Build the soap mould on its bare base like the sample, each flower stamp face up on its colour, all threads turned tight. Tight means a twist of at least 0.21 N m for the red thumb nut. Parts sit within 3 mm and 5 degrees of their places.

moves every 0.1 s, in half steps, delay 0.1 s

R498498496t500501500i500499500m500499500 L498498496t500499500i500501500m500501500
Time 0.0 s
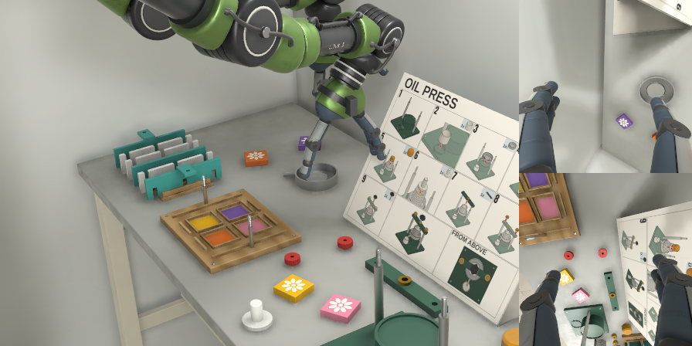C527 R527677594500600500590500543126t500425646i512574647m488574647e487595539 L536669654543588521421548462126t500575645i512426647m488426647e447607611

R503502497507494497500t500503501i500498501m500498501 L501498502504510498500t500496501i500503501m500503501
R510512498518484492500t500509503i500494502m500494502 L502498510507524495500t500488504i500510503m500510503
R514520496527476486500t500504501i500497501m500497501 L503498516508536494500t500498500i500501500m500501500
R515522495530470484500t500512504i500490503m500490503 L502500519510542493500t500491502i500507502m500507502
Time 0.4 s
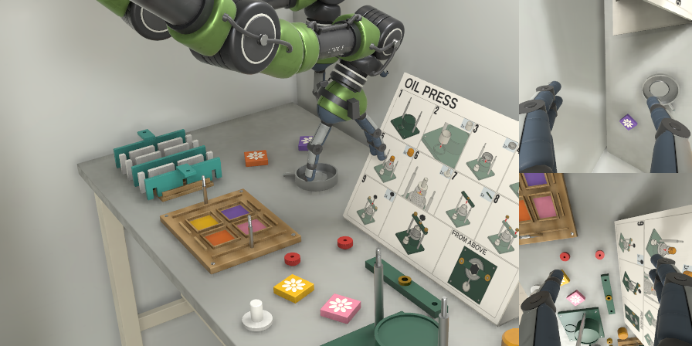C527 R529680594504599510586491551120t500432648i512569648m488569648e485600536 L537669656548586517418551475120t500568647i512431648m488431648e447607612

R514518492529468483500t500497499i500502499m500502499 L502500519510544493500t500502497i500500498m500500498
R513516490529466483500t500506501i500496501m500496501 L499502518511546495500t500500498i500501498m500501498
R508512483528466483500t500495497i500502498m500502498 L497500519512546497500t500500498i500500498m500500498
R501506478524464485500t500498497i500500498m500500498 L494502516513546499500
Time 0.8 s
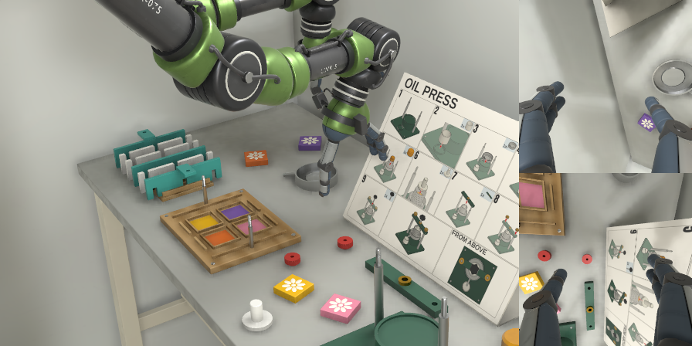C527 R531682593509596527574475562114t500435648i512566649m488566649e479610528 L537670659553584509416554498116t500567646i512434647m488434647e445607613

R496502471521462484500t500498497i500501498m500501498 L489502516513544499500t500491502i500507502m500507502
R493498468519460483500t500502499i500498499m500498499 L488502516513544501500t500497500i500504500m500504500
R490494467519460483500t500503499i500497499m500497499 L486502517514544502500t500497500i500504500m500504500
R491490469518460481500t500507502i500495501m500495501 L484502518515544504500t500498499i500502499m500502499
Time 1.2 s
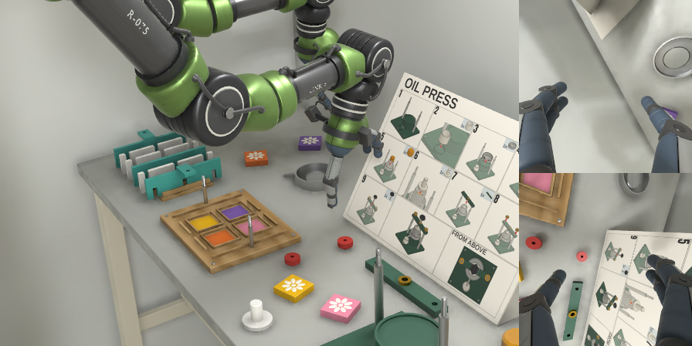C527 R530682588510590542552459575111t500435645i512564647m488564647e472618519 L535671662554584500419552528105t500561646i512439647m488439647e444608614

R490488467515460480500t500516502i500489502m500489502 L481504517513544505500t500497499i500503499m500503499
R489486465513460481500t500504501i500497501m500497501 L479504516514544507500t500497500i500504500m500504500
R488484464511458480500t500508501i500493501m500493501 L475506518514544507500t500496500i500505500m500505500
R487482462511458480500t500496498i500501498m500501498 L473506518515544509500i500503500m500503500
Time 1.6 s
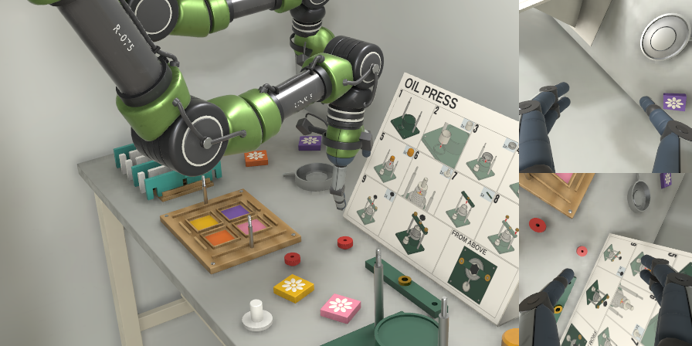C527 R529680584509586551531449580096t500444647i512558648m488558648e466623510 L532672665551586494427547550098t500558646i512443647m488443647e442609615

R487480460508458479500t500497498i500500498m500500498 L470506522514542511500t500489501i500508501m500508501
R488478457505458481500t500499499i500501499m500501499 L470506522514542511500t500499500i500502500m500502500
R487478456503458481500t500512500i500492501m500492501 L468506523515542513500t500492500i500508500m500508500
R487478456500458480500t500504500i500496500m500496500 L467506523515542513500t500498499i500502499m500502499
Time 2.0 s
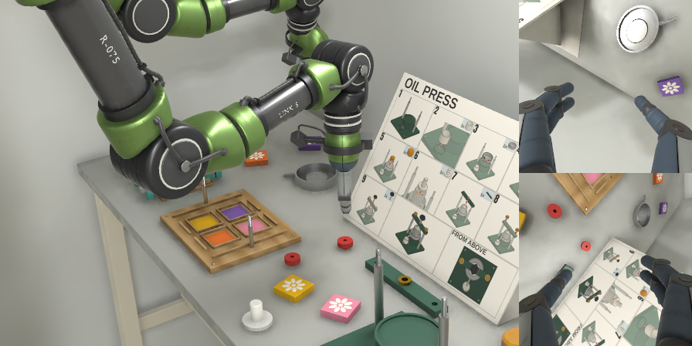C527 R527676576505583556500444583088t500449646i512554647m488554647e459627503 L527673669541590488441536573083t500550646i512450647m488450647e441609616

R489480455498458481500t500510500i500490500m500490500 L463506525515542515500t500497500i500504500m500504500
R491480454496458480500t500502500i500499500m500499500 L461506526515540515500t500495500i500505500m500505500
R492480451494458481500t500506500i500496500m500496500 L461504526514540518500t500486499i500512500m500512500
R492480451492458482500t500497499i500500499m500500499 L460504529515540520500t500498500i500502500m500502500
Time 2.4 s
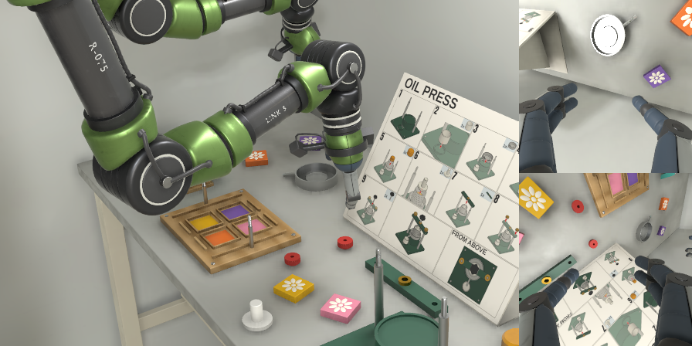C527 R525673569501583555477447581079t500453646i512550647m488550647e454629498 L521675673531594488456526586070t500543646i512456647m488456647e439610617

R495480450490458483500 L459502531515540520500t500490499i500509500m500509500
R497482449486458482500t500498500i500500499m500500499 L457502532516538521500t500501500i500501500m500501500
R501484447484458483500i500499500m500499500 L457500532516538521500t500498500i500502500m500502500
R503484446482460484500t500501500i500498500m500498500 L458500534514538522500t500501500i500501500m500501500
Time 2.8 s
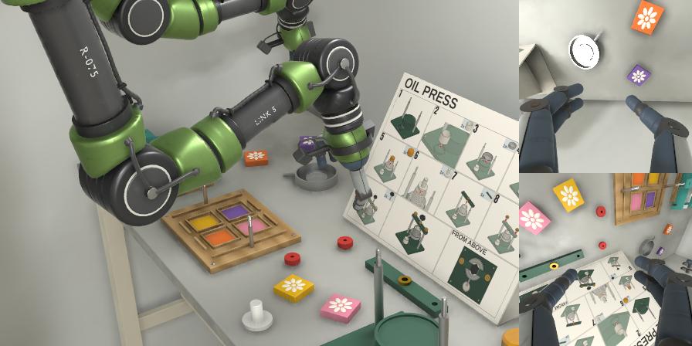C527 R525670560496587548451456576080t500451646i512549646m488549646e451630495 L514675679516598491475513596062t500539645i512460647m488460647e438611618

R505484447482460484500t500503500i500497501m500497501 L458500534514536522500
R507484447480460485500t500513499i500490500m500490500 L460498533514534522500
R511484445476462486500t500502500i500498500m500498500 L467498525510526517500
R514484442475462487500t500511499i500490499m500490499 L480498513507514510500
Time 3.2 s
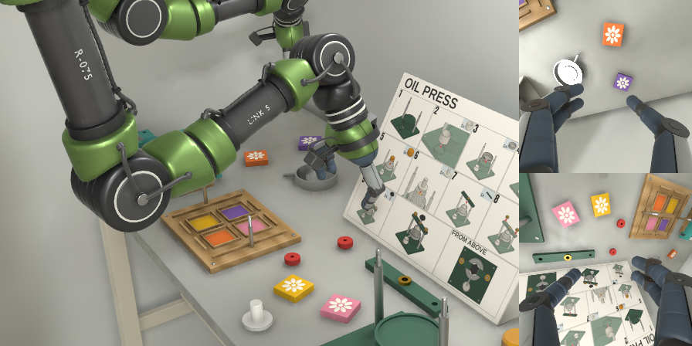C527 R526668551494593537431470566066t500459645i512542647m488542647e449630493 L507676685502600496494504600061t500539645i512461647m488461647e437611618

R516484443475464487500t500499500i500499500m500499500 L491498504
R515484441473464488500t500501500i500499500m500499500
R517482440471464489500i500500501m500500501
R519480439470464491500t500501500i500499500m500499500
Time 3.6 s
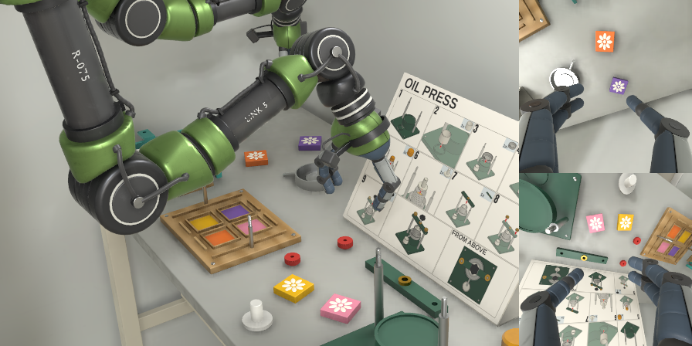C527 R529665541495598520416485552063t500460645i512540647m488540647e448630492 L506676686500600497496503600061t500539645i512461647m488461647e437611618

R520480441470468491500t500503500i500498500m500498500
R520480445473472492500t500508499i500494499m500494499
R514486459478480494500t500503500i500497500m500497500
R507492475488488497500t500498500i500501500m500501500
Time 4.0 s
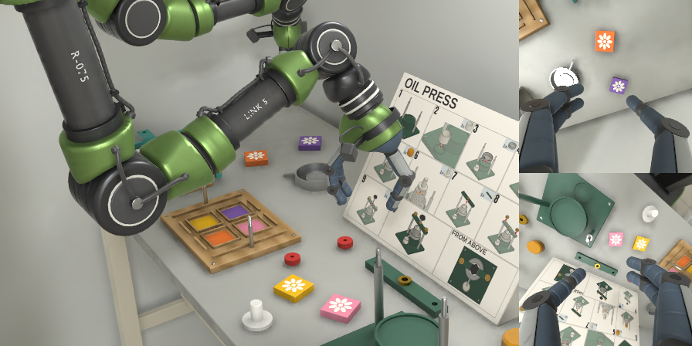C527 R533662531497600503408496538054t500465645i512536646m488536646e448630491 L506676686500600497496503600061t500539645i512461647m488461647e437611618

Ri500502500m500502500
hold
hold
hold
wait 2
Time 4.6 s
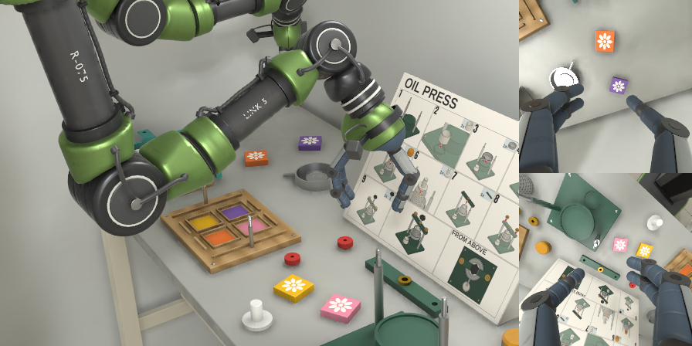C527 R533662530498600501407498536059t500461645i512538646m488538646e448630491 L506676686500600497496503600061t500539645i512461647m488461647e437611618

R497498499 L496496495
hold
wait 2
L499498498
hold
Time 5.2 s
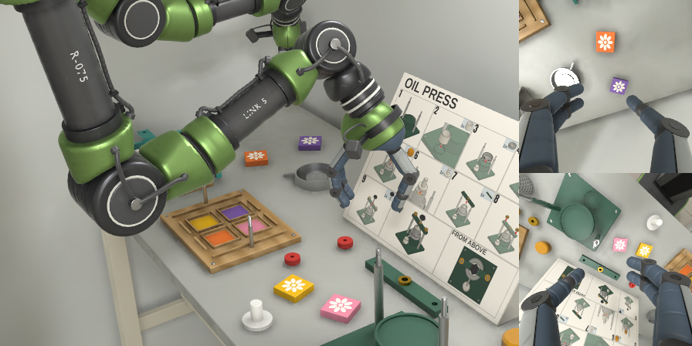C527 R533662530498600501407498536059t500461645i512538646m488538646e448630491 L505675685500600497496503600061t500539645i512461647m488461647e436612618

B500501499
B500510494
B500524484
R495498502 B499538475
B499546469
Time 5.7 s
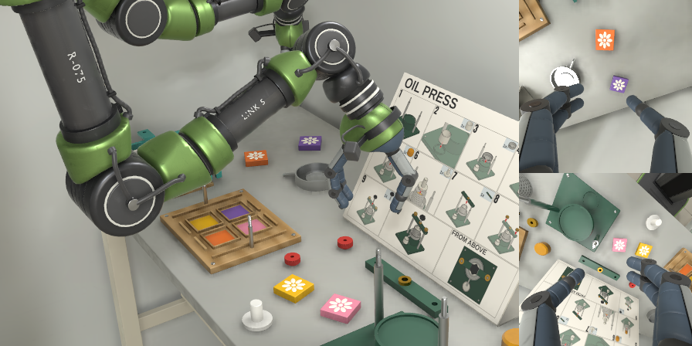C527 R531662530497600502408497539059t500461645i512538646m488538646e443630497 L508675686500600498499502600061t500539645i512461647m488461647e436612624

B500549469
B500544471
B500533478
B500518488
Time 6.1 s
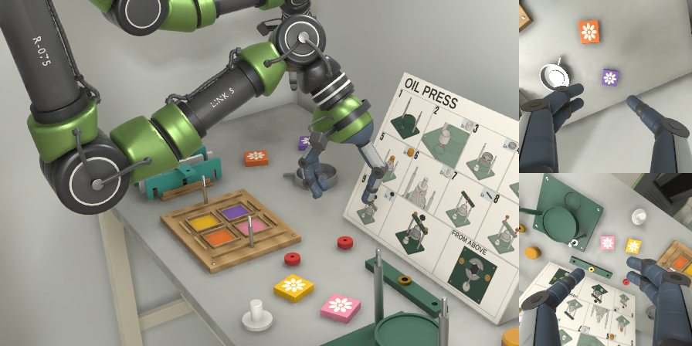C527 R521661539498600500412498547059t500461645i512538646m488538646e433631509 L512676696500600497508503600061t500539645i512461647m488461647e437612637

hold
hold
hold
hold
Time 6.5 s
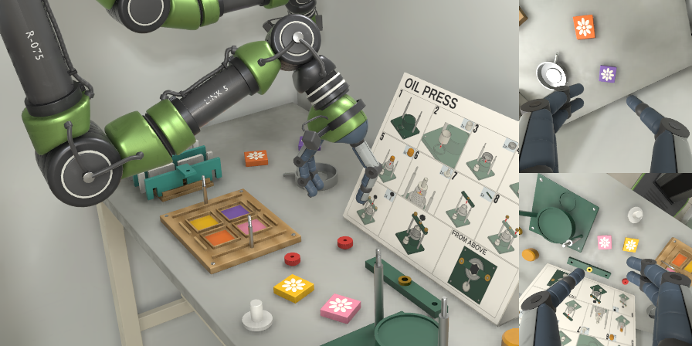C527 R522662537498600501412497548059t500461645i512538646m488538646e432631510 L515675695500600498509502600061t500539645i512461647m488461647e437612637

hold
hold
hold
hold
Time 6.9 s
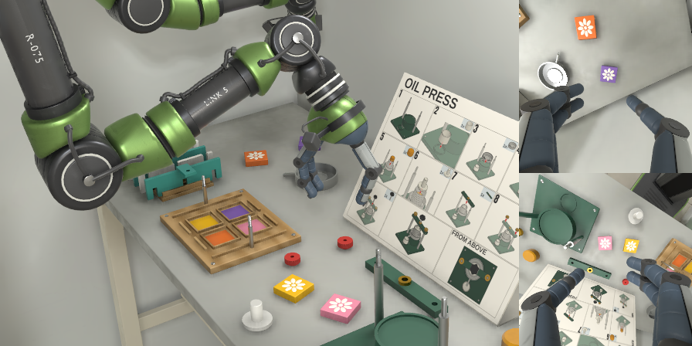C527 R521662539498600501412498548059t500461645i512538646m488538646e432631510 L514676696500600497509503600061t500539645i512461647m488461647e437612638

hold
hold
hold
hold
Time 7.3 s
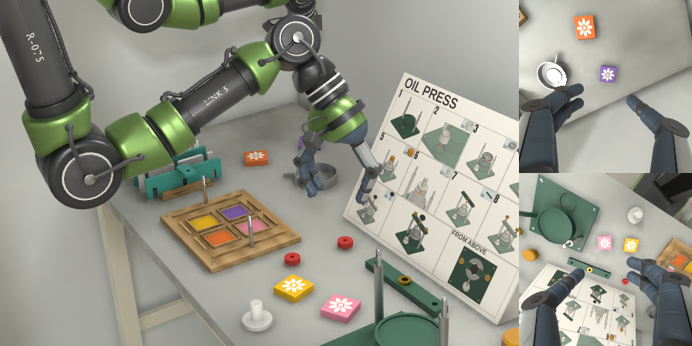C527 R521662538498600501412497548059t500461645i512538646m488538646e432631510 L514675696500600498509502600061t500539645i512461647m488461647e437612638

R498500501
R498508501e503510501 L498508501e503506503
R497524499e503524501 L497522499e503522503
R498542496e503540501 L499540498e503538503
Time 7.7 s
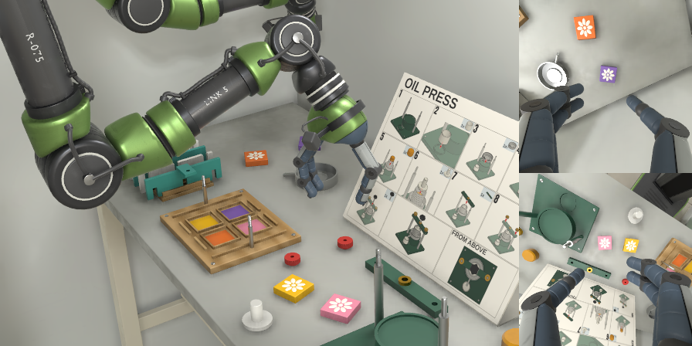C527 R521663538498600501412498548059t500461645i512538646m488538646e432632510 L514676696500600497509503600061t500539645i512461647m488461647e437613638

R498556496e500550500 L498556496e503546503
R499562498e500552500 L499562498e505548502
R497558499e503552501 L497558499e503548501
R497554499e503552501 L497552499e503548501
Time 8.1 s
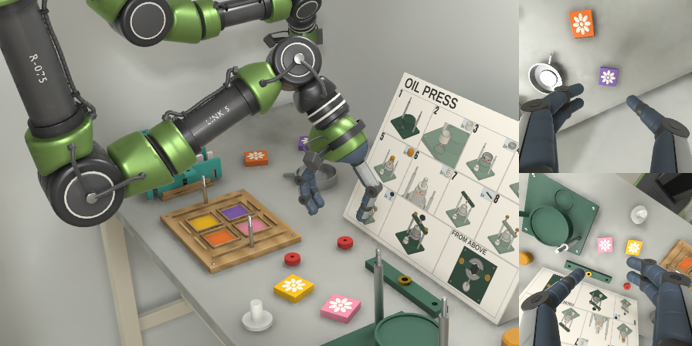C527 R521672538498600501412498548059t500461645i512538646m488538646e432641510 L514686696500600497509503600061t500539645i512461647m488461647e437621638

R497548499e503552501 L497548499e503550501
R497550499e503552501 L497548499e503550501
R497550499e503552501 L499550498e503550501
R499548498e505552502 L499548498e503550501
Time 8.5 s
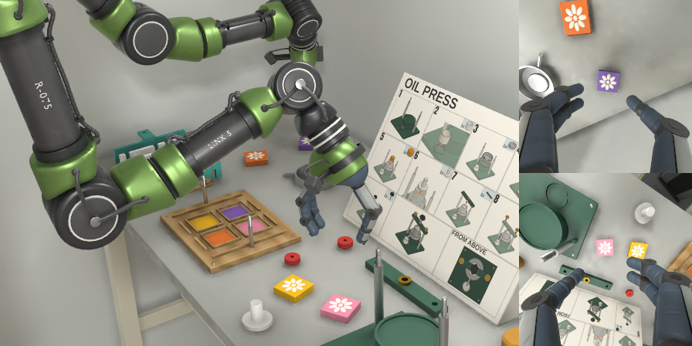C527 R521681538498600501412498548059t500461645i512538646m488538646e432650510 L514695696500600498509502600061t500539645i512461647m488461647e437631638

R499538498e508552503 L499538498e503552501
R499522498 L497520499
hold
hold
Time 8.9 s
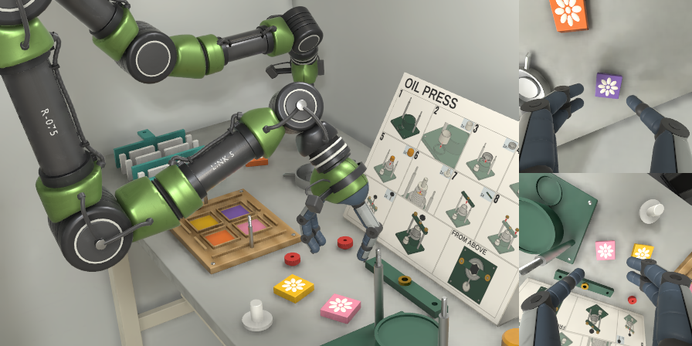C527 R521688538498600501412497548059t500461645i512538646m488538646e432656510 L514701696500600498509503600061t500539645i512461647m488461647e437638638

hold
hold
hold
R500522500500502500500 L502514499500502500500
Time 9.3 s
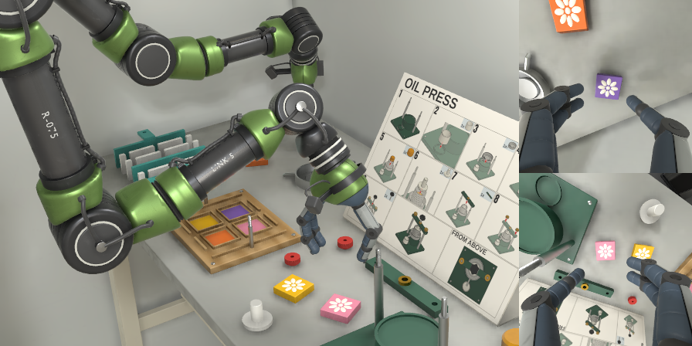C527 R521687538498600501412498548059t500461645i512538646m488538646e432656510 L514701696500600497509503600061t500539645i512461647m488461647e437637638

R503546501 L504528500
R505570502500504500500 L507540501500504500500
R505580502500504500500 L506542504502504499500
R505572502499504498500 L503542503
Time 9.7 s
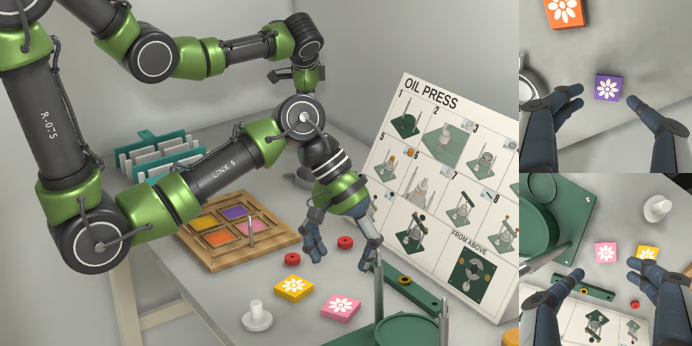C527 R522696539498600501413497550059t500461645i512538646m488538646e431656510 L515706696499600497511503599061t500539645i512461647m488461647e439636639

R503556501499504498500 L500540500
R502532499 L499536498
L497530499t500496500i500504500m500504500
R499504498502500499500 L499518498t500495500i500510500m500510500
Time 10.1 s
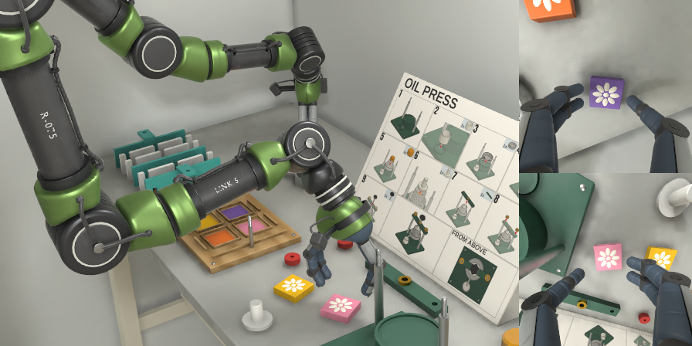C527 R523705539498600501414498551059t500461645i512538646m488538646e431656510 L515713697500600498512502599060t500539645i512461647m488461647e440634640

L499508498t500495500i500505500m500505500
Lt500495500i500505500m500505500
Lt500495500i500504500m500504500
Lt500498500i500503500m500503500
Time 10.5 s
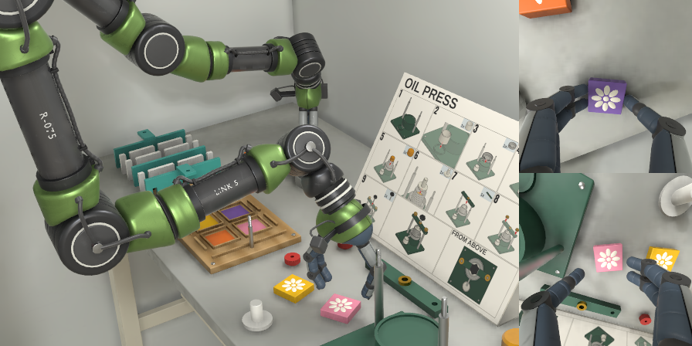C527 R523705539498600501414498551059t500461645i512538646m488538646e431656510 L516715697500600498512502599045t500532645i512470647m488470647e441634640

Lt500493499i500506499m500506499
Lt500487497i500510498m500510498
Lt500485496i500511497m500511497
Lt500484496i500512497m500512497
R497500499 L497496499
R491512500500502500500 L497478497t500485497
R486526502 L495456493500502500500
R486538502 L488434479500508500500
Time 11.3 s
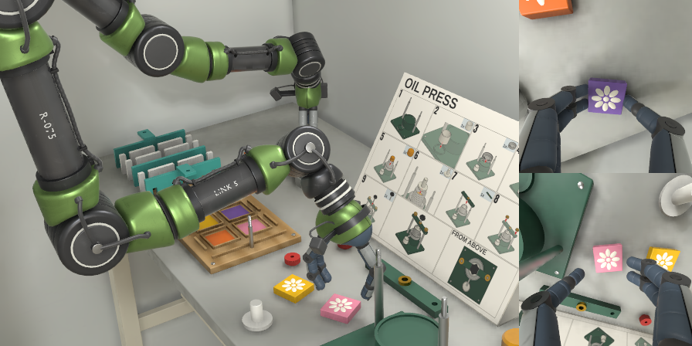C527 R522708539498600501415498552059t500461645i512538646m488538646e430657510 L516711696500600498512502599045t500532645i512470647m488470647e440635639

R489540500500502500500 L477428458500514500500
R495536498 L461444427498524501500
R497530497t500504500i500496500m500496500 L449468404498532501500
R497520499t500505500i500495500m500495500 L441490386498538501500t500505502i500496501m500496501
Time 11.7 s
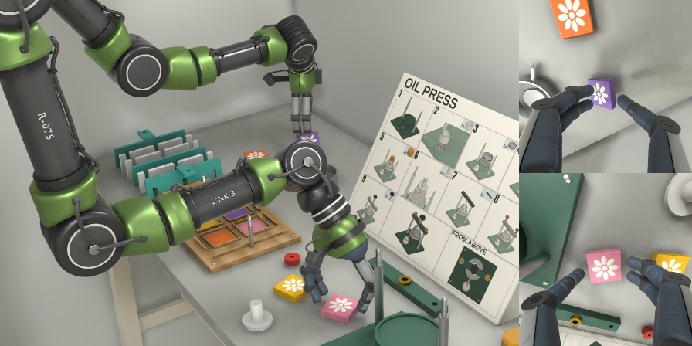C527 R521714539498600501415498553056t500463645i512536646m488536646e429657509 L509702684500600498526502596022t500519642i512480644m488480644e429644631

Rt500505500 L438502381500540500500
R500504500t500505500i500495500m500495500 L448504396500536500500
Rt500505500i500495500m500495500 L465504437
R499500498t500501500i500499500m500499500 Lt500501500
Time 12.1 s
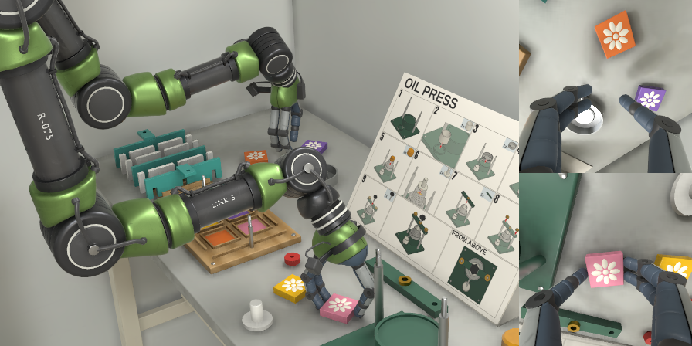C527 R521715539498600501415498553047t500467645i512532646m488532646e429657509 L501703669499600499544501590040t500529646i512472646m488472646e414652621

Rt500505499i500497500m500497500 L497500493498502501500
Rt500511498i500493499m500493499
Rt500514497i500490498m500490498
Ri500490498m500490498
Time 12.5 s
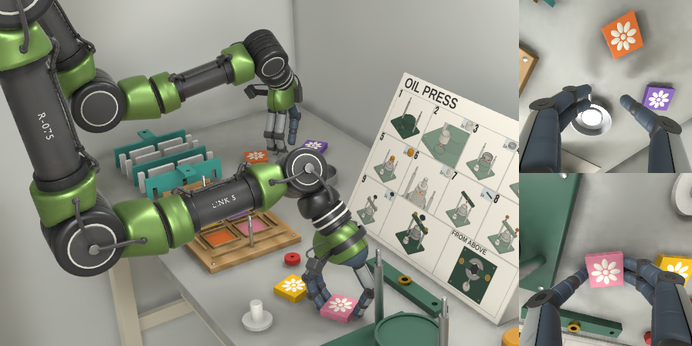C527 R521715539498600501415498553045t500469645i512532646m488532646e429657509 L501703668499600498544502590041t500530646i512472646m488472646e414652621

R497492499t500514497i500488498m500488498 L502498504t500502500i500497500m500498500
R498472501 L513500520
R500452509500496500500 L529502542t500505500i500494500m500495500
R502442534500488500500 L547504567500498500500
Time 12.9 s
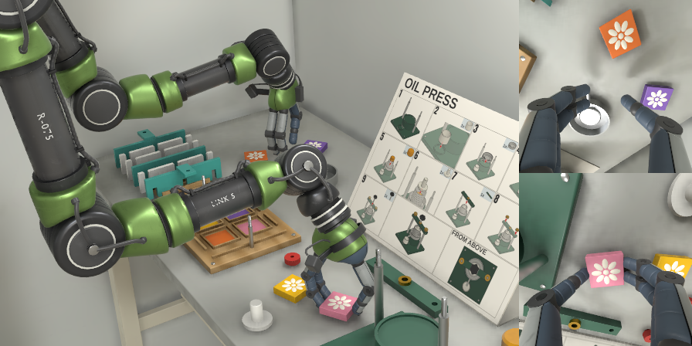C527 R521711539498600501415498552044t500469645i512531647m488531647e429657509 L503703671499600498544503590046t500532646i512469646m488470646e417651623

R502446565500476500500 L556504582t500505500i500495500m500495500
R501456596500466500500 L557504584t500504500i500496500m500495500
R497466611500460500500 L550504574501498497500t500504500i500496500m500495500
R490474616500456500500 L538502557t500503500
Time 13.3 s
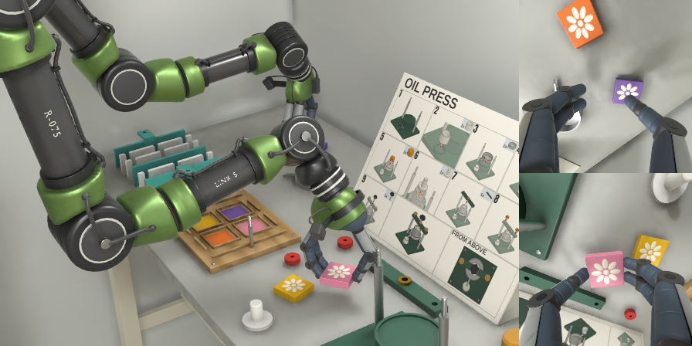C527 R521704553498600500407498537044t500469645i512531647m488531647e433656513 L513705685499600497543503590057t500537646i512464646m488464646e429644631

R485476614502456499500 L527500541
R476478609502456499500 L514498522
R467476604503456501500
R456476598501454502500
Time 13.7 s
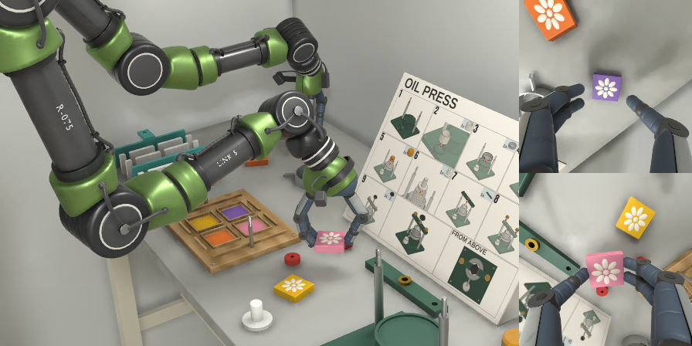C527 R518700573498600500401498511044t500469645i512531647m488531647e436655519 L517705690499600498543502590060t500539646i512462646m488462646e433641635

R446478591501454502500
R438480587502456499500
R429480582502456499500
R420484577502456499500
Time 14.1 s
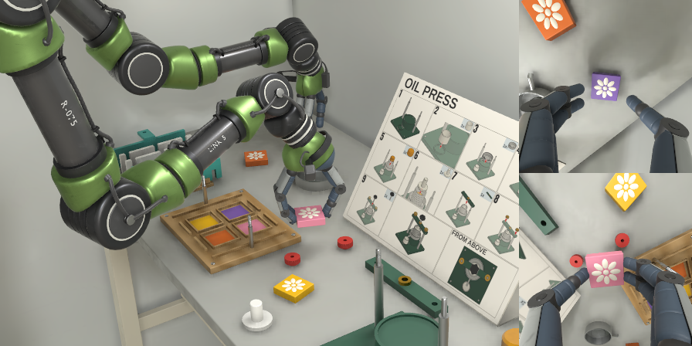C527 R508696588498600499401498485044t500469645i512531647m488531647e435654522 L517705690500600498543502590060t500539646i512462646m488462646e433641635

R411492570501456502500
R405506566501456502500
R405522557501458502500
R421538544502466499500
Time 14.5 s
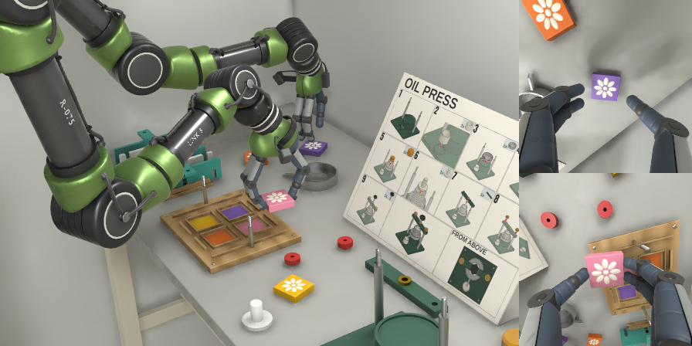C527 R490698602498600499410498457044t500469645i512531647m488531647e431655522 L517705690500600498543502590060t500539646i512462646m488462646e433641635

R445548529503478501500
R470548516503488501500
R486542504
R496526500500498500500
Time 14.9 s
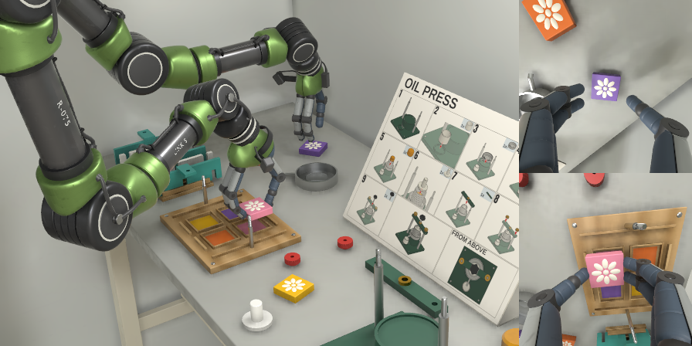C527 R485705605498600499413498450044t500469645i512531647m488531647e429655521 L517705690500600498543502590060t500539646i512462646m488462646e433641635

hold
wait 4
R498498496
hold
hold
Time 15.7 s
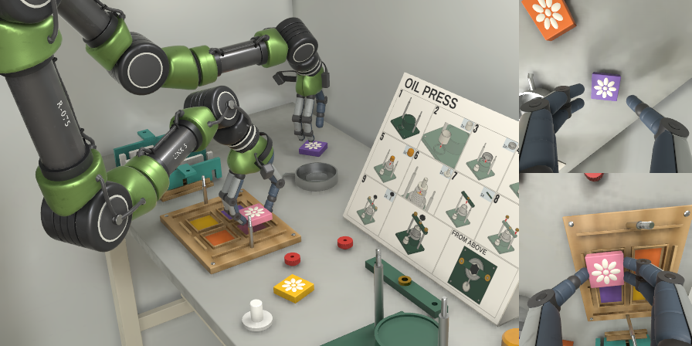C527 R485706604498600499414498450044t500469645i512531647m488531647e429655520 L517705690500600498543502590060t500539646i512462646m488462646e433641635

hold
R493500499500502500500 L498516496501500502500
R489502500500504500500 L499532494501502502500
R489506500 L499542494
R493508499 L498538496
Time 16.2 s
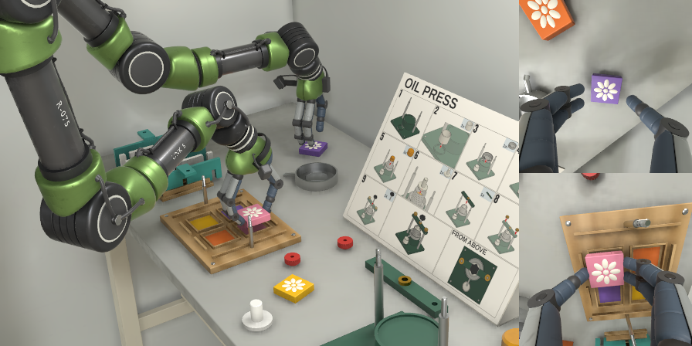C527 R484707605498600499413498451044t500469645i512531647m488531647e429655520 L517709690499600498543502590060t500539646i512462646m488462646e434640635

R495510498 L498532496
R497510499 L498524496t500496500i500504500m500504500
R499510498 L499514498t500495500i500505500m500505500
R499508498 L499506498t500495500m500505500
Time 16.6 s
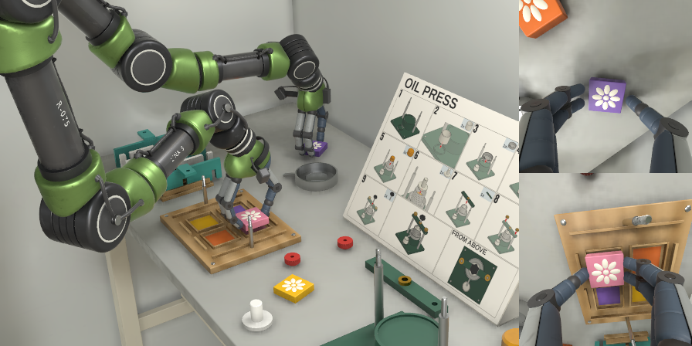C527 R484709605498600499413498451044t500469645i512531647m488531647e429656520 L517715690499600498544502590054t500536646i512465646m488465646e435639636

R499508498 Lt500495500i500505500m500505500
R499508498 Lt500495500i500505500m500505500
R499506498 Lt500499500i500501500m500501500
Lt500494498i500503499m500504499
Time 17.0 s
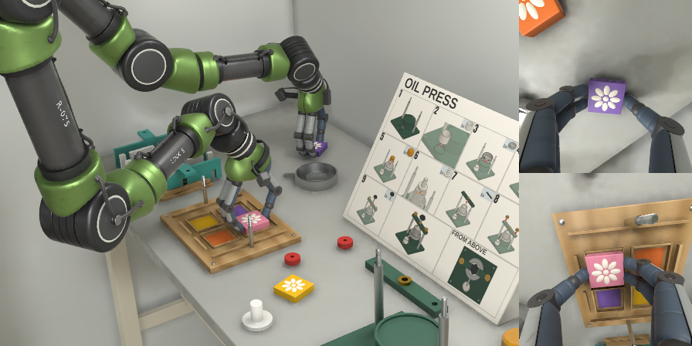C527 R484711605498600499413498451044t500469645i512531647m488531647e429655520 L517715690499600498543502590048t500533646i512468646m488468647e435639636

R499500498 Lt500488497i500507499m500508499
Lt500485496i500510498m500510498
Lt500487497m500510498
Rt500510498i500491498m500491498 L497494497t500486497i500512498m500512498
R499500498t500503499i500497499m500497499 L497478497
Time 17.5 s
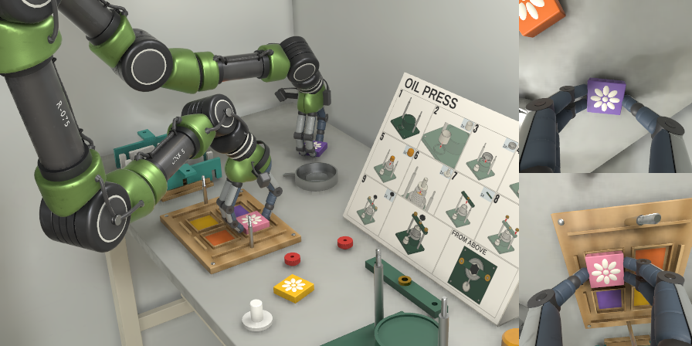C527 R484711605498600499413498451044t500469645i512531647m488531647e429656520 L517715690499600498543502590045t500531645i512469646m488469646e435639636

Rt500499500i500501500m500501500 L495456493
Rt500498500i500502500m500502500 L489436481500504500500
R498496496t500497500i500503500m500503500 L479430463500508500500
R498478496t500497500i500504500m500504500 L463444436500516500500
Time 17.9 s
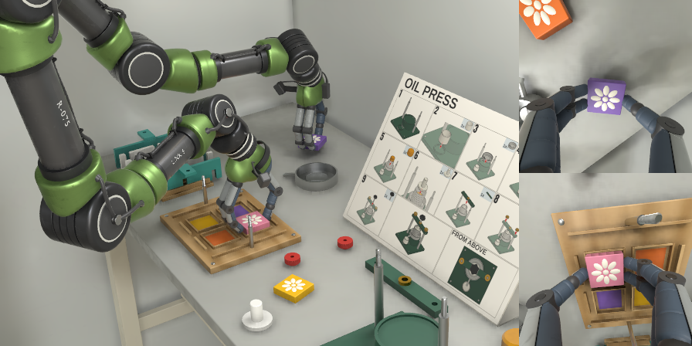C527 R484711605498600499413498451048t500468645i512533647m488533646e429656520 L516708688499600498544502590045t500531645i512469646m488469647e431642633

R500454496502502499500t500497500i500503500m500503500 L449464413500520500500
R510432489502510499500t500497500i500501500m500501500 L437486397500526500500
R524426481500518500500i500501500 L432498390498526501500
R539440470500530500500 L431506388498528501500
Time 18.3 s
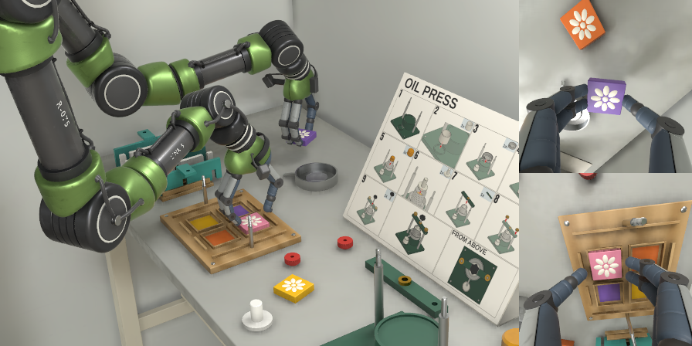C527 R485703604498600500411498454055t500464645i512536646m488536646e429655520 L508702674499600499555502583045t500531645i512469646m488469647e417651623

R552464464500538500500 L434508389498528501500
R558488457500544500500 L434510389500528500500
R559502456500546500500t500499500m500501500 L432508390500526500500
R556508453499548498500 L431508388498526501500
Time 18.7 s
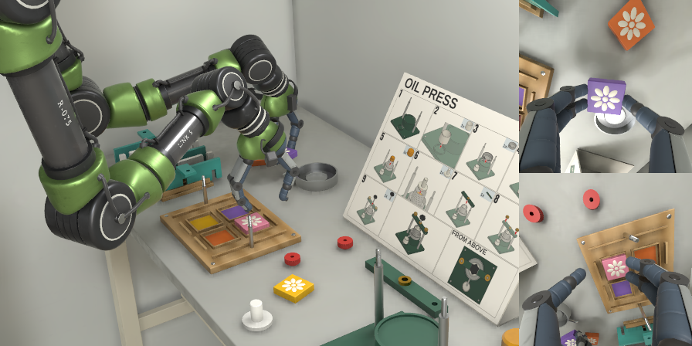C527 R495698597498600500402498478056t500463645i512536646m488536646e432655522 L495704653499600499570502572045t500531645i512469646m488469647e401656615

R551510451499548498500 L431508388498528501500
R542510446499546498500 L431508388498528501500
R535512441500546500500i500501500 L434508391500528500500
R526512436500546500500 L439506402498524501500
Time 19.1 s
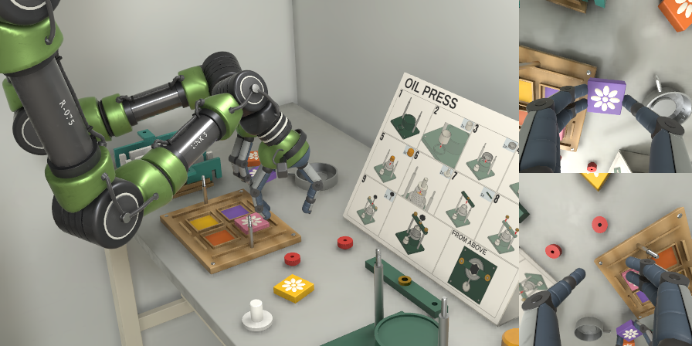C527 R502699590498600501400498503057t500463645i512536646m488537646e434655522 L485705636498600499579502561045t500531645i512469646m488469647e385657610

R518512431498546501500 L447506414498520501500
R507512427497546499500 L460504435498516501500
R499510424499546498500t500499500m500501500 L470502452500512500500
R490512419499546498500 L483500471
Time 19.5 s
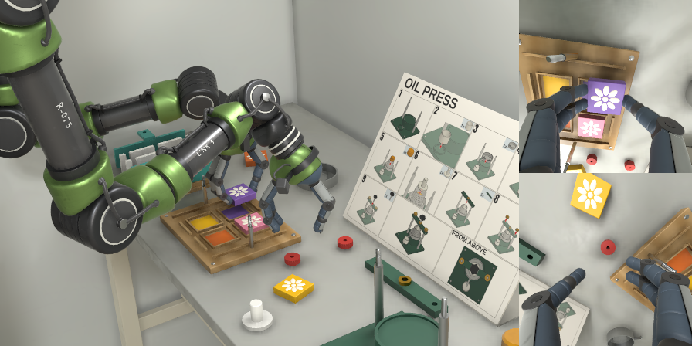C527 R505701578498600501405498530057t500462645i512537646m488537646e432656518 L476706622498600499586502551045t500531645i512469646m488469647e376657610

R484512415500546500500
R482512414500546500500
R482510416500544500500t500499500i500501500
R484510428498538501500
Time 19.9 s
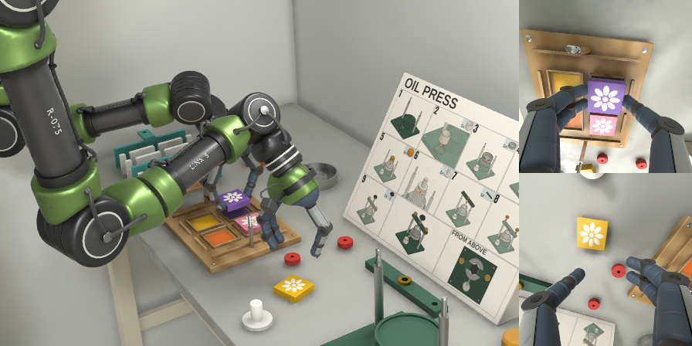C527 R503704562499600502418498558058t500462645i512537646m488537646e427657511 L475706619498600499587502550045t500531645i512469646m488469647e375656610

R486508445498530501500
R492504466
hold
R498498495500502500500
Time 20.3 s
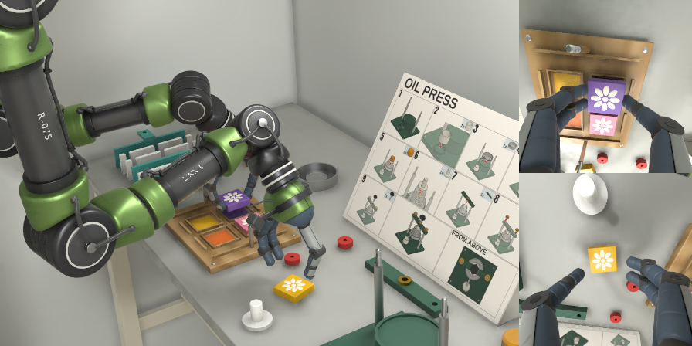C527 R502705555499600502427498568059t500461645i512538646m488537646e425657509 L475706619498600499587502550045t500531645i512469646m488469647e375656610

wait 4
R498500501
hold
hold
hold
R503516501 L499504498
R506532504 L499510498
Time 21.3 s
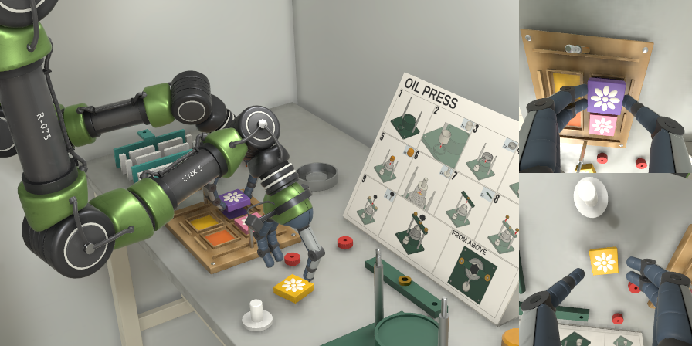C527 R501705555499600502427498568059t500461645i512538646m488537646e425657509 L475706619498600499587502550045t500531645i512469646m488469647e375656610

R504542505 L501514497
R501540502 L501514497499500498500
R497534499 L499512498t500487497m500512497
R497528499t500504500i500496500m500496500 L497512499
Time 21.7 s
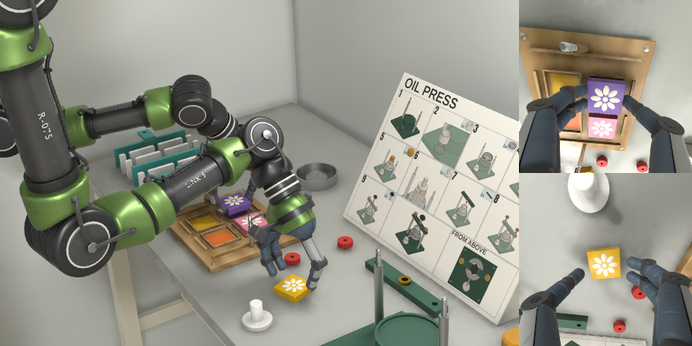C527 R502712555499600502427498568059t500461645i512538646m488537646e425657509 L475709619498600499587502549045t500531645i512469646m488469647e375656610

R497518499t500505500i500495500m500495500 L497510499
Ri500495500m500495500 L500510500
Rt500505500i500495500m500495500
R499500498t500505500i500495500m500495500 L500502500
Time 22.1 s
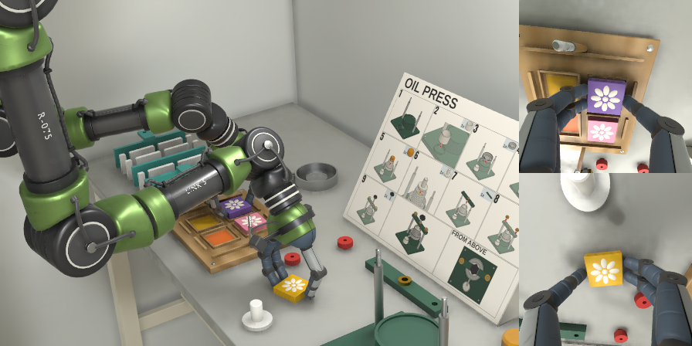C527 R502715555499600502427498568050t500466645i512533646m488533646e425657509 L475711619499600499587502550045t500531645i512469646m488469646e375656610

Rt500501500i500499500m500500501
Rt500504499i500497499m500496499
Rt500510498i500493498m500492498
Rt500514497i500489498m500488497
hold
R498496501t500514497i500489498m500488498 Lt500491498i500509498m500509498
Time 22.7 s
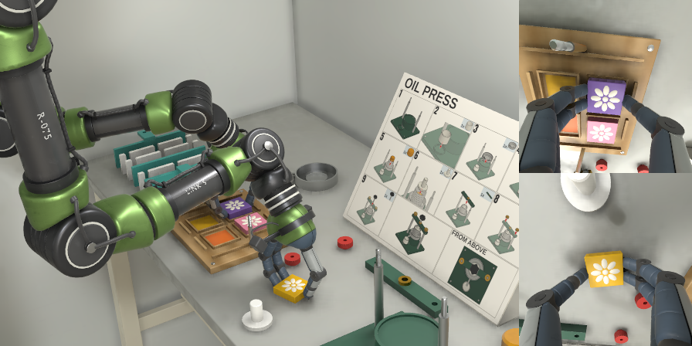C527 R502715555499600502427498568045t500469645i512531646m488531646e425657509 L475711619498600499587502549045t500531645i512469646m488469646e375656610

R498476501500498500500 Lt500497500i500503500m500503500
R493456503500496500500 L497504499t500501500i500499500m500499500
R474444509500488500500 Lt500502500i500498500m500498500
R447444519500478500500 L497500499500500500500t500503500i500497500m500497500
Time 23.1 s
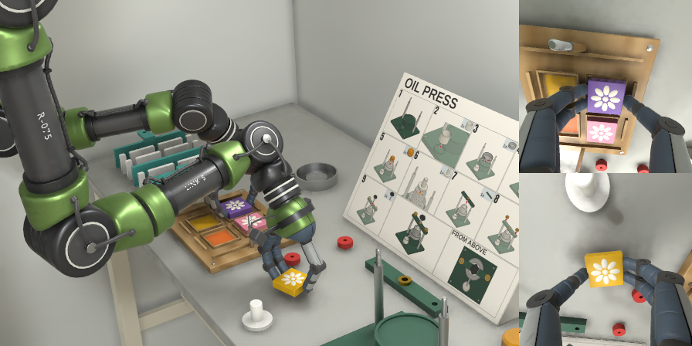C527 R501709556499600502425498566044t500469645i512531646m488531647e425657509 L476711619499600499587502549048t500533645i512468646m488468646e375656610

R424456531500468500500 L498482501t500503500i500497500m500497500
R412466539500460500500 L499462507500498500500t500503500i500497500
R408478545500456500500 L504460529500486500500t500502500i500498500
R410482549500454500500 L506470554500472500500t500502500m500498500
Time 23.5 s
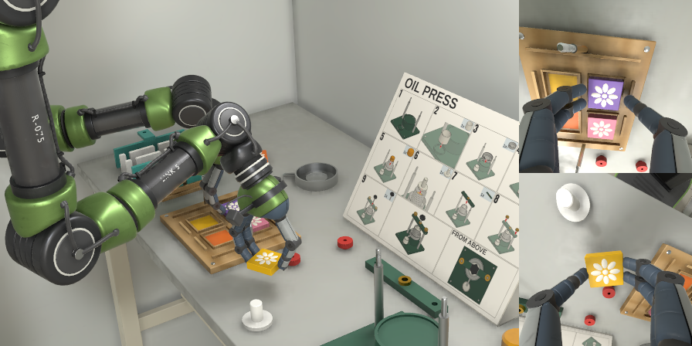C527 R488703562499600501413499549044t500469645i512531646m488531647e419657503 L476706621499600499586502551054t500536645i512464646m488465646e375656610

R416486552500454500500 L510486572500460500500
R422490556501454502500 L511494580500456500500
R428494560501456502500 L511498585500454500500
R436496563501456502500 L512498587500454500500t500501500i500499500
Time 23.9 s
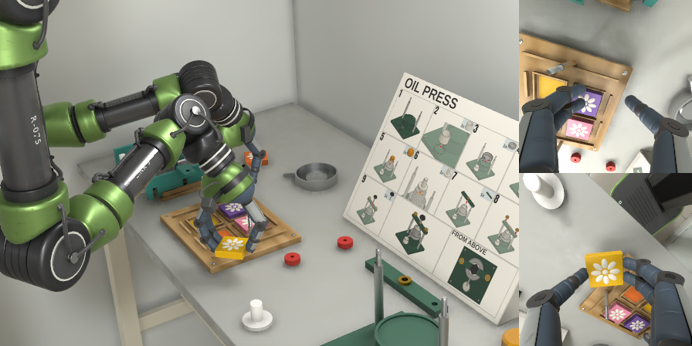C527 R474701571499600500403499523044t500469645i512531646m488531647e418657500 L478705634499600497571503571056t500537645i512464646m488464646e381657609

R445496568501456502500 L512498587503454501500
R452496574501454502500 L511498585503456501500
R458498578501454502500 L511500585503456501500
R466498581500454500500 L511500585500456500500t500501500i500499500m500499500
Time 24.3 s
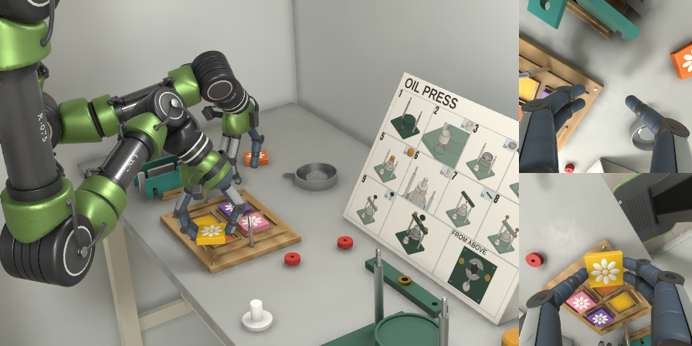C527 R465701584498600499400498496044t500469645i512531646m488531647e420657503 L480705649499600498549503587057t500537645i512464646m488464646e389657611

R472498585500456500500 L512498587502454499500
R480498588502456499500 L511498585502454499500
R485498590503454501500 L511498585502454499500
R489500590503456501500 L511498585500456500500i500499500m500499500
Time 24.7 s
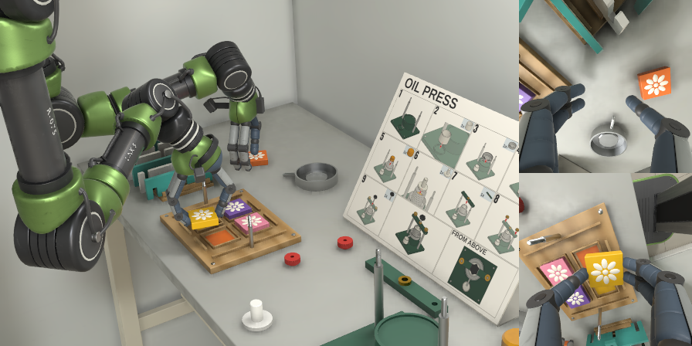C527 R461701599498600499405498470044t500469645i512531646m488531647e422657512 L482705664500600497524503597058t500538645i512463646m488463646e398656615

R494510579501462502500 L510498583500456500500
R495522563500470500500 L511498580501458502500
R497534538502482499500 L510498568503464501500t500501501
R498536516502490499500 L507498551503472501500
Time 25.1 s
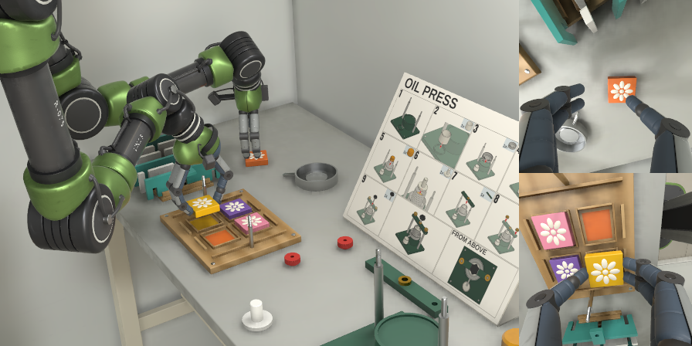C527 R460704611498600498412498452044t500469645i512531646m488531647e424656520 L484705678500600497499503600059t500538645i512463646m488463646e408654621

R499526503 L502498530502482499500
R498512496
hold
hold
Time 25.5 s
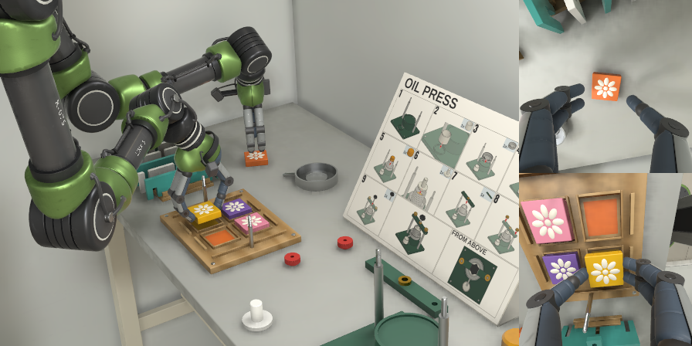C527 R460708611498600499413498451044t500469645i512531646m488531647e424656520 L484705682501600498491502600060t500539646i512463646m488463646e410653623

hold
R499504498503502501500 L500514496
R499510498 L500530496501502502500
R498514496 L500540496
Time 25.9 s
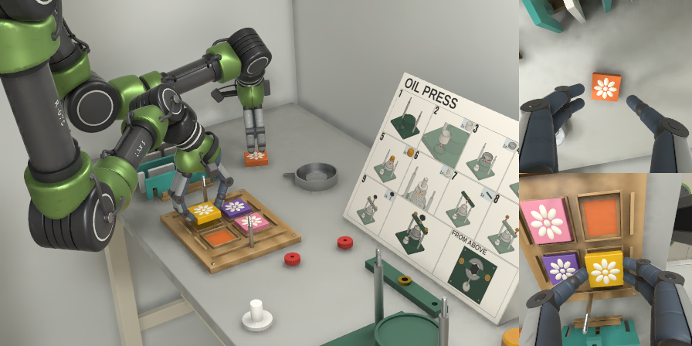C527 R460708611498600499413498451044t500469645i512531646m488531647e424656519 L485707682500600498491502600060t500539646i512463646m488462646e410653623

R498512496 L500538496
R498510496 L498532496
R497510499 L498524496t500496500i500504501m500504501
L499514498t500495500
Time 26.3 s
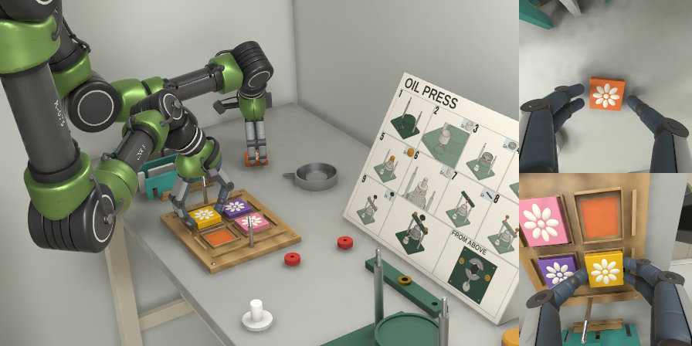C527 R460711611498600500413498451044t500469645i512531646m488531647e424656519 L485714681500600498492502600058t500538646i512463646m488463646e410653623

L499508498t500495500i500505500m500505500
Lt500495500i500505500m500505500
Lt500499500i500501500m500501500
Lt500495499i500504499m500504499
Lt500490497i500507498m500507498
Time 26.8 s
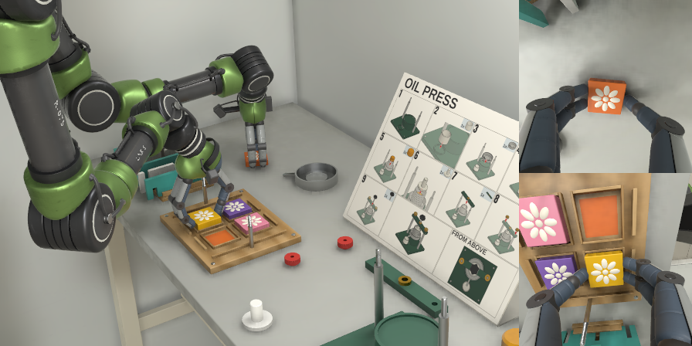C527 R460711611498600500413498451044t500469645i512531646m488531646e424656519 L485715681500600498492502600047t500533645i512468646m488469646e411653623

Lt500485496i500511498m500511498
hold
Li500512498m500512498
Rt500510498i500492499m500491498 Lt500487497
R499502498t500503500i500497500m500497500
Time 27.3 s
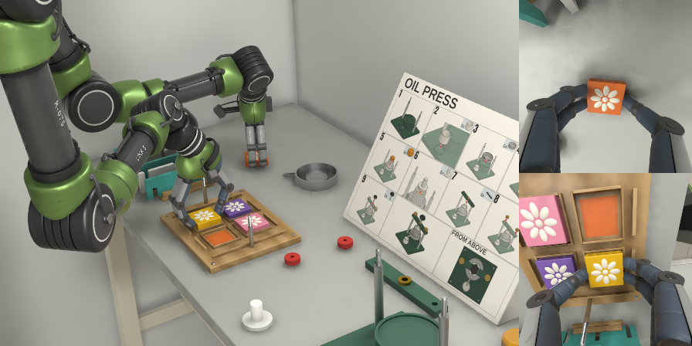C527 R460711611498600500413498451045t500469645i512531646m488531646e424656519 L485715681500600498492502600045t500531645i512469646m488469646e411653623

Rt500499500i500501500m500501500
Rt500498500i500502500m500502500
R499500498t500497500i500504500m500504500
R498478496t500497500
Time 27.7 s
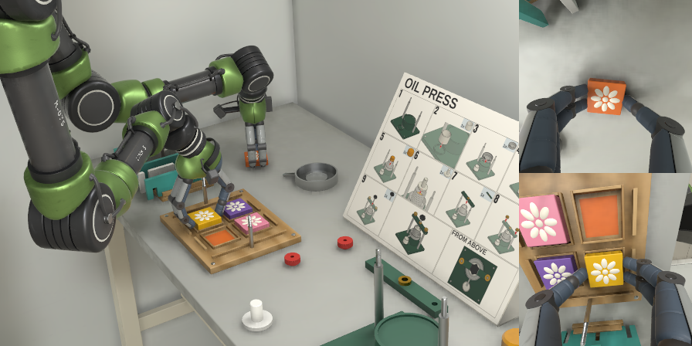C527 R460711611498600500413498451048t500467645i512533646m488533646e424656519 L485715681500600498492502600045t500531645i512469646m488469646e411653623

R505456496500504500500t500498500i500501500m500501500 L499494498
R527442488500512500500m500501500 L498476496
R556444478500520500500m500499500 L497458488500502500500
R588464466499532498500t500504500i500497500m500497500 L492448466500512500500
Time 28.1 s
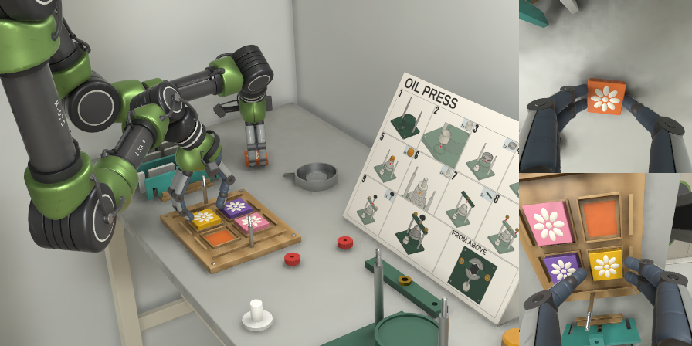C527 R464703610498600500410498456052t500465645i512534646m488534646e425656520 L485712681500600498492502600045t500531645i512469646m488469646e410653623

R612484457499540498500t500502500i500498500 L487450440500522500500
R625500451499546498500t500504500i500497500m500497500 L481464412500532500500
R629504450499548498500t500501500 L479480393500540500500
R629506450499548498500t500504500i500497500m500497500 L477490383500544500500
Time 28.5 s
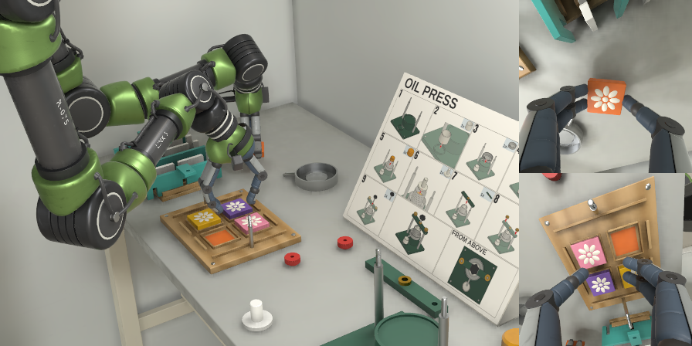C527 R485702603498600500402498480046t500468645i512532646m488531647e429655523 L482705669500600498509502600045t500531645i512469646m488469646e402656617

R629504451500548496500t500502500i500497500 L476494382498546501500
R629506451500546496500t500504500i500497500m500497500 L476494382498546501500
R629506451500546496500t500501500 L476496382498544501500
R621506453499544498500t500503500i500497500m500497500 L478496381499544498500
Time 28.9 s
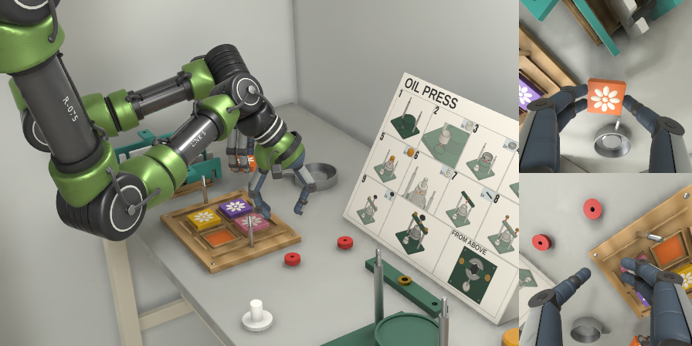C527 R504703596499600500400499505040t500471645i512529646m488529647e438653527 L479705651499600498532502595045t500531645i512469646m488469646e390657611

R610504458499540498500t500500501i500498500m500499500 L478496381499544498500
R589502465499532498500t500504500i500497500m500497500 L476494382497546499500
R567500473499524498500t500499500i500500501m500500501 L476494382498546501500
R538500483499516498500t500499500m500501500 L476494382498546501500
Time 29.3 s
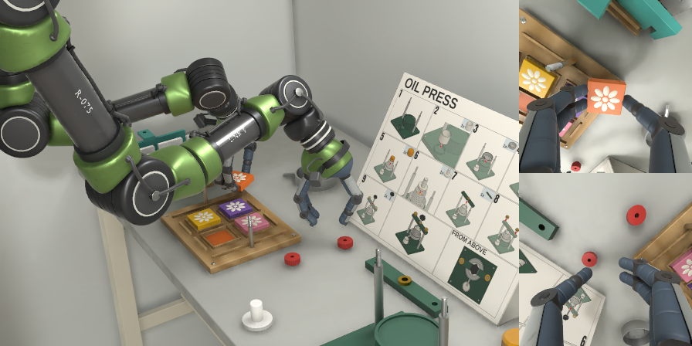C527 R523704589499600500404499527035t500474645i512526646m488526647e447649532 L475704631499600499556502583045t500531645i512469646m488469646e379657610

Ri500501500m500501500 L476496382498544501500
L476496382497544499500
L477496383497544499500
L478502396497540499500
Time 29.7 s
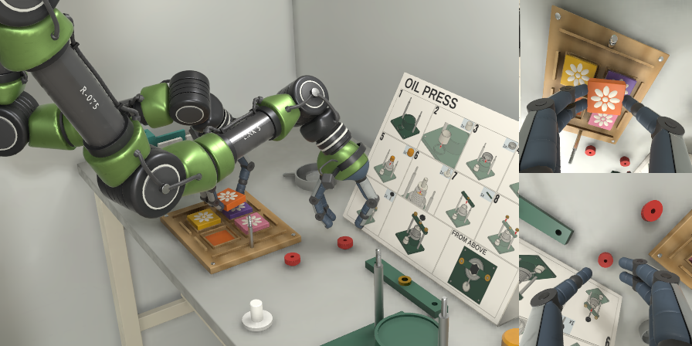C527 R527704588500600500405500532037t500472645i512527647m488527647e448649533 L472703610498600499576502565045t500531645i512469646m488469646e374656612

L482508414498534501500
L488520444498522501500
L494526467
L496520486
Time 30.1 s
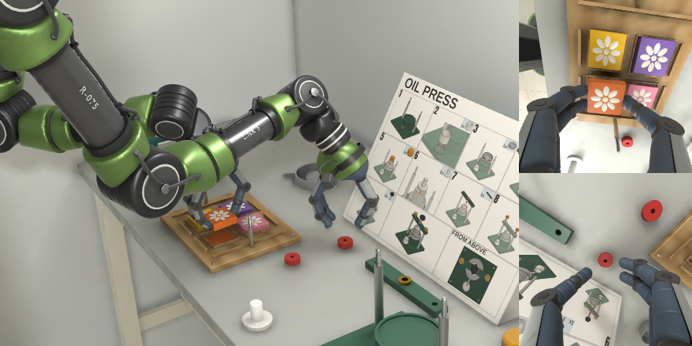C527 R526704588500600500405500532038t500472646i512527647m488527647e448649533 L469705597498600499587502550045t500531645i512469646m488469646e373656614

L498510495
hold
hold
hold
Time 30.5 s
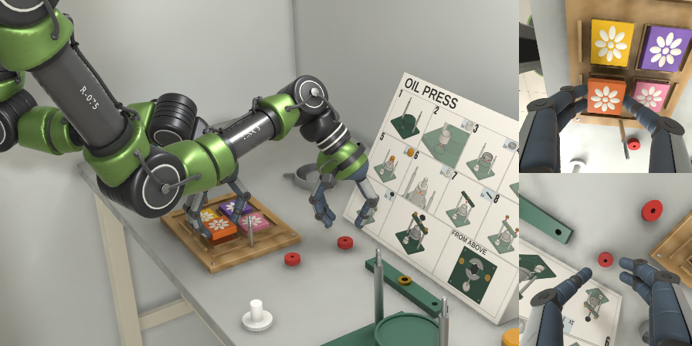C527 R526704588500600500405500532038t500472646i512527647m488527647e448649533 L469707596498600498587503549045t500531645i512469646m488469646e373656614

L498506501
L498512501502500499500
L498514501
L500512500
L500510500
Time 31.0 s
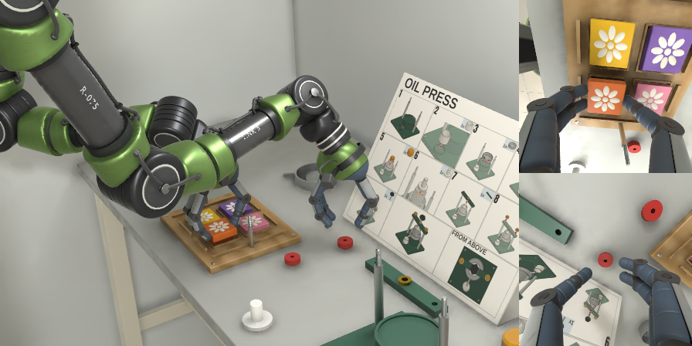C527 R526704588500600500405500532038t500472646i512527647m488527647e448649533 L469710596498600499587502549045t500531645i512469646m488469646e373656615

L500508500
L497506499
L497502499
hold
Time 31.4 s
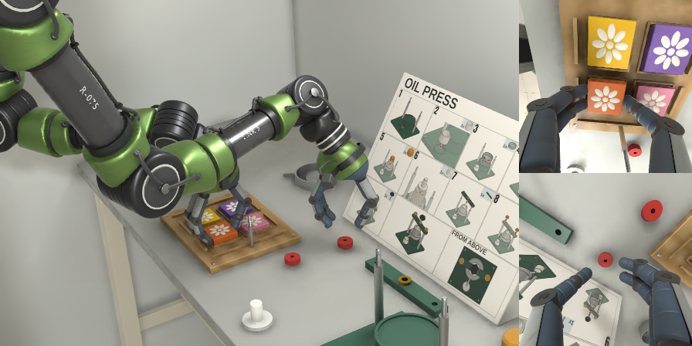C527 R526704588500600500405500532038t500472646i512527647m488527647e448649533 L469711596498600499587502549045t500531645i512469646m488469646e373656614

hold
L497502499t500494499i500506499m500506499
Lt500501500i500501500m500501500
L497504499t500501500i500498500m500498500
L497500499t500502500i500497500m500497500
L498478501t500503500i500496500m500496500
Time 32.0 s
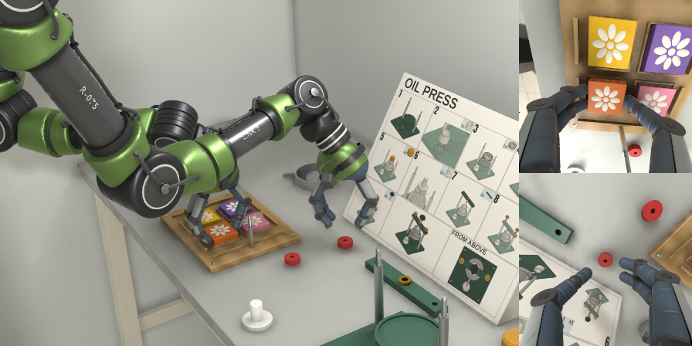C527 R526704588500600500405500532038t500472646i512527647m488527647e448649533 L469711596498600499587502549049t500533645i512467646m488467646e373656614

L496454506500496500500t500501500i500499500m500499500
L485438524499484498500
L472436545501472497500t500500501
L460444563501462497500t500496500i500503500m500503500
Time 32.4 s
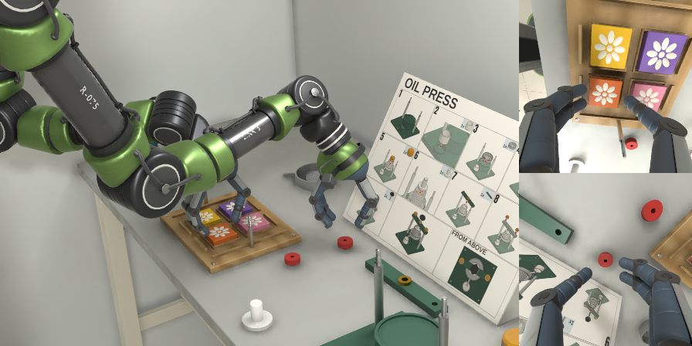C527 R527704588500600500405500532038t500472646i512527647m488527647e448649533 L468704598499600499584502554052t500535645i512466646m488466646e370656615

L456450574501456497500t500497500
L453458577501452497500
L454462579501452497500t500493499i500506499m500506499
L453468577501452497500t500499500i500501500m500501500
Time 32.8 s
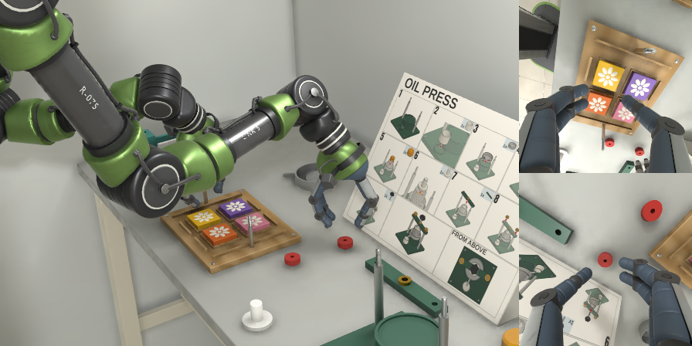C527 R526704588500600500405500532038t500472646i512527647m488527647e448649533 L461695611501600499568500573046t500532645i512469646m488469646e364654614

L453476577501452497500t500495500i500504500m500504500
L453484577501452497500t500499501
L453490577502452499500t500498500i500502500m500502500
L454494579501452497500t500493498i500505499m500505499
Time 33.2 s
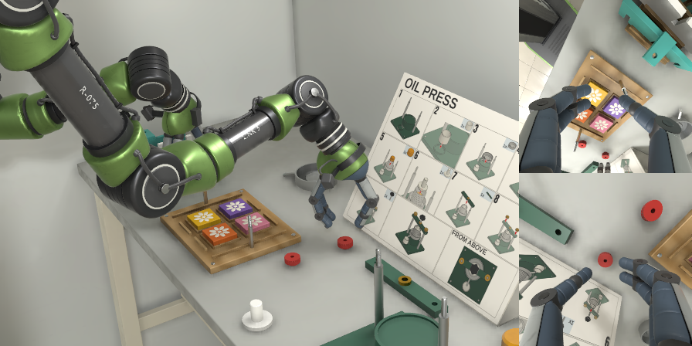C527 R526704588500600500405500532038t500472646i512527647m488527647e448649533 L453691625503600499544500590038t500527645i512473646m488473646e358653610

L454498579501452497500t500496500i500504500m500504500
L453502577501452497500i500504501m500504501
L453502577501452497500t500499500i500501500m500501500
L453504577502452499500t500498500i500502500m500502500
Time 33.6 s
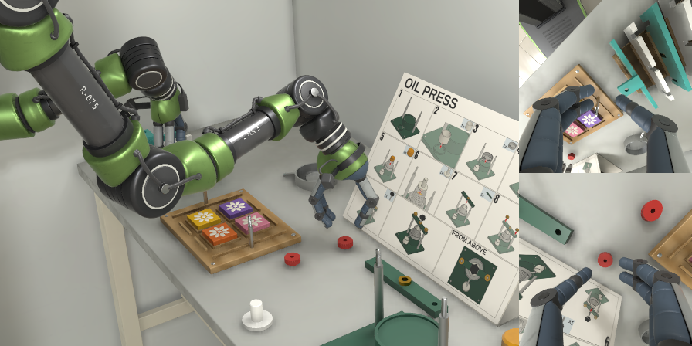C527 R526704588500600500405500532038t500472646i512527647m488527647e448649533 L445691639505600500517500599029t500523645i512477647m488477647e356652603

L453504577501452497500
L453504577501452497500t500495499i500505499m500505499
L453504577501452497500t500497500i500504500m500504500
L454504579502452499500t500497501i500504501m500504501
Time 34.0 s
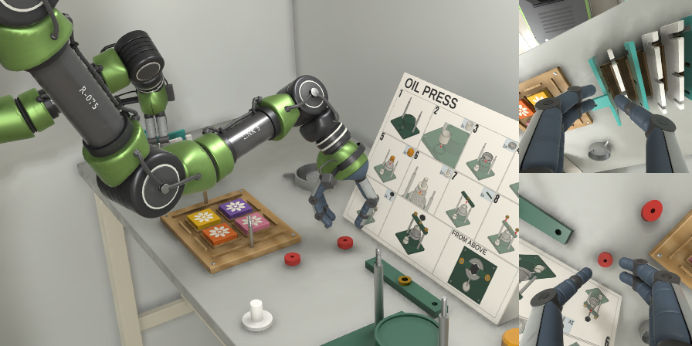C527 R526704588500600500405500532038t500472646i512527647m488527647e448649533 L437692652507600501488500599023t500520644i512480646m488480646e360652596

L455504577502452499500t500498501i500503501m500503501
L456508574502454499500t500499500i500501500m500501500
L460512568501458497500t500496499i500504499m500504499
L470520551502470499500t500498500i500503500m500503500
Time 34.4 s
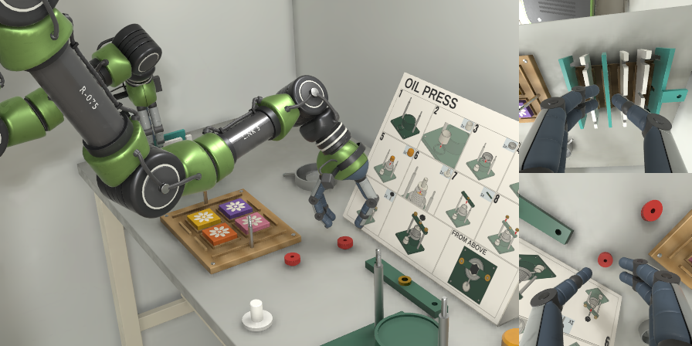C527 R526704588500600500405500532038t500472646i512527647m488527647e448649533 L429694667507600503458500591016t500517645i512483646m488483646e368654594

L482524528502482499500t500496499i500504499m500504499
L491520510t500501500i500499500m500499500
Li500500501m500500501
Lt500501501i500499501m500499501
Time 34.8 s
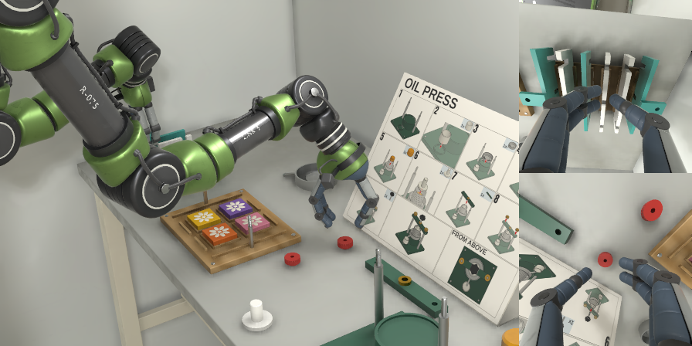C527 R526704588500600500405500532038t500472646i512527647m488527647e448649533 L427697671507600504451500587013t500515645i512485646m488485646e370654594

hold
hold
L498508495
L495518493502498499500
R499498498 L495526493
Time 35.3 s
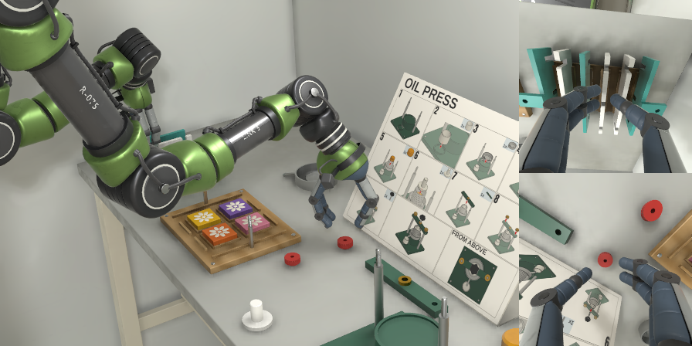C527 R526704588500600500405500532038t500472646i512527647m488527647e448649533 L426699671507600504451500587014t500516645i512485647m488485647e369654593

L496528495
L498528496
L499524498t500496500i500505500m500505500
L499518498t500495500i500506500m500506500
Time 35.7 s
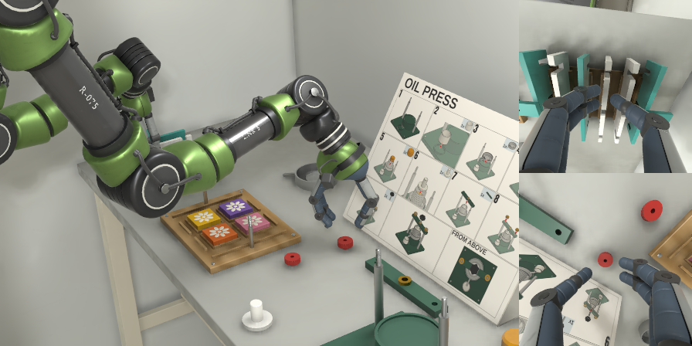C527 R527704588500600500405500532038t500472646i512527647m488527647e448649533 L426703670508600505450499587013t500515645i512485647m488485647e368654593

Lt500495500i500506500m500506500
Lt500495500i500506500m500506500
Lt500497499i500503499m500503499
Lt500492496i500507497m500507497
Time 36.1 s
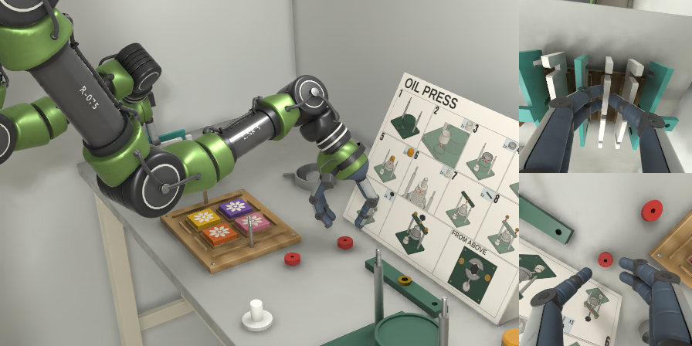C527 R527704588500600500405500532038t500472646i512527647m488527647e448649533 L426705670508600505450499587005t500512646i512490648m488490648e368654593

Lt500487493i500510495m500510495
Lt500486493i500511495m500511495
Lt500487494
hold
L499496498
L499474498
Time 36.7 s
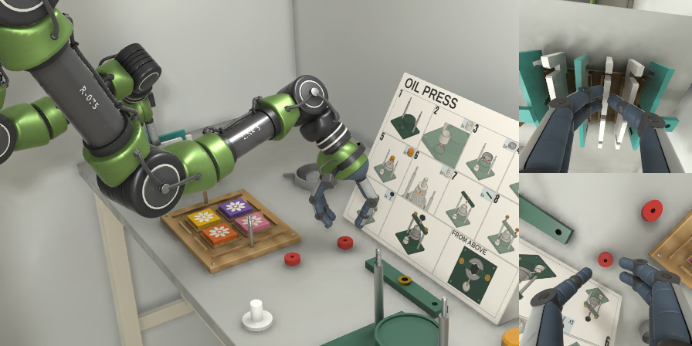C527 R527704588500600500405500532038t500472646i512527647m488527647e448649533 L426705670508600505450499587003t500510645i512491647m488491647e368654593

L501448497500502500500
L508418492500508500500
L519404483498516501500
L535410469497528499500
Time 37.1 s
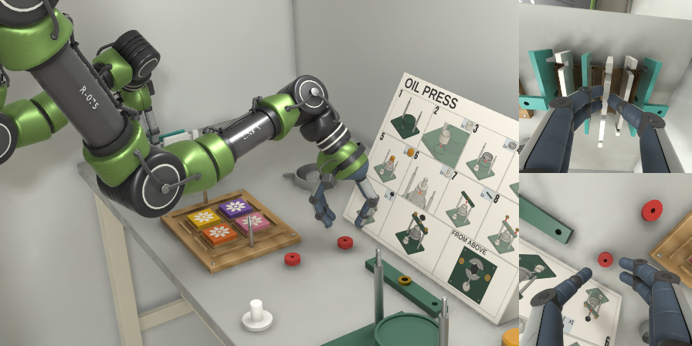C527 R527704588500600500405500532038t500472646i512527647m488527647e448649533 L428691669508600504455500589003t500510645i512491647m488490647e369654594

L548428459497538499500
L553454452497544499500
L554472450498546501500
L556488449497548499500
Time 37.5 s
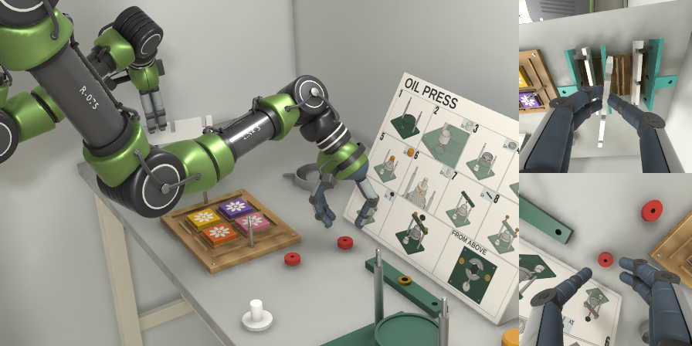C527 R527704588500600500405500532038t500472646i512527647m488527647e448649533 L436684662508600501476501597003t500510645i512491647m488490647e368655598

L557494451497548499500
L557498451497548499500
L557498451497546499500
L557498451497546499500
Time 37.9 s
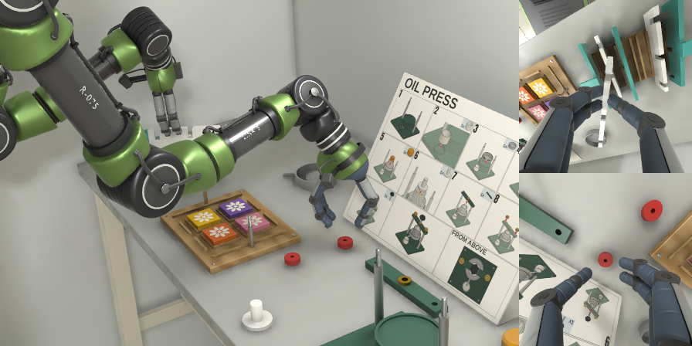C527 R527704588500600500405500532038t500472646i512527647m488527647e448649533 L448683653508600497508502600003t500510645i512491647m488490647e368655601

L557498451497546499500
L556498449497548499500
L554498450497548499500
L557498451497548499500
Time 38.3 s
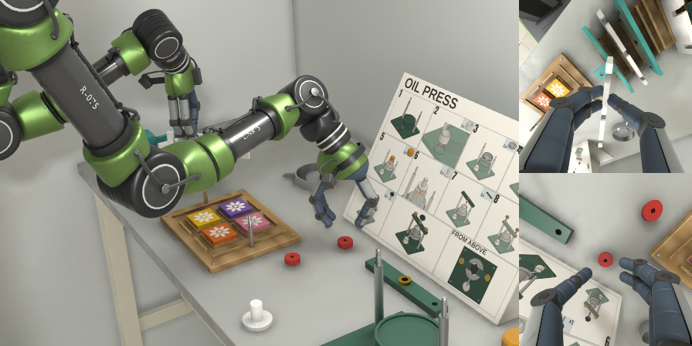C527 R527704588500600500405500532038t500472646i512527647m488527647e448649533 L458683644506600494536503593003t500510645i512491647m488490647e370656604

L557500451497546499500
L557504451497546499500
L557510451497546499500
L557516451497548499500
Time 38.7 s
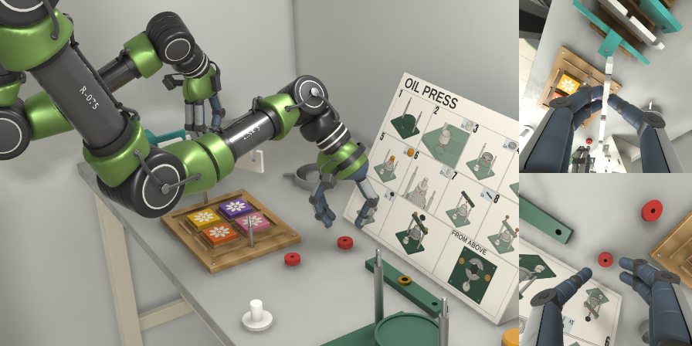C527 R527704588500600500405500532038t500472646i512527647m488527647e448649533 L467684637504600492557504582003t500510645i512491647m488490647e375656607

L557522451497548499500
L556526449497548497500
L555528452495546498500
L550538454496540500500
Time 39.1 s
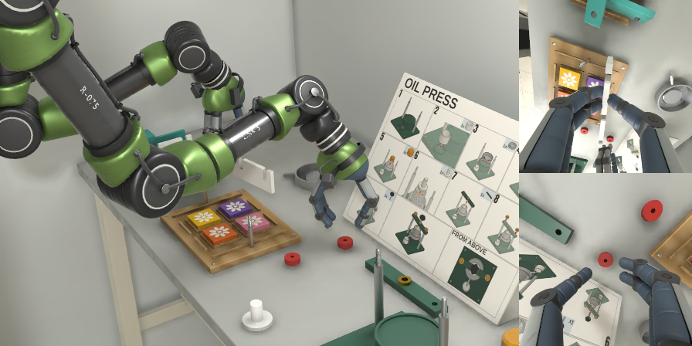C527 R527704588500600500405500532038t500472646i512527647m488527647e448649533 L477689629502599489578505562003t500510645i512491647m488490647e380657609

L543544464497534499500
L526548475499522498500
L512544488499512498500
L502530495
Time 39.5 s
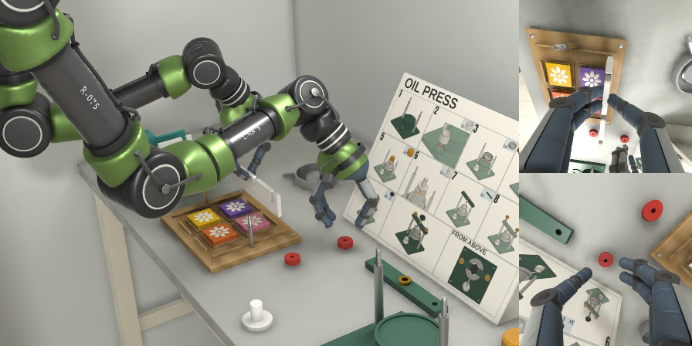C527 R527704588500600500405500532038t500472646i512527647m488527647e448649533 L483697624500599488587506549003t500510645i512491647m488490647e383657610

hold
hold
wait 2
L497504499
L497510499
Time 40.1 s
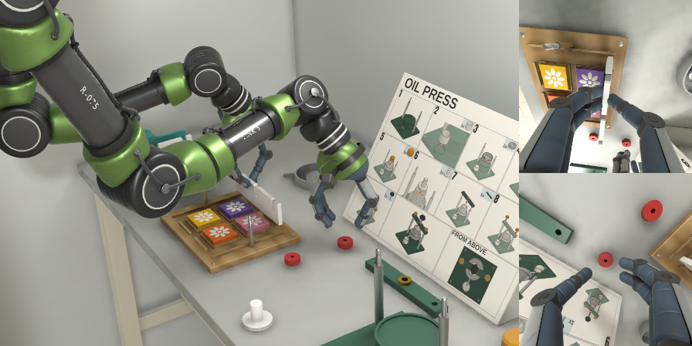C527 R527704588500600500405500532038t500472646i512527647m488527647e448649532 L483699624500599488587506549003t500510645i512491647m488490647e383657609

L497514499500498500500
L499514498
L499512498
L498512496
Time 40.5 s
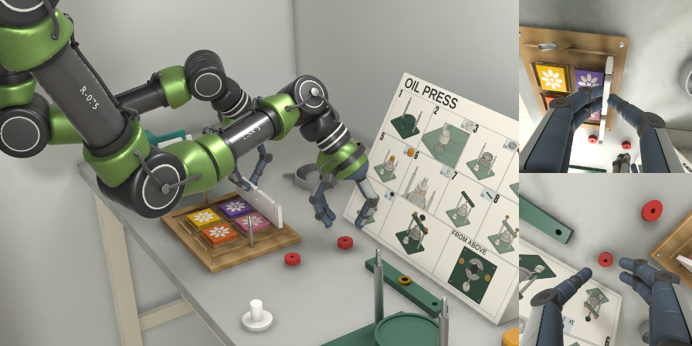C527 R527704588500600500405500532038t500472646i512527647m488527647e448649533 L483701624500599488587506550003t500510645i512491647m488490647e383657609

L497512499
L497512499
hold
Lt500489495i500511495m500511495
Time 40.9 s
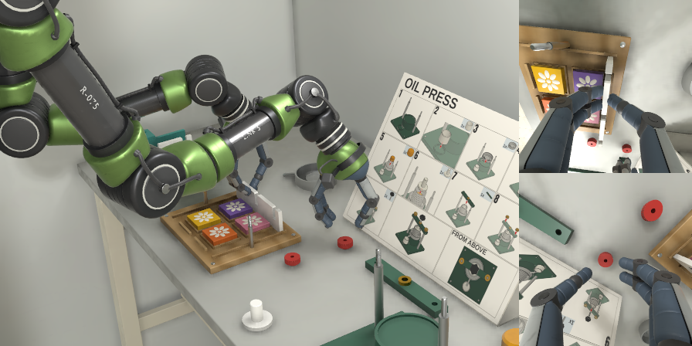C527 R527704588500600500405500532038t500472646i512527647m488527647e448649533 L483703624500599488587506550003t500510645i512491647m488490647e382657609

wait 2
Lt500494498i500505498m500506498
L499500498t500499500i500500501m500500501
Lt500501500i500498500m500498500
L499496498t500503500i500498500m500497500
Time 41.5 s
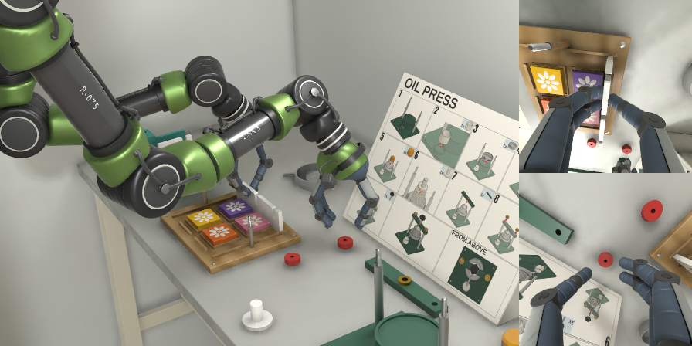C527 R527704588500600500405500532038t500472646i512527647m488527647e448649533 L483703624500599488587506550006t500512645i512489648m488489648e382657609

L497476499t500504499i500497499m500497499
L496452500t500504500i500496500m500496500
L485436511502490499500t500502500i500496500m500496500
L471436524502480499500m500498500
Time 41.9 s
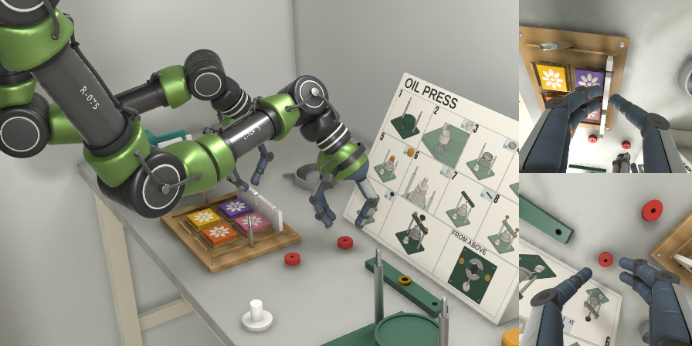C527 R527704588500600500405500532038t500472646i512527647m488527647e448649533 L482697624500599488586506551013t500516645i512485647m488485647e383657609

L455454537502468499500t500501500
L444478547503460501500
L438496552503456501500
L435504555503454501500i500501500
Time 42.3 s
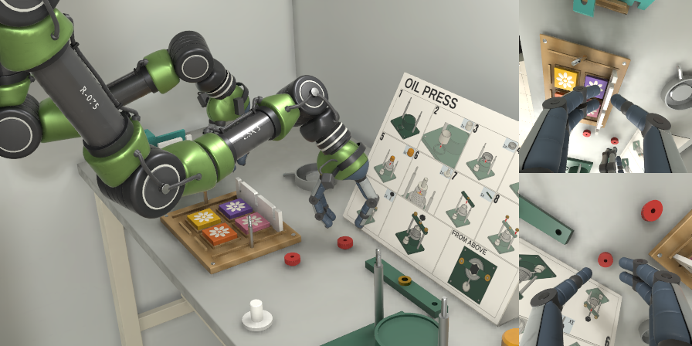C527 R527704588500600500405500532038t500472646i512527647m488527647e448649532 L474692632503599489573505568015t500516645i512484647m488484647e377657608

L435506555503454501500
L435506555503452501500
L435506555503452501500
L436506557503452501500
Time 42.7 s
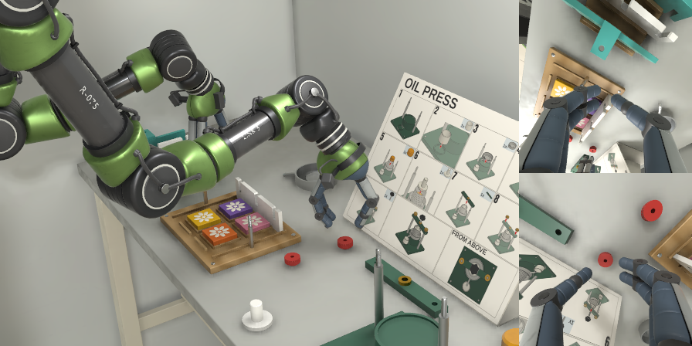C527 R527704588500600500405500532038t500472646i512527647m488527647e448649533 L463693642505599491551505586015t500516645i512485647m488484647e370656605

L437506556504454500500
L437506554504454500500
L437506554503454501500
L435504555503454501500t500501500i500501499m500501499
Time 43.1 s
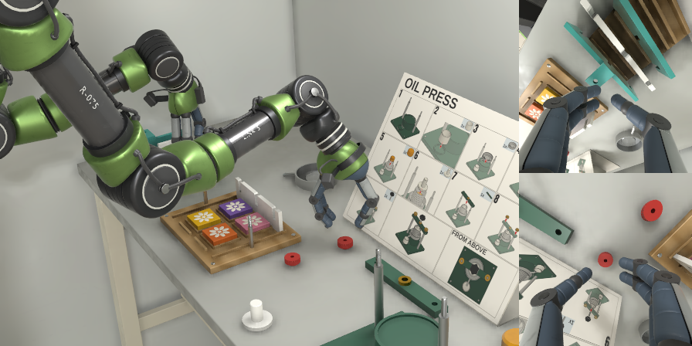C527 R527704588500600500405500532038t500472646i512527647m488527647e448649533 L451694653508600495522503597015t500517645i512485647m488485647e367655600

L435504555503454501500t500499501i500500499
L435506555504454500500
L437506554503452501500t500499500
L437506554503452501500
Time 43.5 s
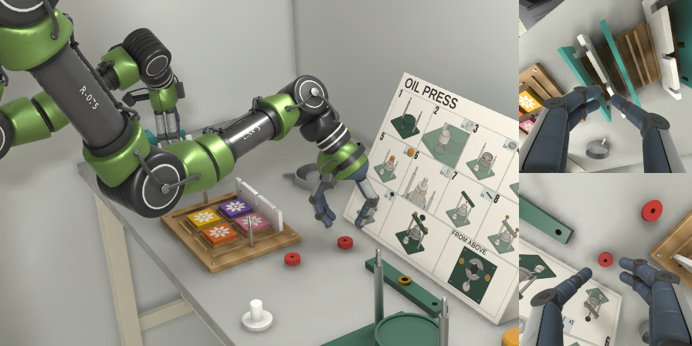C527 R527704588500600500405500532038t500472646i512527647m488527647e448649533 L441695661509600498498502600013t500516646i512485646m488486646e366654596

L437504554503454501500
L437504554503454503500
L437504554503454503500
L438506554503454501500
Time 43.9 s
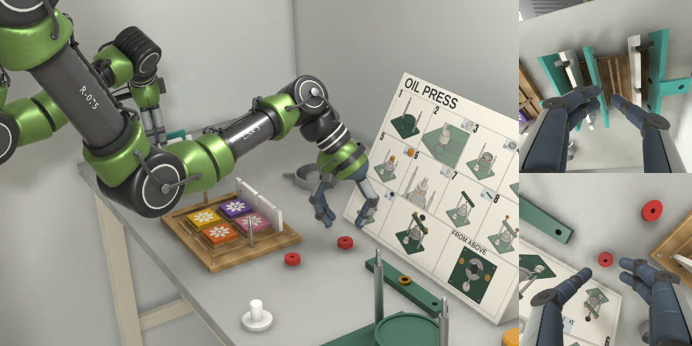C527 R527704588500600500405500532038t500472646i512527647m488527647e448649533 L430696671508600501470501596013t500516645i512485646m488486646e370654594

L446506546503460501500
L457504536503468501500
L474500520
L486500508503492501500
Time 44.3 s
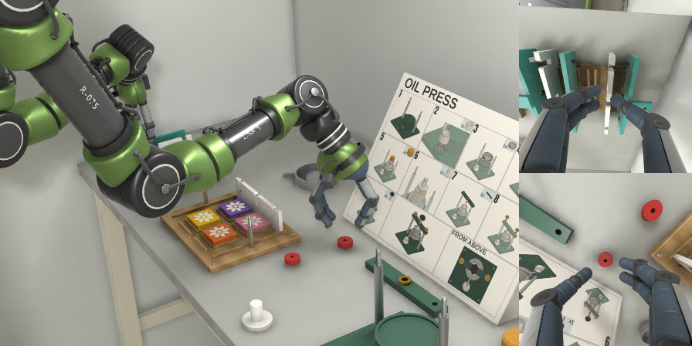C527 R527704588500600500405500532038t500472646i512527647m488527647e448649533 L422697678508600504452500588013t500516645i512485646m488486646e373655594

hold
hold
L499498498
L499500498
L501508497
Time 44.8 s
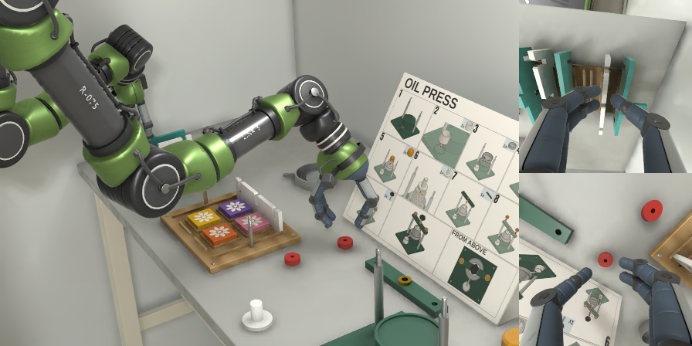C527 R527704588500600500405500532038t500472646i512527647m488527647e448649533 L422697678507600505451499587013t500516645i512485646m488486646e373655593

L500518496499498498500
L500524496
L498526496
L499526498
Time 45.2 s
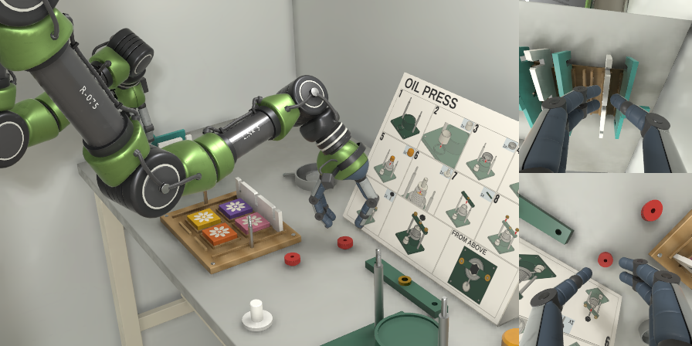C527 R527704588500600500405500532038t500472646i512527647m488527647e448649533 L422701678508600504450500587013t500516645i512485646m488486646e373655593

L497524499t500496500i500503500m500503500
L497516499i500504500m500504500
Lt500496500
L499502498t500496500i500504500m500504500
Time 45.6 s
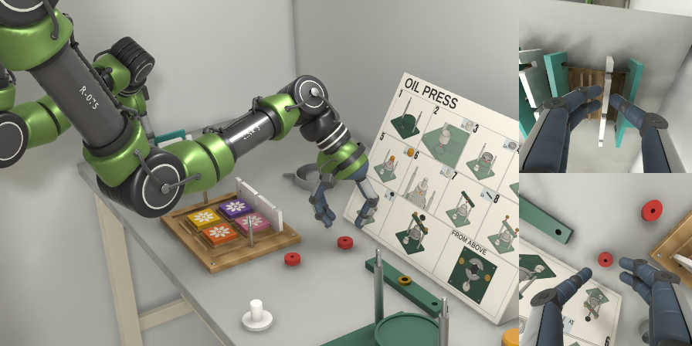C527 R527704588500600500405500532038t500472646i512527647m488527647e448649533 L422705678508600504450500587008t500513645i512488646m488488646e373655593

Lt500501500i500504500m500504500
Lt500499500i500499500m500501500
Lt500494497i500503498m500503498
Lt500488495i500506497m500506497
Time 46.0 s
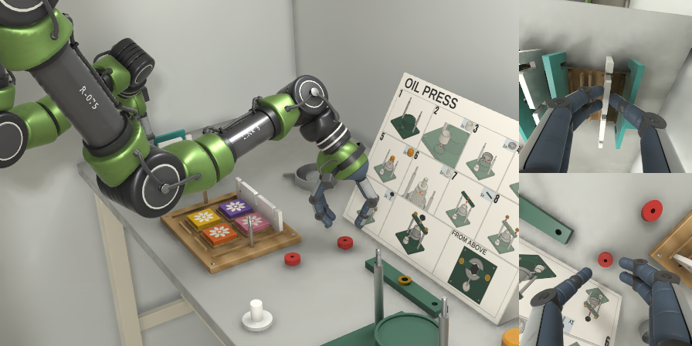C527 R527704588500600500405500532038t500472646i512527647m488527647e448649533 L422705678508600504450500587005t500512645i512489646m488490646e373655593

Lt500486493i500509496m500509495
Lt500488494m500510496
R499500498 L499494498i500509496
R499510498 L499474498t500489495
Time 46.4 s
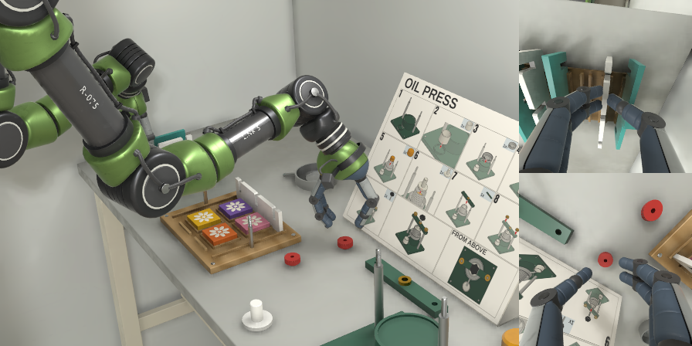C527 R527704588500600500405500532038t500472646i512527647m488527647e448649533 L422705678508600504450500587003t500510644i512490646m488490646e373655593

R499520498 L500448496500502500500
R501528497 L506420489500508500500
R502532499502498499500 L514404476500516500500
R502534499 L526410460500528500500
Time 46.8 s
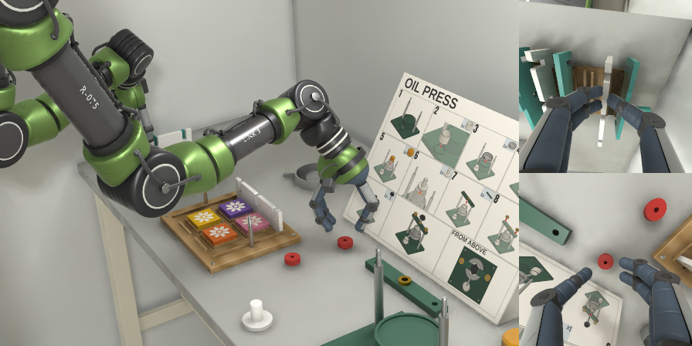C527 R527707588500600500405500532038t500472646i512527647m488527647e449649533 L423696677508600504452500588003t500510644i512490646m488490646e373655593

R499534498 L537428444498538501500
R499530498 L542452436497544499500
R499524498t500504500i500496500m500495500 L544468432497548499500
R499514498t500512500i500488500m500488500 L544476432497548499500
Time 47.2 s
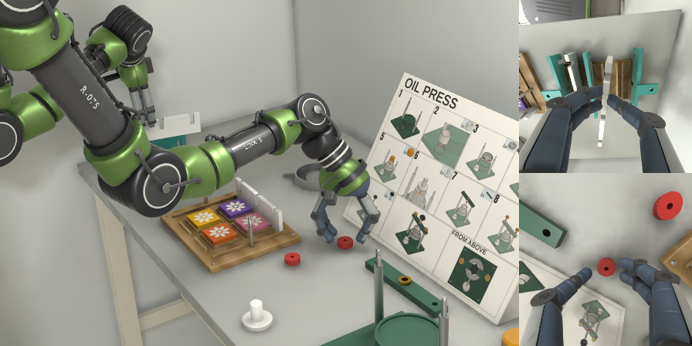C527 R527713588500600501405500531037t500472646i512527647m488527647e449648533 L429684668508600502473501596003t500510644i512490646m488490646e368654594

R499508498t500512500i500488500m500488500 L547480433497548499500
Rt500503499i500497499m500497499 L547480433497548499500
Rt500506497i500495498m500495498 L547480433497548499500
Rt500512495i500491497m500492497 L547480433497548499500
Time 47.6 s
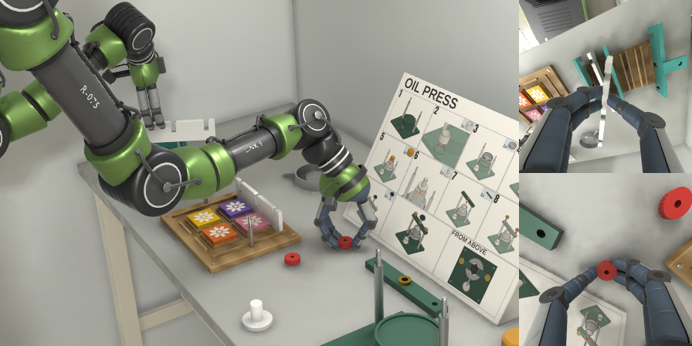C527 R527715588500600501405500531021t500481645i512519647m488518647e449648533 L437681657508600498501502600003t500510644i512490646m488490646e364653596

Rt500514495i500489497m500490497 L545480434497548499500
Rt500512496 L546480431497546499500
Ri500489496 L546478431497546499500
Rm500490497 L546480431496548500500
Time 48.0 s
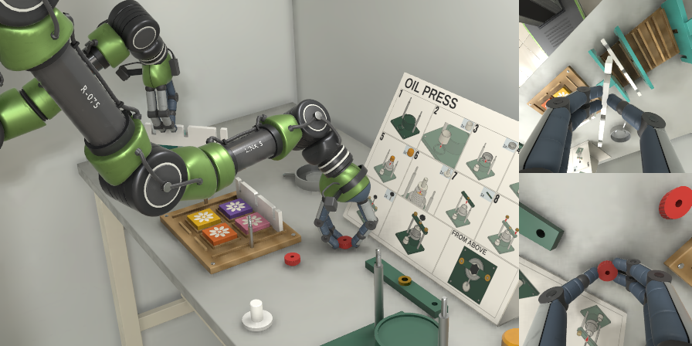C527 R527715588500600501405500531017t500483644i512518646m488517646e449648533 L446677646507600495529503596003t500510644i512490646m488490646e363654601

L545480434496548500500
L545480434496548500500
L547478433497548499500
L546480431497548499500
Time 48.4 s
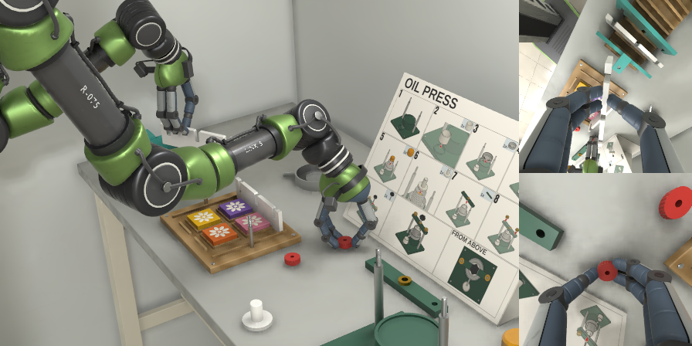C527 R527715588500600501405500531017t500483644i512518646m488517646e449648533 L454674634505600492555504583003t500510644i512490646m488490646e367655605

L546482431497548499500t500490496m500511495
L546492431497546499500
L545506434497546499500
L540530443497540499500
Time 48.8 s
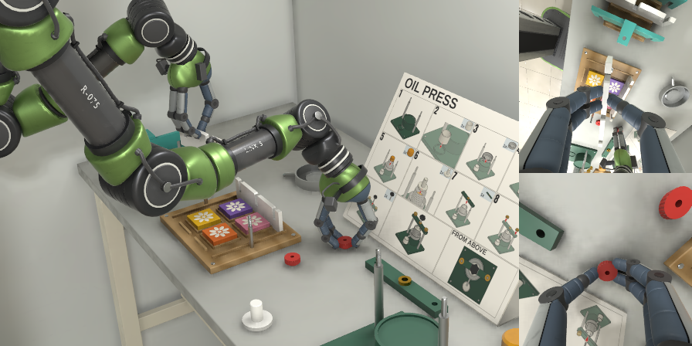C527 R527715588500600501405500531017t500483644i512518646m488517646e449648533 L462672623502599490576505565003t500510644i512490646m488490646e372656609

L532552453497532499500
L518572470497520499500
L508582483
L501586493497504499500
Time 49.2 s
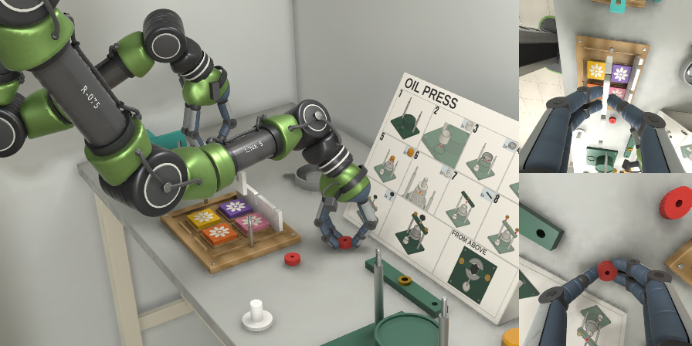C527 R527715588500600501405500531017t500483644i512518646m488517646e449648533 L468683615500599489587506549003t500510644i512490646m488490646e371656609

L498584496
L497574499
L497558499
L500534500
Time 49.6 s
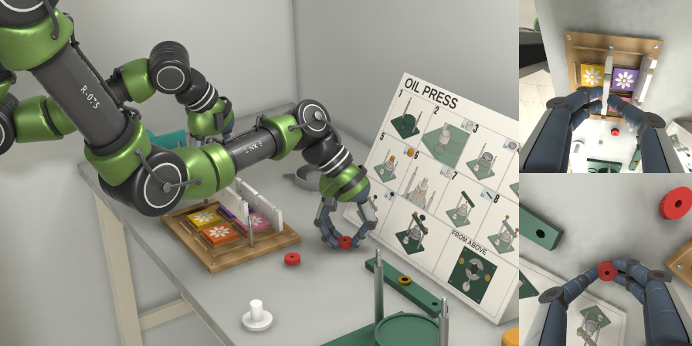C527 R527715588500600501405500531017t500483644i512518646m488517646e449648533 L468697615500599488587506549003t500510644i512490646m488490646e368655609

hold
hold
L497498499
hold
R497496497 L497500499
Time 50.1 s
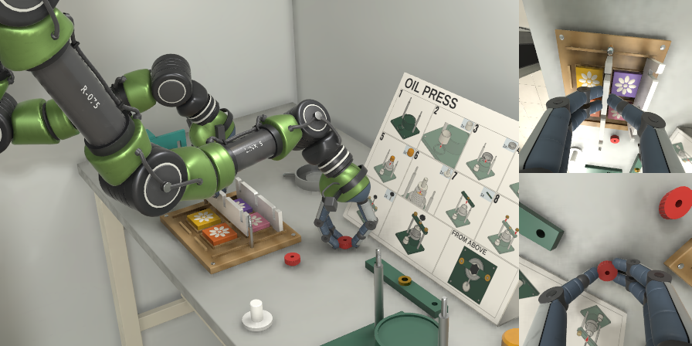C527 R527715588500600501405500531017t500483644i512518646m488517646e449648533 L468699615500599488587506549003t500510644i512490646m488490646e367655609

R498480495 L497504499
R498462486 L498510501
R500446461 L498514501
R499440433 L497514499
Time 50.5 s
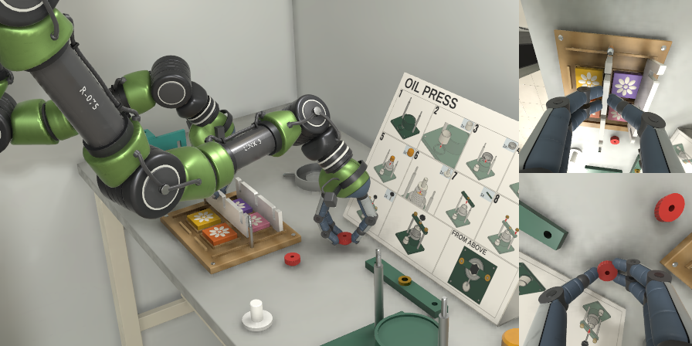C527 R527710586501600501405500531017t500483644i512518646m488517646e448649531 L468700615500599488587506549003t500510644i512490646m488490646e367655609

R499438409 L499514498
R499434400 L498512496
R500434395 L499512498
R500436397 L497512499
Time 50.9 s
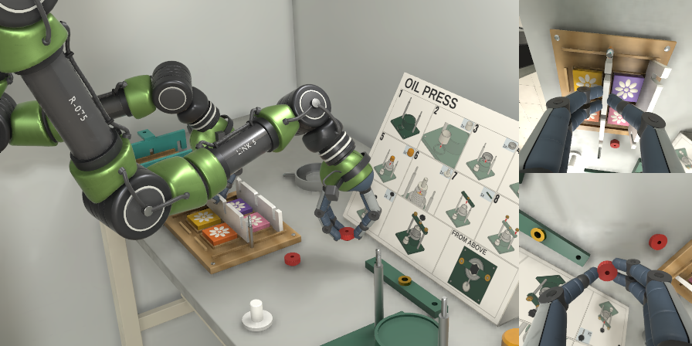C527 R527697567501600501405500531017t500483644i512518646m488517646e442653522 L468703615500599488587506549003t500510644i512490646m488490646e367655609

R500442406
R500448415
R499458433
R499468448
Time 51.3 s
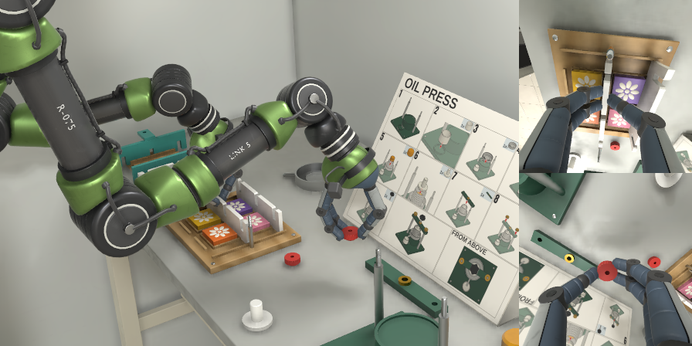C527 R528690555501600501405500531017t500483644i512518646m488517646e439655516 L468703615500599488587506549003t500510644i512490645m488490646e366655609

R500480470
hold
hold
hold
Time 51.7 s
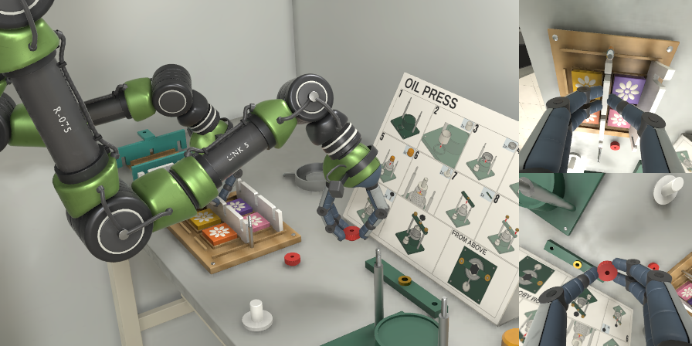C527 R528687551500600501405500531017t500483644i512518646m488517646e438655515 L468703615500599488587506549003t500510644i512490645m488490646e366655609

Lt500492497i500507497m500508496
L499500498t500497499i500502499m500503499
L499498498t500501500i500499500m500499500
L499494498t500502500i500498500m500498500
L497474499t500503500i500497500m500497500
L496452502500498500500i500498500m500498500
L490436511501488502500t500502500i500499500
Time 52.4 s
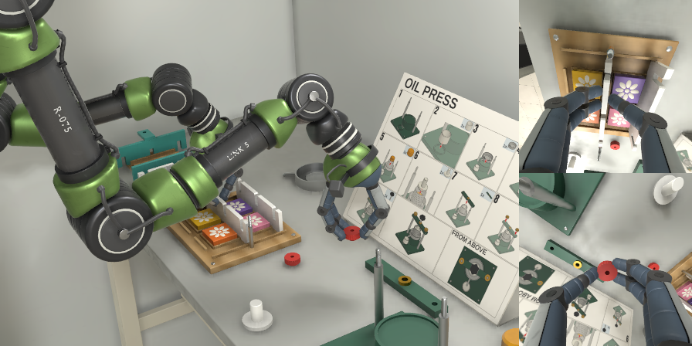C527 R528687551500600501405500531017t500483644i512518646m488517646e439655515 L468701615500599488587506549009t500513645i512487646m488487646e367655609

L481436521501476502500t500502500i500499500m500499500
L473454532503464501500t500502501i500499501m500499501
L466474537503456501500t500502501m500498501
Rt500510497i500489496m500490496 L463490540503452501500m500499500
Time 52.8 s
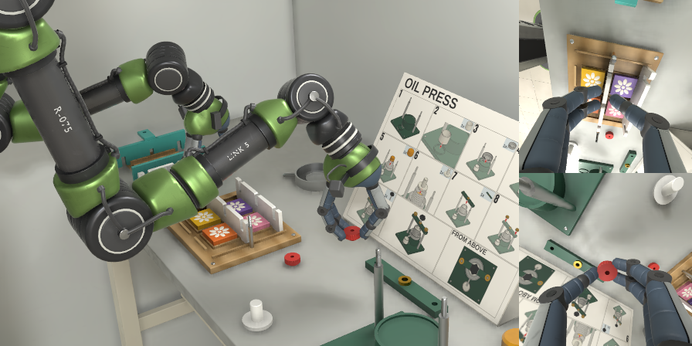C527 R528687551500600501405500531017t500483644i512518646m488517646e439655515 L464692620502599489577506564013t500516645i512485646m488485647e366655608

L464498542502452499500
L464500542504452498500
L464502542504452500500
L464500542503452501500
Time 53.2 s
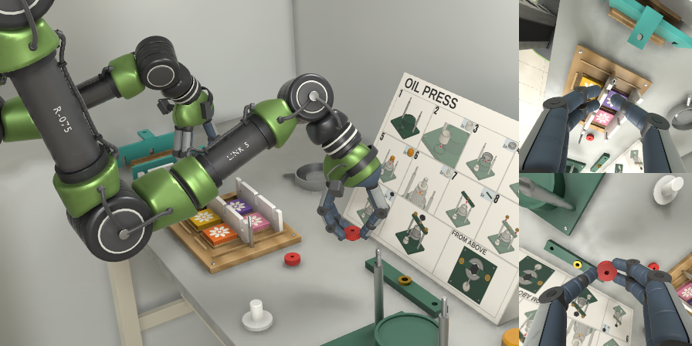C527 R528687551500600501405500531017t500482645i512517646m488516646e439655515 L459691626505599490558505581014t500516646i512485647m488485646e362654607

L464500542503452501500
L463502540503452501500
L463502540503452501500
L463502540503452501500
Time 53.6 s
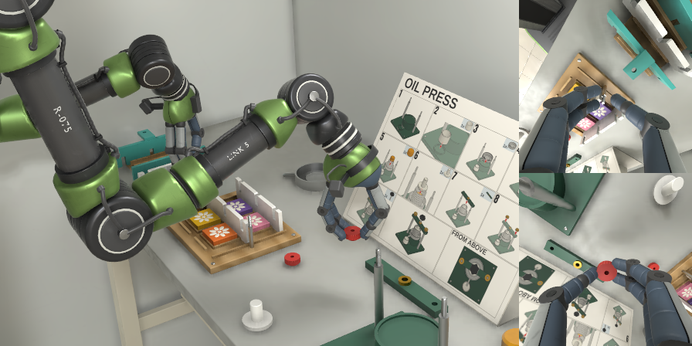C527 R528687551500600501405500531017t500482645i512517646m488516646e439655515 L453692634507600493533504594014t500516646i512485647m488485646e360653605

L464500542503452501500
L464500542504452500500
L463500540504452500500
L463502540503452501500
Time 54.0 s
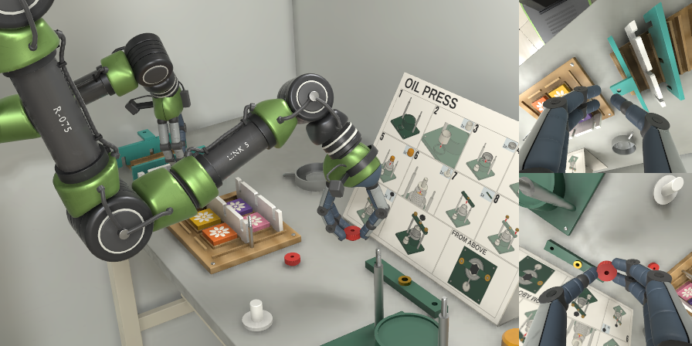C527 R528687551500600501405500531017t500482645i512517646m488516646e439655515 L447692641508600497504503600014t500516646i512485647m488485646e360653602

L463502540503452501500
L464502542503452501500
L466502541503452501500
L465504540503454501500
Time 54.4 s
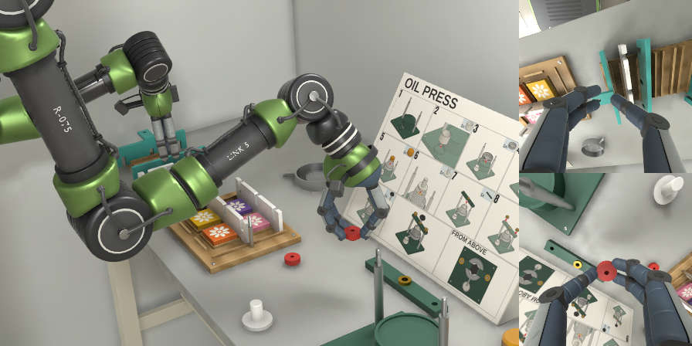C527 R528687551500600501405500531017t500482645i512517646m488516646e439655515 L441692648508600500476502597014t500516646i512485647m488485646e362653600

L467510539503456501500
L474520529503466501500
L483528516503478501500
Rt500512495m500492497 L492522506
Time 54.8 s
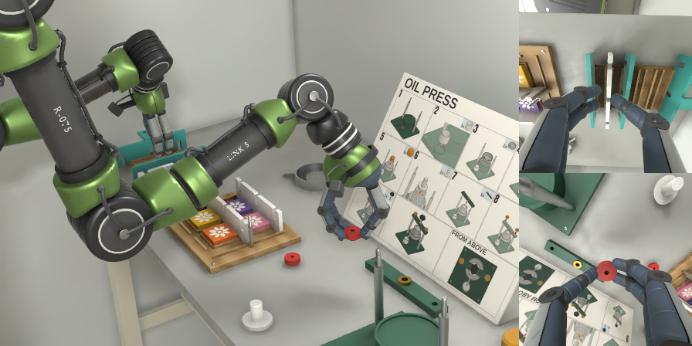C527 R528687551500600501405500531017t500482645i512517646m488516646e439655515 L436695655508600503453501588014t500516646i512485647m488485646e364654598

hold
L498504501
hold
hold
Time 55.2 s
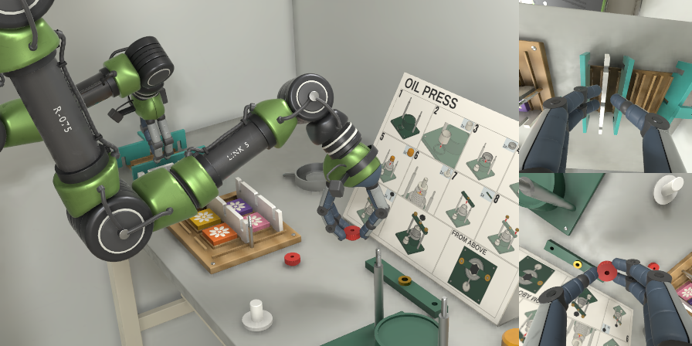C527 R528687551500600501405500531017t500483644i512518646m488516646e439655515 L435697655507600504451500587014t500516646i512485647m488485646e364654598

hold
hold
L498508496
L498518495499500498500
L497526493
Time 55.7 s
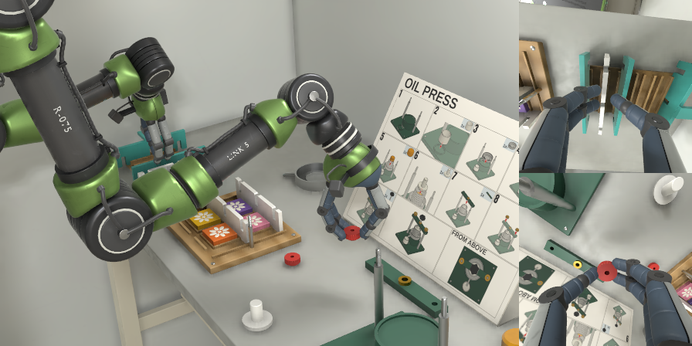C527 R528687551500600501405500531017t500483644i512518646m488516646e439655515 L435699655507600504451500587014t500516646i512485647m488485646e363654598

L498528495
L499526498
L498524501t500496500i500504500m500503500
L498516501t500495500i500505500m500504500
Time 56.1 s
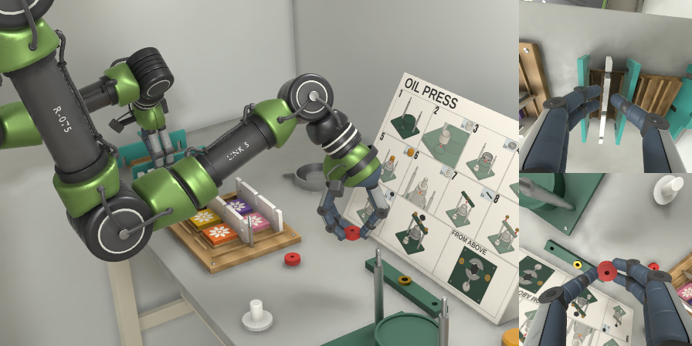C527 R528687551500600501405500531017t500483644i512518646m488516646e439655515 L435703655508600504451501587013t500515646i512486647m488486646e363653598

L497510499t500495500i500505500m500504500
L499504498t500495500i500505500m500504500
Lt500499500i500501500m500504501
Lt500497499i500503499m500501500
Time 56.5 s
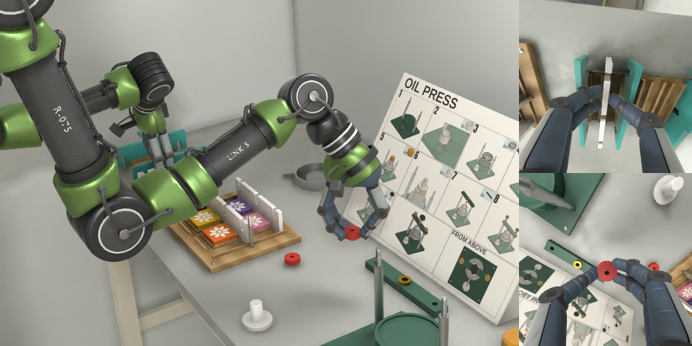C527 R528687551500600501405500531017t500483644i512518646m488516646e439655515 L435705655508600504451501587005t500511646i512489647m488489647e362653598

Lt500492496i500507497m500505498
Lt500486493i500511495m500508495
Lt500486493i500512495m500510495
hold
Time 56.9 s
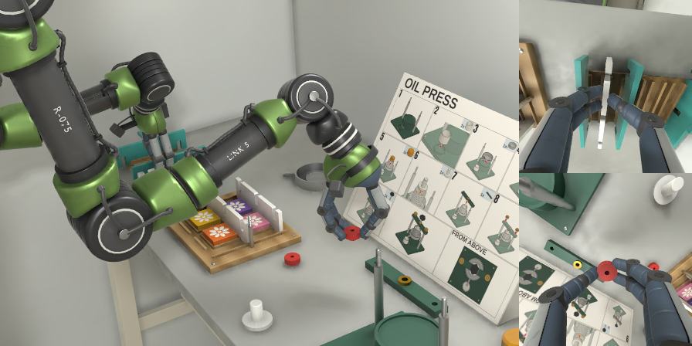C527 R528687551500600501405500531017t500483644i512518646m488516646e439655515 L435705655508600504451501587003t500510645i512490647m488490646e362653598

L497494499
L497472499
L497446499
L502414495500504500500
L503396488500512500500
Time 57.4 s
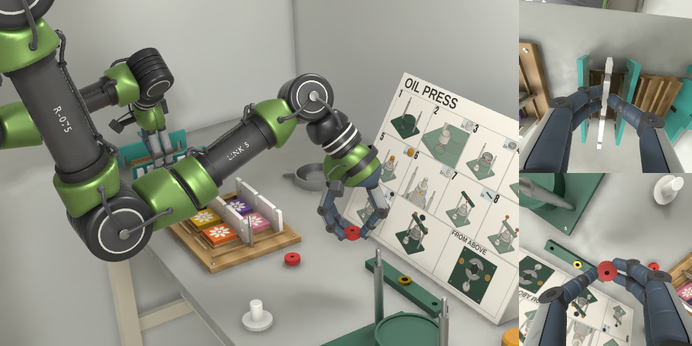C527 R528687551500600501405500531017t500483644i512518646m488516646e439655515 L435699655508600504451501587003t500510645i512490647m488490646e363653598

L508402474500524500500
L511424460500536500500
L516452451498544501500
L517472449497548499500
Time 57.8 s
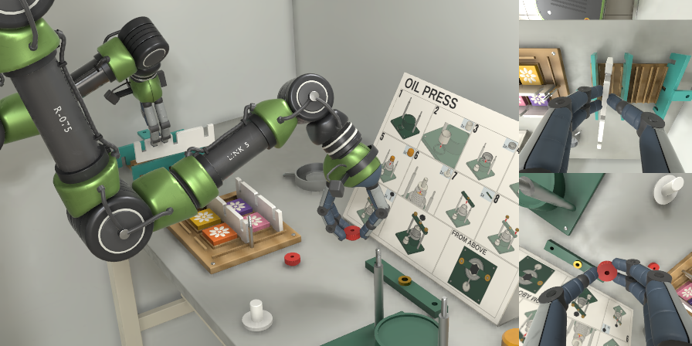C527 R528687551500600501405500531017t500483644i512518646m488516646e439655515 L437684650508600503465500594003t500510645i512490647m488490646e362653600

L517484449497548499500
L517494449497548499500
L517498449497548499500
Rt500511496i500489496m500491497 L517502449497548499500
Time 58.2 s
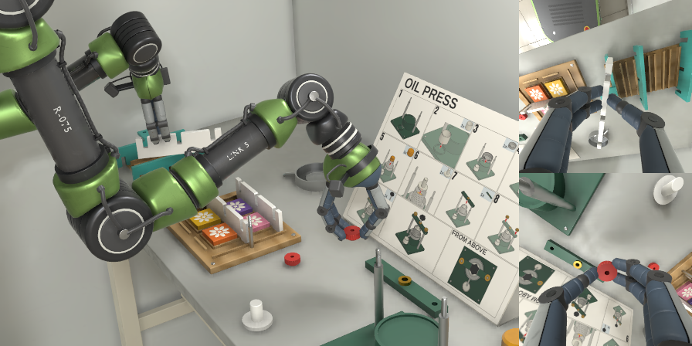C527 R528687551500600501405500531017t500483644i512518646m488516646e439655515 L440682641508600499493502600003t500510645i512490647m488490646e357652602

L517502449497548499500
L517502449497548499500
L517502449497550499500
L517502449497550499500
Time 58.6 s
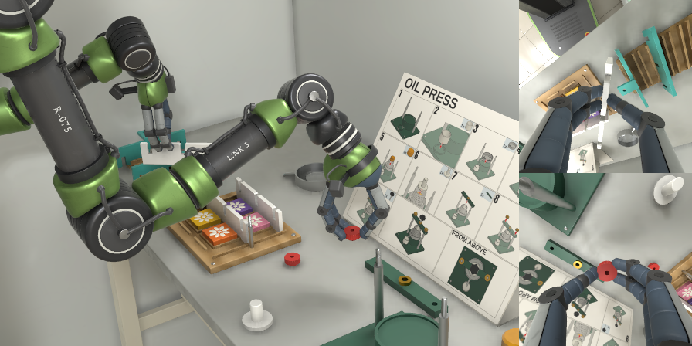C527 R528687551500600501405500531017t500483644i512517646m488516646e439655515 L443682633507600495521503598003t500510645i512490647m488490646e354651605

L517504449497548499500
L517504449497548499500t500488495i500512495m500511495
L517504449497548499500
L517502449497548499500
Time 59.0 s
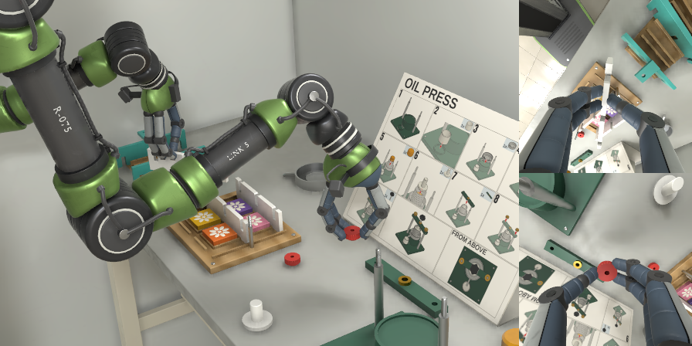C527 R528687551500600501405500531017t500483644i512517646m488516646e439655515 L447683624506600492549504587003t500510645i512490647m488490646e352651609

L519506448497548499500
L519510448497548499500
L519520448497548499500
L518530451497548499500
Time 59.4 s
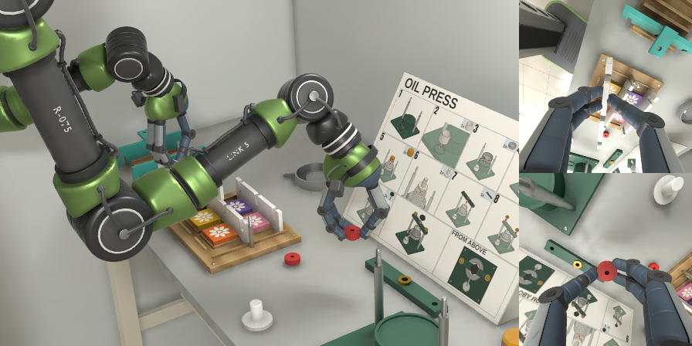C527 R528687551500600501405500531017t500483644i512517646m488516646e439655515 L450684615503599490572505570003t500510645i512490647m488490646e353651612

L514548457497540499500
L511560467497532499500
L506562478499520498500
L501554488
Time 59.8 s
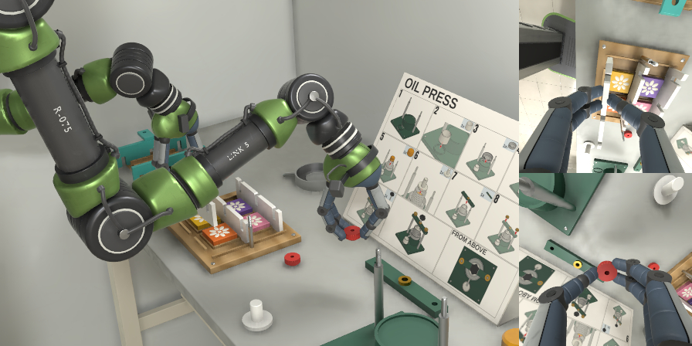C527 R528687551500600501405500531017t500483644i512517646m488516646e439655515 L453693608500599489586505551003t500510645i512490647m488490646e353651613

L498534496
hold
hold
hold
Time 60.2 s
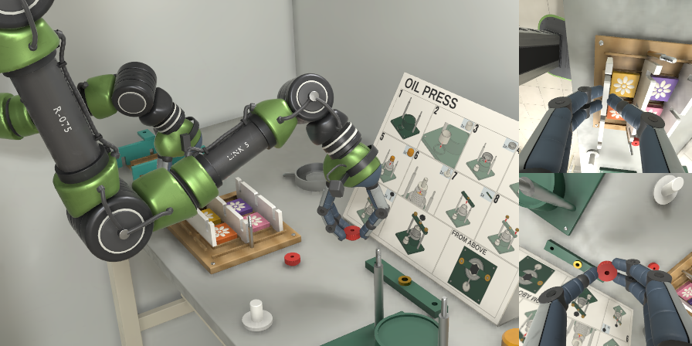C527 R528687551500600501405500531017t500483644i512517646m488516646e439655515 L453699607501599489587505549003t500510645i512490647m488490646e352650614

L497504499501498502500
L499510498502498504500
L499514498
L499514498
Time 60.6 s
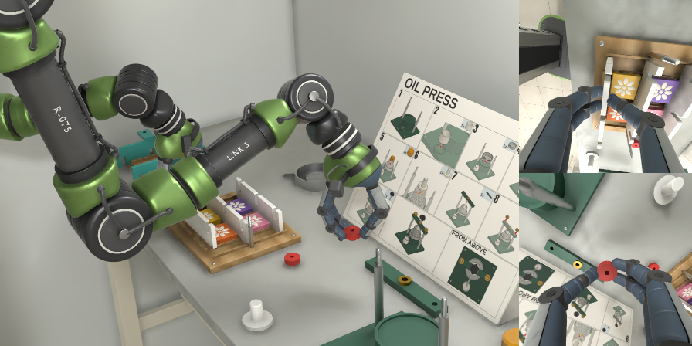C527 R528687551500600501405500531017t500483644i512517646m488516646e439655515 L453700607499599489587506550003t500510645i512490647m488490646e353651614

L497514499
L497512499
L497512499
L497512499
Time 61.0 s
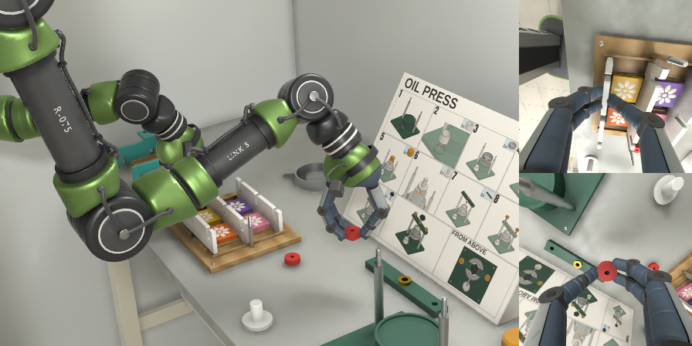C527 R528687551500600501405500531017t500483644i512517646m488516646e439655515 L453702607499599489587506550003t500510645i512490647m488490646e352651614

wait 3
Lt500491496i500509496m500508496
Lt500497499i500503499m500503499
Lt500501500i500499500m500499500
L500494500t500502500i500498500m500498500
L498474501t500503500i500497500m500497500
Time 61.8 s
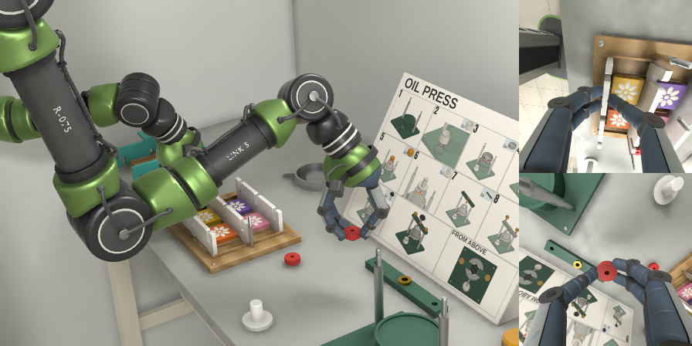C527 R528687551500600501405500531017t500483644i512517646m488516646e439655515 L453703607499599489587506550006t500511645i512489647m488488646e352651614

L499450503500498500500t500503500i500496500m500496500
L501434517499488498500t500503500m500498500
L504436538500478496500m500499500
L505454561499468494500t500502500
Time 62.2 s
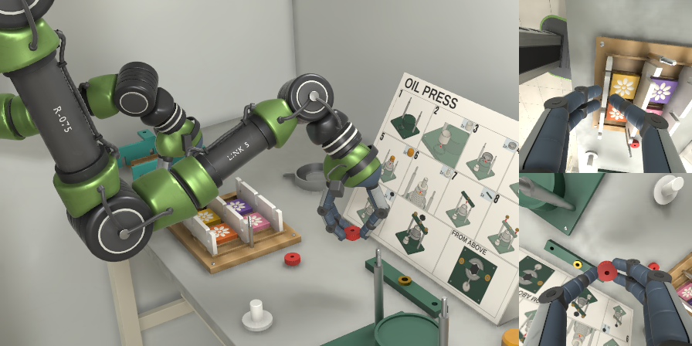C527 R528687551500600501405500531017t500483644i512517646m488516646e439655515 L453694610501599489584505555013t500515645i512485647m488485646e353651612

L507476576499460492500t500502500m500499500
L509494584499456492500
L508500588500454489500
L508502588500452491500
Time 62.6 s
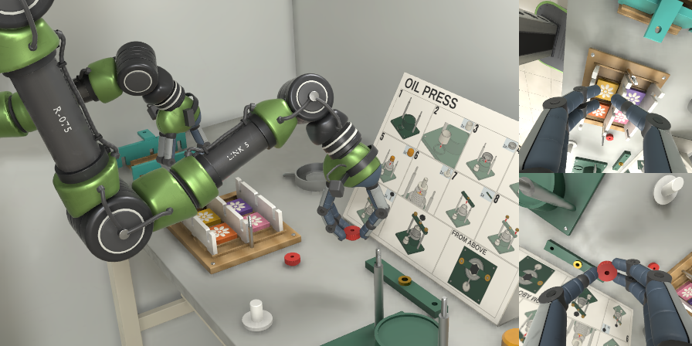C527 R528687551500600501405500531017t500483644i512517646m488516646e439655515 L455691624509599489568502573015t500517645i512485647m488484646e354651606

L508502588500452491500
L509502586500452491500
L508502586500454489500i500499499m500499500
L509502586500454489500
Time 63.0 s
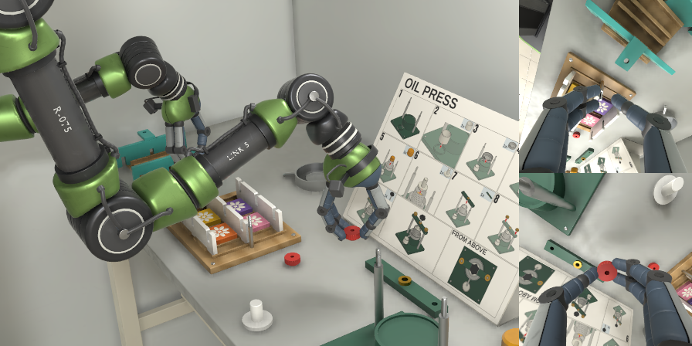C527 R528687551500600501405500531017t500483644i512517646m488516646e439655515 L457692639517598492545500590016t500517645i512485647m488484646e359653601

L508502588500454491500i500499500
L508502588500454491500
L509502586500452491500t500501500
L509502586500452491500
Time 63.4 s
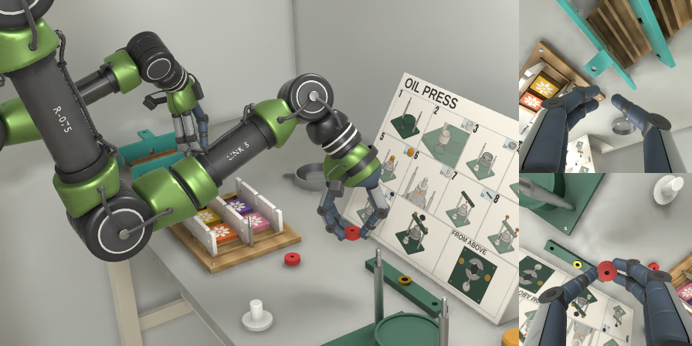C527 R528687551500600501405500531017t500483644i512517646m488516646e439655515 L459692652523597496522499598017t500517645i512483647m488484646e367654600

L509502586500452491500
L508502588500454491500
L509502586500454489500
L509504584500454489500
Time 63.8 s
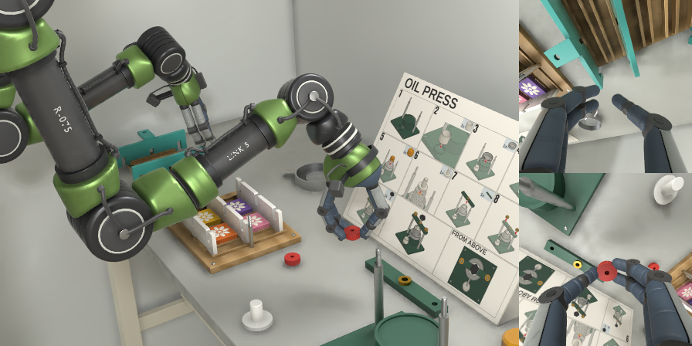C527 R528687551500600501405500531017t500483644i512517646m488516646e438655515 L461693668529596503494499600017t500518645i512483647m488483646e375656603

L508510577500458491500
L505520557502468495500
L504528533501480497500
L500524515
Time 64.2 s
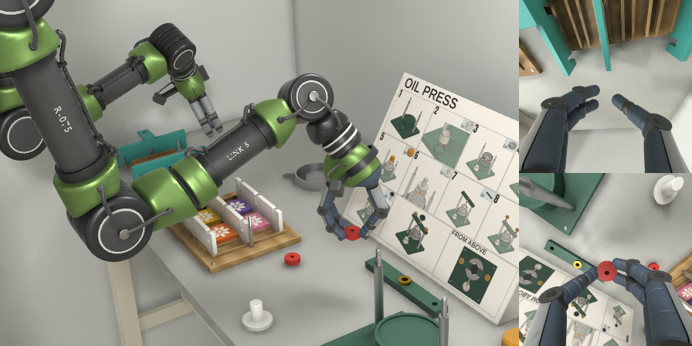C527 R528687551500600501405500531017t500483644i512517646m488516646e438655515 L462696680532594510471500596017t500518645i512483647m488483646e382657606

hold
hold
hold
R499498498
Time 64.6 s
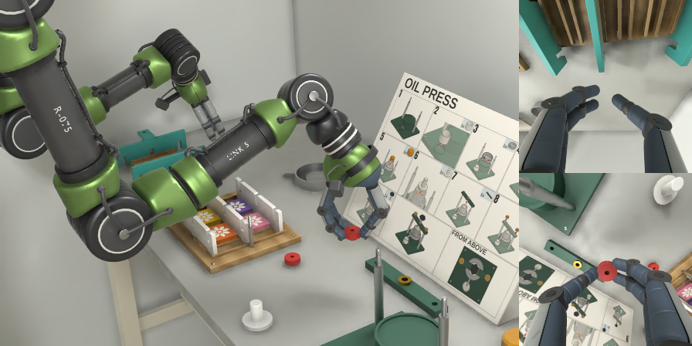C527 R528687551500600501405500531017t500483644i512517646m488516646e438655515 L462698681532594510469500595017t500518645i512483647m488483646e382657607

R499490498e503492501 L498492496e500492500
R499476498e503476501 L499476498e500478500
R497458499e503460501 L499458498e500460500
R497442499e503450501 L497442499e501450502
R497436499e503446503 L497436499e501448502
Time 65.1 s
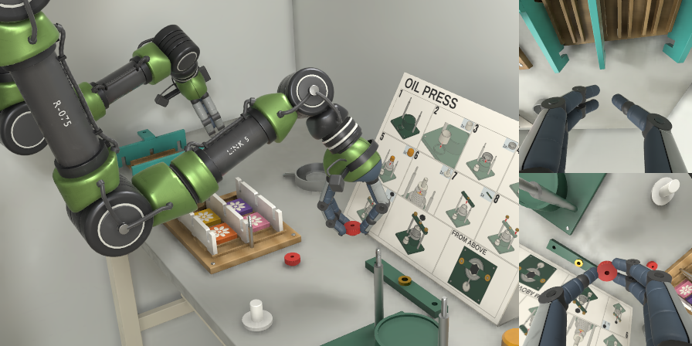C527 R528683551500600501405500531017t500483644i512517646m488516646e439650515 L462693681532594510469500595017t500518645i512483647m488483646e382652607

R497438499e503446503 L497438499e501448502
R497444499e503448501 L499444498e501448502
R499448498e503448501 L499448498e500448500
R499448498e503448501 L499448498e500448500
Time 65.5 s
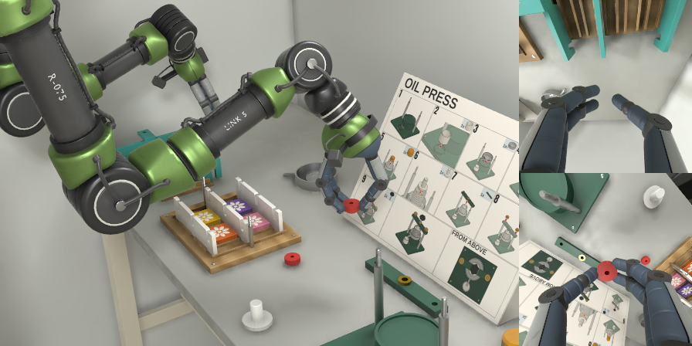C527 R528672551500600501405500531017t500483644i512517646m488516646e439640515 L462683681532594510469500595017t500518645i512483647m488483646e382643607

R499448498e503448501 L497446499e500448500
R497452499e500448500 L497450499e500448500
R497462499e497450499 L497462499e499450498
hold
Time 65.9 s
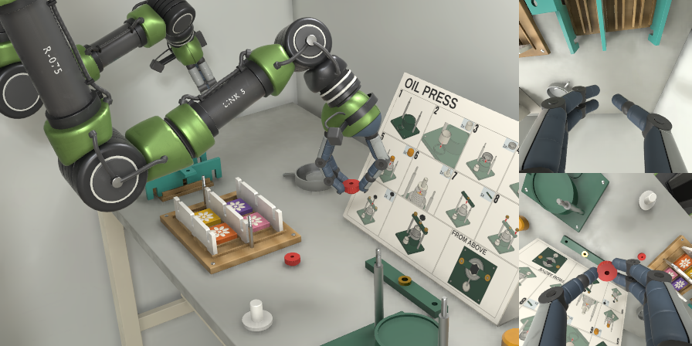C527 R528664551500600501405500531017t500483644i512517646m488516646e439632515 L462674681532594510469500595017t500518645i512483647m488483646e382634607

hold
hold
hold
hold
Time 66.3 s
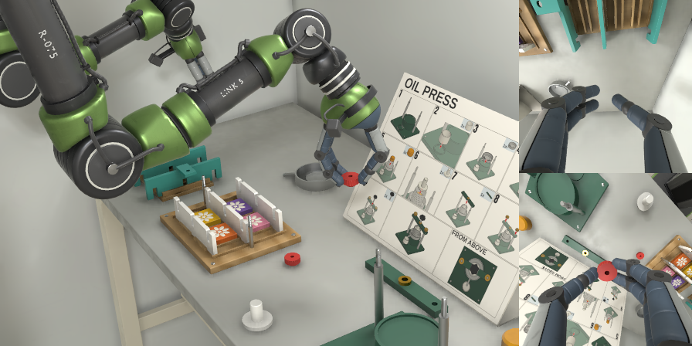C527 R528662551500600501405500531017t500483644i512517646m488516646e438630515 L462673681532594510469500595017t500518645i512483647m488483646e382632606

hold
B499499501
B494491509
B487478523
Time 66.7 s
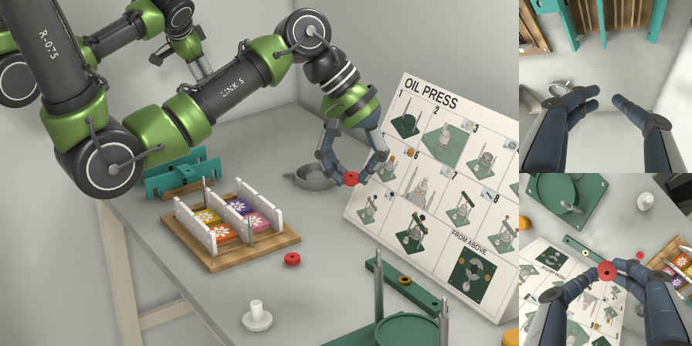C527 R528662552500600500405500530017t500483644i512517646m488516646e438630514 L461673681532594510468500595017t500518645i512483647m488483646e381632605

B479465537
B474456545
R495496485 B472453548
B475457544
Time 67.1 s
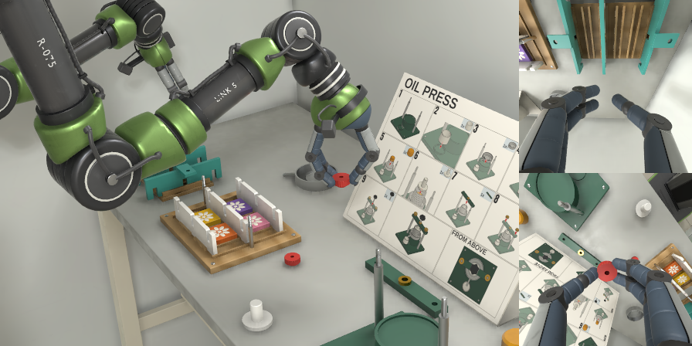C527 R522662549500600501402500519017t500483644i512517646m488516646e438630501 L440673669531594515457500590017t500518645i512483647m488483646e370632585

B481467535
B489481521
hold
hold
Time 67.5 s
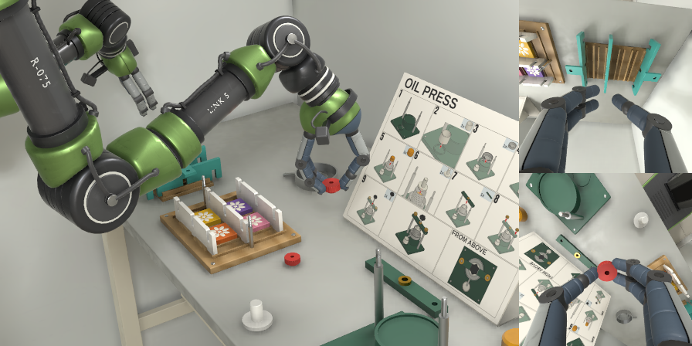C527 R520662547500600501401500512017t500483644i512517646m488516646e440630495 L430672661529594517450500587017t500518645i512483647m488483646e366632573

hold
hold
hold
hold
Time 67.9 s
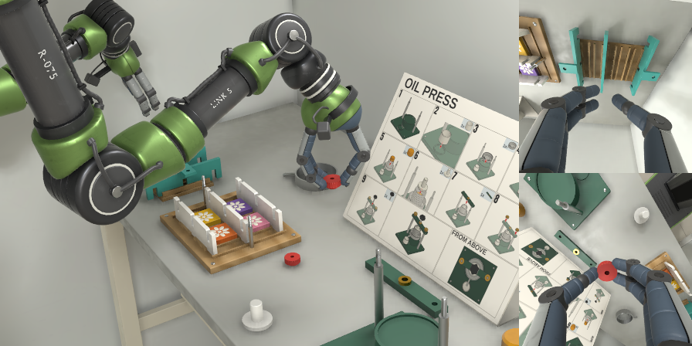C527 R520662549500600501401500512017t500483644i512517646m488516646e440630496 L430673663529594516451500587017t500518645i512483647m488483646e366632574

hold
hold
hold
hold
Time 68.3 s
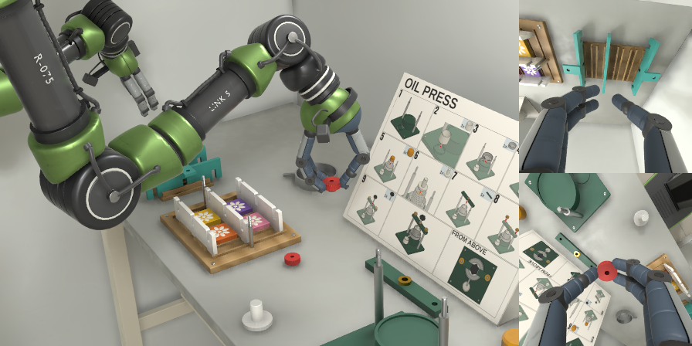C527 R520662548500600501401500512017t500483644i512517646m488516646e440630495 L430673663529594517451500587017t500518645i512483647m488483646e366632574

Rt500510497i500488495
hold
L498500496
L498516496
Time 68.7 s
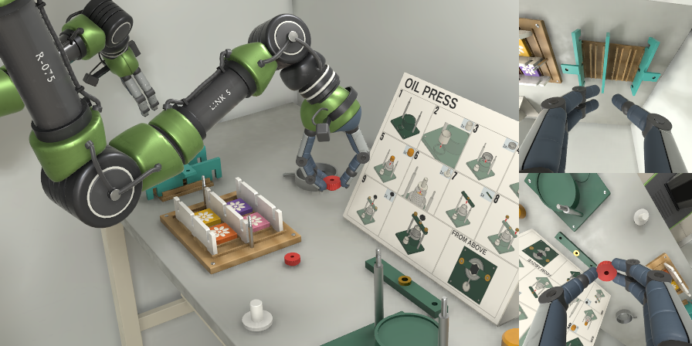C527 R520662548500600501401500512017t500482645i512517645m488516646e440630495 L430673663529594517451500587017t500518645i512483647m488483646e366632574

L499538498
L499566498
L499584498
L501590497
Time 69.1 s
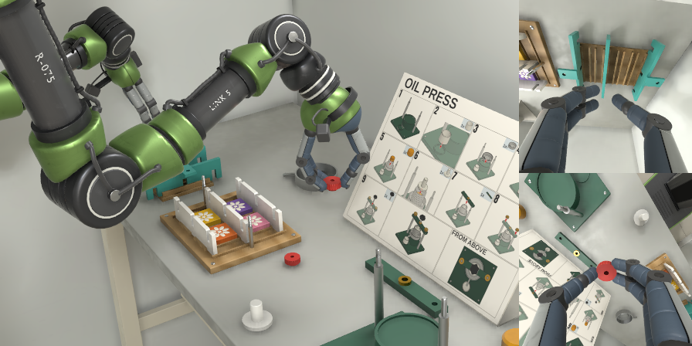C527 R520662548500600501401500512017t500482645i512517645m488516646e440630495 L430685663529594516451500587017t500518645i512483647m488483646e366632573

L500584496
L498568496502500499500
L498550496
L498530496
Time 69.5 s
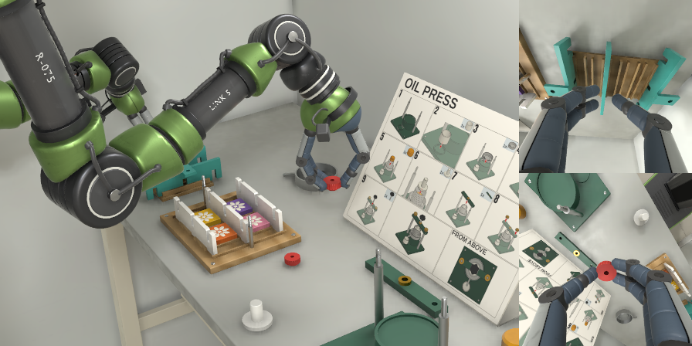C527 R520662548500600501401500512017t500482645i512517645m488516646e440630495 L430696663530594517451500587017t500518645i512483647m488483646e366632573

L499514498
hold
hold
Rt500512496i500490497m500493498
hold
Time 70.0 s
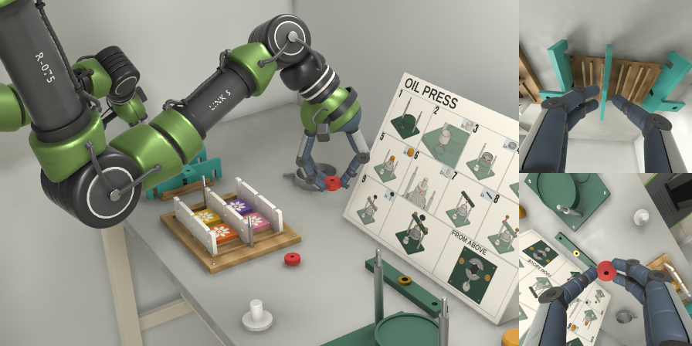C527 R520662548500600501401500512017t500482645i512517645m488516646e440630495 L430698663530594517451500587017t500518645i512483647m488483646e366632574

L499510498
L498522496499500498500
L498530496
L498530496
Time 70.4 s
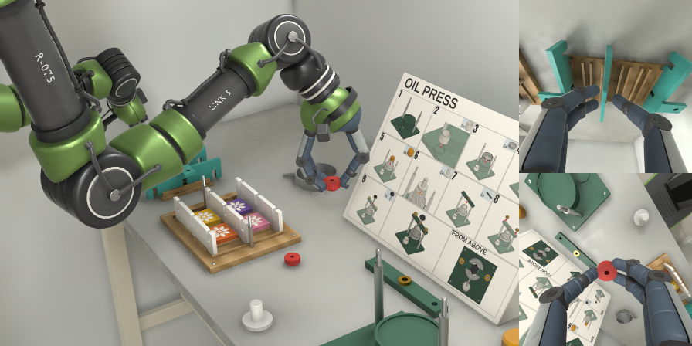C527 R520662548500600501401500512017t500483645i512517646m488516646e440630495 L430700662530594517451500587017t500518645i512483647m488483646e366632574

L499528498
L499524498t500497500i500504500m500503500
L499518498t500496500i500505500m500505500
L497510499t500496500i500505500
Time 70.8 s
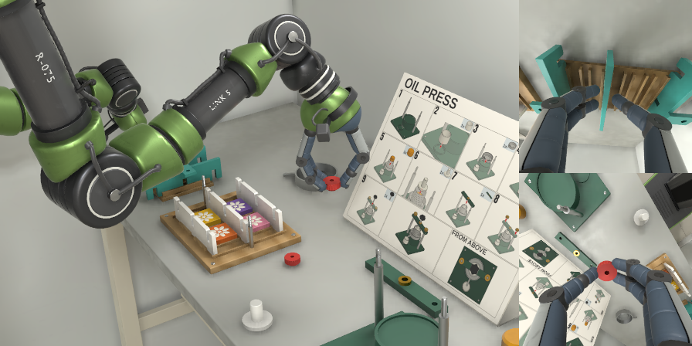C527 R520662548500600501401500512017t500483645i512517646m488516646e440630495 L431705662530594517451501587015t500516645i512485647m488485646e367632575

L497504499t500496500i500505500m500505500
Lt500496500i500505500m500505500
Lt500496500i500505500m500505500
Lt500499500i500501500m500501500
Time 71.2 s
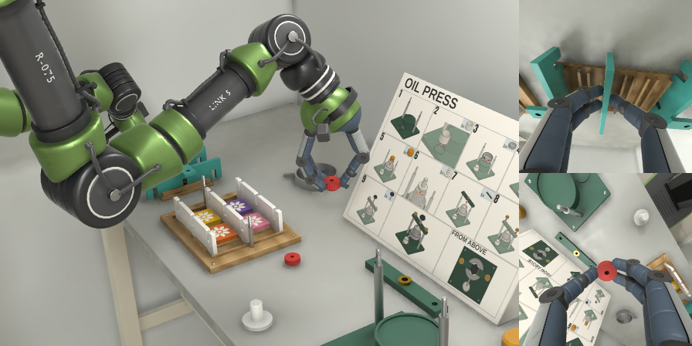C527 R520662548500600501401500512017t500483645i512517646m488516646e440630495 L430706662530594517451500587005t500512646i512490647m488490647e367632575

Lt500495497i500505497m500503498
Lt500489495i500508496m500507496
Lt500486493i500511495m500510495
L499496498t500487494
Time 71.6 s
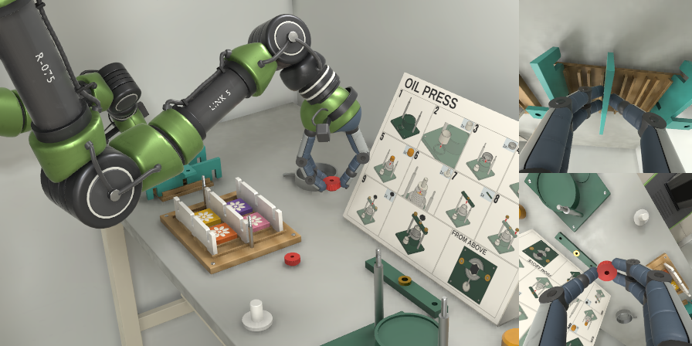C527 R520662548500600501401500512017t500483645i512517646m488516646e440630495 L430706662530594517451501587003t500511645i512491647m488491646e367632575

L499478498m500510496
L500454496t500488495
L509432481
L522422460
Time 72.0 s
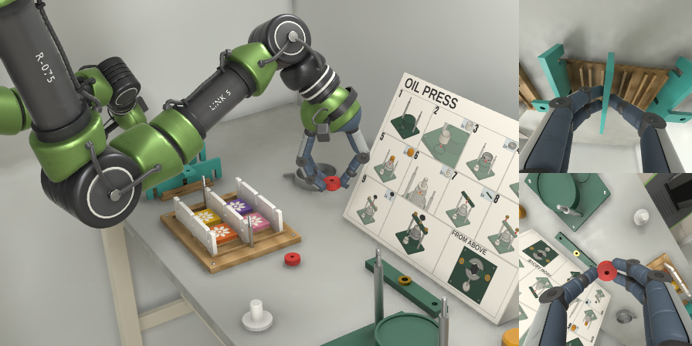C527 R520662548500600501401500512017t500483645i512517646m488516646e440630495 L431700662530594517450500587003t500511645i512491646m488491646e366632574

L535426432
L546434412499502498500
L555448397
L560456393497502497500
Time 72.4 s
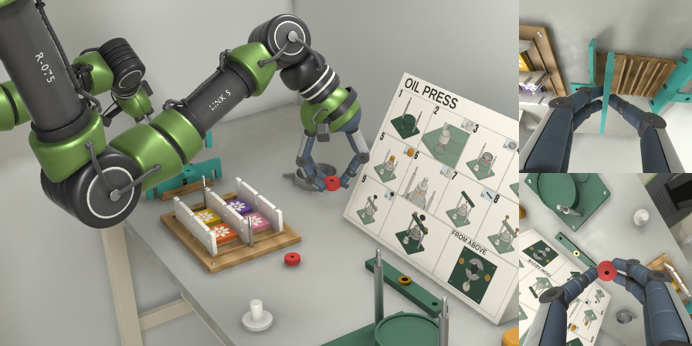C527 R520662548500600501401500512017t500483645i512517646m488516646e440630495 L438688648531594517451501587003t500511644i512491646m488491646e361631571

L560468388
L562476387497500497500
L563484385497502497500
L563492385
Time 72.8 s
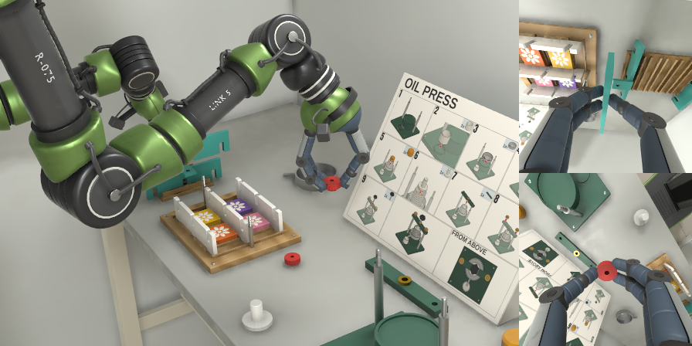C527 R520662548500600501401500512017t500483645i512517646m488516646e440630495 L449684630532594516451502587003t500511644i512491646m488491646e359631574

L563502385497502497500
L560514388
L554520400497502497500
L544526417497502497500
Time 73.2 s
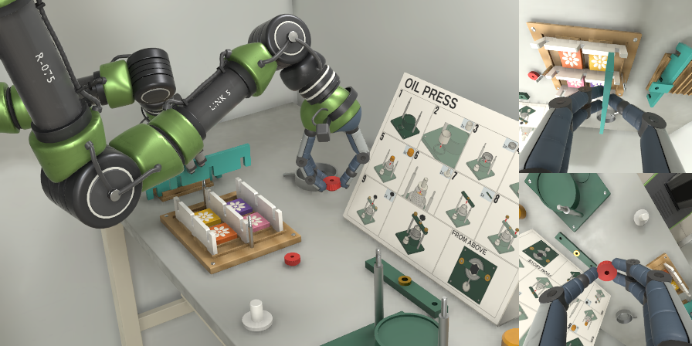C527 R520662548500600501401500512017t500483645i512517646m488516646e440630495 L460685611533593515452503588003t500511644i512491646m488491646e364632577

L530530443
L517532469
L505524487
hold
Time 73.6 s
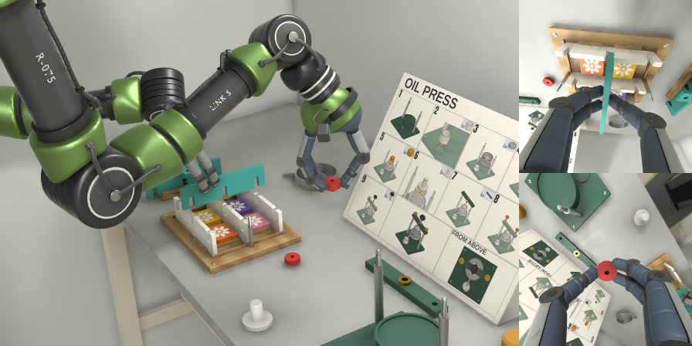C527 R520662548500600501401500512017t500483645i512517646m488516646e440630495 L464690603534593513452505588003t500511644i512491646m488491646e367632578

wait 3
L499498498
hold
L499504498499498498500
L499510498
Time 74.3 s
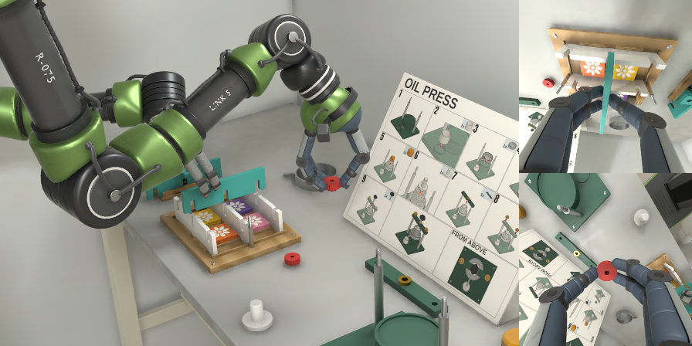C527 R520662548500600501401500512017t500483645i512517646m488516646e440630495 L464691603534593513452505588003t500511644i512491646m488491646e367632578

L499518498499498498500
L497524499
L497528499
L497528499
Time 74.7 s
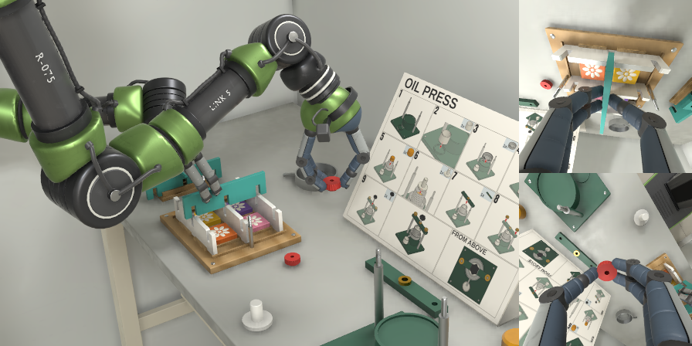C527 R520662548500600501401500512017t500483645i512517646m488516646e440630495 L464695603534593513452506587003t500511644i512491646m488491646e367632578

L499528498
L497528499
L497530499
L498528501
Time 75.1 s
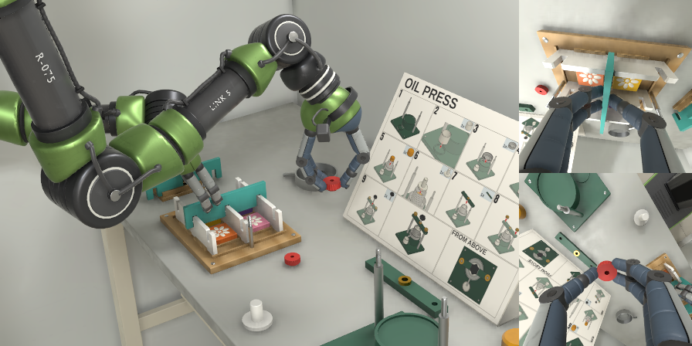C527 R520662548500600501401500512017t500483645i512517646m488516646e440630495 L464701603535593513451506587003t500511644i512491646m488491646e368632578

L498528501
L499524498
L497516499
L499506498
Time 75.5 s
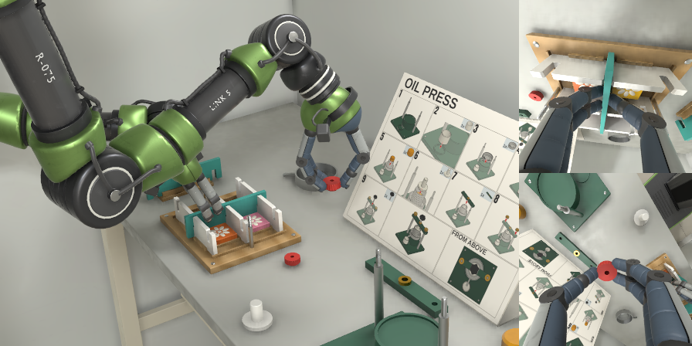C527 R520662548500600501401500512017t500483645i512517646m488516646e440630495 L464705603535593513451506587003t500511644i512491646m488491646e369632578

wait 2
Lt500494498i500506498m500506498
Lt500499500i500501500m500501500
L497498499t500501500i500499500m500499500
L497496499t500502500i500497500m500497500
L498476501t500503500i500496500m500496500
L497454503t500505500i500494500m500495500
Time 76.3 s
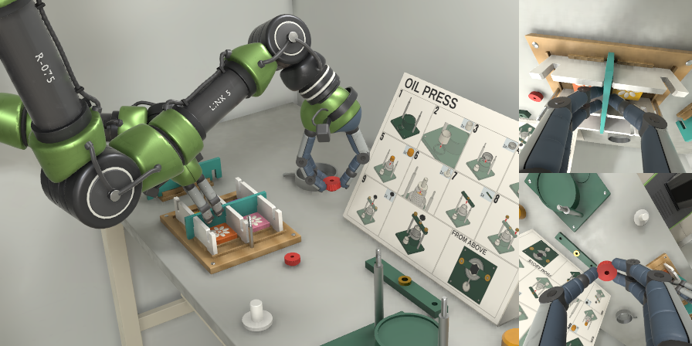C527 R520662548500600501401500512017t500483645i512517646m488516646e440630495 L464704603535593513452506587008t500513645i512489647m488488647e369632578

L490436517
L477436537501500502500m500497500
L459458566
L448484591503498503500
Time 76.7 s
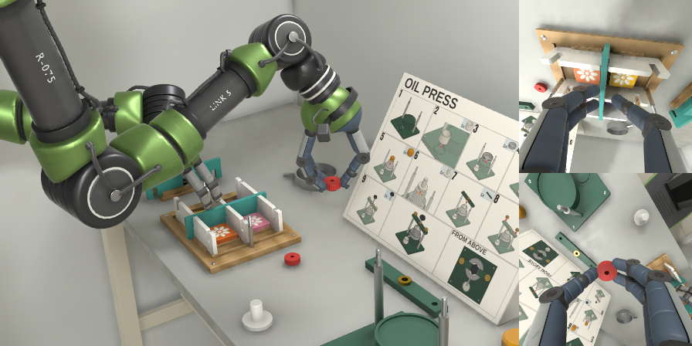C527 R520662548500600501401500512017t500483645i512517646m488516646e440630495 L462695607534593513452506587017t500517645i512483647m488484647e365632578

L440506607503498503500
L436512613504498505500
L434514612
L435514610504500505500
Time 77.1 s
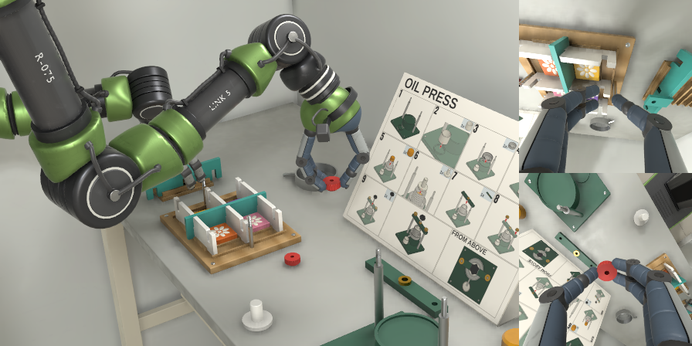C527 R520662548500600501401500512017t500483645i512517646m488516646e440630495 L452695625532594514451504587017t500518645i512483647m488483647e361632575

L442512600505500502500
L449512588505500502500
L460510568
L470506551503498503500
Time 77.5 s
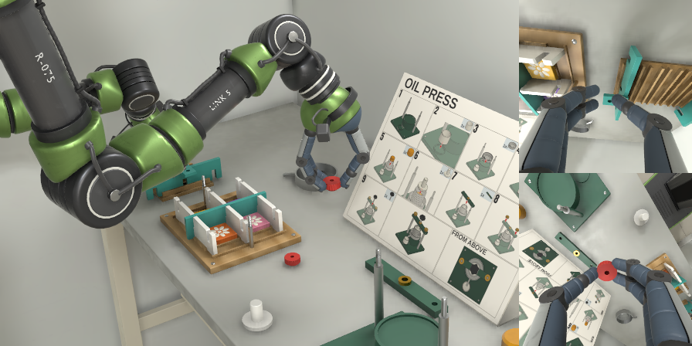C527 R520662548500600501401500512017t500483645i512517646m488516646e440630495 L442697642531594516451502587017t500518645i512483647m488483647e361632573

L482502530
hold
hold
hold
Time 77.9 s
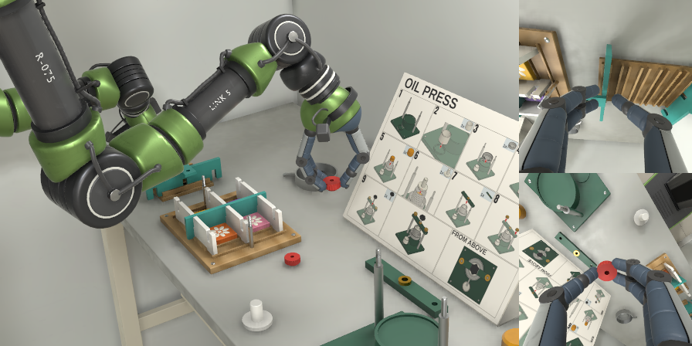C527 R520662548500600501401500512017t500483645i512517646m488516646e440630495 L439698647529594517450500587017t500518645i512483647m488483647e362632573

hold
L498510496
L500520496
L500528496
L501528497501502497500
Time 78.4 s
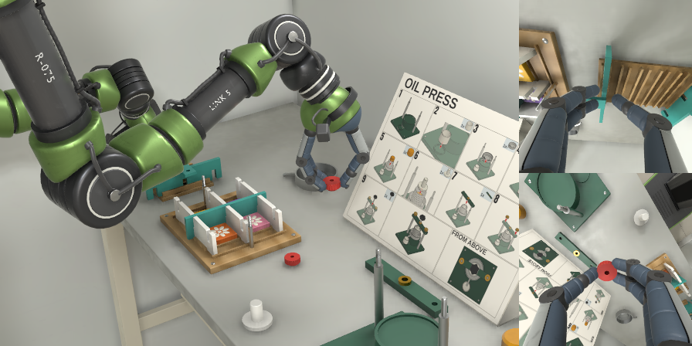C527 R520662548500600501401500512017t500483645i512517646m488516646e440630495 L439700647529594517450500587017t500518645i512483647m488483647e363632573

L499528498
L497526499t500497501i500505500m500504500
L497518497500500500500t500496501i500506500m500505500
L499510498t500496500i500506500m500505500
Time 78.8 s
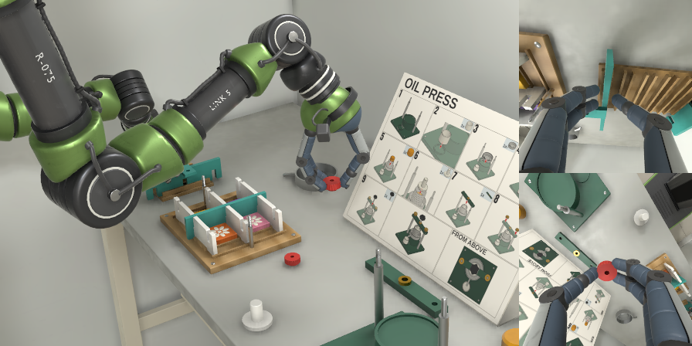C527 R520662548500600501401500512017t500483645i512517646m488516646e440630495 L440705647530594517451500587014t500516646i512485647m488485647e363632573

L499504498t500494500i500506500m500505500
Lt500494500i500506500m500505500
Lt500499500i500501500m500505500
Lt500497498i500504498m500503499
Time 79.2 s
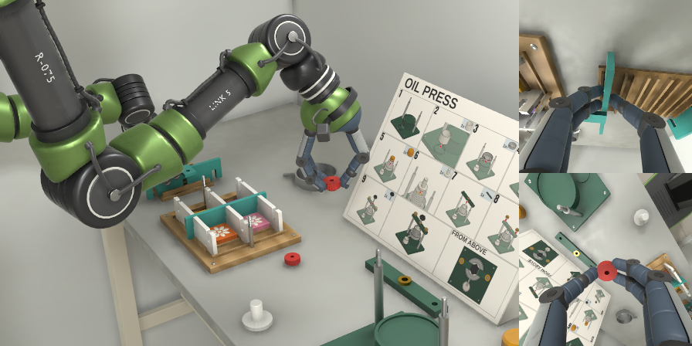C527 R520662548500600501401500512017t500483645i512517646m488516646e440630495 L440706647530594517451500587005t500512646i512490648m488490647e363632573

Lt500491496i500508496m500506497
Lt500486493i500511495m500509495
Lt500485493i500512495m500510495
L497494499
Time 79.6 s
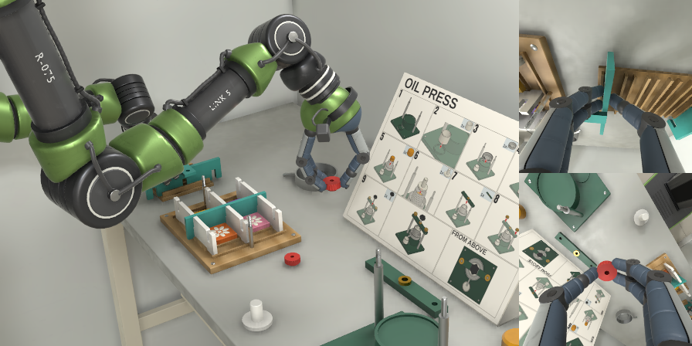C527 R520662548500600501401500512017t500483645i512517646m488516646e440630495 L440706647530594517451500587003t500511645i512491647m488491646e363632573

L497474499
L500448496
L508420483
L518406466
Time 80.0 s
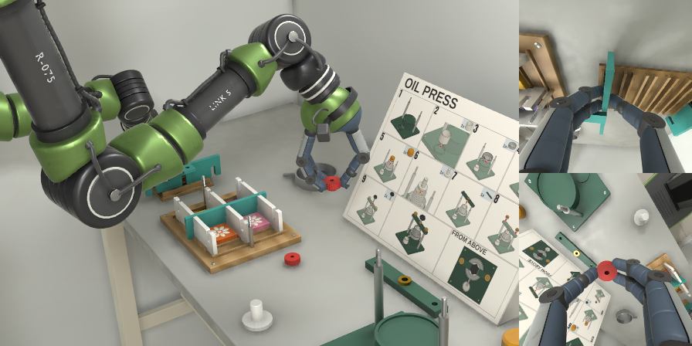C527 R520662548500600501401500512017t500483645i512517646m488516646e440630495 L440701646530594517451500587003t500511645i512491647m488491646e362632572

L532408440
L545420414497500499500
L555436397497502497500
L560450388
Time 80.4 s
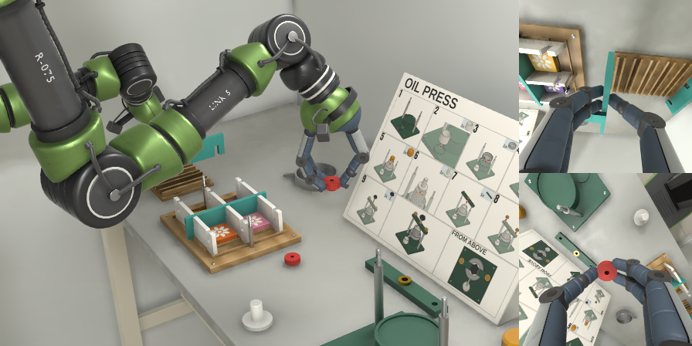C527 R520662548500600501401500512017t500483645i512517646m488516646e440630495 L446686636530594517451500587003t500511645i512491647m488491646e360631573

L563466385
L566482381497502497500
L567496379
L567508379497502497500
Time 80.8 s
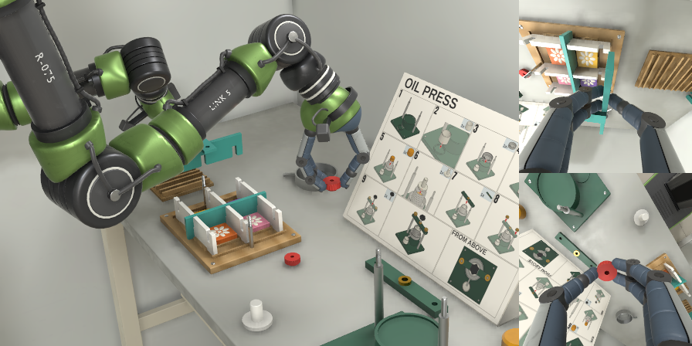C527 R520662548500600501401500512017t500483645i512517646m488516646e440630495 L458681614532593515452502588003t500511645i512491647m488491646e363632577

L565514379497502497500
L562518383
L552526400
L540534423497500499500
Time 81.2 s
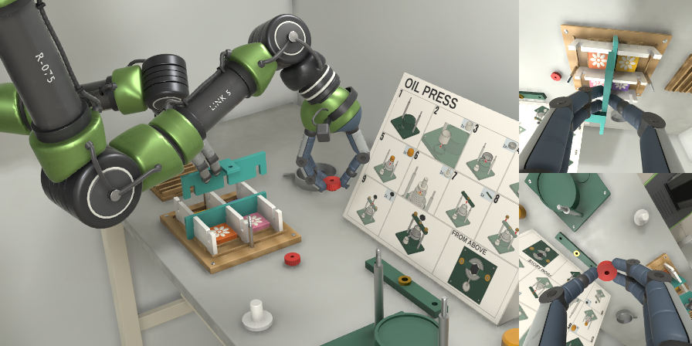C527 R520662548500600501401500512017t500483645i512517646m488516646e440630495 L468683596533593514452503588003t500511645i512491647m488491646e373632578

L524540455
L510540478
L502528495
L497514499
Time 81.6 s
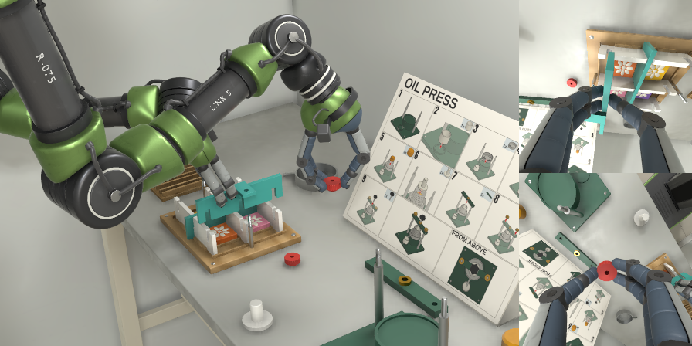C527 R520662548500600501401500512017t500483645i512517646m488516646e440630495 L472690589533593514452504588003t500511645i512491647m488491646e377632577

L497502499499502498500
L497500499
hold
hold
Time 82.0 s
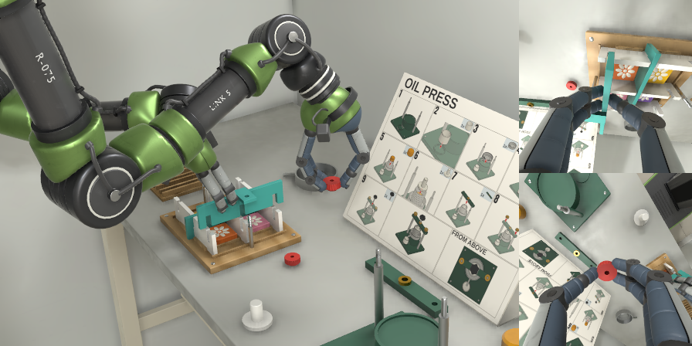C527 R520662548500600501401500512017t500483645i512517646m488516646e440630495 L473691589534593513453505588003t500511645i512491647m488491646e376632577

hold
hold
L498498501
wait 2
L498504501497496499500
L498510501
L498520501497496499500
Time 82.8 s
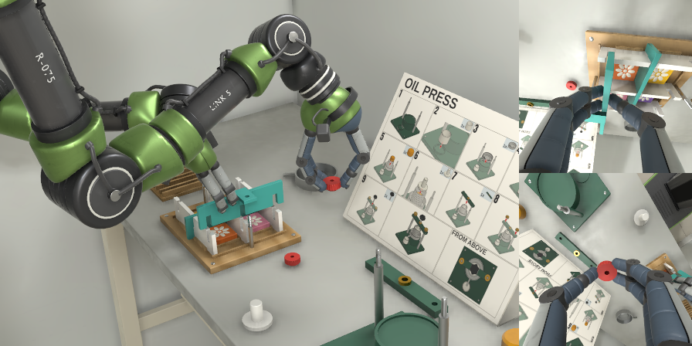C527 R520662548500600501401500512017t500483645i512517646m488516646e440630495 L473692589534593513452506587003t500511645i512491647m488491646e377632577

L497524499
L497528499
L497528499
L498530501
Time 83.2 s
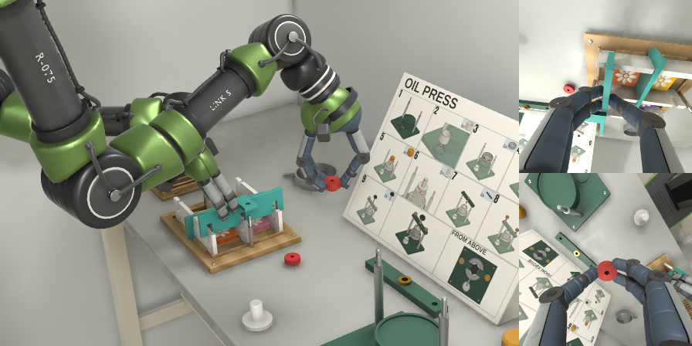C527 R520662548500600501401500512017t500483645i512517646m488516646e440630495 L472697589534593512451506587003t500511645i512491647m488491646e377632577

L498528501
L497528499
L497528499t500487495m500511495
L497528499
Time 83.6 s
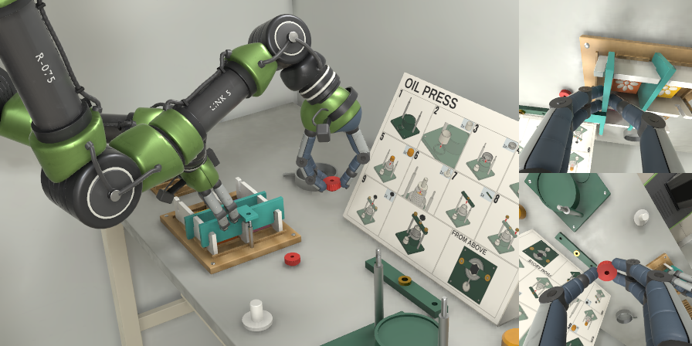C527 R520662548500600501401500512017t500483645i512517646m488516646e440630495 L472702589534593512451506587003t500511645i512491647m488491646e378632577

L498524501
Rt500512495i500490497m500491497
L498506501
L497502499
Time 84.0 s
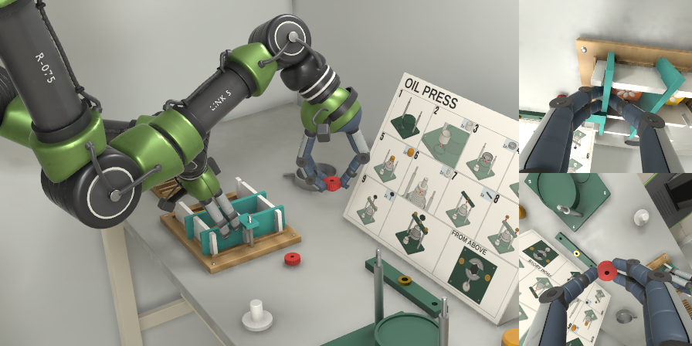C527 R520662548500600501401500512017t500483645i512518646m488517646e440630495 L473705589534593512451506587003t500510645i512491647m488491646e379632577

hold
hold
Lt500494498i500506498m500506498
L498500501t500501500i500501500m500501500
Lt500502500i500499500m500499500
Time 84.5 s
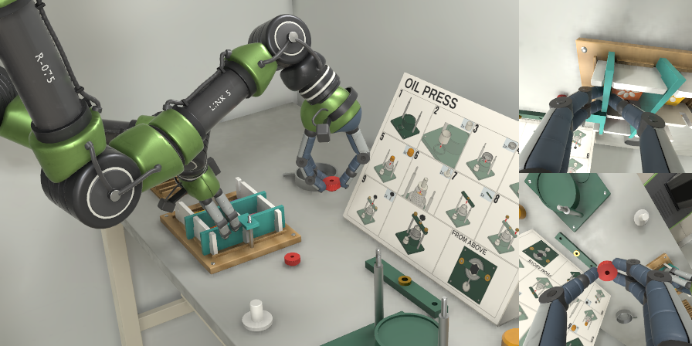C527 R520662548500600501401500512017t500483645i512518646m488517646e440630495 L473705589534593512451506587005t500512646i512490647m488490647e379632577

L498496501t500502500i500497500m500497500
L498476501t500503500i500496500m500496500
L495452504t500506500i500493500m500494500
L487434519t500504500
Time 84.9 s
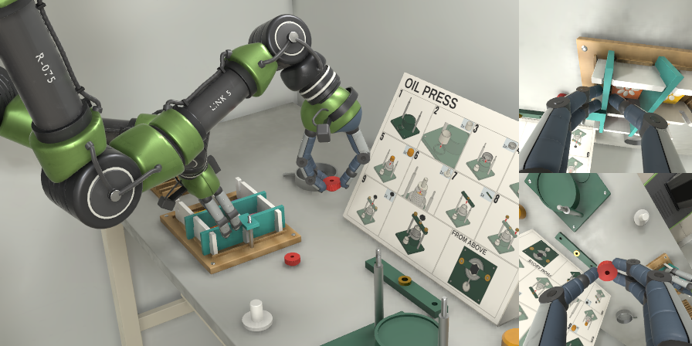C527 R520662548500600501401500512017t500483645i512518646m488517646e440630495 L473702589534593512451506587012t500515646i512486647m488486647e378632577

L474434540i500497500m500497500
L455454572
L443480598501500502500
L434498612
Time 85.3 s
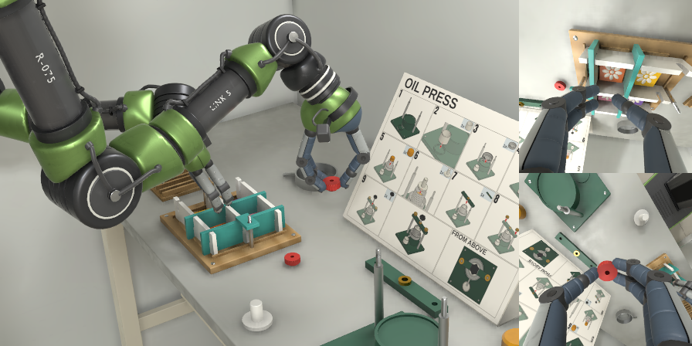C527 R520662548500600501401500512017t500483645i512518646m488517646e440630495 L467693599534593512451507587018t500518646i512483647m488483647e370632578

L432504618503500501500
L432504618504498500500
L432506618
L432506618505498502500
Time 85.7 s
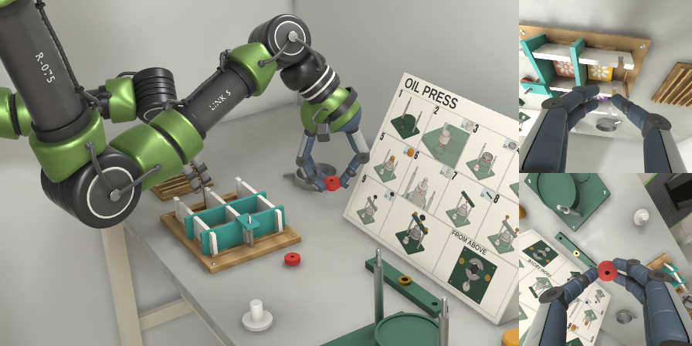C527 R520662548500600501401500512017t500483645i512518646m488517646e440630495 L455694620533593513451505587018t500518646i512483647m488483647e362632576

L432506618503500503500
L432504618
L433506619503500501500
L432506618
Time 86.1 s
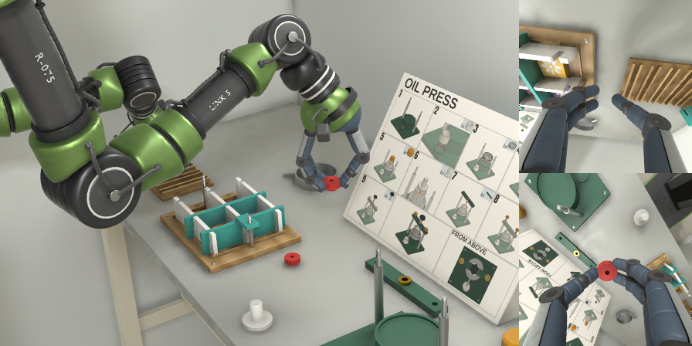C527 R520662548500600501401500512017t500483645i512518646m488517646e440630495 L442695643532594514451504587018t500518646i512483647m488483647e361631573

L432506618505500502500
L433506619
L434506619
L434506619
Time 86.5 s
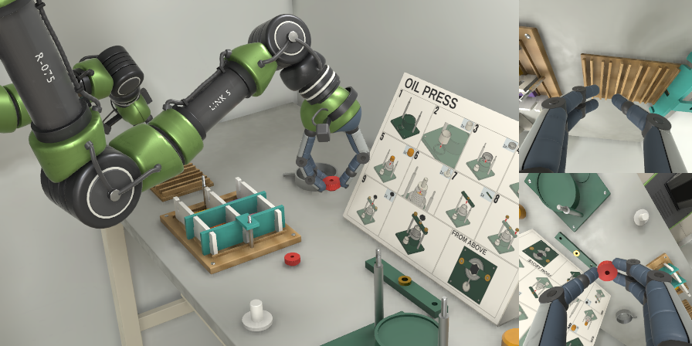C527 R520662548500600501401500512017t500483645i512518646m488517646e440630495 L432696661531594515451503587018t500518646i512483647m488483647e365632573

L434504617503498503500
L438504608
L445502594
L458502573503500501500
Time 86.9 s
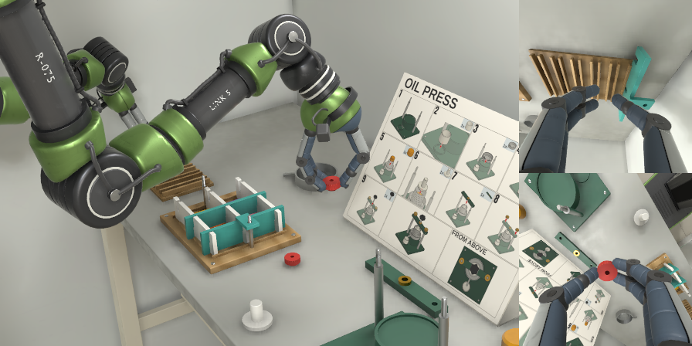C527 R520662548500600501401500512017t500483645i512518646m488517646e440630495 L421697680530594516451501587018t500518646i512483647m488483647e371632581

L469500553
L480500529503500501500
L490498513
hold
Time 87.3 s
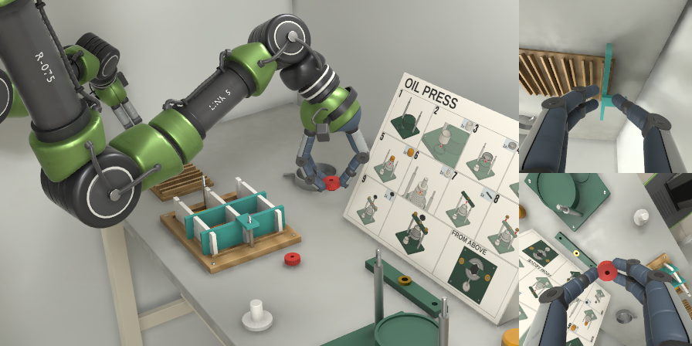C527 R520662548500600501401500512017t500483645i512518646m488517646e440630495 L417698687530594517451500587018t500518646i512483647m488483647e373632584

hold
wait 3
L500498496
hold
hold
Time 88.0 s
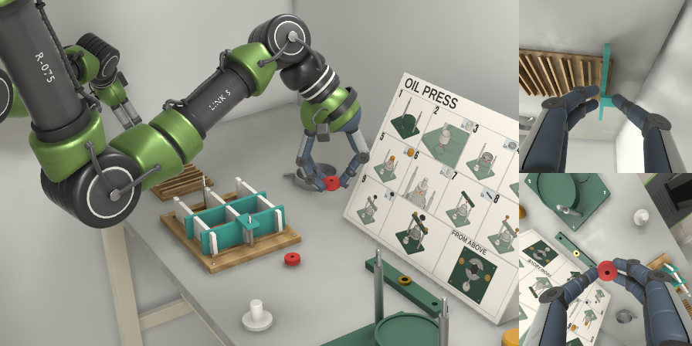C527 R520662548500600501401500512017t500483645i512518646m488517646e440630495 L417698687530594517451500587018t500518646i512483647m488483647e373632584

hold
L500510496
L499520494
L499528492
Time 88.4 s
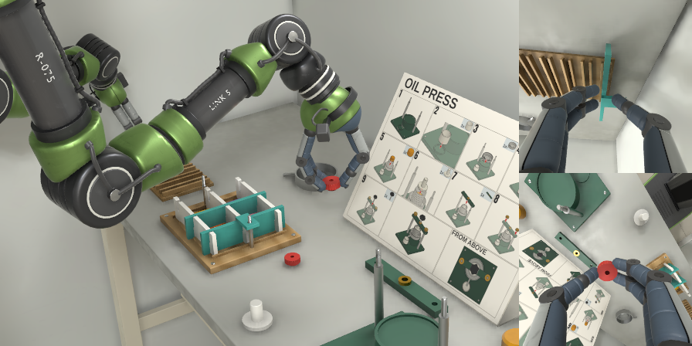C527 R520662548500600501401500512017t500483645i512518646m488517646e440630495 L417699686530594517451500587018t500518646i512483647m488483647e373632584

Rt500510497i500488496 L498530495
L498528496
L499526498t500496500i500506500m500505500
L500518500t500495500
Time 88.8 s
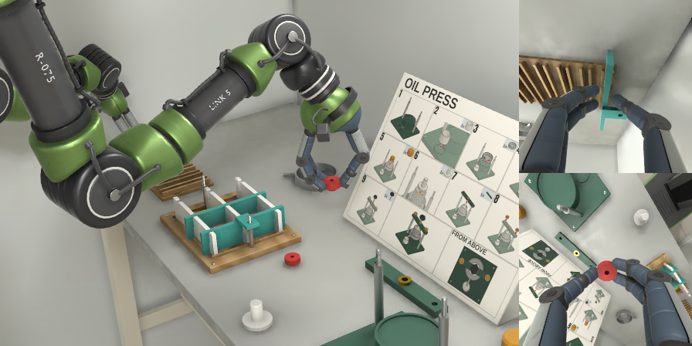C527 R520662548500600501401500512017t500482645i512517646m488516646e440630495 L417704686530594517451500587016t500517646i512484647m488484647e373632585

L499510498t500495500i500507499m500506500
Lt500495500i500507499m500506500
Lt500495500i500506500m500506500
Lt500500499i500501500m500506500
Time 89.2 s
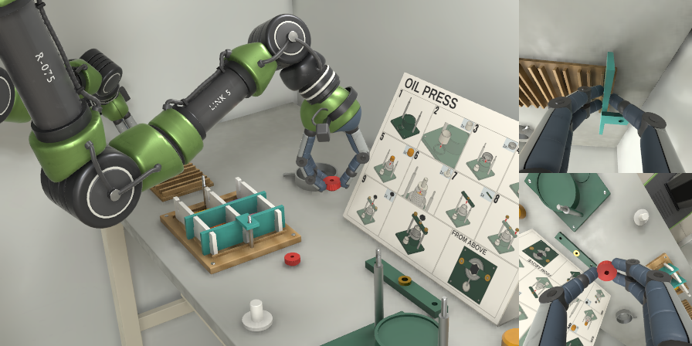C527 R520662548500600501401500512017t500482645i512517646m488516646e440630495 L417706686530594517451500587005t500512646i512490647m488490647e373632585

Rt500512495i500490496 Lt500494497i500504498m500504498
Lt500489495i500508496m500507496
Lt500484493i500511495m500510495
Lm500510495
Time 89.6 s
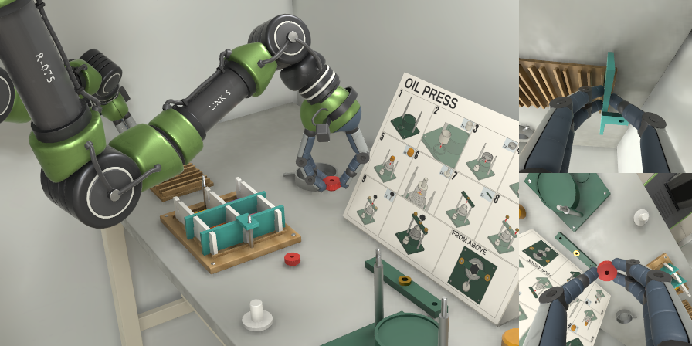C527 R520662548500600501401500512017t500483645i512518646m488516646e440630495 L417706686530594517451500587003t500511645i512491647m488491647e373632585

L499494498i500511495m500511495
L499474498
L500450496
L508426483
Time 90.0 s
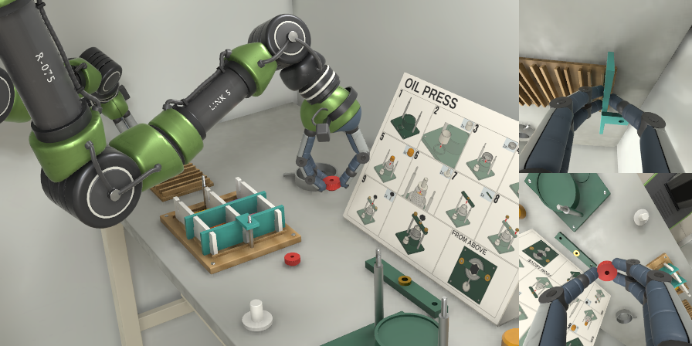C527 R520662548500600501401500512017t500483645i512518646m488516646e440630495 L417703686530594517451500587003t500511645i512491647m488491647e373632584

L519418463
L535430432499500498500
L550448406
L560464388497502497500
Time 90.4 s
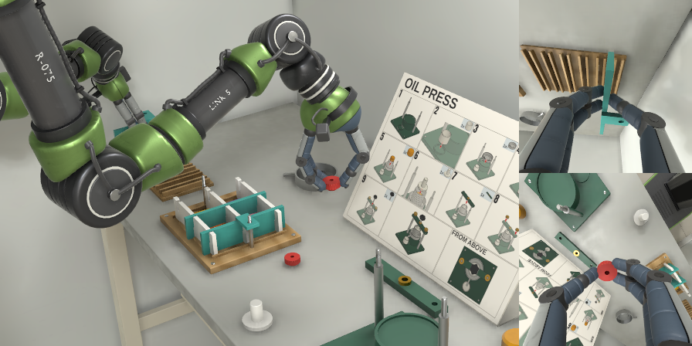C527 R520662548500600501401500512017t500483645i512518646m488516646e440630495 L423691677530594517450500587003t500511645i512491647m488491647e370632578

L562470383
L562474383
L564474382497502497500
L565474384
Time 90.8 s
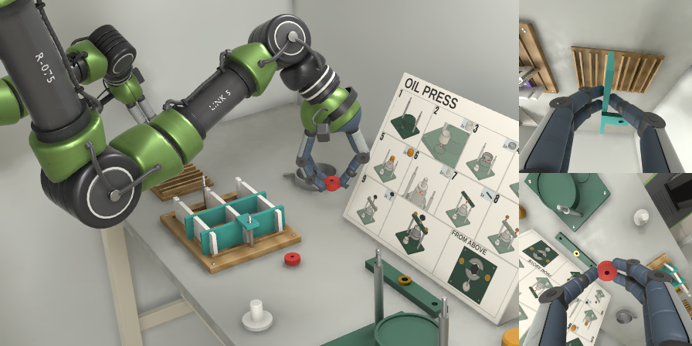C527 R520662548500600501401500512017t500483645i512518646m488516646e440630495 L434686657531594516451502587003t500511645i512491647m488491647e363632572

L565474384
L565474384497500497500
L562476383497502497500
L562486383497502497500
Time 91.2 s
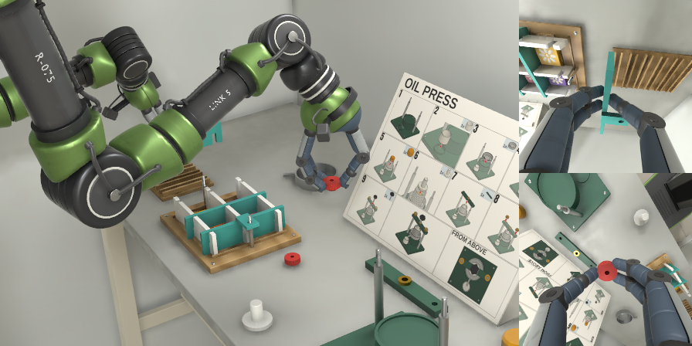C527 R520662548500600501401500512017t500483645i512518646m488516646e440630495 L445682637532594515451503587003t500511645i512491647m488491647e359631572

L560502388497502497500
L551524407
L537544431
L522552460
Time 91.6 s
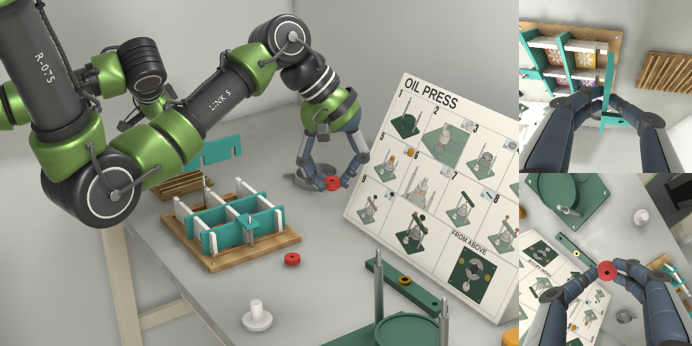C527 R520662548500600501401500512017t500483645i512518646m488516646e440630495 L454684620533593514452504588003t500511645i512491647m488491647e360632576

L511548480
L501530493
hold
L497502499499500498500
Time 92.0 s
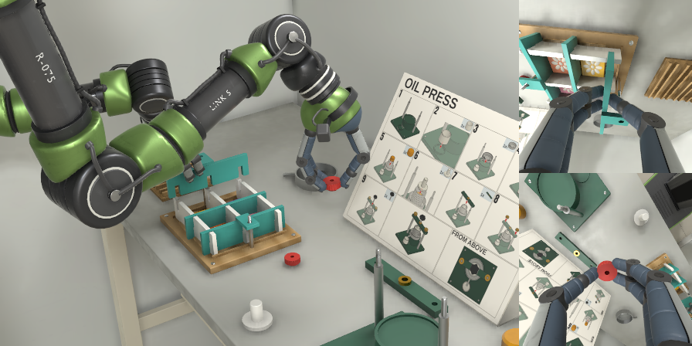C527 R520662548500600501401500512017t500483645i512518646m488516646e440630495 L456691618533593513452505588003t500511645i512491647m488491647e361632576

hold
hold
L501504497
L501512497500498500500
L501520497
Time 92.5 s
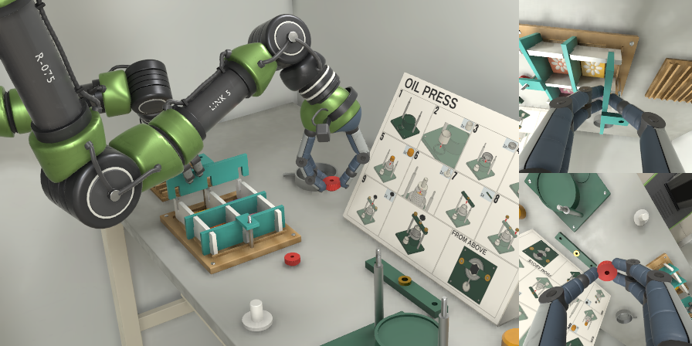C527 R520662548500600501401500512017t500483645i512518646m488516646e440630495 L456692618534593513452505587003t500511645i512491647m488491647e361632576

L500524500
L497528499t500487495i500512495
L497528499
L497530499
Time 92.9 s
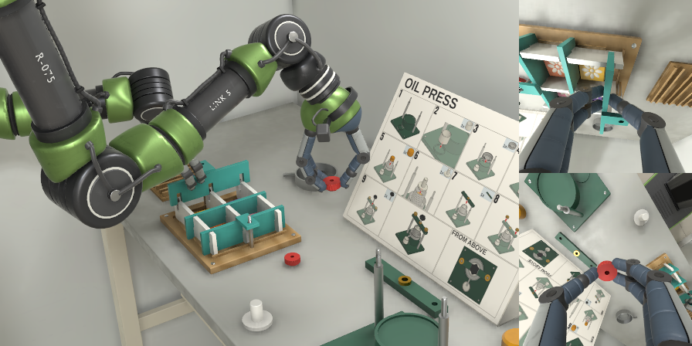C527 R520662548500600501401500512017t500483645i512518646m488516646e440630495 L456696618534593513451505587003t500511645i512491647m488491647e362632576

L499528498
L499530498
Rt500511496i500489496 L499528498500500500500
L497526499
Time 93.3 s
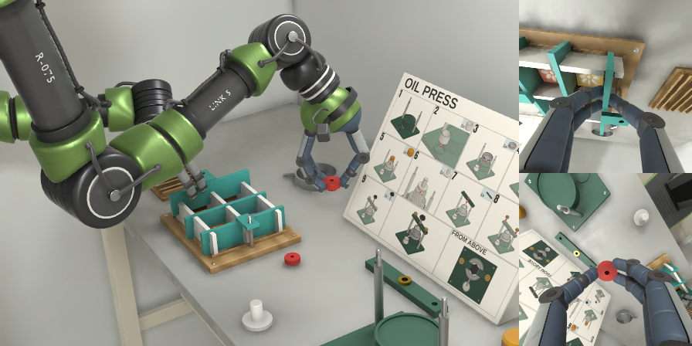C527 R520662548500600501401500512017t500483645i512518646m488516646e440630495 L456701618533593513451505587003t500511645i512491647m488491647e363632577

L498522501
L498514501
hold
hold
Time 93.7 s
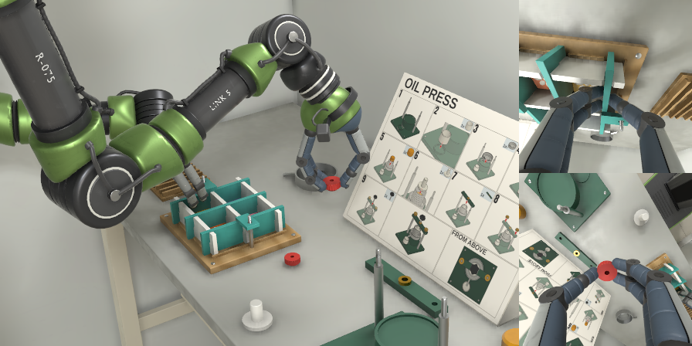C527 R520662548500600501401500512017t500483645i512518646m488516646e440630495 L456705618534593513451505587003t500511645i512491647m488491647e364632577

hold
Lt500493497i500506497m500506497
Lt500501500i500501500m500501500
L499500498t500502500i500499500m500499500
L499496498t500503500i500497500m500497500
L497476499t500503500i500496500m500496500
L499454498501502502500t500499500i500499500m500499500
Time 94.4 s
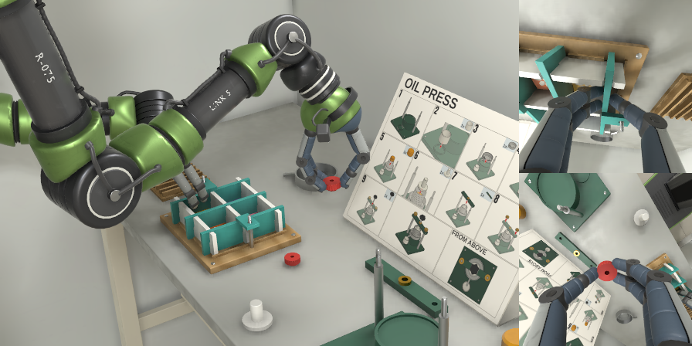C527 R520662548500600501401500512017t500483645i512518646m488516646e440630495 L456704618533593513451505587009t500514646i512488647m488488647e364632577

L507438490502510504500t500504500i500494500m500494500
L518434481502522505500t500503500i500496500m500496500
L529450472503532507500t500505500i500495500m500495500
L536468467505540507500
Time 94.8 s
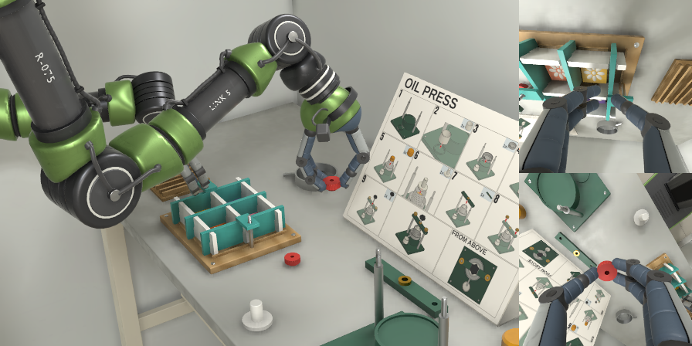C527 R520662548500600501401500512017t500483645i512518646m488516646e440630495 L459694616532594511460503592017t500518646i512484647m488483647e363632577

L539486465506544508500t500503500i500497500m500498500
L539494465506546508500t500502500m500498500
L538498463504544509500
L538498463504544509500t500502500i500498500m500498500
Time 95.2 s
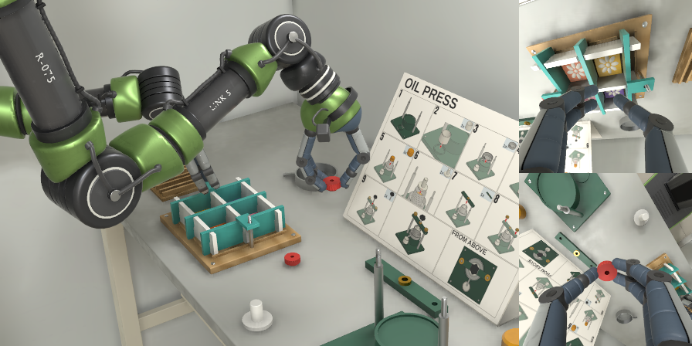C527 R520662548500600501401500512017t500483645i512518646m488516646e440630495 L465692610529596506486498599023t500521646i512481647m488481647e366632578

L538496463506544508500t500501500
L538498463506546508500t500502500m500498500
L538498463506546508500t500501500
L540498462504544509500t500501500i500498500
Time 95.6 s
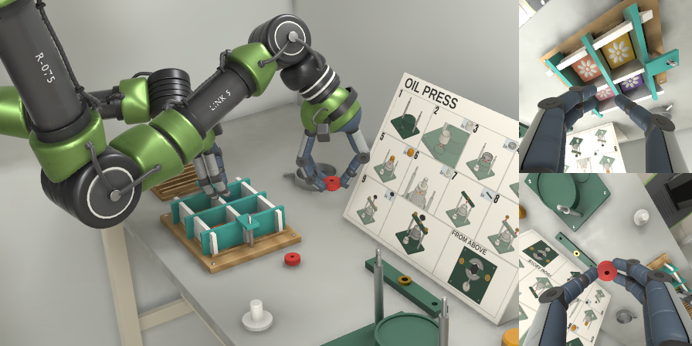C527 R520662548500600501401500512017t500483645i512518646m488516646e440630495 L473692603524597501516495599026t500522646i512479647m488479647e371632578

L540498462503544507500t500501500
L538498463503544507500m500498500
L538496463506546508500t500501500
L538498463506544508500t500502500i500498500
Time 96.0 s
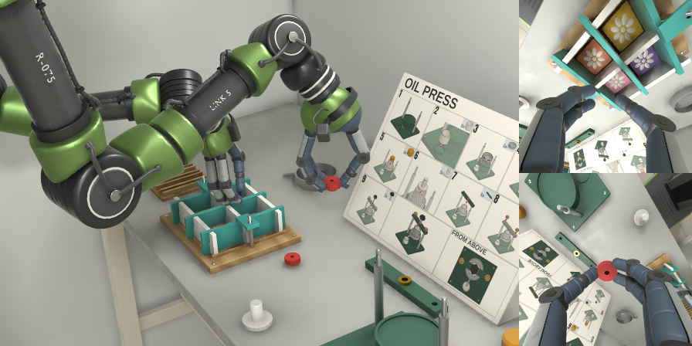C527 R520662548500600501401500512017t500483645i512518646m488516646e440630495 L479692597519598499539494592029t500523646i512478647m488477647e376632578

L540498462506544508500
L538498463504544509500m500499500
L540496462504546509500
L539496465504544509500t500501500i500499500m500498500
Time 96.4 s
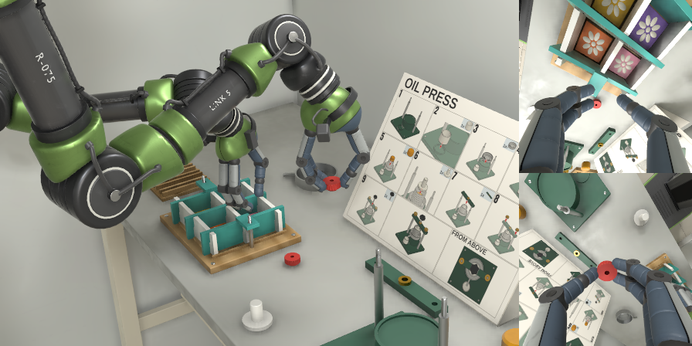C527 R520662548500600501401500512017t500483645i512518646m488516646e440630495 L486692591513599497562494578032t500525646i512476647m488476647e382631578

L541498464505544507500
L538498463505544507500t500502500i500498500
L538502461506546508500m500499499
L538506463504544509500i500498499m500498499
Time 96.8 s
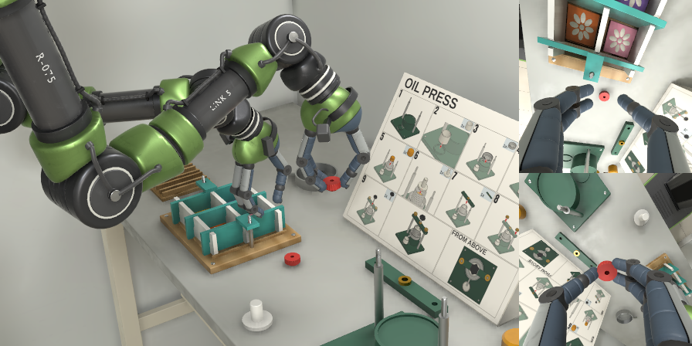C527 R520662548500600501401500512017t500483645i512518646m488516646e440630495 L494692584506600498583496556035t500527646i512474647m488475647e389630577

L538518463504544509500t500501500
L538530463503542507500
L532546468503536507500
L523556477502528505500
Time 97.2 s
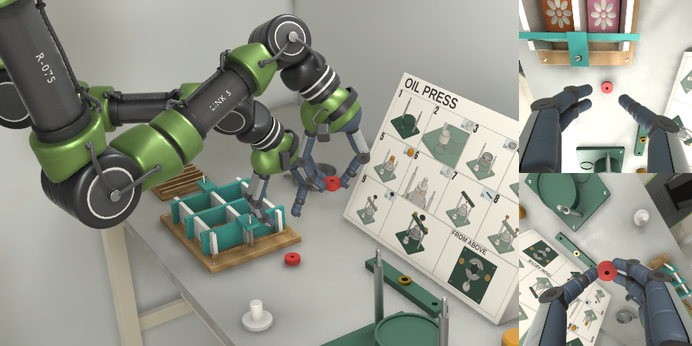C527 R520662548500600501401500512017t500483645i512518646m488516646e440630495 L500697578501600500593499537037t500528646i512473646m488473646e398628577

L512556488
L504548494500508500500
L499530498
hold
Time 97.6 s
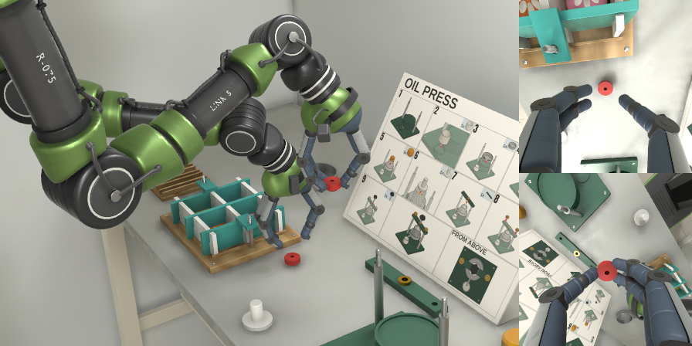C527 R520662548500600501401500512017t500483645i512518646m488516646e439630495 L502705577499600500595500530037t500528646i512473646m488473646e402626576

hold
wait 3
L496500502
hold
hold
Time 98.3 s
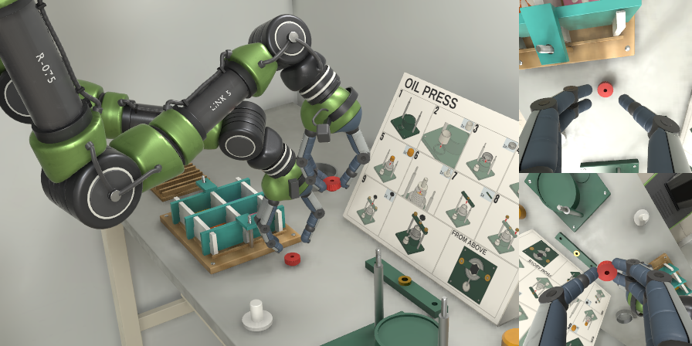C527 R520662548500600501401500512017t500483645i512518646m488516646e439630495 L502706577500600500595500530037t500528646i512473646m488473646e402626576

hold
L501510497
L503524497
L503534497
L501536497
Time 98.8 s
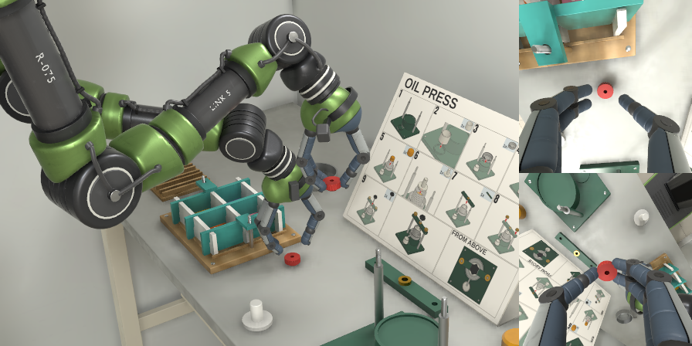C527 R520662548500600501401500512017t500483645i512518646m488516646e439630495 L502708577500600500595500530037t500528646i512473646m488473646e404626576

L499530498
L497524499t500495499i500504500m500504500
L497516499t500488499i500511500m500511500
Lt500489500i500511500m500511500
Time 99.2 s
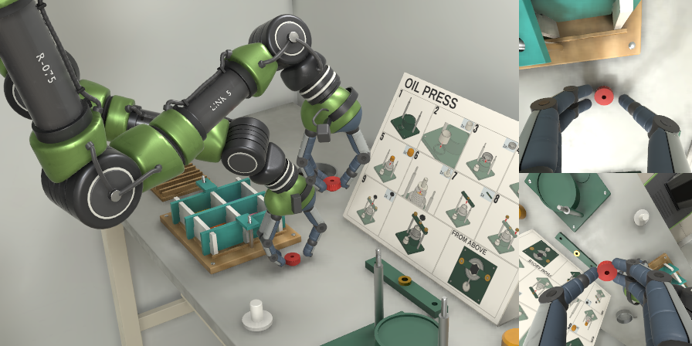C527 R520662548500600501401500512017t500483645i512518646m488516646e439630495 L502714577500600500595500530029t500523645i512477646m488477646e406625576

L498502501t500499500i500501500m500501500
L498500501t500496498i500503499m500502499
Lt500490495i500507497m500506497
Lt500487495i500510497m500509497
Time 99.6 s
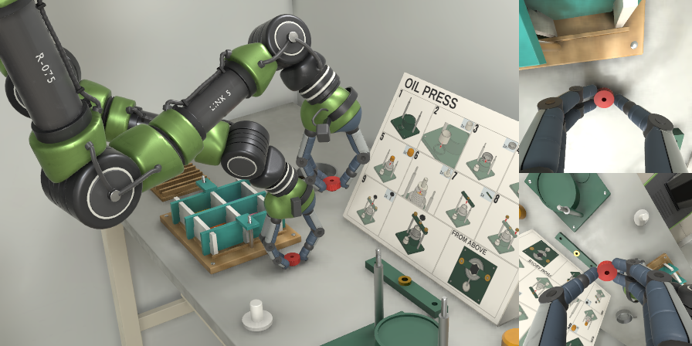C527 R520662548500600501401500512017t500483645i512518646m488516646e439630495 L502715577500600500595500530021t500518645i512480646m488481646e406625576

Lt500490496
Lt500490497i500511497m500508498
hold
hold
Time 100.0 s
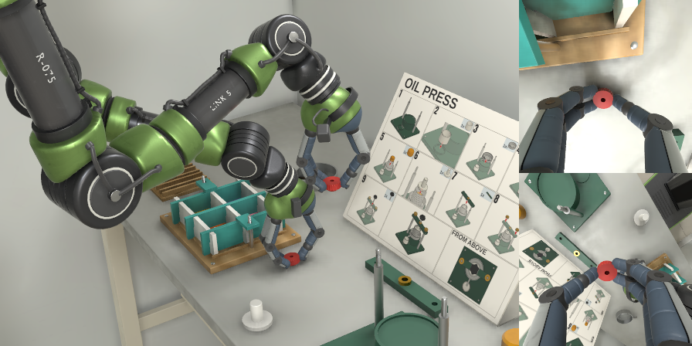C527 R520662548500600501401500512017t500483645i512518646m488516646e439630495 L503715577500600500595500530018t500517644i512481646m488482646e406625576

L497474499i500511496
R496500502 L496448502
R485510515500496500500 L491418509499498498500
R470522531500490500500 L480404520500494500500
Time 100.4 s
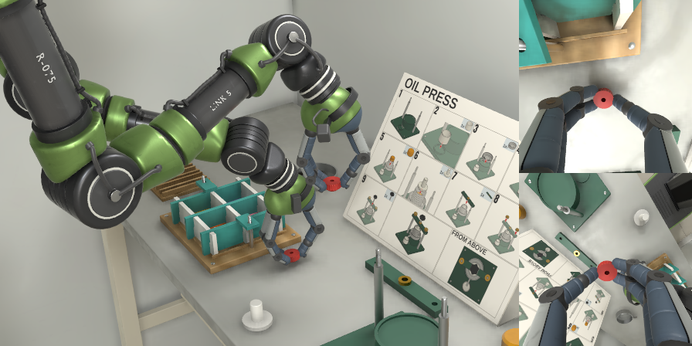C527 R520662548500600501401500512017t500483645i512518646m488516646e439630495 L503710577500600500595500530018t500517644i512481646m488483646e403626576

R450538550500482500500 L463406545500488500500
R436550568500478500500 L445422568500482500500
R427558578500474500500t500510497m500490496 L428448589500478500500
R423562582500472500500 L419468599500474500500
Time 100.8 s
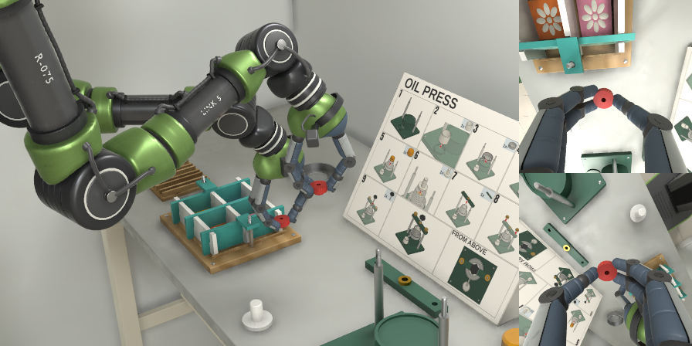C527 R511671559500600500400500500017t500483645i512517646m488516646e436630495 L494694587501600500592499539018t500517644i512481646m488483646e392630578

R421564583500472500500 L415482603501474502500
R422564580500472500500 L414486606501472502500
R422562580502472499500 L414488606503472501500
R426560579502472499500 L415486605502472499500
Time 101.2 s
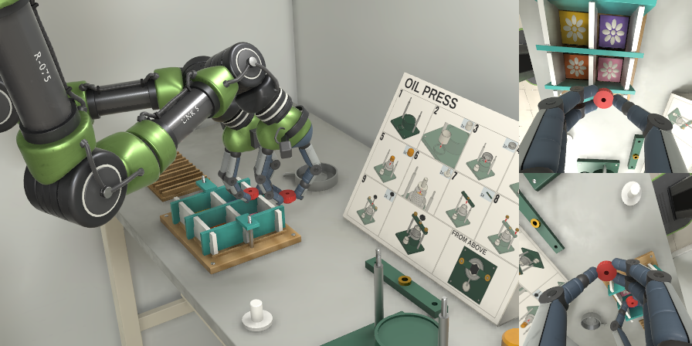C527 R497682573500600500401500483017t500482645i512517646m488516646e434630497 L480691605500600500585500553018t500517644i512481646m488483646e380632580

R431556572502474499500 L415488603502474499500
R439548564500478500500 L416488603500474500500
R452538550500484500500 L426494590501476502500
R465526535501488502500 L439500575501480502500
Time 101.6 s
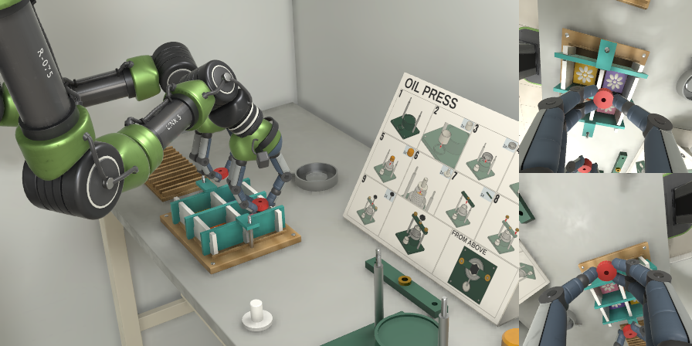C527 R486691585501600499405500469017t500482645i512517646m488516646e433630501 L466689623501600500575500566018t500517644i512481646m488483646e372632579

R479516518 L462514547503486501500
L478524525
L490520507
L496510500
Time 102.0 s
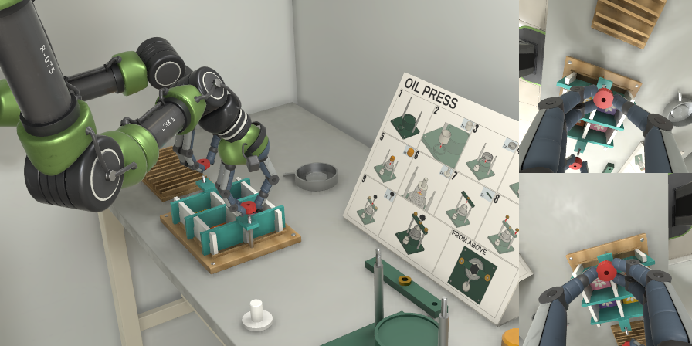C527 R484693587500600500406500467017t500482645i512517646m488516646e433629502 L461692629500600500571500570018t500517644i512481646m488483646e370632578

R499498498
hold
hold
hold
hold
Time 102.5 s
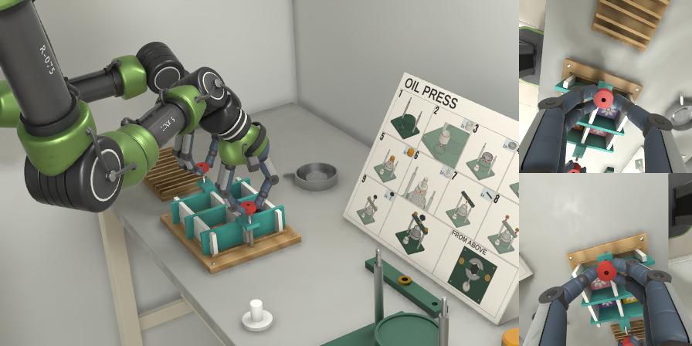C527 R484693587500600500406500467017t500482645i512517646m488516646e433629502 L460693629500600501571499570018t500517644i512481646m488483646e370632578

hold
L500498496
Rt500512496m500492497
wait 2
R499502498 L500502500
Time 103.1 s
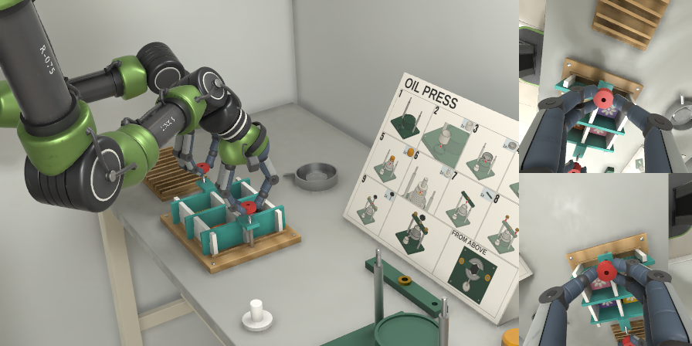C527 R484693587500600500406500467017t500482645i512517646m488516646e433629502 L461693629500600501571499570018t500517644i512481646m488483646e370632578

R500506496501500497500 L500506500498500501500
R500512496 L500512500
R498516496 L499516498
R498520496 L498518496
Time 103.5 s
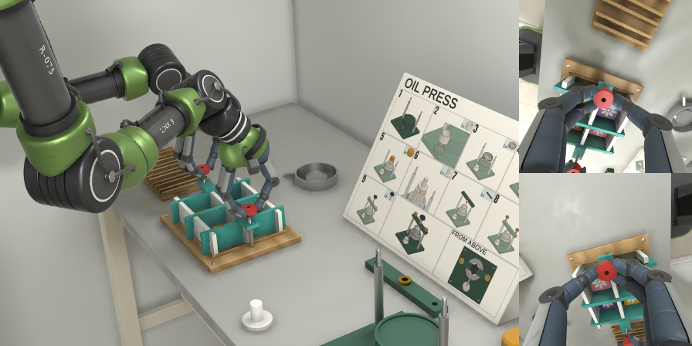C527 R484695587501600500406501467017t500482645i512517646m488516646e433629502 L461695629500600500571500570018t500517644i512481646m488483646e371632579

R497518499 L499518498
R499514498 L499514498
hold
Rt500510496i500492497m500493497
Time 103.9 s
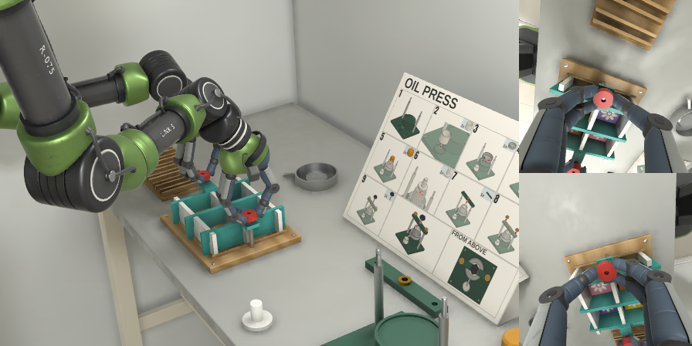C527 R484697587501600501406501467017t500482645i512517646m488516646e433629502 L461697629500600500571500570018t500517644i512481646m488483646e371632579

Rt500508497i500493498m500494498
hold
Rt500507498i500494498m500495498 Lt500493498i500508498m500506498
R497502497498500501500t500502499i500498499m500498499 L496500495t500498499i500503499m500502499
R491502495499498503500t500499500i500501500m500501500 L494502492501500497500t500501500i500499500m500499500
R486502493t500498500i500502500m500502500 L491502489t500502500i500498500m500498500
R481502491t500497500i500504500m500504500 L486502484t500502500i500496500m500496500
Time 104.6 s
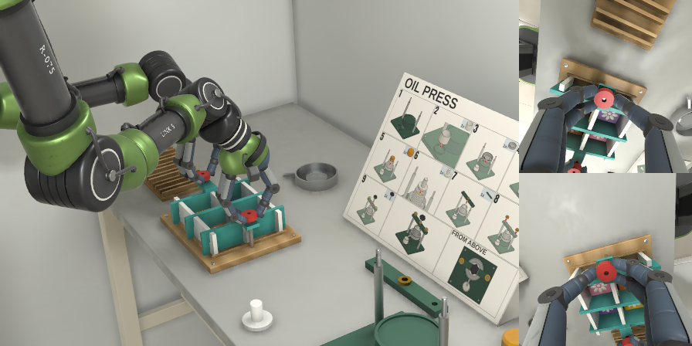C527 R484697587500600500406500466020t500480645i512518646m488517646e433629502 L460697629501600500571500570021t500520645i512481646m488482646e370632578

R476500485t500497500i500505500m500505500 L483500477t500502499m500496500
R471500480i500503500 L483500471t500500499i500498500
R482502473 L491500469t500497499
R495502469t500507498 L506500473t500492498
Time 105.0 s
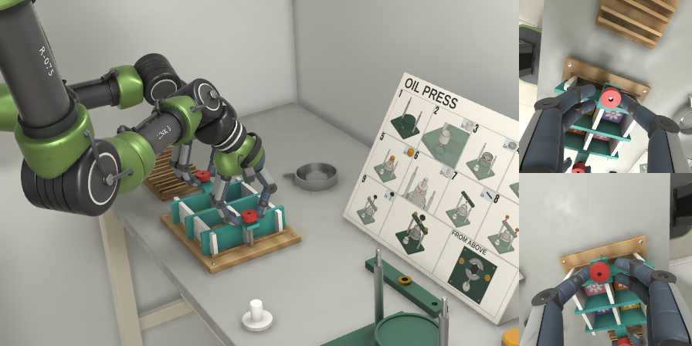C527 R481697586500600500406500466036t500468647i512522646m488522646e431630499 L459697626501600501571499570035t500530646i512477646m488478646e367632577

R517504469t500512497 L524500481t500488498
R532502473t500513497 L538500492t500487497
R540498487t500511497 L542498506t500490498
R541498499t500503499 L536498517t500499500
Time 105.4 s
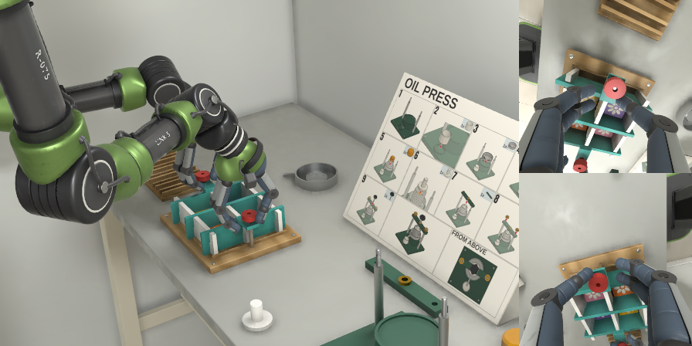C527 R484698581500600500406500466027t500478644i512522646m488522646e432630497 L463698623501600500571499570025t500519644i512477646m488478646e371632579

R528500514t500497501i500501500m500501500 L519500524t500505501i500499500m500499500
R514500522t500495502i500501501m500501501 L502500525t500506502m500498501
R500498524i500501501m500501501 L490498522t500505502
R492496527 L481498521i500502500
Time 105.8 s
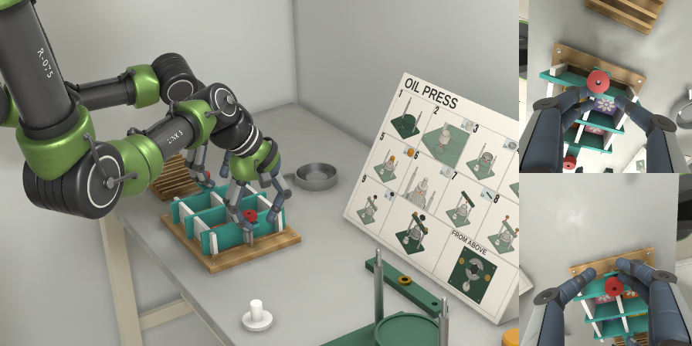C527 R489698583499600499406499466031t500476645i512523646m488528647e434630501 L467698627501600500571500570031t500523645i512473647m488477646e375632580

R490498531m500494499 L480498524t500501500i500505500
R490500533m500492499 L481500526i500507499
R492500532m500490498 L481500526i500509499
R495498528m500489498 L483500525i500511498
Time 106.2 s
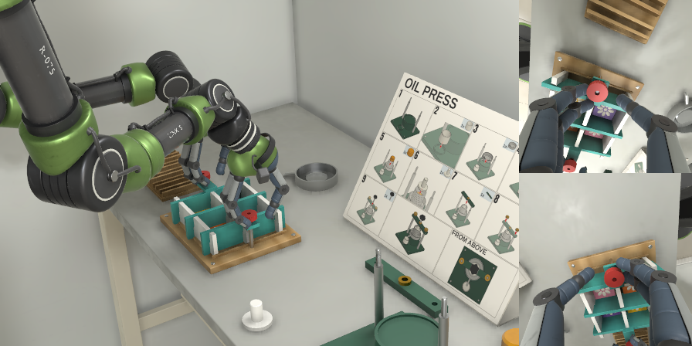C527 R487698587499600500406499466034t500476645i512524647m488530648e435629505 L463698630501600500571500570035t500524645i512469648m488476647e373632580

R496498530m500489498 L485498524i500512498
R497498532i500494499m500491498 L485498526i500510498m500507499
R493498529i500491498 L482500523i500507498m500510498
R487498525i500488497m500502500 L477500517i500499500m500513497
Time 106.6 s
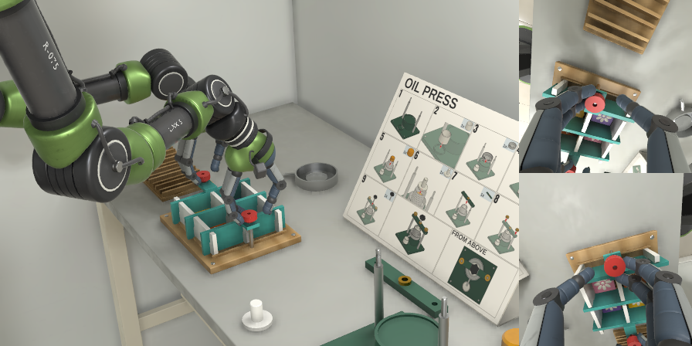C527 R486698591499600499406499466032t500476645i512532648m488519646e436628508 L461697633501600500571500570034t500524645i512481646m488467648e373632580

R480498509i500486497m500505501 L476500500i500495501m500515497
R473498492i500487497m500505501 L479498481m500515497
R468498477i500489498 L481496467m500512497
R469498470 L483496462
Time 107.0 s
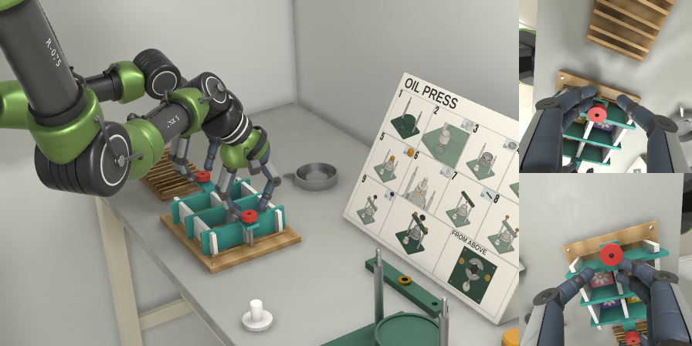C527 R483698593500600500406500466028t500476645i512521645m488522646e434628507 L457698634501600500571500570029t500524645i512478646m488479646e369632577

R473498468i500501500m500501500 L487496462i500499500m500502499
R479498472i500506501 L491500465m500495502
R486500473 L500500470m500493502
R493502470i500504501 L506500469m500494502
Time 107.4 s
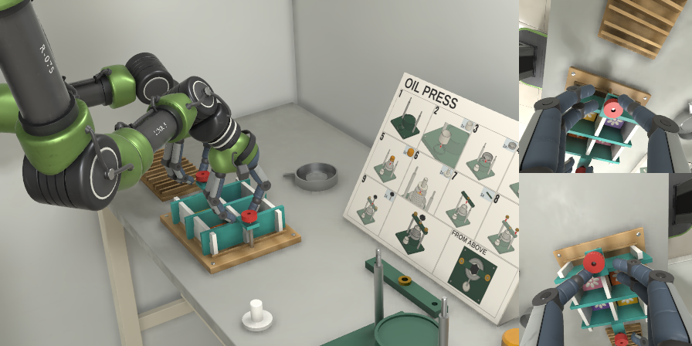C527 R478697589500600501406500466033t500471646i512521645m488523646e432630502 L455697628501600501571499570034t500529646i512477647m488481645e365632576

R500502465498502501500t500505499i500502501 L510500467t500493499
R505502461t500508499 L514500468t500491498
R508502459t500511498 L516500471t500487498
R512504462t500515497 L520500476t500485498
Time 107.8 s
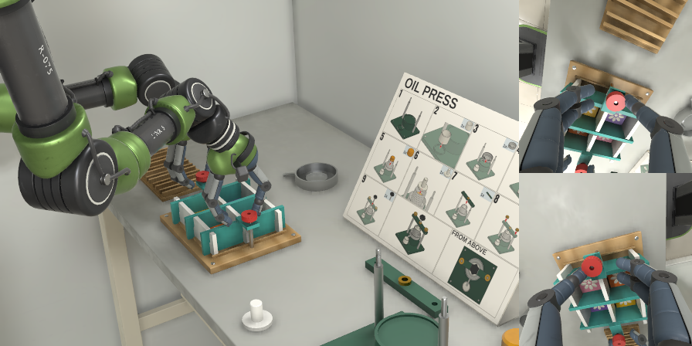C527 R480697586500600501406500466041t500465647i512524646m488523646e431630498 L458697625501600501571499570041t500534647i512476647m488477647e366632576

R523504468t500517497 L527500488t500484497
R534500478t500517496 L537500499t500486497
R541498493t500511497 L540500511
R541500504t500501500 L538500521t500501500
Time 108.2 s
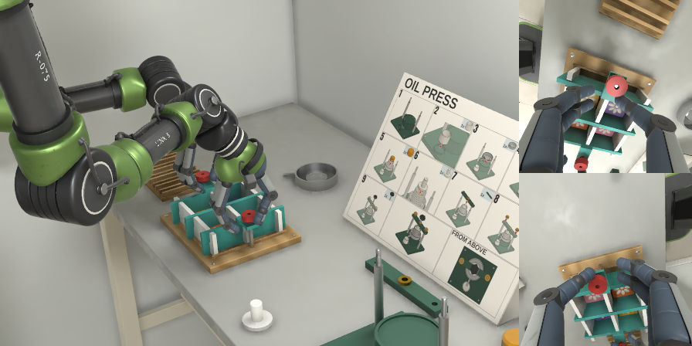C527 R484698580500600500406500466025t500481644i512524647m488523646e432630497 L463697623501600500571499570025t500518644i512476647m488477647e371632578

R529500516t500494502 L522502525t500507501
R515500520t500492502 L504500524t500507502
R502498523 L489498520t500505501
R492496526m500497500 L480496520
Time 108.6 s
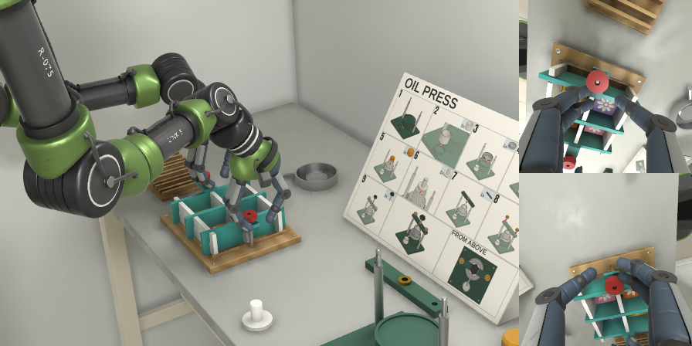C527 R489698583499600499406499466032t500477645i512524647m488528647e434630501 L467698627501600500571500570032t500524645i512472647m488477647e375632580

R490498531m500494499 L477498523i500505499
R490498533m500492499 L479500527i500508499
R493498534m500490498 L482500528i500509498
R493498529m500489498 L483500525i500511498
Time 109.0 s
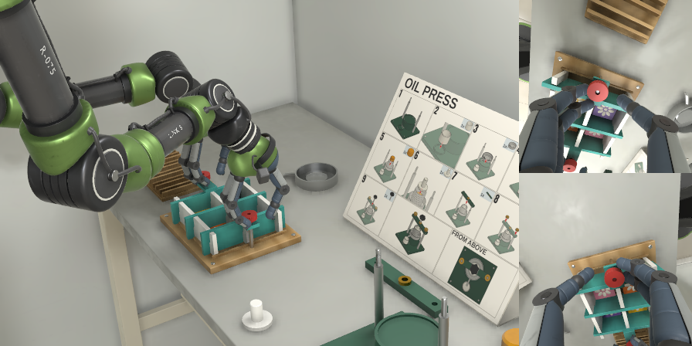C527 R487698587499600499406499466035t500475645i512524647m488530648e435629505 L463698630501600500571500570035t500525645i512470648m488476647e373632580

R496498530m500489498 L485498524i500511498
R496498530i500494499m500491498 L485498524i500510498m500506499
R493500529i500491498m500496499 L482500523m500510498
R487498525i500488498m500503501 L477500517i500499500m500513497
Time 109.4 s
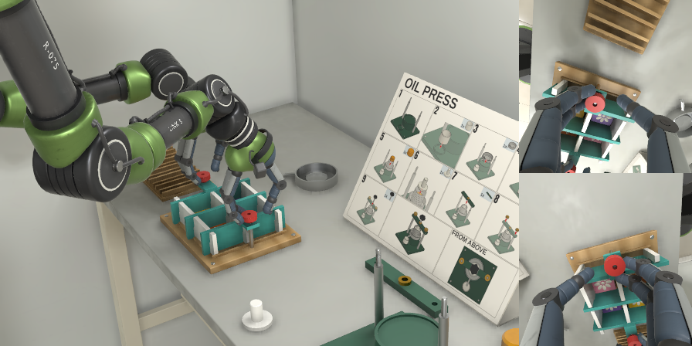C527 R486698591499600499406499466033t500475645i512532648m488519645e436627509 L461697633501600500571500570034t500525645i512481646m488467648e373632580

R478498510i500487497m500505501 L477500502i500495501m500515497
R472498491i500487497m500505501 L479498481m500514497
R468498477i500490498 L481496467m500512498
R469498470i500494499 L482496460
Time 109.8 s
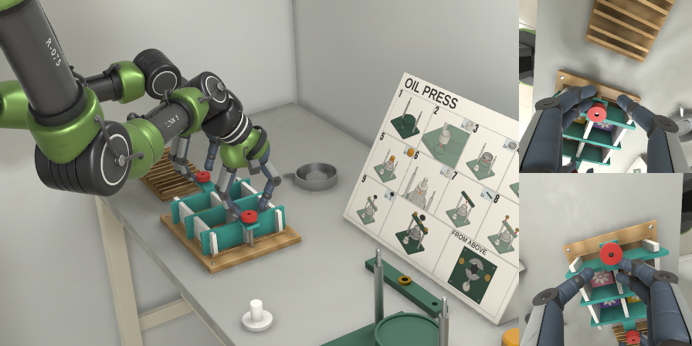C527 R483698593500600500406499466029t500475645i512520645m488523646e434628507 L457698634501600500571500570030t500525645i512477646m488478646e369632577

R474498470i500502501 L487496462m500501500
R481498471i500506501 L491500465m500495501
R488500473i500506501 L500500470m500493501
R493502470i500504501 L506500469
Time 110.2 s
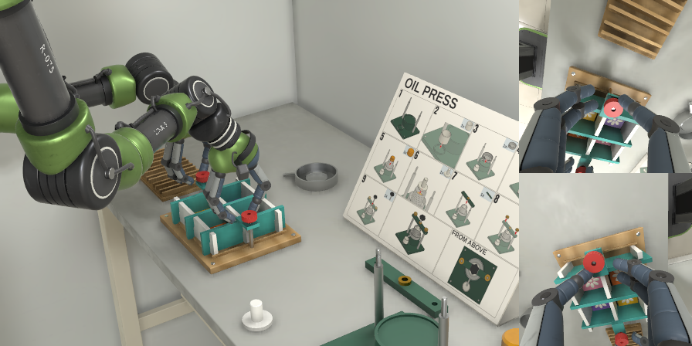C527 R479697589500600500406500466034t500471646i512521646m488524646e432630502 L455697628501600501571499570035t500530646i512477646m488480646e365632576

R499502463t500505499 L510500469t500493499m500497501
R504502459t500508499 L512500468t500490499
R508502459t500511498 L516500471t500487498
R512504464t500515498 L518500477t500485497
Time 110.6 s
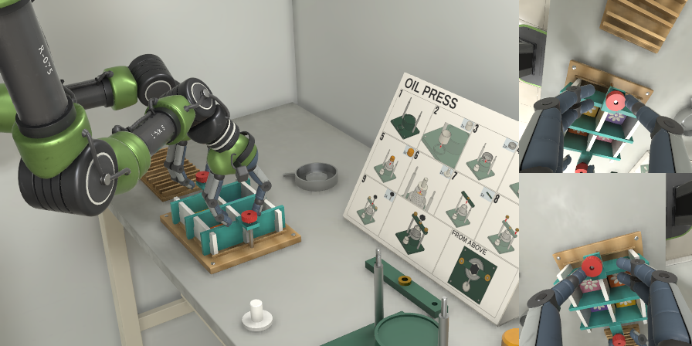C527 R480697585500600500406500466042t500465647i512524647m488524646e431630498 L459697625501600501571499570040t500534647i512477646m488476647e366632576

R522504471t500517497 L527500488t500484497
R532500479t500517497 L536500497t500486497
R528498490 L529500502t500491498
Rt500501500 L519500505t500501500
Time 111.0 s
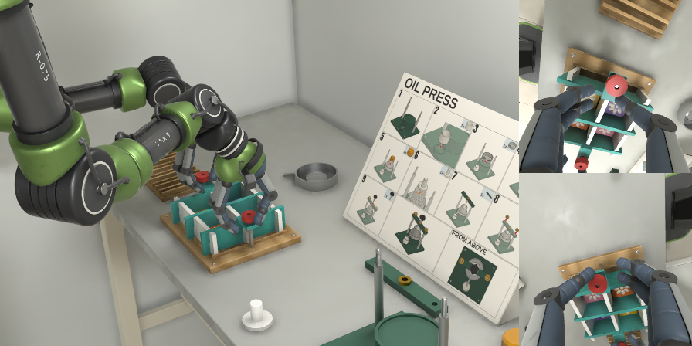C527 R484698580500600500406500466025t500481644i512524647m488524646e431631497 L463697623501600500571499570025t500518644i512477646m488476647e371632578

Rt500494501 Lt500507502
R501500497t500493501
Rt500495501 L498498496t500505501
hold
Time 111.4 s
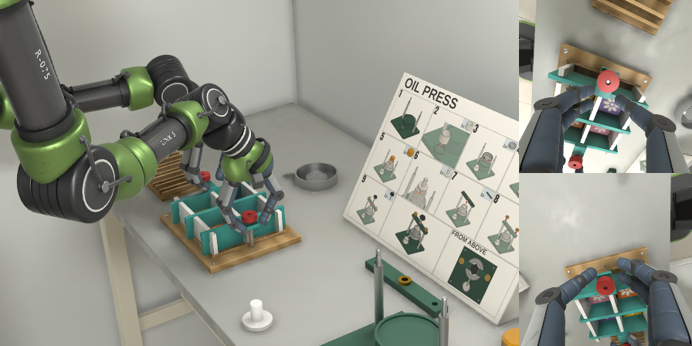C527 R485698581500600500406499466029t500477645i512524647m488524646e432630498 L465698624501600500571499570030t500523645i512477646m488476647e372632579

hold
Rt500499500
R499500498 L497500499
hold
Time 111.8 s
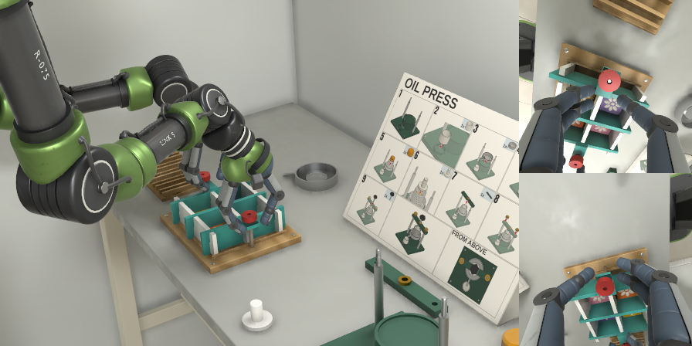C527 R485698581500600500406500466031t500475645i512524647m488524646e432630497 L464698623501600500571499570032t500525645i512477646m488476647e372632579

hold
hold
R512496501 L510496507501500502500
R522496506501500497500 L518496516
R522496514 L515496524
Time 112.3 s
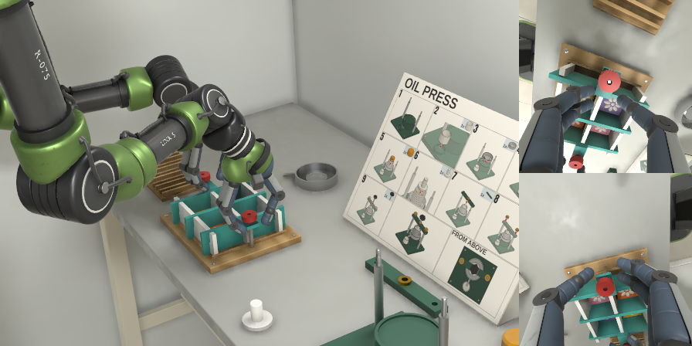C527 R486698581500600500406500466031t500475645i512524647m488524646e432630498 L465697624500600500571500570032t500525645i512477646m488476647e373632579

R512500521 L502500523
R500498524500500500500 L490498522
R492498527 L481498521
R490498531m500495499 L477500523i500505499
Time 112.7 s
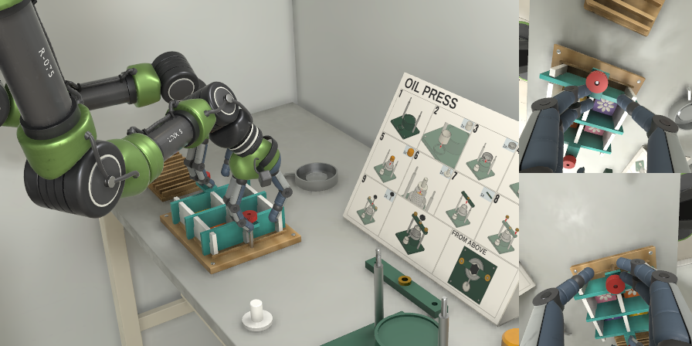C527 R489698583500600500406500466034t500475645i512524647m488529647e434629501 L466697627500600500571500570035t500525645i512471647m488476647e375632580

R490498533m500493499 L478500525500502500500i500508499
R492498532m500491499 L483500525i500509499
R494498531m500490498 L483500525i500510498
R496498530m500490498 L485498524i500510498
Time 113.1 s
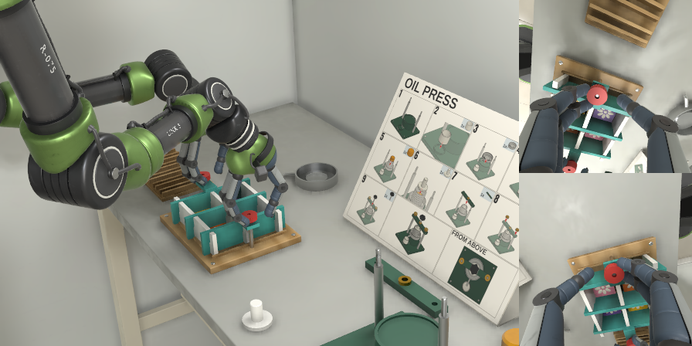C527 R486698588500600499406500466035t500475645i512529647m488526647e435629505 L462697631500600499571501570036t500525645i512473647m488470648e373632580

R496498530i500494499m500492498 L485500524i500509498m500507499
R492498527i500491499m500498500 L482500523i500503499m500510498
R487498525i500488498m500503501 L479500516i500498500m500512497
R478498510i500487498m500504501 L478500499i500496501m500514497
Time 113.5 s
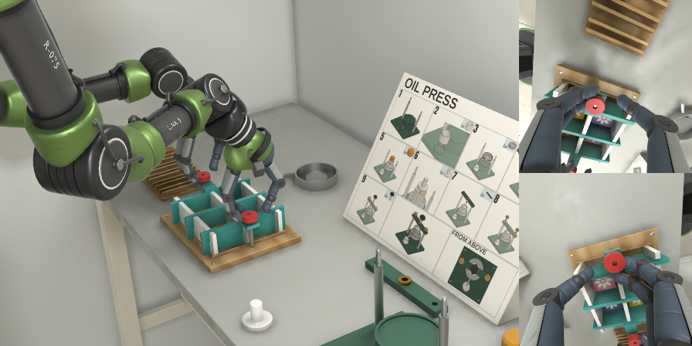C527 R485697592500600500406500466033t500475645i512531648m488520646e435627509 L459697634500600499571501570034t500525645i512481646m488468648e372632579

R472498491i500487497 L479498481i500496501m500513497
R469498474i500490498m500502500 L481496467m500511498
R469498470 L482496460
R474498470i500502501 L487496460m500500501
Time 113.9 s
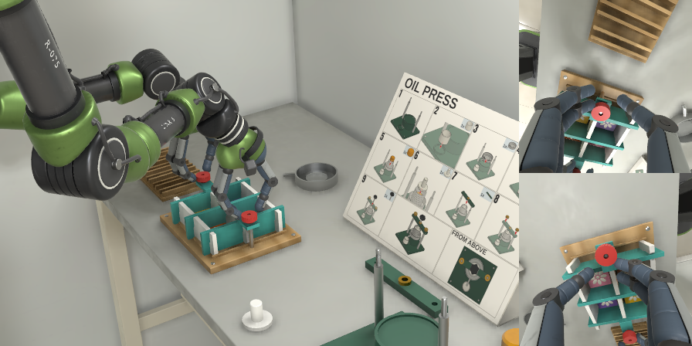C527 R481697592500600500406500467028t500475645i512518645m488523646e433629505 L456697632500600500572500570029t500525645i512477646m488482645e368632577

R479498472i500506501 L491500465m500495501
R488500473i500506501 L500500470m500494501
R493502468 L506500469t500495499m500495501
R499502463t500506499 L510500467t500492499
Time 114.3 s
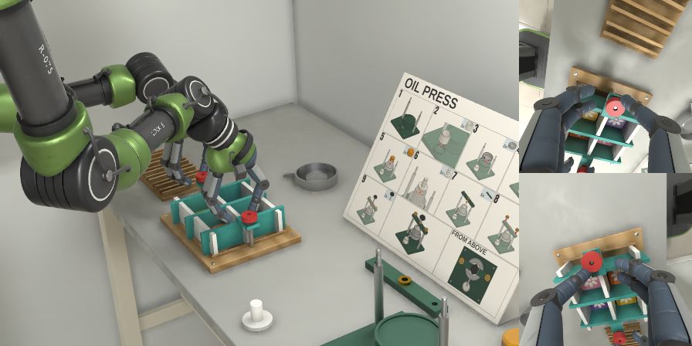C527 R478697589501600501406501466036t500469646i512522646m488524646e431630501 L455697628500600501571500570038t500532646i512476646m488478646e365632576

R506502458t500509498 L514500468t500489498
R510502458t500512498 L516500471t500486498
R512504464t500516497 L518502477t500484497
R522502471t500518497 L527500486t500483497
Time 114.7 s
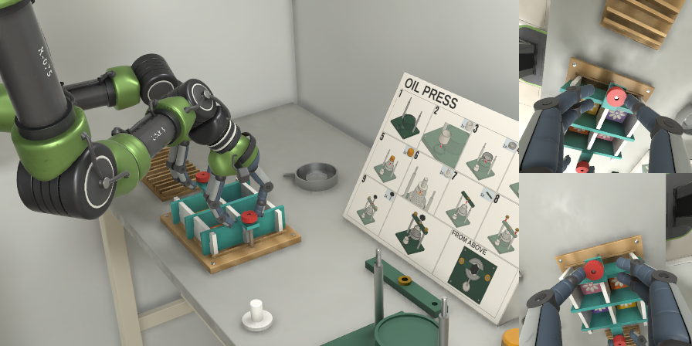C527 R481697583501600500406501466039t500467646i512523646m488524646e430631497 L460697623500600500572500570037t500530647i512476646m488476647e367632577

R533500481t500517496 L536500497t500485497
R541500493t500511497 L540500511t500490497
R541500504t500500501 L538500522t500501500
R531500515t500493502 L522502525t500507502
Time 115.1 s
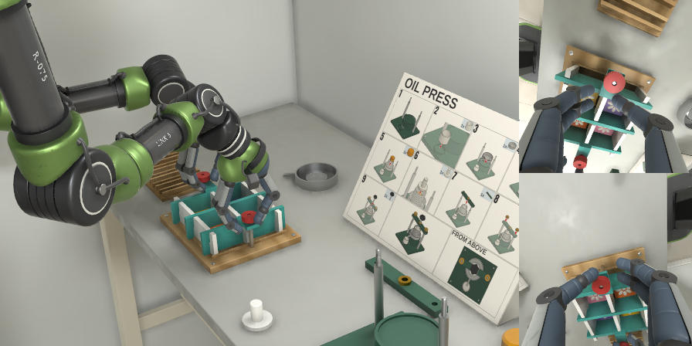C527 R486697581500600500406500466023t500483643i512523646m488524646e432630498 L464697623500600500572500570023t500516643i512476646m488476647e373632579

R515500520t500492502 L504500524t500508502
R499498522 L489498520
R492496526 L481496521
R489498529m500494499 L477498523i500505499
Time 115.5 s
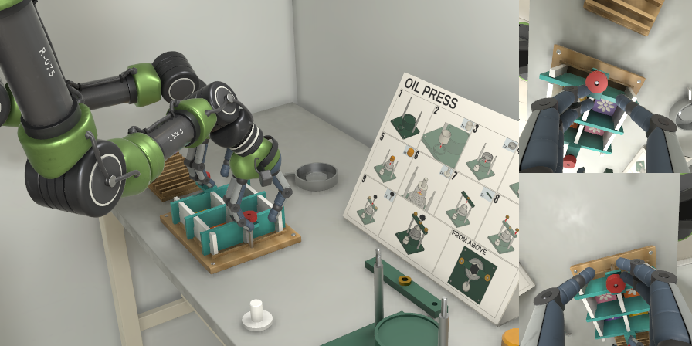C527 R488698583500600500406500466033t500476645i512523646m488529647e434629502 L466697627500600500571500570033t500524645i512471647m488476647e375632580

R490498533m500492499 L478500525t500501500i500508499
R493498534m500491499 L481500526i500509498
R494498531m500489498 L483500525i500511498
R496498530m500490498 L485498524i500511498
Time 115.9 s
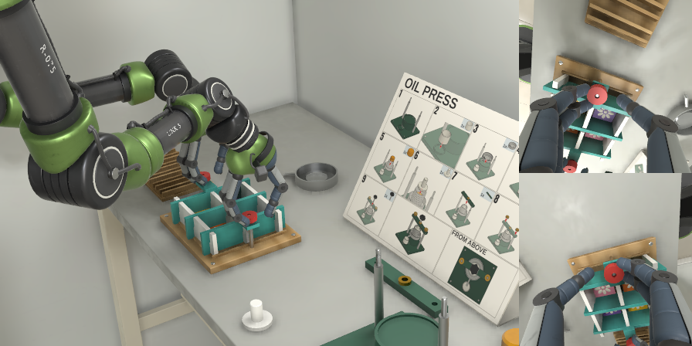C527 R487698588500600499406500466035t500475645i512528647m488528647e435628505 L462697631500600499571501570036t500525645i512472647m488472647e373632580

R496498530i500494499m500492498 L485500524m500507499
R493498529i500491499m500498500 L481500521i500504499m500510498
R487498525i500488498m500503501 L479500516i500497500m500512497
R478498510i500487498m500504501 L476500500i500495501m500514497
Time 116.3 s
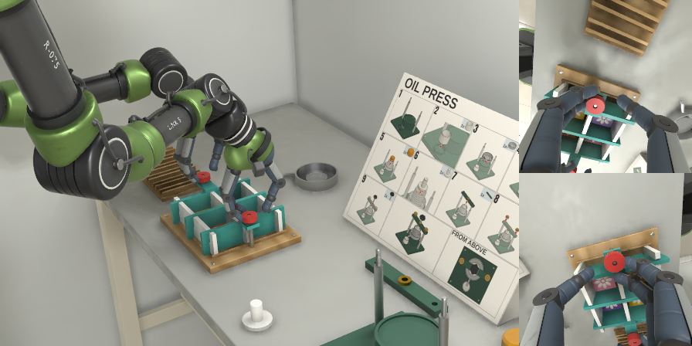C527 R485697592500600500406500466033t500475645i512532648m488520646e436627509 L459697634500600500571501570033t500525645i512481646m488469648e372632579

R472500491i500487497 L479498481m500513497
R467498475i500490498m500502500 L481496467m500511498
R469498470 L482496460
R473498468i500502501 L487496462m500500501
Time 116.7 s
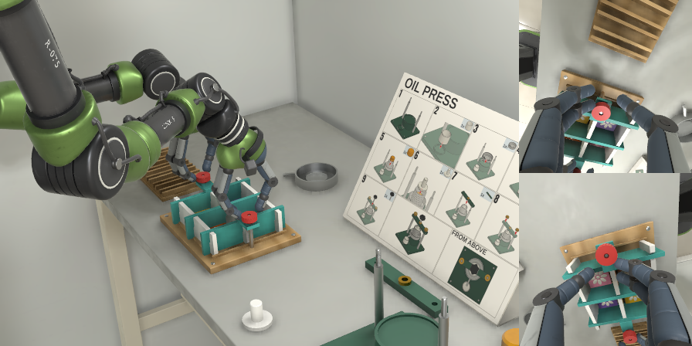C527 R481697591500600500406500467028t500475645i512518645m488523646e433629505 L456697631500600500572500570028t500525645i512476647m488483645e368632577

R481498471i500506501 L491500465m500495501
R488500473i500506501 L500500470m500494501
R493502468 L506500469m500495501
R499502463t500505499 L510500469t500493499
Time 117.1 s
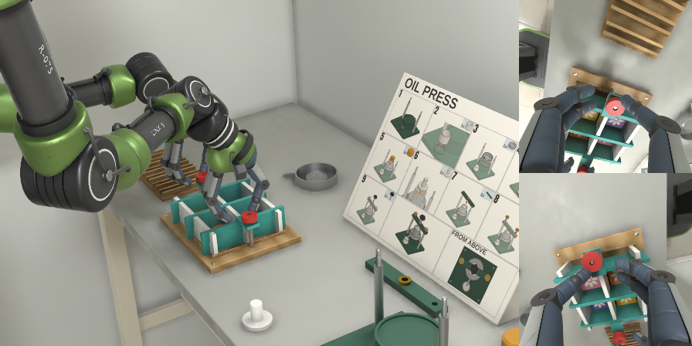C527 R478697589501600501406501466036t500470646i512523646m488524646e431630501 L455697628500600501571500570038t500532646i512476647m488478646e365632576

R506502458t500508498 L514500468t500490499
R510502458t500512498 L518500470t500486498
R512504464t500516497 L520500476t500484497
R522502471t500518497 L527500486t500483497
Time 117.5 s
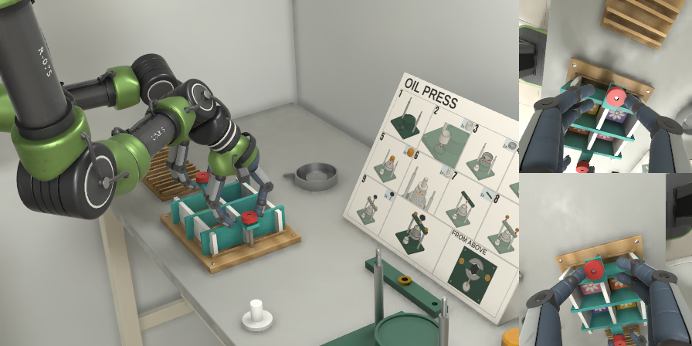C527 R481697584501600500406501466041t500465647i512523646m488524646e430631497 L459697624500600500571499570039t500532647i512476647m488476647e367632577

R533500481t500517497 L534500498t500486497
R541498493 L538500512
R541500504t500499500 L538500522t500501500
R531500515t500493501 L522502525t500507501
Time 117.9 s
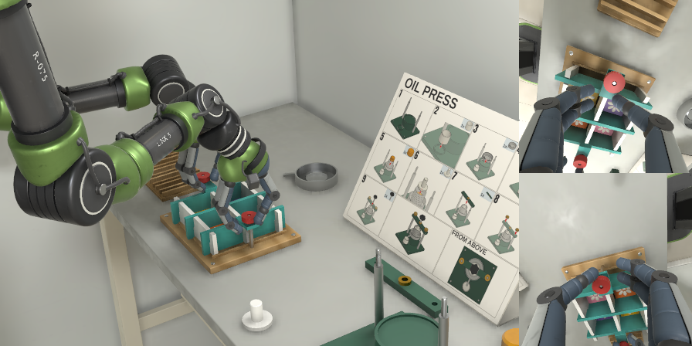C527 R486697581500600500406500466023t500483644i512523646m488524646e432630498 L464697624500600500572500570024t500517644i512476647m488476647e373632579

R515500520 L504500524t500508502
R499498522t500495501 L489498520t500505501
R492496526 L481496521
R489498529m500494499 L477498523i500505499
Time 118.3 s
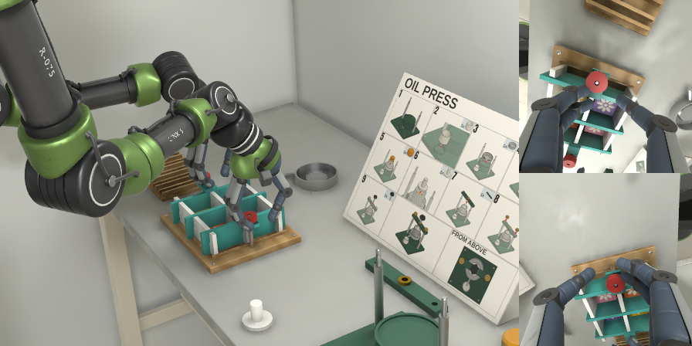C527 R489698583500600500406500466033t500476645i512523646m488529647e434629501 L466697627500600500571500570034t500524645i512471648m488476647e375632580

R490498533m500492499 L478500525i500508498
R493498534 L481500526i500509498
R494498531m500490498 L485500524i500510498
R496498530m500490498 L485500524i500510498
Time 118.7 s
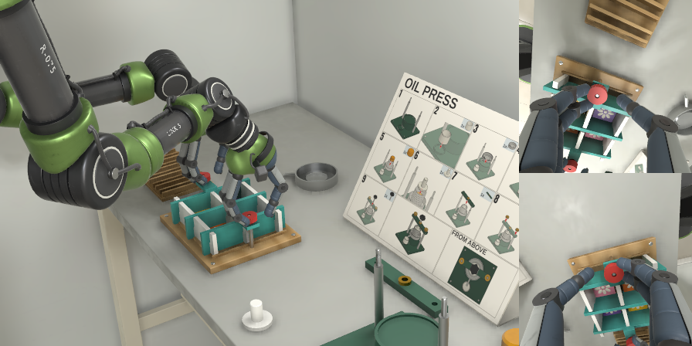C527 R487698588500600499406500466035t500475645i512528647m488528647e435628505 L462697631500600499571501570036t500525645i512472647m488472647e373632580

R496498530i500494499m500492498 L485500524i500509498m500507499
R493498529i500491499m500497499 L481500521i500505499m500510498
R487498525i500488499m500503501 L477500517i500498501m500512498
R478500510i500487498m500504501 L476500500i500495501m500514497
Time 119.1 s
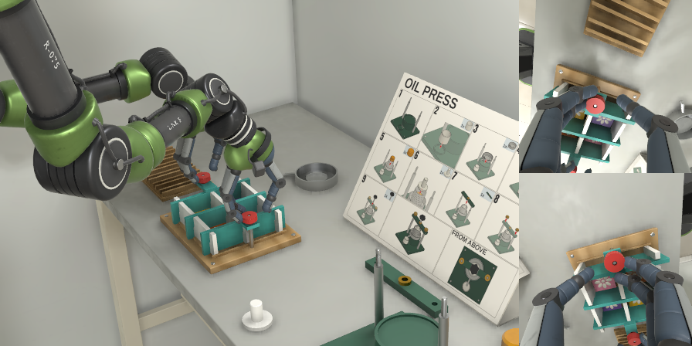C527 R486697592500600500406500466033t500475645i512532648m488519645e436627509 L459697634500600500572501570033t500525645i512481645m488469648e372632579

R473500492i500487497m500504501 L479498483m500513497
R477498484i500490497 L486496478m500511497
Lm500507498
Ri500502501 Lm500503500
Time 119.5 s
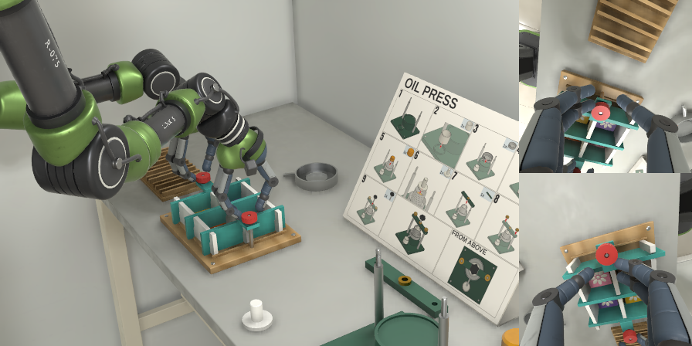C527 R482697592500600500406500467028t500475645i512518645m488524646e434628507 L456697633500600500572500570029t500525645i512476646m488482645e369632578

Ri500505502 Lm500500501
Ri500506501 Lm500495501
Ri500504501 Lm500494501
Lm500495501
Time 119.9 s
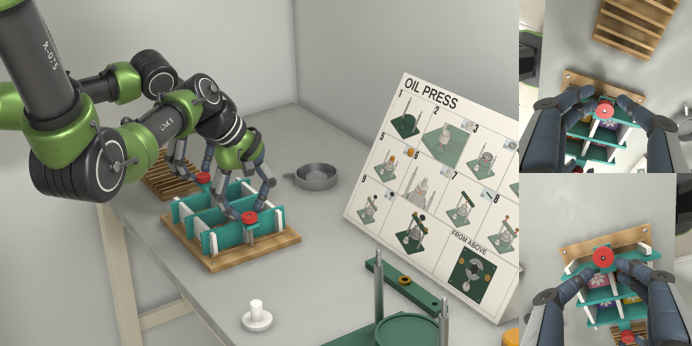C527 R482697592500600500406500466031t500475645i512523646m488524646e434628507 L456697632500600500572500570029t500525645i512476646m488480646e369632578

Lm500497501
L499498498
hold
hold
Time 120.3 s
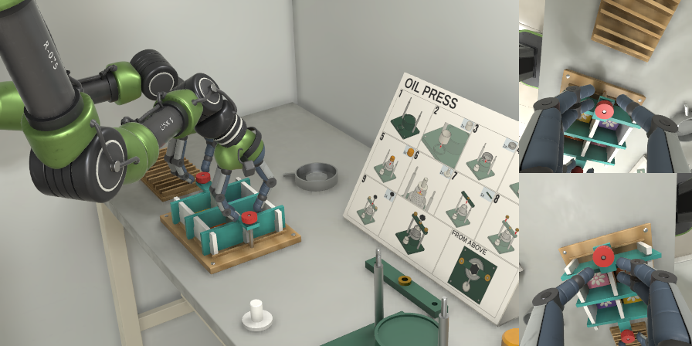C527 R482697592500600500406500466031t500475645i512524647m488524646e434628506 L456697632500600500572500570031t500525645i512476646m488476647e369632578

R490500491 L496500486
R481502482 L491500475
R475502474 L489500465
R479498472 L491500465
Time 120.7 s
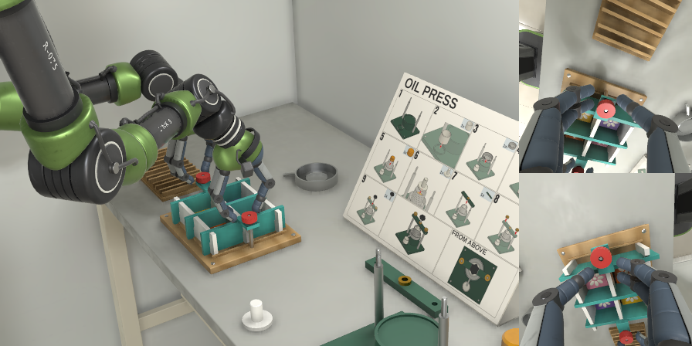C527 R480698590500600500406500466031t500475645i512524647m488524646e432629504 L455698630500600500572500570032t500525645i512476646m488476647e367632577

R487498471 L499498468
R493500470 L506500469
R502502464t500506499 L512500468t500493499
R506502460t500508499 L516500467t500490498
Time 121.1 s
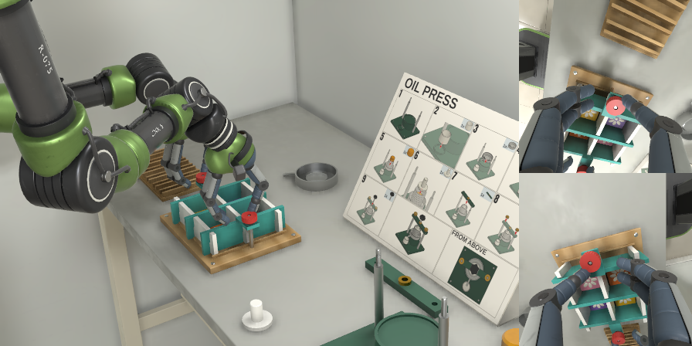C527 R478697589501600501406501465038t500468646i512524647m488524646e431630500 L456697627500600501571499570040t500533647i512476646m488476647e366632576

R510502458t500511498 L518500470t500487498
R512502462t500515498 L520500476t500485497
R521502469t500517497 L527500488500500500500t500484497
R534500478t500517497 L537500499t500486497
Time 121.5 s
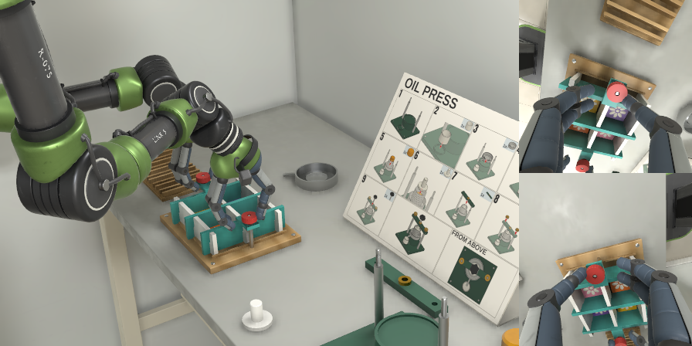C527 R481698582500600500406501466037t500469647i512524647m488524646e431631497 L460697623500600500572500570034t500527646i512476646m488476647e368632577

R541500493t500512497 L540500511
R544500505t500501500 L538500521t500503501
R531500515t500494501 L522500525t500507502
R515500520t500493502 L504500524t500507502
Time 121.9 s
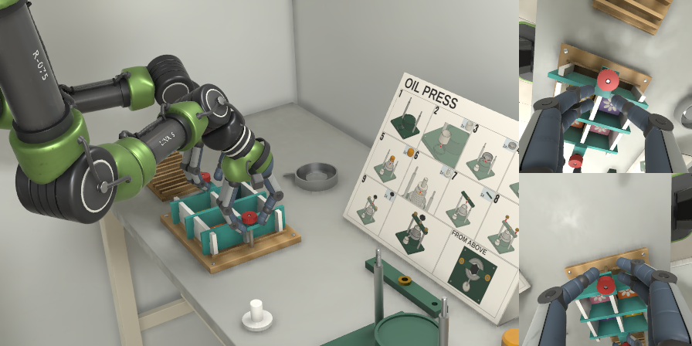C527 R487698581500600500406500466025t500482644i512524647m488524646e433630499 L466698625500600500571500570026t500519644i512476646m488476647e375632580

R499498522t500495501 L489496520t500504501
R492496526 L480498520
R490498531m500493499 L477498523t500501500i500505499
R489498533t500499500m500491499 L479500527i500507499
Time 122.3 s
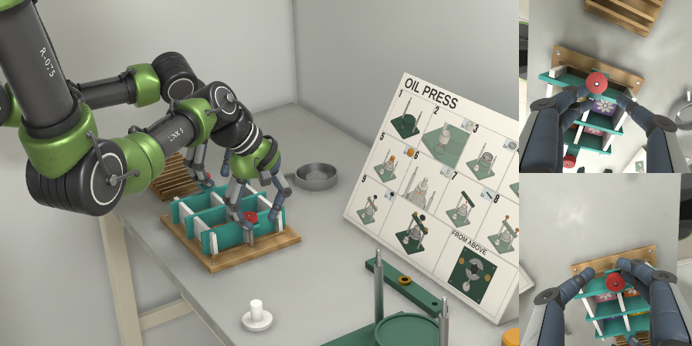C527 R488698584500600500406500466034t500476646i512524647m488530647e434629502 L465698628500600500571500570034t500524646i512470647m488476647e374632580

R492498536m500490498 L480500529i500509499
R493498534m500488498 L482500528i500512498
R494498531m500488498 L483498525i500512498
R496496535m500489498 L482498528i500513497
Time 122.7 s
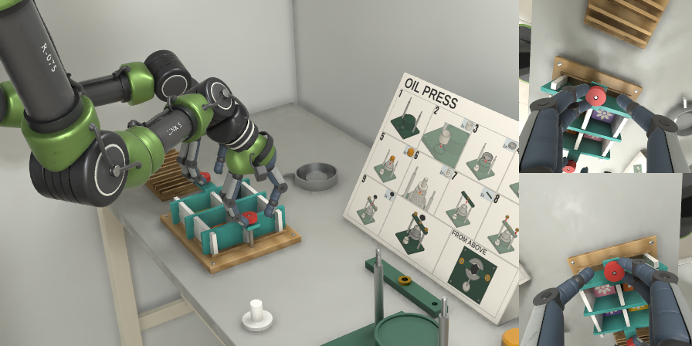C527 R487698588500600499406500466035t500475646i512528647m488527647e435628506 L462698631500600500571500570036t500525646i512471648m488471647e373632580

R491496535i500493499m500491498 L477500528m500507499
R484498533i500490498m500495498 L475500522i500508498m500510498
R477498517i500486497m500503500 L474500505i500499500m500514497
R473498494i500487497m500506501 L477498484i500494501m500514497
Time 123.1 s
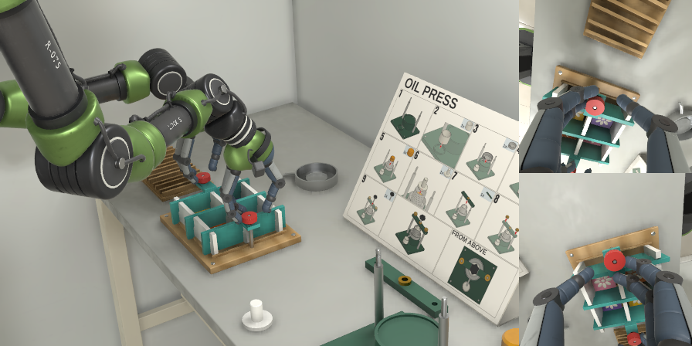C527 R485698594500600500406500466030t500475646i512529647m488517645e435627509 L459698635500600500571500570031t500525646i512483645m488470648e371632579

R483498471i500491498m500506502 L481496467m500512498
R497498460t500499500i500501500m500505501 L483496457i500495501m500508498
R505498461i500505501 L488496459m500503499
R507498471500496500500i500506501 L491500465m500496501
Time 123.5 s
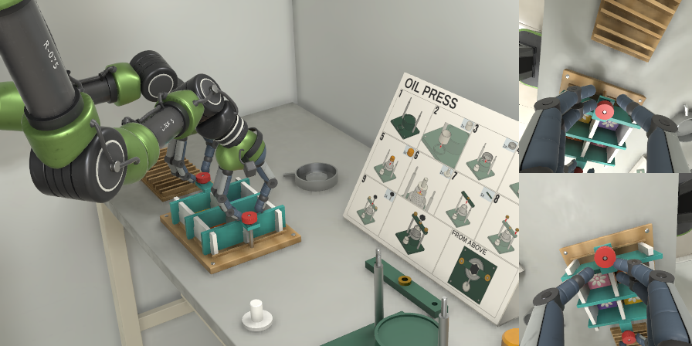C527 R483698590500600500406500466030t500474646i512521646m488524647e433629504 L456697630500600500571499570028t500525646i512477646m488483645e367632576

R503500483500472500500 L500500471m500494502
R501500493500442500500 L507502471
R500500496500422500500 L512500468t500492498
R501498493503420501500 L517500469t500490498m500498500
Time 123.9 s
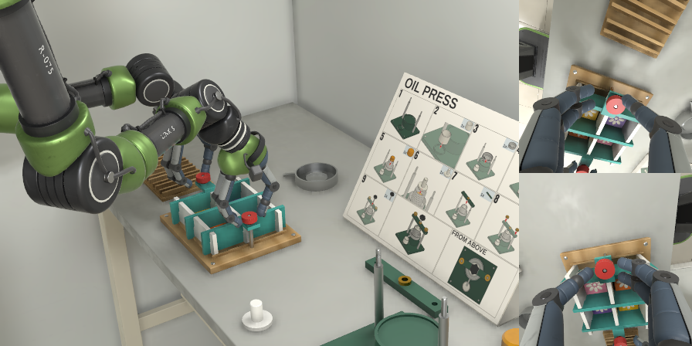C527 R483698588500600499418500443034t500474646i512525646m488525647e432630500 L456697627500600501571499571041t500534647i512476646m488477647e366632576

R502496495503442501500 L519500470t500486498
L525500473t500483497
R500498496502490499500 L533500481t500481496
L536500497t500484496
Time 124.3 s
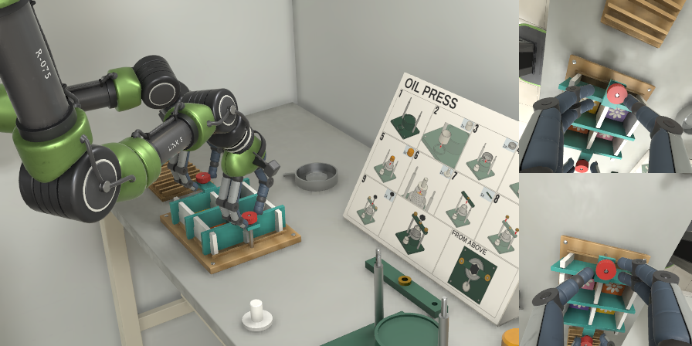C527 R484698587500600500435500424034t500474646i512525646m488525647e432630497 L460697623500600501571499570036t500529646i512476646m488476647e368632577

L520500515t500489497
L500498529t500504501i500499500m500499500
L482500530t500509502
L480498524500494500500t500509502
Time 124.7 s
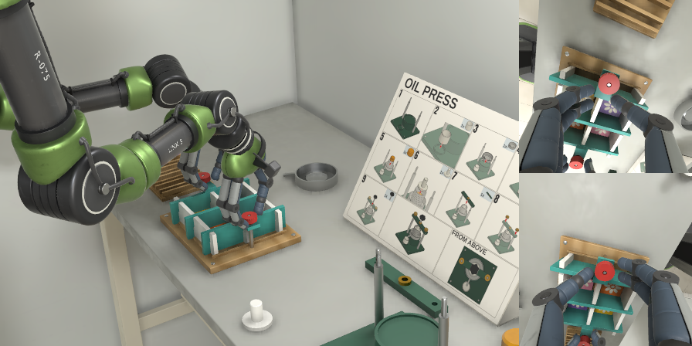C527 R484698587500600501435500424034t500474646i512525646m488525647e432630497 L463698626500600500571500570026t500519644i512476646m488476647e371632579

L483498512500460500500
L491498504500420500500
L497498499500390500500
L502498499502380499500
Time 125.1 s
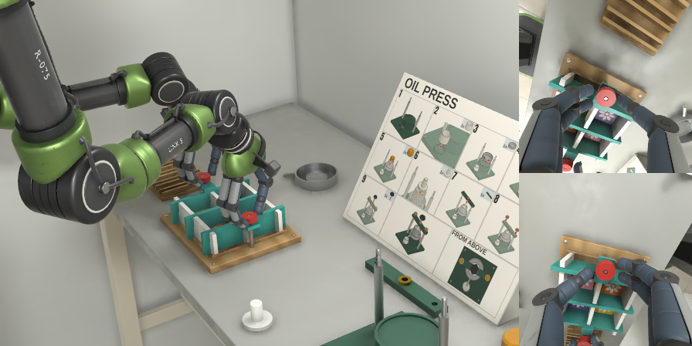C527 R484698587500600501435500424034t500474646i512525646m488525647e432630497 L460698628500600499549501587033t500525645i512475646m488475647e374632580

L502498499503376501500
L502498499503376501500
L500498500501376502500
L500498500500376500500
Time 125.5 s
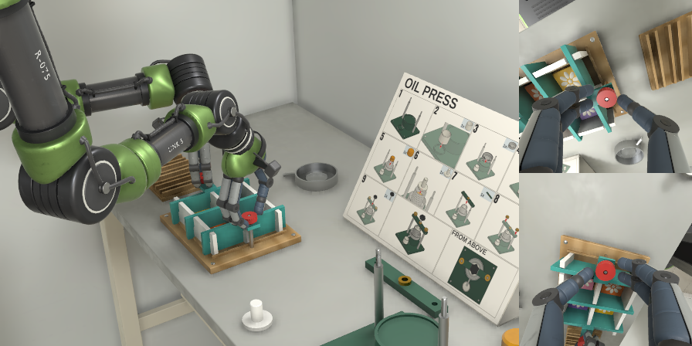C527 R484698587500600501435500424034t500474646i512525646m488525647e432630497 L460698628500600500479500598033t500526645i512475646m488475647e385631583

L500496500500376500500
L499496498501384502500
L497496499501418502500
L497498499
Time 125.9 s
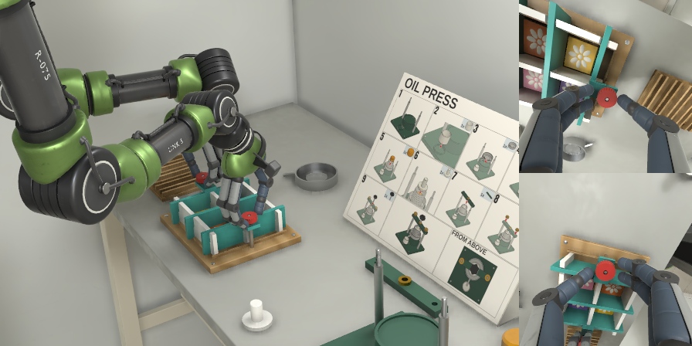C527 R484698587500600501435500424034t500474646i512525646m488525647e432630497 L461698628500600500420500560033t500526645i512475646m488475647e395628588

hold
hold
hold
L496500502t500497500i500504500m500504500
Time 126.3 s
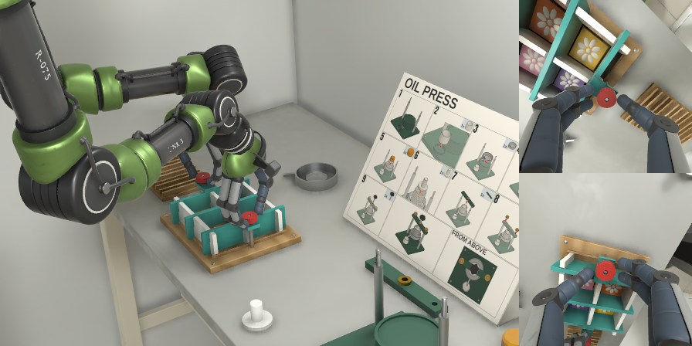C527 R484698587500600501435500424034t500474646i512525646m488525647e432630497 L460698628500600500414500551033t500526645i512475646m488475647e396628588

L495502502t500496500m500505500
Li500504500m500505500
L496500500t500496500i500504500m500505500
Lt500496500i500504500m500505500
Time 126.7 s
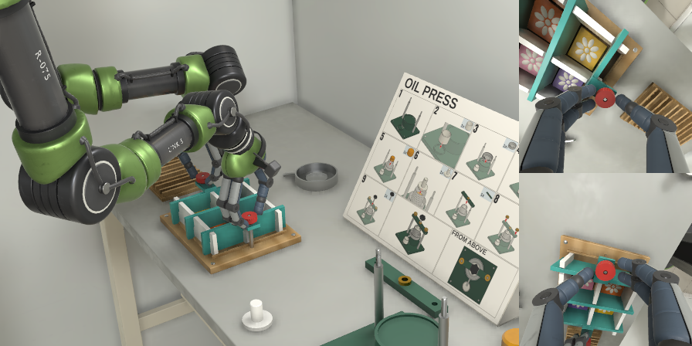C527 R484698587500600501435500424034t500474646i512525646m488525647e432630497 L460698629500600500414500551025t500522645i512479646m488480647e396628588

L497498499500502500500t500496500i500504500m500505500
L497498499500514500500t500501500i500504500m500501500
L499498498500528500500t500496499i500503499m500504499
L499498498500540500500t500486494i500510496m500512495
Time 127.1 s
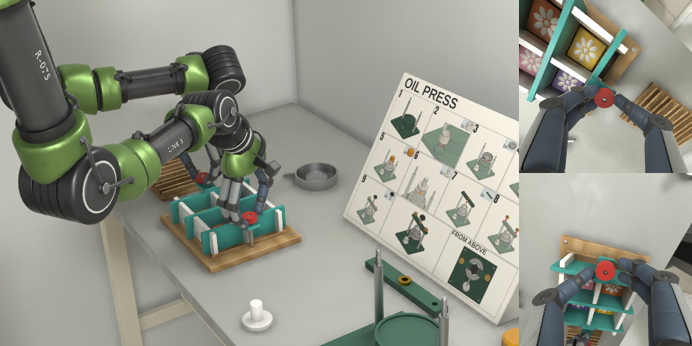C527 R484698587500600501435500424034t500474646i512525646m488525647e432630497 L460698629500600500416500555021t500520645i512482647m488482647e395628588

L497498499500544500500t500476489i500518493m500519492
L497498499500546500500t500474487i500519492m500521491
L499498498500546500500t500476488i500519492
L499498498500546500500
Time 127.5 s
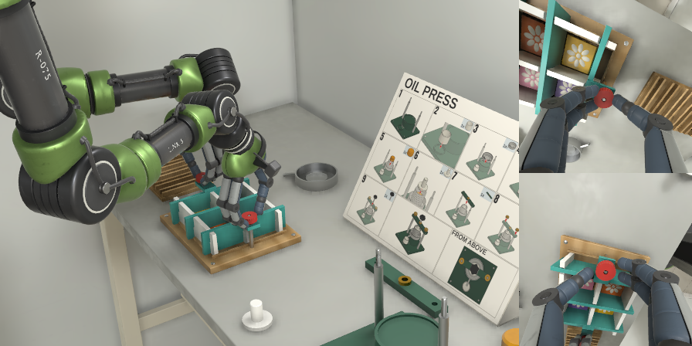C527 R484698587500600501435500424034t500474646i512525646m488525647e432630497 L460698629500600500433500574016t500517644i512483646m488484646e391629586

L499496498500546500500i500519492
L499496498500546500500
L499496498500546500500
L499498498502546499500
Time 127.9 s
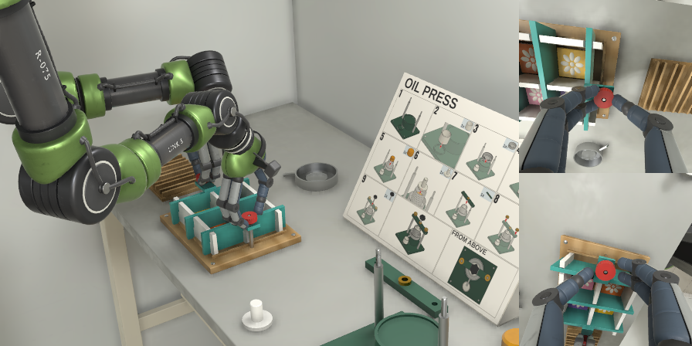C527 R484698587500600501435500424034t500474646i512525646m488525647e432630497 L460698629499600499455500589016t500517644i512483646m488484646e387630584

L499498498502546499500
L499496498502546499500
L499496498500546500500
L499498498500546500500
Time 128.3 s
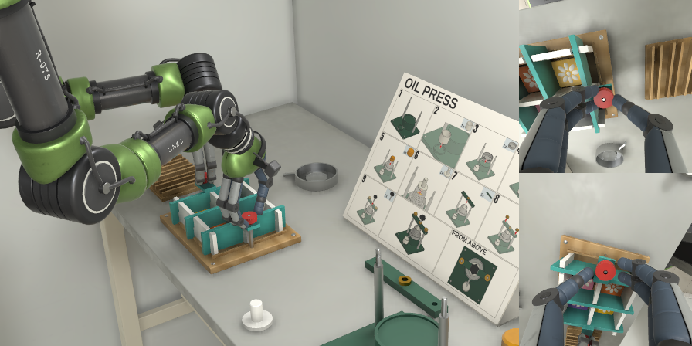C527 R484698587500600501435500424034t500474646i512525646m488525647e432630497 L460698629500600500481500598016t500517644i512483646m488484646e383631583

L499498498500544500500
L499496498501532497500
hold
hold
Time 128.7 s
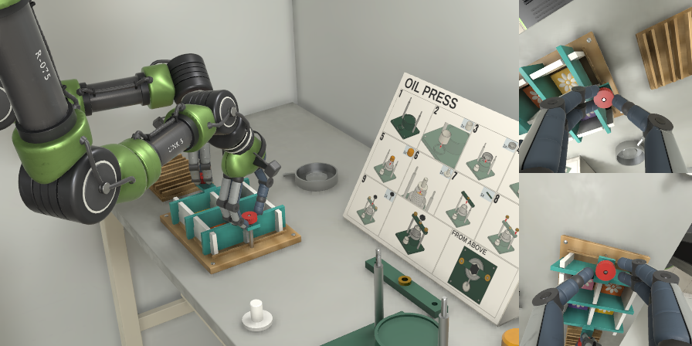C527 R484698587500600501435500424034t500474646i512525646m488525647e432630497 L460698629500600500503500600016t500517644i512483646m488484646e379632581

L499496498500502500500
hold
L499496498500504500500
L499496498502514499500
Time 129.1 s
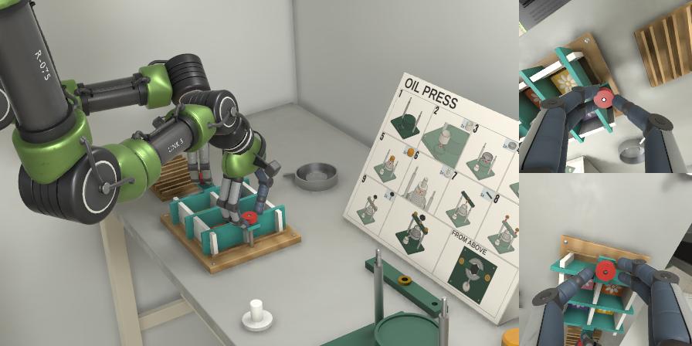C527 R484698587500600501435500424034t500474646i512525646m488525647e432630497 L460698629500600499504501600016t500517644i512483646m488484646e379632581

L498496496502526499500
L498496496503536501500
L499496498500540500500
L497496499500540500500
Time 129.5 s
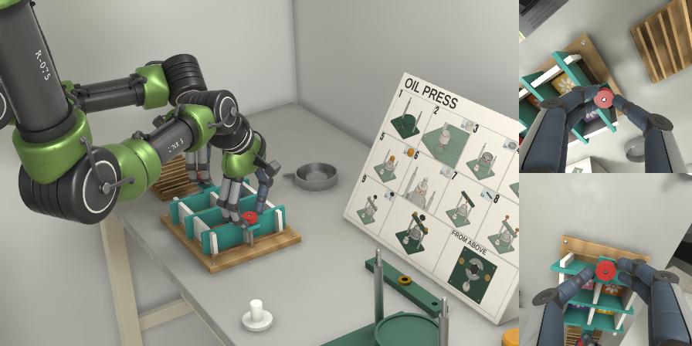C527 R484698587500600501435500424034t500474646i512525646m488525647e432630497 L460698629500600500520500598016t500517644i512483646m488484646e377632581

L497496499500538500500
L497496499502526499500
hold
L497496497t500477489i500521491
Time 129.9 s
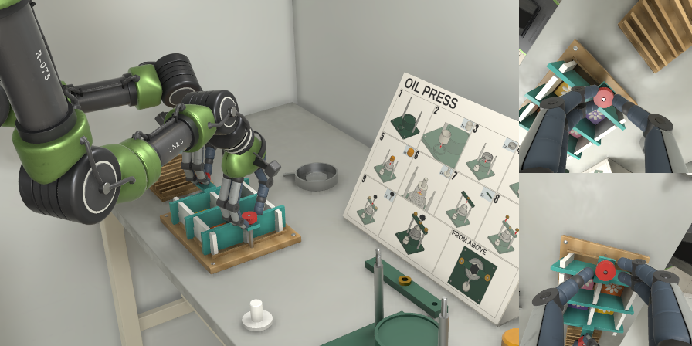C527 R484698587500600501435500424034t500474646i512525646m488525647e432630497 L461698629500600500536500593017t500517644i512482646m488485646e375632580

hold
hold
R497498499t500505500i500496500m500495500 Lt500488495i500511496m500510496
R498498501497498499500 Lt500499500i500501500m500500501
Rt500505500i500496500m500495500 L496494500t500501500i500499500m500498500
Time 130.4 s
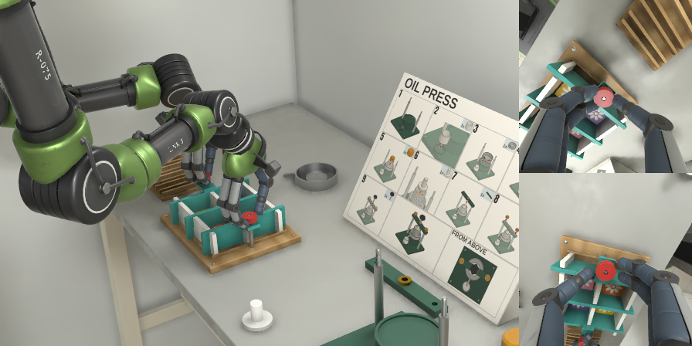C527 R484698587500600501435500424029t500476646i512524646m488523647e432630497 L461698629500600500536500593018t500518644i512482646m488485646e374632580

Rt500505500i500496500m500495500 Lt500502500i500498500m500497500
R497500499500500500500t500505500i500496500m500495500 L496496500t500503499i500497499m500497499
R497500499500502500500t500500499i500496500m500495500 L497494499t500506500i500494500m500493499
R498500496502516499500i500496500m500499500 L499476498t500506500m500492499
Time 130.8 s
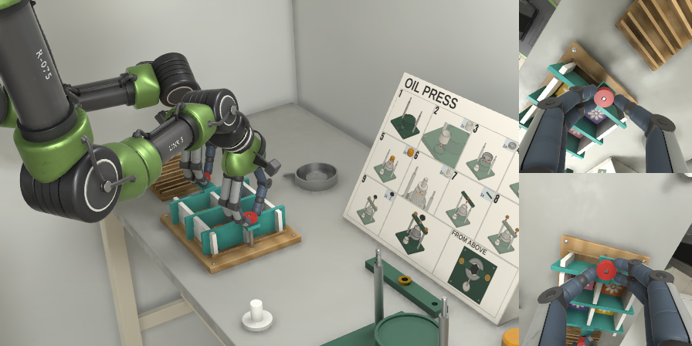C527 R484698587500600499435500424021t500480646i512519646m488518647e433630498 L460697629500600500537500593025t500521644i512479646m488480647e374632580

R498500496502530499500t500508497i500497499m500496498 L496454500t500504501m500494500
R499498498500540500500t500519493i500491496m500489495 L482434508t500502501i500498500
R499498498500544500500t500526489i500485494m500482493 L461426521t500502501i500498500
R499498498500546500500t500527487i500483493m500482492 L433438541
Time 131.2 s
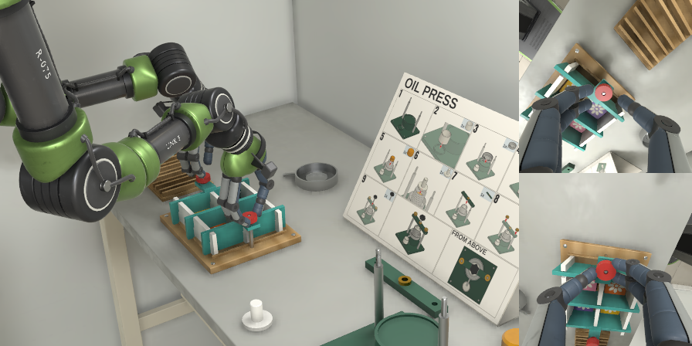C527 R484698587500600500424500436017t500482645i512517646m488515646e433630499 L459690630500600500537500593036t500527645i512474646m488474646e372632579

R498498496500546500500t500526487i500481492m500481492 L411456555t500502500i500498500m500499500
R497496497500546500500 L402472556
R497496497500546500500 L408478554m500499500
R497498497500546500500 L425482544
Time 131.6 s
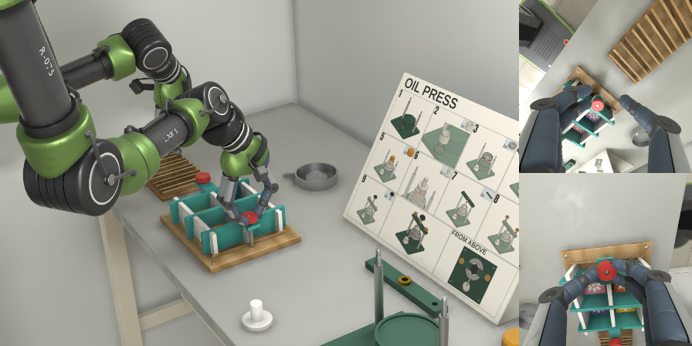C527 R484698587500600500408500461015t500483644i512516645m488515646e433629502 L443682640500600500537500593039t500529645i512472647m488473646e365632575

R497498497500546500500 L443488534
R497496497499546498500 L465492520
R497496497499548498500
R497498497500548500500
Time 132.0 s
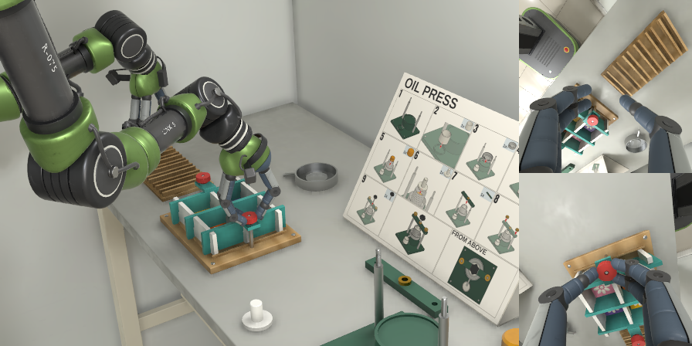C527 R484698587500600500401500483015t500483644i512516645m488515646e434629506 L436680645500600500537500593040t500529645i512472647m488473646e363632572

R497498497500548500500
R497498497500546500500
R497496497500544500500
R495496498500532500500
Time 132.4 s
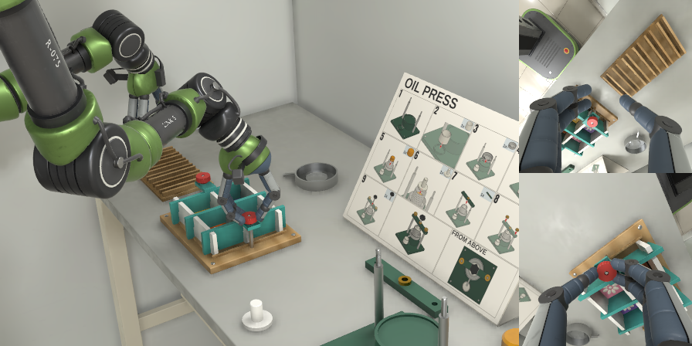C527 R484698587500600500401500510015t500483644i512515645m488516646e435627510 L435680645500600500537500593040t500529645i512472647m488473646e363632572

hold
Ri500484493m500480491
hold
hold
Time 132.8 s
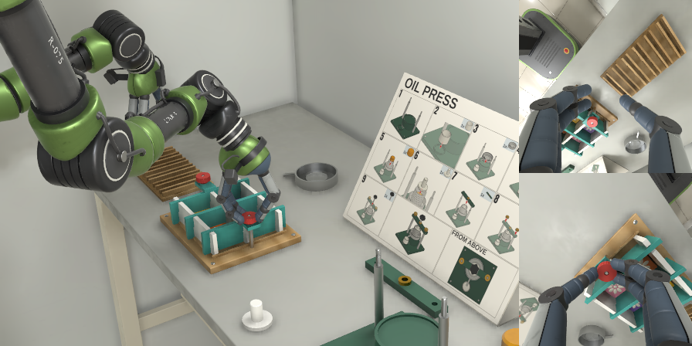C527 R484698587500600500402500520015t500483644i512515645m488516646e435627511 L435680645500600500537500593040t500529645i512472647m488473646e363632572

R496496500t500513495i500492497m500489496
Rt500501500i500499500m500499500
Rt500499500i500501500m500501500
Rt500498500i500503500m500503500
R497496499t500498500i500504500m500504500
R499492498t500495499i500508500m500507500
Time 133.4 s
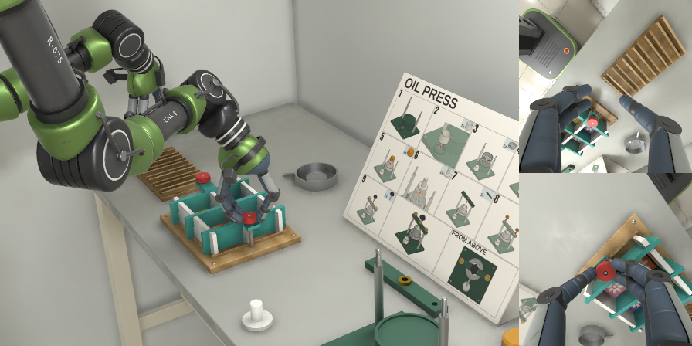C527 R484698587500600500402500521023t500478645i512518646m488519646e435627511 L435680645500600500537500593040t500529645i512472647m488473646e363632572

R499474498t500494499i500508500m500507500
R499454494t500495500i500505501m500504500
R498434477i500503501m500503500
R499428452i500502501m500502500
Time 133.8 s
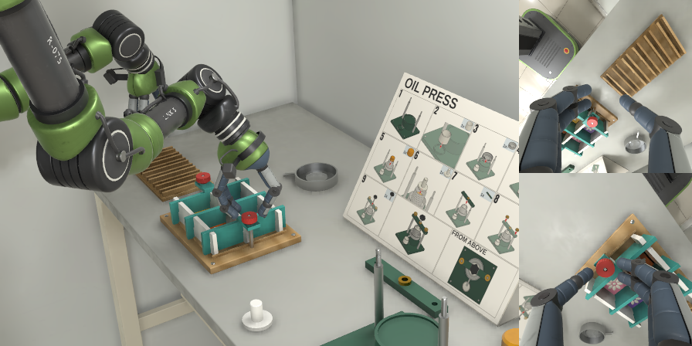C527 R484691586500600500402500521035t500473645i512525646m488525646e435627509 L435680645500600500537500593040t500529645i512472647m488473646e363632572

R499438419i500502500m500502500
R501456394t500499500m500502500
R501472384
R502480390t500499500i500501500
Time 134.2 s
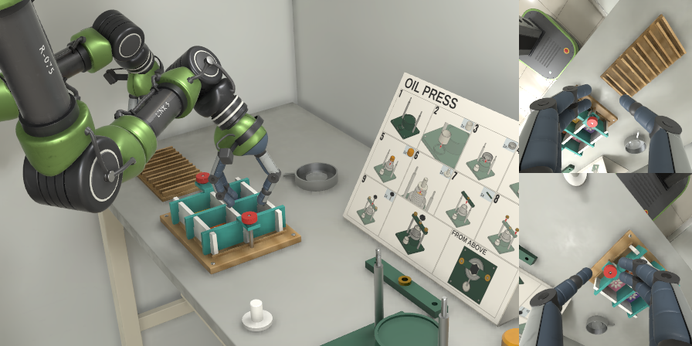C527 R484683573500600500402500521038t500472645i512527647m488527646e431631496 L435680645500600500537500593040t500529645i512472647m488473646e363632572

R500484410
R501488432
R500492461
hold
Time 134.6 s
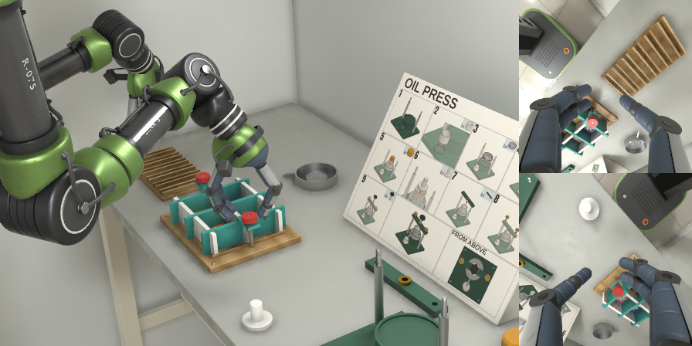C527 R484680558500600500402500521039t500471645i512527647m488528646e426632486 L435680645500600500537500593040t500529645i512472647m488473646e363632572

hold
hold
R497500499
hold
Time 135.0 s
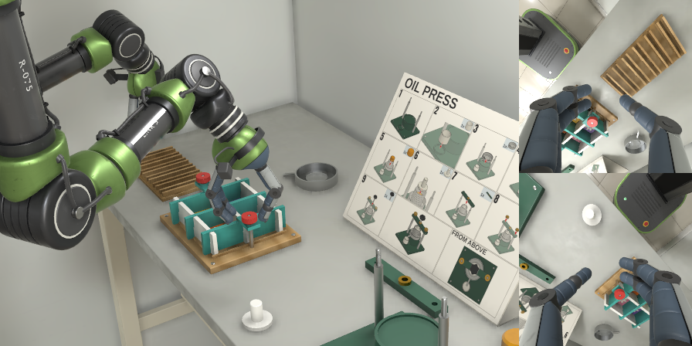C527 R485680557500600500402500521039t500471645i512527647m488528646e426632485 L435680645500600500537500593040t500529645i512472647m488473646e363632572

hold
hold
R497500499
hold
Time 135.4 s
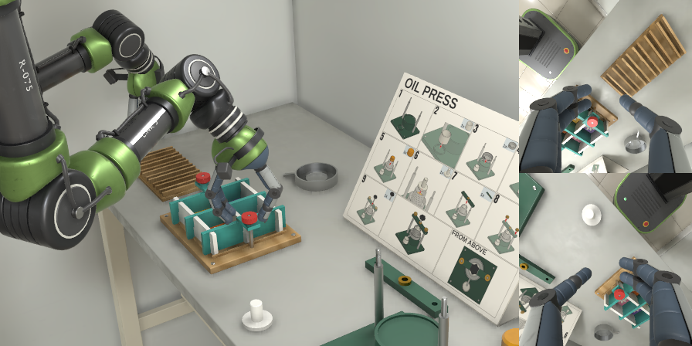C527 R484680557500600500402500521039t500471645i512527647m488528646e426632485 L435680645500600500537500593040t500529645i512472647m488473646e363632572

R499500498
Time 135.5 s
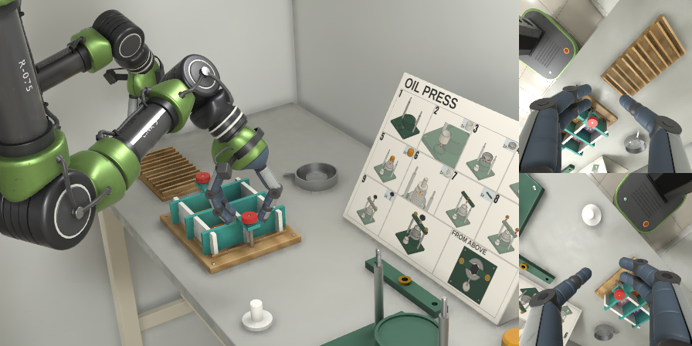C527 R484680557500600500402500521039t500471645i512527647m488528646e426632485 L435680645500600500537500593040t500529645i512472647m488473646e363632572

hold
hold
hold
hold
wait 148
done
